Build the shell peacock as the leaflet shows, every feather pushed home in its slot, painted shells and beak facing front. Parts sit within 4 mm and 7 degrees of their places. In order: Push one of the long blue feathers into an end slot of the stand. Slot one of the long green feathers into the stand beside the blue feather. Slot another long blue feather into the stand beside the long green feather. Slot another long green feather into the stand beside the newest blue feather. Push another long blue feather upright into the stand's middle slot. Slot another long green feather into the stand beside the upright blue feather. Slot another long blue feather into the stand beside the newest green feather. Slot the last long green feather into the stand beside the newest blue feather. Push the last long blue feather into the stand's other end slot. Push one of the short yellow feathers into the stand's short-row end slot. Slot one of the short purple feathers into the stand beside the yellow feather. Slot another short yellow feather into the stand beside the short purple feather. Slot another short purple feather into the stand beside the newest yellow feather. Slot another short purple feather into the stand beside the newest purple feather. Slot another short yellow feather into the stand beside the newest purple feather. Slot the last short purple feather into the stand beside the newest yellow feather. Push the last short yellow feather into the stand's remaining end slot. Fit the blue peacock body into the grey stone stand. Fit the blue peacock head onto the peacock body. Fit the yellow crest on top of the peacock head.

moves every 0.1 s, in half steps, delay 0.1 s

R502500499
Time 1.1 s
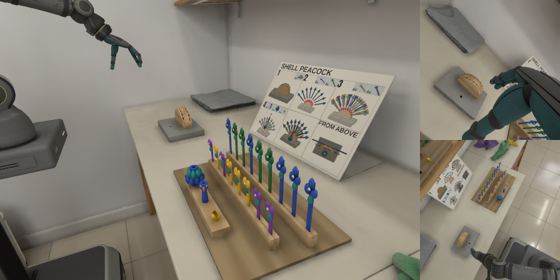C524 R418528495500600500593500536081t513490603i518589604m503590605e338467431

Rm500499500
Ri498500500m500484499
Ri496500500m500463488
Ri496500500m501453468
Ri497500500m502464463
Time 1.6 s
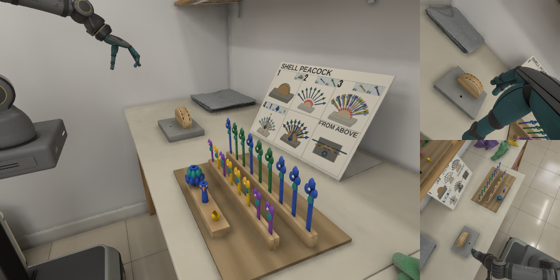C524 R418528495500600500593500536074t513490603i515589604m503563600e338467431

Rm501483472
hold
Rm500498494
Rm500500496
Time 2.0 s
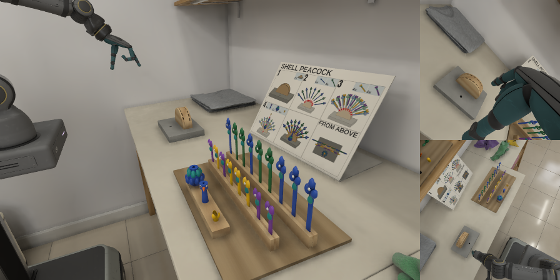C524 R418528495500600500593500536061t513490603i513589604m505537566e338467431

R502494499
R502480499e500482500
R502462499e500464500
R503446500e500448500
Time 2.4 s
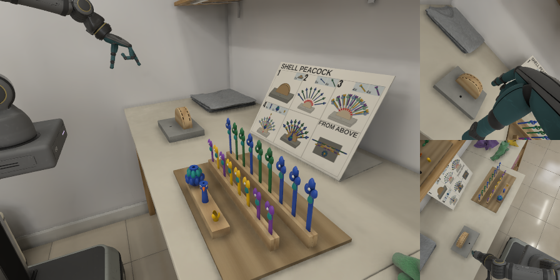C524 R418526495500600500593500536061t513489603i513589604m505537563e338466431

R503440500e500444500
R502442499e500444500
R502456499e500450500
hold
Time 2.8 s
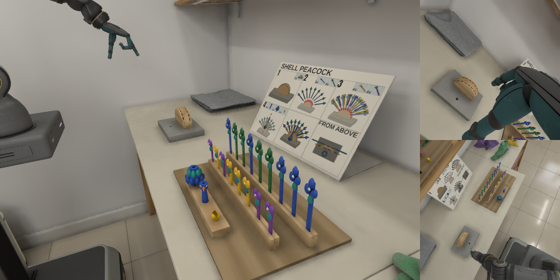C524 R418517495500600500593500536061t513489603i513589604m505537563e338458431

hold
hold
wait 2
R506500498
R517504496498500501500
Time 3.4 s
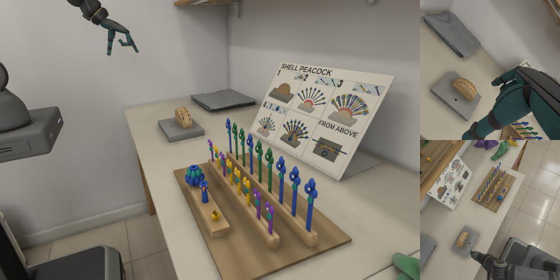C524 R418515495500600500593500536061t513489603i513589604m505537563e338454431

R539510490495500504500
R565518481494498508500
R593528471492496509500
R619540454492496512500e589514537
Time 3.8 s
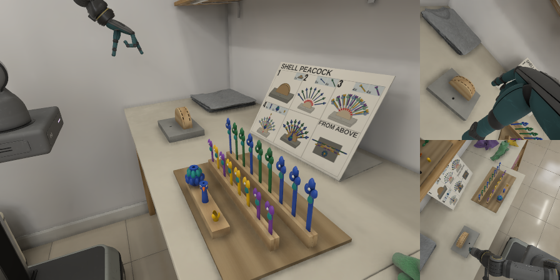C524 R425517493497600497593503536061t513489603i513589604m505537563e342454433

R643552434496496514500e611524529
R661564408500496516500e631536509
R671574381506496513500e642550485
R674584352513496510500
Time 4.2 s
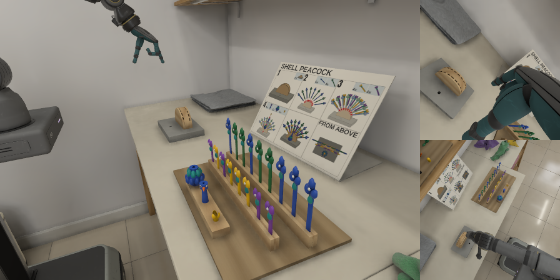C524 R447525483489599494591512539061t513489603i513589604m505537563e358457439

R668590324518498503500
R654592298523502496500
R633588282523506491500
R609584276522510486500
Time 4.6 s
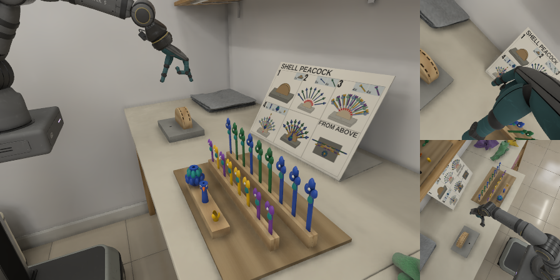C524 R473539456486599503591511541061t513489603i513589604m505537563e380468431

R581574284521512482500
R557564305519512482500
R537550337514512483500
R521536380510510487500
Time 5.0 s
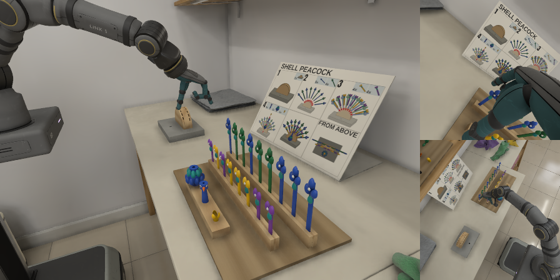C524 R487551424495599515593499536061t513489603i513589604m505537563e390482413

R512522427
hold
hold
hold
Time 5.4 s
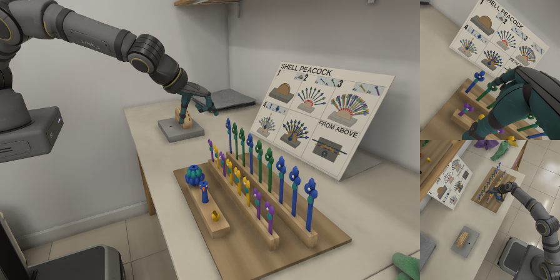C524 R489555412500598519594494533061t513489603i513589604m505537563e391489405

R500500500
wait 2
R500498500499500498500t500505501i500495501
Rt500511501i500490501
Rt500512501i500488501
Rt500513500i500487500
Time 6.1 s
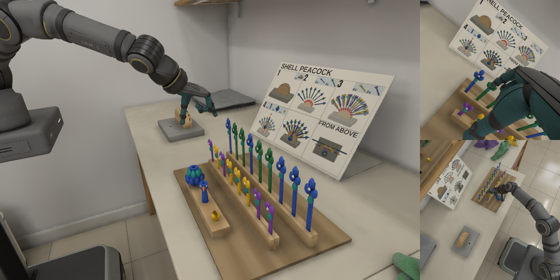C524 R489555412500598518594494533053t513494604i513583605m505537563e391489405

Rt500512500i500487500
Rt500512500i500487500
Rt500513500i500488500
Rt500511500i500488500
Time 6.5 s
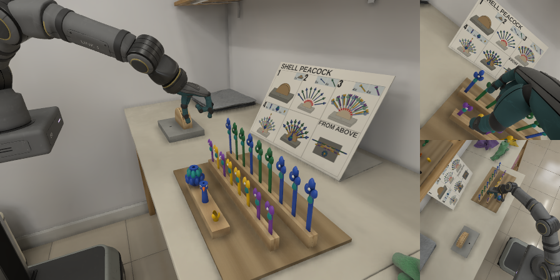C524 R489555412501598518594493532030t513509605i513567605m505537563e391489405

Rt500509500i500495500
Rt500507500i500495500 B500498500
Rt500503500 B502492500
B505482501
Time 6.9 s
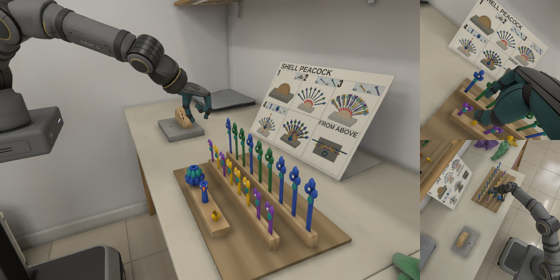C524 R489555412501598518594493532015t513520605i513558605m505537562e391489405

Rt501511497i501488497m500500498 B509471502
Rt500502499i500498499m501500500 B511460502
Rt501510497i501491497m500500499 B513452502
Rt499496501i499505501m500500501 B515445503
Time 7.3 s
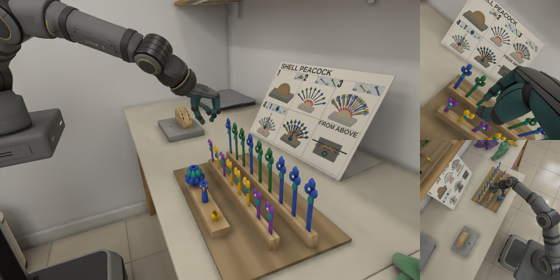C524 R496555403501598518594493533003t514528603i514550604m505537561e398489395

B517440503
Ri499506502 B518437503
B518436503
B517437503
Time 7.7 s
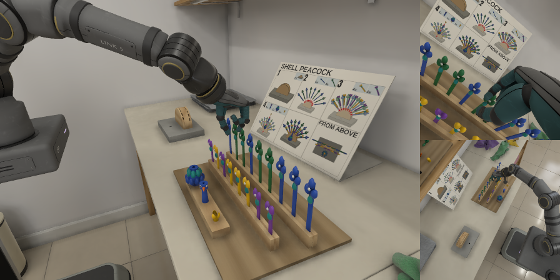C524 R512555383500598518594493534008t513525604i513554605m505537562e414489375

B517440503
B516445503
B513452502
B511461502
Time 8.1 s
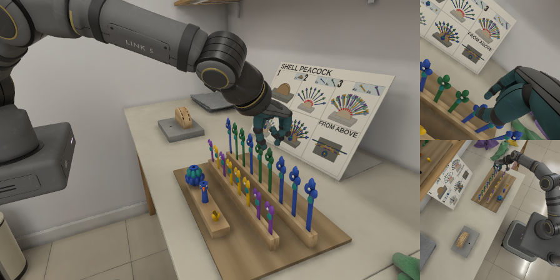C524 R529555363500598518594494535009t513524604i513555605m505537562e431489354

B508470502
B505480501
hold
hold
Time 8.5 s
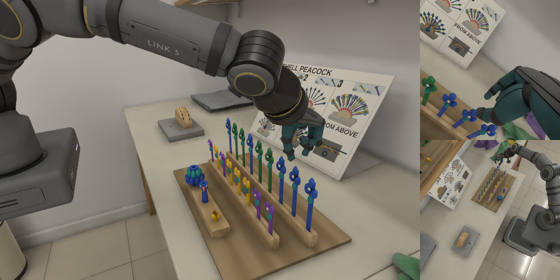C524 R538555352500598518593494535009t513524604i513555605m505537562e440489343

hold
hold
hold
hold
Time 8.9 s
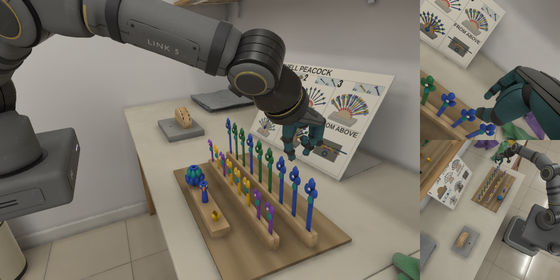C524 R537555352500598518593493535009t513524604i513555605m505537562e440489343

hold
R497524503
R494548505
R494564505
R497562503
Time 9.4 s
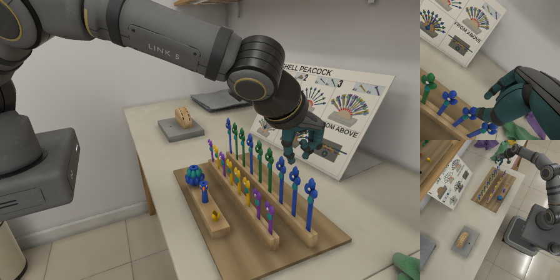C524 R537558353500598518593494535009t513524604i513555605m505537562e440490343

R498546501
hold
hold
Rt500502500i500498500
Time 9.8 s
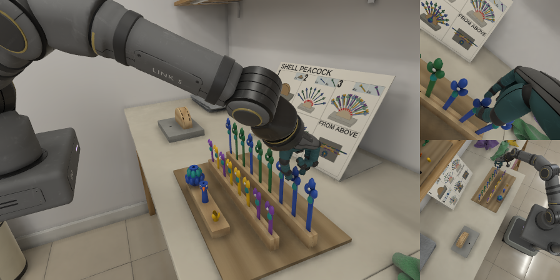C524 R537566353500598518593493535009t513524604i513555605m505537562e441493341

Rt500504500i500495500
Rt500504500
Rt500504500i500495500
Rt500504500i500495500
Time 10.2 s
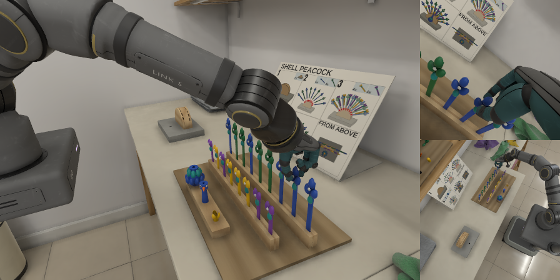C524 R537566353500598518593493535005t513527604i513551605m505537562e441493341

Rt500504500i501495500
Rt500501500
Rt500503499i501495498m500500499
Rt501508497i501492496m500500497
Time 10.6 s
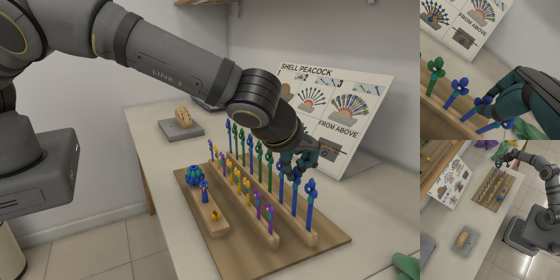C524 R537566353500598518593493535001t513529605i513548606m505537562e441493341

Rt501509497
R500494500t501510497i501492497m500500497
R500466500m500500497
R496436501
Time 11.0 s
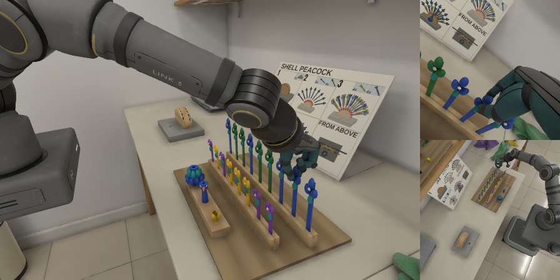C524 R537566353500598518593493535000t513530604i514547605m505537559e441493341

R481412506m500500497
R461400512
R436396520
R414398531501500502500m500500498
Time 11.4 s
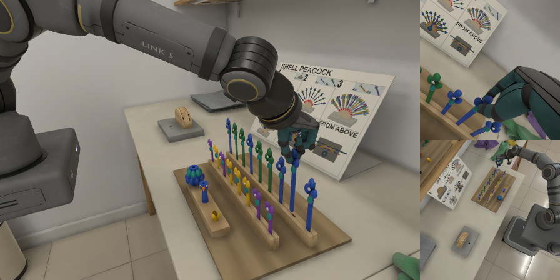C524 R534555354500598518594493535000t513530604i513547605m505537556e437485342

R399404541503500503500
R392414552508500506500
R396438572518498509500m500501498
R402464591529498512500
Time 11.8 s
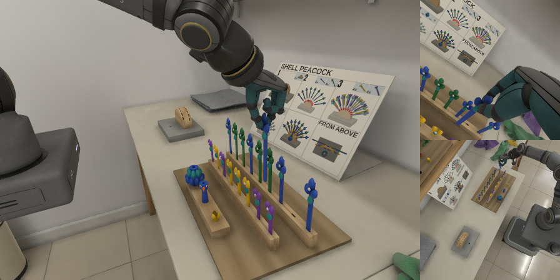C524 R520539359500598519594493534000t513530604i513547605m505537555e423469346

R416492608538498517500
R429514618545498519500
R440528621547496521500
R445536623548496520500
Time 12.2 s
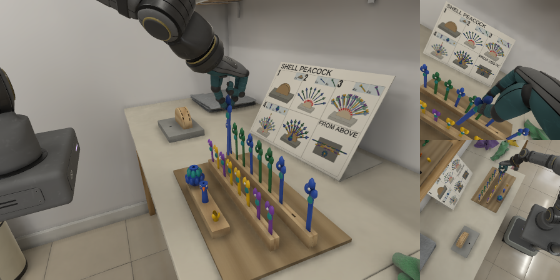C524 R505535375493593536594494534000t513530604i513547605m505538553e414462349

R446538625549496521500
R446540625549498521500
R446540622549498521500
R446540622548498520500
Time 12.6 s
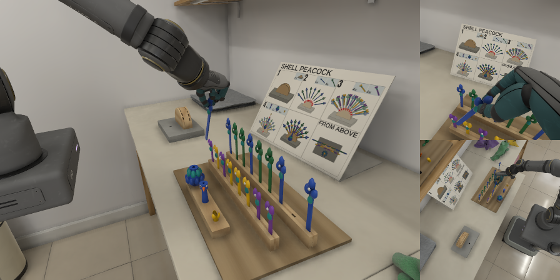C524 R496541396482579559594496534000t513530604i513547605m505538553e416464347

R447540623550498518500
R447540626548498520500
R448546628547500518500
R451552628541500518500
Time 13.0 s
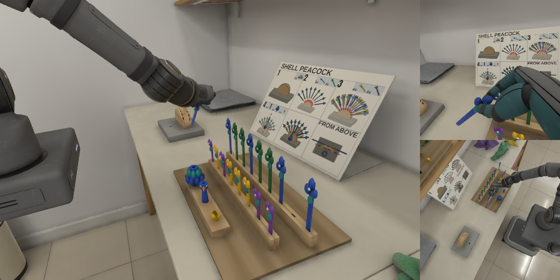C524 R487547416474558577594497534000t513530604i513547605m505538553e424473339

R455560630534500513500
R461568630528498511500
R465576629521498509500
R473582625516500507500e575618560
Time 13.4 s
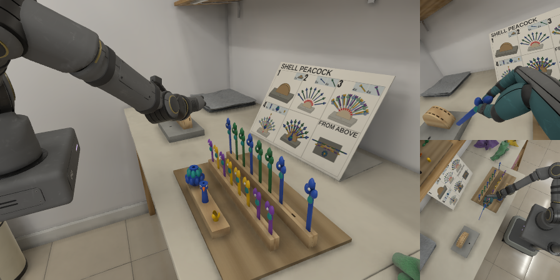C524 R480555437470538587594497534000t513530604i513547605m505538553e437494333

R492578620512500505500e566604581
R515570613510500505500e554592588
R540550590e539574580
R553532565e525554560
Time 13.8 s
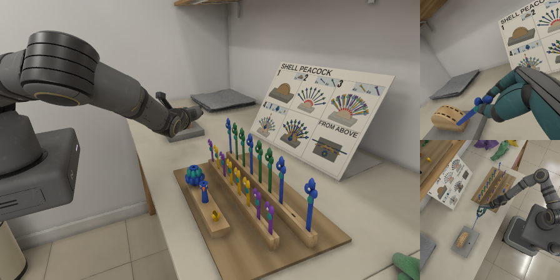C524 R477566457467529590594498535000t513530604i513547605m505538553e448512343

R544516536500502500500e514532538
R530506517e506516519
R514502504e502502509
hold
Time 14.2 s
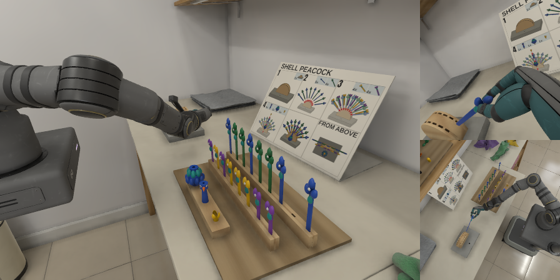C524 R484570465467528590594498535000t513530604i513547605m505538553e451519351

hold
hold
R501500507
R502500514
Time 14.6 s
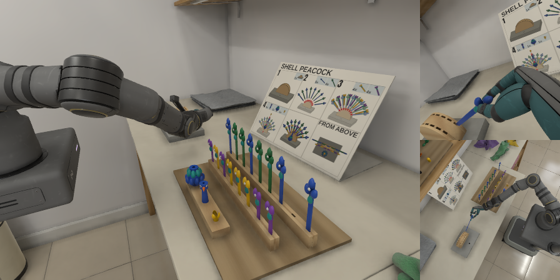C524 R484570465468528590594498534000t513530604i513547605m505538553e451519351

R500502518
R499504517
R497506515
R498506513
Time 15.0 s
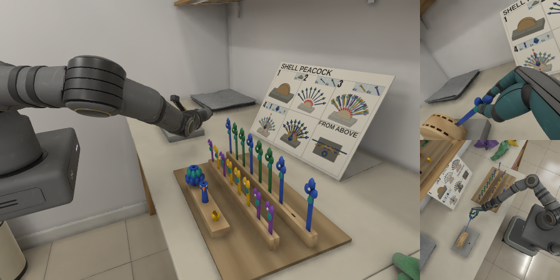C524 R484571468467528590594498534000t513530604i513547605m505538553e451519354

R499506511
R498504510
hold
hold
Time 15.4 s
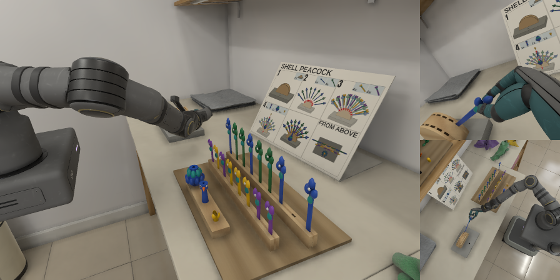C524 R484572470467528590594498534000t513530604i513547605m505538553e452520355

hold
hold
R498506507501500502500
R495512515503500503500
R493516522
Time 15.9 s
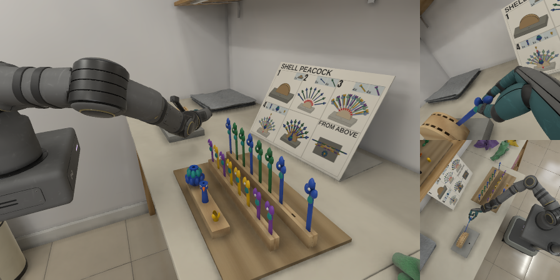C524 R484572471467528590594498534000t513530604i513547605m505538553e452520356

R493516522501500504500
R496510517
hold
R498502504
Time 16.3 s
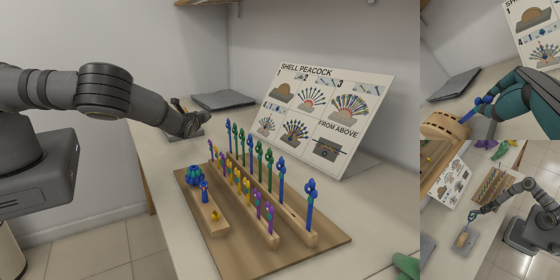C524 R483574474467526591594500534000t513530604i513547605m505538553e452523359

hold
hold
R500500500
hold
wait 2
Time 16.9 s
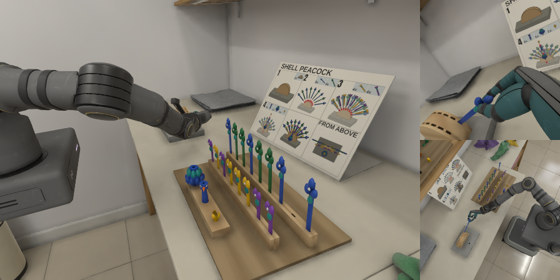C524 R483574474467527591594500534000t513530604i513547605m505538553e452523359

R500500500
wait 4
Rt501504499i501496499
Rt500499500i500501500
hold
Rt500498500i500502500
Rt500498500i500502500
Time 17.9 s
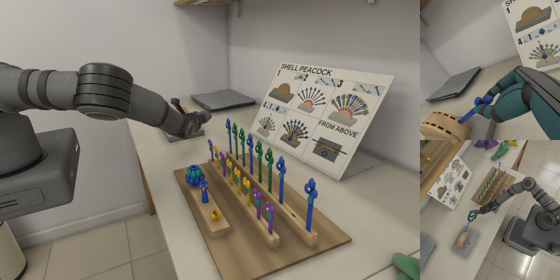C524 R483574474467527590594500534002t513528604i514549605m505538553e452523359

Rt500497500i499503500
Rt500496500i499505500m500500503
Rt500497500m500499506
Rm500497505
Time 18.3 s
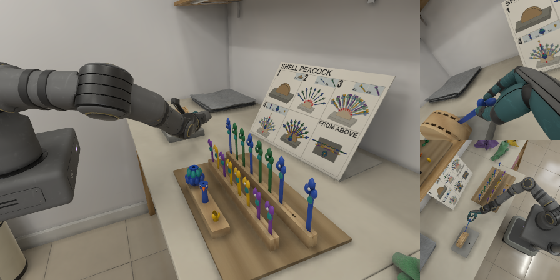C524 R483574474467527590594500534008t513525604i513552605m505538554e452523359

Rm500499505
R505490485m500501503
R513480463m500501503
R506472445
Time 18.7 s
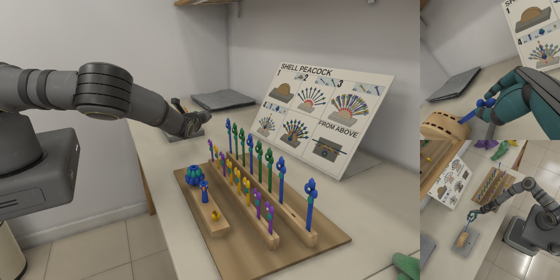C524 R483574473467527590594500534009t513524604i513555605m505537560e452523359

R488474437
R468478435m500500501
R457478431496500498500e478460434
R475474419490500495500e472452430
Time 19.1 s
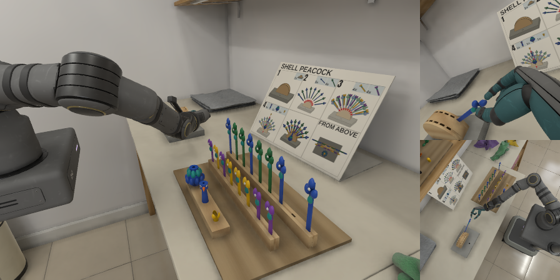C524 R482570464467527591594500534009t513524604i513555605m505537562e451518351

R509468406482500491500e466440432
R541462394474498488500
R563458389470500486500
R573458383467500486500
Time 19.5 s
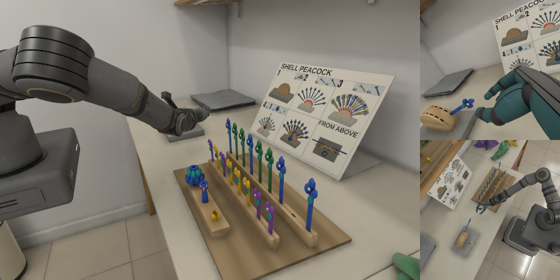C524 R483565448469537587594499534009t513524604i513555605m505537562e446509340

R578458381467500486500
R578458381467500486500
R578462381467500486500
R579468380467502486500
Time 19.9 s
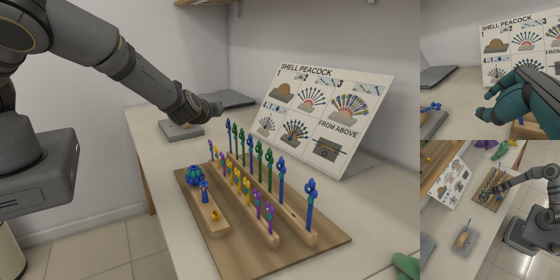C524 R495560429473554579594497534009t513524604i513555605m505537562e439490340

R581476379466502484500
R581482379466502484500
R580488377466502484500
R580492377466500484500
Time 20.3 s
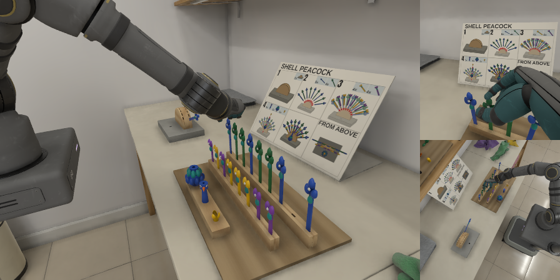C524 R508556410479570568594495534009t513524604i513555605m505537562e435481345

R579494380464500486500
R573494391467502486500
R561496409472502489500
R542498435482502491500
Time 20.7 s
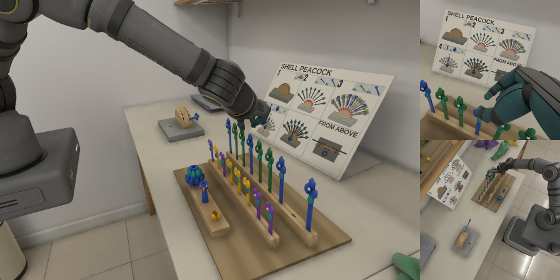C524 R521556391485583554594494535009t513524604i513555605m505537562e437481347

hold
R510500484495500497500
R503500495
hold
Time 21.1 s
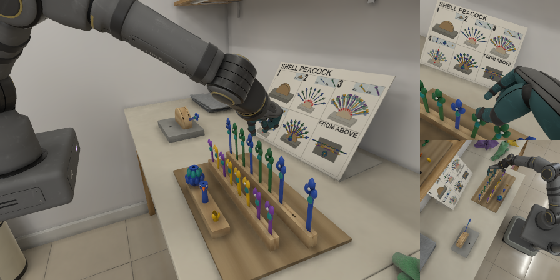C524 R525556384488586549593493535009t513524604i513555605m505537562e438483348

hold
R500502500
R500522500
R500544500
R501558502
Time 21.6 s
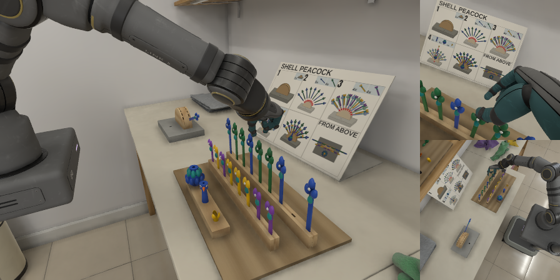C524 R525557384488586549593493535009t513524604i513555605m505537562e438483348

R501558502
R500542500
hold
hold
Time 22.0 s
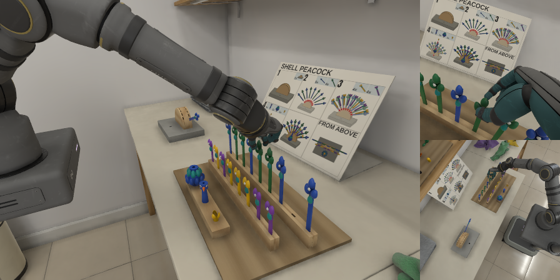C524 R525566384488586549593493535009t513524604i513555605m505537562e441488346

Rt500502500i500497500
Rt500504500i501495500
Rt500504500i501494500
Rt500504500i501494500
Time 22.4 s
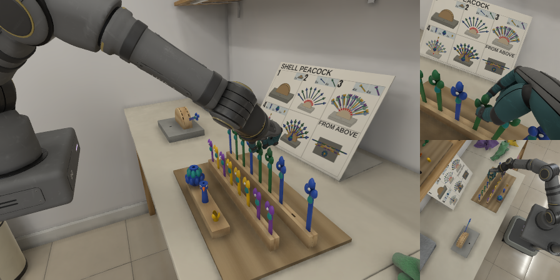C524 R525567384488586549593493535007t513526604i513552606m505537562e441488346

Rt500504500i500494500
Rt500504500i500494500
Rt500502499i500497498
Rt500506498i501493497m500500498
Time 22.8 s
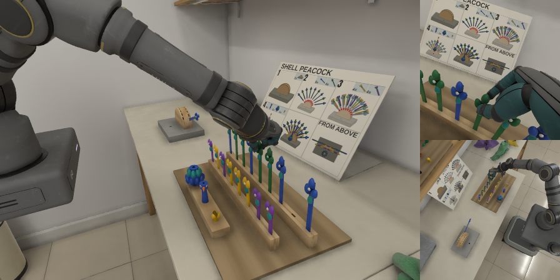C524 R525566384488586549593493535001t513529605i513548606m505537562e441488346

R501494502t501509497i502491496m500500497
R500468500
R498438501m500500497
R484414506
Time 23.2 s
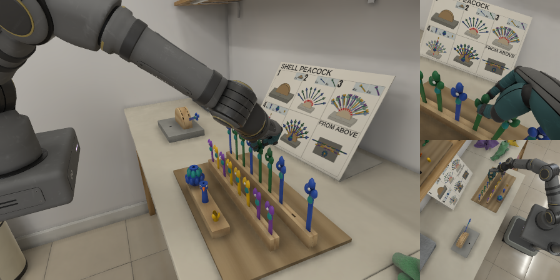C524 R525565384488586549593493535000t513529604i514547605m505537560e441488346

R468402512m500500497
R443398519
R421398528
R407404539501500502500m500500498
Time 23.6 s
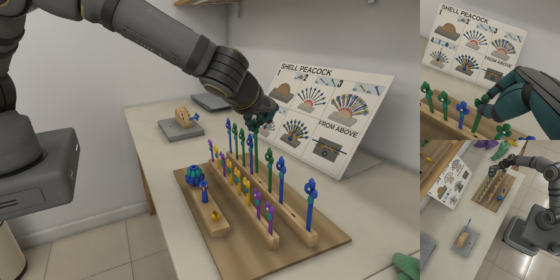C524 R521551386488586549594493535000t513529604i514547605m505537557e434477348

R401412550505498503500
R402436570511498507500
R409462590518498509500m500500498
R422496609523498512500
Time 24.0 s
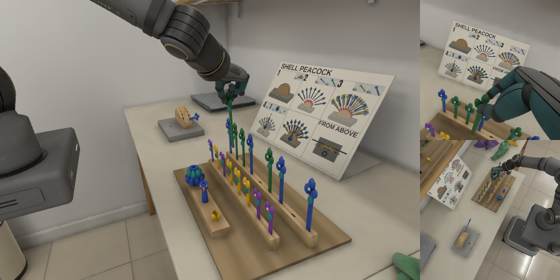C524 R506537393488585551594493535000t513529604i514547605m505537555e419464353

R434520619529498512500
R443536624531498515500
R447542626533498514500
R449546625533498514500
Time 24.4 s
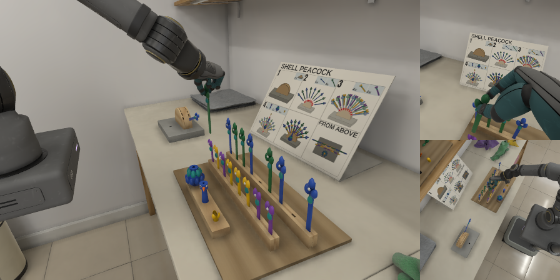C524 R495537409483578560594494535000t513529604i514546605m505537553e416462355

R449546625533498514500
R449546625533498514500
R447546626533498514500e576562493
R450548626536498514500e582570509
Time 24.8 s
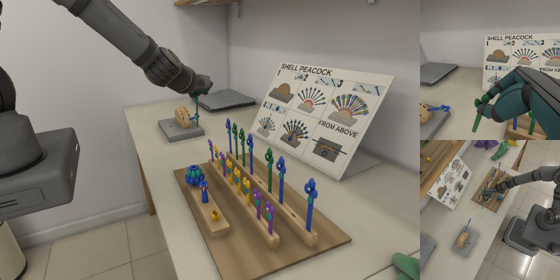C524 R487543429477564573594495535000t513529604i514546605m505537553e425468353

R450550626537498516500e584578528
R456552621540498516500e585590538
R464552615541500518500e582604544
R487546608540500516500
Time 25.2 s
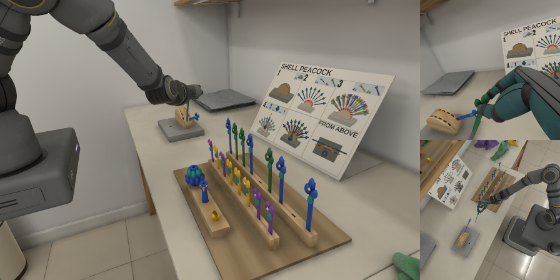C524 R478550450470546584593496535000t513529604i514546605m505537553e438480355

R510540599536500514500
R538528578525500511500
R551518554
R543508529
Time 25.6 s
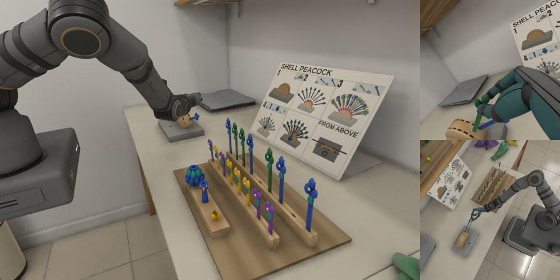C524 R477557469466523591593497536000t513529604i514546605m505537553e449497363

hold
R511500504
hold
hold
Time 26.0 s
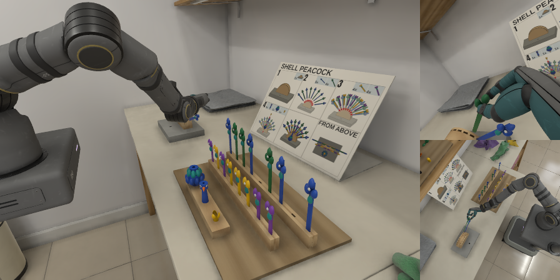C524 R482558473466521592594497535000t513529604i514546605m505537553e450501366

hold
R502498499
Rt502509497m500501499
R497500500
R488504502
R483506501
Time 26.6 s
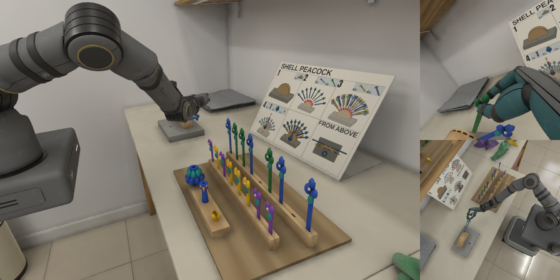C524 R482558473466521592594497535000t513530604i514547605m505538553e450501366

hold
R493502501
hold
hold
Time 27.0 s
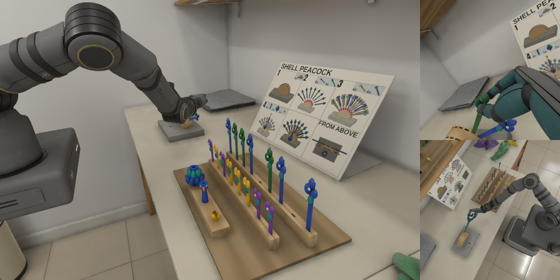C524 R480559473466521592594497535000t513530604i514547605m505538552e450501366

hold
R503500500
R505500503
R504504507
R501506510
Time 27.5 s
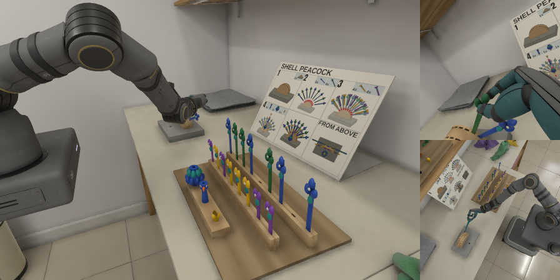C524 R480559474466521592594497535000t513530604i514547605m505538552e450501367

R498508510
R498508510
R499508508
R499508508
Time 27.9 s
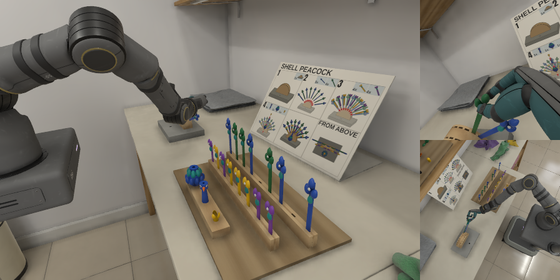C524 R480560475466521592594497535000t513530604i514547605m505538552e451502368

hold
hold
hold
hold
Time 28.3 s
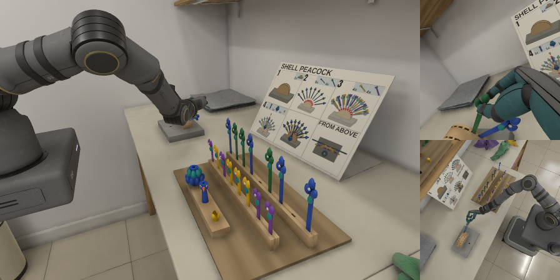C524 R480562477466521592594497535000t513530604i514547605m505538552e451503369

R500506506501498502500
R499514514501498504500
R500520518501498507500
R501520520499498508500
R500514516
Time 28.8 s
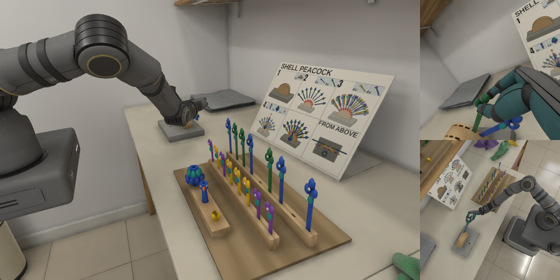C524 R480563478465520592593499536000t513530604i514547605m505538552e451505371

hold
hold
hold
hold
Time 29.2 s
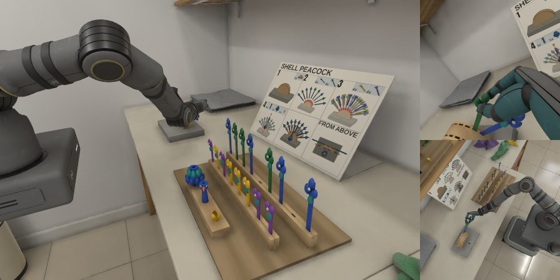C524 R480565480464519591593501537000t514530604i514547605m505538552e452507372

R500500500
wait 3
Rt500505499i500495499
Rt500501500i500499500
Rt500499500i500501500
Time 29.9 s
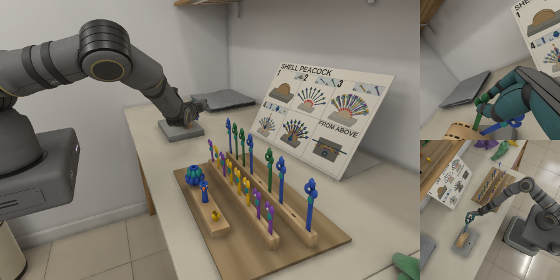C524 R480565480464519591593501537001t514529604i514547606m505538552e452507372

Rt500498500
Rt500498500i500502500
Rt500497500i500503500
Rt500495500i500506500m500499502
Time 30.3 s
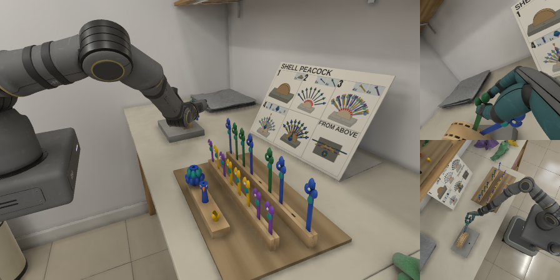C524 R480565480464520591593501537004t514527604i514549606m505538552e452507372

Rt499497500i499505500m500499504
Rm500499507
Rm500499507
R504492492
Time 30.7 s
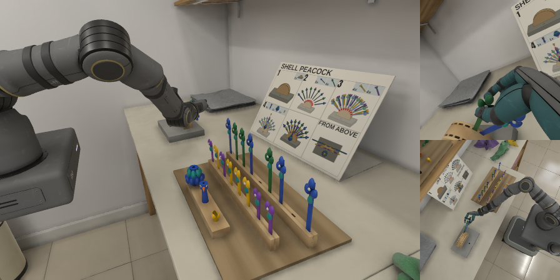C524 R480565480464520591593501537009t513524604i513554606m506537558e452507372

R509474474
R508460457m500500502
R490458445
R469464439499498498500
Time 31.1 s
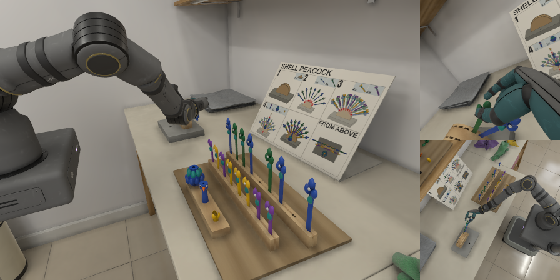C524 R481561476464520591593501536009t513524604i513554606m506536562e451504370

R456474433495498497500
R465482419488500495500
R498488402477500491500e463432445
R532490386467500486500e456430445
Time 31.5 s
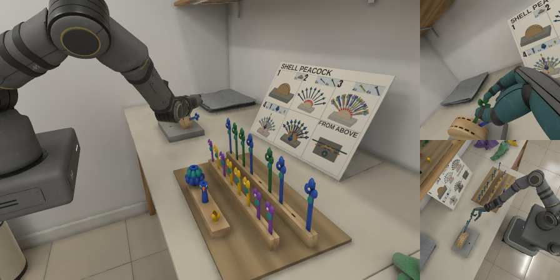C524 R476557465465524590593501536009t513524604i513554606m506536562e448495362

R554492375460500484500
R566494371457500484500
R570494370456502482500
R572494368456502482500
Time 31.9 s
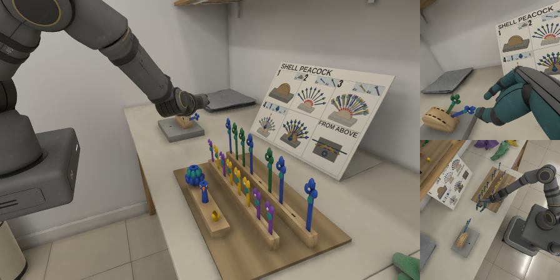C524 R484557445468545583593500536009t513524604i513554606m506536562e441484354

R572492368456502482500
R572492368456502482500
R572492368456502482500
R572494371456502482500
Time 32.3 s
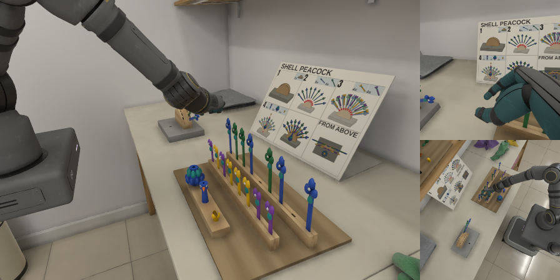C524 R496557424474566570594499535009t513524604i513554606m506536562e434475354

R570494372455502481500
R570494372455502481500
R570494370455502481500
R570494372456502482500
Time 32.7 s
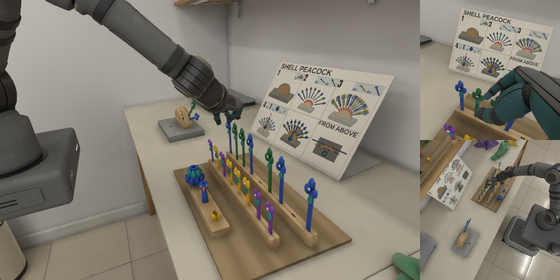C524 R507556403483584552594497535009t513524604i513554606m506536562e431472355

R572494371456502482500
R570496372456502482500
R570496372455502481500
R570498372455502481500
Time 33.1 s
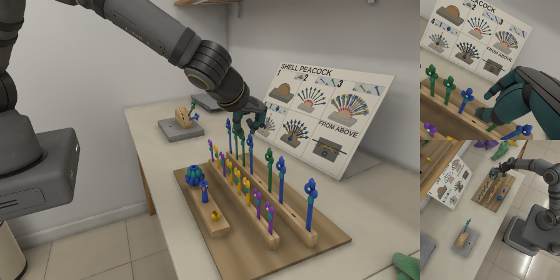C524 R519556382492595531594496534009t513524604i513554606m506536562e432473356

R570496372455502481500
R570498372456502482500
R568498374456502482500
R565498382459502482500
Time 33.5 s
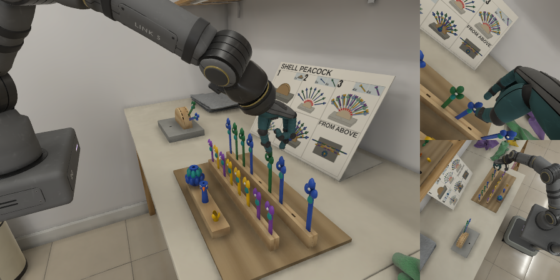C524 R531556361503600507594495535009t513524604i513554606m506536562e435476356

R555498398463502484500
R542498423473502486500
R526500454482500491500
hold
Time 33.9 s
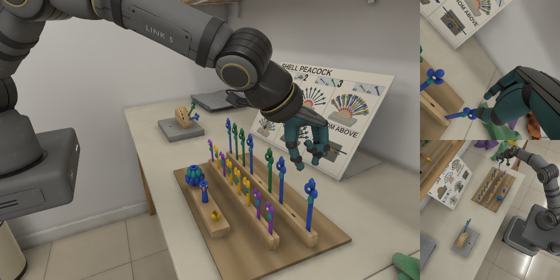C524 R540556345511599489593494535009t513524604i513554606m506536562e440482354

hold
hold
R500498500
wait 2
R499522498
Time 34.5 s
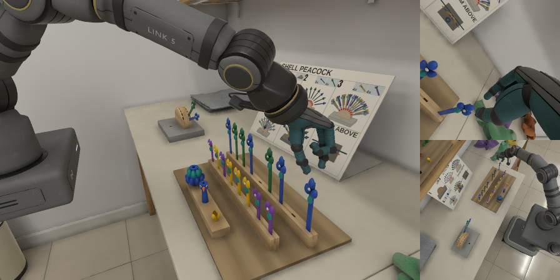C524 R541556343512598486593494536009t513524604i513554606m506536562e440483354

R499546498500502500500
R499562498
R500560500
R498542501
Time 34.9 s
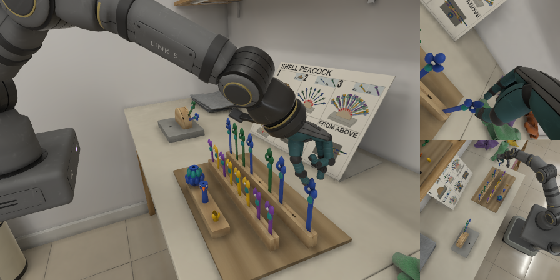C524 R541562343512598486594494535009t513524604i513554606m506536562e441485353

R500524500
hold
Rt500503500i500495499
Rt500505500i500493500
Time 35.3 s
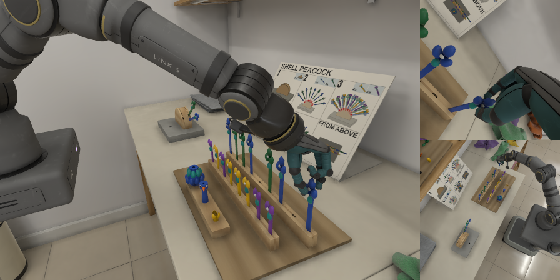C524 R540566343512598486594494535009t513524604i513554606m506536562e442488352

hold
Rt500505500i501494500
Rt500504500i501493499
Rt500501500i501496499
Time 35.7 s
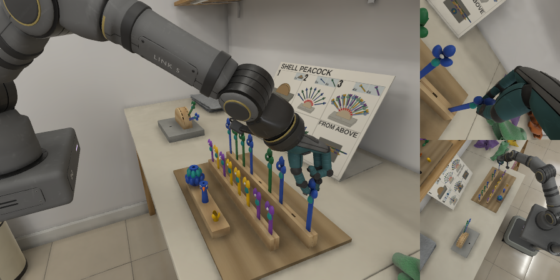C524 R541567343512598486594494535001t513528605i513548606m506536562e442488352

Rt500505498i501494497m500500499
Rt501509496i502491496m500500497
R500494500
R500466500i501491497m500500497
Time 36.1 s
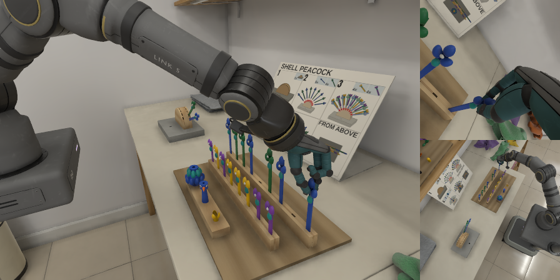C524 R541567343512598486594494535000t513529604i514546605m506536560e442488352

R497436503m500500497
R486420512
R471420525
R449430551501500502500t501509498m500500497
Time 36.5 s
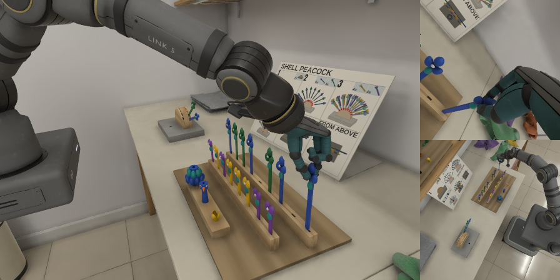C524 R540558343512598486594493535000t513529604i514546605m506536557e440484353

R431442577503500503500
R424460602505498503500
R426474620510498505500m500501498
R430486630512498505500
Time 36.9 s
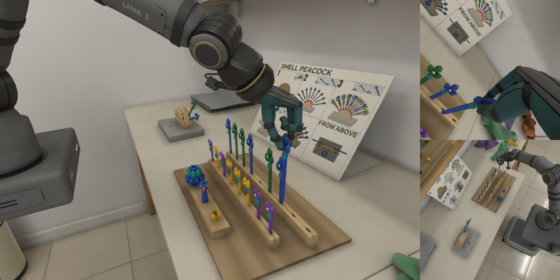C524 R529549356511599488594494535000t513529604i514546605m506536555e432472359

R434490635514498507500
R436492635514498507500
R438492634514498507500
R438492634515500508500
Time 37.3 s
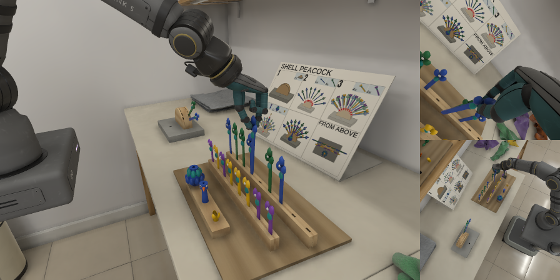C524 R519547377509599495593494535000t513529604i514546605m506537553e423465366

R438494634515500508500
R439494636514498507500
R438494637514498507500
R438492634514498507500
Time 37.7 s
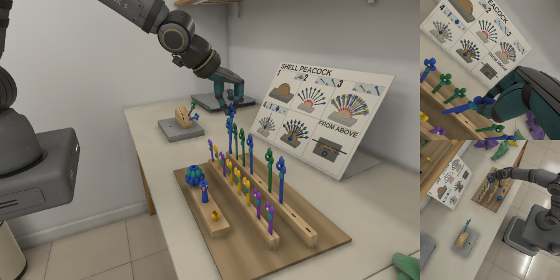C524 R508546399505600502593495535000t513529604i514546605m506537553e417461373

R438492634515498505500
R438492634515498505500
R439492636515498505500
R439494636514498507500
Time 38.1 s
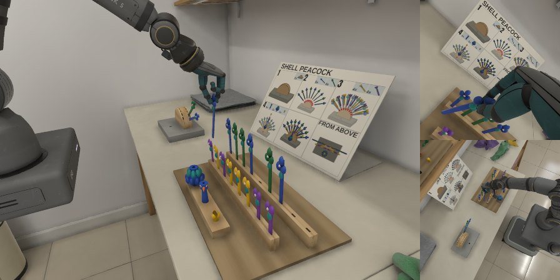C524 R498545421502599510593495536000t513529604i514546605m506537553e412460379

R438492637514498507500
R436494635515498508500
R436496635516500507500
R435498634518500506500
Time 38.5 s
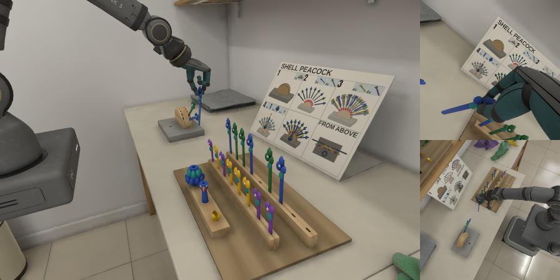C524 R489544440498599517593496536000t513529604i514546605m506537553e408460386

R433504631518498506500
R430510628519498507500
R433516625521498509500
R452518620521498509500
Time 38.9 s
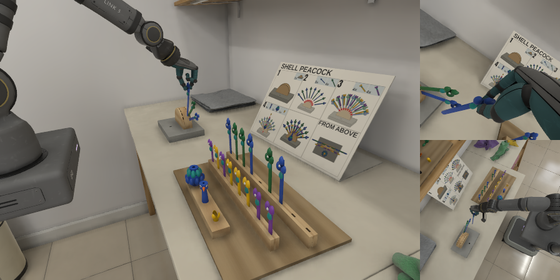C524 R477545464494596527593496536000t513529604i514546605m506537553e405462394

R478516608519498507500
R514512585
R538508560508500504500
R537504534
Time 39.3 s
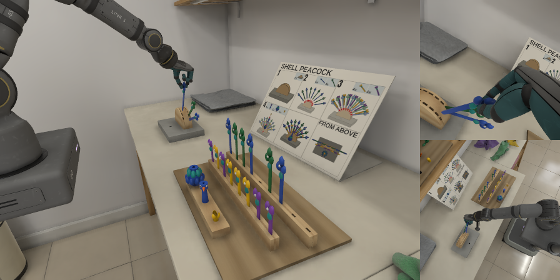C524 R473547479490593535593496537000t513529604i514546605m506537553e407467402

R524500516
hold
hold
hold
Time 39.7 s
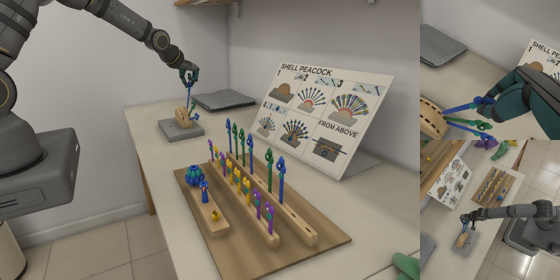C524 R478548484490593536593496536000t513529604i514546605m506537553e410471405

hold
hold
hold
R503498497
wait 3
R498504501
R495510507
R495514510
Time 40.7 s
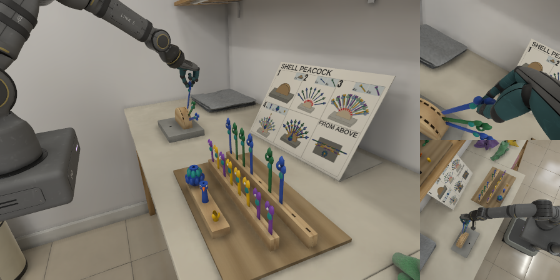C524 R478548484490593536593496536000t513529604i514546605m506537553e411471405

R496514508
R500514506
R501512504
R501512504
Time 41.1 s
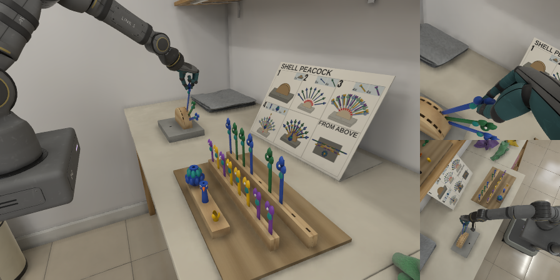C524 R477550486490593536593496536000t513529604i514546605m506537553e411472407

R501510504
hold
hold
hold
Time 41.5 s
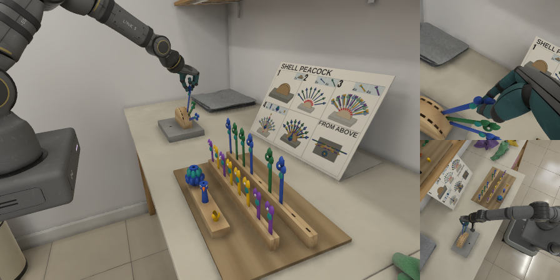C524 R477552487490593536593496536000t513529604i514546605m506537553e411473408

hold
R498508501501500502500
R497518505
R496524511503500503500
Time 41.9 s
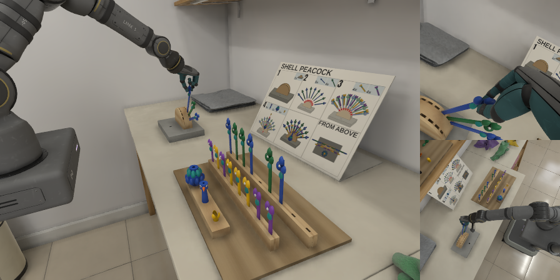C524 R477553487489592537593496536000t513529604i514546605m506537553e411473408

R496526511
R498518507
R500510503501502502500
hold
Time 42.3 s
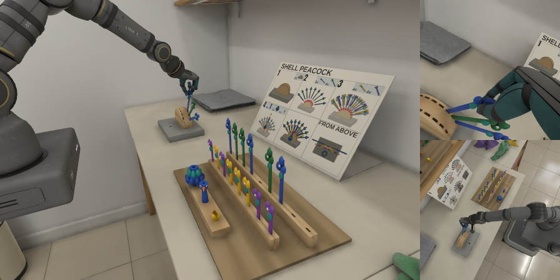C524 R476556489488592537593497536000t513529604i514546605m506537553e412475409

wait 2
Rt501507498i501494498
Rt500502499i500498499
Rt500499500i500501500
Rt500498500i500501500
Rt500498500i500502500
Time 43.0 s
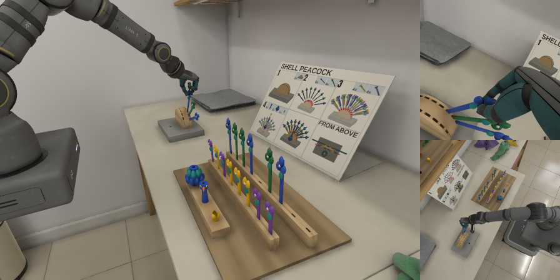C524 R476557489488592538593497536002t513528604i513547606m506537553e412476410

Rt500498500i499502500
Rt500495500i499507500m500500501
Rt500496500m500499504
Rt500499500
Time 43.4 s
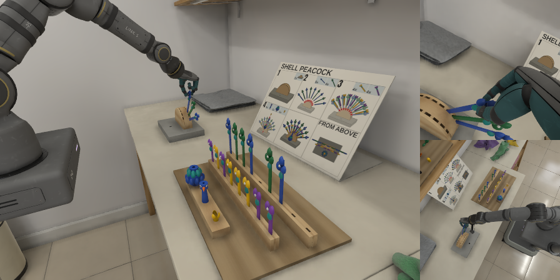C524 R476557489488592538593497536006t513525604i513550606m506537554e412476410

Rm500498504
R502494496t500501500m500499503
R507472484m500499503
R510450468
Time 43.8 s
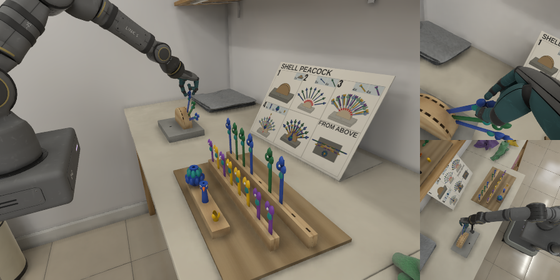C524 R476557489488592538593497536009t513524604i513555606m506535558e412476410

R492442457m500500502
R470450449
R455466441
R459482427496500498500m499501501
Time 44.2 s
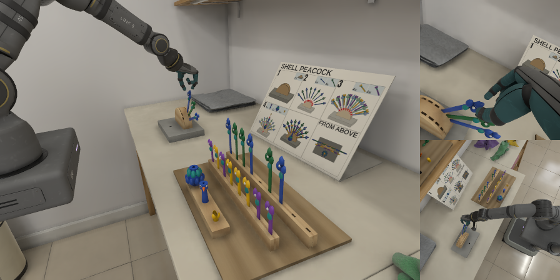C524 R475549483488592538593497535009t513524604i513555606m506535561e410470404

R492494407493500498500
R529502389489500496500
R558508377488500495500m500501501
R572510371488500495500
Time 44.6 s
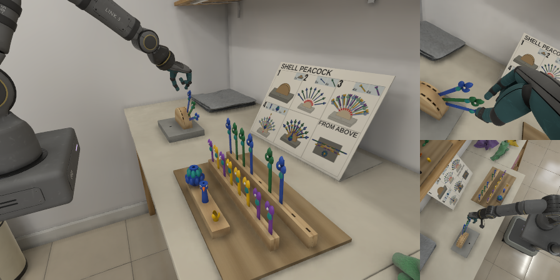C524 R472547470490593536593497535009t513524604i513555606m505536562e407463395

R575510368486500493500
R578508366486500493500
R578510366485502495500
R578510366486502496500e530502449
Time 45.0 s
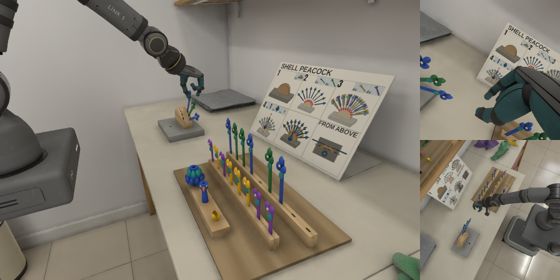C524 R484549450493596529593496536009t513524604i513555606m505536562e413461385

R578512366486502496500
R578510366486500493500
R578512366486500493500
R578510366486502493500
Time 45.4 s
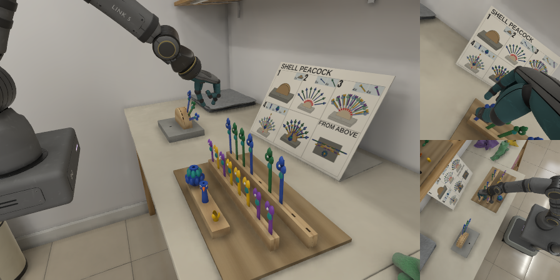C524 R497551428496598521593496535009t513524604i513555606m505536562e418462376

R579512367486502493500
R576510367486502493500
R576512367486502493500
R576512367486502493500
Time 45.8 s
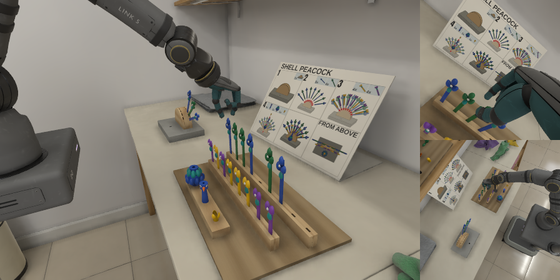C524 R509553407500599514593495535009t513524604i513555606m505536562e424465368

R576512367486502493500
R574510371486500493500
R566510386488500495500
R553508408490500495500
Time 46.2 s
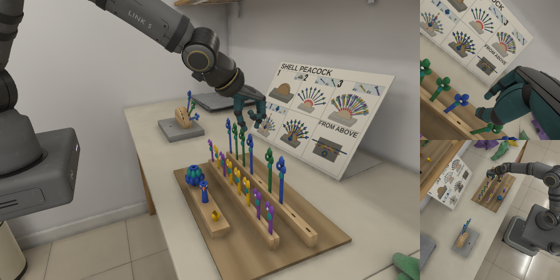C524 R522554386504600507593494535009t513524604i513555606m505536562e430470361

R533506440
hold
hold
hold
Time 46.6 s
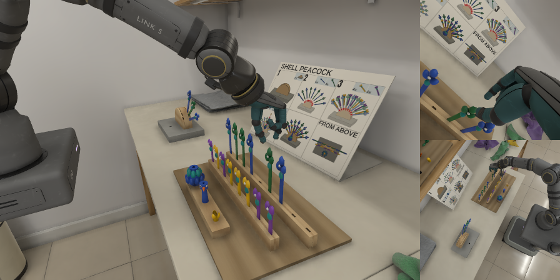C524 R529556374506600503593494535009t513524604i513555606m505536562e433474357

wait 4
R500500503
hold
hold
hold
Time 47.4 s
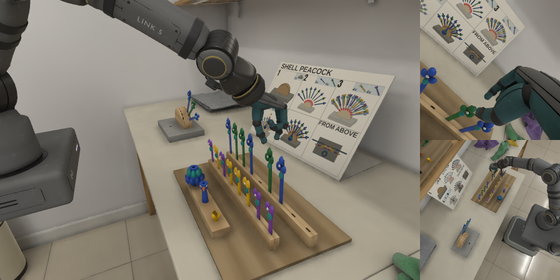C524 R529556374506600503593494535009t513524604i513555606m505536562e433474357

hold
R500522500
R500544500
R500560500
R500558500
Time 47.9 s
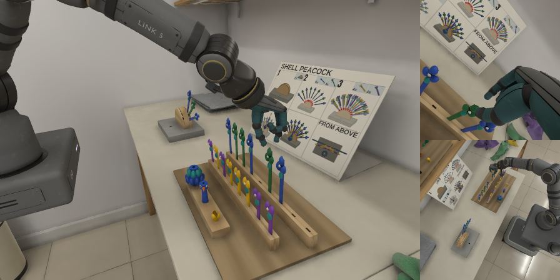C524 R529558374506600503593494535009t513524604i513555606m505536562e434475356

R501540502
R500522500
hold
Rt500502500i500496500
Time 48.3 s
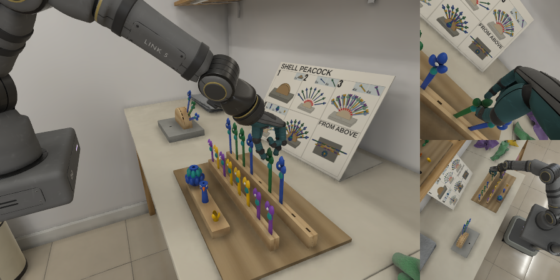C524 R529566374506600503593494535009t513524604i513555606m505536562e437479355

Rt500504500i501494500
R500500500t500504500i501494500
Rt500504500i501493500
Rt500504500i501494500
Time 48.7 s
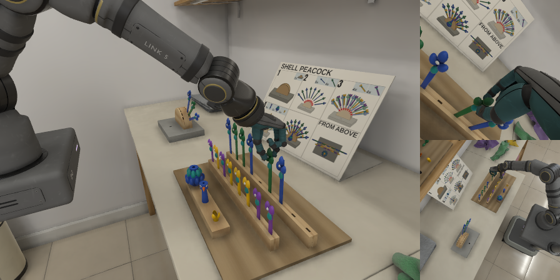C524 R529566374506600503593494535005t513526604i513551606m505537562e437479354

Rt500504500i501493499
Rt500502499i500495498
Rt501506498i501492497m500500498
R500494500t501509497i502491496m500500497
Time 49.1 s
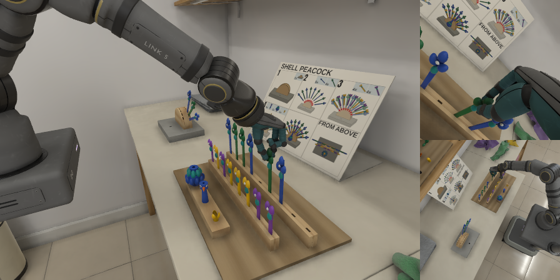C524 R529566374506600503593494535001t513528605i514546606m505537562e437479354

R500466500
R497438503t500510497i501490497m500500497
R488424510501500502500m500500497
R472430526505500503500t501509497
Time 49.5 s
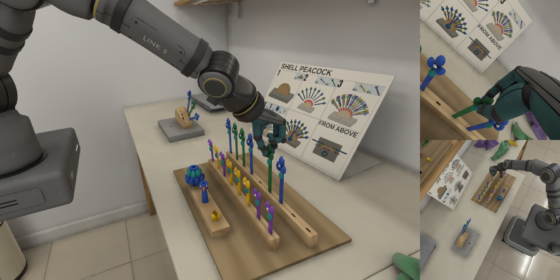C524 R529562374506600503593494535000t513529604i514546606m505537559e436477355

R449448551510500505500m500500497
R427466578514498507500
R418478604514498507500
R418484620511498507500m500500498
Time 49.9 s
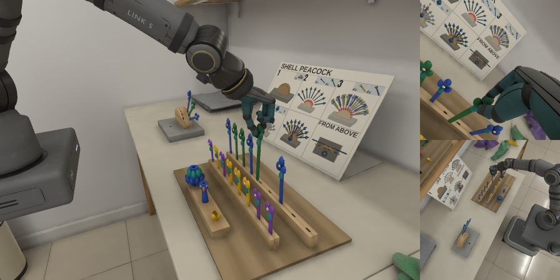C524 R522553381504600507593494535000t512529604i513546606m505537556e429470358

R423488629510498505500
R427488633507498505500
R428488635508498504500m500501498
R429488636
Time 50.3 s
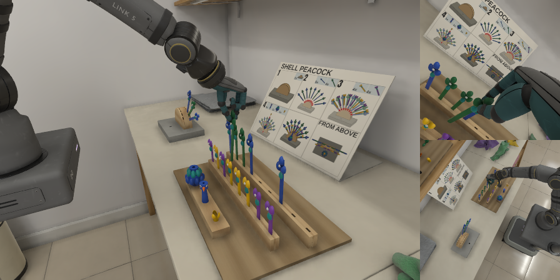C524 R509551401501599512593494536000t512529604i514546606m505537554e422464365

R429488636508498504500
R429488636
R429488636507498505500
R431488635507500505500
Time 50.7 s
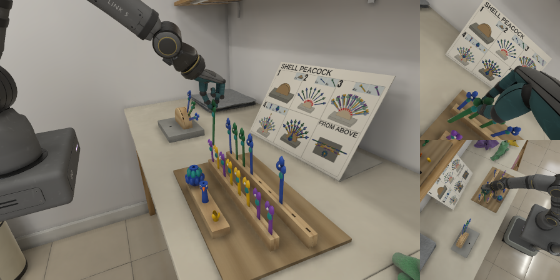C524 R498549423499599516593495536000t512529604i514546606m505538552e416461375

R429488636508500504500
R431488638507498502500
R429488639507498502500
R429488639507498502500
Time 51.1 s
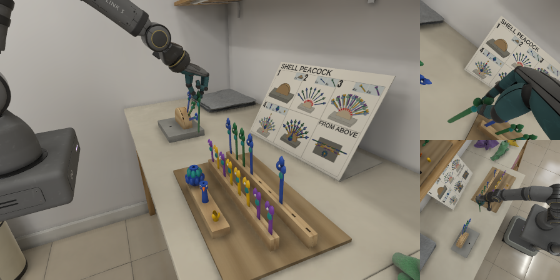C524 R486547444497598520593495536000t512529604i514546606m505538552e410461386

R428486637507498502500
R429486636507498502500
R429484636507500502500
R435482637508500504500
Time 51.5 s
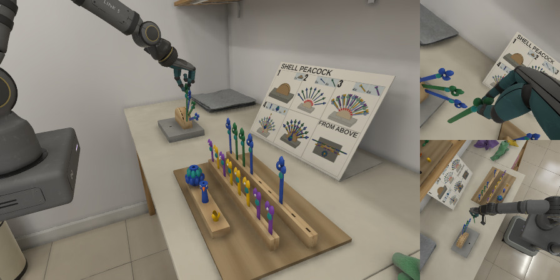C524 R475545466496597523593496537000t512529604i514546606m505538552e403463398

R455480630
R483482619507498502500
R516486594
R541492567
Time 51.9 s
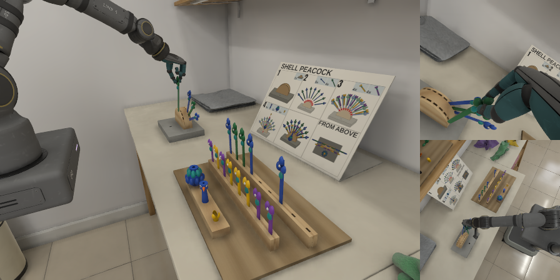C524 R467543487494596526593496537000t512529604i514546606m505538552e399469408

R540496537
hold
hold
hold
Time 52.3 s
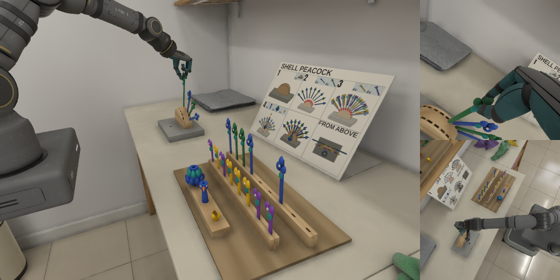C524 R472542496494596527593496538000t512529604i514546606m505538552e404475413

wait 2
R502498499
R503500500
R505504506
R506508513
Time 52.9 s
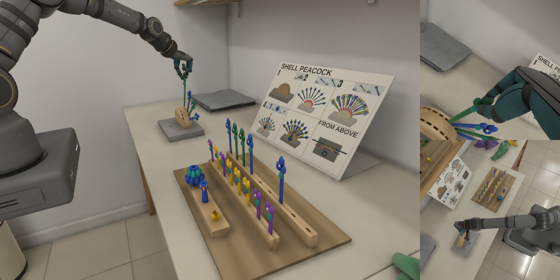C524 R472542497494596527593495538000t512529604i514546606m505538552e404476414

R505512512
R502516509
R504514505
R503512503
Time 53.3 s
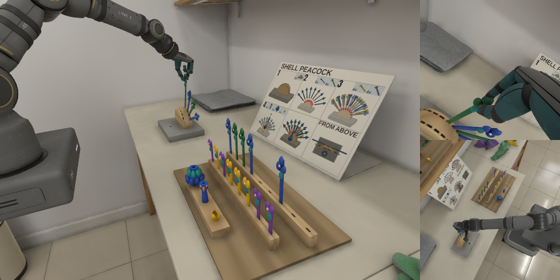C524 R473544499494596527593495538000t512529604i514546606m505538552e405478415

R503512500
R503510500
R502508499
hold
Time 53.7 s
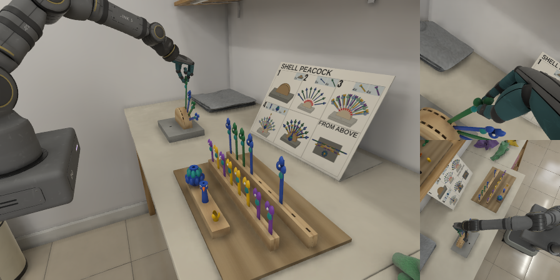C524 R473546499494596527593495538000t512529604i514546606m505538552e405479416

hold
hold
hold
R502498499
R502500499t503509498
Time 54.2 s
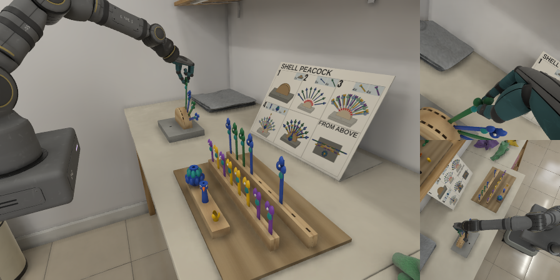C524 R473546499494596527593495538000t512529604i514546606m505538552e405479416

R499508498503502500500
R497518497506506500500
R495524497506508500500
R493526495507508499500
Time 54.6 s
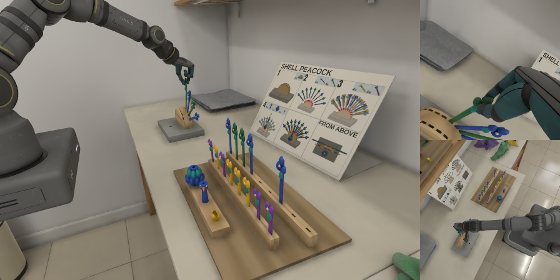C524 R473548499494596529593495536000t514529605i514546606m505538552e405479417

R495520497
hold
hold
Rt501509497
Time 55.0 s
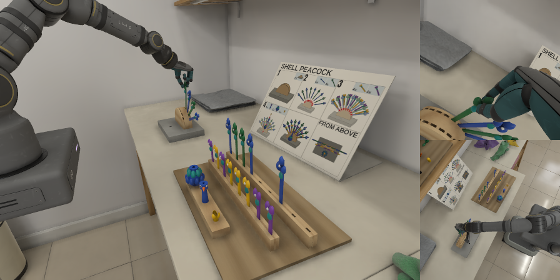C524 R472551499495595531594494533000t514529605i514546606m505538552e403480418

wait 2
Rt500504499i501495498
Rt500500501i500499500
Rt500499500i500501500
Rt501499500i500502500
Rt501498499i500502499
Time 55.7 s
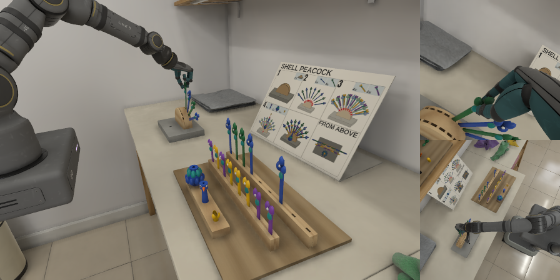C524 R472551499495595531594494533003t513527605i513547607m505538552e403480418

Rt500498500i499504500
Rt500494500i499513499m500499504
Rt499494500i499515498m500500505
Rt499497499i499508498m500499506
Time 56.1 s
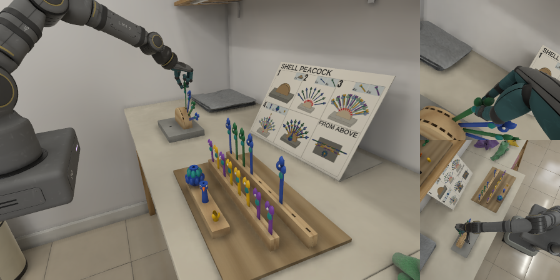C524 R472551499495595531594494533006t514524605i513549607m505537553e403480418

Rt499501499i499502499m500500503
R503484495t500503500i500498501m500500502
R505458488m500500502
R497440479t500502500
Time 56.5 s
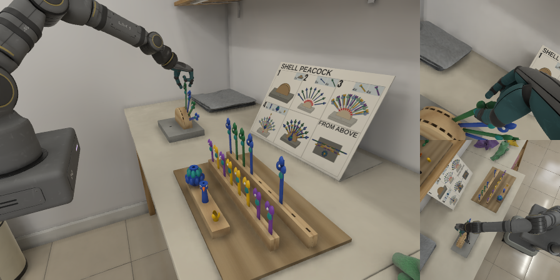C524 R472551499495595531594494533012t513522604i512557605m505537558e403480418

R480440470m500500502
R462454461m500500502
R449470449
R463484432497500500500m500500502
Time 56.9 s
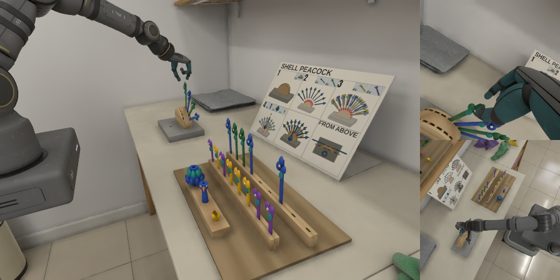C524 R471543496496595532594493533010t513524604i513556606m505537560e400474413

R495498410
R530506393496500501500
R554512381496500501500
R564514375494500500500
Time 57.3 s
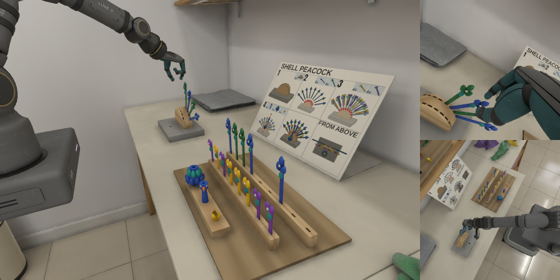C524 R467541483496595531594493533010t513524604i513556606m505536562e397466405

R567514372
R570514372496500498500
R572514371496500498500
R572514371
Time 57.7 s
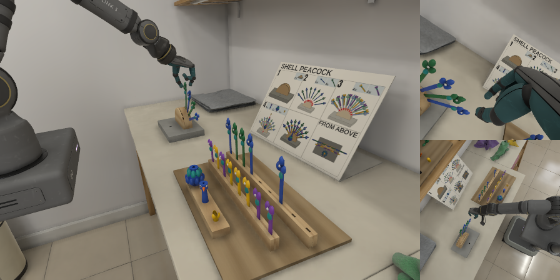C524 R477543463496596529594494533010t513524604i513556606m505536562e404462394

R572514371496500498500
R570512370
R570514370496500498500
R570512370
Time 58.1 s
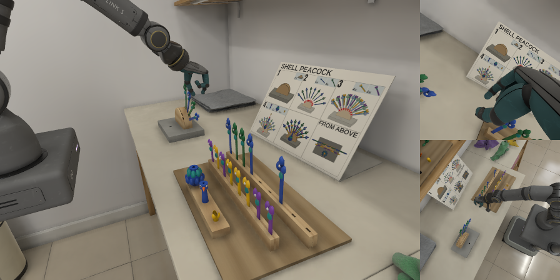C524 R489546443497596526594494534010t513524604i513556606m505536562e412460382

R572514371496500498500
R573514370
R573514370497500500500
R570514370497500500500e537524435
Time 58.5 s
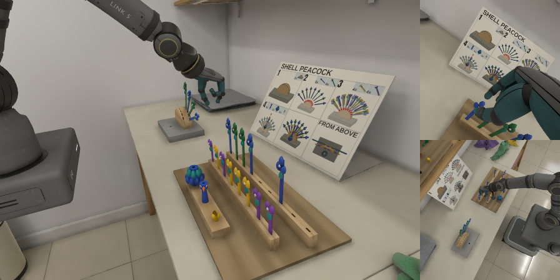C524 R500548423498597524594493534010t513524604i513556606m505536562e419462370

R570514370496500498500
R569514371496500498500
R572514371496500498500
R572516371496500498500
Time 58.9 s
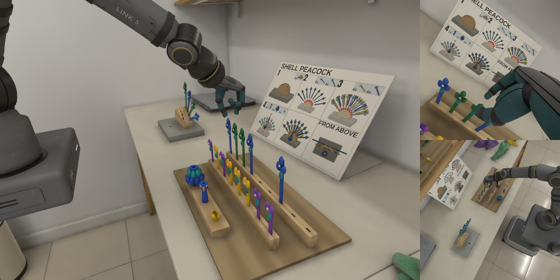C524 R511551403498597523594494534010t513524604i513556606m505536562e425466360

R570516372
R569516371496500498500
R567516372
R562514382496500498500
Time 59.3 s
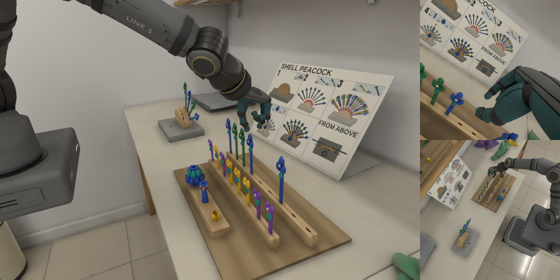C524 R523553382499598521594494535010t513524604i513556606m505536562e431473351

R552512401
R537508429
R522506461
hold
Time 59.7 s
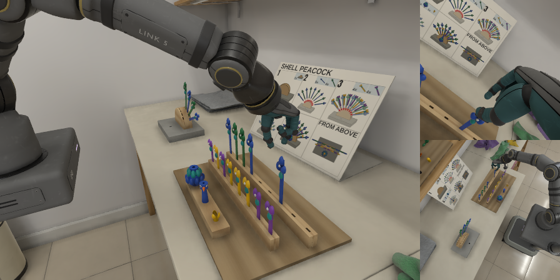C524 R532555366499598519593494535010t513524604i513556606m505536562e436481346

hold
hold
hold
hold
R500522500
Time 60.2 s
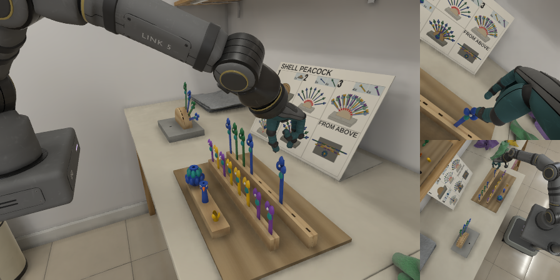C524 R533556363499598519594494535010t513524604i513556606m505536562e437483345

R500544500499500498500
R500558500
R500556500
R500540500
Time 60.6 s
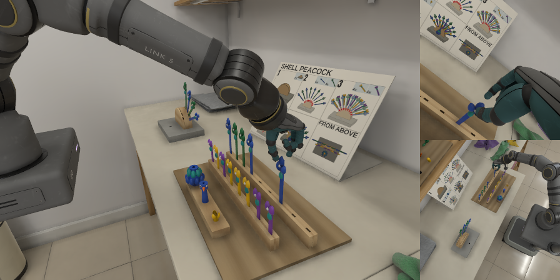C524 R533562363500598519593493535010t513524604i513556606m505536562e438485344

R500522500
hold
Rt500502500i500496499
Rt500504500i501493499
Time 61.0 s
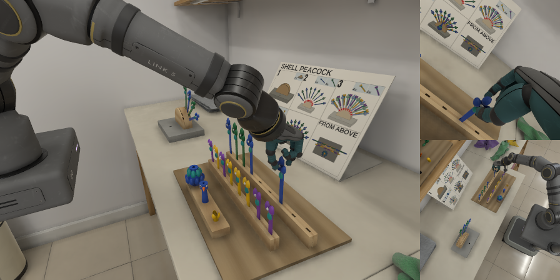C524 R533566363500598519593493535009t513524604i513556606m505536562e439487343

hold
Rt499504500i500496500
Rt500503500i500497500
Rt500503500i500497500
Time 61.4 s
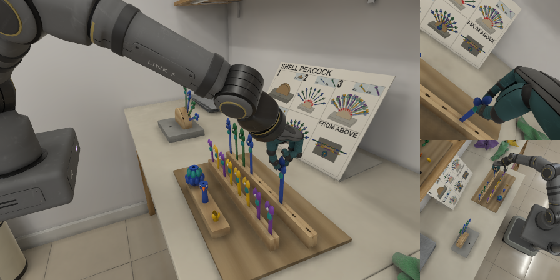C524 R533566363500598519593493535002t513528604i513549605m505537562e439488343

Rt500501500i500498500
Rt500503499i500497499m500500499
Rt500507497i501493497m500500497
Rt501508497
R501494502t501509497i501492497m500500497
R500468500t501508498m500500497
R497436503
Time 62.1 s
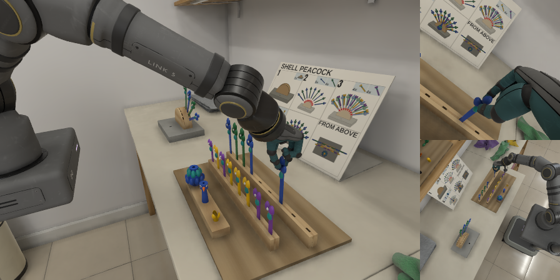C524 R533566363500598519593493535000t513530604i514547605m505537560e439487343

R490408516m500500497
R480392535
R470386557
R461384575m500500498
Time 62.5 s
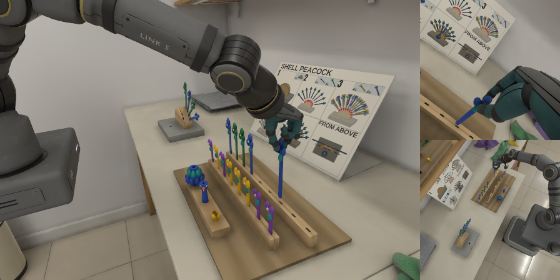C524 R532554365500598519594493535000t513530604i514547605m505537556e436481346

R455386586
R451388591
R448392597m500501498
R445400602500498503500
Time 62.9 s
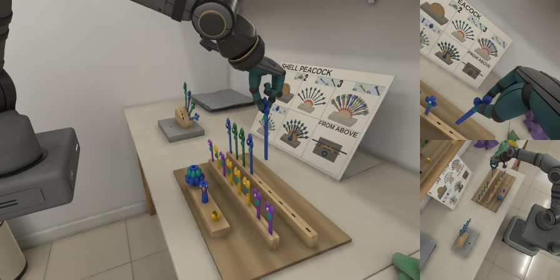C524 R525536378500598518594493535000t513530604i514547605m506537555e427469354

R440422611
R436446622
R433474628
R431498632
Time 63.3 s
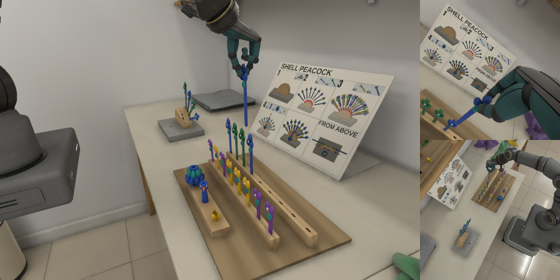C524 R516522395499598518593494535000t513530604i514547605m506538553e417461362

R430514633
R430520633501498502500
R430522633
R430524633
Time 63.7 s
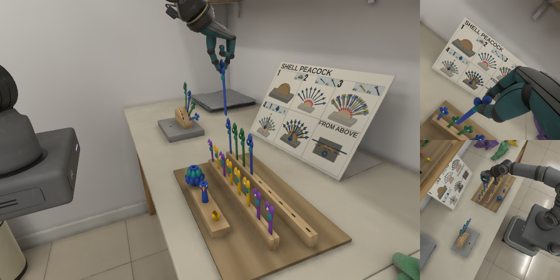C524 R504523416499598518593494535000t513530604i514547605m506538553e411458369

R430524633500498500500
R428524635
R428524635
R429524636501498502500
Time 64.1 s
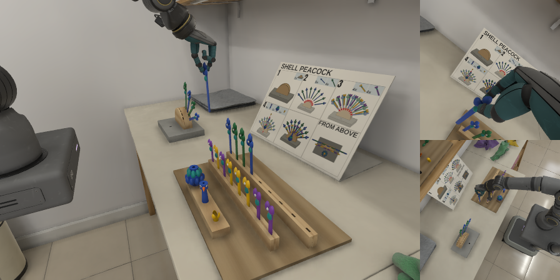C524 R493527437499598518593495536000t513530604i514547605m506538553e409458376

R431524635
R430524633
R430524633
R430524633
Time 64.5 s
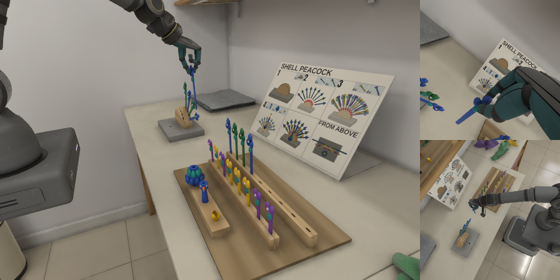C524 R482531459498598518593495537000t513530604i514547605m506538553e409460384

R430524633
R430524633500498500500
R430524633
R434524632
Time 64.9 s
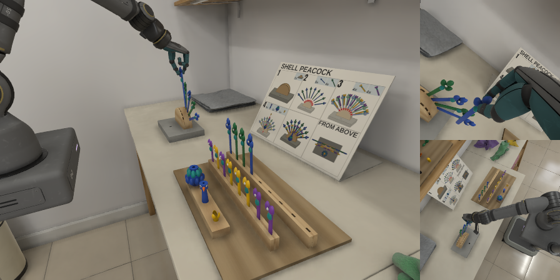C524 R470535480497598518593496537000t513530604i514547605m506538553e409465396

R453522627e510570583
R478520616
R514514591
R539508564
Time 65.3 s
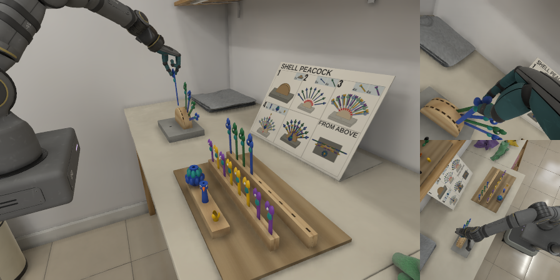C524 R462538501497598517592496538000t513530604i514547605m506538553e411475410

R540502537
R527500516
hold
hold
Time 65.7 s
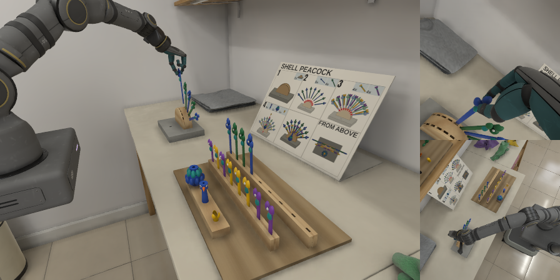C524 R466540510497598517592496538000t513530604i514547605m506538553e414486417

hold
hold
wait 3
R502498496
hold
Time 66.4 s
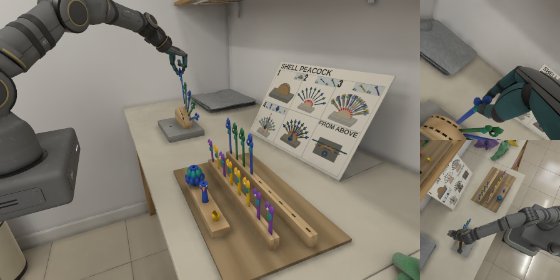C524 R467540510497598518592495538000t513530604i514547605m506538553e415486417

hold
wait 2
R499504496
R496508493
R496508493
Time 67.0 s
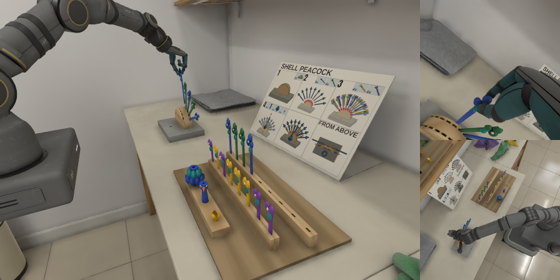C524 R467540510497598518592495538000t513530604i514547605m506538553e415485417

hold
hold
hold
hold
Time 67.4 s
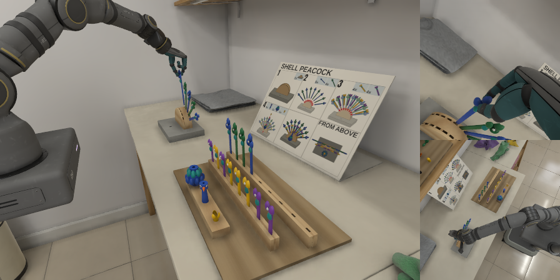C524 R466541509497598518592495538000t513530604i514547605m506538553e414485416

R500500500
R498500501
R498506501
R500510500
R503512497
R503512497
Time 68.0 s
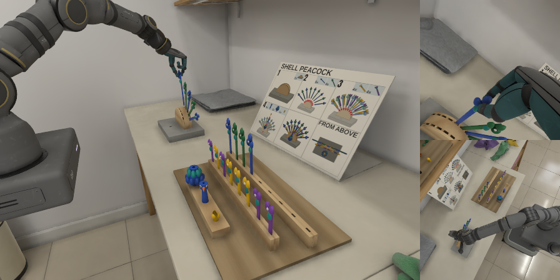C524 R466542509497598518592495538000t513530604i514547605m506538553e414485417

R503512497
R503510497
R502508499
hold
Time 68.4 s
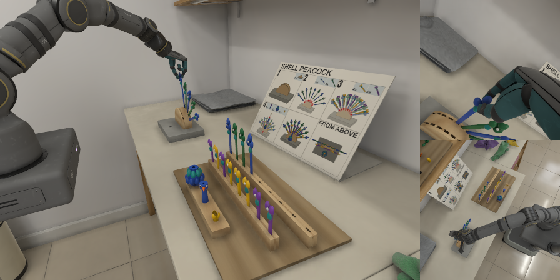C524 R467544509497598518592495538000t513530604i514547605m506538553e414486417

hold
hold
hold
R503508497500502503500
R504518499498506504500
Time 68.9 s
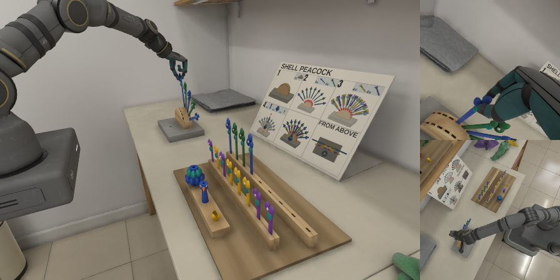C524 R467544509497598518592495538000t513530604i514547605m506538553e414486417

R507526499500508506500
R506526500500508506500
R504520499
hold
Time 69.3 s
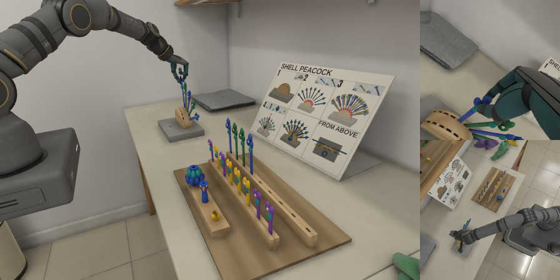C524 R467548510495598517594498535000t513530604i514547605m506538553e415489418

R502504499
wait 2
Rt501506498i501495498
Rt500502500i500498500
Rt500499500i500501500
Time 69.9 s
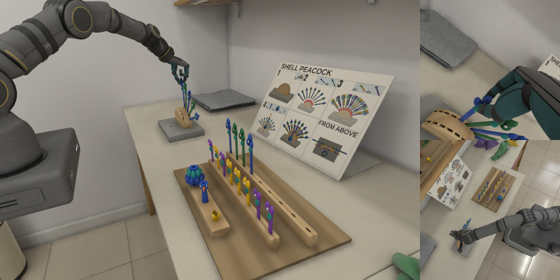C524 R467549510495598518594499534000t513530604i514547605m506538553e415490419

Rt500498500i500501500
Rt500498500i500502500
Rt500498500i500503500
Rt500497500i499503500
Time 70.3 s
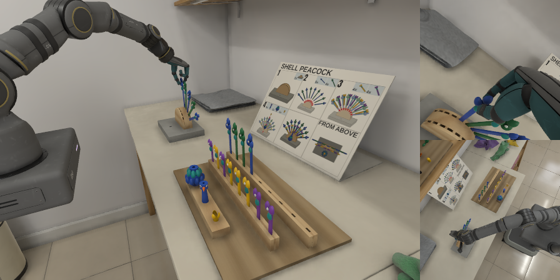C524 R467549510495598517594499534004t513528604i513549605m506538553e415490419

Ri499504500m500500502
Rt500498500m500499505
Rt500498500i500503500m500499504
R502494499m500499506
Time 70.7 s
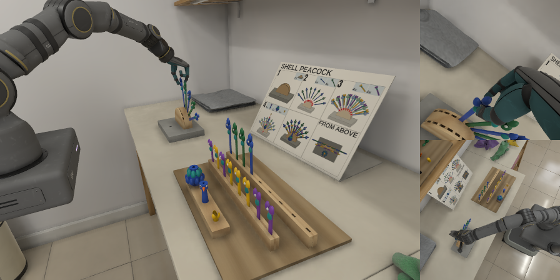C524 R467549510495598518594499534008t512525604i513553605m506537556e415490419

R502468499
R497442497m500500504
R480432488
R457442477
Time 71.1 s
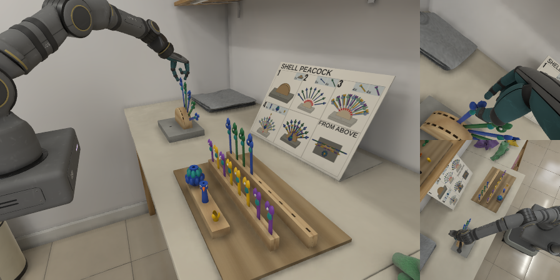C524 R467544510495598518594499534009t512524604i513555605m506536561e415489418

R447460459
R453478438497500500500
R486492409
R521504385496500498500
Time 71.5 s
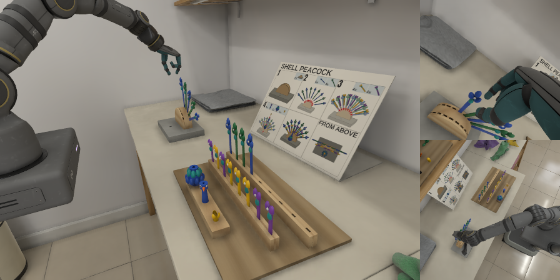C524 R460538503495598517594498534009t512524604i513555605m506537562e411478413

R547510370
R559514363496500498500
R565514361496500498500
R567514359496500498500
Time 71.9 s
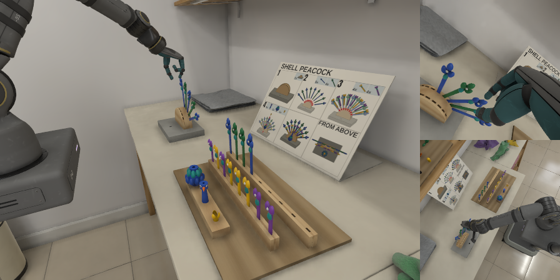C524 R467540483497599516594498534009t512524604i513555605m506537562e409468401

R567514359496500498500
R567514359493500498500
R567514359
R568514361496500498500
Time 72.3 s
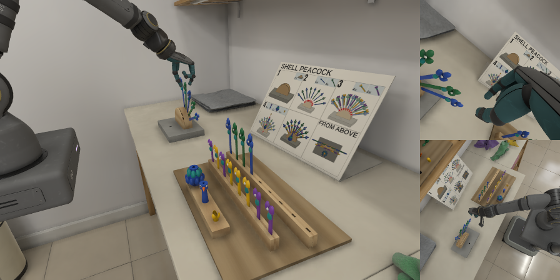C524 R477542461498599514594497534009t512524604i513555605m506537562e409462391

R568516361496500498500
R568516361496500498500
R568514361495500497500
R568514358
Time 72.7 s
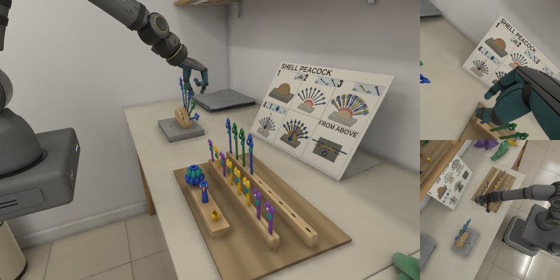C524 R488545439499599512594497534009t512524604i513555605m506537562e411460382

R567514359496500495500
R567516359
R568514361497500497500
R568514358496500498500
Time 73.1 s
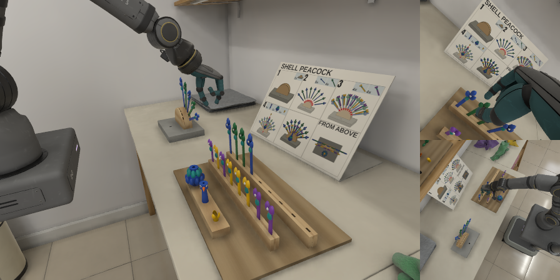C524 R498547420501600510594496535009t512524604i513555605m506537562e415460372

R568514358495500497500e537526414
R568514358
R568514358497500497500
R568514358497500497500
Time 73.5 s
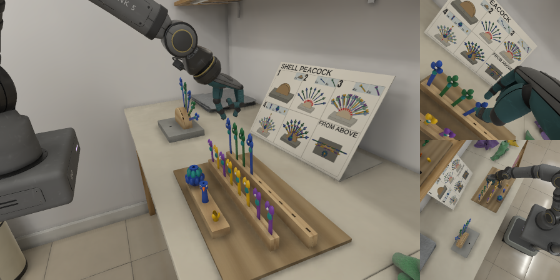C524 R509549398502600507594496535009t512524604i513555605m506537562e421464359

R567514359496500495500
R565514361
R565516361495500497500
R567516359
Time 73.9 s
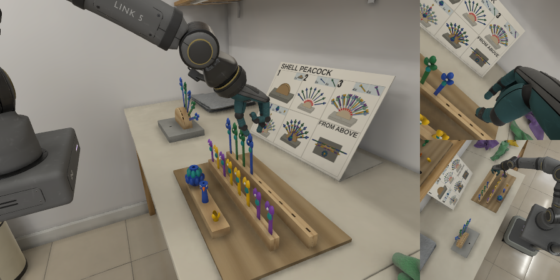C524 R521552373504600506593495535009t512524604i513555605m506537562e426471346

R568516361495500497500
R565516363
R555514382
R545512404497502497500
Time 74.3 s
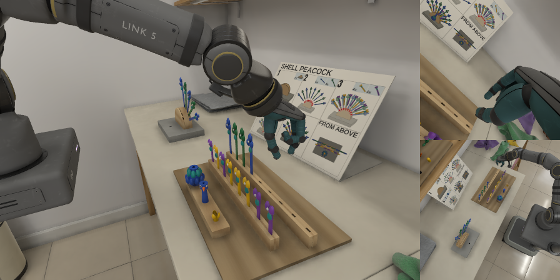C524 R532554351504600504593495536009t512524604i513555605m506537562e431483336

R528508440
hold
R505500488
hold
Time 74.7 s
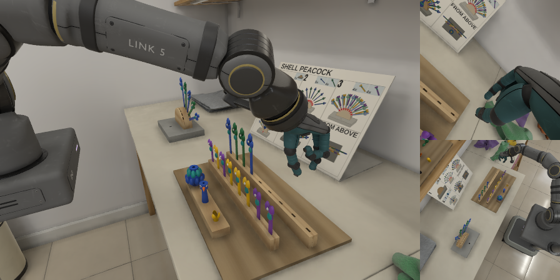C524 R536556341506600503593494535009t512524604i513555605m506537562e435490333

hold
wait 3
R500500503
R500500506
hold
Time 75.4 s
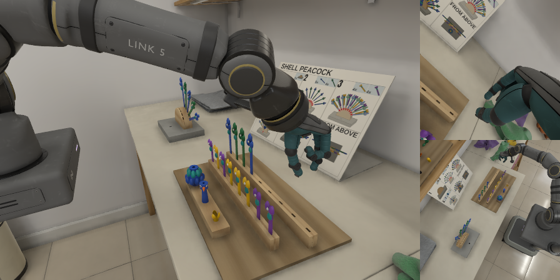C524 R537556341506600503593494535009t512524604i513555605m506537562e435491333

hold
hold
hold
B500503500
B501510500
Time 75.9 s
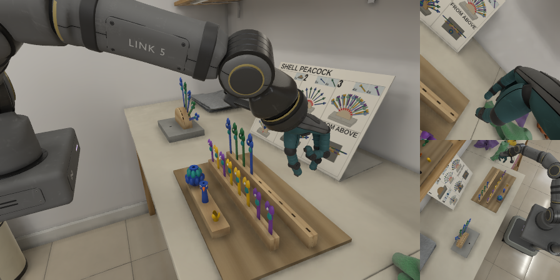C524 R536556341506600503593494535009t512524604i513555605m506537562e435490333

B502521500
B504533500
B505544500
B505552500
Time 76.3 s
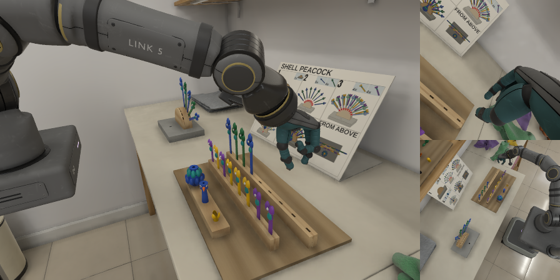C524 R534556349506600503593494535009t512524604i513555605m506537562e432490341

B505558500
B506563500
B507566500
B507566501
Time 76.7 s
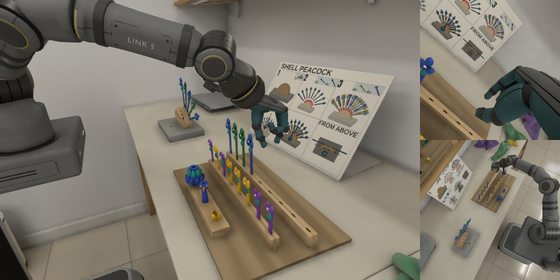C524 R527556373506600503593494535009t512524604i513555605m506537562e425490365

B507564501
B506560500
B505555500
B505547500
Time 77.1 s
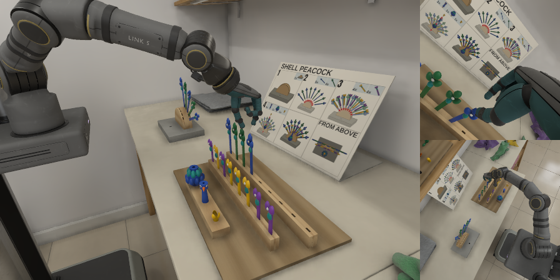C524 R519556400506600502593494535009t512524604i513555605m506537562e417490391

B504538500
B503527500
B501516500
hold
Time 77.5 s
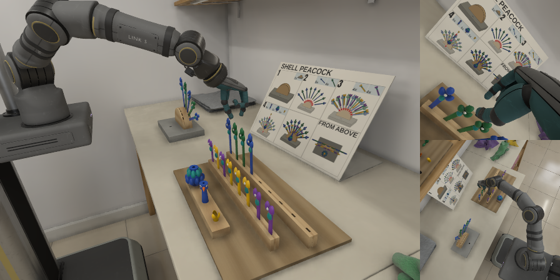C524 R514556416506600502593494535009t512524604i513555605m506537562e412490408

hold
hold
hold
hold
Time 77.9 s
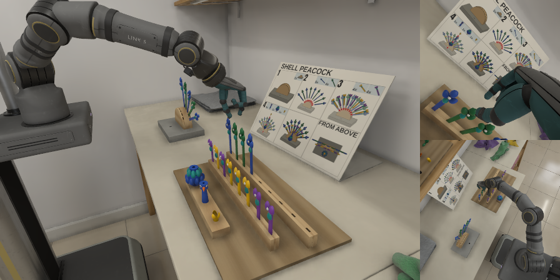C524 R514556417506600503593494535009t512524604i513555605m506537562e412490409

R500522497
R499544493
R499560493
R500558494500502500500
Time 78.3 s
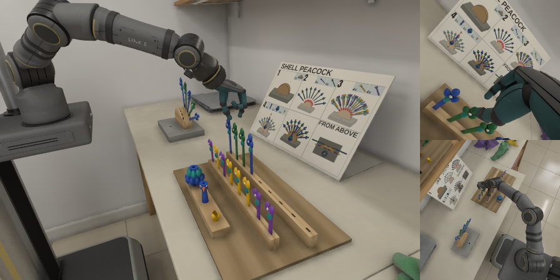C524 R513557417506600502593494535009t512524604i513555605m506537562e412492409

R502542499
hold
hold
Rt500502500i500498500
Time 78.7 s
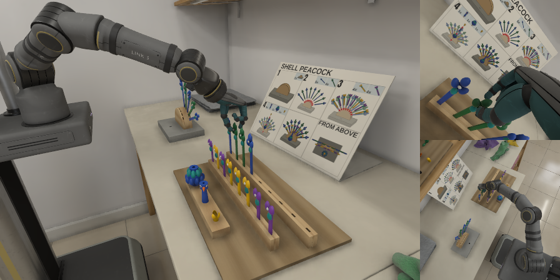C524 R514566417506600503594494535009t512524604i513555605m506537562e414495408

Rt500504500i500496500
Rt500504500
Rt500504500i500496500
Rt500504500i500496500
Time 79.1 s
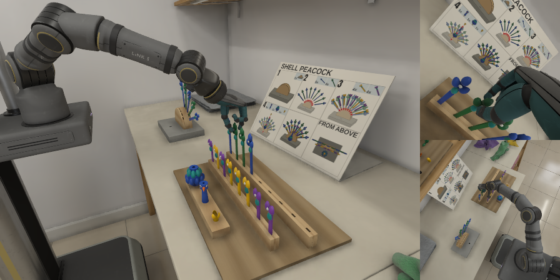C524 R514566417506600503594494534005t513527604i513552605m506537562e414495408

Rt500504500i500496500
Rt500504500i500496500
Rt500501499i500498499
Rt501505498i501494498m500500499
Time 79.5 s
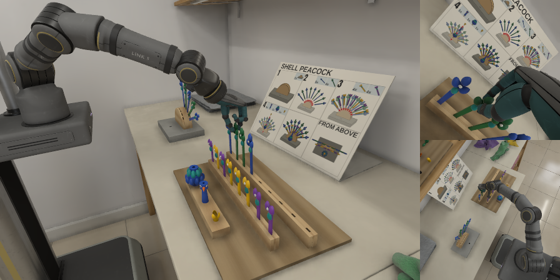C524 R514566417506600503594494534000t513530605i513549606m506537562e414495408

Rt501508497i502492497m500500497
R498496501
R498468501m500500497
R497440500m500500497
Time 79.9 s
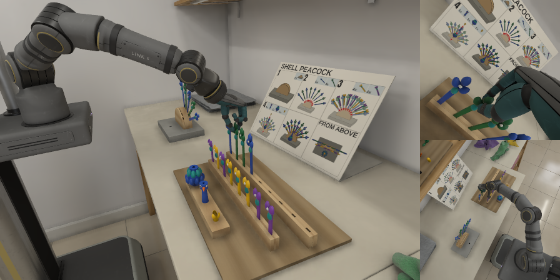C524 R514566417506600503594494534000t513530604i514548605m506537559e414495408

R486426499
R467428499m500500497
R439446505
R415462517497500500500
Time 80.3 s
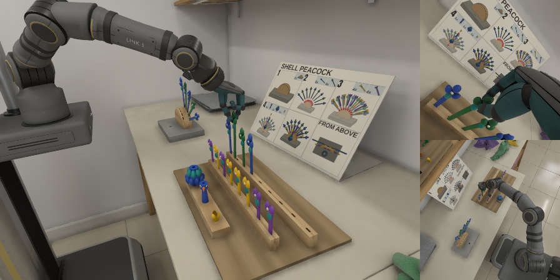C524 R512556416506600502594494534000t513530604i514548605m506537556e410489408

R411474549494498500500m500500498
R418480586493498498500
R430482615492498499500
R436482628490498498500m500501499
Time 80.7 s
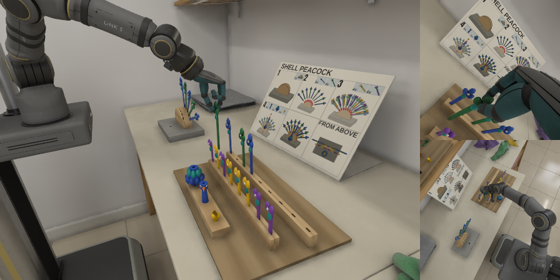C524 R499551422507600500593493535000t513530604i514548605m506537554e400476409

R439480636489498499500
R439480636487498498500
R441480637489498496500
R441480637489498496500
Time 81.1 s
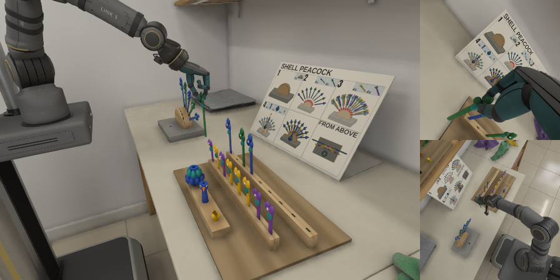C524 R489548443508599494593494536000t513530604i514548605m506538553e394464424

R441480637490498498500
R441476637490498498500
R442476636489500496500t502508498
R442476639489500496500
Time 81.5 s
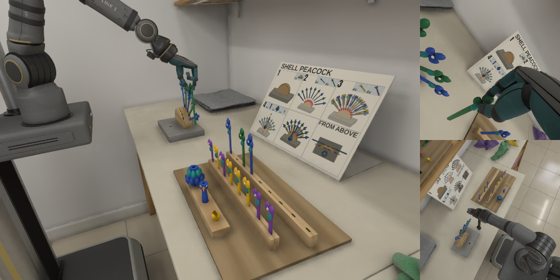C524 R479545464510599488593495538000t513530604i514548605m506538553e387458441

R442476639489498496500
R442478639489498496500
R441480637489498496500
R438484637492500496500
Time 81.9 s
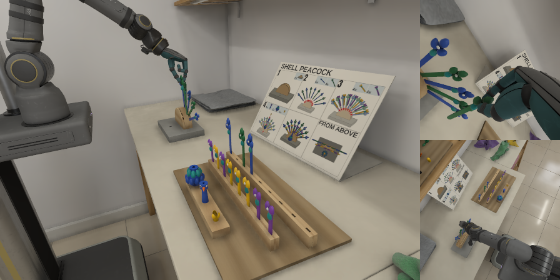C524 R470542486512598482592496539000t513531604i514548605m506538553e381456450

R432492634493500498500e509508532
R433500631496500498500
R452508620
R479510605499500498500
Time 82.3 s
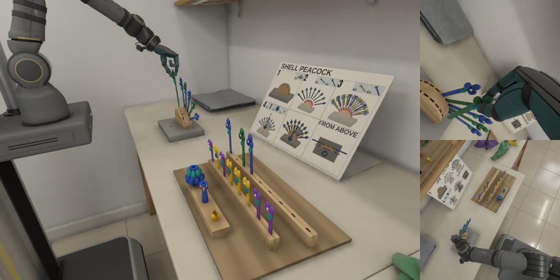C524 R459540507514596477592496539000t513531604i514548605m506538553e382457456

R515510582
R536506558
R537504534
hold
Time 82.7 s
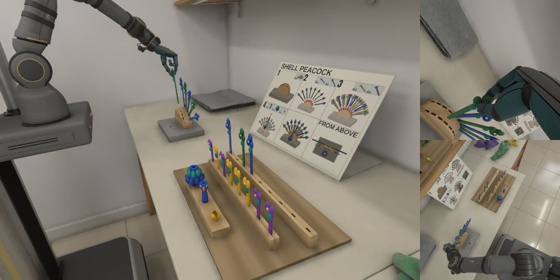C524 R458541522514596476592496539000t513531604i514548605m506538553e388462463

R511500504
hold
hold
hold
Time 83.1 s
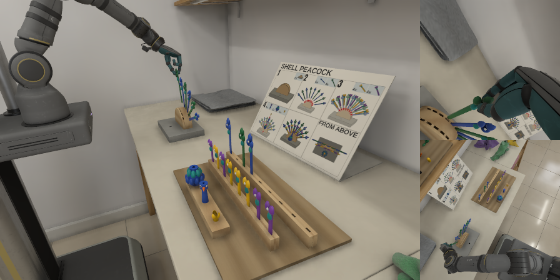C524 R461542524514596476592496539000t513531604i514548605m506538553e390463464

hold
hold
R500498497
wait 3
R503504495
R504508492
R504508492
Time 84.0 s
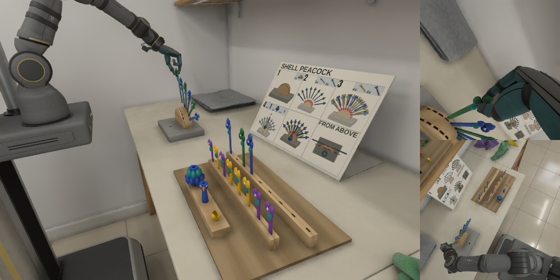C524 R461542524514596476592496539000t513531604i514548605m506538553e390463464

hold
hold
hold
hold
R503500497
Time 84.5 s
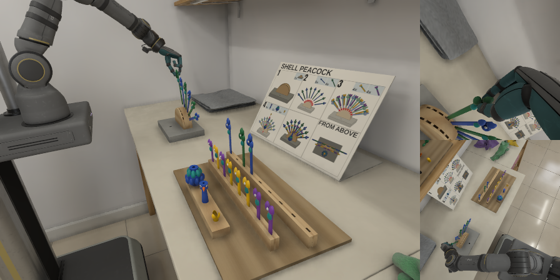C524 R462543523514596476592496539000t513531604i514548605m506538553e390463464

R503506497
R503510495
R503514495
R506512495
R506512495
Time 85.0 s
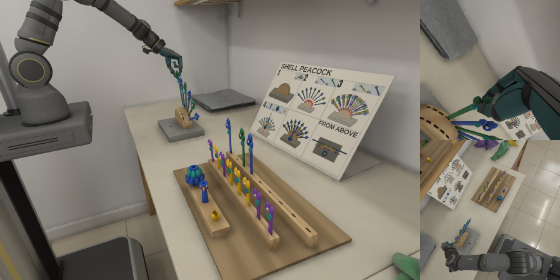C524 R462544522514596476592496539000t513531604i514548605m506538553e391463464

R505510496t502508497i500493497
R502508496
hold
hold
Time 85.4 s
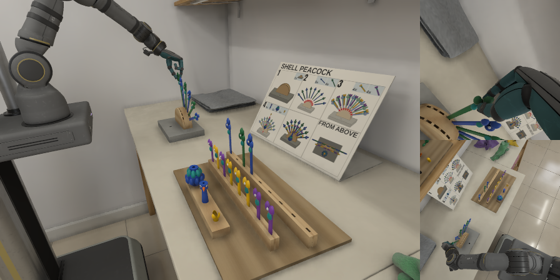C524 R463546522514596476592496539000t514531604i513548605m506538553e391464465

hold
hold
R500508497499502498500
R502518496499504498500
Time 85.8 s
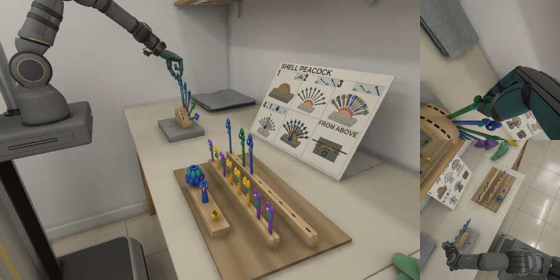C524 R463546522514596476592496539000t514531604i513548605m506538553e391464465

R500526494499506496500
R503528495499506496500
R502520496
hold
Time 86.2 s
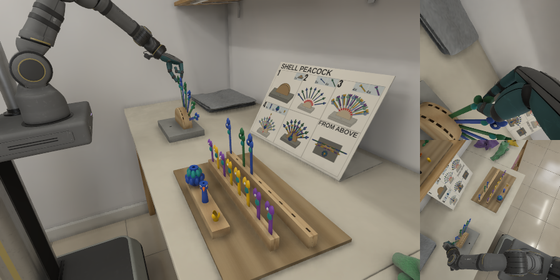C524 R463549521515596475593495537000t514531604i513548605m506538553e392465466

R500504497
Rt500507498i501492498
hold
hold
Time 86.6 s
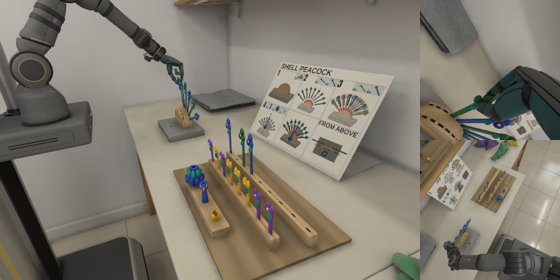C524 R463551521516596475593494536000t514531604i513548605m506538553e392465467

Rt500505498i501494498
Rt500502499i500498499
Rt501500500i500501500
Rt501499500i500502500
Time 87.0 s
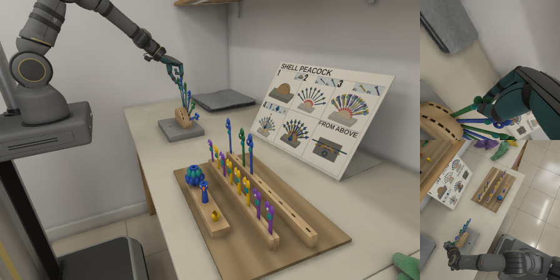C524 R463551521516596475593494536000t513530604i513548605m506538553e392465467

Rt501498500i500502500
Rt500498500i500503500
Rt500497500i500504500
Rt499497500i499504500m500499502
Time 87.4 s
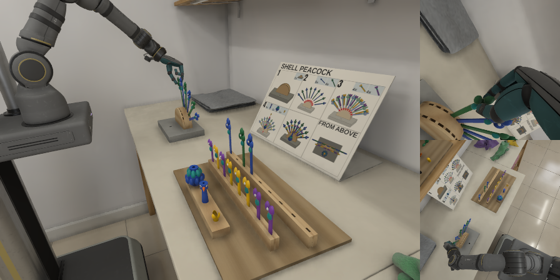C524 R463551521516596475593494536004t514528604i513551605m506538553e392465467

Rt499497500m500498504
Rm500499506
R500494500t499498500
R498472507
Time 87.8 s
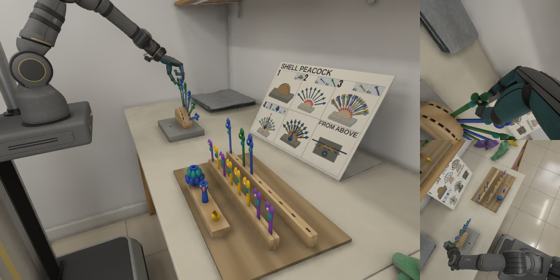C524 R463551521516596475593494536008t513525604i513555605m506536557e392465467

R492446512m499500502
R477438507
R458446497m500500502
R449462480m500500502
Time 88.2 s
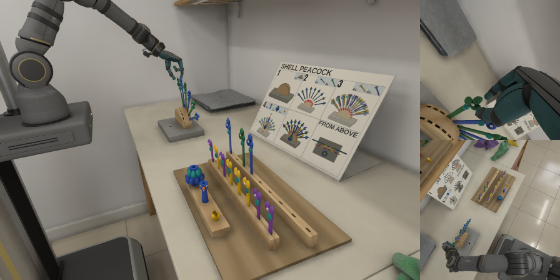C524 R461545522516596475593494536009t513524604i513555605m505536560e390463466

R455472465
R493480451m500500502
R536484438501502502500
R580488427
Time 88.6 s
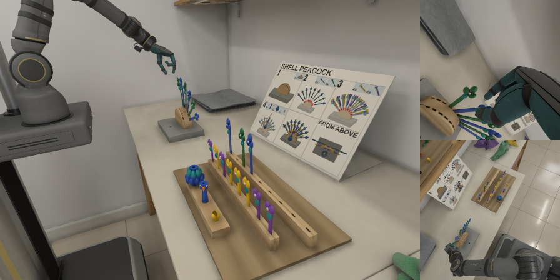C524 R455540519516596475593494536009t513524604i513555605m505536561e384459461

R603488418503500503500
R611492408504500502500
R608496398
R596502387
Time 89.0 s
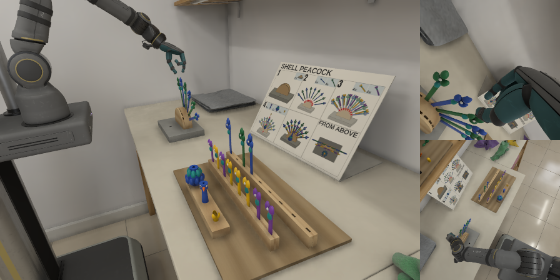C524 R468538506514596476593495535009t513524604i513555605m505536563e386459457

R584508379503500500500
R573516370503500500500
R564520365504500499500
R559522363504500499500
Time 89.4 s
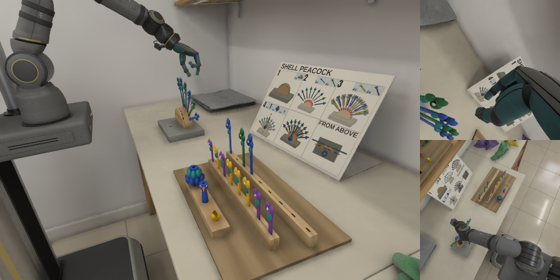C524 R483539488514596478593495535009t513524604i513555605m505536563e391460453

R557524363503500500500
R557524363504500502500
R554524362
R554522362503500500500e538530412
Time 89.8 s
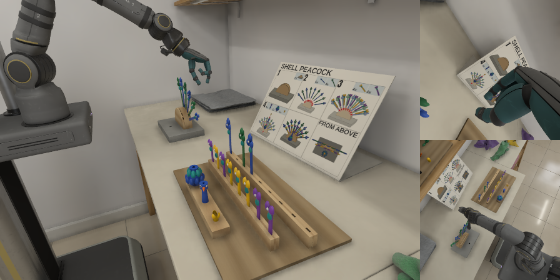C524 R492543467513597480593494535009t513524604i513555605m505536563e395462445

R554522362503500500500
R555524361504500499500
R555524361504500499500
R555524361504500499500
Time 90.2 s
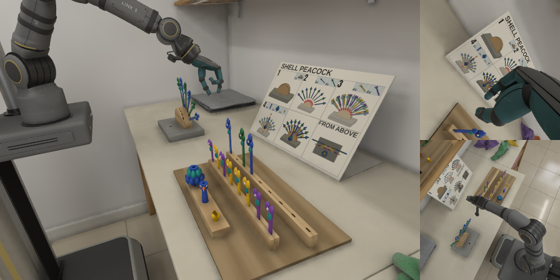C524 R501547445513597481593495535009t513524604i513555605m505536563e402467431

R554524362503500500500
R555524364503500500500
R555524364503500500500
R555524364504500499500
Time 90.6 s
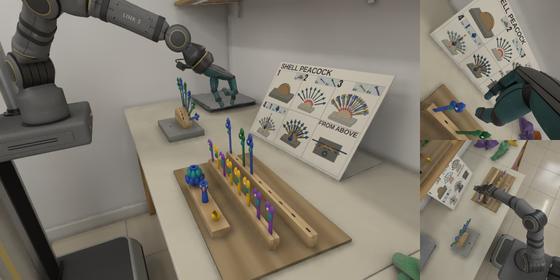C524 R510550424512598483593494535009t513524604i513555605m505536563e407478416

R553524368
R546520385503500500500
R536518406
R520512441
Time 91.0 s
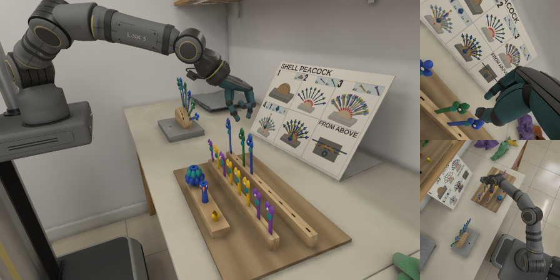C524 R519554403512598486593494536009t513524604i513555605m505536563e413494408

R510506468500502500500
hold
hold
hold
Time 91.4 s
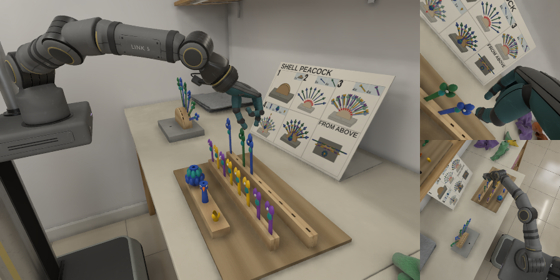C524 R521556395512598486593494535009t513524604i513555605m505536563e417502408

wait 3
R500500503
hold
hold
R500498503
hold
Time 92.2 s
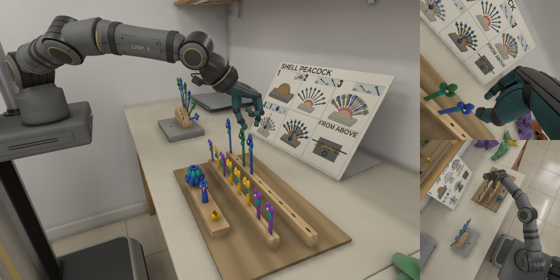C524 R521556395512598486594494535009t513524604i513555605m505536563e417502408

hold
hold
R500522500
R500544500
R498560501
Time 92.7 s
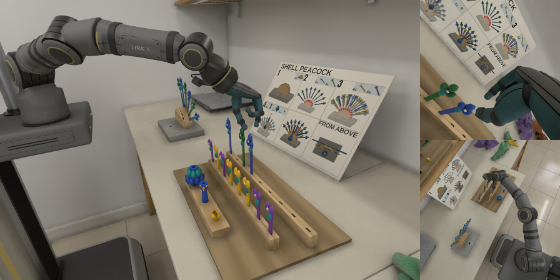C524 R521557396512598486594494535009t513524604i513555605m505536563e417502408

R500558500
R500542500
hold
hold
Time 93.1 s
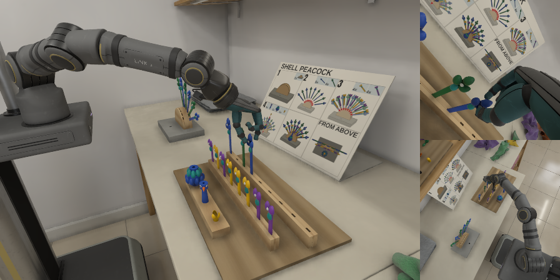C524 R521566395512598486594494535009t513524604i513555605m505536563e417506407

Rt500502500i500497500
Rt500504500i501495500
hold
Rt500503500i501495500
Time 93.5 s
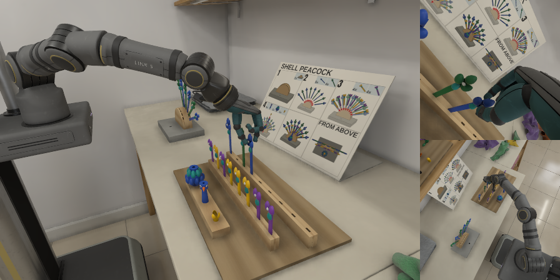C524 R521566395512598486594494535005t513526604i513552605m505536563e417506407

Rt500503500i501495500
Rt500503500i500495500
Rt500503500i500495500
Rt500502499i500497498m500500499
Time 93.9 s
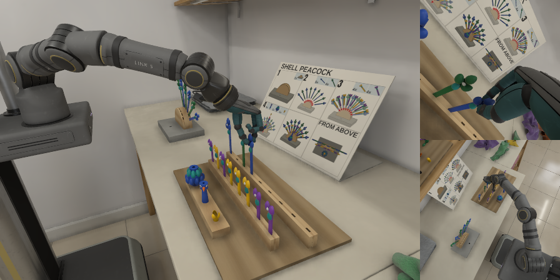C524 R521566396512598486594494535001t513528604i514548606m505536563e417506407

Rt500506498i501493497m500500498
Rt501508497i502492496m500500497
R500494503t501509497m500500497
R498468501m500500497
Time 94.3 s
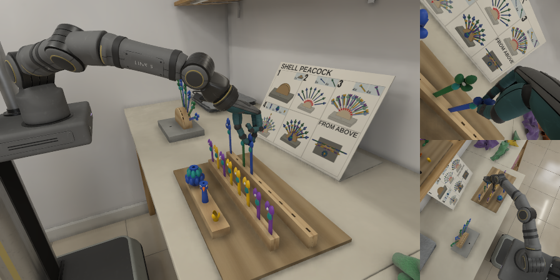C524 R521566396512598486594494535000t513529604i514546605m505536560e417506407

R497440503m500500497
R488426505493500498500i501492497
R475430514485498495500m500500497
R454450529472498489500
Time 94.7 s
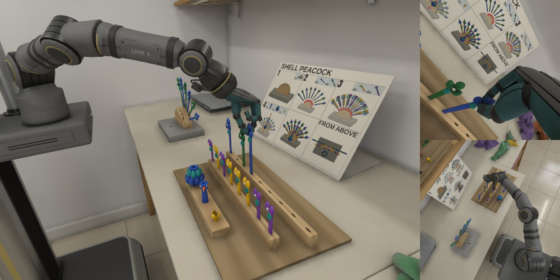C524 R520558396512598484594494535000t513529604i514547605m505536557e416502407

R435472547467498489500
R423488576470498489500t501507498m500500498
R421498601478498493500
R422500619485498497500
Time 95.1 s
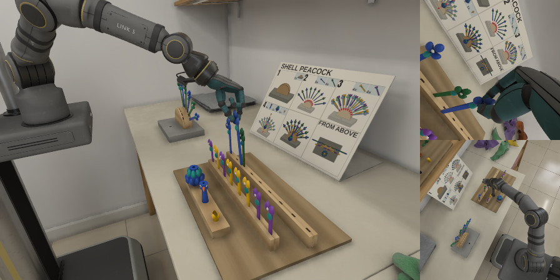C524 R513553402518594470593494537000t513529604i514547605m506536555e408483411

R425500624489500499500m500501499
R430498622492500499500
R434498617493500498500
R440496611493500498500
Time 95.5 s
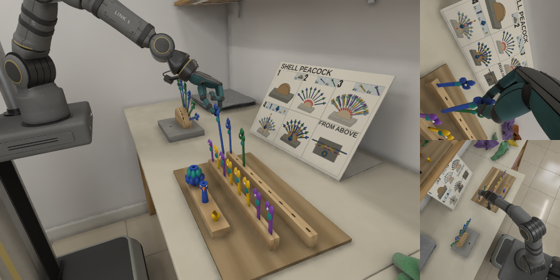C524 R499553423521590462592495538000t513529604i514547605m506537553e403468430

R442496607493500498500
R443494606493500498500
R443494609493500498500
R443494612492500496500
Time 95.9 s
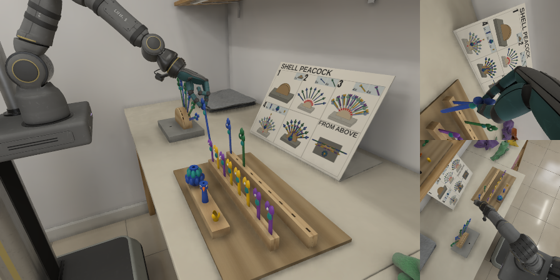C524 R490553440522589459592495539000t513529604i514547605m506537553e397463452

R439494617492500496500
R436494625492500496500
R434492629490500495500
R431492632490500495500
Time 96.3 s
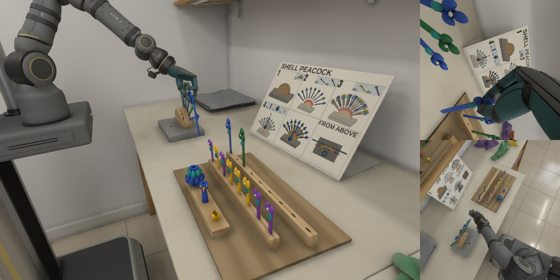C524 R480553459523587456592495539000t513529604i514547605m506537553e386464471

R431492635490500495500
R431494635489498496500
R430496633489498496500
R430498633490498498500e408546546
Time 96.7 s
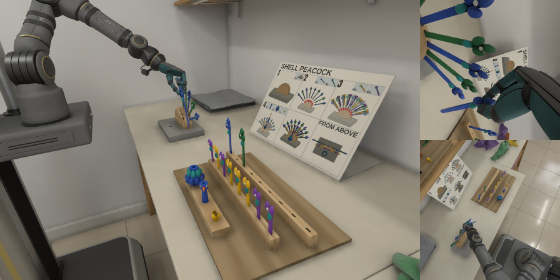C524 R469552479525583451592495539000t513529604i514547605m506537553e369470487

R430498630492500496500e418544536
R430498630492500496500
R431500629492500496500
R430500630490500498500
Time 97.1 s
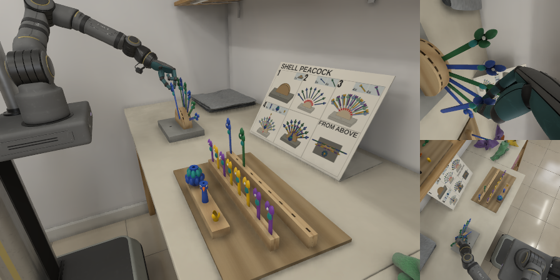C524 R457551500527580447592495540000t513529604i514547605m506537553e355478493

R440494633490500498500
R449488635489500496500
R480482627489498496500
R512482613490498498500
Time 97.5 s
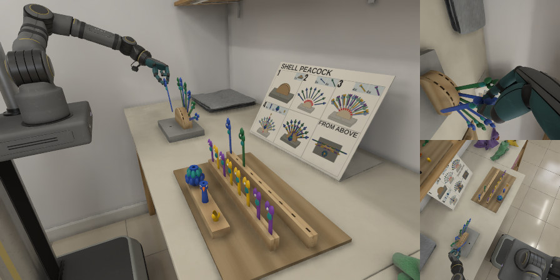C524 R448550522529577442592496540000t513529604i514547605m506537553e348485497

R541486586
R558492559
R551496533
hold
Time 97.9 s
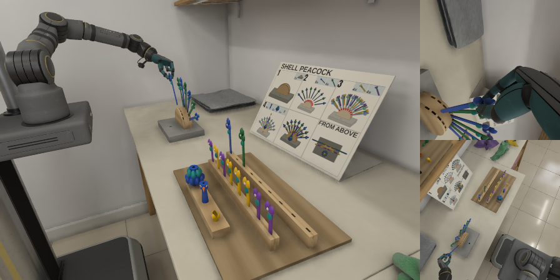C524 R453548535529574440591497540000t513529604i514547605m506537553e356491502

hold
hold
Rt502508498m500501499
hold
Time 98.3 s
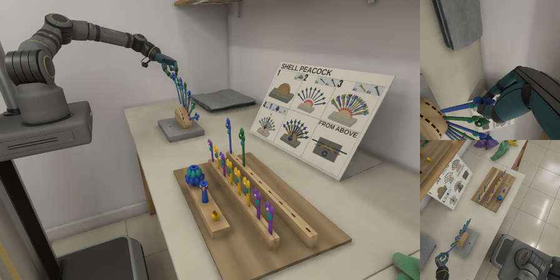C524 R456548537529574440591497541000t513529604i514547605m506537553e360493504

hold
hold
hold
R503498497
hold
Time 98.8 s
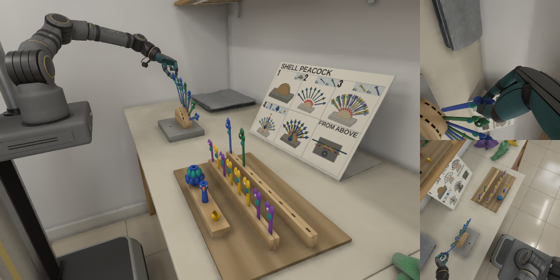C524 R456548537530574440591497541000t514529604i514547605m506538553e360493503

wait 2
R501504492
R500508484
R500512482
R503512485
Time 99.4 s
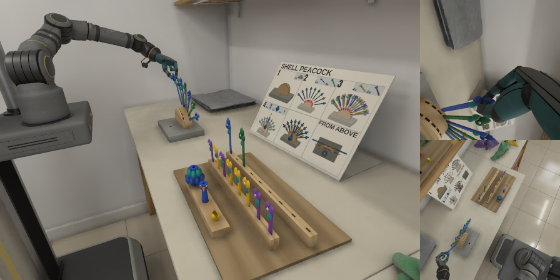C524 R456548536529574440591497541000t514529604i514547605m506538553e360493503

R505512488
R508510491
R508510491
R506508492
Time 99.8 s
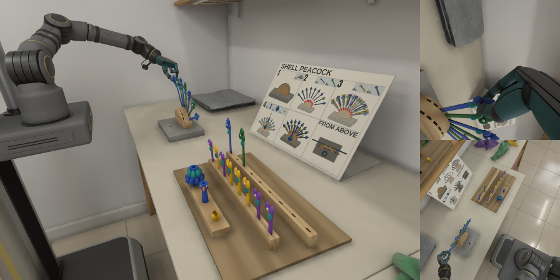C524 R457550534530574440591497541000t514529604i514547605m506538553e360493503

R505506493
hold
hold
hold
R505510496497502500500
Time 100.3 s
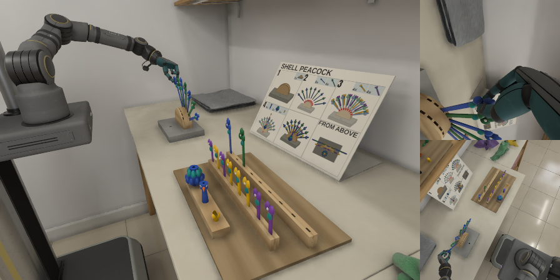C524 R457551533529574440591497541000t514529604i514547605m506538553e360493504

R508518494496502501500
R509526492494504502500
R511526491
R508520494497502503500
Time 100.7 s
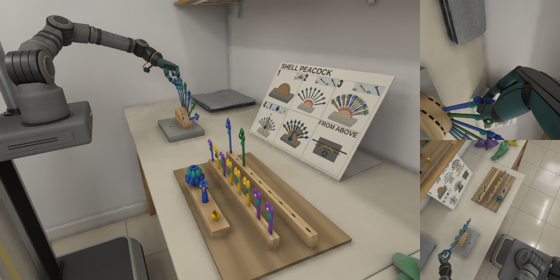C524 R458554532529573438592498540000t514529604i514547605m506538553e361495504

hold
hold
hold
Rt501506498i500494498
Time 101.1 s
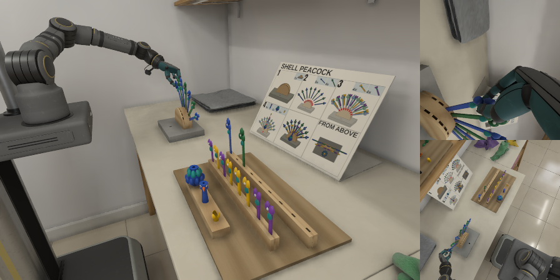C524 R459556532527573437592499539000t514529604i514547605m506538553e362496505

Rt500502499i500498499
Rt500499500i500501500
Rt500499500
Rt500498500i500502500
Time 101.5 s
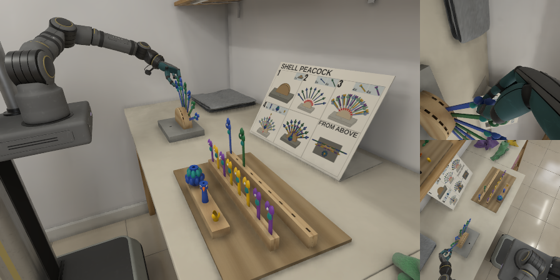C524 R459556532527573437592499539002t513528604i514548605m506538552e362496505

Rt500498500i500502500
Rt501496500i500504500
Rt500497500i499505500m500500502
Rm500499505
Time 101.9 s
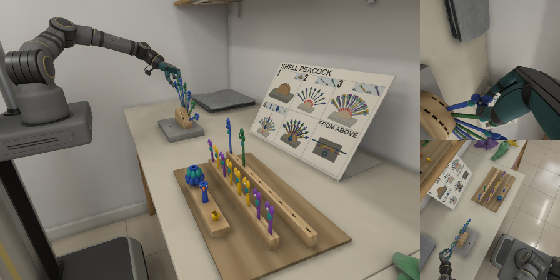C524 R459556532527573437592499539007t514525604i514551605m506538553e362496505

Ri499503500m500499504
R500496500m500499506
R495474512m500500503
R487452524m500501503
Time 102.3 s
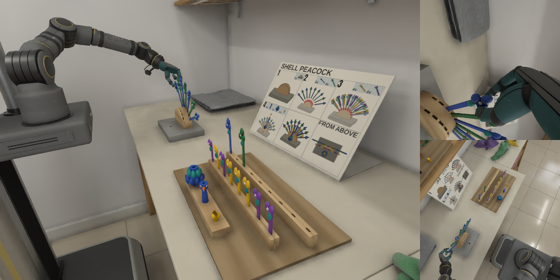C524 R459556532527573437592499539009t513524604i513555605m506537558e362496505

R467444523m500500502
R450450509
R444460487
R454466468503500500500m500500501
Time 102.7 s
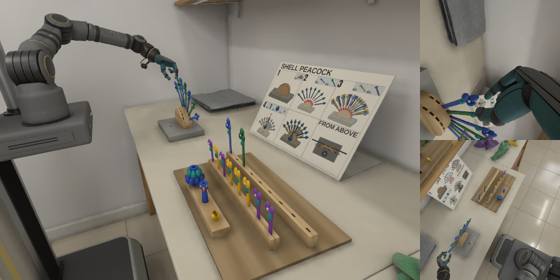C524 R453548535527573437592499539009t513524604i513555605m506537561e360493503

R497466450507500502500m500500501e475462477
R541464437511500504500
R581458426512502505500
R603456418515502505500
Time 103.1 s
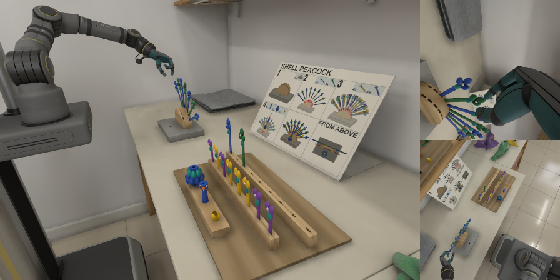C524 R451543529527575440592499539009t513524604i513555605m506537562e355486500

R610460407518502506500
R608466395520500504500
R596480382521500506500
R586494372521500506500
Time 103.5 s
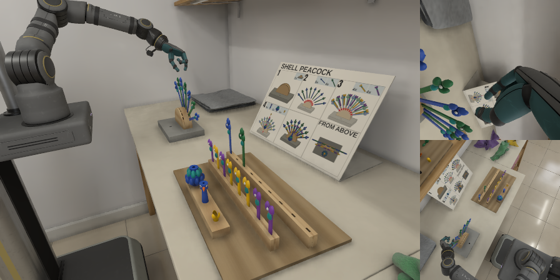C524 R470537513524582447592498538009t513524604i513555605m506537562e365478495

R574508364521500506500
R565518361521500506500
R560524357521500506500
R557524357522500507500
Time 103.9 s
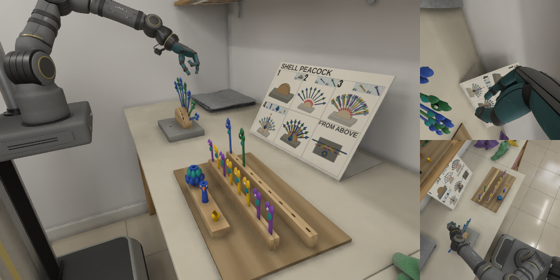C524 R482539492520588457592497538009t513524604i513555605m506537562e376470485

R557524357524500506500
R557524357524500506500
R558522359522502505500
R557520357522502505500
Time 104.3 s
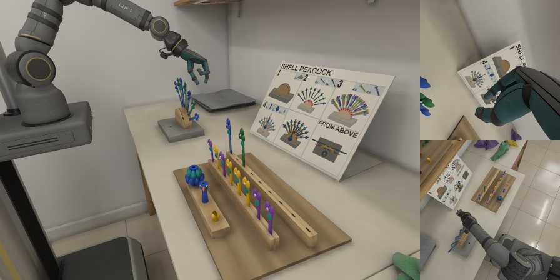C524 R491544471516593468593497538009t513524604i513555605m506537562e389464469

R557520357522502505500
R557520354522500505500
R557522354522500505500
R557524354522500505500e557546388
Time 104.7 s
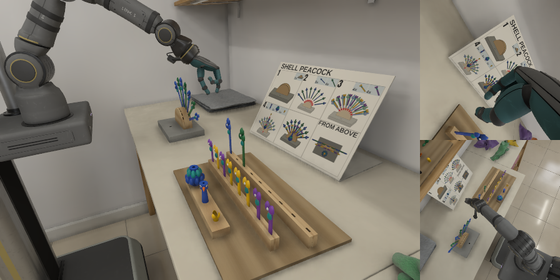C524 R500547449513597479593496537009t513524604i513555605m506537562e400465450

R557524354524502506500e556558400
R557526354524500506500e556572405
R556526356522500505500
R554528360522500505500
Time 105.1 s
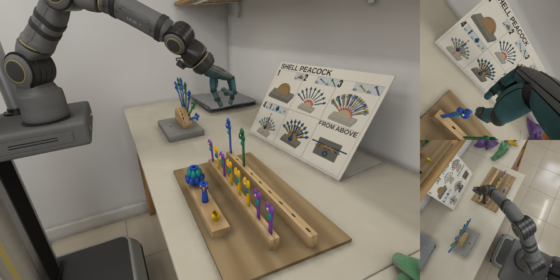C524 R509551427509599491593495536009t513524604i513555605m506537562e410473434

R547524379518502503500
R538520402515502503500
R523512438
R511506467
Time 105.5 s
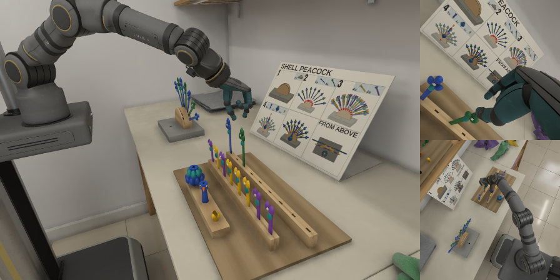C524 R517555408506600501594494535009t513524604i513555605m506537562e418489422

hold
R502500496500500500500
hold
hold
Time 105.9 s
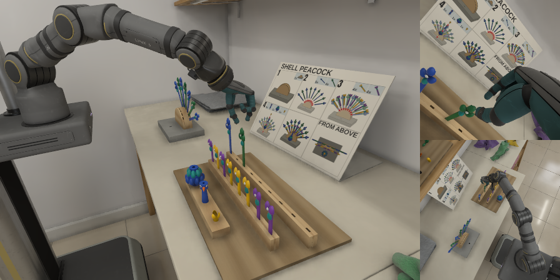C524 R517556405506600502594494534009t513524604i513555605m506537562e419493420

hold
R500522503
R498544501
R500558500
R500558500
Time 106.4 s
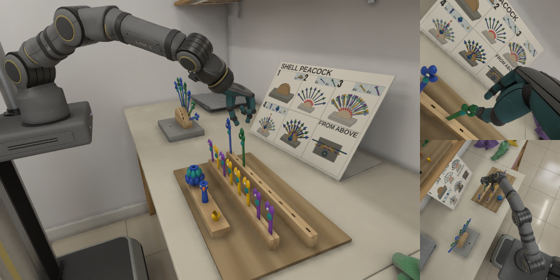C524 R517558406506600502594494535009t513524604i513555605m506537562e420495419

R501540502
R501524502
R500508500
R500502500t500502500i500498500
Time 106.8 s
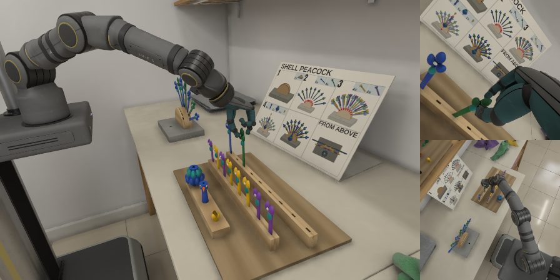C524 R517565406506600502594494535009t513524604i513555605m506537562e421498418

Rt499504500i500496500
hold
Rt499503500i500496500
Rt500503500i500496500
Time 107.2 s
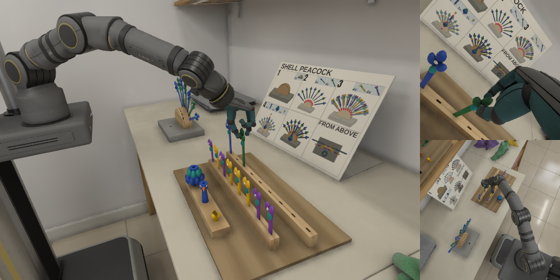C524 R517566406506600502594494535005t513527604i513552605m506537562e421498418

Rt500503500i500496500
Rt500503500i500495500
Rt501500500i500498500
Rt501504499i501495498
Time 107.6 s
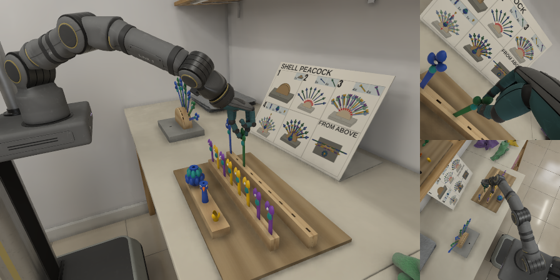C524 R517566406506600502594494535001t513529604i513548606m506537562e421498418

Rt501508497i502492496m500500497
R500494500i501493497
R500468500t500509497i501492497
R497436503m500500497
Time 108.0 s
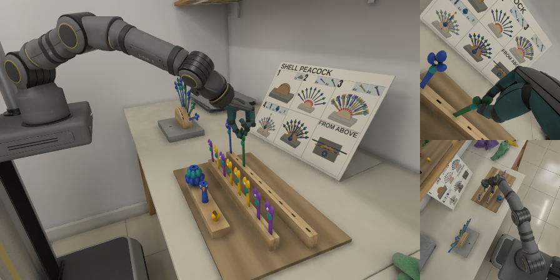C524 R517566406506600502594494535000t513530604i514547605m506537560e421498418

R492414515498498504500
R482408534496496511500t501508498m500500497
R470408560493492519500
R458408583491490526500m500500498
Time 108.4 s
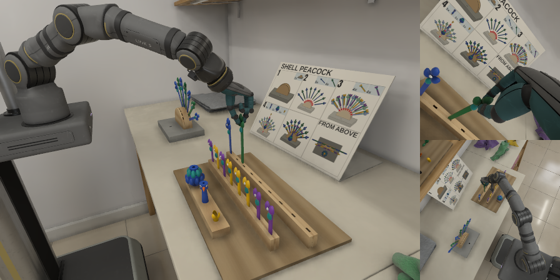C524 R516555407504600501593496535000t512530604i514547605m506537557e419492421

R449410601489490530500
R446414609487490532500m500500498
R442422614485490531500
R439430620482490531500
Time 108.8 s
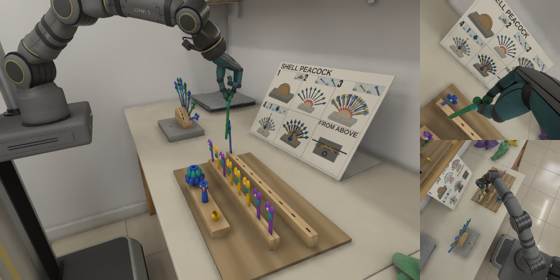C524 R509541421490599496591511540000t512530604i514547605m506537555e416481430

R436444625476490528500m500501499
R433456631474490525500
R430470633471492522500
R429478636469492519500
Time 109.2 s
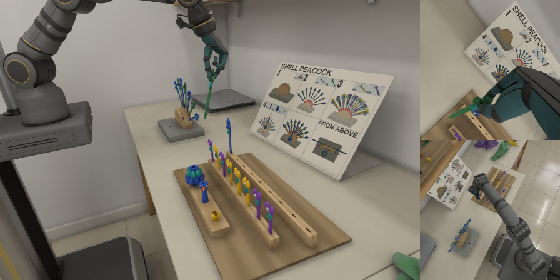C524 R498531440476596483586529543000t512530604i514547605m506538553e411473442

R429486636466494513500
R428492637464494507500
R426496636464494501500
R426500636465494496500
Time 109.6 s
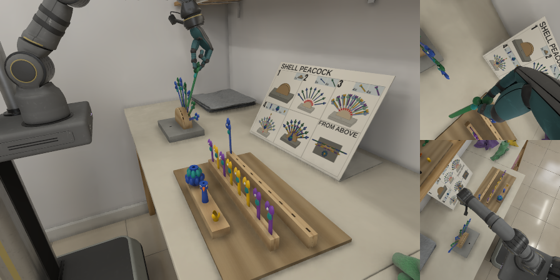C524 R487528461469589466581543539000t512530604i514547605m506538553e404468453

R426504636467494489500
R426508636469494485500
R424512636469494479500
R425516634471494475500
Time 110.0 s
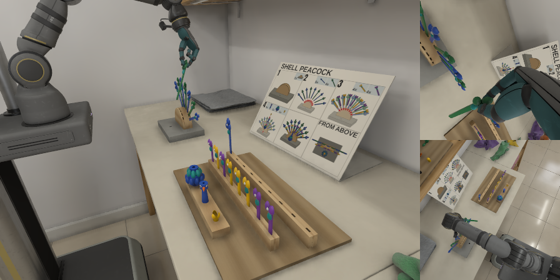C524 R475528483475582448582546533000t512530604i514547605m506538553e396466464

R424522633475492471500
R425528632477492467500
R426540629483490465500
R427550625486490462500
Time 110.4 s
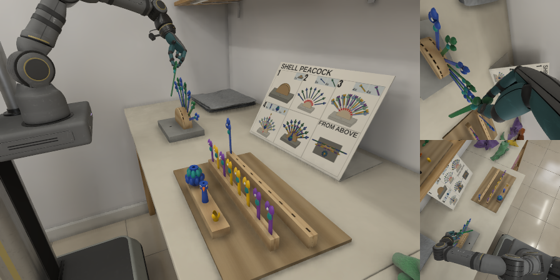C524 R465531501486577437587540530000t512530604i514547605m506538553e390467473

R429564618490488461500t502509497
R433574612495488460500
R434584608499486459500
R440586606500486460500
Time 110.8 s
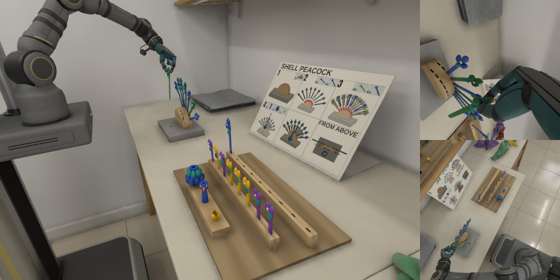C524 R453541523508572431592521533000t513530604i514547605m506538553e383472485

R462580600501486465500
R487570593501488470500
R521550574503492479500
R541530554502496487500
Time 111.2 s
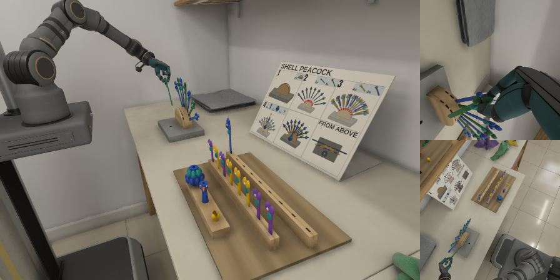C524 R446553540527568432592503539000t513530604i514547605m506538553e378483497

R540512532
R527504514500498497500
hold
hold
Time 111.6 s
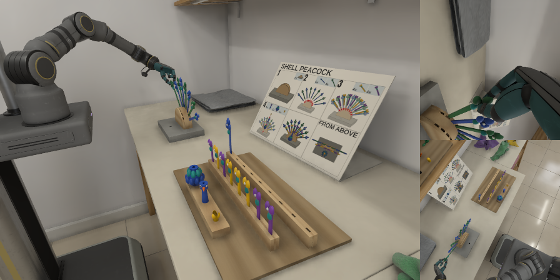C524 R451557547532567433591497541000t513530604i514547605m506538553e381493501

hold
hold
R501502492
R503506485
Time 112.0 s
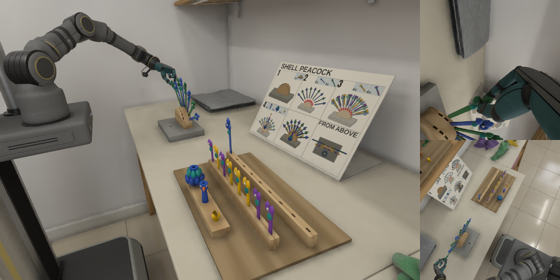C524 R452557547533567433591497541000t513530604i514547605m506538553e381493501

R504508483
R506510482
R507508486
R508508488
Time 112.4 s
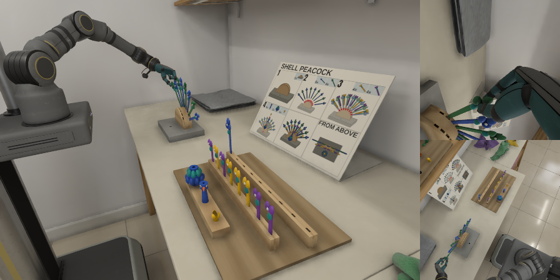C524 R452558545533567433591497541000t513530604i514547605m506538553e381492501

R507506489
R507506489
hold
R503502495
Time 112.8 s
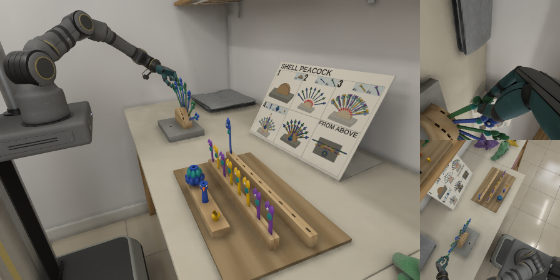C524 R453560543533567433591497541000t513530604i514547605m506538553e381492501

hold
hold
R505506493500502500500
R508514488498504501500
R511518482
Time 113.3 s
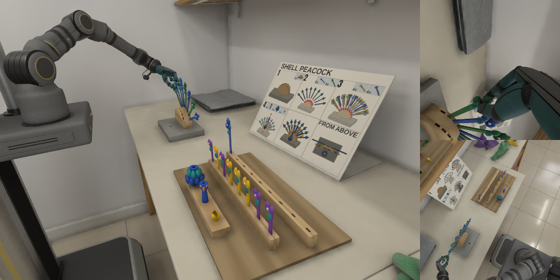C524 R453560543533567433591497541000t513530604i514547605m506538553e381492501

R513520481498504501500
R510514484
hold
hold
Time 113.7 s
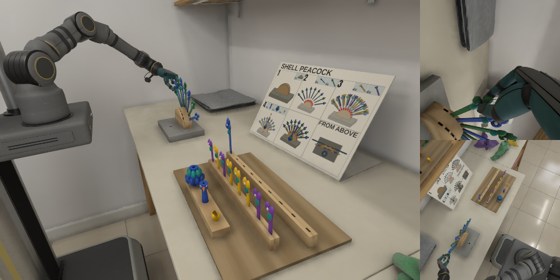C524 R455563540531566432592498539000t513530604i514547605m506538553e382493501

hold
Rt501504499i501496499
Rt500499500i500499500
Ri500501500
Rt500498500i500501500
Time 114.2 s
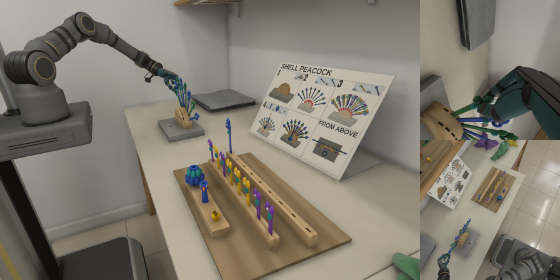C524 R455563540531566431592498539001t513530604i514548605m506538553e382493501

Rt500498500i500502500
Rt500498500i499503500
Rt500497500i499504500
Ri499504500m500500502
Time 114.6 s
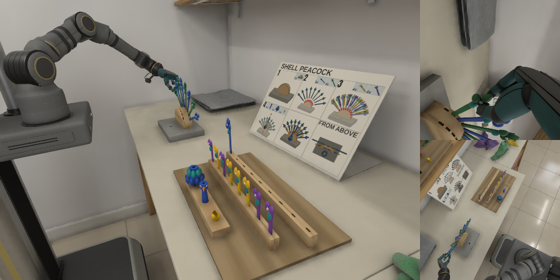C524 R455564540530566431592498539004t513527604i513550605m506538553e382493501

Rt500498500i500503500m500498504
Ri500502500m500497505
R496490511t500499500m499499505
R488470529i500501500
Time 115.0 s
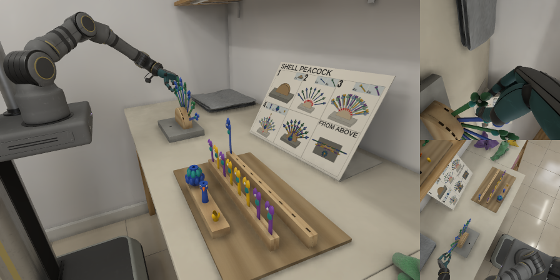C524 R455564540531566431592498539008t513525604i513554605m506536557e382493501

R473458536m500501503
R456458529m500500502
R445462510m500500502
R440468488503500500500m500500502
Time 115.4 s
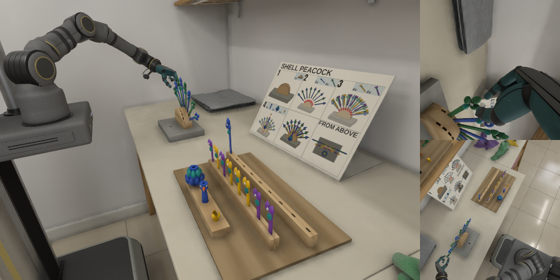C524 R453560544530566432592498539009t513524604i513555605m505536560e381493501

R463462469507500502500
R504452455511500504500
R547438444516502507500
R578426437521502509500
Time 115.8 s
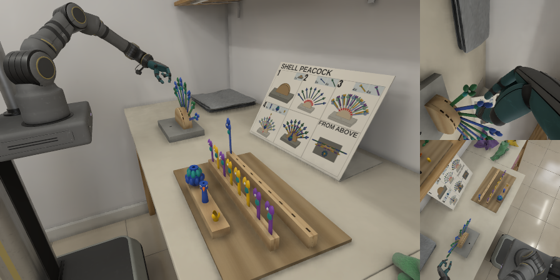C524 R445553542530568434592497539009t513524604i513555605m505536562e377484497

R594422431523500509500
R600422423525500511500
R600434410526500509500
R594450397530500511500
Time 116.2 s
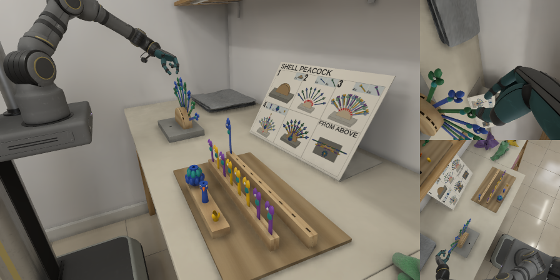C524 R458542532527577442592497539009t513524604i513555605m505536562e381474487

R583472382533500511500
R574494371536500511500
R566512365536500511500
R561520362536500511500
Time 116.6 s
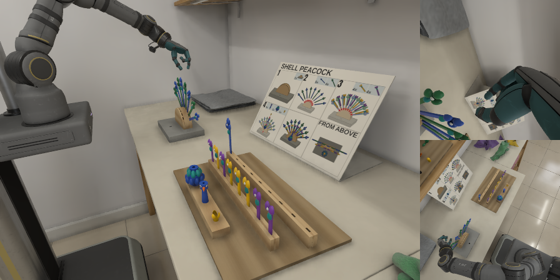C524 R472536515521587456592497538009t513524604i513555605m505536562e385465475

R557524360534500513500
R555526361534500513500
R555528361534500513500
R557528363535500510500
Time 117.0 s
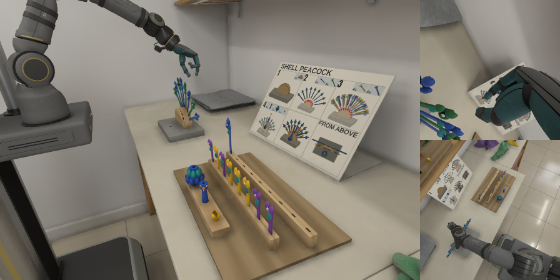C524 R481540494514595474592496538009t513524604i513555605m505536562e388461463

R558526364535500510500
R558526361535502510500
R558526359535502510500e556532374
R558526359536500511500
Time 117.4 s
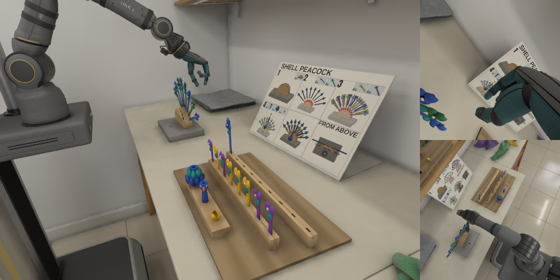C524 R490546474508599492593496537009t513524604i513555605m505536562e397463447

R558524359537500510500
R557526357537500510500
R557526357537500510500
R556528358537500510500
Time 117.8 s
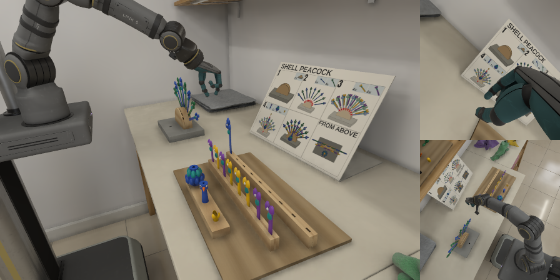C524 R499550453501599511593495536009t513524604i513555605m505536562e405471427

R552528369533500508500
R545526389528500508500
R531520419519500507500
R517512452511500504500
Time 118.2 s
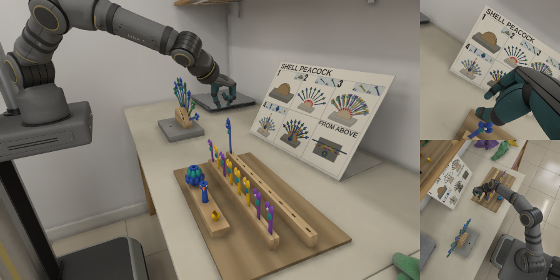C524 R508554432495595530593494535009t513524604i513555605m505536562e413487414

R507506478
hold
hold
hold
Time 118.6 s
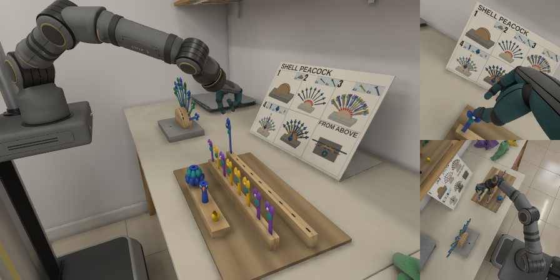C524 R510556426493594534593494535009t513524604i513555605m505536562e415493411

hold
hold
hold
R500500503
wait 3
R500522503
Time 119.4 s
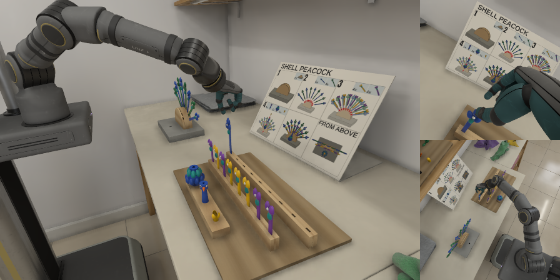C524 R510556426494594534594494535009t513524604i513555605m505536562e415493411

R500544503
R500560503
R500558500
R500542500
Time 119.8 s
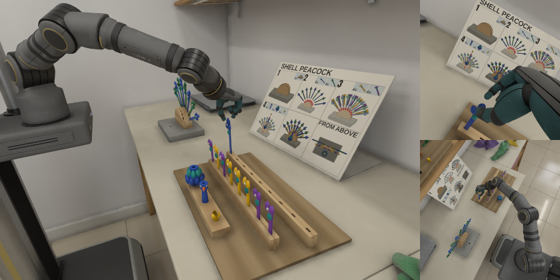C524 R510562427493594534593494535009t513524604i513555605m505536562e416495411

hold
hold
Rt500502500i500497500
Rt500504500i500495500
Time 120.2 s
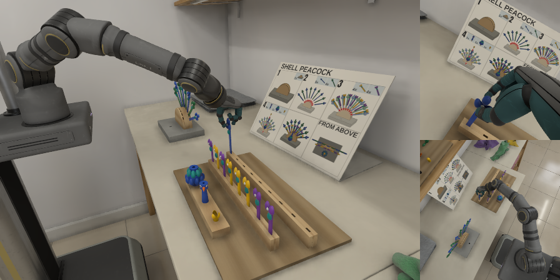C524 R510566427494594534593494535009t513524604i513555605m505536562e417498410

Ri500495500
Rt500504500i501495500
Rt500503500i501495500
Rt500503500i501495500
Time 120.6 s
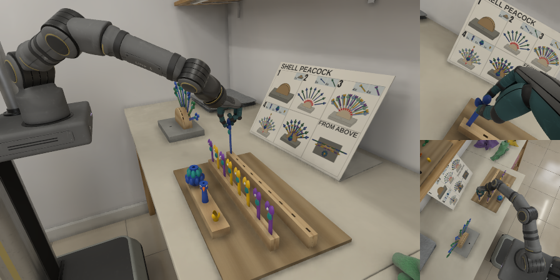C524 R510566427494594534593494535003t513528604i513550606m505536562e417498410

Rt500499500i500497500
Rt500504499i500495498m500500499
Rt501508497i501492496m500500497
Rt501510497
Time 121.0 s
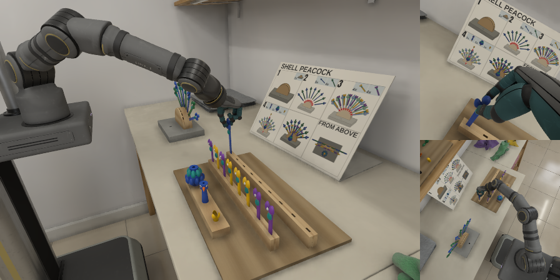C524 R510566427494594534594494535001t513528604i513547606m505536562e417498410

R500494500t501510497i502492497m500500497
R500468500i501492498m500500497
R497440503
R489430509i501491497m500500497
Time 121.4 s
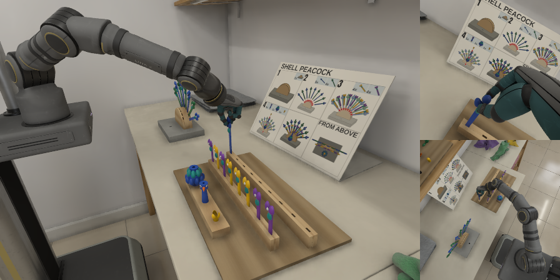C524 R510564427494594534594494535000t513530604i514547606m505536558e416497410

R477440522497500500500
R454466544493500498500
R429494568492500496500m500500498
R408514586489500496500
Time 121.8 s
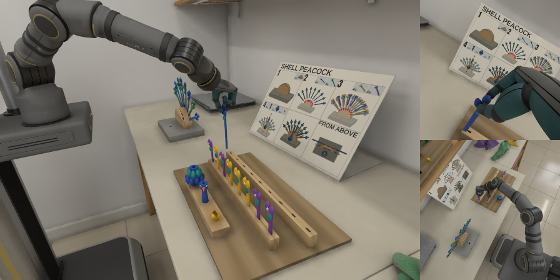C524 R507556430494594533594494535000t513530604i514547605m506537556e412489411

R394524595487500498500
R388528600486500496500m500501498
R385530603486498496500
R388530606483498496500
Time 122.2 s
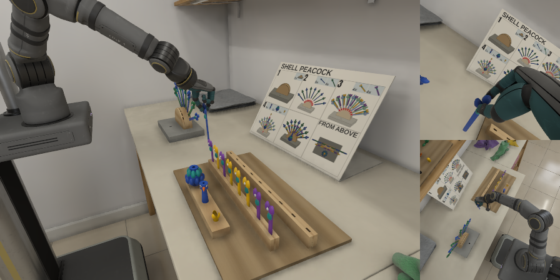C524 R489559445498597526593493535000t513530604i514547605m506537554e403476413

R390528609480498496500
R396526615474498494500
R402524620468498490500
R413518623460498487500e477450637
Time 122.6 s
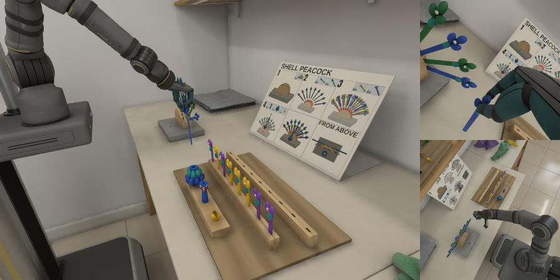C524 R472563463501599515593494536000t513530604i514547605m506538553e396467419

R425512622457498484500e477460646
R434506617453500482500e478476634
R438504613452500480500e491492610
R438506613450500482500
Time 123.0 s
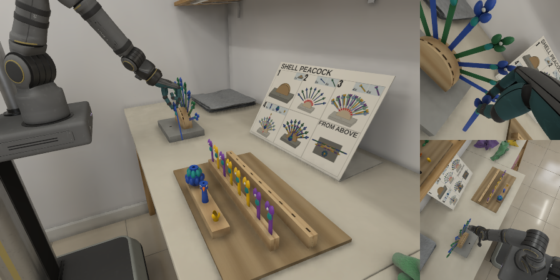C524 R461566481510599492592494538000t513530604i514547605m506538553e393461440

R438508613450500485500
R437510614450500485500
R438510616450500485500
R440510624452498483500
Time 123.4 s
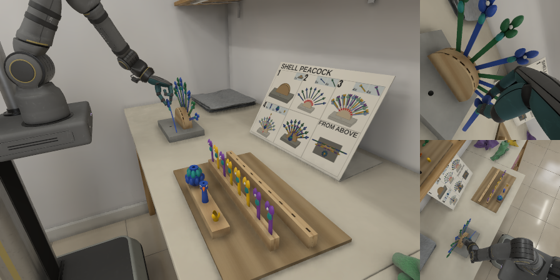C524 R452567499520592466592495540000t513530604i514547605m506538553e396463455

R442510633455498484500
R450510642463500487500
R458510646470500489500
R468510648478500493500
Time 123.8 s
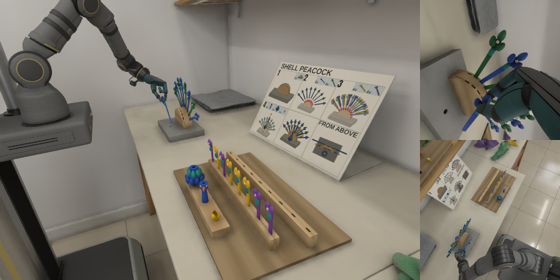C524 R444568517527581447591497541000t513530604i514547605m506538553e402474472

R477508646485500495500
R498506643489500496500
R522506631
R547504602497498497500
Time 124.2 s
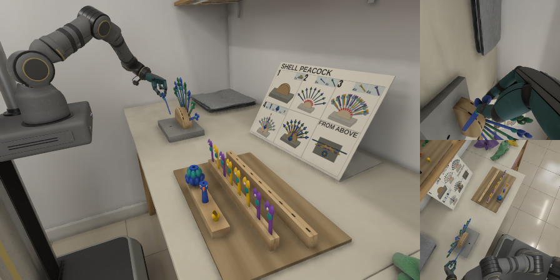C524 R440569543529573438591499541000t513530604i514547605m506538553e400490490

R558502569
R550498537500498497500
hold
hold
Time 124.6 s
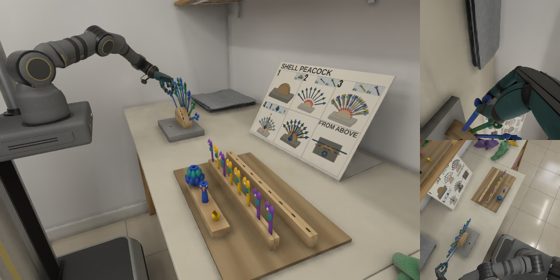C524 R447570554529572437591499541000t513530604i514547605m506538553e397505499

hold
hold
hold
hold
hold
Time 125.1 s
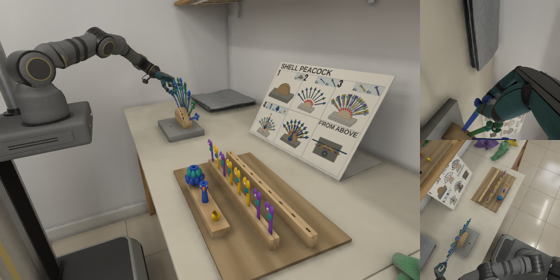C524 R448569555530572437591498541000t513530604i514547605m506538553e397507499

hold
R503498497
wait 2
R506502492
R510504487
R511506482
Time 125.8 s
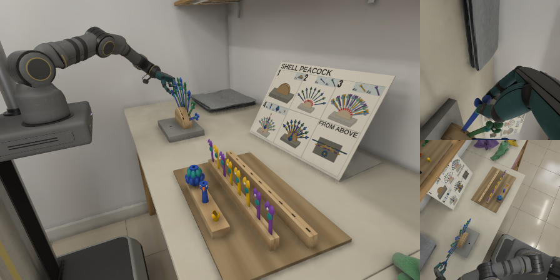C524 R449570554530572437591498542000t513530604i514547605m506538553e397506499

R510506484
R508506485
R510504487
R508504488
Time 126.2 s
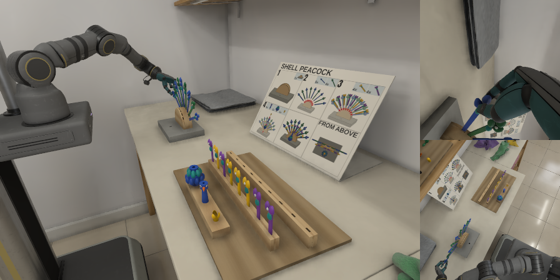C524 R451571552530572437591498542000t513530604i514547605m506538553e399505497

R507504489
hold
hold
hold
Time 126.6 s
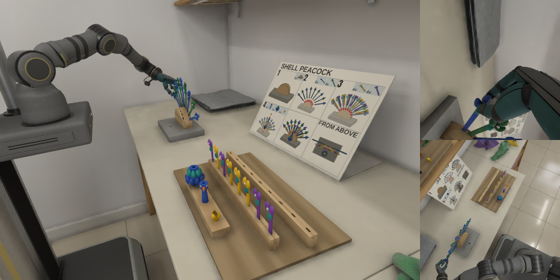C524 R451571551530572437591498542000t513530604i514547605m506538553e400504497

hold
R504504489
R506508479500500497500
R508512475
R506512474500500494500
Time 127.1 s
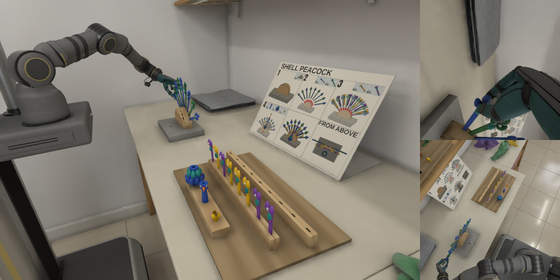C524 R452572549531572437591497542000t513530604i514547605m506538553e400504496

R504510480500502497500
hold
hold
hold
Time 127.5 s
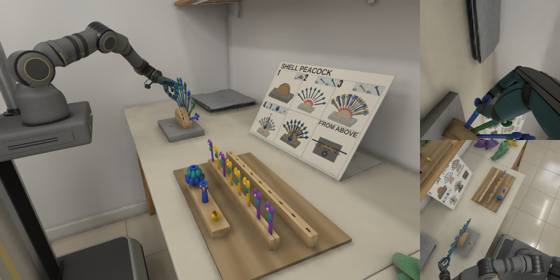C524 R452574547532571437591496541000t513530604i514547605m506538553e401502495

hold
R502498499
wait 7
Rt500506498i501494498
Rt500502500i500498500
Rt500499500i500501500
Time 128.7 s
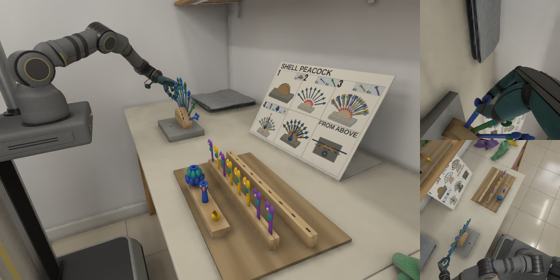C524 R452573547531571437591496541000t513529604i514547605m506538553e401503495

Rt500499500i500501500
Rt500498500i500502500
Rt500498500i500502500
Rt500495500i499506500m500500502
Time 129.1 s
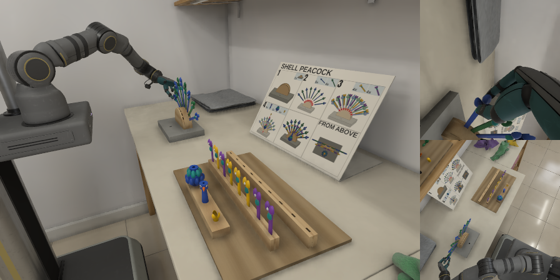C524 R453574547531571437591496541003t513527604i513549606m506538553e401503495

Rt500496500m500498503
Rt500498500m500499506
Rm500500503
R498496504m500500502
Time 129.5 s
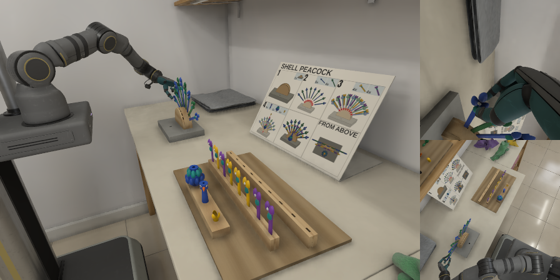C524 R452574547531571437591496541009t513524604i513554606m506536557e401503495

R491486523m500500502
R477476541
R454472539
R439476521m500500502
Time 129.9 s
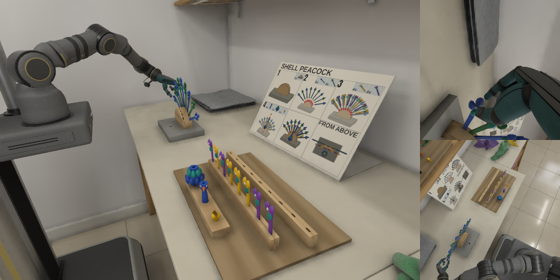C524 R450571551531571437591496541009t513524604i513555606m506536559e400504497

R434482488503498500500
R447486453507500502500
R481490416514500504500m499500502
R518492385519502507500
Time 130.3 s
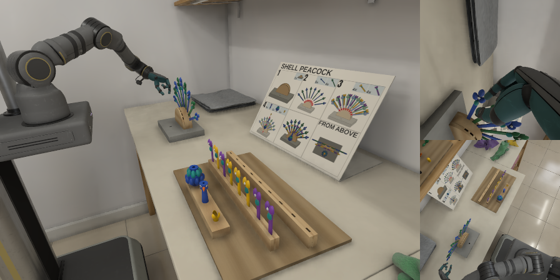C524 R441569549532573439591495541009t513524604i513555606m506536561e397499496

R544492366522502510500
R554492354523502512500
R559494350523502512500
R561494349525502511500
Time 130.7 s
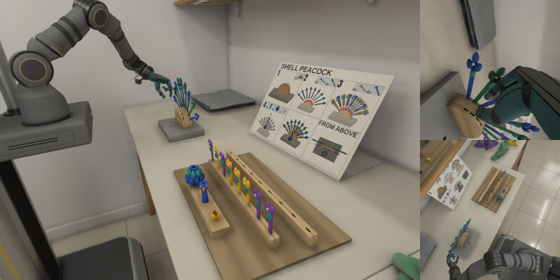C524 R447568529528581448591494541009t513524604i513555606m505536562e403483482

R561494349525502511500
R559494350525502511500
R559496350525502511500
R559496350525500511500
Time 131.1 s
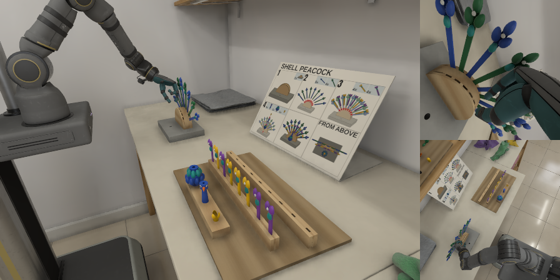C524 R456567509524588458592494540009t513524604i513555606m505536562e402470464

R559496350525500511500
R558496351525500511500
R558494351525502511500e483482425
R559494353525502511500e492492423
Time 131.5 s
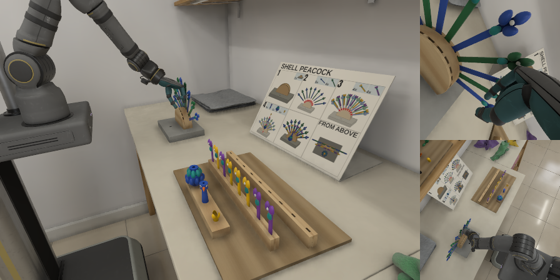C524 R467567483519594473592493539009t513524604i513555606m505536562e398464451

R559496350523500512500e501502415
R559496350523500512500
R559496350525500511500
R559496350525500511500
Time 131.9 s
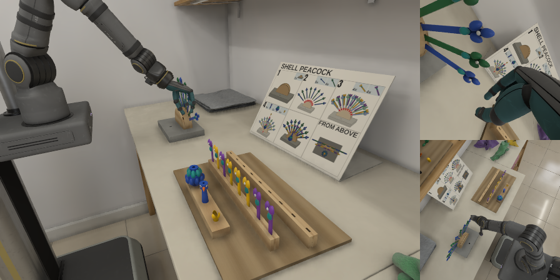C524 R476566460512598485592494538009t513524604i513555606m505536562e397463438

R561496349525502508500
R561496349525502508500
R560496352525502508500
R562496350526500509500
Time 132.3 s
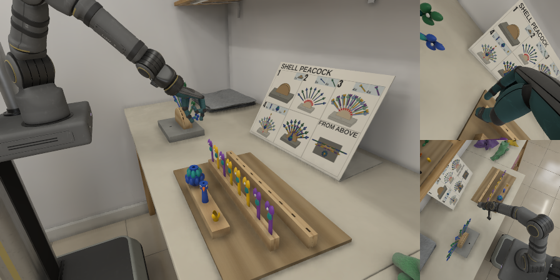C524 R486566437507600499593494536009t513524604i513555606m505536562e400469422

R560496352525500511500e537568445
R557498357523500509500
R548498378519500507500
R538498402515500505500
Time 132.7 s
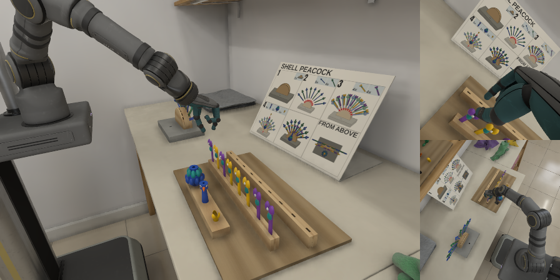C524 R495565415501599513593494535009t513524604i513555606m505536562e405479411

R525498440
R513500468
hold
hold
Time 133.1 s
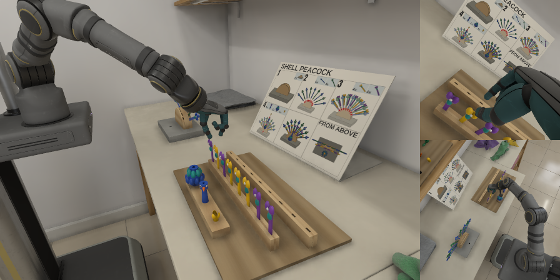C524 R499565405499598518593494535009t513524604i513555606m505536562e409488408

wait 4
R500498503
hold
hold
R501500502
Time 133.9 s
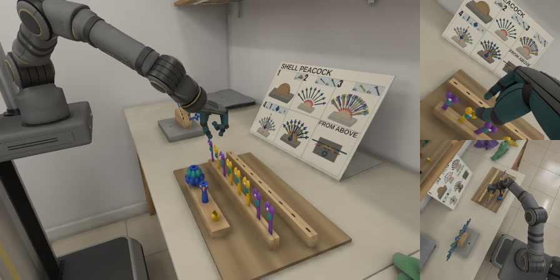C524 R499565405499598518594494535009t513524604i513555606m505536562e409488407

R501500502
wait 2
R500522500
R498544501
R500558500
R501556502
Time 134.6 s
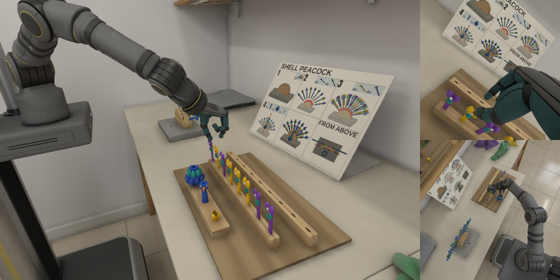C524 R499568405499598518594494535009t513524604i513555606m505536562e409489407

R501540502
hold
hold
Rt500502500i501495499
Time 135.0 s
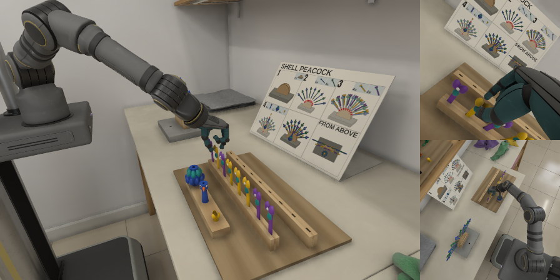C524 R499575405499598518594494535009t513524604i513555606m505536562e411493406

Rt500505500i501493499
hold
Rt500504500i500496500
Rt500504500i500496500
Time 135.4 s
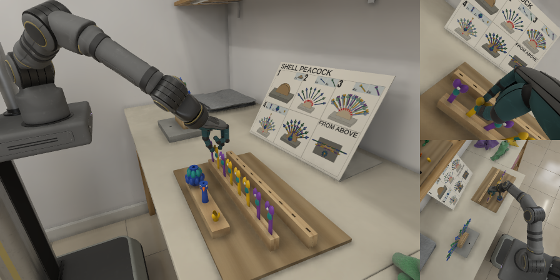C524 R499575405499598518594494535004t513527604i513550605m505536562e411493406

Rt500501500i500499500
Rt500504498i500496498m500500499
Rt500508497i501493497m501500497
R500496500
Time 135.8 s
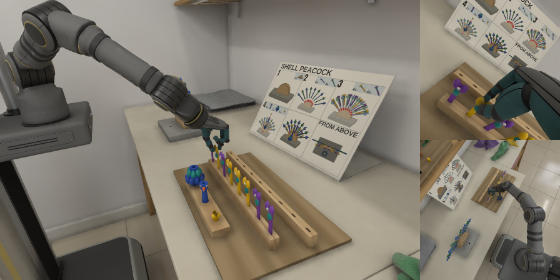C524 R499575405499598518594494535001t513529605i513548605m505536562e411493406

R500468500t501508498i501493498m500500497
R497440503501500502500m500500497
R485428504504500502500
R468436512510500502500m500500497
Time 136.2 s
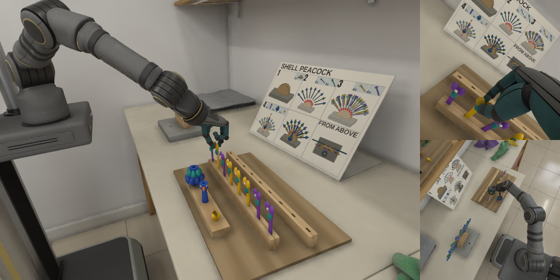C524 R499571405499598518594494535000t513530604i513547605m505536559e410491406

R434460522518500506500
R406482535526500509500
R393498557536500511500m500500498
R396506578543500513500
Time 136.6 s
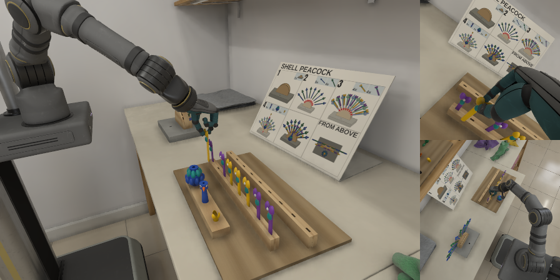C524 R491564408497597526594494534000t513530604i513547605m505536556e404483406

R415510598548500517500
R437512614550498518500m500501498
R455514623551498517500
R463514626551498517500
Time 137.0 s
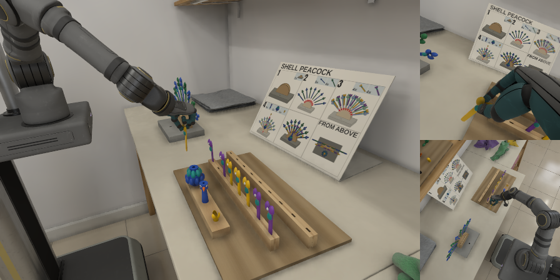C524 R476565422490587548594493532000t513530604i513547605m505537554e397479403

R466514626551500517500
R467514628551500517500
R468514629551500517500
R473514628550500515500
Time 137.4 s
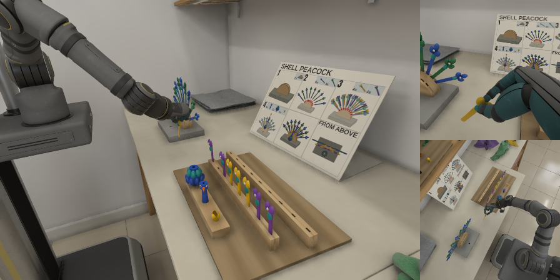C524 R470567443482569570595493531000t513530604i513547605m505538553e398484400

R488514625546500514500
R510512620540500513500
R533510598529500509500
R548506572518500506500
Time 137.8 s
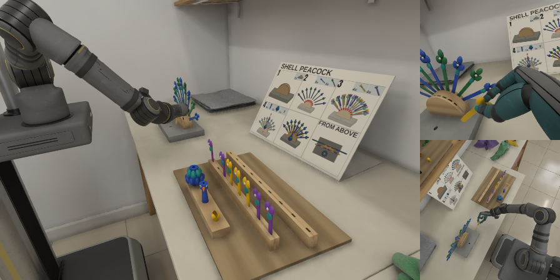C524 R467568464477548585595493530000t513530604i513547605m505538553e403494397

R541502542
R525500521
hold
hold
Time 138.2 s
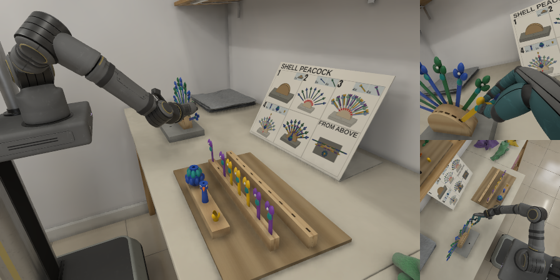C524 R473569473476540588595494529000t513530604i513547605m505538553e409500400

hold
hold
R500502506
R498504510
R496506514
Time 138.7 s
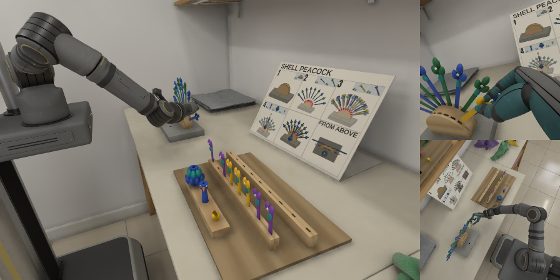C524 R473569473476540588595493529000t513530604i513547605m505538553e409500400

R495508515
R496510514
R500510513
R499508511
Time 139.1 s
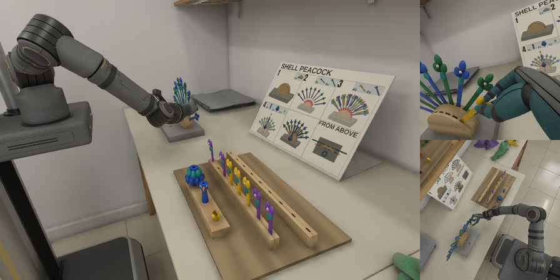C524 R473570475476540588595493529000t513530604i513547605m505538553e409501400

R501506510
hold
hold
hold
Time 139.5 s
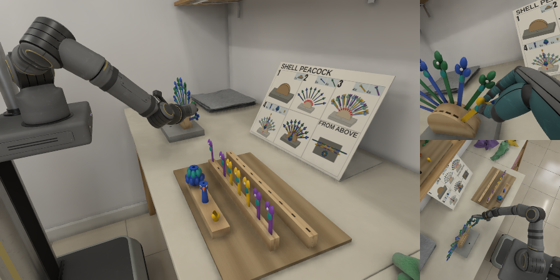C524 R473571477476540588595493529000t513530604i513547605m505538553e410502400

hold
R500500500
hold
R499502498
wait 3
R496506508505510496500
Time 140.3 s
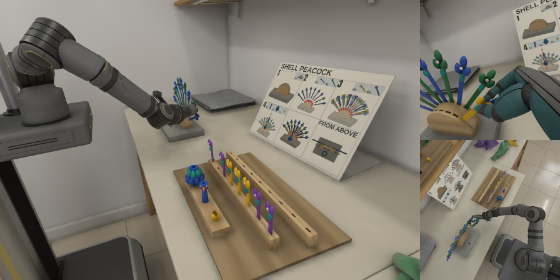C524 R472571477476540588595493529000t513530604i513547605m505538553e410503400

R493512516506518492500
R488518520508526488500
R487518522508526488500
R490512516507520489500
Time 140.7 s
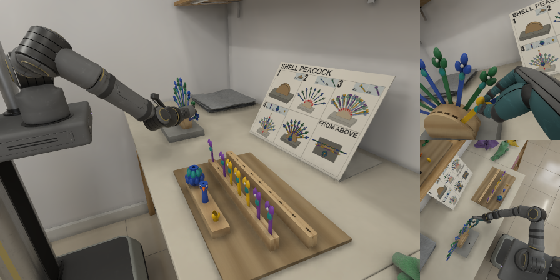C524 R472573479484539591597489522000t513530604i513547605m505538553e407508395

hold
hold
Ri502492497
hold
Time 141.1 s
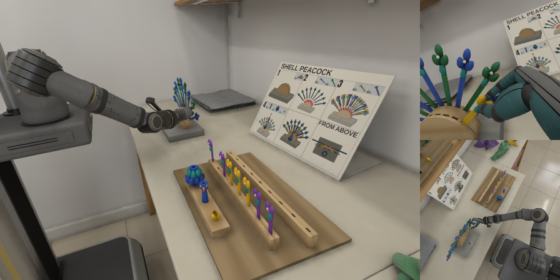C524 R471574480494536593598484513000t513530604i513548605m505538553e403517391

hold
Rt500505499i500494498
Rt500502499i500498499
Rt500499500i500501500
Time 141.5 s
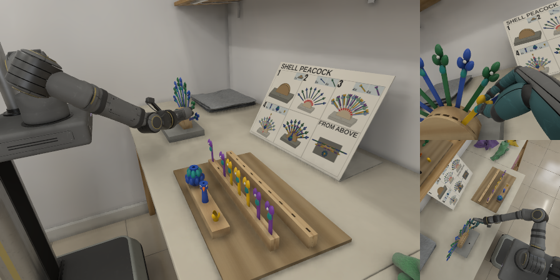C524 R471574481494536593598484512000t513530604i514548605m505538553e403517390

Rt500498500i500501500
Rt500498500i500501500
Rt500498500i500502500
hold
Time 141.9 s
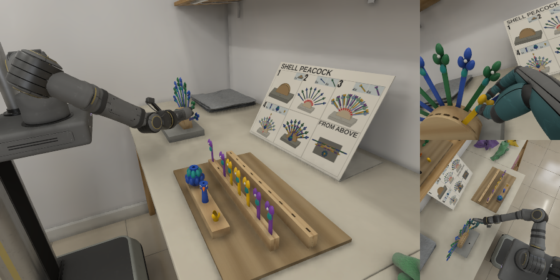C524 R471574481494536593598484513003t513528604i514549605m505538553e403517391

Rm500500501
Rt500499500i499502500m500499504
R500500500
R499498496t500499500m500499506
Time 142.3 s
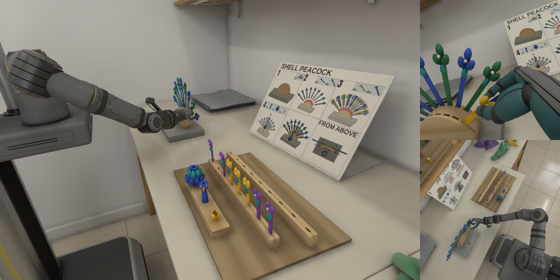C524 R471574481494536593598484513005t513527604i514551605m505537553e403517391

R499486477
R499472456t500497500i500502500m500500504
R483464436
R465466425497500500500t500498500m500500502
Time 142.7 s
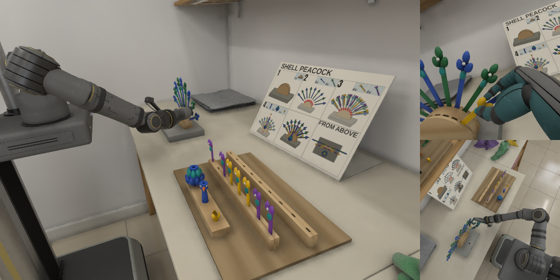C524 R471573478494536593598484513007t513526604i513553605m505536560e402514390

R469472414486500499500
R489478404475498498500
R518484401464496494500
R538488397457496492500
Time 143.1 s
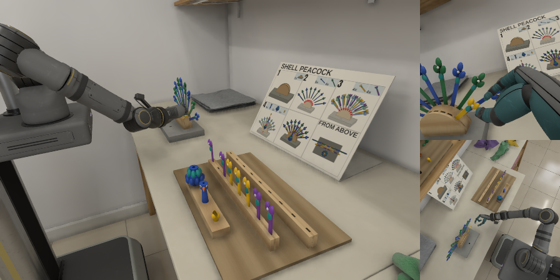C524 R467568465494542591598484513009t513524604i513555605m506536562e395502388

R551488396452496493500
R558490395451498492500
R559488397449498493500
R559490397448498492500
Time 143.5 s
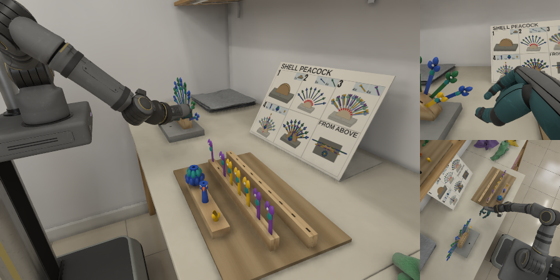C524 R474567448495563578597484519009t513524604i513555605m506536562e396490394

R559490397448496492500
R559490397448496492500
R561490399450496490500
R559490400450498490500
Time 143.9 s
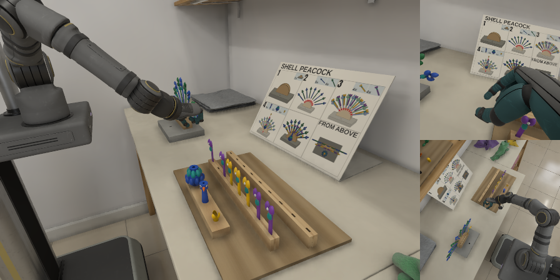C524 R483567431497582557596486525009t513524604i513555605m506536562e399485400

R558492398449498493500
R558492398449498493500
R558494398448498492500
R556494402450498490500
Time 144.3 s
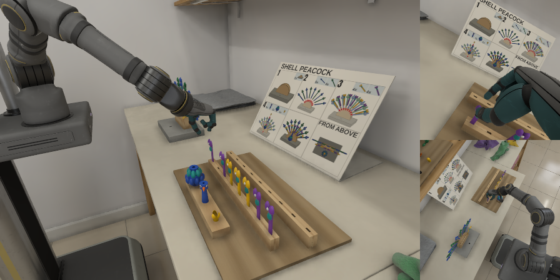C524 R493566414500594533595489530009t513524604i513555605m506536562e404485405

R551494412454498492500
R543494427461498494500
R530496451473498496500
hold
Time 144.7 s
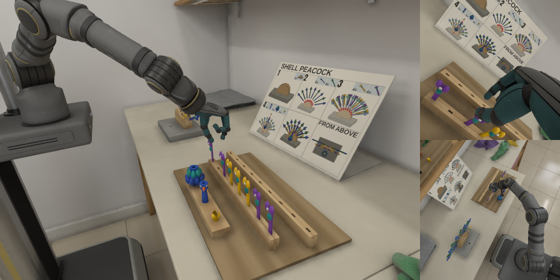C524 R500565400504599511594493534009t513524604i513555605m506536562e409488407

hold
hold
hold
hold
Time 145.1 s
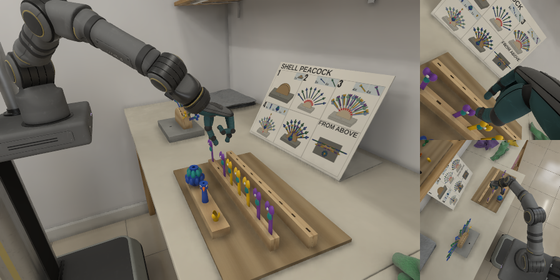C524 R503565395505600502594494535009t513524604i513555605m506536562e410489408

R500522500
R500544500
R500560500
R500558500
R500540500
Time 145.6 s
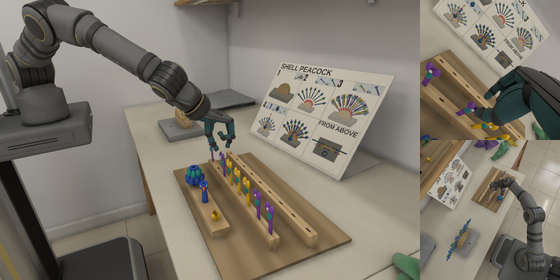C524 R503570394505600502594494535009t513524604i513555605m506536562e411492407

R500522500
hold
Rt500502500i500497500
Rt500504500i500495500
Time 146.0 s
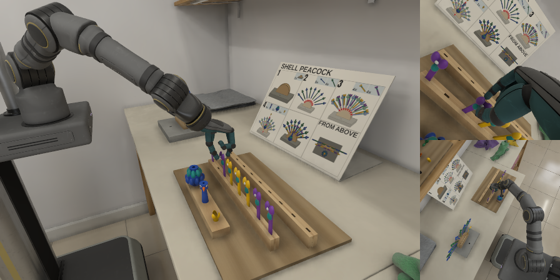C524 R503575394505600502594494535009t513524604i513555605m506536562e412494406

Rt500504500i500495500
Rt500504500i500494500
Rt500504500i501494500
Ri501494500
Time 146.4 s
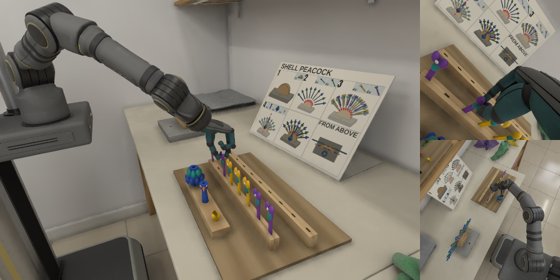C524 R503576394505600502594494535003t513528604i513549606m506536562e412495406

Rt500501500i501497499
Rt500505498i501494497m500500499
Rt501508497i502490496m500500497
Rt501509497
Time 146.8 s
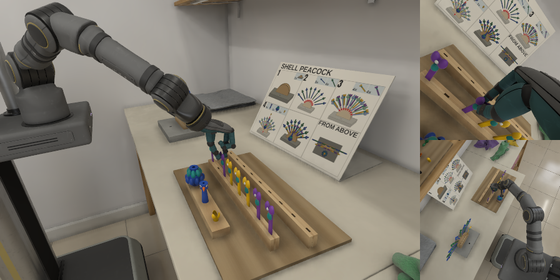C524 R503575394505600502594494535001t513528605i514547606m506536562e412494406

R500494500t501510497i501490496m500500497
R500466500m500500497
R500438503
R503426516503500500500i502490497m500500497
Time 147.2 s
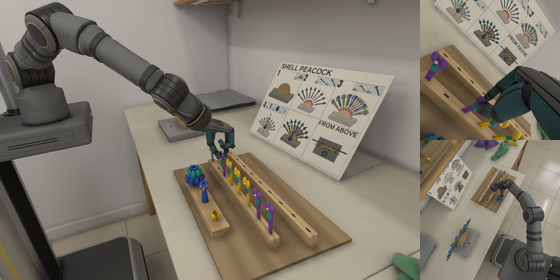C524 R503574394505600502594494535000t513529604i514546606m506536558e412494406

R507432536507500502500
R516454571514500504500
R521474602519500507500m500500498
R511486627525500508500
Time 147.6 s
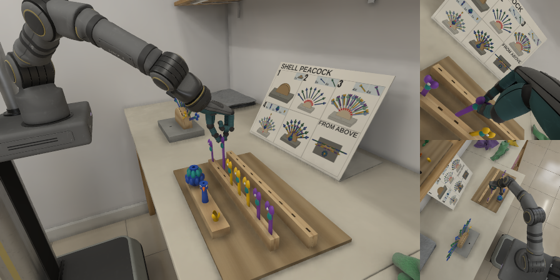C524 R504564399505600505594494535000t513529604i514546606m506536555e411488409

R492492638528498508500
R461494636531498508500
R434494629532498510500m500501499
R418494622532500510500
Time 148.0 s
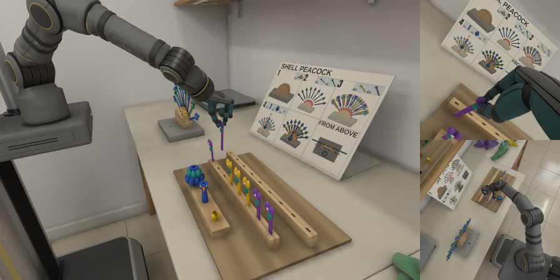C524 R503562420500598519594493534000t513529604i514546606m506536554e411484414

R408494620532500510500
R405494617532498510500
R405496617530498511500
R405496617530498511500
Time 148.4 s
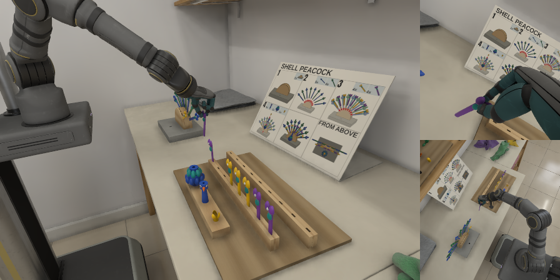C524 R490561440496593536594492533000t513529604i514546606m506537553e403477413

R404496618532498510500e463480487
R404496618532498510500e466490479
R410496616532498510500
R431496611529498509500
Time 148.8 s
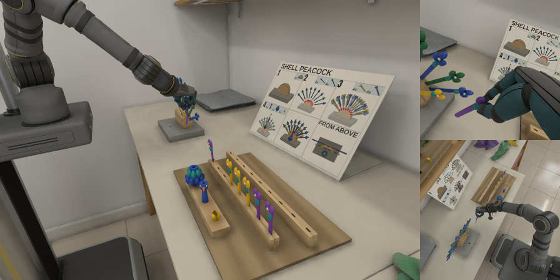C524 R474560459491586551594491532000t513529604i514546606m506537553e397473411

R462496600523498509500
R502498582516500507500t502509498m500501500
R532498562511500504500
R535500538
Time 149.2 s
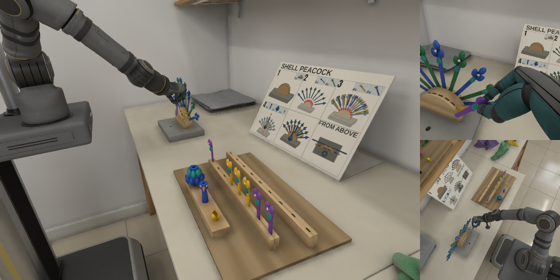C524 R466560474487578561595492531000t513529604i514546606m506537553e397476407

R524500519
hold
hold
hold
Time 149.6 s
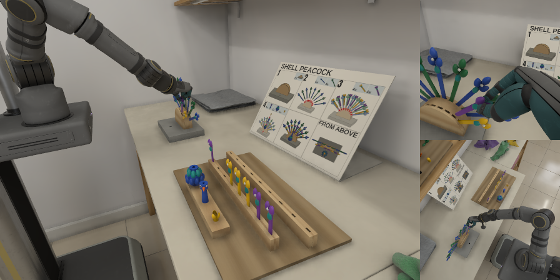C524 R470559481486576564595492531000t513529605i514546606m506538553e402479408

hold
R500504503
R497508505
R495512510
R495514510
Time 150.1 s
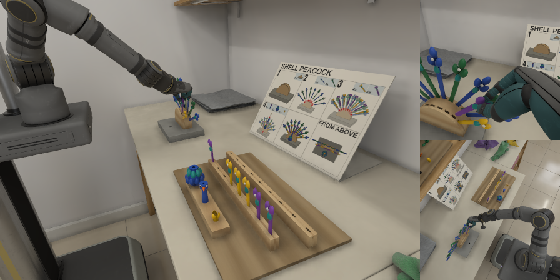C524 R470560481486576564595491531000t513529605i514546606m506538553e402479408

R498514510
R501512510t503510497
R502512509
R501510507
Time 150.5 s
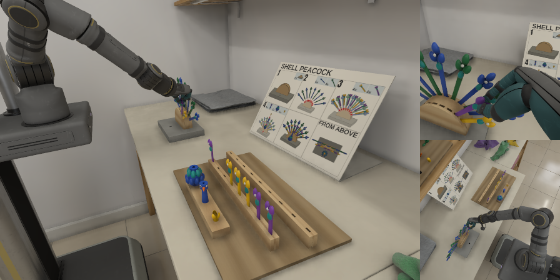C524 R469562483486576564595491531000t514529605i514546606m506538553e403482406

hold
hold
hold
hold
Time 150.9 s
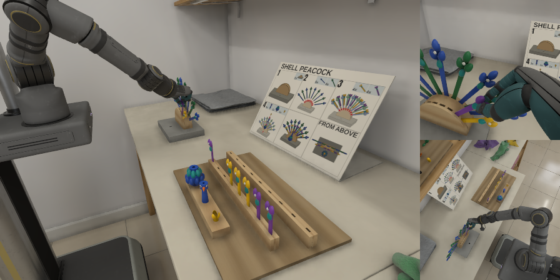C524 R469563483486576564595491531000t515529605i514546606m506538553e404484405

R498510507502506496500
R493518514505512490500
R492522515508516485500
R493518514510520481500
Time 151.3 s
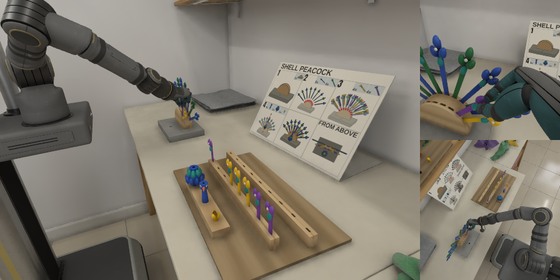C524 R469566485490575565595489528000t515529605i514546606m506538553e404490400

R498508510509518482500
Rt500509497i501489496
hold
hold
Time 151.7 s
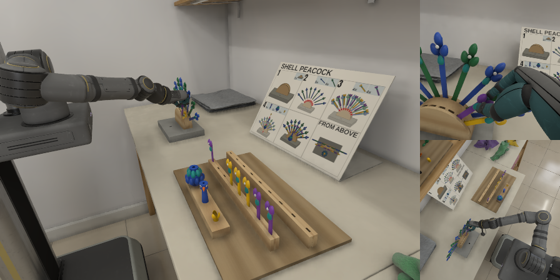C524 R468567486502573568596480519000t515530604i514546606m506538553e397522387

R501500502502502499500
hold
hold
hold
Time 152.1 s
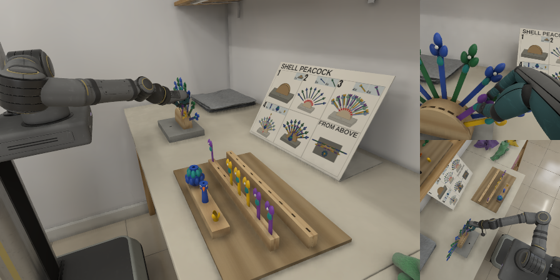C524 R469567487503572569596479518000t515530604i513546606m506538553e396525387

hold
R501502502
R500504503
hold
hold
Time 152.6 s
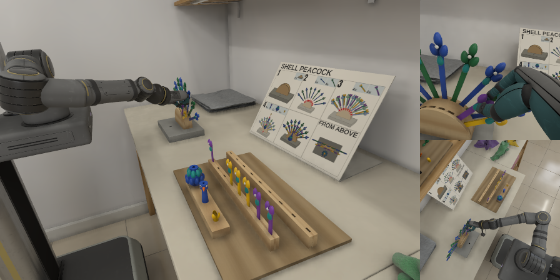C524 R469568487503572569596479518000t515530604i513546606m506538553e396525387

Rt499509497
hold
hold
Rt500504499i501494498
Rt501500500i500499500
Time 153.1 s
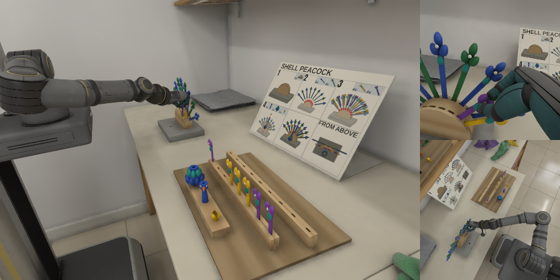C524 R468568487503572569596479518000t514530604i513547606m506538553e396526387

Rt500499500i500501500
Rt500498500i500501500
R501500502t500498500i500502500
Rt500497500i500503500
Rt500497500i499503500
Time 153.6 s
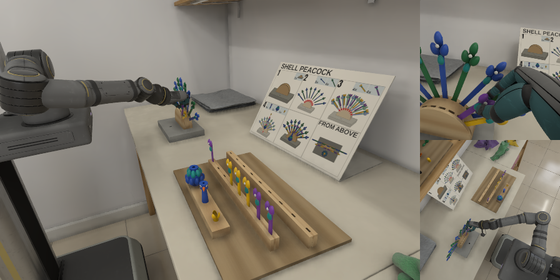C524 R468568487503572569596479518004t514527604i513549606m506538553e396526387

Ri499504499m500498503
Rt499501500m500500504
Ri500502499m500499506
R500500500t499501500m500500503
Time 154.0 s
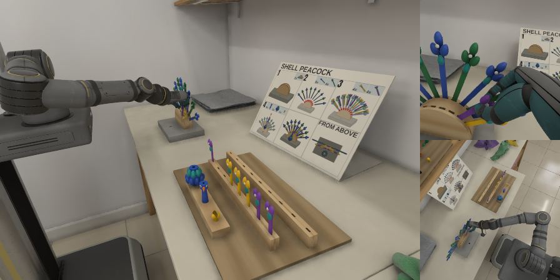C524 R468568487503572569596479518007t514525605i513553606m506537556e396526387

R499500498
R497490490m500500502
R499470474
R489458457t500497500i500502500
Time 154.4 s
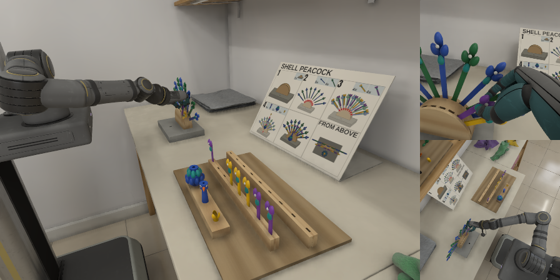C524 R468567486503572569596479518006t513526604i513553605m506537559e396526386

R471454444m500500502
R461462433497500500500
R470474421493498501500
R496488409486498502500m499500501
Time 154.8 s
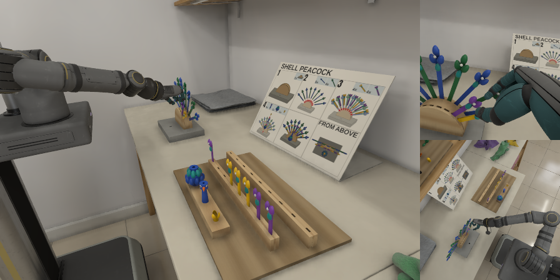C524 R464560477504573568596479518010t513524604i513555605m506537561e389513383

R526498394479498500500
R549500385473498499500
R560500379472498498500
R564500378469498497500
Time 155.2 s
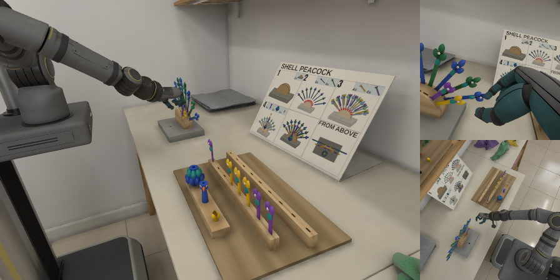C524 R468561460503580560596481521010t513523604i513555605m505537562e386487391

R565500376469498497500
R565502376469498497500
R565504376469498497500
R565506376469498497500
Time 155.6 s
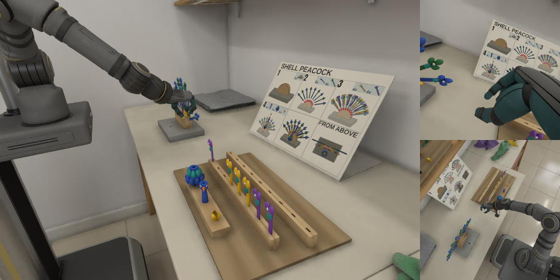C524 R478561440503588546595483525010t513523604i513555605m505537562e391476402

R565506376469498497500
R564506378467498499500
R564508378467498499500
R564508378469498497500
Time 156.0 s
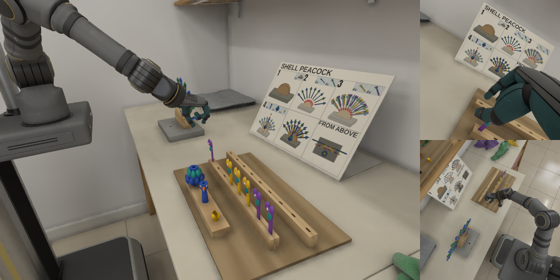C524 R488563420504595531595486530010t513523604i513555605m505537562e398478405

R564508378469498497500
R564508378469498497500
R562508379469498497500
R559508390472498498500
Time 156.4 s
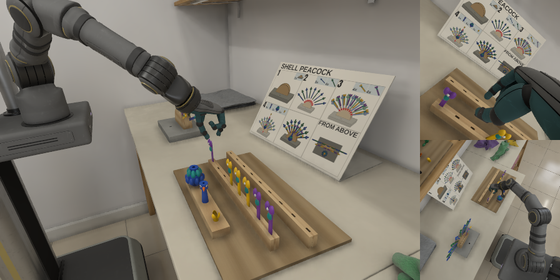C524 R499564400505599515594491533010t513523604i513555605m505537562e406486405

R549506409477500498500
R535504436483500499500
R519502463
R510502484
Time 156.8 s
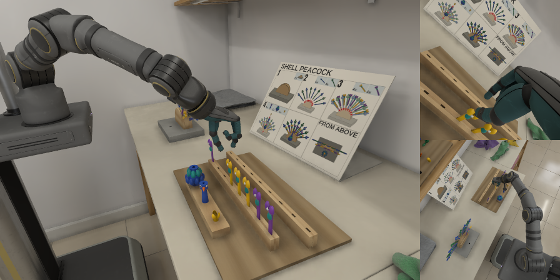C524 R506565385505600504594494535010t513523604i513555605m505537562e413497405

hold
R502500499
hold
hold
R500522500
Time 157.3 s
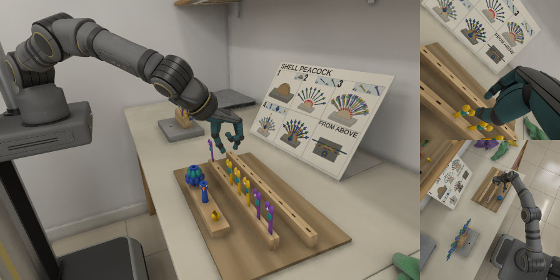C524 R507565384505600502594494535010t513523604i513555605m505537562e414500405

R500544500
R501558502
R501558502
R500540503
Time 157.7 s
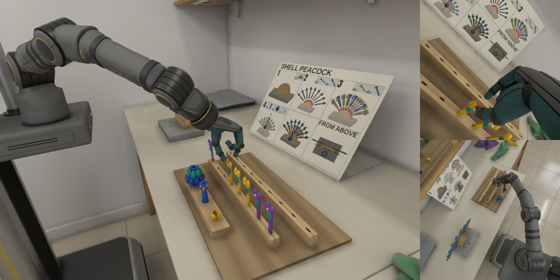C524 R507572384505600502594494534010t513523604i513555605m505537562e414502405

hold
R498508501
Rt500503500i500498500
Rt500505500i500496500
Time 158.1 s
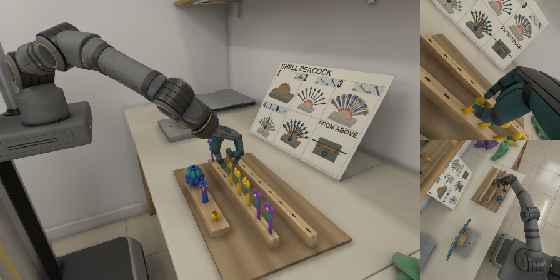C524 R507575384506600502594494534010t513523604i513555605m505537562e415505404

Ri500495500
Rt499505500i500495500
Rt499504500i500495500
Rt500504500i501495500
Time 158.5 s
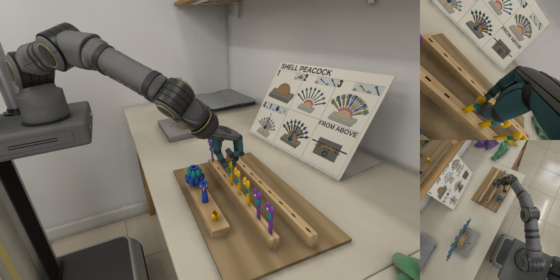C524 R507576384505600502594494534002t513529605i513550605m505537562e415505404

Rt500501500i500498500
Rt501505498i501495498m500500499
Rt501509497i501492497m501500497
Ri501492497
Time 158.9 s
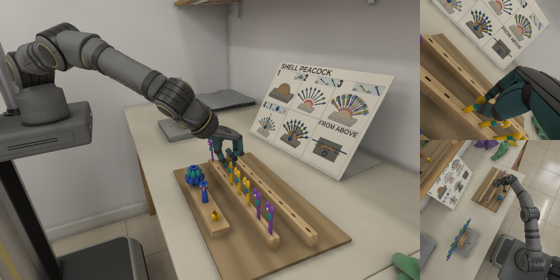C524 R507576384506600502594494534000t513530605i513548606m505537562e415505404

R501494502t501509497i502491497m500500497
R500468500m500500497
R500440503
R502428514i501491497m500500497
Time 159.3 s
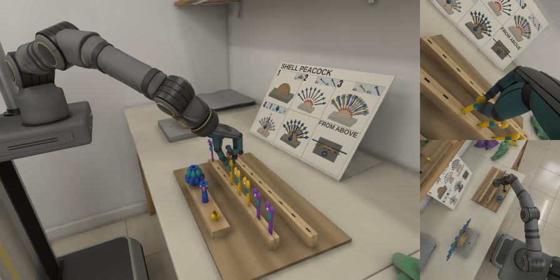C524 R507573384506600502594494535000t513531604i514548605m505537558e415504405

R504430533501500502500
R510450568505500503500
R513466599510500502500m500500498
R510480626513498502500
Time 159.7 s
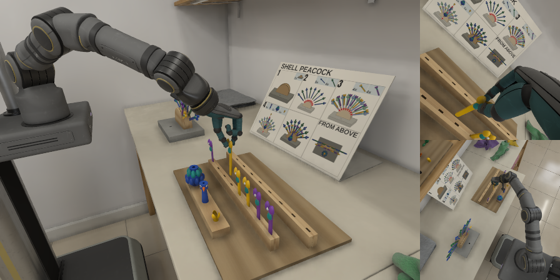C524 R507564388505600503594494534000t513531604i514548606m505537556e414497407

R497484639514498504500
R476486641514498504500m500501498
R455486638515500505500
R435486631517500504500
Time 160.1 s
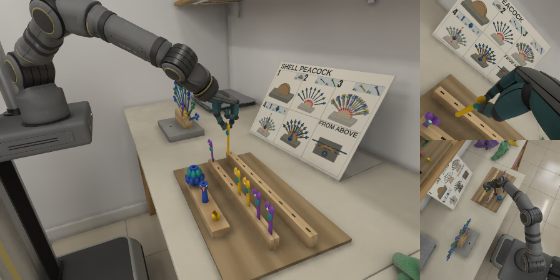C524 R507561412503599511594493535000t513531604i514548605m505538553e413488412

R423486626517498504500
R418486622517498504500
R415488622515498505500
R414488621515498505500
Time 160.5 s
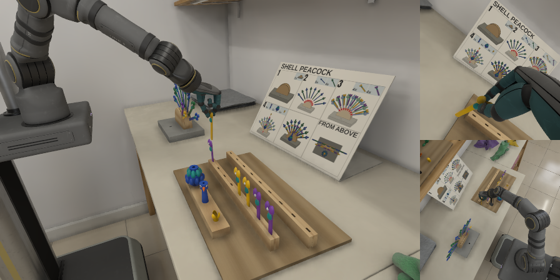C524 R495559432501598520594492534000t513531604i514548605m505538553e405476416

R412488619515498505500
R412488619515498505500
R414488621517498504500
R414488621517498504500
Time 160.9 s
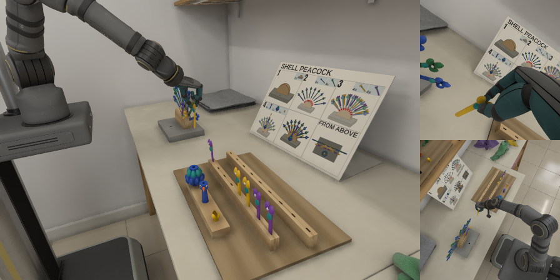C524 R481556452499596528594491534000t513531604i514548605m505538553e397468418

R414488621515498505500
R414488618515498505500
R419490618514498504500
R441490613514500504500
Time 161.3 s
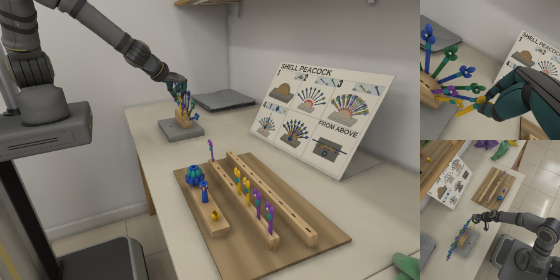C524 R467555471497593536594490534000t513531604i514548606m505538553e390465418

R470490604513500502500
R507492583
R535496560
R535498536
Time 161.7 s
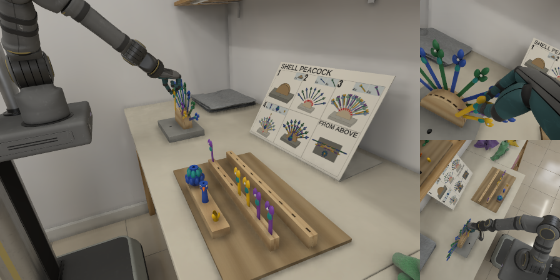C524 R462553487495591541594490533000t513531604i514548606m505538553e392467416

R526498518
hold
hold
hold
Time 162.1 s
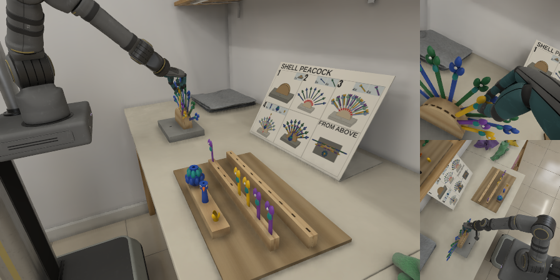C524 R466553490495591541594490533000t513531604i514548606m505538553e396467420

hold
R500506503
R500510506
R499516508
R499516508
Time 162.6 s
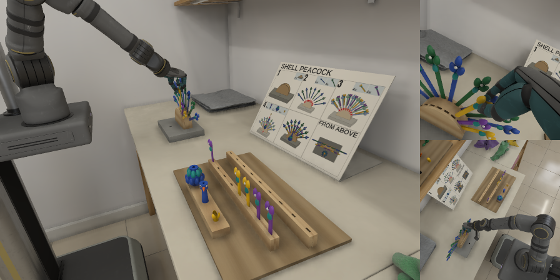C524 R466553491496591541594489533000t513531604i514548606m505538553e397468419

R501516507
R502514506t502508498
R501512504e515520484
R501512504e513518484
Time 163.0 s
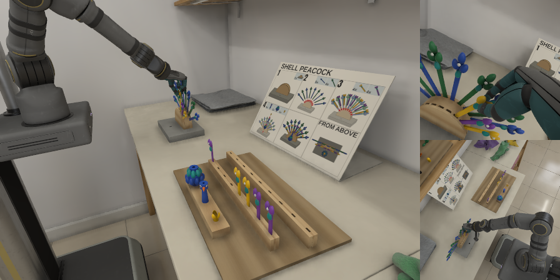C524 R466556492495591541594490533000t513531604i514548605m505538553e400472417

Re508514488
hold
hold
hold
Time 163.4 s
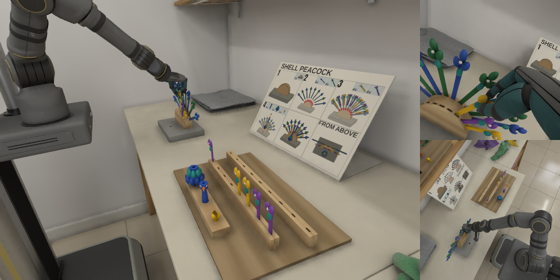C524 R466558492496591541594489533000t514530605i514547605m505538553e402474415

hold
R499492496502500499500
R498484491503502497500
R498478488503502495500
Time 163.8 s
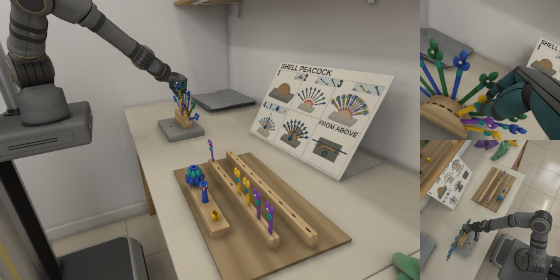C524 R466557492496591542594489533000t514530605i514547605m505538553e401474414

R500478487503502495500
R501484492
R500490494
R500496497
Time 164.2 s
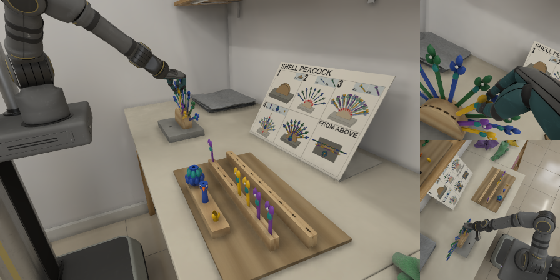C524 R466554491499590543594486532000t514530605i514547605m505538553e399474412

hold
hold
R497506503
R494514502
R494518505
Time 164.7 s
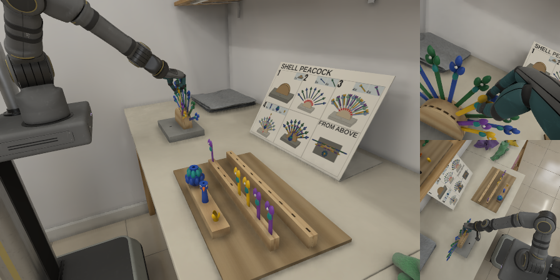C524 R466554490499590543594486532000t514530605i514547605m505538553e398474411

R497518505e516532476
R500516506
R502514506t500509497
R502512506
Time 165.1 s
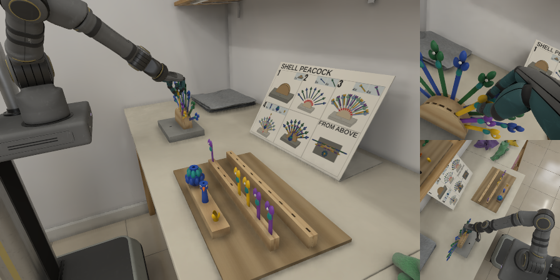C524 R465557491499590543594486532000t514530605i514547605m505538553e401478408

R501510504
hold
R501504502
hold
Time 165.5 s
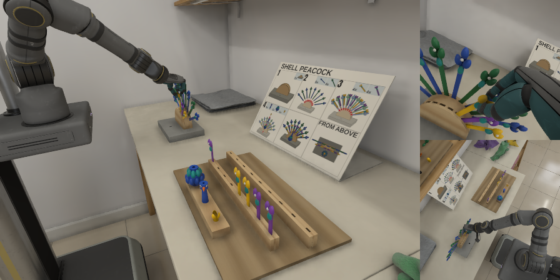C524 R465558492499590543594486532000t513530605i514547605m505538553e402481407

hold
hold
R498510504502504493500
R498520510505508485500
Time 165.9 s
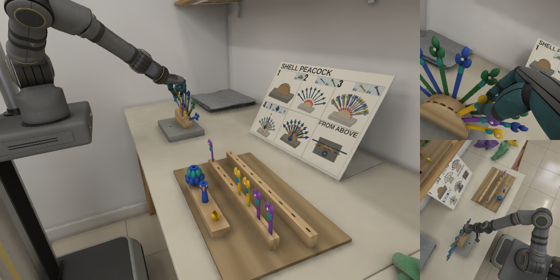C524 R465559492499590543594486532000t513530605i514547605m505538553e403481407

R498526513507512478500
R499524514509512477500
R499514511507510481500
hold
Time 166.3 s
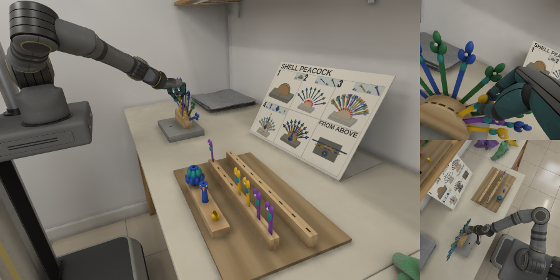C524 R465562494509588546593477527000t513531604i514548606m505538553e406496398

hold
hold
hold
hold
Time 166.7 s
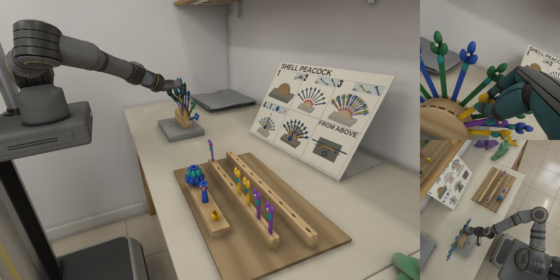C524 R465563494515587547593471524000t513531604i514548606m505538553e406503396

Rt501506498i501493497
Rt500502499i500498499
Rt500499500i500501500
Rt500498500i500501500
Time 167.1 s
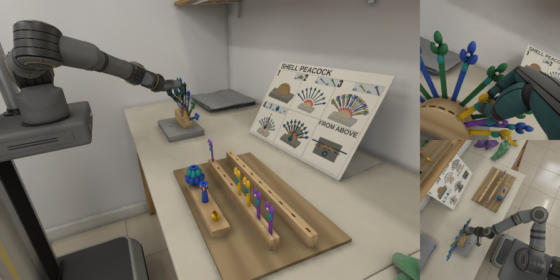C524 R465563494515587547593471524000t513531604i514548605m505538553e406503396

Rt500498500i500502500
Rt500498500i500502500
Rt500498500i500503500
hold
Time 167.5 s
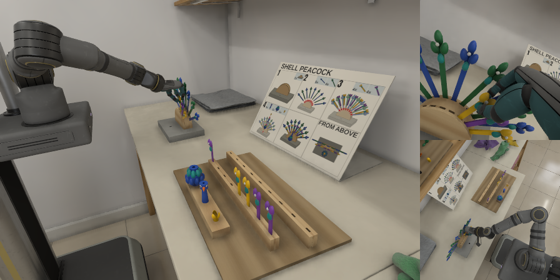C524 R465563495515587547593471524004t513528604i514551605m505538553e407503396

Rt500498500i499502500m500501503
R499500498m500499506
R497496497m500499507
R497478487t500499500m500499504
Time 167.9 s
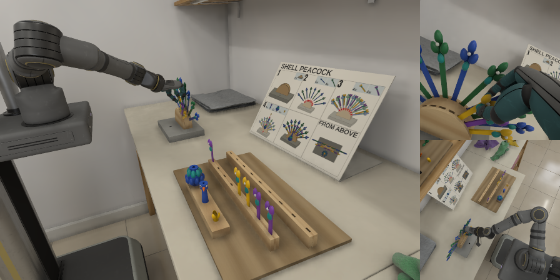C524 R465563494515587547593471524007t513526604i513553606m505538557e407503396

R492456475t500497500i500502500m500500502
R475444461m500500502e439444478
R456448451t500498500
R460464437498498501500m500500502
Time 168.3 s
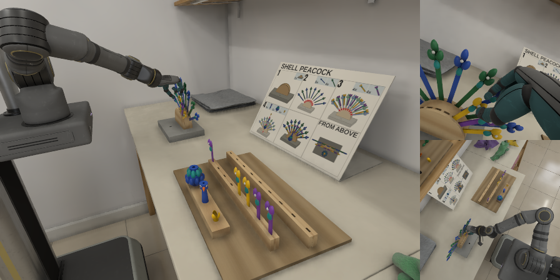C524 R463557490515587547593471524009t513524604i513555606m505537560e402497395

R479482423497498505500
R515500406495498507500m500500501
R543512393495496510500
R561518383493496511500
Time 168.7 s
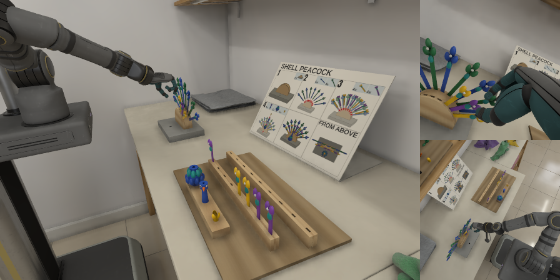C524 R460554478512588546593474525010t513524604i513555606m505537562e389488391

R570520378492496509500
R573518375492496509500
R573518375492496509500
R571518374491496511500
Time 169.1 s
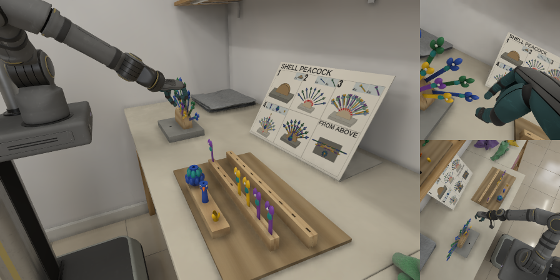C524 R471558459506590543594480528010t513524604i513555606m505537562e387479397

R571520374491496511500
R571520374491496511500
R573522375491496511500
R571522377491496511500
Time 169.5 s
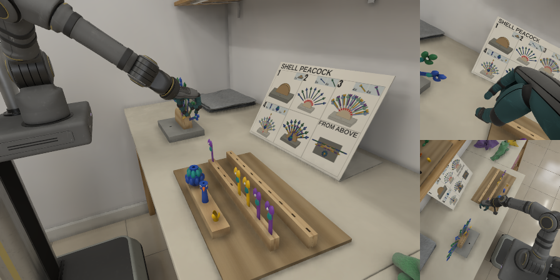C524 R482561438500592539594486532010t513524604i513555606m505537562e394477403

R568522379491496511500
R558518395
R548516417494498505500
R530510449
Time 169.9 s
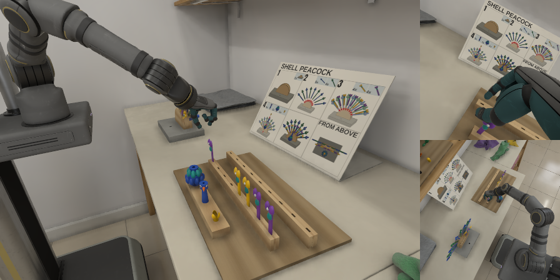C524 R493564420494593536594493534010t513524604i513555606m505537562e403485404

R516506473496500501500
hold
hold
hold
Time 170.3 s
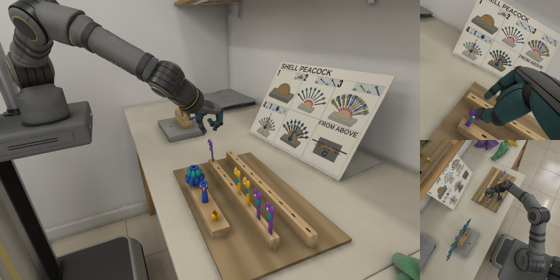C524 R495565415493594534594494535010t513524604i513555606m505537562e407489404

hold
R500522503
R500544503
R501558502
R501556502
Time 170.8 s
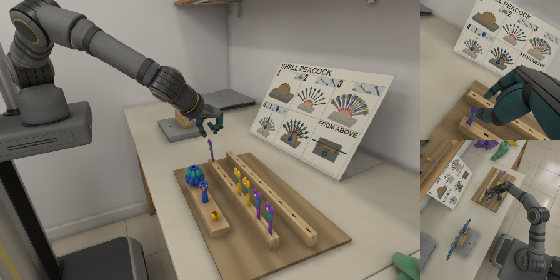C524 R495568415493594534594494535010t513524604i513555606m505537562e407491403

R501540502
R500522500
hold
Rt500502500i500497500
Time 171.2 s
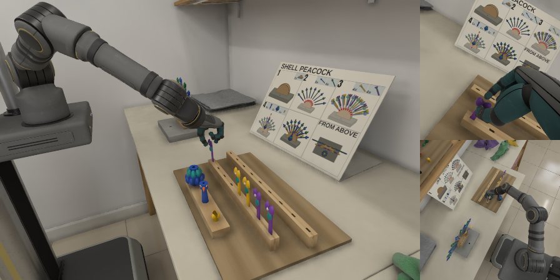C524 R496575415493594534594494535010t513524604i513555606m505537562e409495402

Rt500504500i500494500
hold
Rt500504500i501494500
Rt500504500i501494500
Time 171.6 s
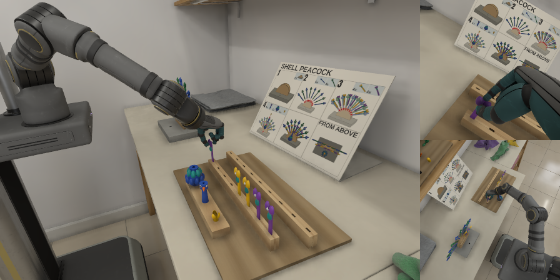C524 R496576415494594534594494534004t513527604i513550606m505537562e409495402

R501500502i501494499
Rt500500499i500497499
Rt501504499i501494498
Rt501509497i501491497m500500497
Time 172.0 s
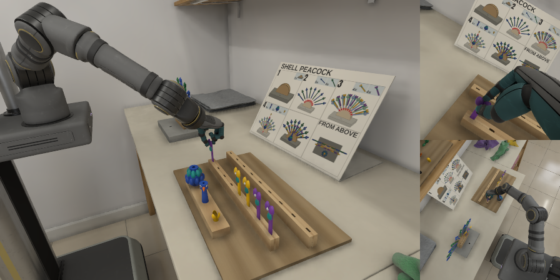C524 R496576415494594534594494535002t513528604i514547606m505537562e409495402

hold
R500494500t500510497
R500468500m500500497
R498440501
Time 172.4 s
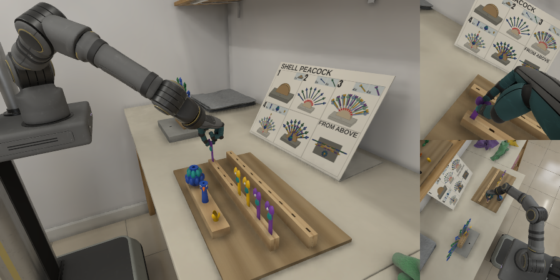C524 R496575415494594534594494535000t513529604i514546606m506537559e409495402

R492426512i502491497m500500497
R483428530501500502500
R468444558504498502500t502508498m500500498
R454460589506498500500
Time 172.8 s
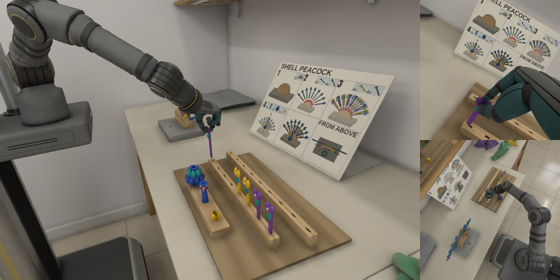C524 R494565418494594534594494534000t512529604i514546606m506537556e406488404

R441474610506498500500m500500498
R435478624506498500500
R432480626507498502500
R430480628508498501500t501509497m500501498
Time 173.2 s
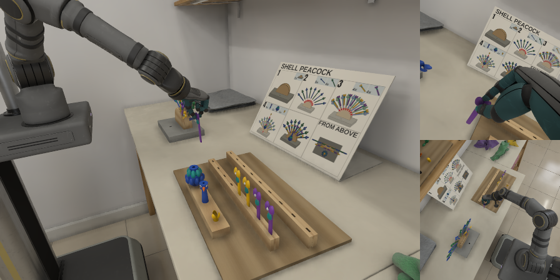C524 R485560435493593537593493535000t513529604i515546606m506537554e400478407

R430480628508498501500
R431478629508498501500
R431478629
R431480629507498502500
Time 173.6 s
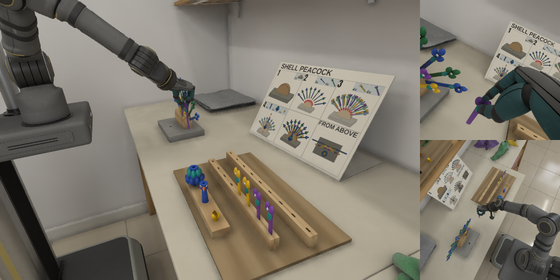C524 R474556455493591541593491535000t513529604i515546606m506538552e393471410

R432480626507498502500
R432480626508498501500
R432480626507498499500
R437480627507498499500
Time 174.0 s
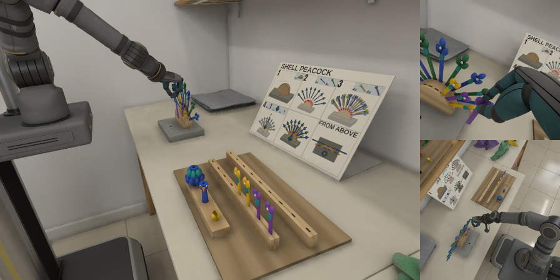C524 R463553476493590544593490536000t513529604i515546606m506538552e390467413

R458480620506498500500t503508498
R485482609506498500500
R517488588
R540494563
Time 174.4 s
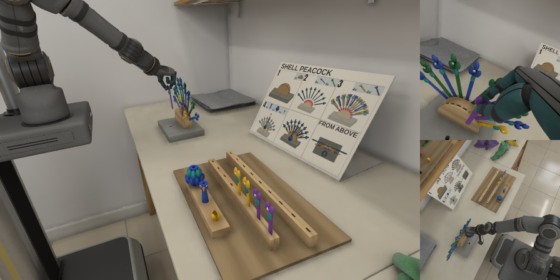C524 R457550494492588546593489536001t514529604i515546606m506538552e392468414

R540496537
hold
hold
hold
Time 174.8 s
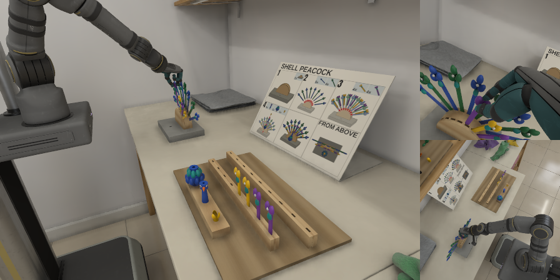C524 R462550501492588547593489536001t514529604i515546606m506538552e398468420

hold
hold
R502506499
R503514497
R503520497
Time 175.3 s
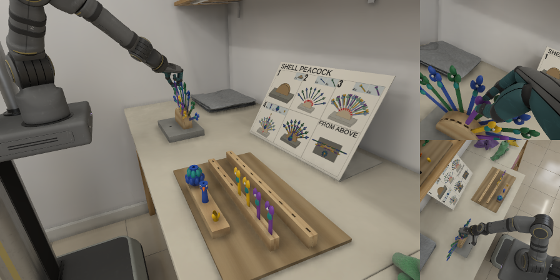C524 R462550501492588547593489536001t514529604i515546606m506538552e398468420

R503520500
R503518503
R503514503e517522483
R504512502e515522484
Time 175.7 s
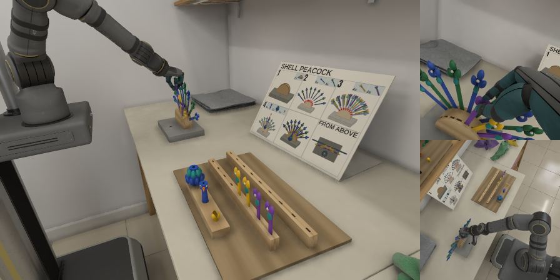C524 R462553501492588547593489536001t514529604i515546606m506538552e401472418

R503510500e512518487
R501508502e508512491
R500504500e505506496
R500502500e502502499
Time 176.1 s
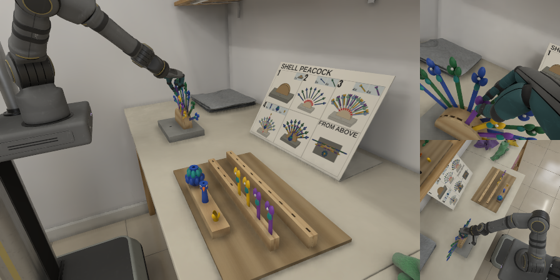C524 R463555501492588547593489536001t514529604i515546606m506538552e403475416

hold
hold
Rt500509497
R500502500502500499500
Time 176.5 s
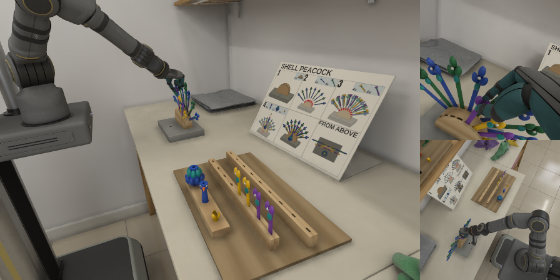C524 R463555501492588547593489536001t514529604i515546606m506538552e403475415

R498512501504502492500
R497522503507502481500
R497526503511504472500
R500524503512506471500
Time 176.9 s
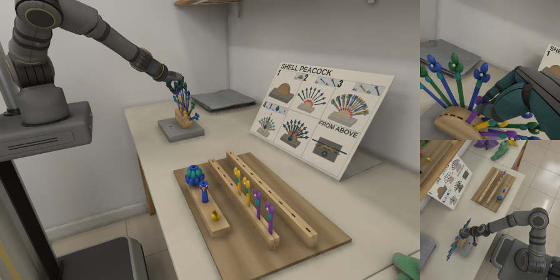C524 R462557501497587549592483536000t513529604i515546606m506538552e406481410

R501516504510506478500
hold
hold
R501504502500500497500
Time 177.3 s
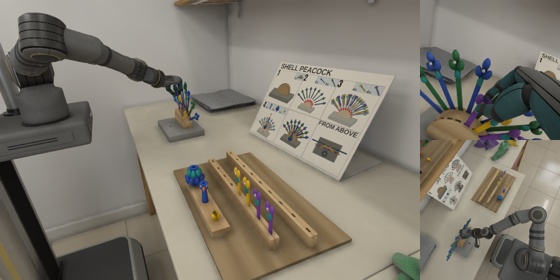C524 R463559502508584553590471532000t514530604i514547606m506538552e408499399

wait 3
R501500502500500500500
hold
Rt500507498
hold
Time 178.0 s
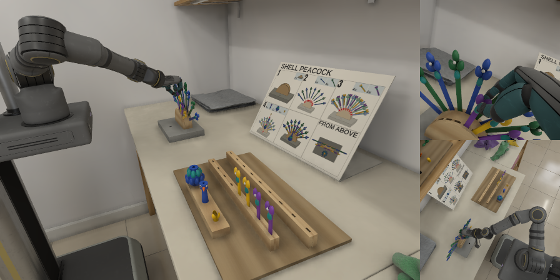C524 R463559502509584553590470532000t514530604i514547606m506538552e408501399

R500500500
hold
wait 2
Rt500507498i501490496
Rt500503499i500495498
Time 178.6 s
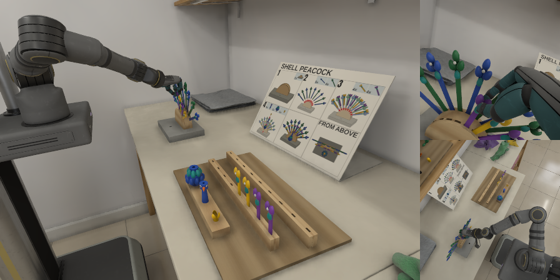C524 R463559502509584553590470532000t514530604i514547606m506538552e408501399

Rt500500499i500501500
Rt500499500
Rt500498500i500502500
Rt500498500i500502500
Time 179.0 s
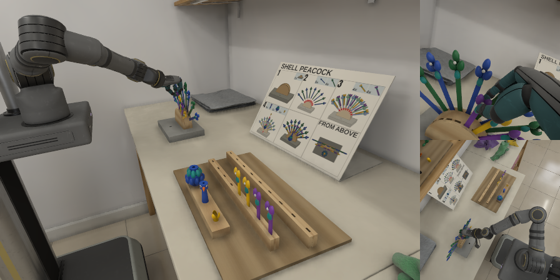C524 R463559502509584553590470532002t514529604i514549606m506538552e408501399

Rt500497500i500503500
Rm500500501
Rt499500500i499502499m500500502
R500500500t499500500i499502499m500498506
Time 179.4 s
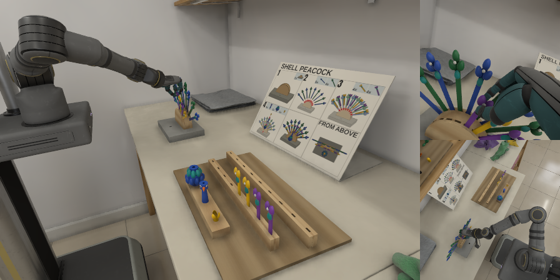C524 R463559502509584553590470532007t514526604i514551606m506538553e408501399

R497502500m500499507
R493488495m500500503
R491462489t500498500i500502500m500499503
R475442479m500499503
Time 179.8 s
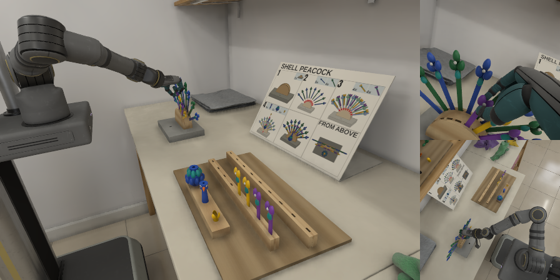C524 R462559502509584553590470532007t513526604i513553605m506537558e408501398

R453440466498500501500
R450454448496500501500i499501500
R468474428490502501500m500501501
R502490407483502499500e415432496
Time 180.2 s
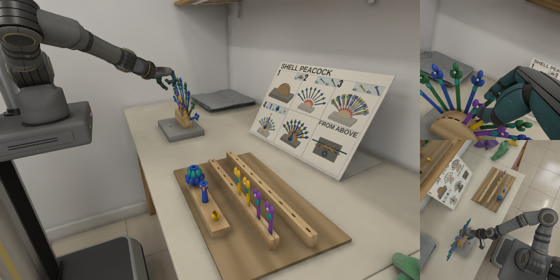C524 R456550496509585552590470532009t513524604i513555605m506536561e399490396

R532504389476504497500t500499501e428430514
R550510376472504498500e441430529
R559514369471504496500e456434540
R562514366471504496500e471442546
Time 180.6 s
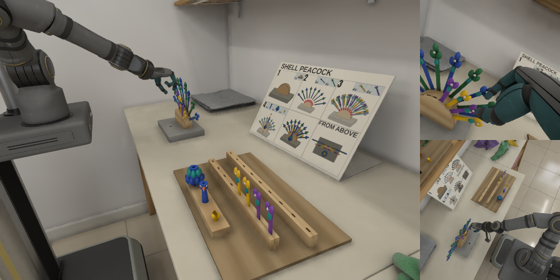C524 R460550478512590541590473534010t513523605i513555605m506537562e387479397

R564516365469504497500
R564516365469506497500
R565516366469506497500
R565516366468506496500
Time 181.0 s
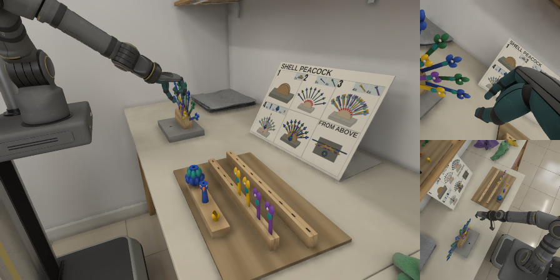C524 R470553456514596526591477536010t513523605i513555605m506537562e383471403

R565516366468506496500e528490526
R564516365468506496500e532498522
R564516365469506495500e537504516
R564516365469504495500e540514510
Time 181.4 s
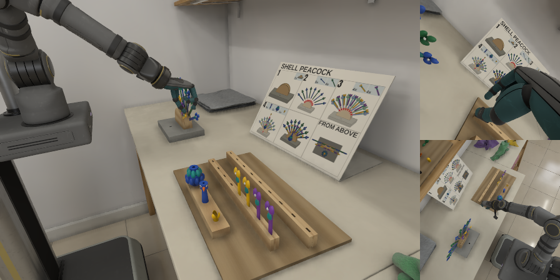C524 R481556434517598509591481536010t513523605i513555605m506537562e387470407

R565516366469504495500e544520505
R563516368469506497500e545528501
R563518368469506497500e548534498
R563518368469506497500
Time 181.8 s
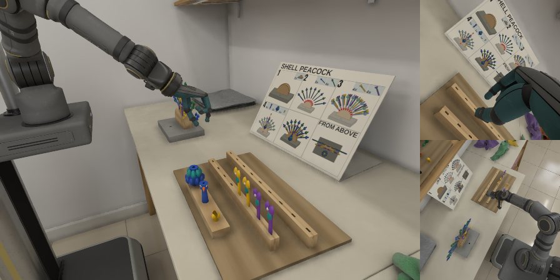C524 R491559412519598493592485537010t513523605i513555605m506537562e393473408

R563518368468506496500
R563518368469506495500
R563518368469506495500
R563520368469506495500
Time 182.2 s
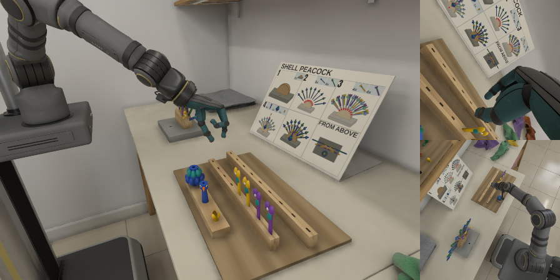C524 R500561393520595478592489537010t513523605i513555605m506537562e402480407

R565520369468504496500
R559518381471504496500
R549516400475504495500
R534510429482504497500
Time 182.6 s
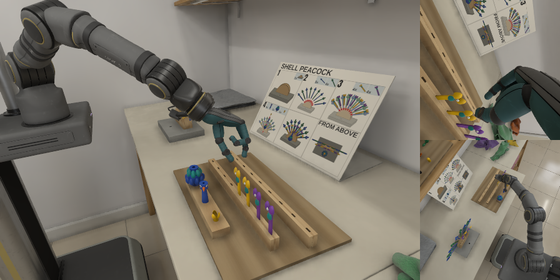C524 R512564369522589461593493536010t513523605i513555605m506537562e410492406

R519506460
hold
hold
hold
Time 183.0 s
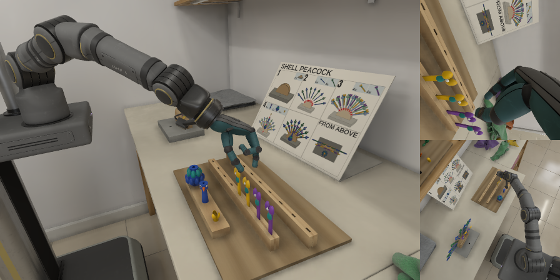C524 R515565362522587455593495535010t513523605i513555605m506537562e414501406

hold
B500498500
B500489500
B500474500
B500461500
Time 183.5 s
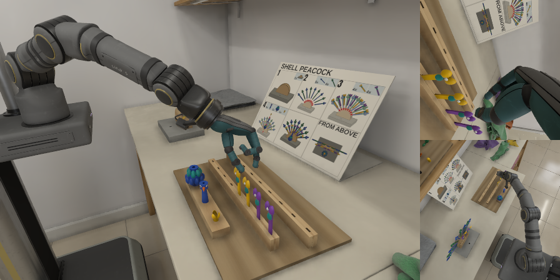C524 R515565361522586455594494535010t513523605i513555605m506537562e415501404

B500457500
B500463500
B500476500
hold
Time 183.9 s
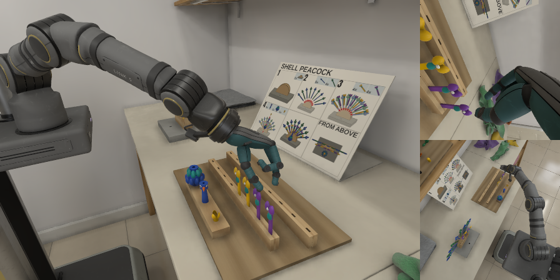C524 R522566345522587455594494535010t513523605i513555605m506537562e422501389

R498496507
hold
hold
hold
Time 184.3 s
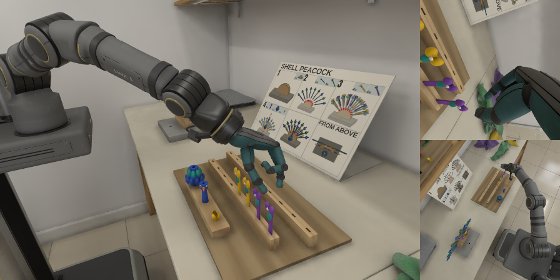C524 R523565344522586455594494535010t513523605i513555605m506537562e422501387

hold
hold
R497522497
R495544494
R495558494498502501500
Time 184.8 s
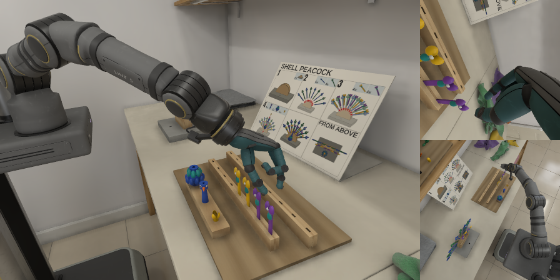C524 R523566343522587455594494535010t513523605i513555605m506537562e422501386

R496558495
R499540498
R500522500500500500500
hold
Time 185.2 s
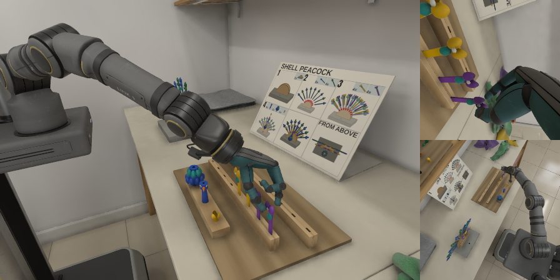C524 R522575342521586454594495534010t513523605i513555605m506537562e423506385

Rt500504500i500498500
Rt500506500i501495500
Rt500506500
Rt500506500i501495500
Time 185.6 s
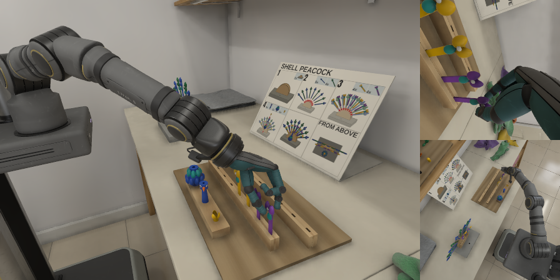C524 R522576342521586455594495534007t513526605i513553605m506537562e423507385

Rt500506499i500495500
Rt500506499
Rt500503499i500497499
Rt500507497i501493497m500500498
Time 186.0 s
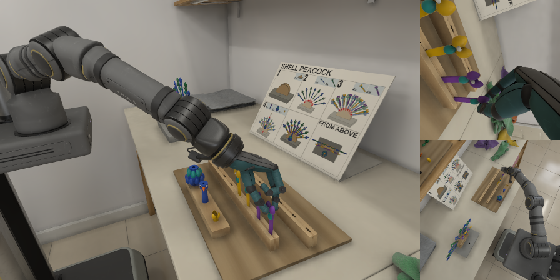C524 R522576342521587455594495534000t513531605i513550606m506537562e423507385

R501494502t501509496i502491496m500500497
R500468500t501509497
R498440501t501509497m500500497
R486426502m500500497
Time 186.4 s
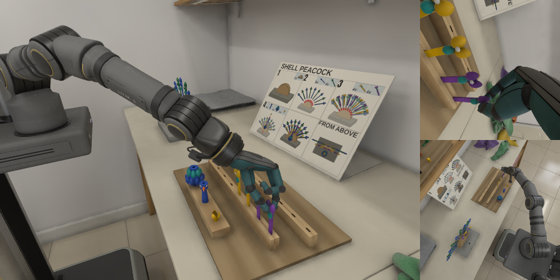C524 R522575342521587455594495534000t513531604i514549605m506537560e423506385

R471430509499500498500
R450452527497500497500m500500497
R435472550
R432486584496498498500
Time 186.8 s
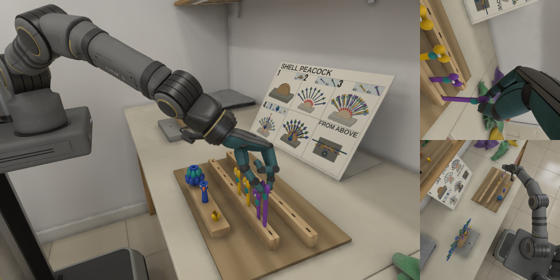C524 R519564343522586454594494534000t513531604i514548605m506537556e419495385

R437492611m500500498
R441494631
R443496637
R443496640500500500500m500501499
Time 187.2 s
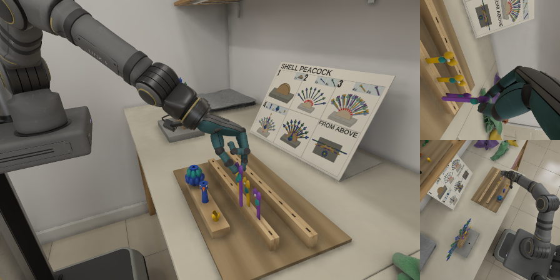C524 R508562358524585453593494535000t513531604i514548605m506537554e410481388

R446496640
R446496640500500500500e479446568
R446496640
R445496639
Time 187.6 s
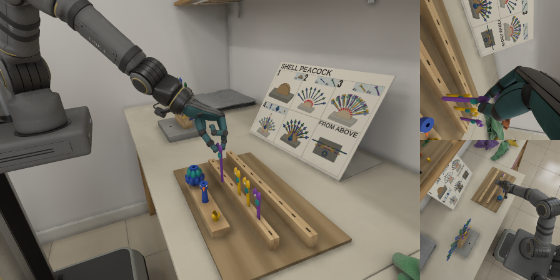C524 R500561381524585453593493535000t513531604i514548605m506538553e406470398

R445496639
R445496639500500500500
R446496638
R445496636497500500500e478478561
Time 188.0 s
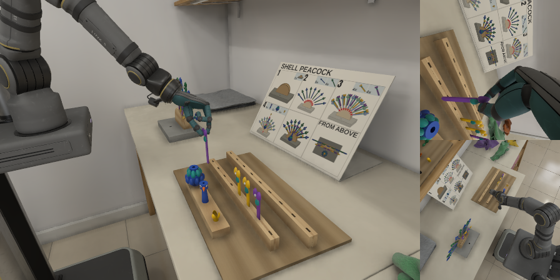C524 R491561403525585453593493535000t513531604i514548605m506538553e403463410

R446496638e480482554
R446496638
R446496638
R445496639500498500500t502509498
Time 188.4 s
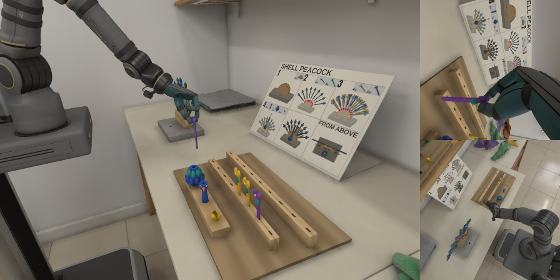C524 R482560425525584452593493535000t513531604i514548605m506538553e400460420

R443496637
R443496637499498498500
R441496637496500498500
R438496634495500497500e521514540
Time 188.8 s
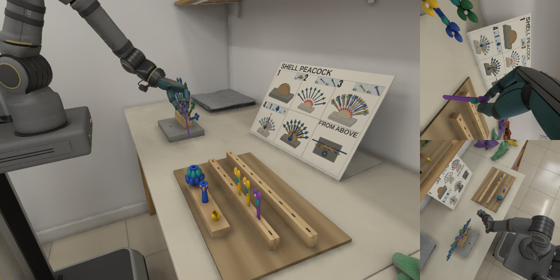C524 R473559447526584452593492536000t513531605i514549605m506538553e399460427

R435496634495498497500e528518542
R431496632493498495500
R431494632493496495500
R432490634493498495500
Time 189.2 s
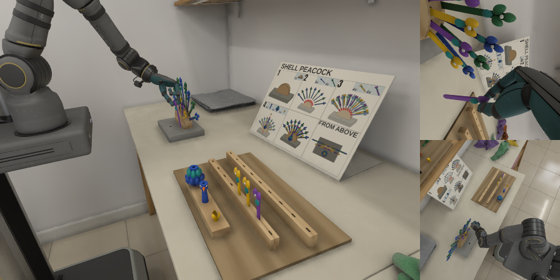C524 R463558468528581449592491537000t513532605i514549605m506538553e403462434

R435486634495498494500
R442476633496498495500
R454466631
R478462626
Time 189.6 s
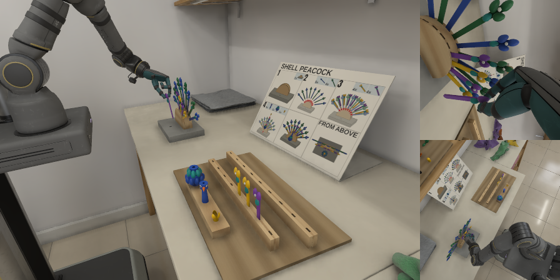C524 R454557487531579447592490538000t513532605i514549605m506538553e407468445

R506464615
R535472591
R550482562
R543492535
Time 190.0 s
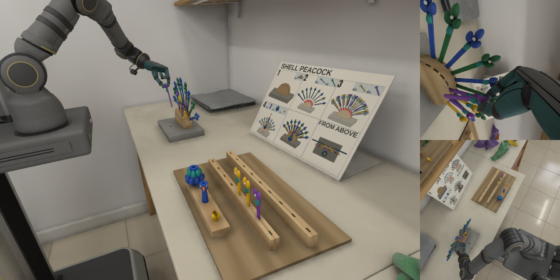C524 R451551509531578446592490539000t513532605i514549605m506538553e409474454

hold
R512498505
hold
hold
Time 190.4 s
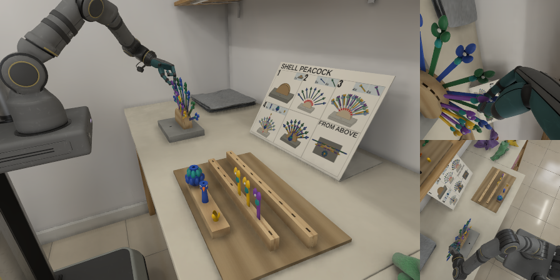C524 R456550513532578447592489539000t513532605i514549605m506538553e410477457

hold
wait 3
R502498496
hold
hold
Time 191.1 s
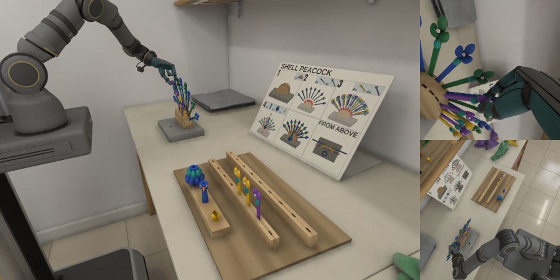C524 R457550514532578447591489539000t513532605i514549605m506538553e410477457

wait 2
R495504494
R489510491
R489510491
hold
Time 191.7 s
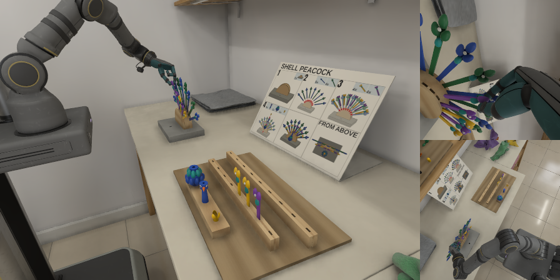C524 R456550513532578447591489539000t513532605i514549605m506538553e410477457

hold
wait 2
R500500500
R500502500
R500506500t502510497i501492498
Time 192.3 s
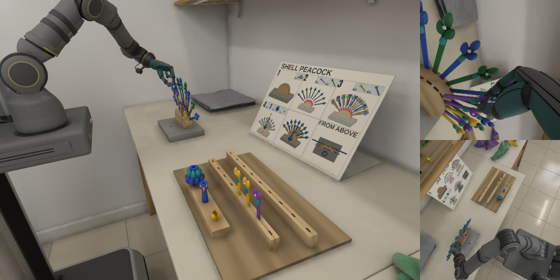C524 R455551512532578447591489539000t513532605i514549605m506538553e410477457

R502512496
R506514495
R508512494
R508512494
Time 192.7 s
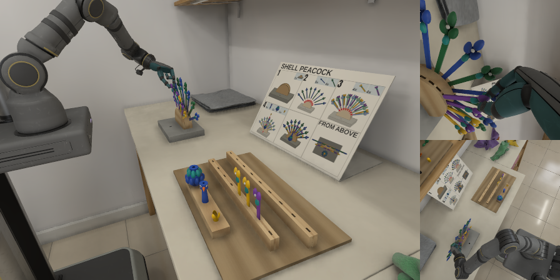C524 R455553512532578447591489539000t514532605i514549606m506538553e411477457

R506510495
Re508508501
hold
hold
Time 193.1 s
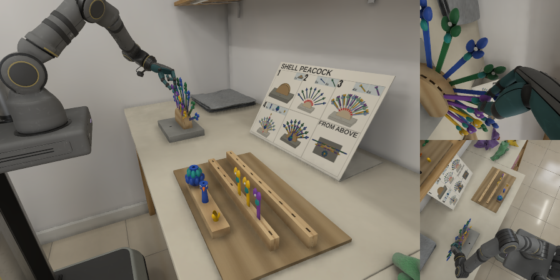C524 R456554512532578447591489539000t514533605i514550606m506538553e411478457

hold
hold
R503494500497500503500
R503484503495498504500
R502476506495498507500
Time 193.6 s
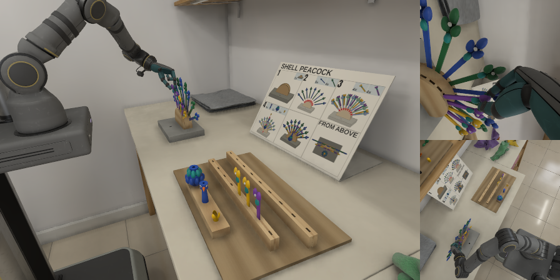C524 R456554512532578446591490539000t514532605i514550606m506538553e412478457

R502474506t500508497i501490497
R503480503497500505500
hold
R503494500498500501500
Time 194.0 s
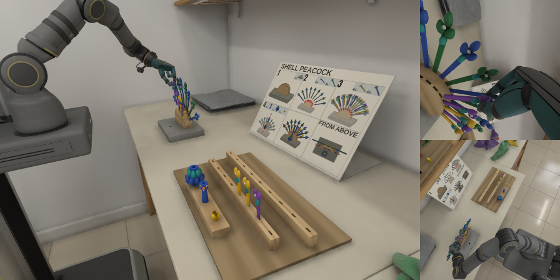C524 R456551513530578445591494540000t514532605i513549606m506538553e411478456

hold
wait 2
R499502498502492499500
R497506497500482497500
R496508495500476497500
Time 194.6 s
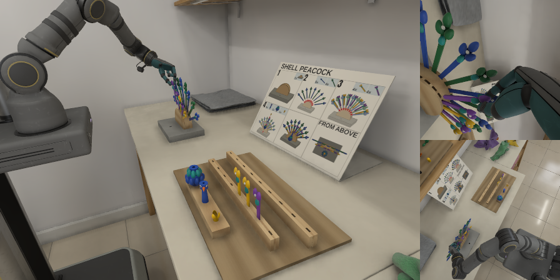C524 R457550513530578445591494541000t513532605i513549606m506538553e411478456

R496510495499474496500
R499512496
R502514496
R505514493500496500500
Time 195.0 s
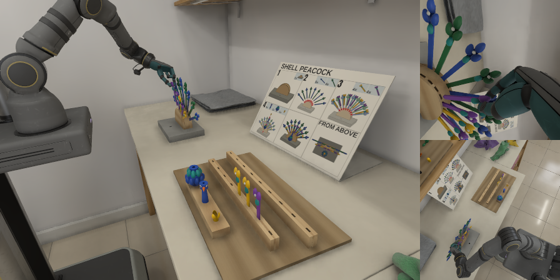C524 R456552513539577449585492552000t513532605i513549606m506538553e411475454

R508512494
R508512494
R505510496
R503508497
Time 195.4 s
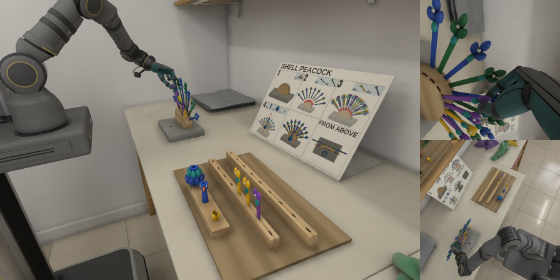C524 R457554512540577449584492554000t513532605i513549606m506538553e411476454

hold
hold
hold
R502510499504498492500
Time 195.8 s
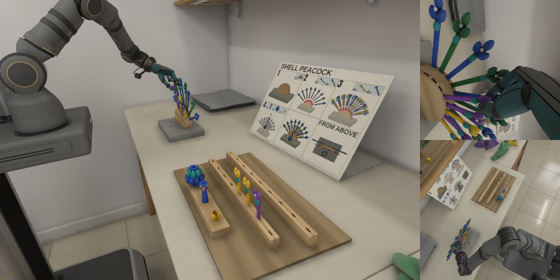C524 R457555512540577449584492554000t513532605i513549606m506538553e412476454

R502520496507496484500
R502528496511496475500
R503530495511496472500
R503522497
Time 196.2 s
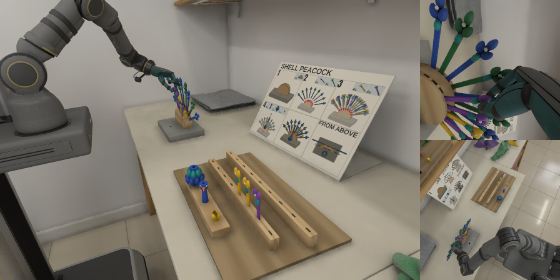C524 R458557512546575452583485554000t513532605i513549606m506538553e411477455

hold
R502504499502498496500
hold
hold
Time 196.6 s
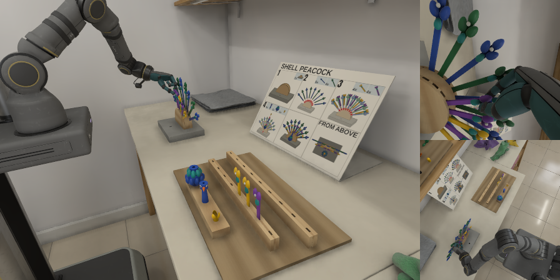C524 R458560512552572455580476554000t512533604i513549606m506538553e411478457

hold
Rt501505498i501492497
Rt500502499i500497499
Rt500499500i500501500
Rt500499500i500501500
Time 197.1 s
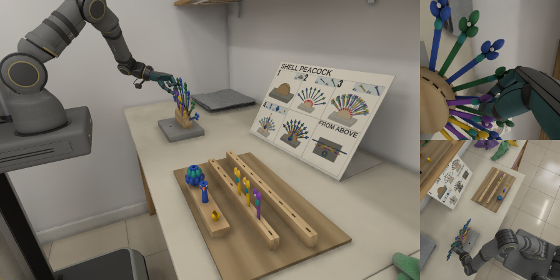C524 R458560512553572455580475555000t512533604i513550606m506538553e411478457

Rt500498500i500502500
Rt500497500i500502500
Rt501497500i500503500
Rt501497500i500501500m500500502
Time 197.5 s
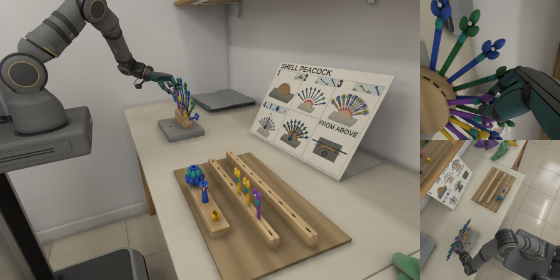C524 R458560512553572455580476555003t512530604i513553606m506538553e412479457

Rt501497500m500498503
R497498497m500499506
R495494497t500498500m499500504
R490474498m499500503
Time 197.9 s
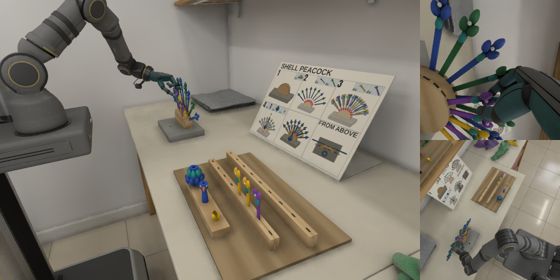C524 R458560512553572455580476555006t513527604i513554606m506536557e412478457

R483452499t500497500i500501499m500500502
R464440491m500500502
R447444477m500500502
R454458461501502502500m500500502
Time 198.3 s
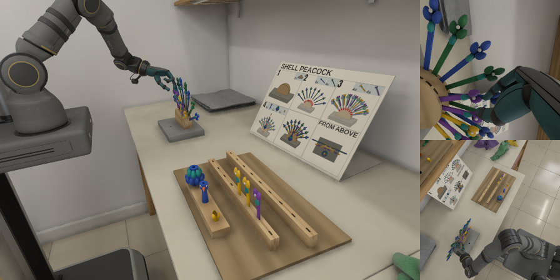C524 R454553511553572456580475555009t512524604i513554605m505537560e409475455

R476474441503502503500e474458454
R518490419505504506500m500500501
R551500399508504509500m500500501
R573508388509504511500
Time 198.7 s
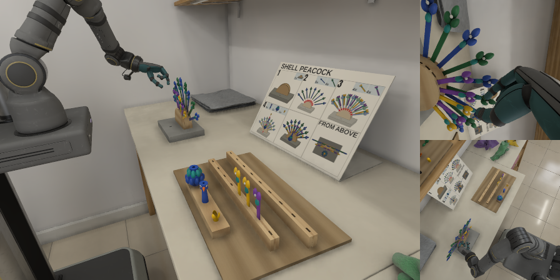C524 R451549502551574457581476554010t512524604i513555605m505537562e404468448

R582512380509504511500
R584514379510506512500
R585514378512506511500
R585512378512504511500
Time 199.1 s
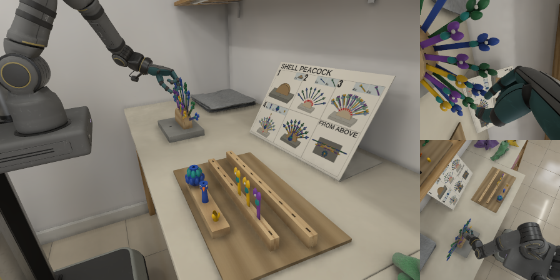C524 R464552483546579460583478551010t512524604i513555605m505537562e401462438

R585512378511504509500
R585512378509504511500
R585514378509504511500e514502451
R584514376510504512500
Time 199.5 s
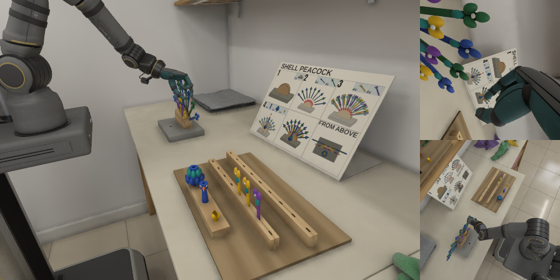C524 R476553467541583463585480548010t512524604i513555605m505537562e400460431

R583514375512504511500
R577512371511504509500
R569514368511504509500
R559514363509504511500
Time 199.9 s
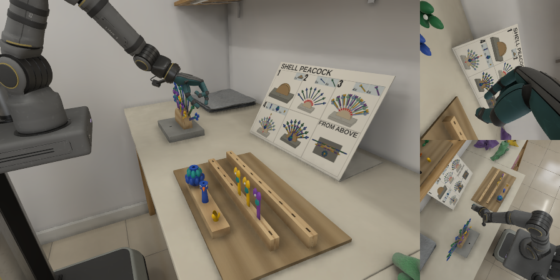C524 R491556445534588468588482544010t512524604i513555605m505537562e403462423

R551514359510504512500
R544514357512504511500
R540514359512504511500
R539514357511504509500
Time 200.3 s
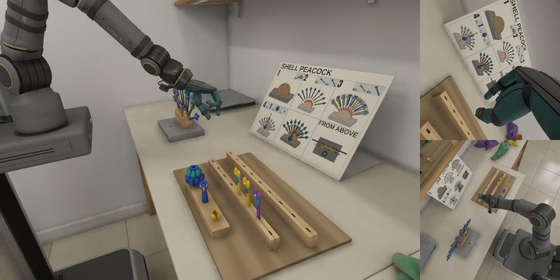C524 R499559423528592472590486542010t512524604i513555605m505537562e406465413

R537514355509504511500
R537514355509504511500
R537514355511504509500
R536514357511504509500e523554444
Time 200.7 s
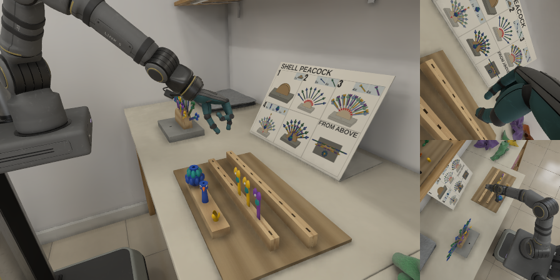C524 R505561401521595477591489539010t512524604i513555605m505537562e409471401

R536514357511504509500
R537512358511504509500
R537512364511504509500
R530512380508504509500
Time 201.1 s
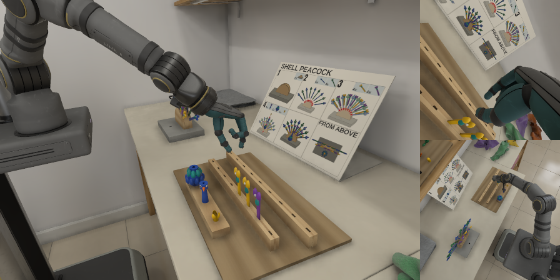C524 R511563378515597483593492536010t512524604i513555605m505537562e413480392

R523510404505504506500
R515506440
R508502469501502502500
hold
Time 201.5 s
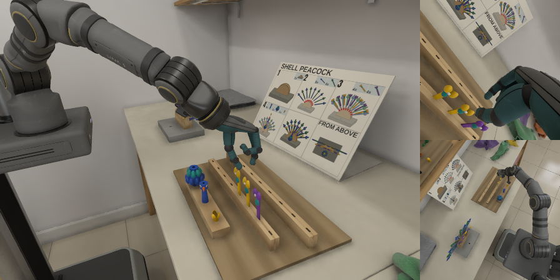C524 R514565364511598486594494535010t512524604i513555605m505537562e418491388

hold
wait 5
R500498503
hold
hold
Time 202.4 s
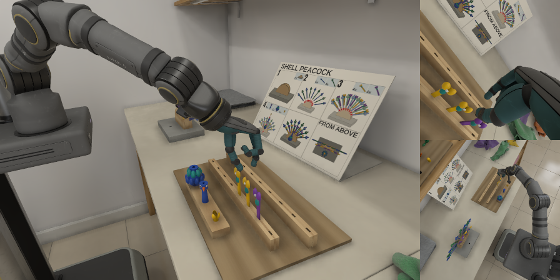C524 R515565363511598486594494534010t512524604i513555605m505537562e419492388

R501500502
R501500502
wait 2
R500522503
R498544501
R498560501
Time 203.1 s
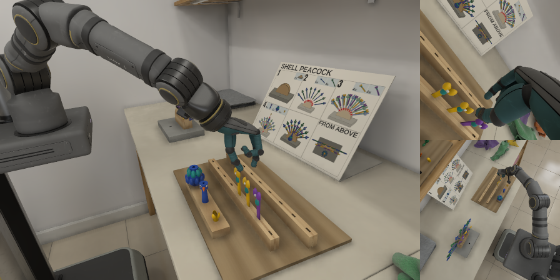C524 R515566363511598486594494534010t512524604i513555605m505537562e419492388

R500558500
R501540502
R501522502
hold
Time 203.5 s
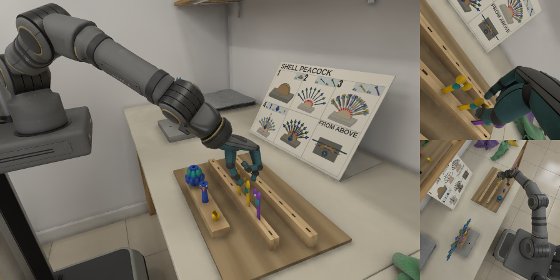C524 R515575363511598486594494534010t512524604i513555605m505537562e420497386

R500502500t500502500i499499500
Rt500504500i500496500
hold
Rt500503500i500496500
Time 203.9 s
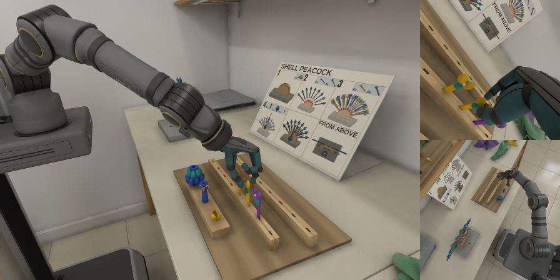C524 R515575363511598486594494534006t512526604i513553605m505537562e420498386

Rt500503500i500496500
Rt500503500i500496500
Rt500503500i500496500
Rt500502500
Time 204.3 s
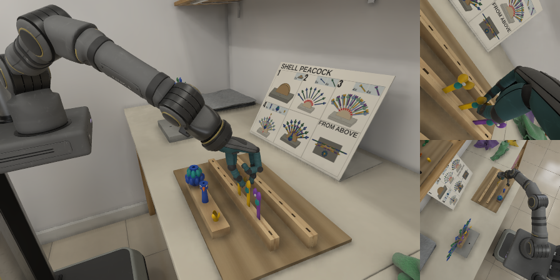C524 R515575363511598486594494534001t513529604i513549605m505537562e420498386

Rt501503499i501496499
Rt501507498i501493497m500500497
R501494502t501508497i502492496
R500466500t500509497i501492497
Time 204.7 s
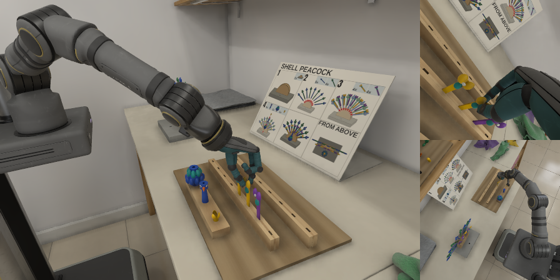C524 R515575363511598486594494534000t513529604i513547605m505537561e420498386

R500436503m500500497
R503416519t501508498
R508414540m500500497
R517418572497498500500
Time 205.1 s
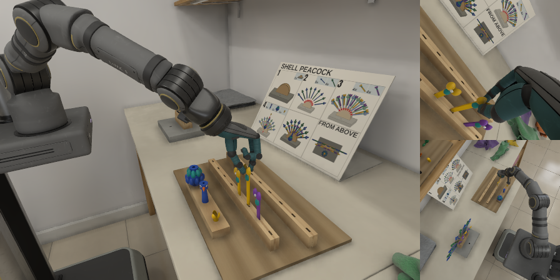C524 R515566364511598486594494534000t512530604i513547605m505537558e419493387

R523422601
R527424621496498498500m500500498
R528428631
R520434638496500498500
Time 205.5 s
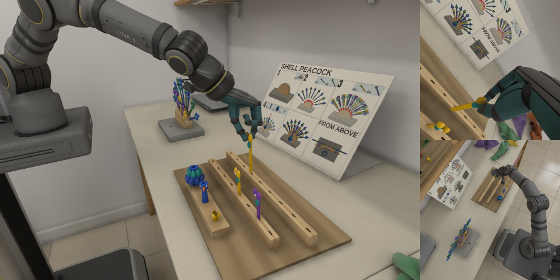C524 R518554380512598484593494535000t513530604i513547605m506537556e419484396

R505446642495500497500m500500498
R484464645493500495500
R463482645493498495500
R444500642492498496500
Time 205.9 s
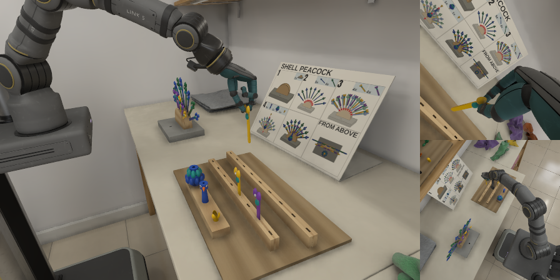C524 R519546402514597481593494535000t513530604i513547605m506537554e417475409

R433512638492498496500
R426518636492498496500
R424520633490498495500
R424522630490500495500
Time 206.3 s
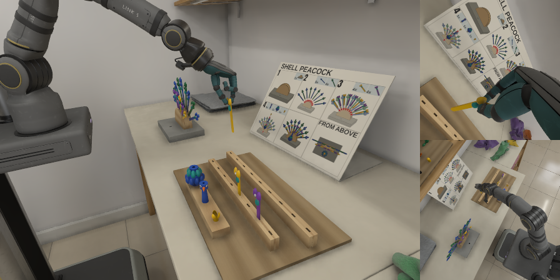C524 R508548424517596477593493537000t513530604i513547605m506537553e410466421

R426520629490500495500
R424518627492498496500
R420514625492498496500
R413510623492498496500
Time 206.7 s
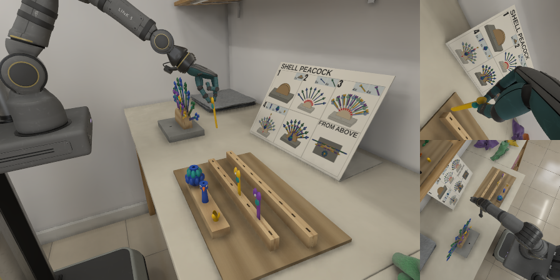C524 R496551444519594472592493537000t513530604i513547605m506537553e402463439

R409504622490498495500
R402498620492498494500
R397492616492500494500
R393490615492500494500
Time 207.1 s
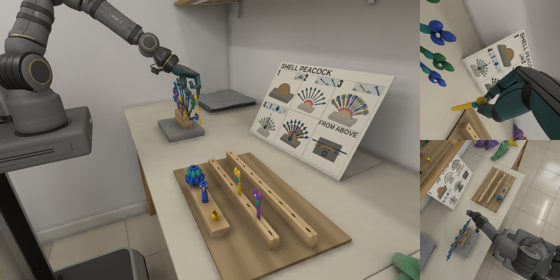C524 R481553463521592468592492538000t513530604i513547605m506537553e387465458

R391490613492498494500
R391492613490498495500
R392494610490498495500
R394496613490498495500
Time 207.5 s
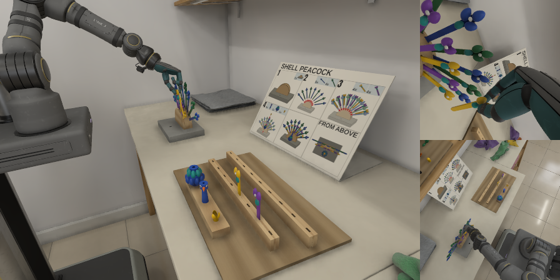C524 R464552481524590464592491539000t513530604i513547605m506537553e365472469

R400498617490498495500
R414502628489498493500
R431506635486498493500
R462510637486498493500
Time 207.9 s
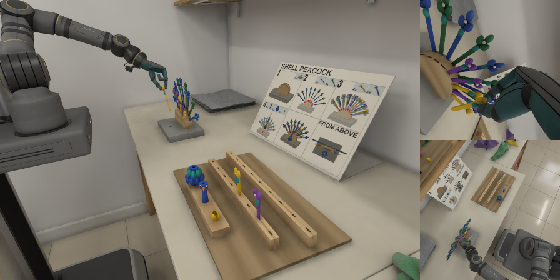C524 R449551500528587459591490541000t513530604i513547605m506537553e348483473

R495512633486498493500
R528510607
R550508578
R549504545497500500500
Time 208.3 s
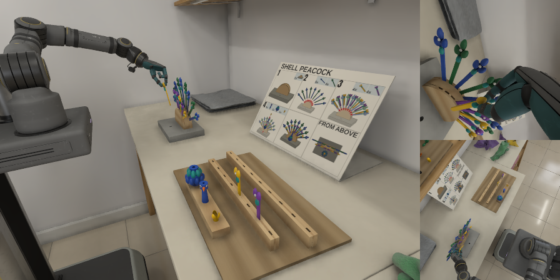C524 R447552520531583453590490542000t513530604i513547605m506537553e349495481

hold
hold
hold
hold
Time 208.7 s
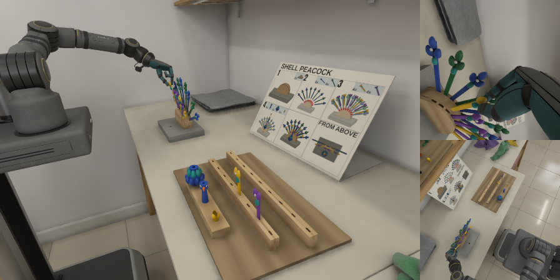C524 R452553524531582452590490542000t513530604i513547605m506537553e356498484

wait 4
R502498496
hold
hold
hold
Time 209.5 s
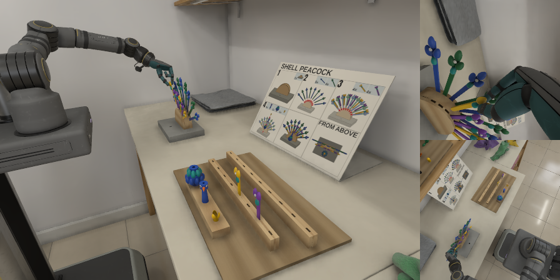C524 R452553524531582453590490542000t513530604i513547605m506537553e356498484

R502506496
R501512492
R501518489
R502518490
R506514492
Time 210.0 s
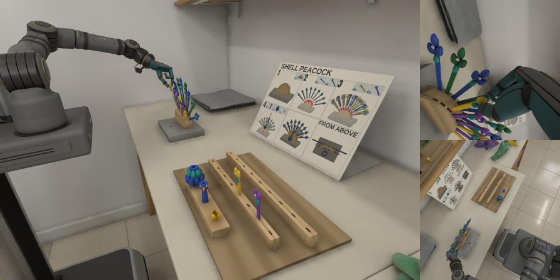C524 R452555523531582452590490542000t513530604i513547605m506537553e355498484

R509512492
R509510492
R506510492
hold
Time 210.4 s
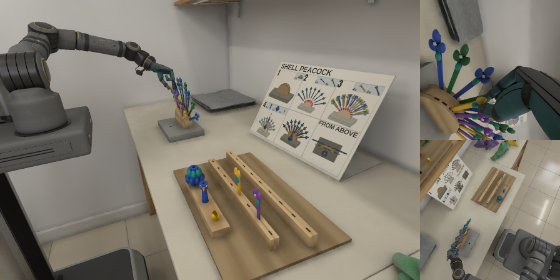C524 R453557522531582453590490542000t513530604i513547605m506537553e356499485

hold
hold
R502500499
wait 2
R503510495504496492500
R504518492507492484500
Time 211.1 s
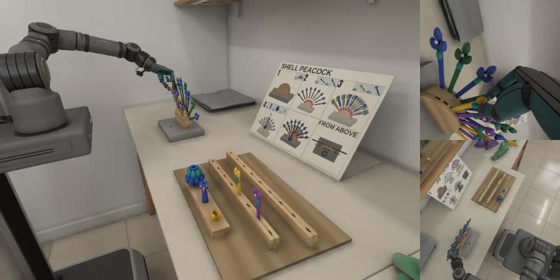C524 R454557521531582452590490542000t513530604i513547605m506537553e356499485

R505526488512488477500
R505526488511488475500
R505518490509492482500
hold
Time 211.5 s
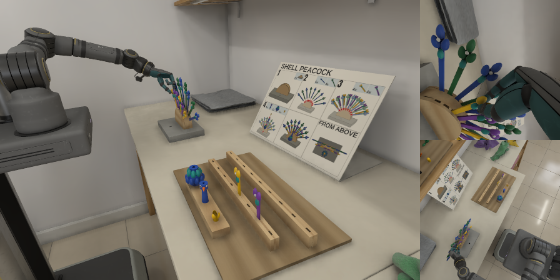C524 R454561520542581458587479546000t513530604i513548605m506537553e350504485

R502504496502498496500
hold
hold
hold
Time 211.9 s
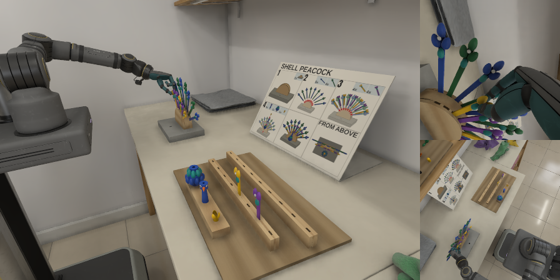C524 R455562520546580461585474547000t512530604i513548605m506537553e348507484

Rt502506498i501494498m500501499
Rt500502499i500498499m500501500
Rt500499500i500501500m500499500
Rt500498500i500501500m500499501
Rt500498500i500501500
Rt500498500i500502500
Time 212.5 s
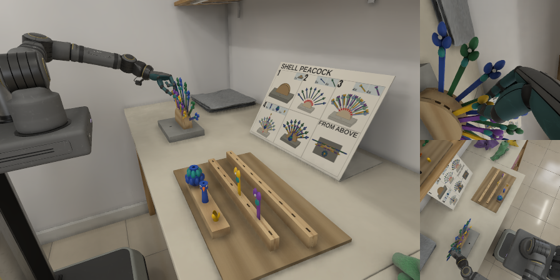C524 R455562520546579460584474547002t512529604i513550605m506537554e348507484

hold
hold
Rt500498500i499502500m500501503
R499498498m500500503
R496496498m500498504
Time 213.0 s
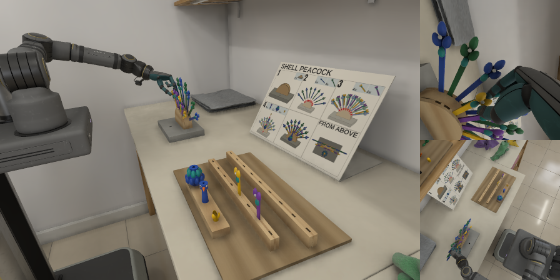C524 R455562520546579460584474547005t512527604i513552605m506537554e348507484

R488474505m500499505
R478454511t501498501i500502500
R454444505
R438446489m500500502
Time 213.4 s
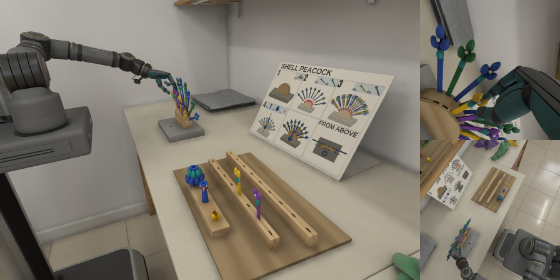C524 R453559521546579460584474547007t512525604i513553605m506536560e347505483

R448462463501500502500m499500502
R474476435503502503500
R511492404502502506500m500501501
R539502383502502506500
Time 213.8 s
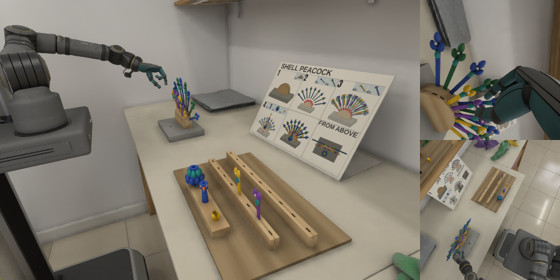C524 R445552517546580461585474547009t513524605i513555606m505536562e339500478

R556508368502504506500
R561510362502504506500
R562512360504504507500
R564512359504502507500
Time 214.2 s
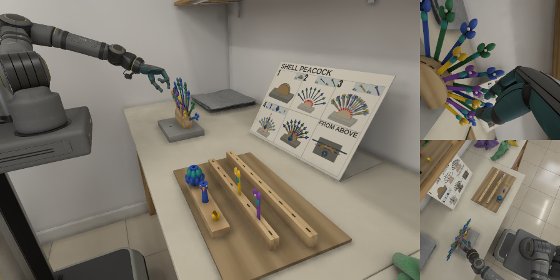C524 R452553497543582462586476545009t513524605i513555606m506537562e342491475

R564512359504502507500
R564510359504502507500
R564510359504504507500
R564510359504504507500
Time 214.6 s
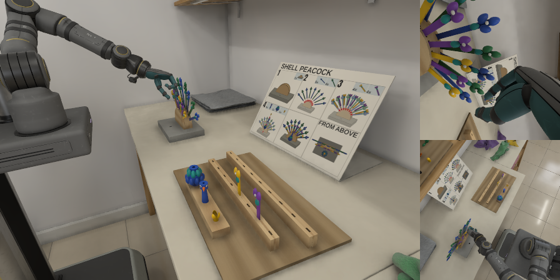C524 R462555475539584463587479544009t513524605i513555606m506537563e355480473

R564510359
R564510359502502506500
R564510359504502507500
R564510359504502507500
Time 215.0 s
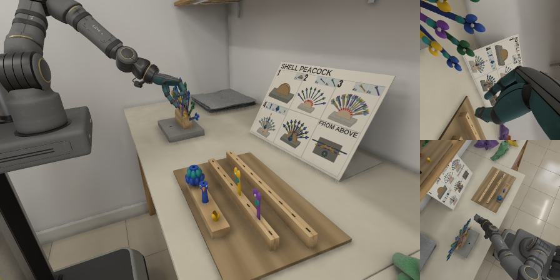C524 R472557453535586463589482542009t513524605i513555606m506537563e374470467

R565508361505504506500
R565508361505504506500
R564508359505504506500
R564508356e589508416
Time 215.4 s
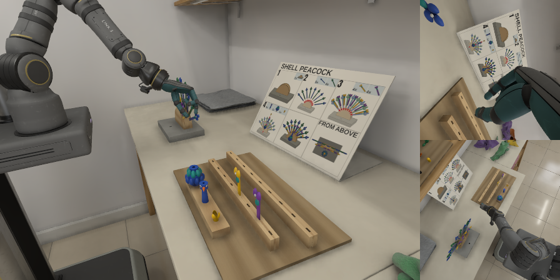C524 R482559432531588465590485540009t513524605i513555606m506537563e393465453

R564508356504502505500e586518422
R564510356504502507500e581528426
R563510358504504507500
R561512356504504507500
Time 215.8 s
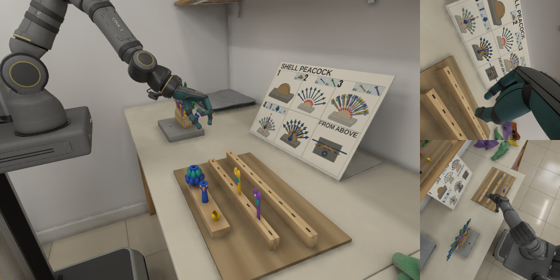C524 R493560410528590466591486539009t513524605i513555606m506537563e407467440

R561512356504504507500
R561512356504502507500
R560510357504502507500
R561510359504502507500
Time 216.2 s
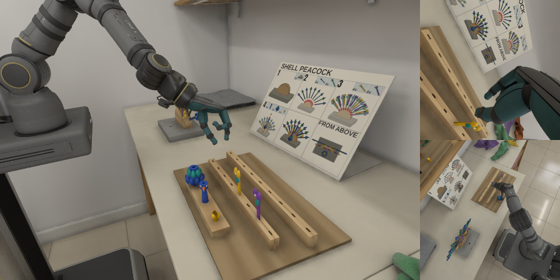C524 R503562387523592468592490537009t513524605i513555606m506537563e419474429

R561510359502504506500
R561512364502504506500
R552512382501502504500
R542510407501502504500
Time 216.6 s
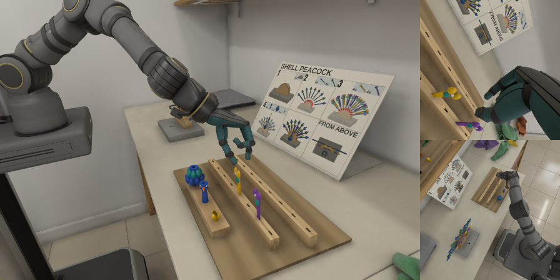C524 R513564365519593469593493535009t513524605i513555606m506537563e429488416

R526506441
R515502471500500500500
hold
hold
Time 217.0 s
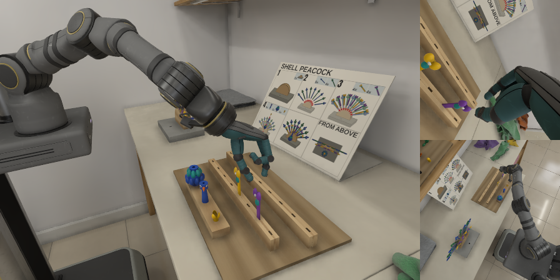C524 R518565353516594470594495534009t513524605i513555606m506537563e432500407

hold
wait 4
R500500503
hold
hold
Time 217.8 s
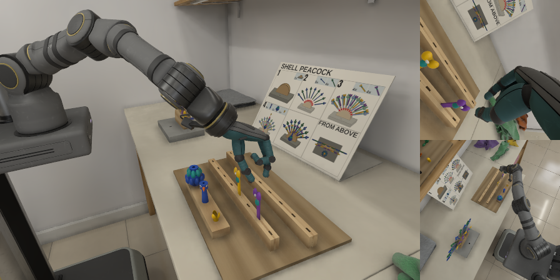C524 R519565353517594470594494535009t513524605i513555606m506537563e432500406

R498498501
hold
hold
hold
R500522500
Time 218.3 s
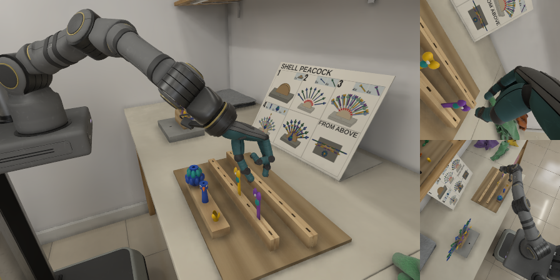C524 R519565353517594470594494535009t513524605i513555606m506537563e432500407

R500544500
R500560500
R500558500
R500540500
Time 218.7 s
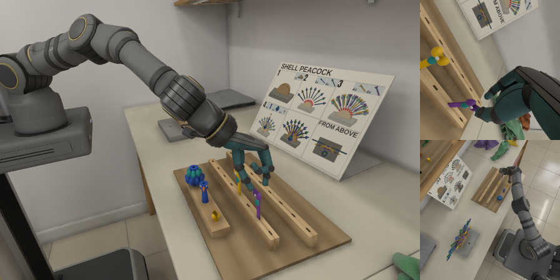C524 R519571353517594470594494535009t513524605i513555606m506537563e433502406

R500522500
R500508500
Rt500505500i500497500
Rt500507500i500494500
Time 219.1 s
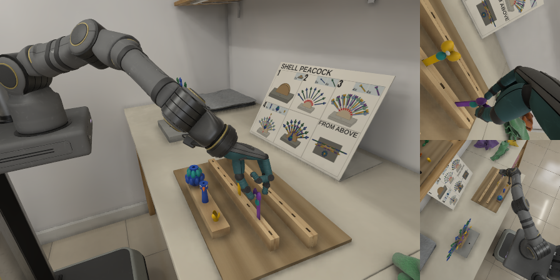C524 R519575353517594470594494535009t513524605i513555606m506537563e433505405

hold
Rt500507500i501494500
Rt500506500i501494500
Rt500504499i501496499
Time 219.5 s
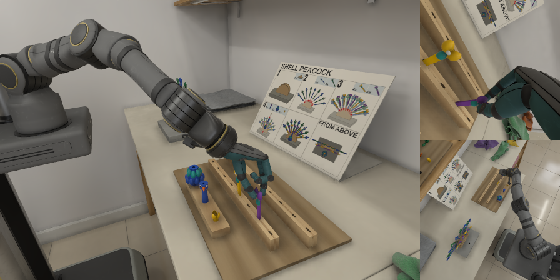C524 R518575353517594470594494535000t513530605i513550606m506537563e433505405

Rt501507497i501492497m500500498
Rt501510496i501490496m500500497
R500494500t501510496
R498466501t501512496i502490496m500500497
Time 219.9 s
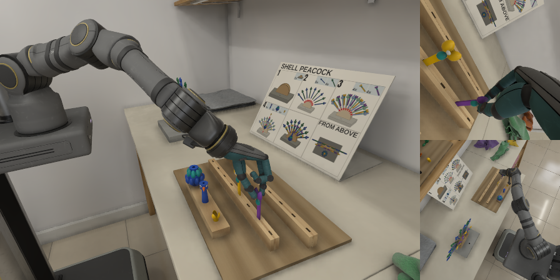C524 R518575353517594470594494535000t513531605i513548606m506537560e433505405

R497438503m500500497
R485420510
R470420523m500500497
R444430548
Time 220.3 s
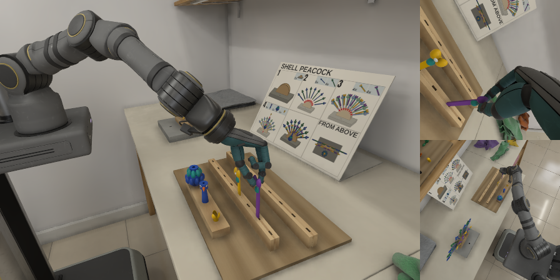C524 R518568353517594470594494535000t513531605i514548605m506537558e432500407

R423444573
R419460603497500500500m500500498
R427474627494500500500e436396591
R440484643490498498500e430410588
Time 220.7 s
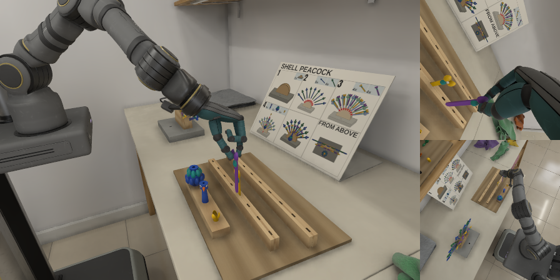C524 R507558365518593469594493534000t513532605i514548605m506537555e426484417

R450490648490498498500m500501498e427424578
R455492651490498498500e424434568
R458494651490500498500
R459494653489500496500
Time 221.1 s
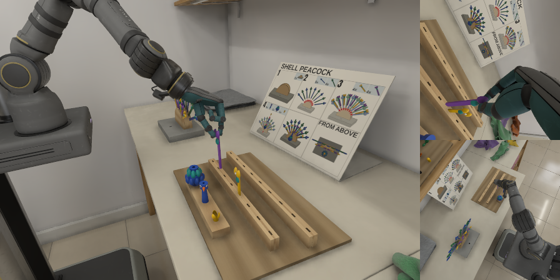C524 R499555388521591464593493536000t513532605i514548605m506538553e415470430

R456496653490500498500
R455496651490498498500
R457498650490498498500
R457498650487498498500
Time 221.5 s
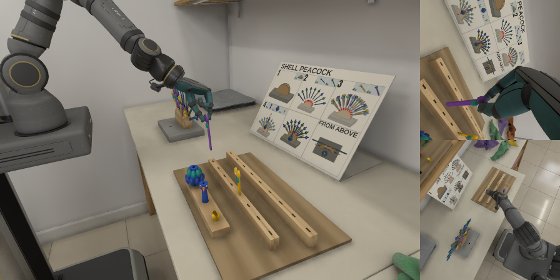C524 R492554412523588459593492536000t513532605i514548605m506538553e403464440

R457496650486500496500
R452496651482498491500
R448500649477498488500
R438504647470496483500t502511497i501490497
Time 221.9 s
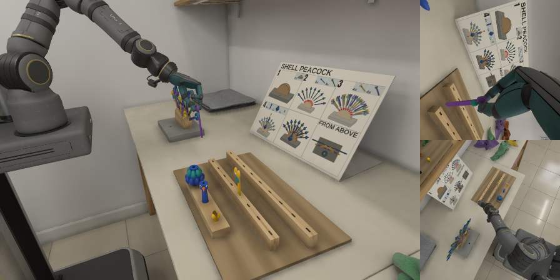C524 R485554435526584452592493537000t513532605i514548605m506538553e391467458

R433508644463496481500
R426512642459496480500
R423516638458496478500e356628565
R422520637462496480500
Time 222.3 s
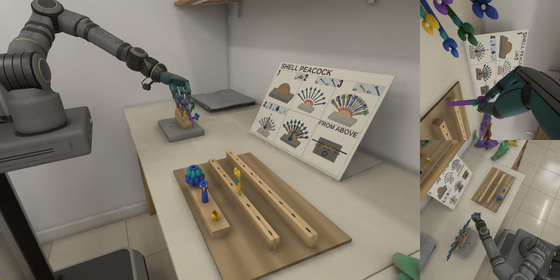C524 R474555457534570437591492541000t513532605i513549606m506538553e369483479

R424518636466496482500
R426516636473498486500
R429514636478498490500
R432512636
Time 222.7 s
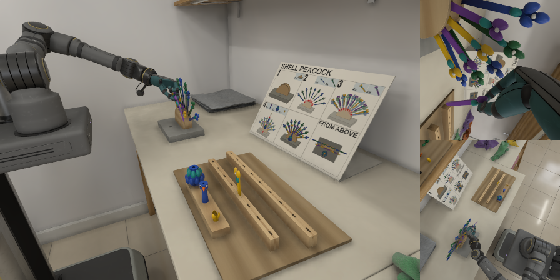C524 R462557479541554426589491544000t513532605i513549606m506538553e352499483

R435508637
R435506637
R436504638
R436504638
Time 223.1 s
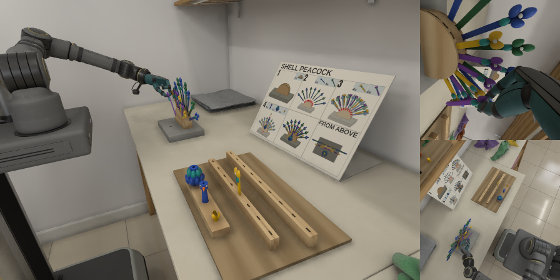C524 R451559501543549424589491545000t513532605i513549606m506538553e348503484

R442504636
R461504630
R488504618
R519502594
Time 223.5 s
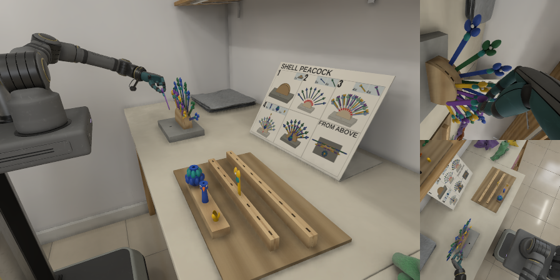C524 R443559523543549424589491544000t513532605i513549606m506538553e353508486

R543500566
R541500536
hold
hold
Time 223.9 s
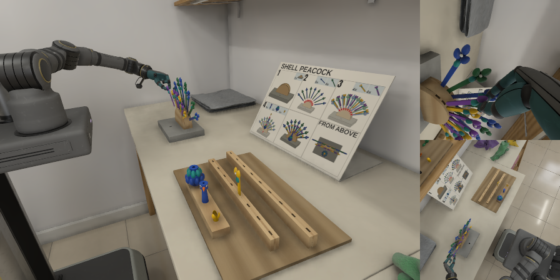C524 R447560533542549424589491544000t513532605i513549606m506538553e366515490

R506498500
hold
hold
R502504496
R502508493
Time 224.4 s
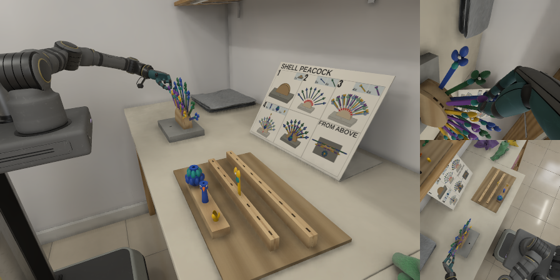C524 R448560534543550424589491545000t513532605i513549606m506538553e368515490

R501508492
hold
hold
hold
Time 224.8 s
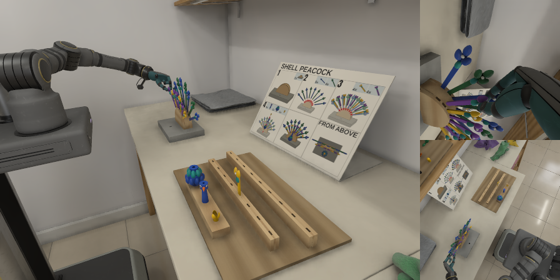C524 R448561533543550424589491545000t513532605i513549606m506538553e367516490

R502500499
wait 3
R502500496
R502504493
R502508490
R507508489
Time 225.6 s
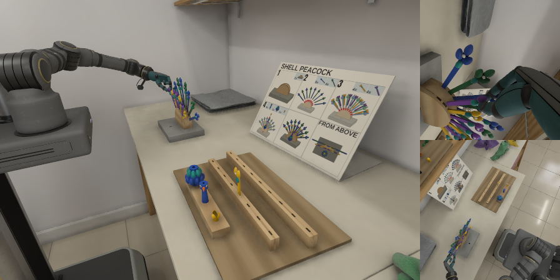C524 R448561532543550424589491545000t513532605i513549606m506538553e367516490

R509508489
R509506489
R508506491
R505504493
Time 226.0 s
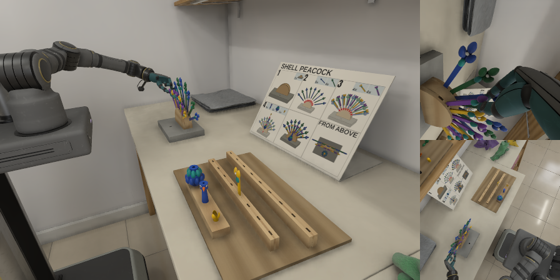C524 R449563531543550424589491545000t513532605i513549606m506538553e367516490

hold
hold
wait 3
R502500496
hold
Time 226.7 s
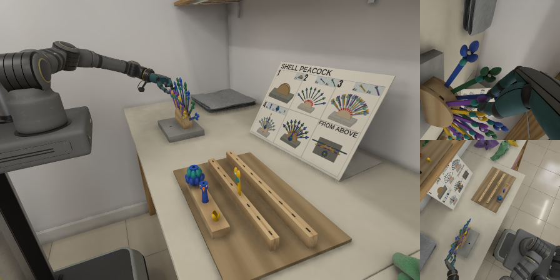C524 R450563531543550424589491545000t513532605i513549606m506538553e366516490

hold
hold
R504506492500490494500
R505514485504482489500
R506520479504474486500
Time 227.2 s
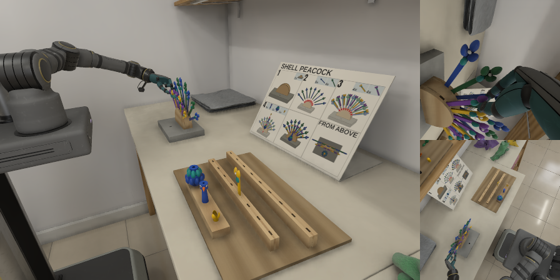C524 R450564530544549425589491545000t513532605i513549606m506538553e365516490

R506522479505472485500
R506516482
R504508489502488493500
R503504495t501509497i502488496e487512498
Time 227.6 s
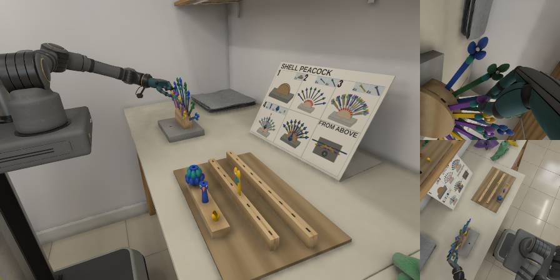C524 R451567528557547433581483557000t513532605i513549606m506538553e356517488

hold
hold
hold
R502500499500500500500
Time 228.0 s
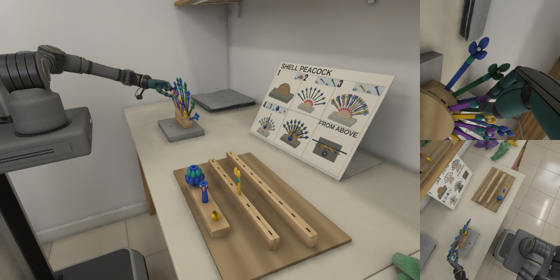C524 R451567528559546434579482559000t512533605i513550606m506538553e354518488

hold
hold
hold
R502500499
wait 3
Rt503508497
Rt501504499i501494499
Rt499500500i500501500
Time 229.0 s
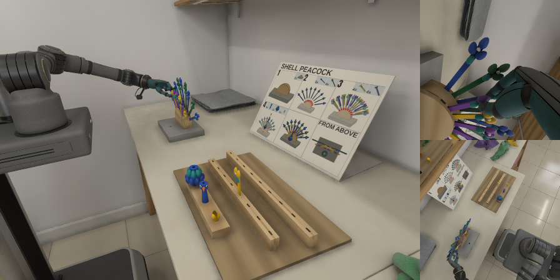C524 R451567528559546434579482558000t512532605i513549606m506538553e354518488

Rt500499500
Rt500498500i500502500
Rt500498500
Rt500497500i499503500
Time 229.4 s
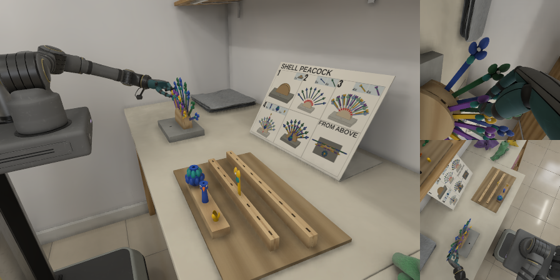C524 R451567528559546434579482558002t512531605i513552606m506538553e354518488

Rt500496500i499503499m500500502
Rt501497500i500501499m500499506
Ri500499499m500499504
Ri500498500m499499506
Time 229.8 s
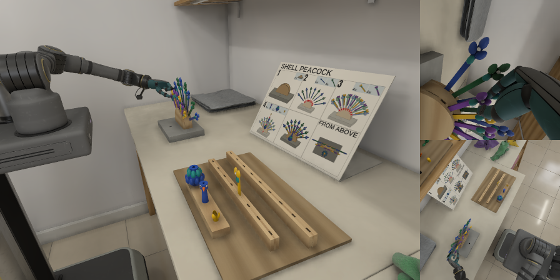C524 R451567528559546434579482559006t512527605i513554606m506537555e354518488

R500500497t500499500i500499500
R500502494m500500504
R491490502m500500502
R480468514t500501500i500499500m500500502
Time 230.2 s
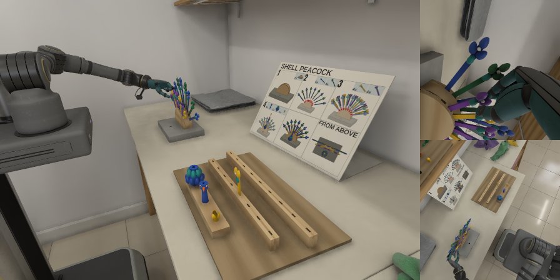C524 R451567527559546434579482559006t512526605i513553606m505536560e354518488

R460454518t500498500i500502500
R437452509501500502500
R437462485504502505500
R457474455508502506500
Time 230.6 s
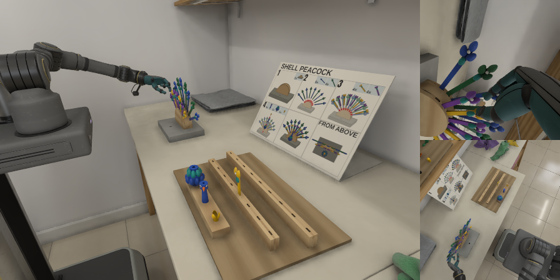C524 R446562530560547435579482559007t512525605i513554606m505536562e351514486

R494484421513502510500
R527492393519502513500
R552498372523504515500
R562502363526504518500
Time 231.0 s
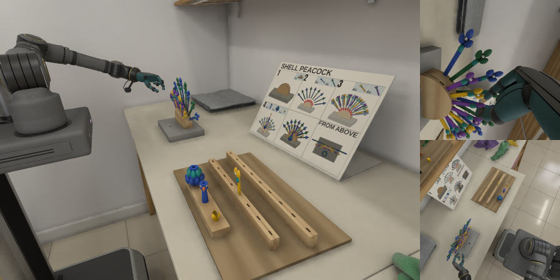C524 R442558520557553437580482557009t512524605i513554606m505536562e343506482

R566502358527504516500
R566504358527502516500
R567502356527502516500
R567502356526502518500
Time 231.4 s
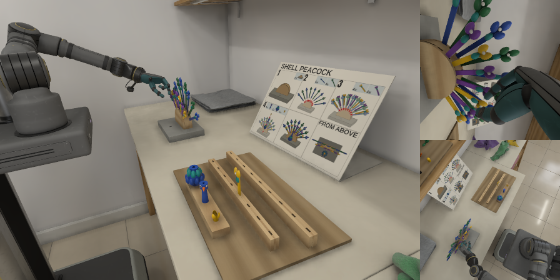C524 R452559499550567445583481553009t512524605i513554606m505536562e343498479

R567504356527504519500
R567504356528504518500
R567504356527502516500
R566504355527502516500
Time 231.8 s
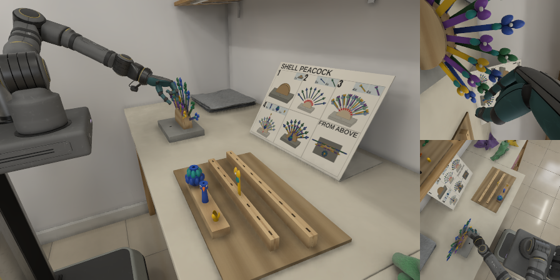C524 R462560476542579455585482549009t512524605i513554606m505536562e353488478

R566504355527502516500
R567504356528502518500
R567502356528502518500e656430402
R567502356527502516500
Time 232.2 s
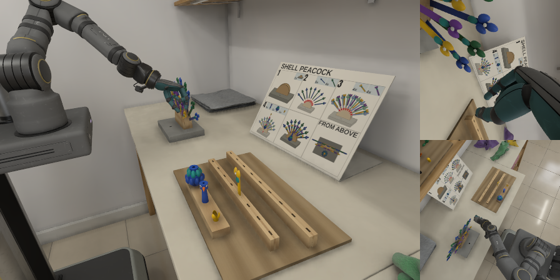C524 R473562454534588467588484546009t512524605i513554606m505536562e376475472

R567500356527502516500
R569500355527504516500e621488392
R569500352527504516500e614510406
R566502352527504516500e612534418
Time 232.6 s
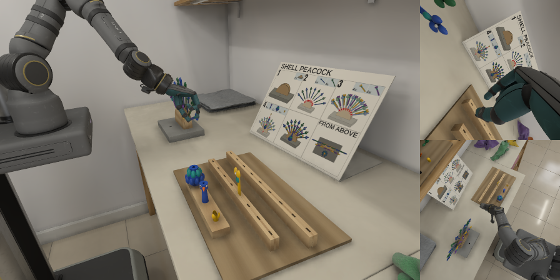C524 R482563436526594478589485543009t512524605i513554606m505536562e398468455

R563504352527502516500e611550421
R562506350527502519500e608564417
R562508350527504519500e601576406
R563508352527504519500e592588393
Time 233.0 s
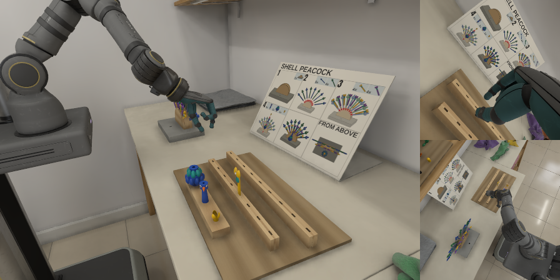C524 R494563410516599494591487539009t512524605i513554606m505536562e416475443

R563508355526504518500e581598379
R563508355527502516500
R556508368523502515500
R546508390520502512500
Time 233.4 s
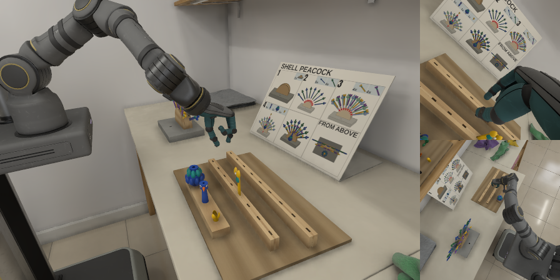C524 R505564388505600508593492536009t512524605i513554606m505536562e430490425

R530506424515502508500
R518502459
R510500484
hold
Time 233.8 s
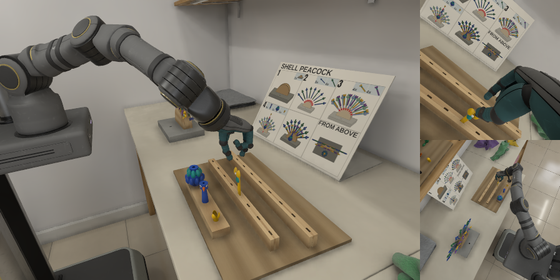C524 R510565373499598518594495535009t512524605i513554606m505536562e433504407

hold
hold
R500502500
R500522500
R500544500
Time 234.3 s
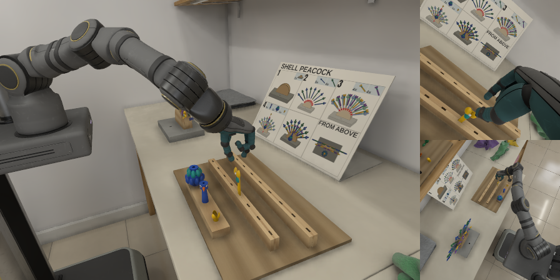C524 R511565373499598518594494535009t512524605i513554606m505536562e433505405

R500556500
R501556502
R501540502
hold
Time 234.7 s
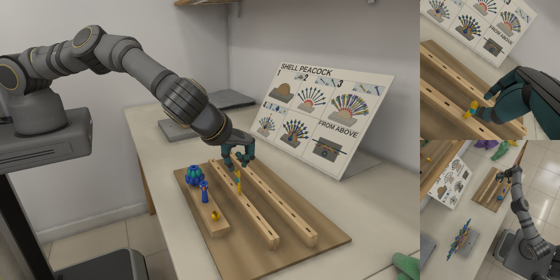C524 R511571373499598518594494535009t512524605i513554606m505536562e434508405

R500508500
R500502500t500505500i500496500
Rt500507500i500494500
hold
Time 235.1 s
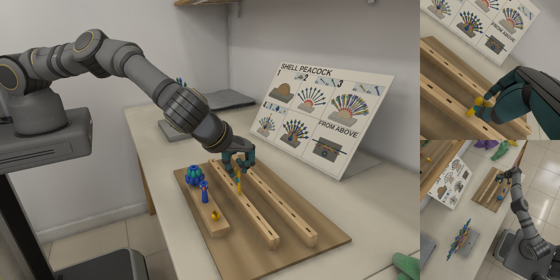C524 R511575373499598518594494535008t512525605i513554606m505536562e434510404

Rt500506500i501494500
Ri500495500
Rt501505498i501495498
Rt501509496i502491496m500500497
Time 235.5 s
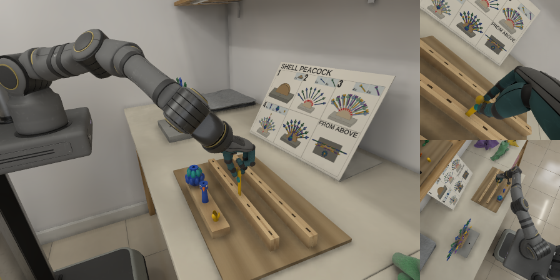C524 R511575373499598518594494535000t512530606i513549607m505536562e434510404

Rt501510496i502490496
R500494500t501511497
R500468500i501490497m500500497
R498438501
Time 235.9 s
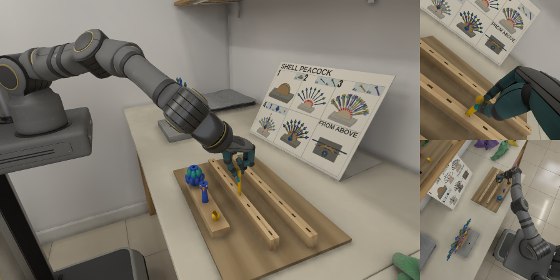C524 R511575373499598518594494535000t513531605i514548606m505536560e434510404

R493426514499500498500
R486432530496500498500m500500497
R472454566490500495500
R458474596485500495500
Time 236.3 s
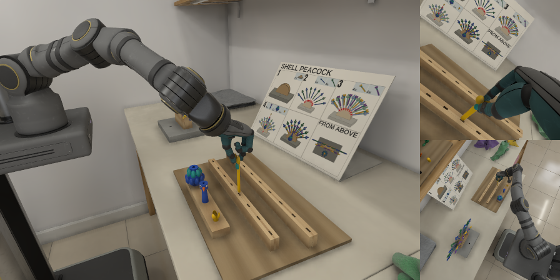C524 R510566374500598518594494535000t512531605i513548606m505537557e433503408

R446488622481498493500m500500498
R436494635481498493500
R433498641478498493500e433410625
R432500642478498493500m500501498e420418613
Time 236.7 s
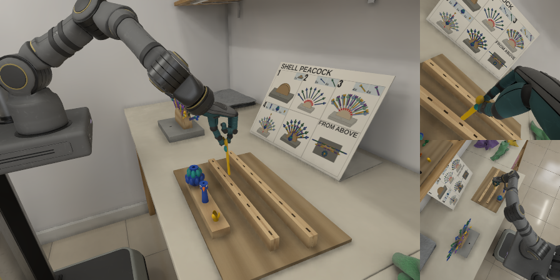C524 R504562390505600509593492535000t512531605i513548606m505537554e429487427

R432500642478498493500e411424599
R432500642478498493500e401430581
R433500641479498494500e395436565
R433500641479498494500e394444551
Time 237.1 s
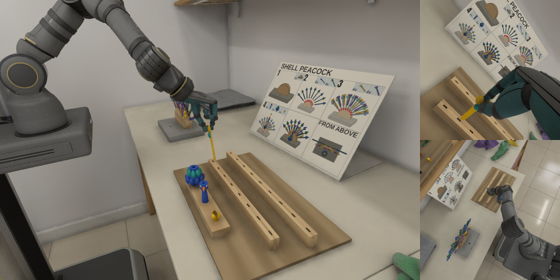C524 R493562413510599496593492537000t512531605i513548606m505538553e415474444

R433500641478498493500e393452541
R433500641478498493500e396464538
R432500639478498493500e398478547
R432500639479498494500e399496560
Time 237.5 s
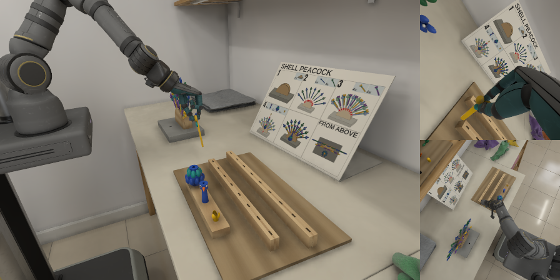C524 R483561435516598485592491539000t512531605i513548606m505538553e398466451

R432500639479498494500e396512570
R433500641479498491500e394524569
R436498641478498490500
R436500641478498490500
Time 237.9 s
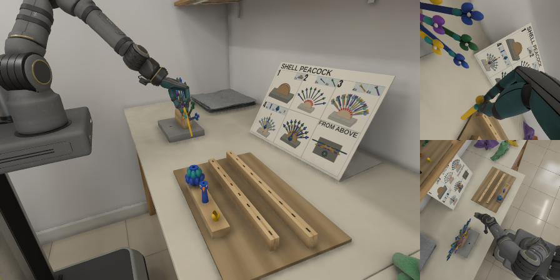C524 R472561456520594474591492540000t512531605i513548606m505538553e382467462

R435500639479498491500
R436500641479498491500
R435500639479498491500e448528526
R436500641478498490500e463530524
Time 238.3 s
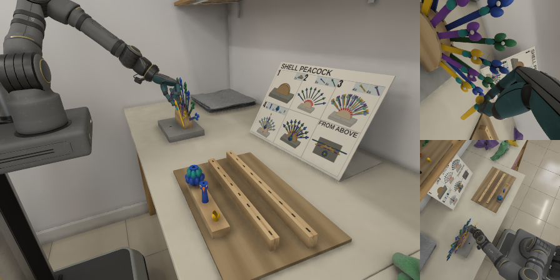C524 R462561478525589463590492542000t512531605i513548606m505538553e368472469

R436504638478498490500e473536530
R438508640479498491500e480546538
R436516638479498491500e486558546
R436522638479498491500
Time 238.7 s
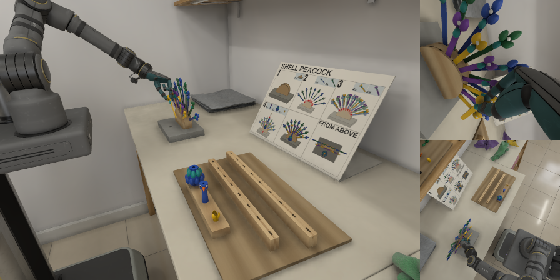C524 R452561501530583453590492544000t512531605i513548606m505538553e362477474

R436528635479498491500
R441530634479498491500
R463530626481498493500
R488526615485498495500
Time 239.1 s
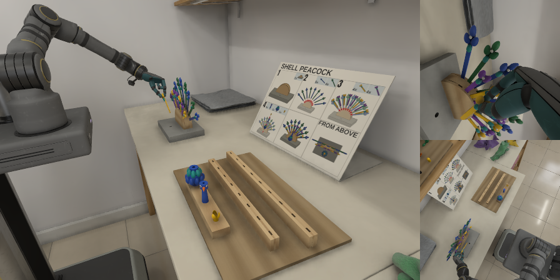C524 R442565522535575443589493545000t512531605i513548606m505538553e362490482

R520518591
R542510564496498498500
R540504534
R527500516
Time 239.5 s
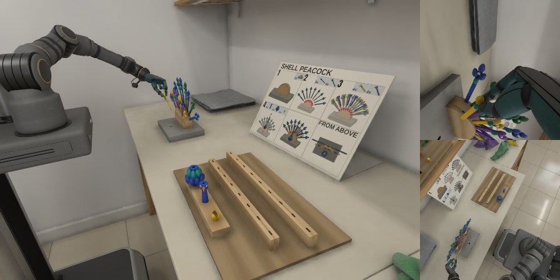C524 R442568538537569438589494546000t512531605i513548606m505538553e370505488

hold
R506500500500500500500
hold
R502498499
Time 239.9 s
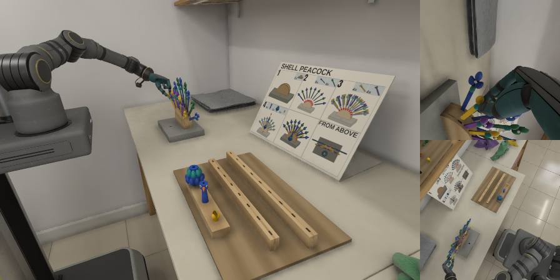C524 R446568541537569438588494547000t512531605i513548606m505538553e374508489

hold
R500498497
R504500492
R504504486
R506506482
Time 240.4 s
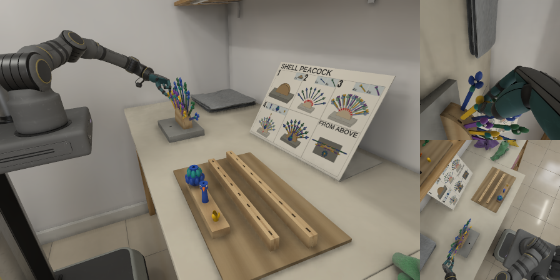C524 R446568540537569438588494546000t512531605i513548606m505538553e374508489

R506508482
R508506485
R508506488
R509504489
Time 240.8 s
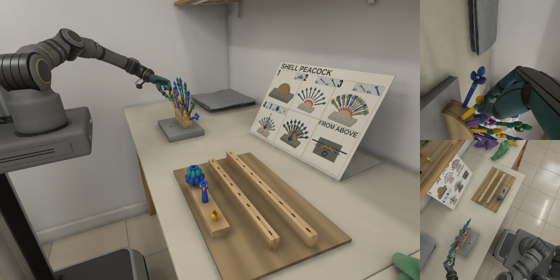C524 R446570538537569438588494546000t512531605i513548606m505538553e373506489

R507504489
hold
R503502495
hold
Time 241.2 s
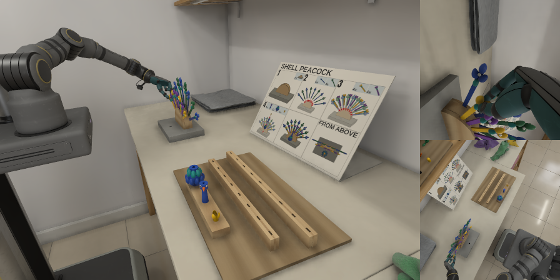C524 R447570537537569438588494546000t512531605i513548606m505538553e372506489

hold
hold
R504506492502492493500
R507512484505484488500
R508516475507478484500
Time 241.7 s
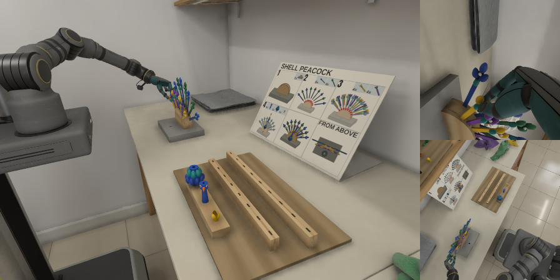C524 R448571536537569438588494547000t512531605i513548606m505538553e372506489

R508516475507476484500
R506510479505482488500
hold
hold
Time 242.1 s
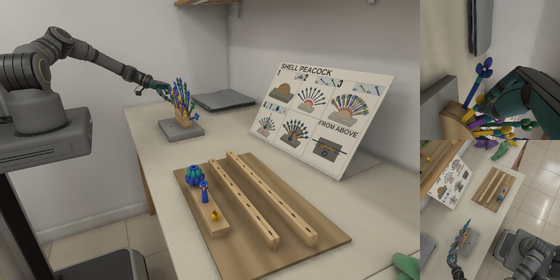C524 R449573533551567446581484557000t513531605i513548606m505538553e364504488

hold
hold
R505502496500500500500
hold
Rt501507498i501492497
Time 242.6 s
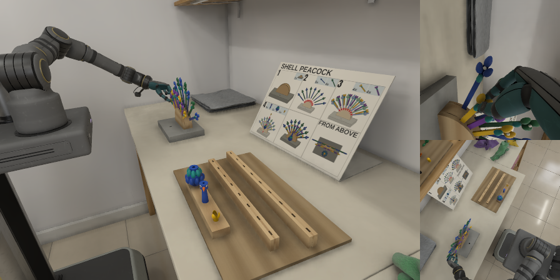C524 R449573533553567448579483558000t513531605i513548606m505538553e362504487

Rt500502499i500497499
Rt500499500i500501500
Rt500498500i500501500
Rt500498500i500502500
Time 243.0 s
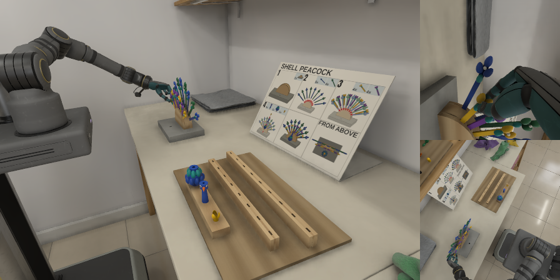C524 R449573533553567448579483558001t513530605i513549606m505538553e362504488

Rt500498500i500502500
Rt500496500i499504500m500500501
Ri499502500m500500502
Rt500498499i500501499m500499506
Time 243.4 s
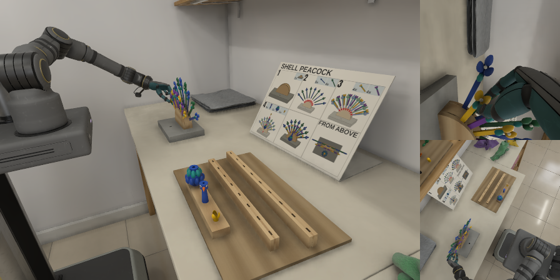C524 R450574533553567448580483558004t513528605i513551606m505538553e363504488

Rm500499504
Rm500499506
R499500498m500500505
R494496500
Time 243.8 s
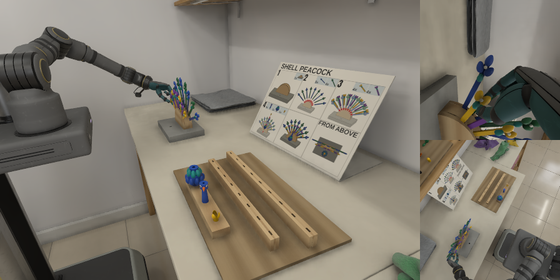C524 R450574533553567448580483558006t513526604i513553605m505537558e363504488

R482484516
R468470530t500498500i500502500
R442464528
R424466512498500504500t500496500i500503500
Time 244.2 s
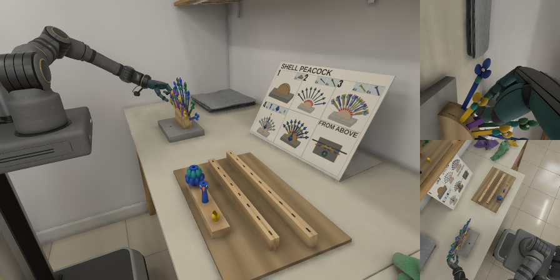C524 R447572534553567448580483558007t513526604i513553605m505537562e362503487

R429476481492504515500t500492500i499508500
R448484455485508526500t500487500i499513500
R474494433480512535500i500511500
R492500423477512541500
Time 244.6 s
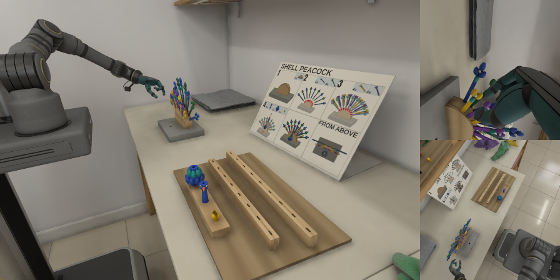C524 R436567534548568445581489557019t512518604i512561605m505537562e358497484

R502502419475512545500
R507502415475512545500
R508502414476512546500
R510504410479512547500
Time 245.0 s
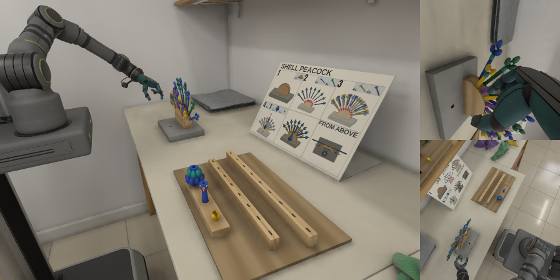C524 R435568521529569433584515552029t512511604i513568605m505537562e365487481

R512504406482510550500
R514504402486508551500
R517504399492506552500
R518504395497504552500
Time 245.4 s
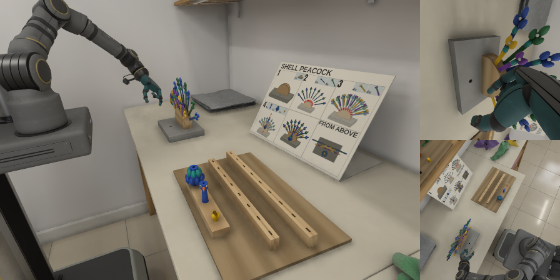C524 R436568506507565425579542544029t512511604i513568605m505537562e375480477

R520504394503502550500
R522504390509502550500
R525504387515500548500
R528504382520498548500
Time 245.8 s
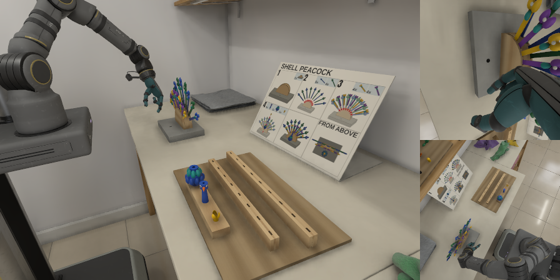C524 R438569489488564424565563543029t512511604i513568605m505537562e385473469

R531504376526496543500
R535504371532494538500
R538504368540494532500
R542502367545492525500e546480411
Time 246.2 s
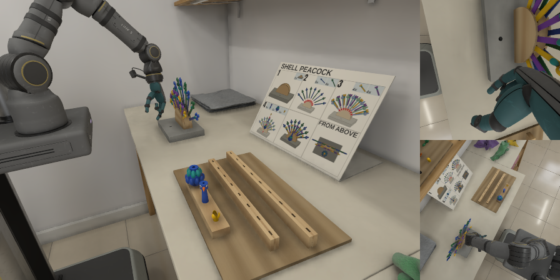C524 R442570471472568432547571552029t512511604i513568605m505537562e395467456

R547502363547490515500
R550502361548490507500
R556504358547490497500
R557504357548490488500
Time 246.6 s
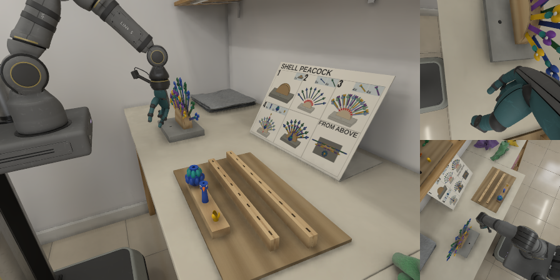C524 R449571450466580450536560571029t512511604i513568605m505537562e402465442

R560504360544490478500
R561504364541490471500
R562504369534492463500
R564506372528492458500
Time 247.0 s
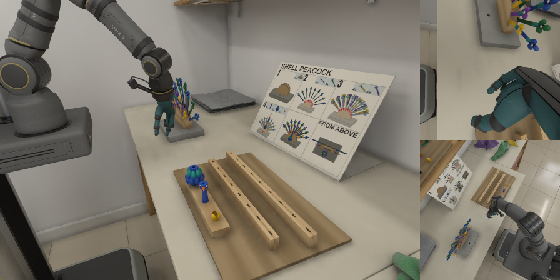C524 R459572429476592470536537585029t512511604i513568605m505537562e408465427

R567506375521494453500
R569506381515496450500
R567506388508498448500
R567506393503500448500e510528434
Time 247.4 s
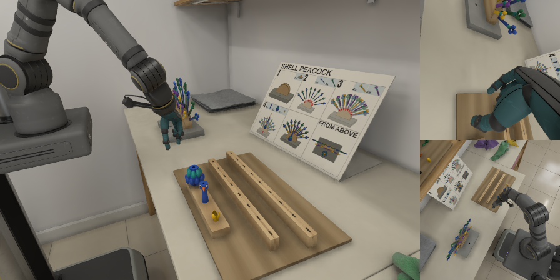C524 R470574410499599483539516591029t512511604i513568605m505537562e412469414

R559506405501500452500
R549506422500500460500
R534504447501500473500
hold
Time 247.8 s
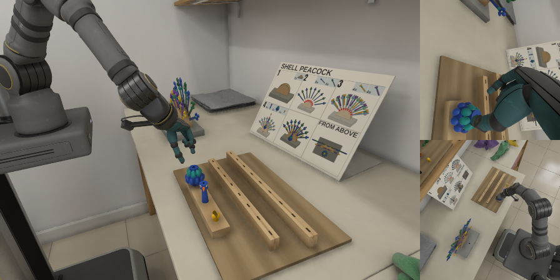C524 R481575394525596486542503591029t512511604i513568605m505537562e413473404

hold
hold
hold
hold
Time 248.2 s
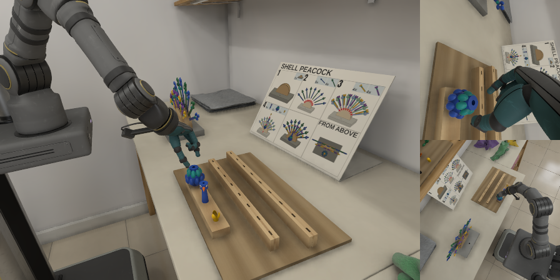C524 R484575391531594486542500591029t512511604i513568605m505537562e413475401

hold
hold
hold
R500500503
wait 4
Ri500501500m500500501
Rt500495501i501506501m499500510
Rt500487501i502514501m499508527
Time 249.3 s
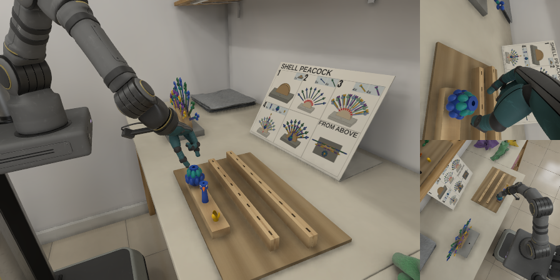C524 R483575391531594486542500591029t512511604i513568605m505537562e413475401

Rt500482499i504518499m498533539
Rt500484498i504515498m499551532
Ri502508498m499545516
Ri501503499m500523502
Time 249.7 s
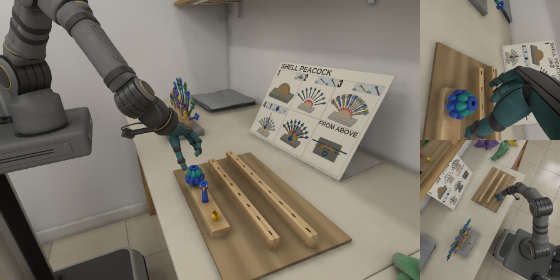C524 R483575391531594486542500591067t512495604i516586605m504563602e413475401

Rm500509500
Rm500504500
hold
hold
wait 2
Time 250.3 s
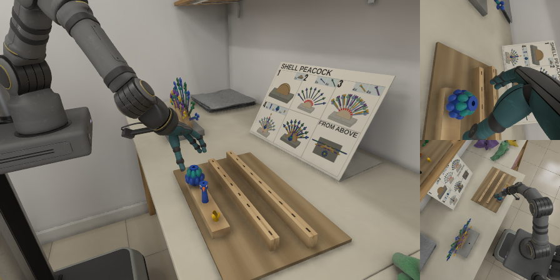C524 R483575391531594486542500591081t512490603i517589604m503590605e413475401

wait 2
R500522503t500510501i500491501m500495500
R500544503i500486501m500489500
R501558502t500509501i500491501m500488500
R500558500t500507501i500495500m500489500
R500540500t500506501m500501500
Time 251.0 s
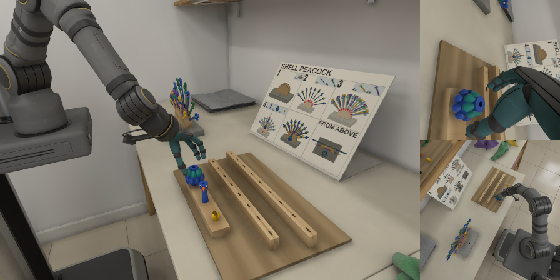C524 R483580391531594486542500591067t512499604i517577605m504581605e415477400

Rt501509500i500494500m500501500
R500508500t500499500i501500500m500499500
Rt500502500i500498500m500495500
Ri500498500m500498500
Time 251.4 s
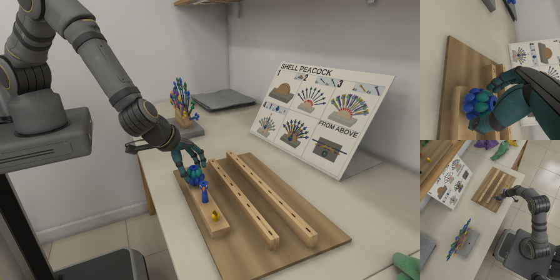C524 R483585391531594486542500591057t513506605i517573605m504578605e417480398

Rt500503500i500495500m500495500
Rt500503500i500495500m500495500
Ri500495500
Rt500503500i500495500m500495500
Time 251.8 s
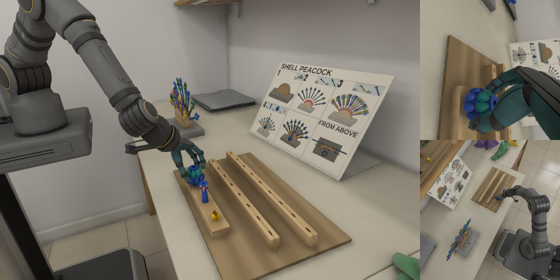C524 R483585391531594486542500591052t513507605i518570605m504573605e417480398

Rt500503500i500495500m500495500
Ri500495500m500495500
Rt500503500i500495500m500495500
Rt500503500i500495500m500495500
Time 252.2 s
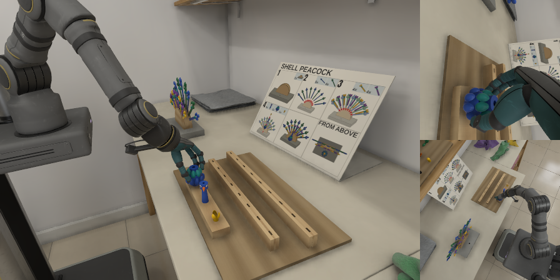C524 R483585391531594486542500591043t513510605i517564605m504567606e417480398

Rt500504500i500499500m500494500
Rt500505500i500501500m500494500
Rm500494500
Rt500502499i500496499m500499499
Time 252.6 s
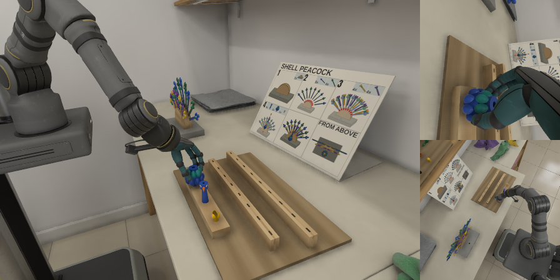C524 R483585391531594486542500591036t513513605i517562606m504561606e417480398

Rt500506499i500493499m500499499
hold
Ri500494499m500498499
Rt501506499
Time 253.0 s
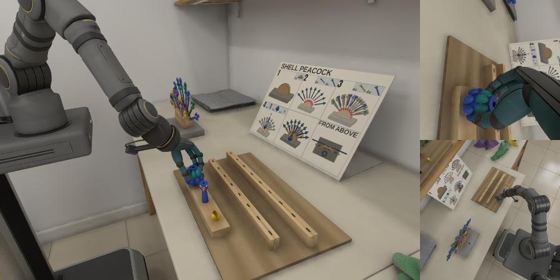C524 R483585391531594486542500591033t513515605i518561605m504560605e417480398

R500496500i500494499
R500474500m500499500
R500450503
R499434508499498498500
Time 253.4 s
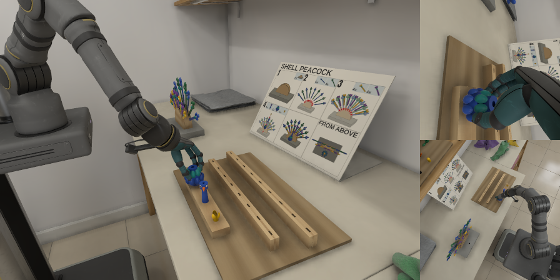C524 R483584391531594486542500591033t513515604i518561605m503559605e417480398

R497432524500494500500
R495448556500482500500
R491466592500470500500
R489480620500460500500
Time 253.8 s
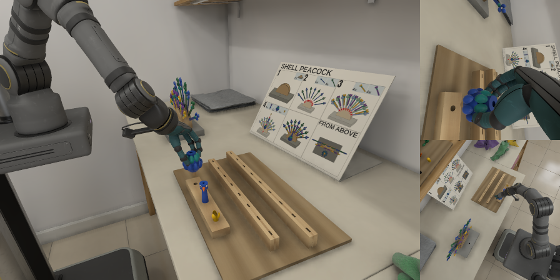C524 R483574395532594487539500592033t513515604i518561605m503559605e413474402

R486488638500454500500
R484490645500452500500
R484490648500452500500
R482490649501452502500
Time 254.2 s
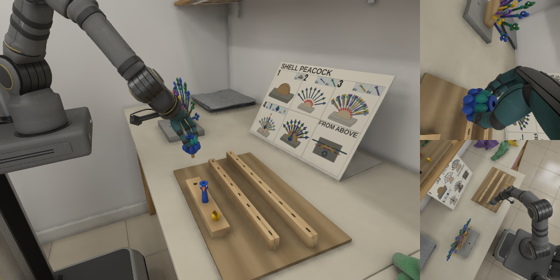C524 R481572412534594493520500598033t513515604i518561605m503559605e412470408

R482490649501452502500
R474494648501450502500
R467496646500450500500
R454502641500450500500e509500548
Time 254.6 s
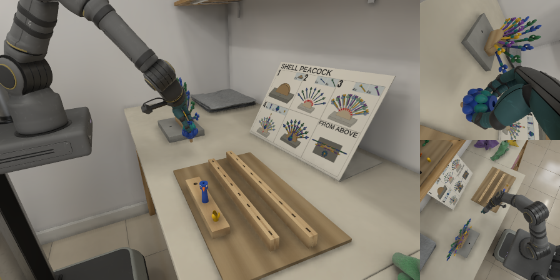C524 R478570439534594503490500599033t513515604i518561605m503559605e413470415

R442508636500450500500
R430514630500450500500
R422518624500450500500
R418520622501450502500
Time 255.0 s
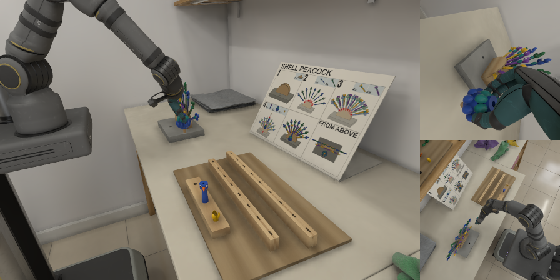C524 R471571459532594511466500594033t513515604i518561605m503559605e414470422

R415520622501450502500
R414522621501452502500
R418520620500452500500
R433522612500456500500
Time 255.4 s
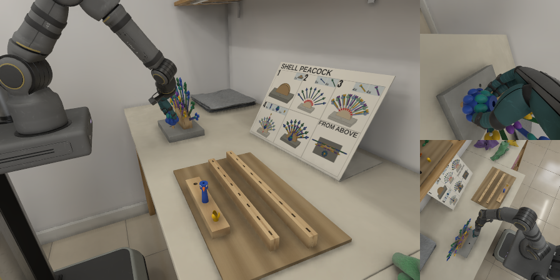C524 R456575481527594521439500579033t513515604i518561605m503559605e416471428

R455522604500462500500
R492522583500472500500
R521518561
R525512536503492500500t500507499i499493499
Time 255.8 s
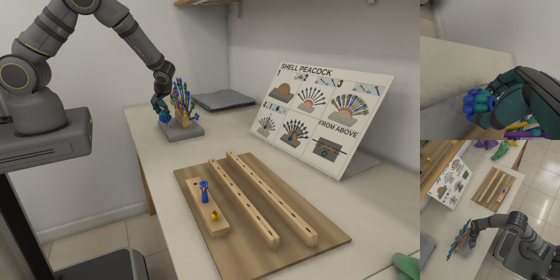C524 R447579498522594526423500564033t513515604i518561605m503559605e419476436

R520506517t500508499i499492499m500498500
Rt500507499i499493499
Rt500506500i499494499m501499500
hold
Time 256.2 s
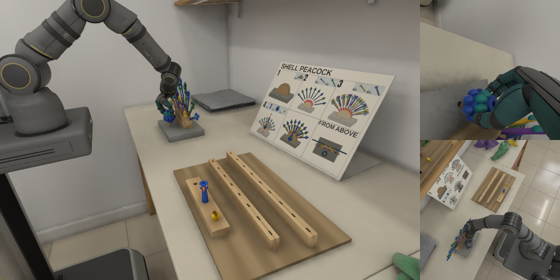C524 R450580503521594527421500561032t513515604i518560606m503559605e422480439

hold
Ri500495499
hold
R500498497
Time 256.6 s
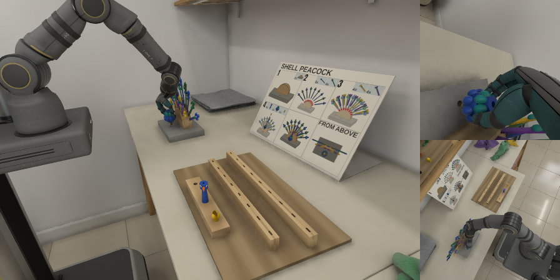C524 R451580503521594527421500561033t513514605i517560606m504559605e422480439

hold
hold
R500500500493500504500
R498500501487500506500
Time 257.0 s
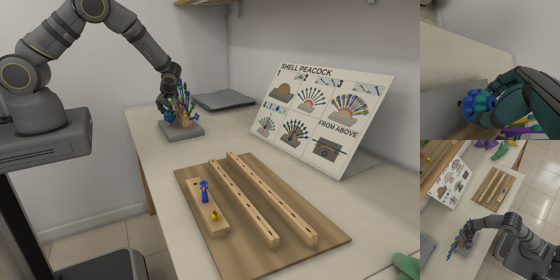C524 R451580503521594527421500562033t513514605i518560606m504559605e422480439

R498504501485500504500
R498506501
R500508500
R500510500
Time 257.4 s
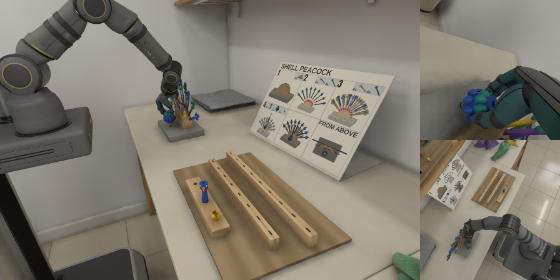C524 R450581503519596521421502561033t513514605i518560606m504559605e422480442

R500510500
R500510500
Rt501507499i499494499
R502508499t502508498
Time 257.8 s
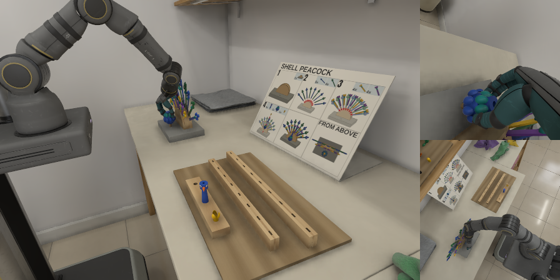C524 R450582503519596521421502561033t512515605i518560606m504559605e422481442

Rt503509498i500493498m500498499
hold
hold
hold
R502502499
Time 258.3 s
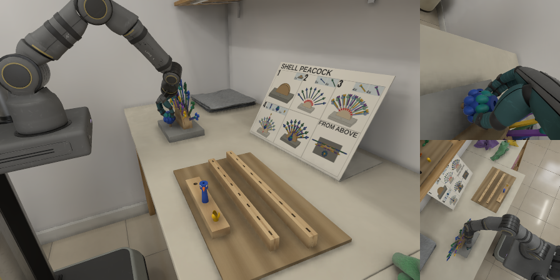C524 R450582503519596521421502561032t512515604i518561605m504559605e422481442

R502496499
R498492501e494494505
R497490503e492492506
R495490504t501505500i499494499m500499500e494494505
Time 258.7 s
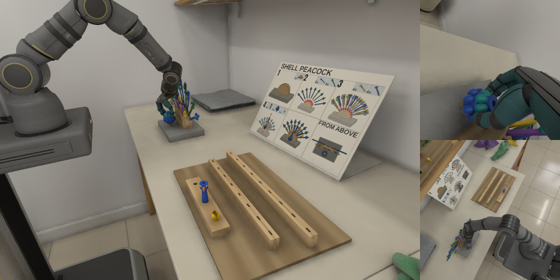C524 R450582503519596521421502561032t513515604i518561605m504559605e422481442

Re497496503
hold
Rt500506499
hold
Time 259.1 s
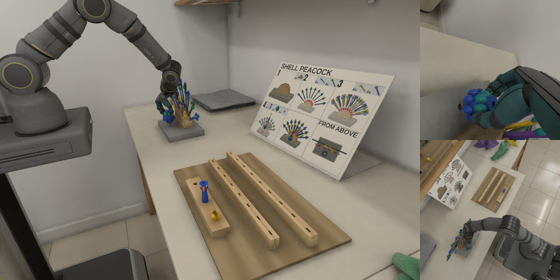C524 R449581504519596521421502561033t514514605i517560605m504559605e421480443

hold
R504500499
R506500498
R506502498
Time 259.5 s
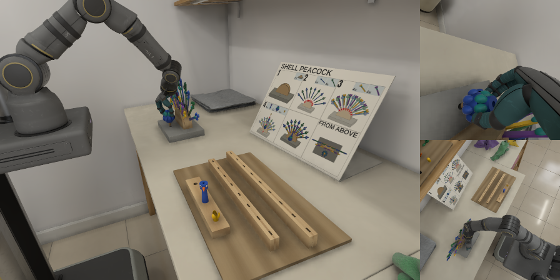C524 R450581504519596521421502561033t514514604i517560605m504559605e421480443

R503504497
R502506499
R500508500
R500508500
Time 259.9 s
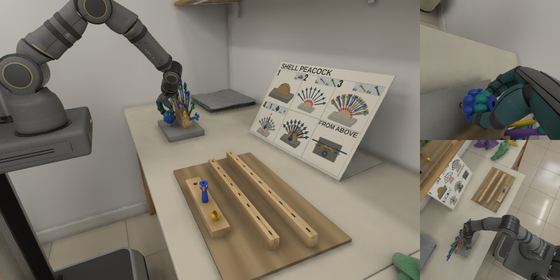C524 R450582504519596521421502561033t513514604i517560605m504559605e421481443

R500508500
hold
hold
hold
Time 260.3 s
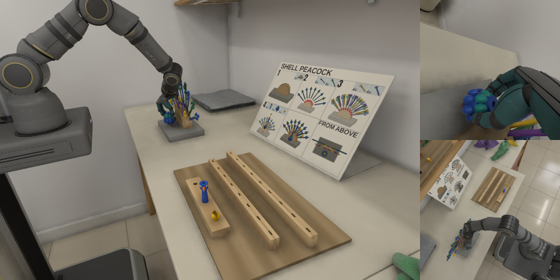C524 R450583504519596521421502561033t514514604i517560605m504559605e422482443

hold
Rt499506499
R500502500
R500508500
R500514500
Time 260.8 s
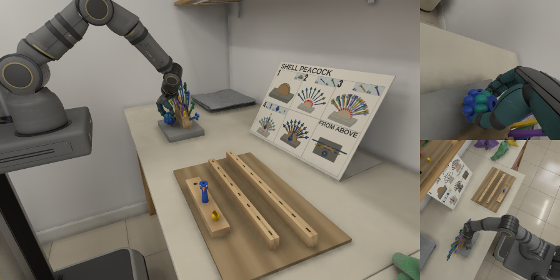C524 R450583504519596521421502561033t513514604i517560605m504559605e422482443

R502516499
R502514499
hold
hold
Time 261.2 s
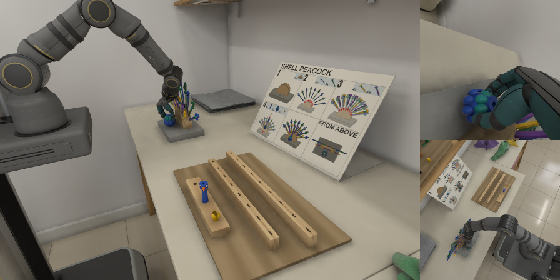C524 R450586504519596521421502561033t513514604i517560605m504559605e423483444

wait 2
R499502498
R499504498
hold
R502504499
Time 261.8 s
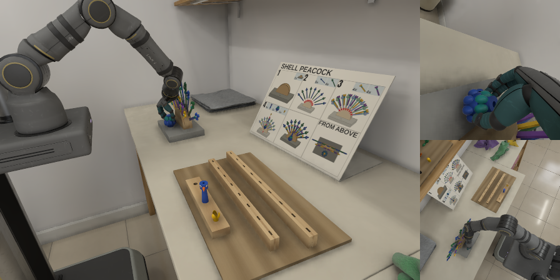C524 R450586504519596521421502561033t512514604i517560605m504559605e423484444

Rt500508499i500494499
Rt501509499
Ri500493499m500498499
hold
R502500499
hold
hold
R500500500
hold
hold
R502500499
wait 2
Rt500504500i500497500m500499500
Rt500499500i500501500m500501500
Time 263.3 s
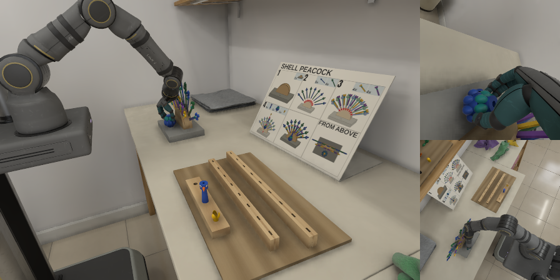C524 R450586504519596521421502561032t513515604i518560605m503559605e423484444

hold
Rt500498500i500502500m500502500
Rt500498500i500502500m500503500
Rt500496500i500504500m500504500
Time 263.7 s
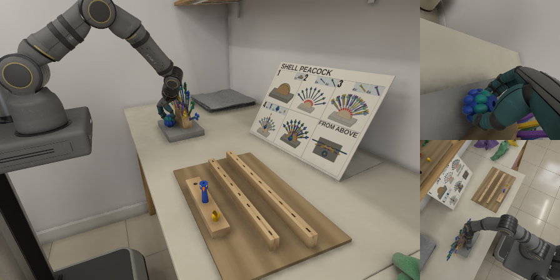C524 R450586504519596521421502561036t513513604i518562606m503560605e423484444

Rt500492500i500509500m500510500
Rt500494500
Rt500498500
hold
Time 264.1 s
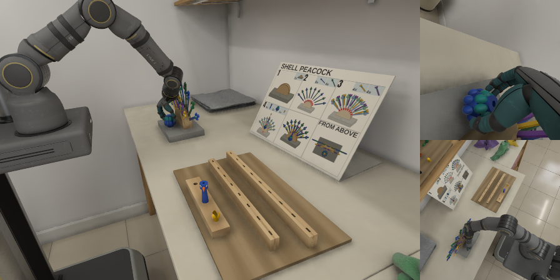C524 R450586504519596521421502561051t513507604i518570606m503570605e423484444

R499484498
R499460498
R485446495
R464446486
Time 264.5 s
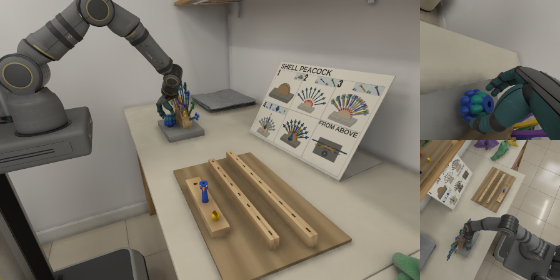C524 R450583504519596521421502562051t513507604i518571606m503571605e423482443

R454456471
R454466452501502502500t500502500
R480476430500504503500t500506500i500496500m500495500
R515484409498508504500
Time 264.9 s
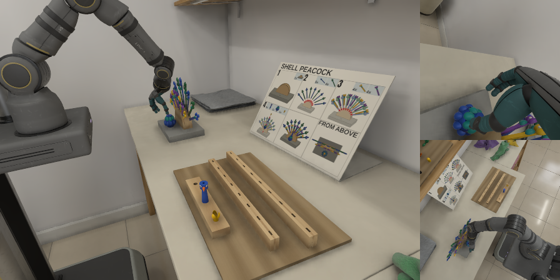C524 R444576499519596521422502562050t513508604i518571606m503571605e417474439

R546490393498510504500t500505500i500496500m500495500
R561494383498510504500t500504500i500495500m500496500
R567494378497510505500t500502500i500498500m500499500
R570494375497512505500t500506499i500495499m500498499
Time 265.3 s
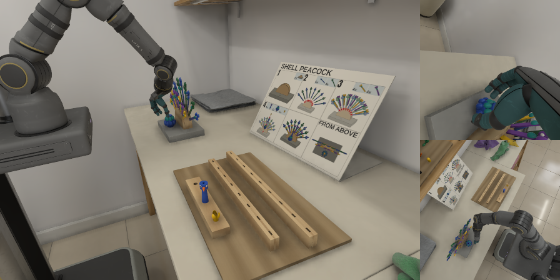C524 R450574482518596519425501566038t513514604i518566606m503565605e416471432

R571494374495512504500t500501500i500498500m500499500e516512466
R573494375497512503500t500504500i500496500m500498500e517516467
R571494377497512503500t500498500i500501500m500500501
R571496377497512503500i500501500
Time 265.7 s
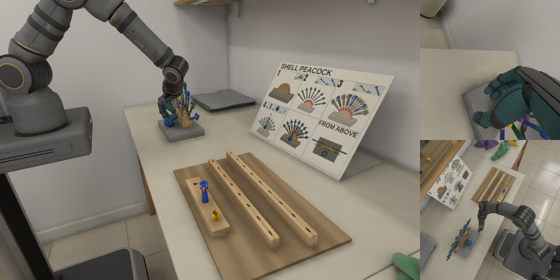C524 R461573463517597517429500571033t513517604i518562605m503563605e418473426

R570494375495512504500t500498500i500501500
R570496375497510505500
R571496374497510505500
R570496375497512503500
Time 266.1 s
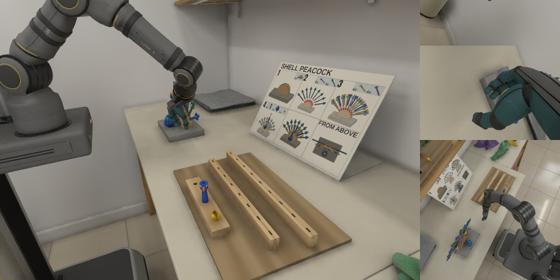C524 R473572443516598514434500575036t513515604i518563605m503564606e422478420

R570494375497512503500
R570494378497512503500
R563496389497510503500
R553496408497508503500
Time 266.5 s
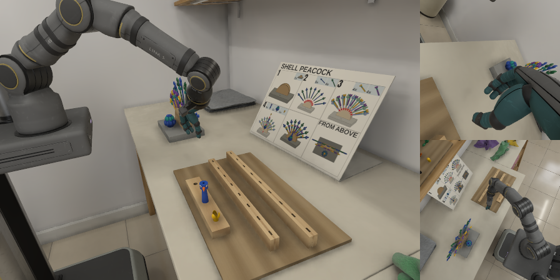C524 R484572423514598512439499579035t513515604i518563605m503564606e428487413

R535498436
R520498465
hold
R503498495499502498500
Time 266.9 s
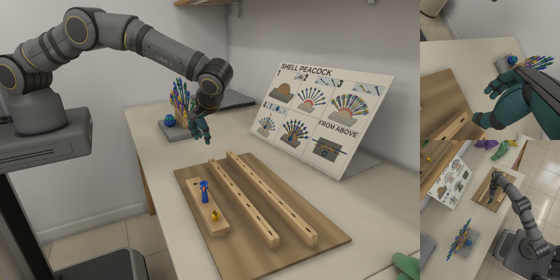C524 R490571413514598511441500581035t513515604i518563605m503564606e431496408

hold
hold
hold
B498496500
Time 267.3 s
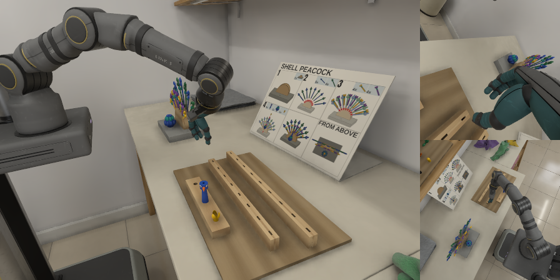C524 R490571413514598510441500581035t513515604i518563605m503564606e431496408

B494485500
R500500497 B489471500
B484459500
B480451499
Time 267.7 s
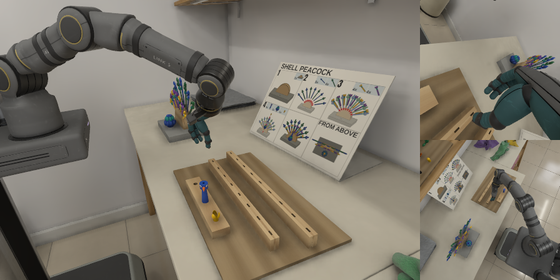C524 R490571404514598510441500581035t513515604i518563605m503564606e431496401

B478447499
B479449499
B482455500
B486465500
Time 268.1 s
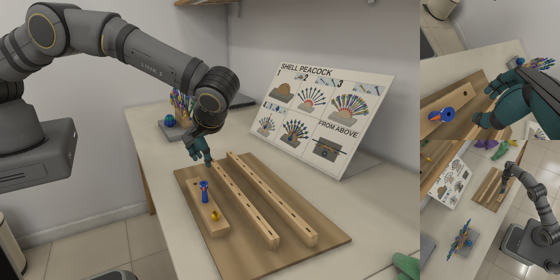C524 R490571379514598510442500581035t513515604i518563605m503564606e431496377

B491478500
hold
hold
hold
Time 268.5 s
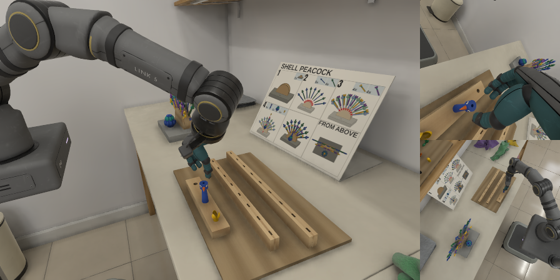C524 R490571371514598510442500581035t513515604i518563605m503564606e431496366

hold
hold
hold
R500500500500492500500
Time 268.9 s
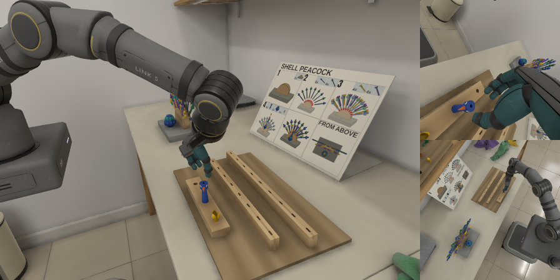C524 R490571371514598510442500581035t513515604i518563605m503564606e431496366

R498500501500486500500
hold
hold
hold
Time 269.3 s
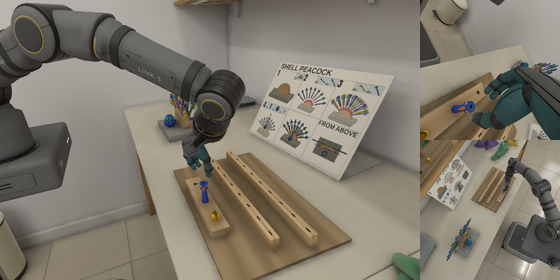C524 R490571371514598511437500578035t513515604i518563605m503564606e432498367

R500498500500498500500
hold
hold
R501522502
R501544502500498500500
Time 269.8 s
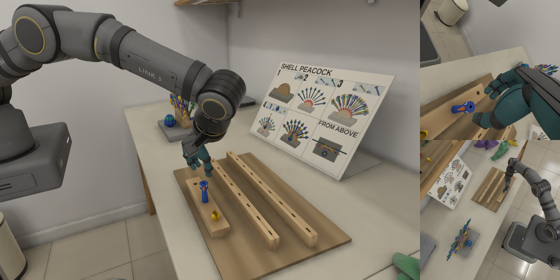C524 R490571371514598511436500577035t513515604i518563605m503564606e432498367

R503560503
R501558502
R500542500
R500522500
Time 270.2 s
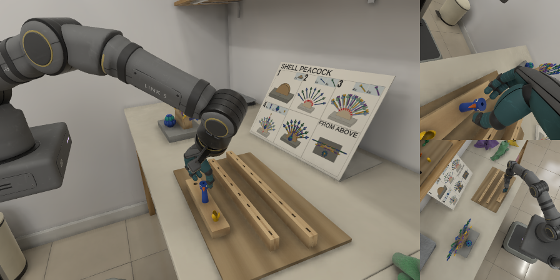C524 R490580372513598511436500576035t513515604i518563605m503564606e434503366

hold
Rt500502500i500497500m500497500
Rt500505500i500495500m500494500
Ri500495500
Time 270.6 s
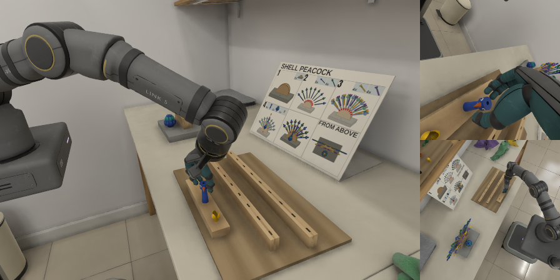C524 R490582372513598511436500577033t513516604i518562605m503562606e434504366

Rt500504500i500495500m500494500
Rt500503500i500495500m500494500
Rt500503500i500495500m500494500
Rt500504500i500495500m500494500
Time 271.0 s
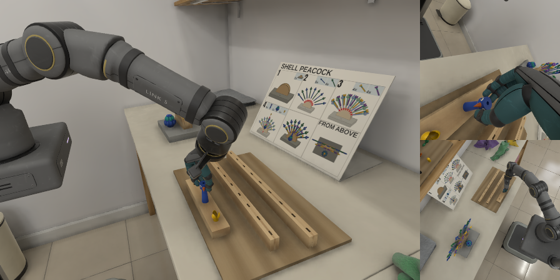C524 R490582372513598511436500577023t513521604i518556605m503556606e434504366

Rt500504500i500495500m500494500
Rt500504500i500495500m500494500
Rt500499500i500494500m500499499
Rt500503499i500498499m500498499
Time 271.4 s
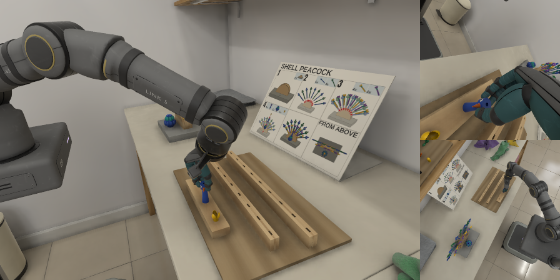C524 R490582372514598511436500577015t513523605i518550606m503549606e434504366

Rt500508498i500497498m500497498
Rt501510498m500498499
Rt500508498
R500496500t500506499m500497499
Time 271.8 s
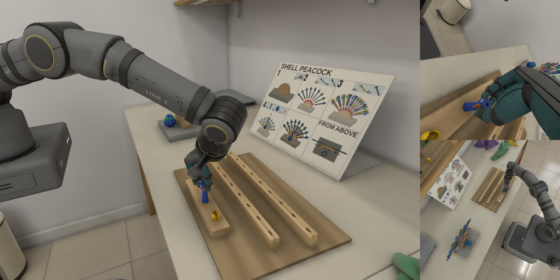C524 R490582372513598511436500577013t513524604i518550605m503550606e434504366

R500474500
R498452501i499496499
R498434507500502500500
R493434519500506500500t500507498
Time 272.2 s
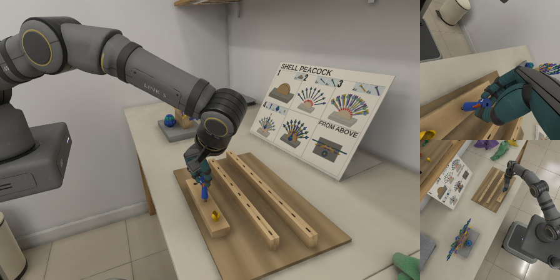C524 R490578372514598511436500577014t513524605i518550605m503549606e433502366

R482448547501512502500
R469466578501520502500
R460480607500528500500
R453486624500532500500
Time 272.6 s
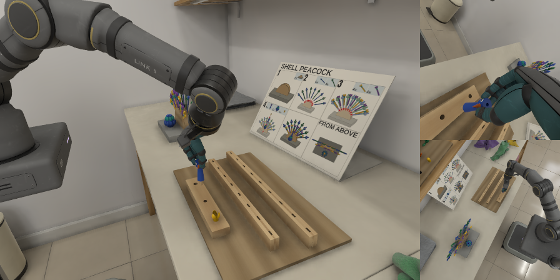C524 R488570380514598510442500581013t513524604i517550605m503549606e430492369

R450488632500534500500t500508498i500495499m501496499
R448490636501536502500e452428551
R448490639501536502500m501496498
R448490639501536502500m500496498
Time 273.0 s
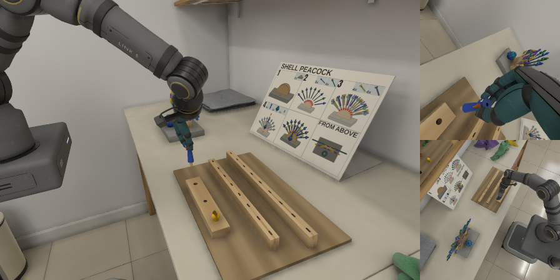C524 R480568401516598507458500591013t513524604i518550606m504550606e423478376

R448490636500536500500
R448490636500536500500
R448490636500536500500
R448490636501536502500
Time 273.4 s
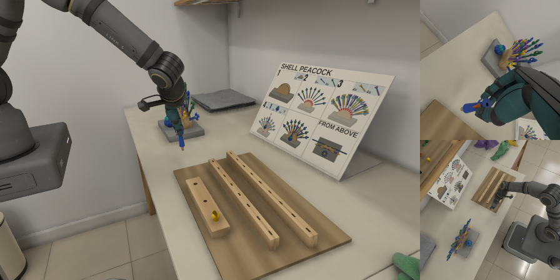C524 R472567423517598504477500597013t513524604i518549606m503549606e415470383

R448490636501536502500
R448490636500536500500
R449490635500536500500
R448490636502536499500
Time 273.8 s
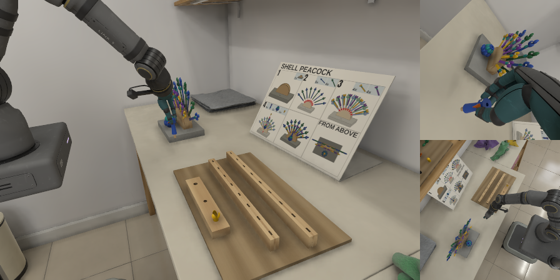C524 R463565444517599500497500600013t513524604i518549606m503549606e409466390

R448490636502536499500
R449490638502536499500
R449490638502536499500
R452490638500536500500
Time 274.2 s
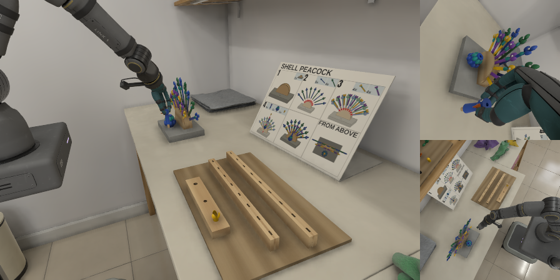C524 R455564466517599497517501599013t513524604i518549606m503549606e405465399

R449490638500536500500
R452490638502536499500
R465488632503532497500
R484490621503528497500
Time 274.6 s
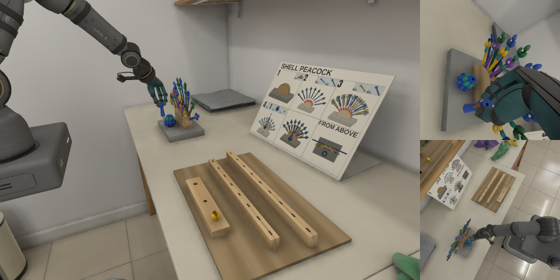C524 R447564487515599493536501593013t513524604i518549606m503549606e394468417

R511498596502520496500
R529504568500512497500
R531506537
R521504516
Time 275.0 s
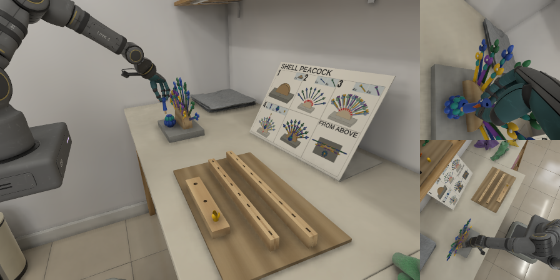C524 R447563501515599492546500589013t513524604i518549606m503549606e384477431

hold
hold
hold
hold
R503500500503492500500e509498498
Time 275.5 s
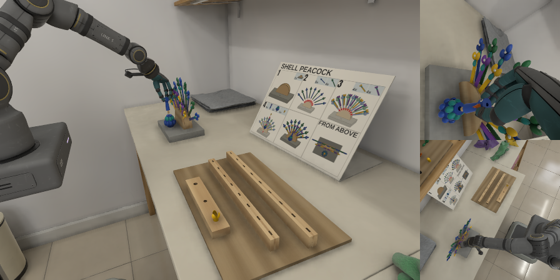C524 R450564504515598492546500589013t513524604i518549606m503549606e385480434

R501502502503484500500
R501504502
R500508500501490502500
R500510500
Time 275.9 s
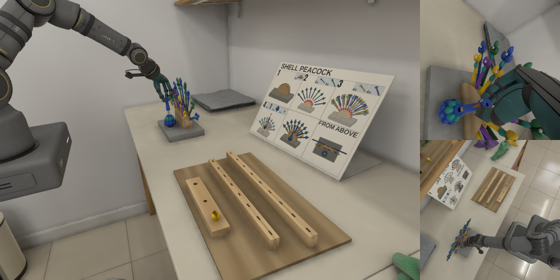C524 R450564504516599494541499591013t513524604i518549606m503549606e387479433

R503512500
R503510500
R502510499
hold
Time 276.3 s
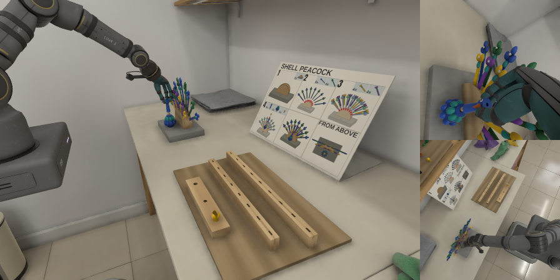C524 R450566504515599494540499592013t513524604i518549606m503549606e389480433

hold
hold
R502500499
hold
hold
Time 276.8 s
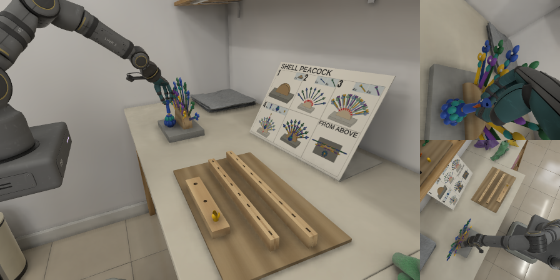C524 R450567504515599494540499592013t513524604i518549606m503549606e389480433

R502510499
R500518497
R502518496
hold
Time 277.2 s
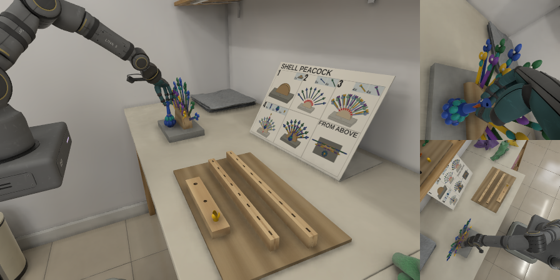C524 R450569504515599494540499592013t513524604i518549606m503549606e390481433

R502504499
hold
hold
hold
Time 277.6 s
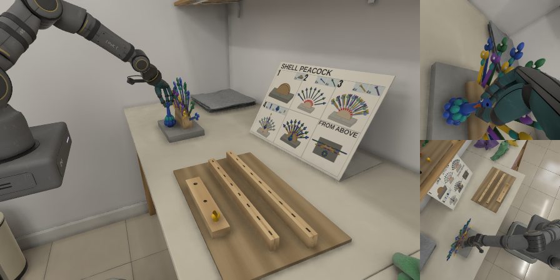C524 R450570504515599494540499592013t513524604i518549606m503549606e390481433

Rt501508498
Rt500504499i500498499m500498499
Rt500499500i500501500m500501500
hold
Rt500498500i500502500m500502500
Rt500498500i500502500m500502500
Rt500497500i500504500m500503500
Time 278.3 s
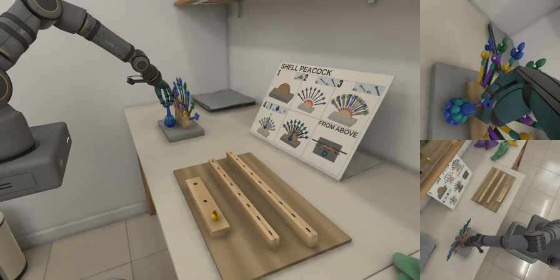C524 R450570504515599494540499592017t512522604i518551606m503551606e390481433

Rt500494500i500509500m500509500
Rt500496500
Rt500499500m500506499
hold
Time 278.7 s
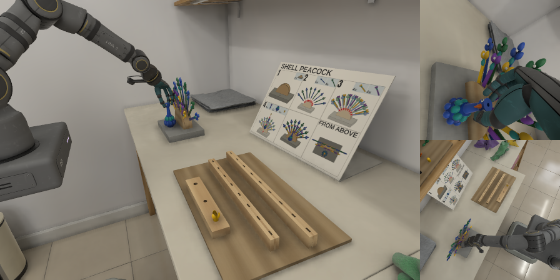C524 R450570504515599494540499592029t512517604i518559606m503559606e390481433

hold
hold
R497486497
R492466494
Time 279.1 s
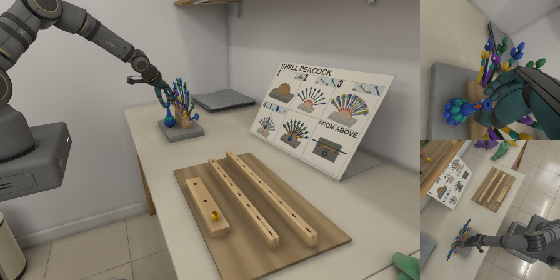C524 R450570504515599494540499592030t512518604i518560606m503560605e390481433

R473454484
R451456470500502500500t500499500
R452468449500508500500t500498500i500502500m500502500
R471482425500516500500
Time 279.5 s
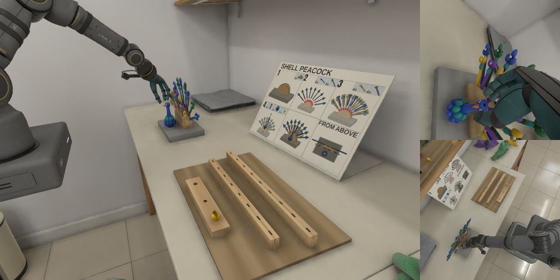C524 R445564502516599494540499592030t512518604i518560606m503561605e387477431

R502496401501524502500
R528506382501530502500
R545514370500534503500
R551516365500534503500
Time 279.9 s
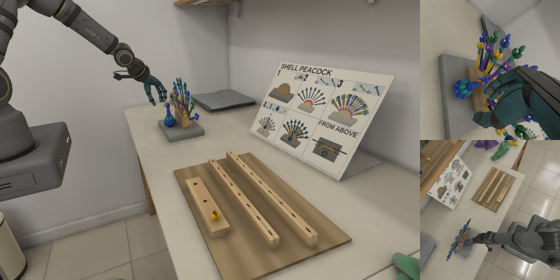C524 R445563487515599493551498586033t512517604i518562606m503562605e384469423

R554516362500536503500
R555516361501536502500
R554516362500536500500
R554518362500536500500
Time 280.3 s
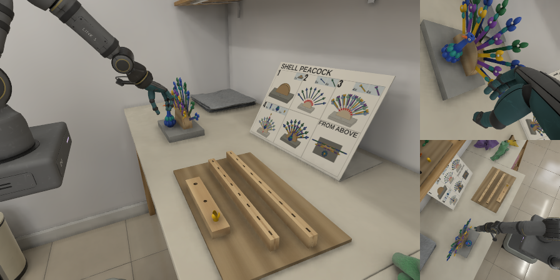C524 R454566465512599491567498574033t512517604i518562606m503562605e389464414

R554516362501538502500
R554518362501538502500
R554516362501538502500
R554516362501536502500
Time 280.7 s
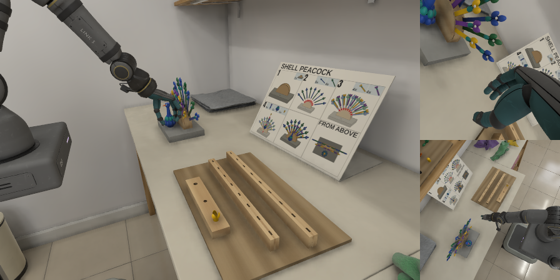C524 R462568443510599490581498559033t512517604i518562606m503562605e395462404

R555516361501536502500
R555516361501536502500
R552518361501538502500
R552518361500538500500
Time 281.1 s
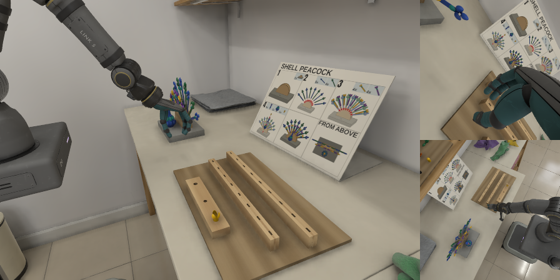C524 R471571422506599489591499541033t512517604i518562606m503562605e401462396

R554516362500538500500
R554516362500536500500
R554516362501536502500
R554516362501536502500
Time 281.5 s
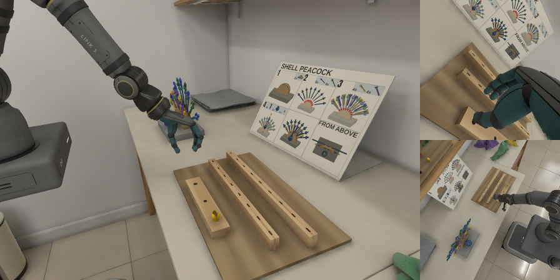C524 R480574400504599489598499522033t512517604i518562606m503562605e406464390

R554516362501538502500
R554516362500538500500
R554516362500538500500
R552516364500536500500
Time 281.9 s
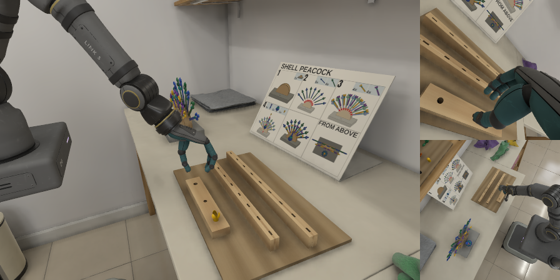C524 R488576378500599489600500501033t512517604i518562606m503562605e412468384

R547514376500532500500
R538512397500528500500
R527508427500520500500
R515504459
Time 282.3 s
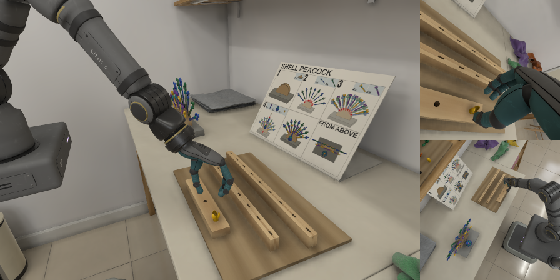C524 R496579359498599490599500484033t512517604i518562606m503562605e419473380

hold
hold
R502500499
hold
hold
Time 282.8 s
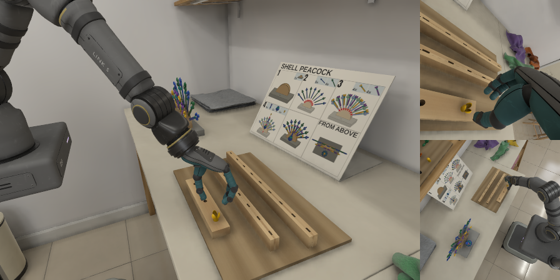C524 R497579356498599490598500480033t512517604i518562606m503562605e420475379

R501514502
R501536502500502500500
R501554502500504500500
R501560502
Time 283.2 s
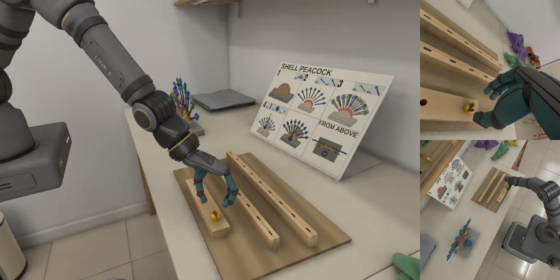C524 R497582356498599490598500480033t512517604i518562606m503562605e421476379

R501548502
R501530502
hold
Rt500501500i500499500
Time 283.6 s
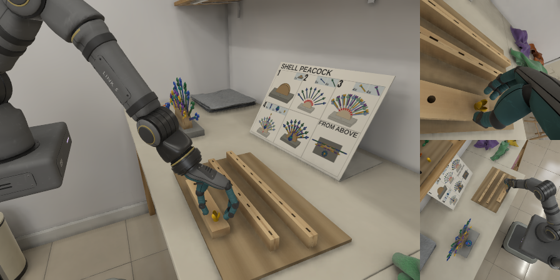C524 R497589356498599490598500479033t512517604i518562606m503562605e425481377

Rt500505500i500494500m500495500
hold
Rt500505500i500494500
Rt500504500i500494500m500495500
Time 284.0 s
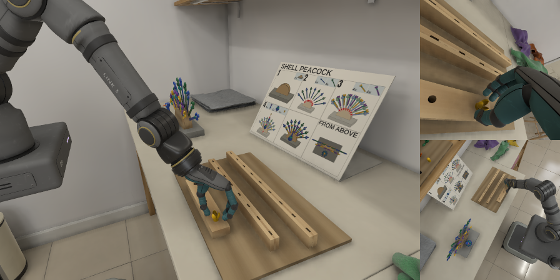C524 R497590356498599490598500479025t512521604i518557606m503558605e425481377

Rt500504500i500494500m500495500
Rt500504500i500494500
Rt500504500i500494500m500495500
Rt500504500i500494500m500495500
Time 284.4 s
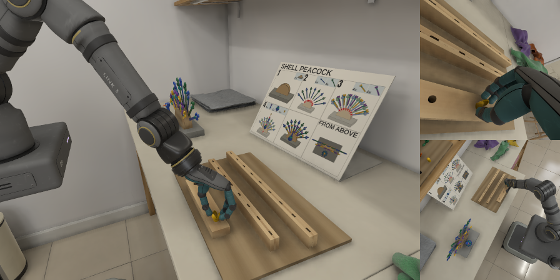C524 R497590356498599490598500479014t513525604i518551606m503553605e425481377

Rt500504500i500493499m500495500
Rt500501500i500497499m501500500
Rt501506498i499497498m501499499
Rt501508498i499497499
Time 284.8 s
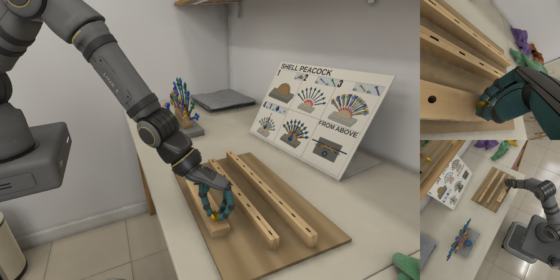C524 R497589356498599490598500479010t513526605i518546606m503551606e425481377

Rt501509498i499495499m500497499
hold
R500484500t500507498m500496499
R500460500t500506498i500496498m500497499
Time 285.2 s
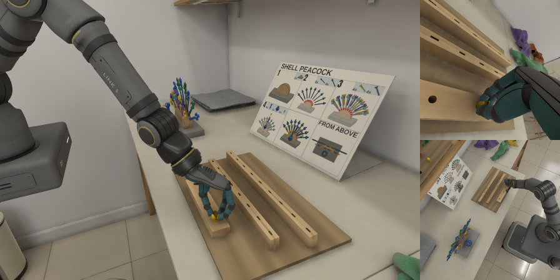C524 R497589356498599490598500479009t513527605i518546606m503551605e425481377

R498438504t500505499
R495430512500496500500i500497499
R484438540500490500500
R473454573500484500500t501506498
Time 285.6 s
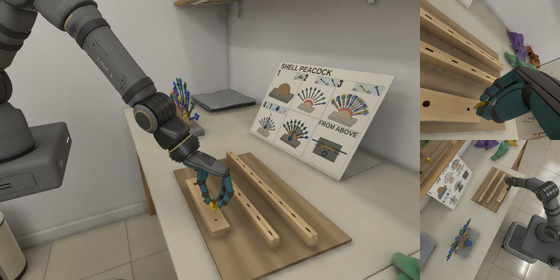C524 R497582357498599490598500479009t512527605i518546605m503551606e422477380

R460468605500478500500
R453476624500472500500
R449480635500470500500
R449480638501468502500t501507498i499496498
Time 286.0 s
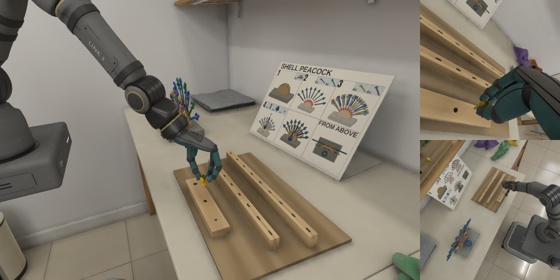C524 R491575373500599489600499492009t513527604i518546606m503551606e415470385

R448480639501468502500
R448480639501468502500
R446480640500468500500
R446482640500468500500
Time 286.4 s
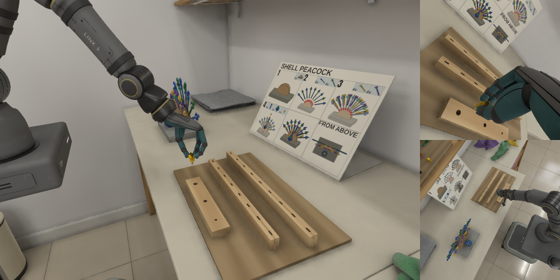C524 R482572396502599490600499509009t513527604i518546605m503551606e407465392

R446480640500470500500
R448480639501470502500
R448480639501468502500
R448480639501468502500
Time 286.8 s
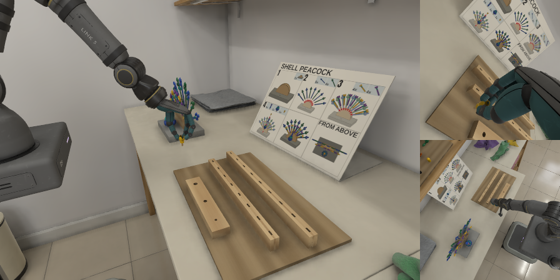C524 R474569418503599490597499526009t513527604i517546605m503551606e399463401

R446480640500468500500
R447480642500468500500
R447480642500468500500e440514562
R447478642500468500500e440518559
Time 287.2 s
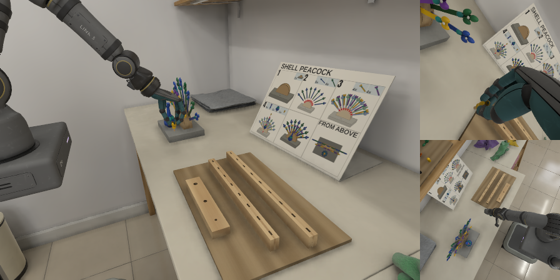C524 R465566440505599491590500543009t513527604i517546605m503551606e391463410

R446478640500468500500e443522556
R446478640500468500500e449524551
R446480640501468502500e455526549
R446480640501468502500e461528546
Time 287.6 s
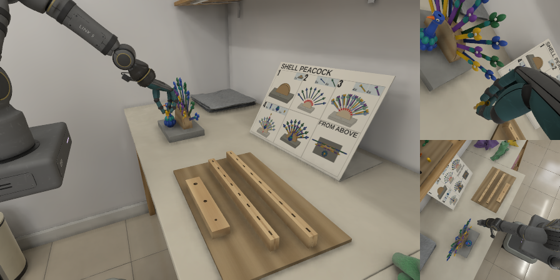C524 R457563463506599491582500558009t513527604i517546605m503551606e381466420

R446480640501468502500e468530543
R448478639502468499500
R456482634502470499500t500507498i500497499m500496498
R471486627502472499500
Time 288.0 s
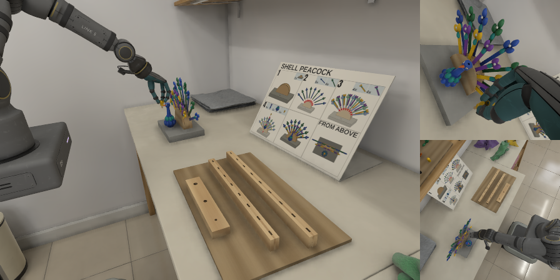C524 R448560485508599492570500571009t513527604i517546605m503551605e376471427

R497494605501478502500
R525502579501486502500
R536506548
hold
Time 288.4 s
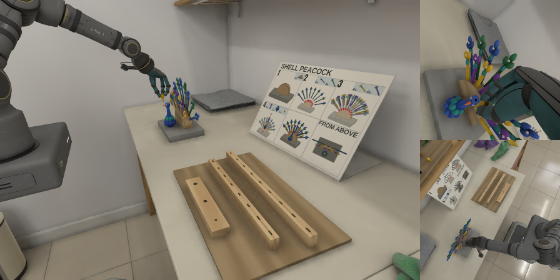C524 R447559500508599493562500578008t513527604i518546605m503550605e377478434

R515502508
hold
hold
hold
hold
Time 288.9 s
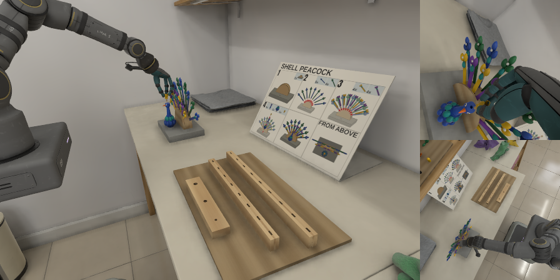C524 R450559504508599494561500579008t513527604i518546605m503550605e380481436

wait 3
R499500498503492497500
R497504500506484495500
R499506498506486495500
R500508500505490496500
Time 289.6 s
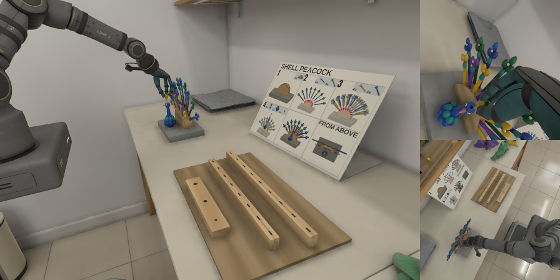C524 R450560504509599495559498581008t513527604i518546605m503550605e381480434

R500510500
R502510499
R502510499
R502510499
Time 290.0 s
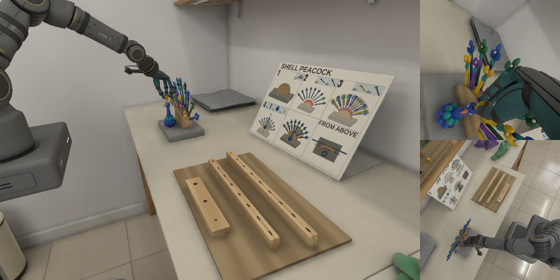C524 R450561504511599497555496583008t513527604i518546605m503550605e383479433

R502508499
hold
hold
hold
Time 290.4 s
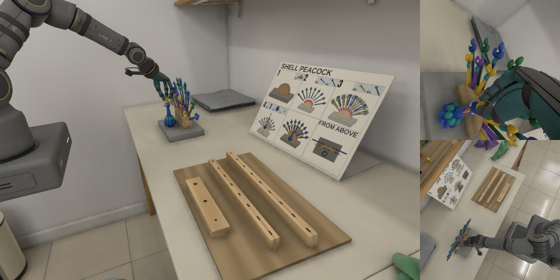C524 R450563504511599497555496583008t513527604i518546605m503550605e384479434

hold
R502504499
R502510499
R502510499
hold
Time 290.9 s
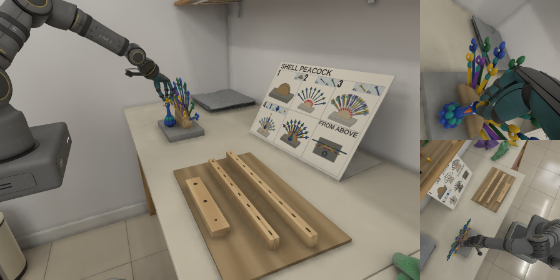C524 R450564504511599498555496583008t513527604i518546605m503550605e384479434

R500502497
hold
R500500497
hold
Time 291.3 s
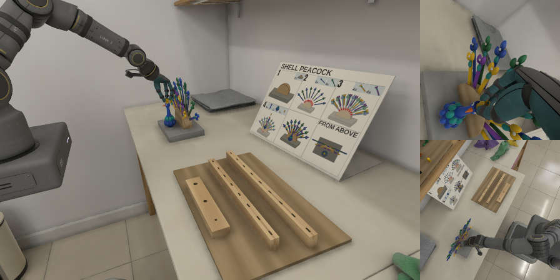C524 R450564504511599498555496583008t513527604i518546605m503550605e384480434

Rt499506499m500497499
Rt500502500i500499500m500499500
Rt500499500i500501500m500501500
Rt500499500i500502500m500501500
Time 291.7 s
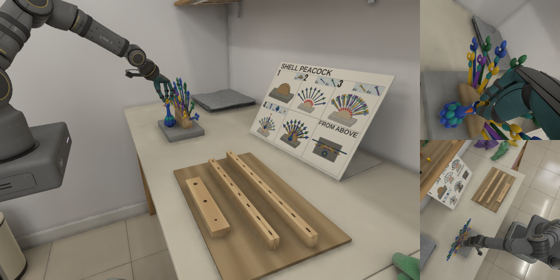C524 R450564504511599498555496583009t512527605i518546606m503551605e384480434

Rt500498500i500502500m500502500
Rt500498500i500503500m500503500
Rt500494500i500507500m500506500
Rt500494500i500511500m500507500
Ri500509500m501505500
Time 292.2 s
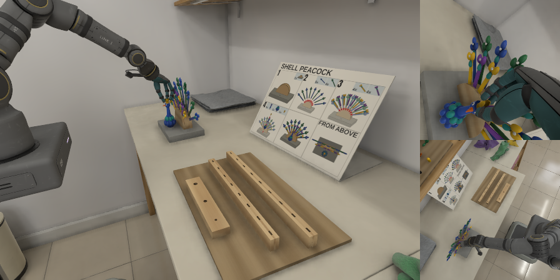C524 R450565504511599497555496583016t512524605i518550605m503554605e385480434

hold
hold
hold
R500494497
R495472494
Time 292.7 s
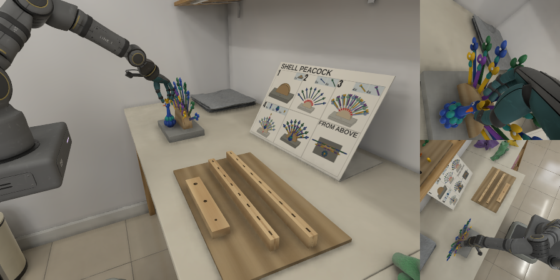C524 R450565504511599498555496583028t512519605i518559605m504559605e385480434

R485442492
R465414480
R444402471t501499500i500502500m500502500
R437408467t501493500i500507500m500507500e429450453
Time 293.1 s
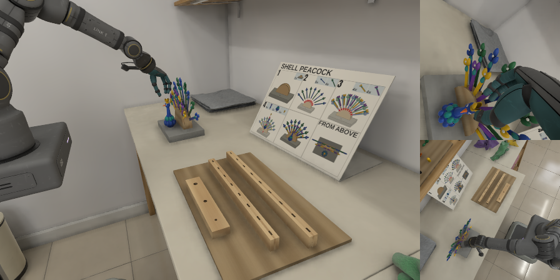C524 R447556503511599498555496583028t512519605i518559605m504559605e381476431

R446424470t500488500i500513500m500512500e438460458
R465450480t500485500i500515500m500515500e458476472
Re479488484
R495490494
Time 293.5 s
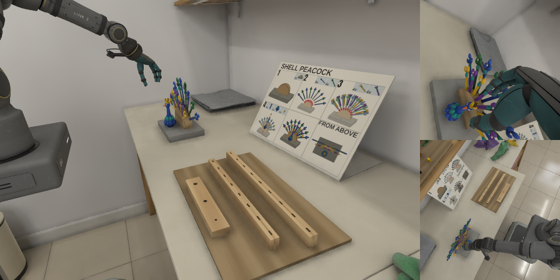C524 R438544498511599498555495583054t513507605i518573606m504573606e371469424

hold
hold
hold
hold
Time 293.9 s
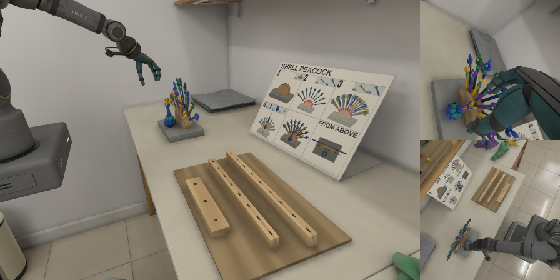C524 R438544498511599498555496583061t513503605i518576606m504576605e370468423

hold
hold
hold
hold
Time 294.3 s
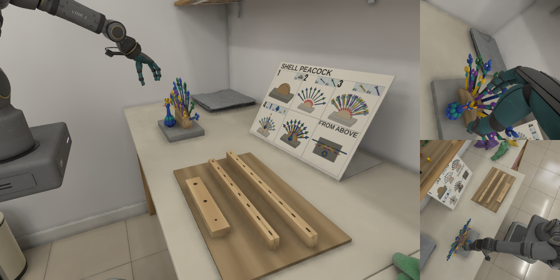C524 R438544498511599498555496583061t513503605i518576606m504576605e370468423

hold
hold
hold
hold
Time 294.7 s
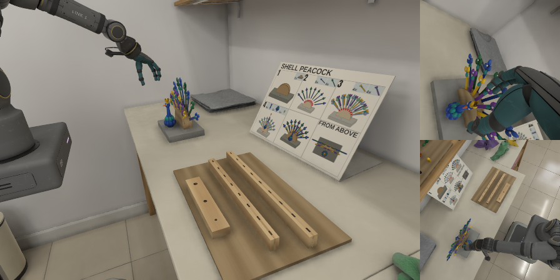C524 R438544498511599497555496583061t513503605i518576606m504576605e370468424

done
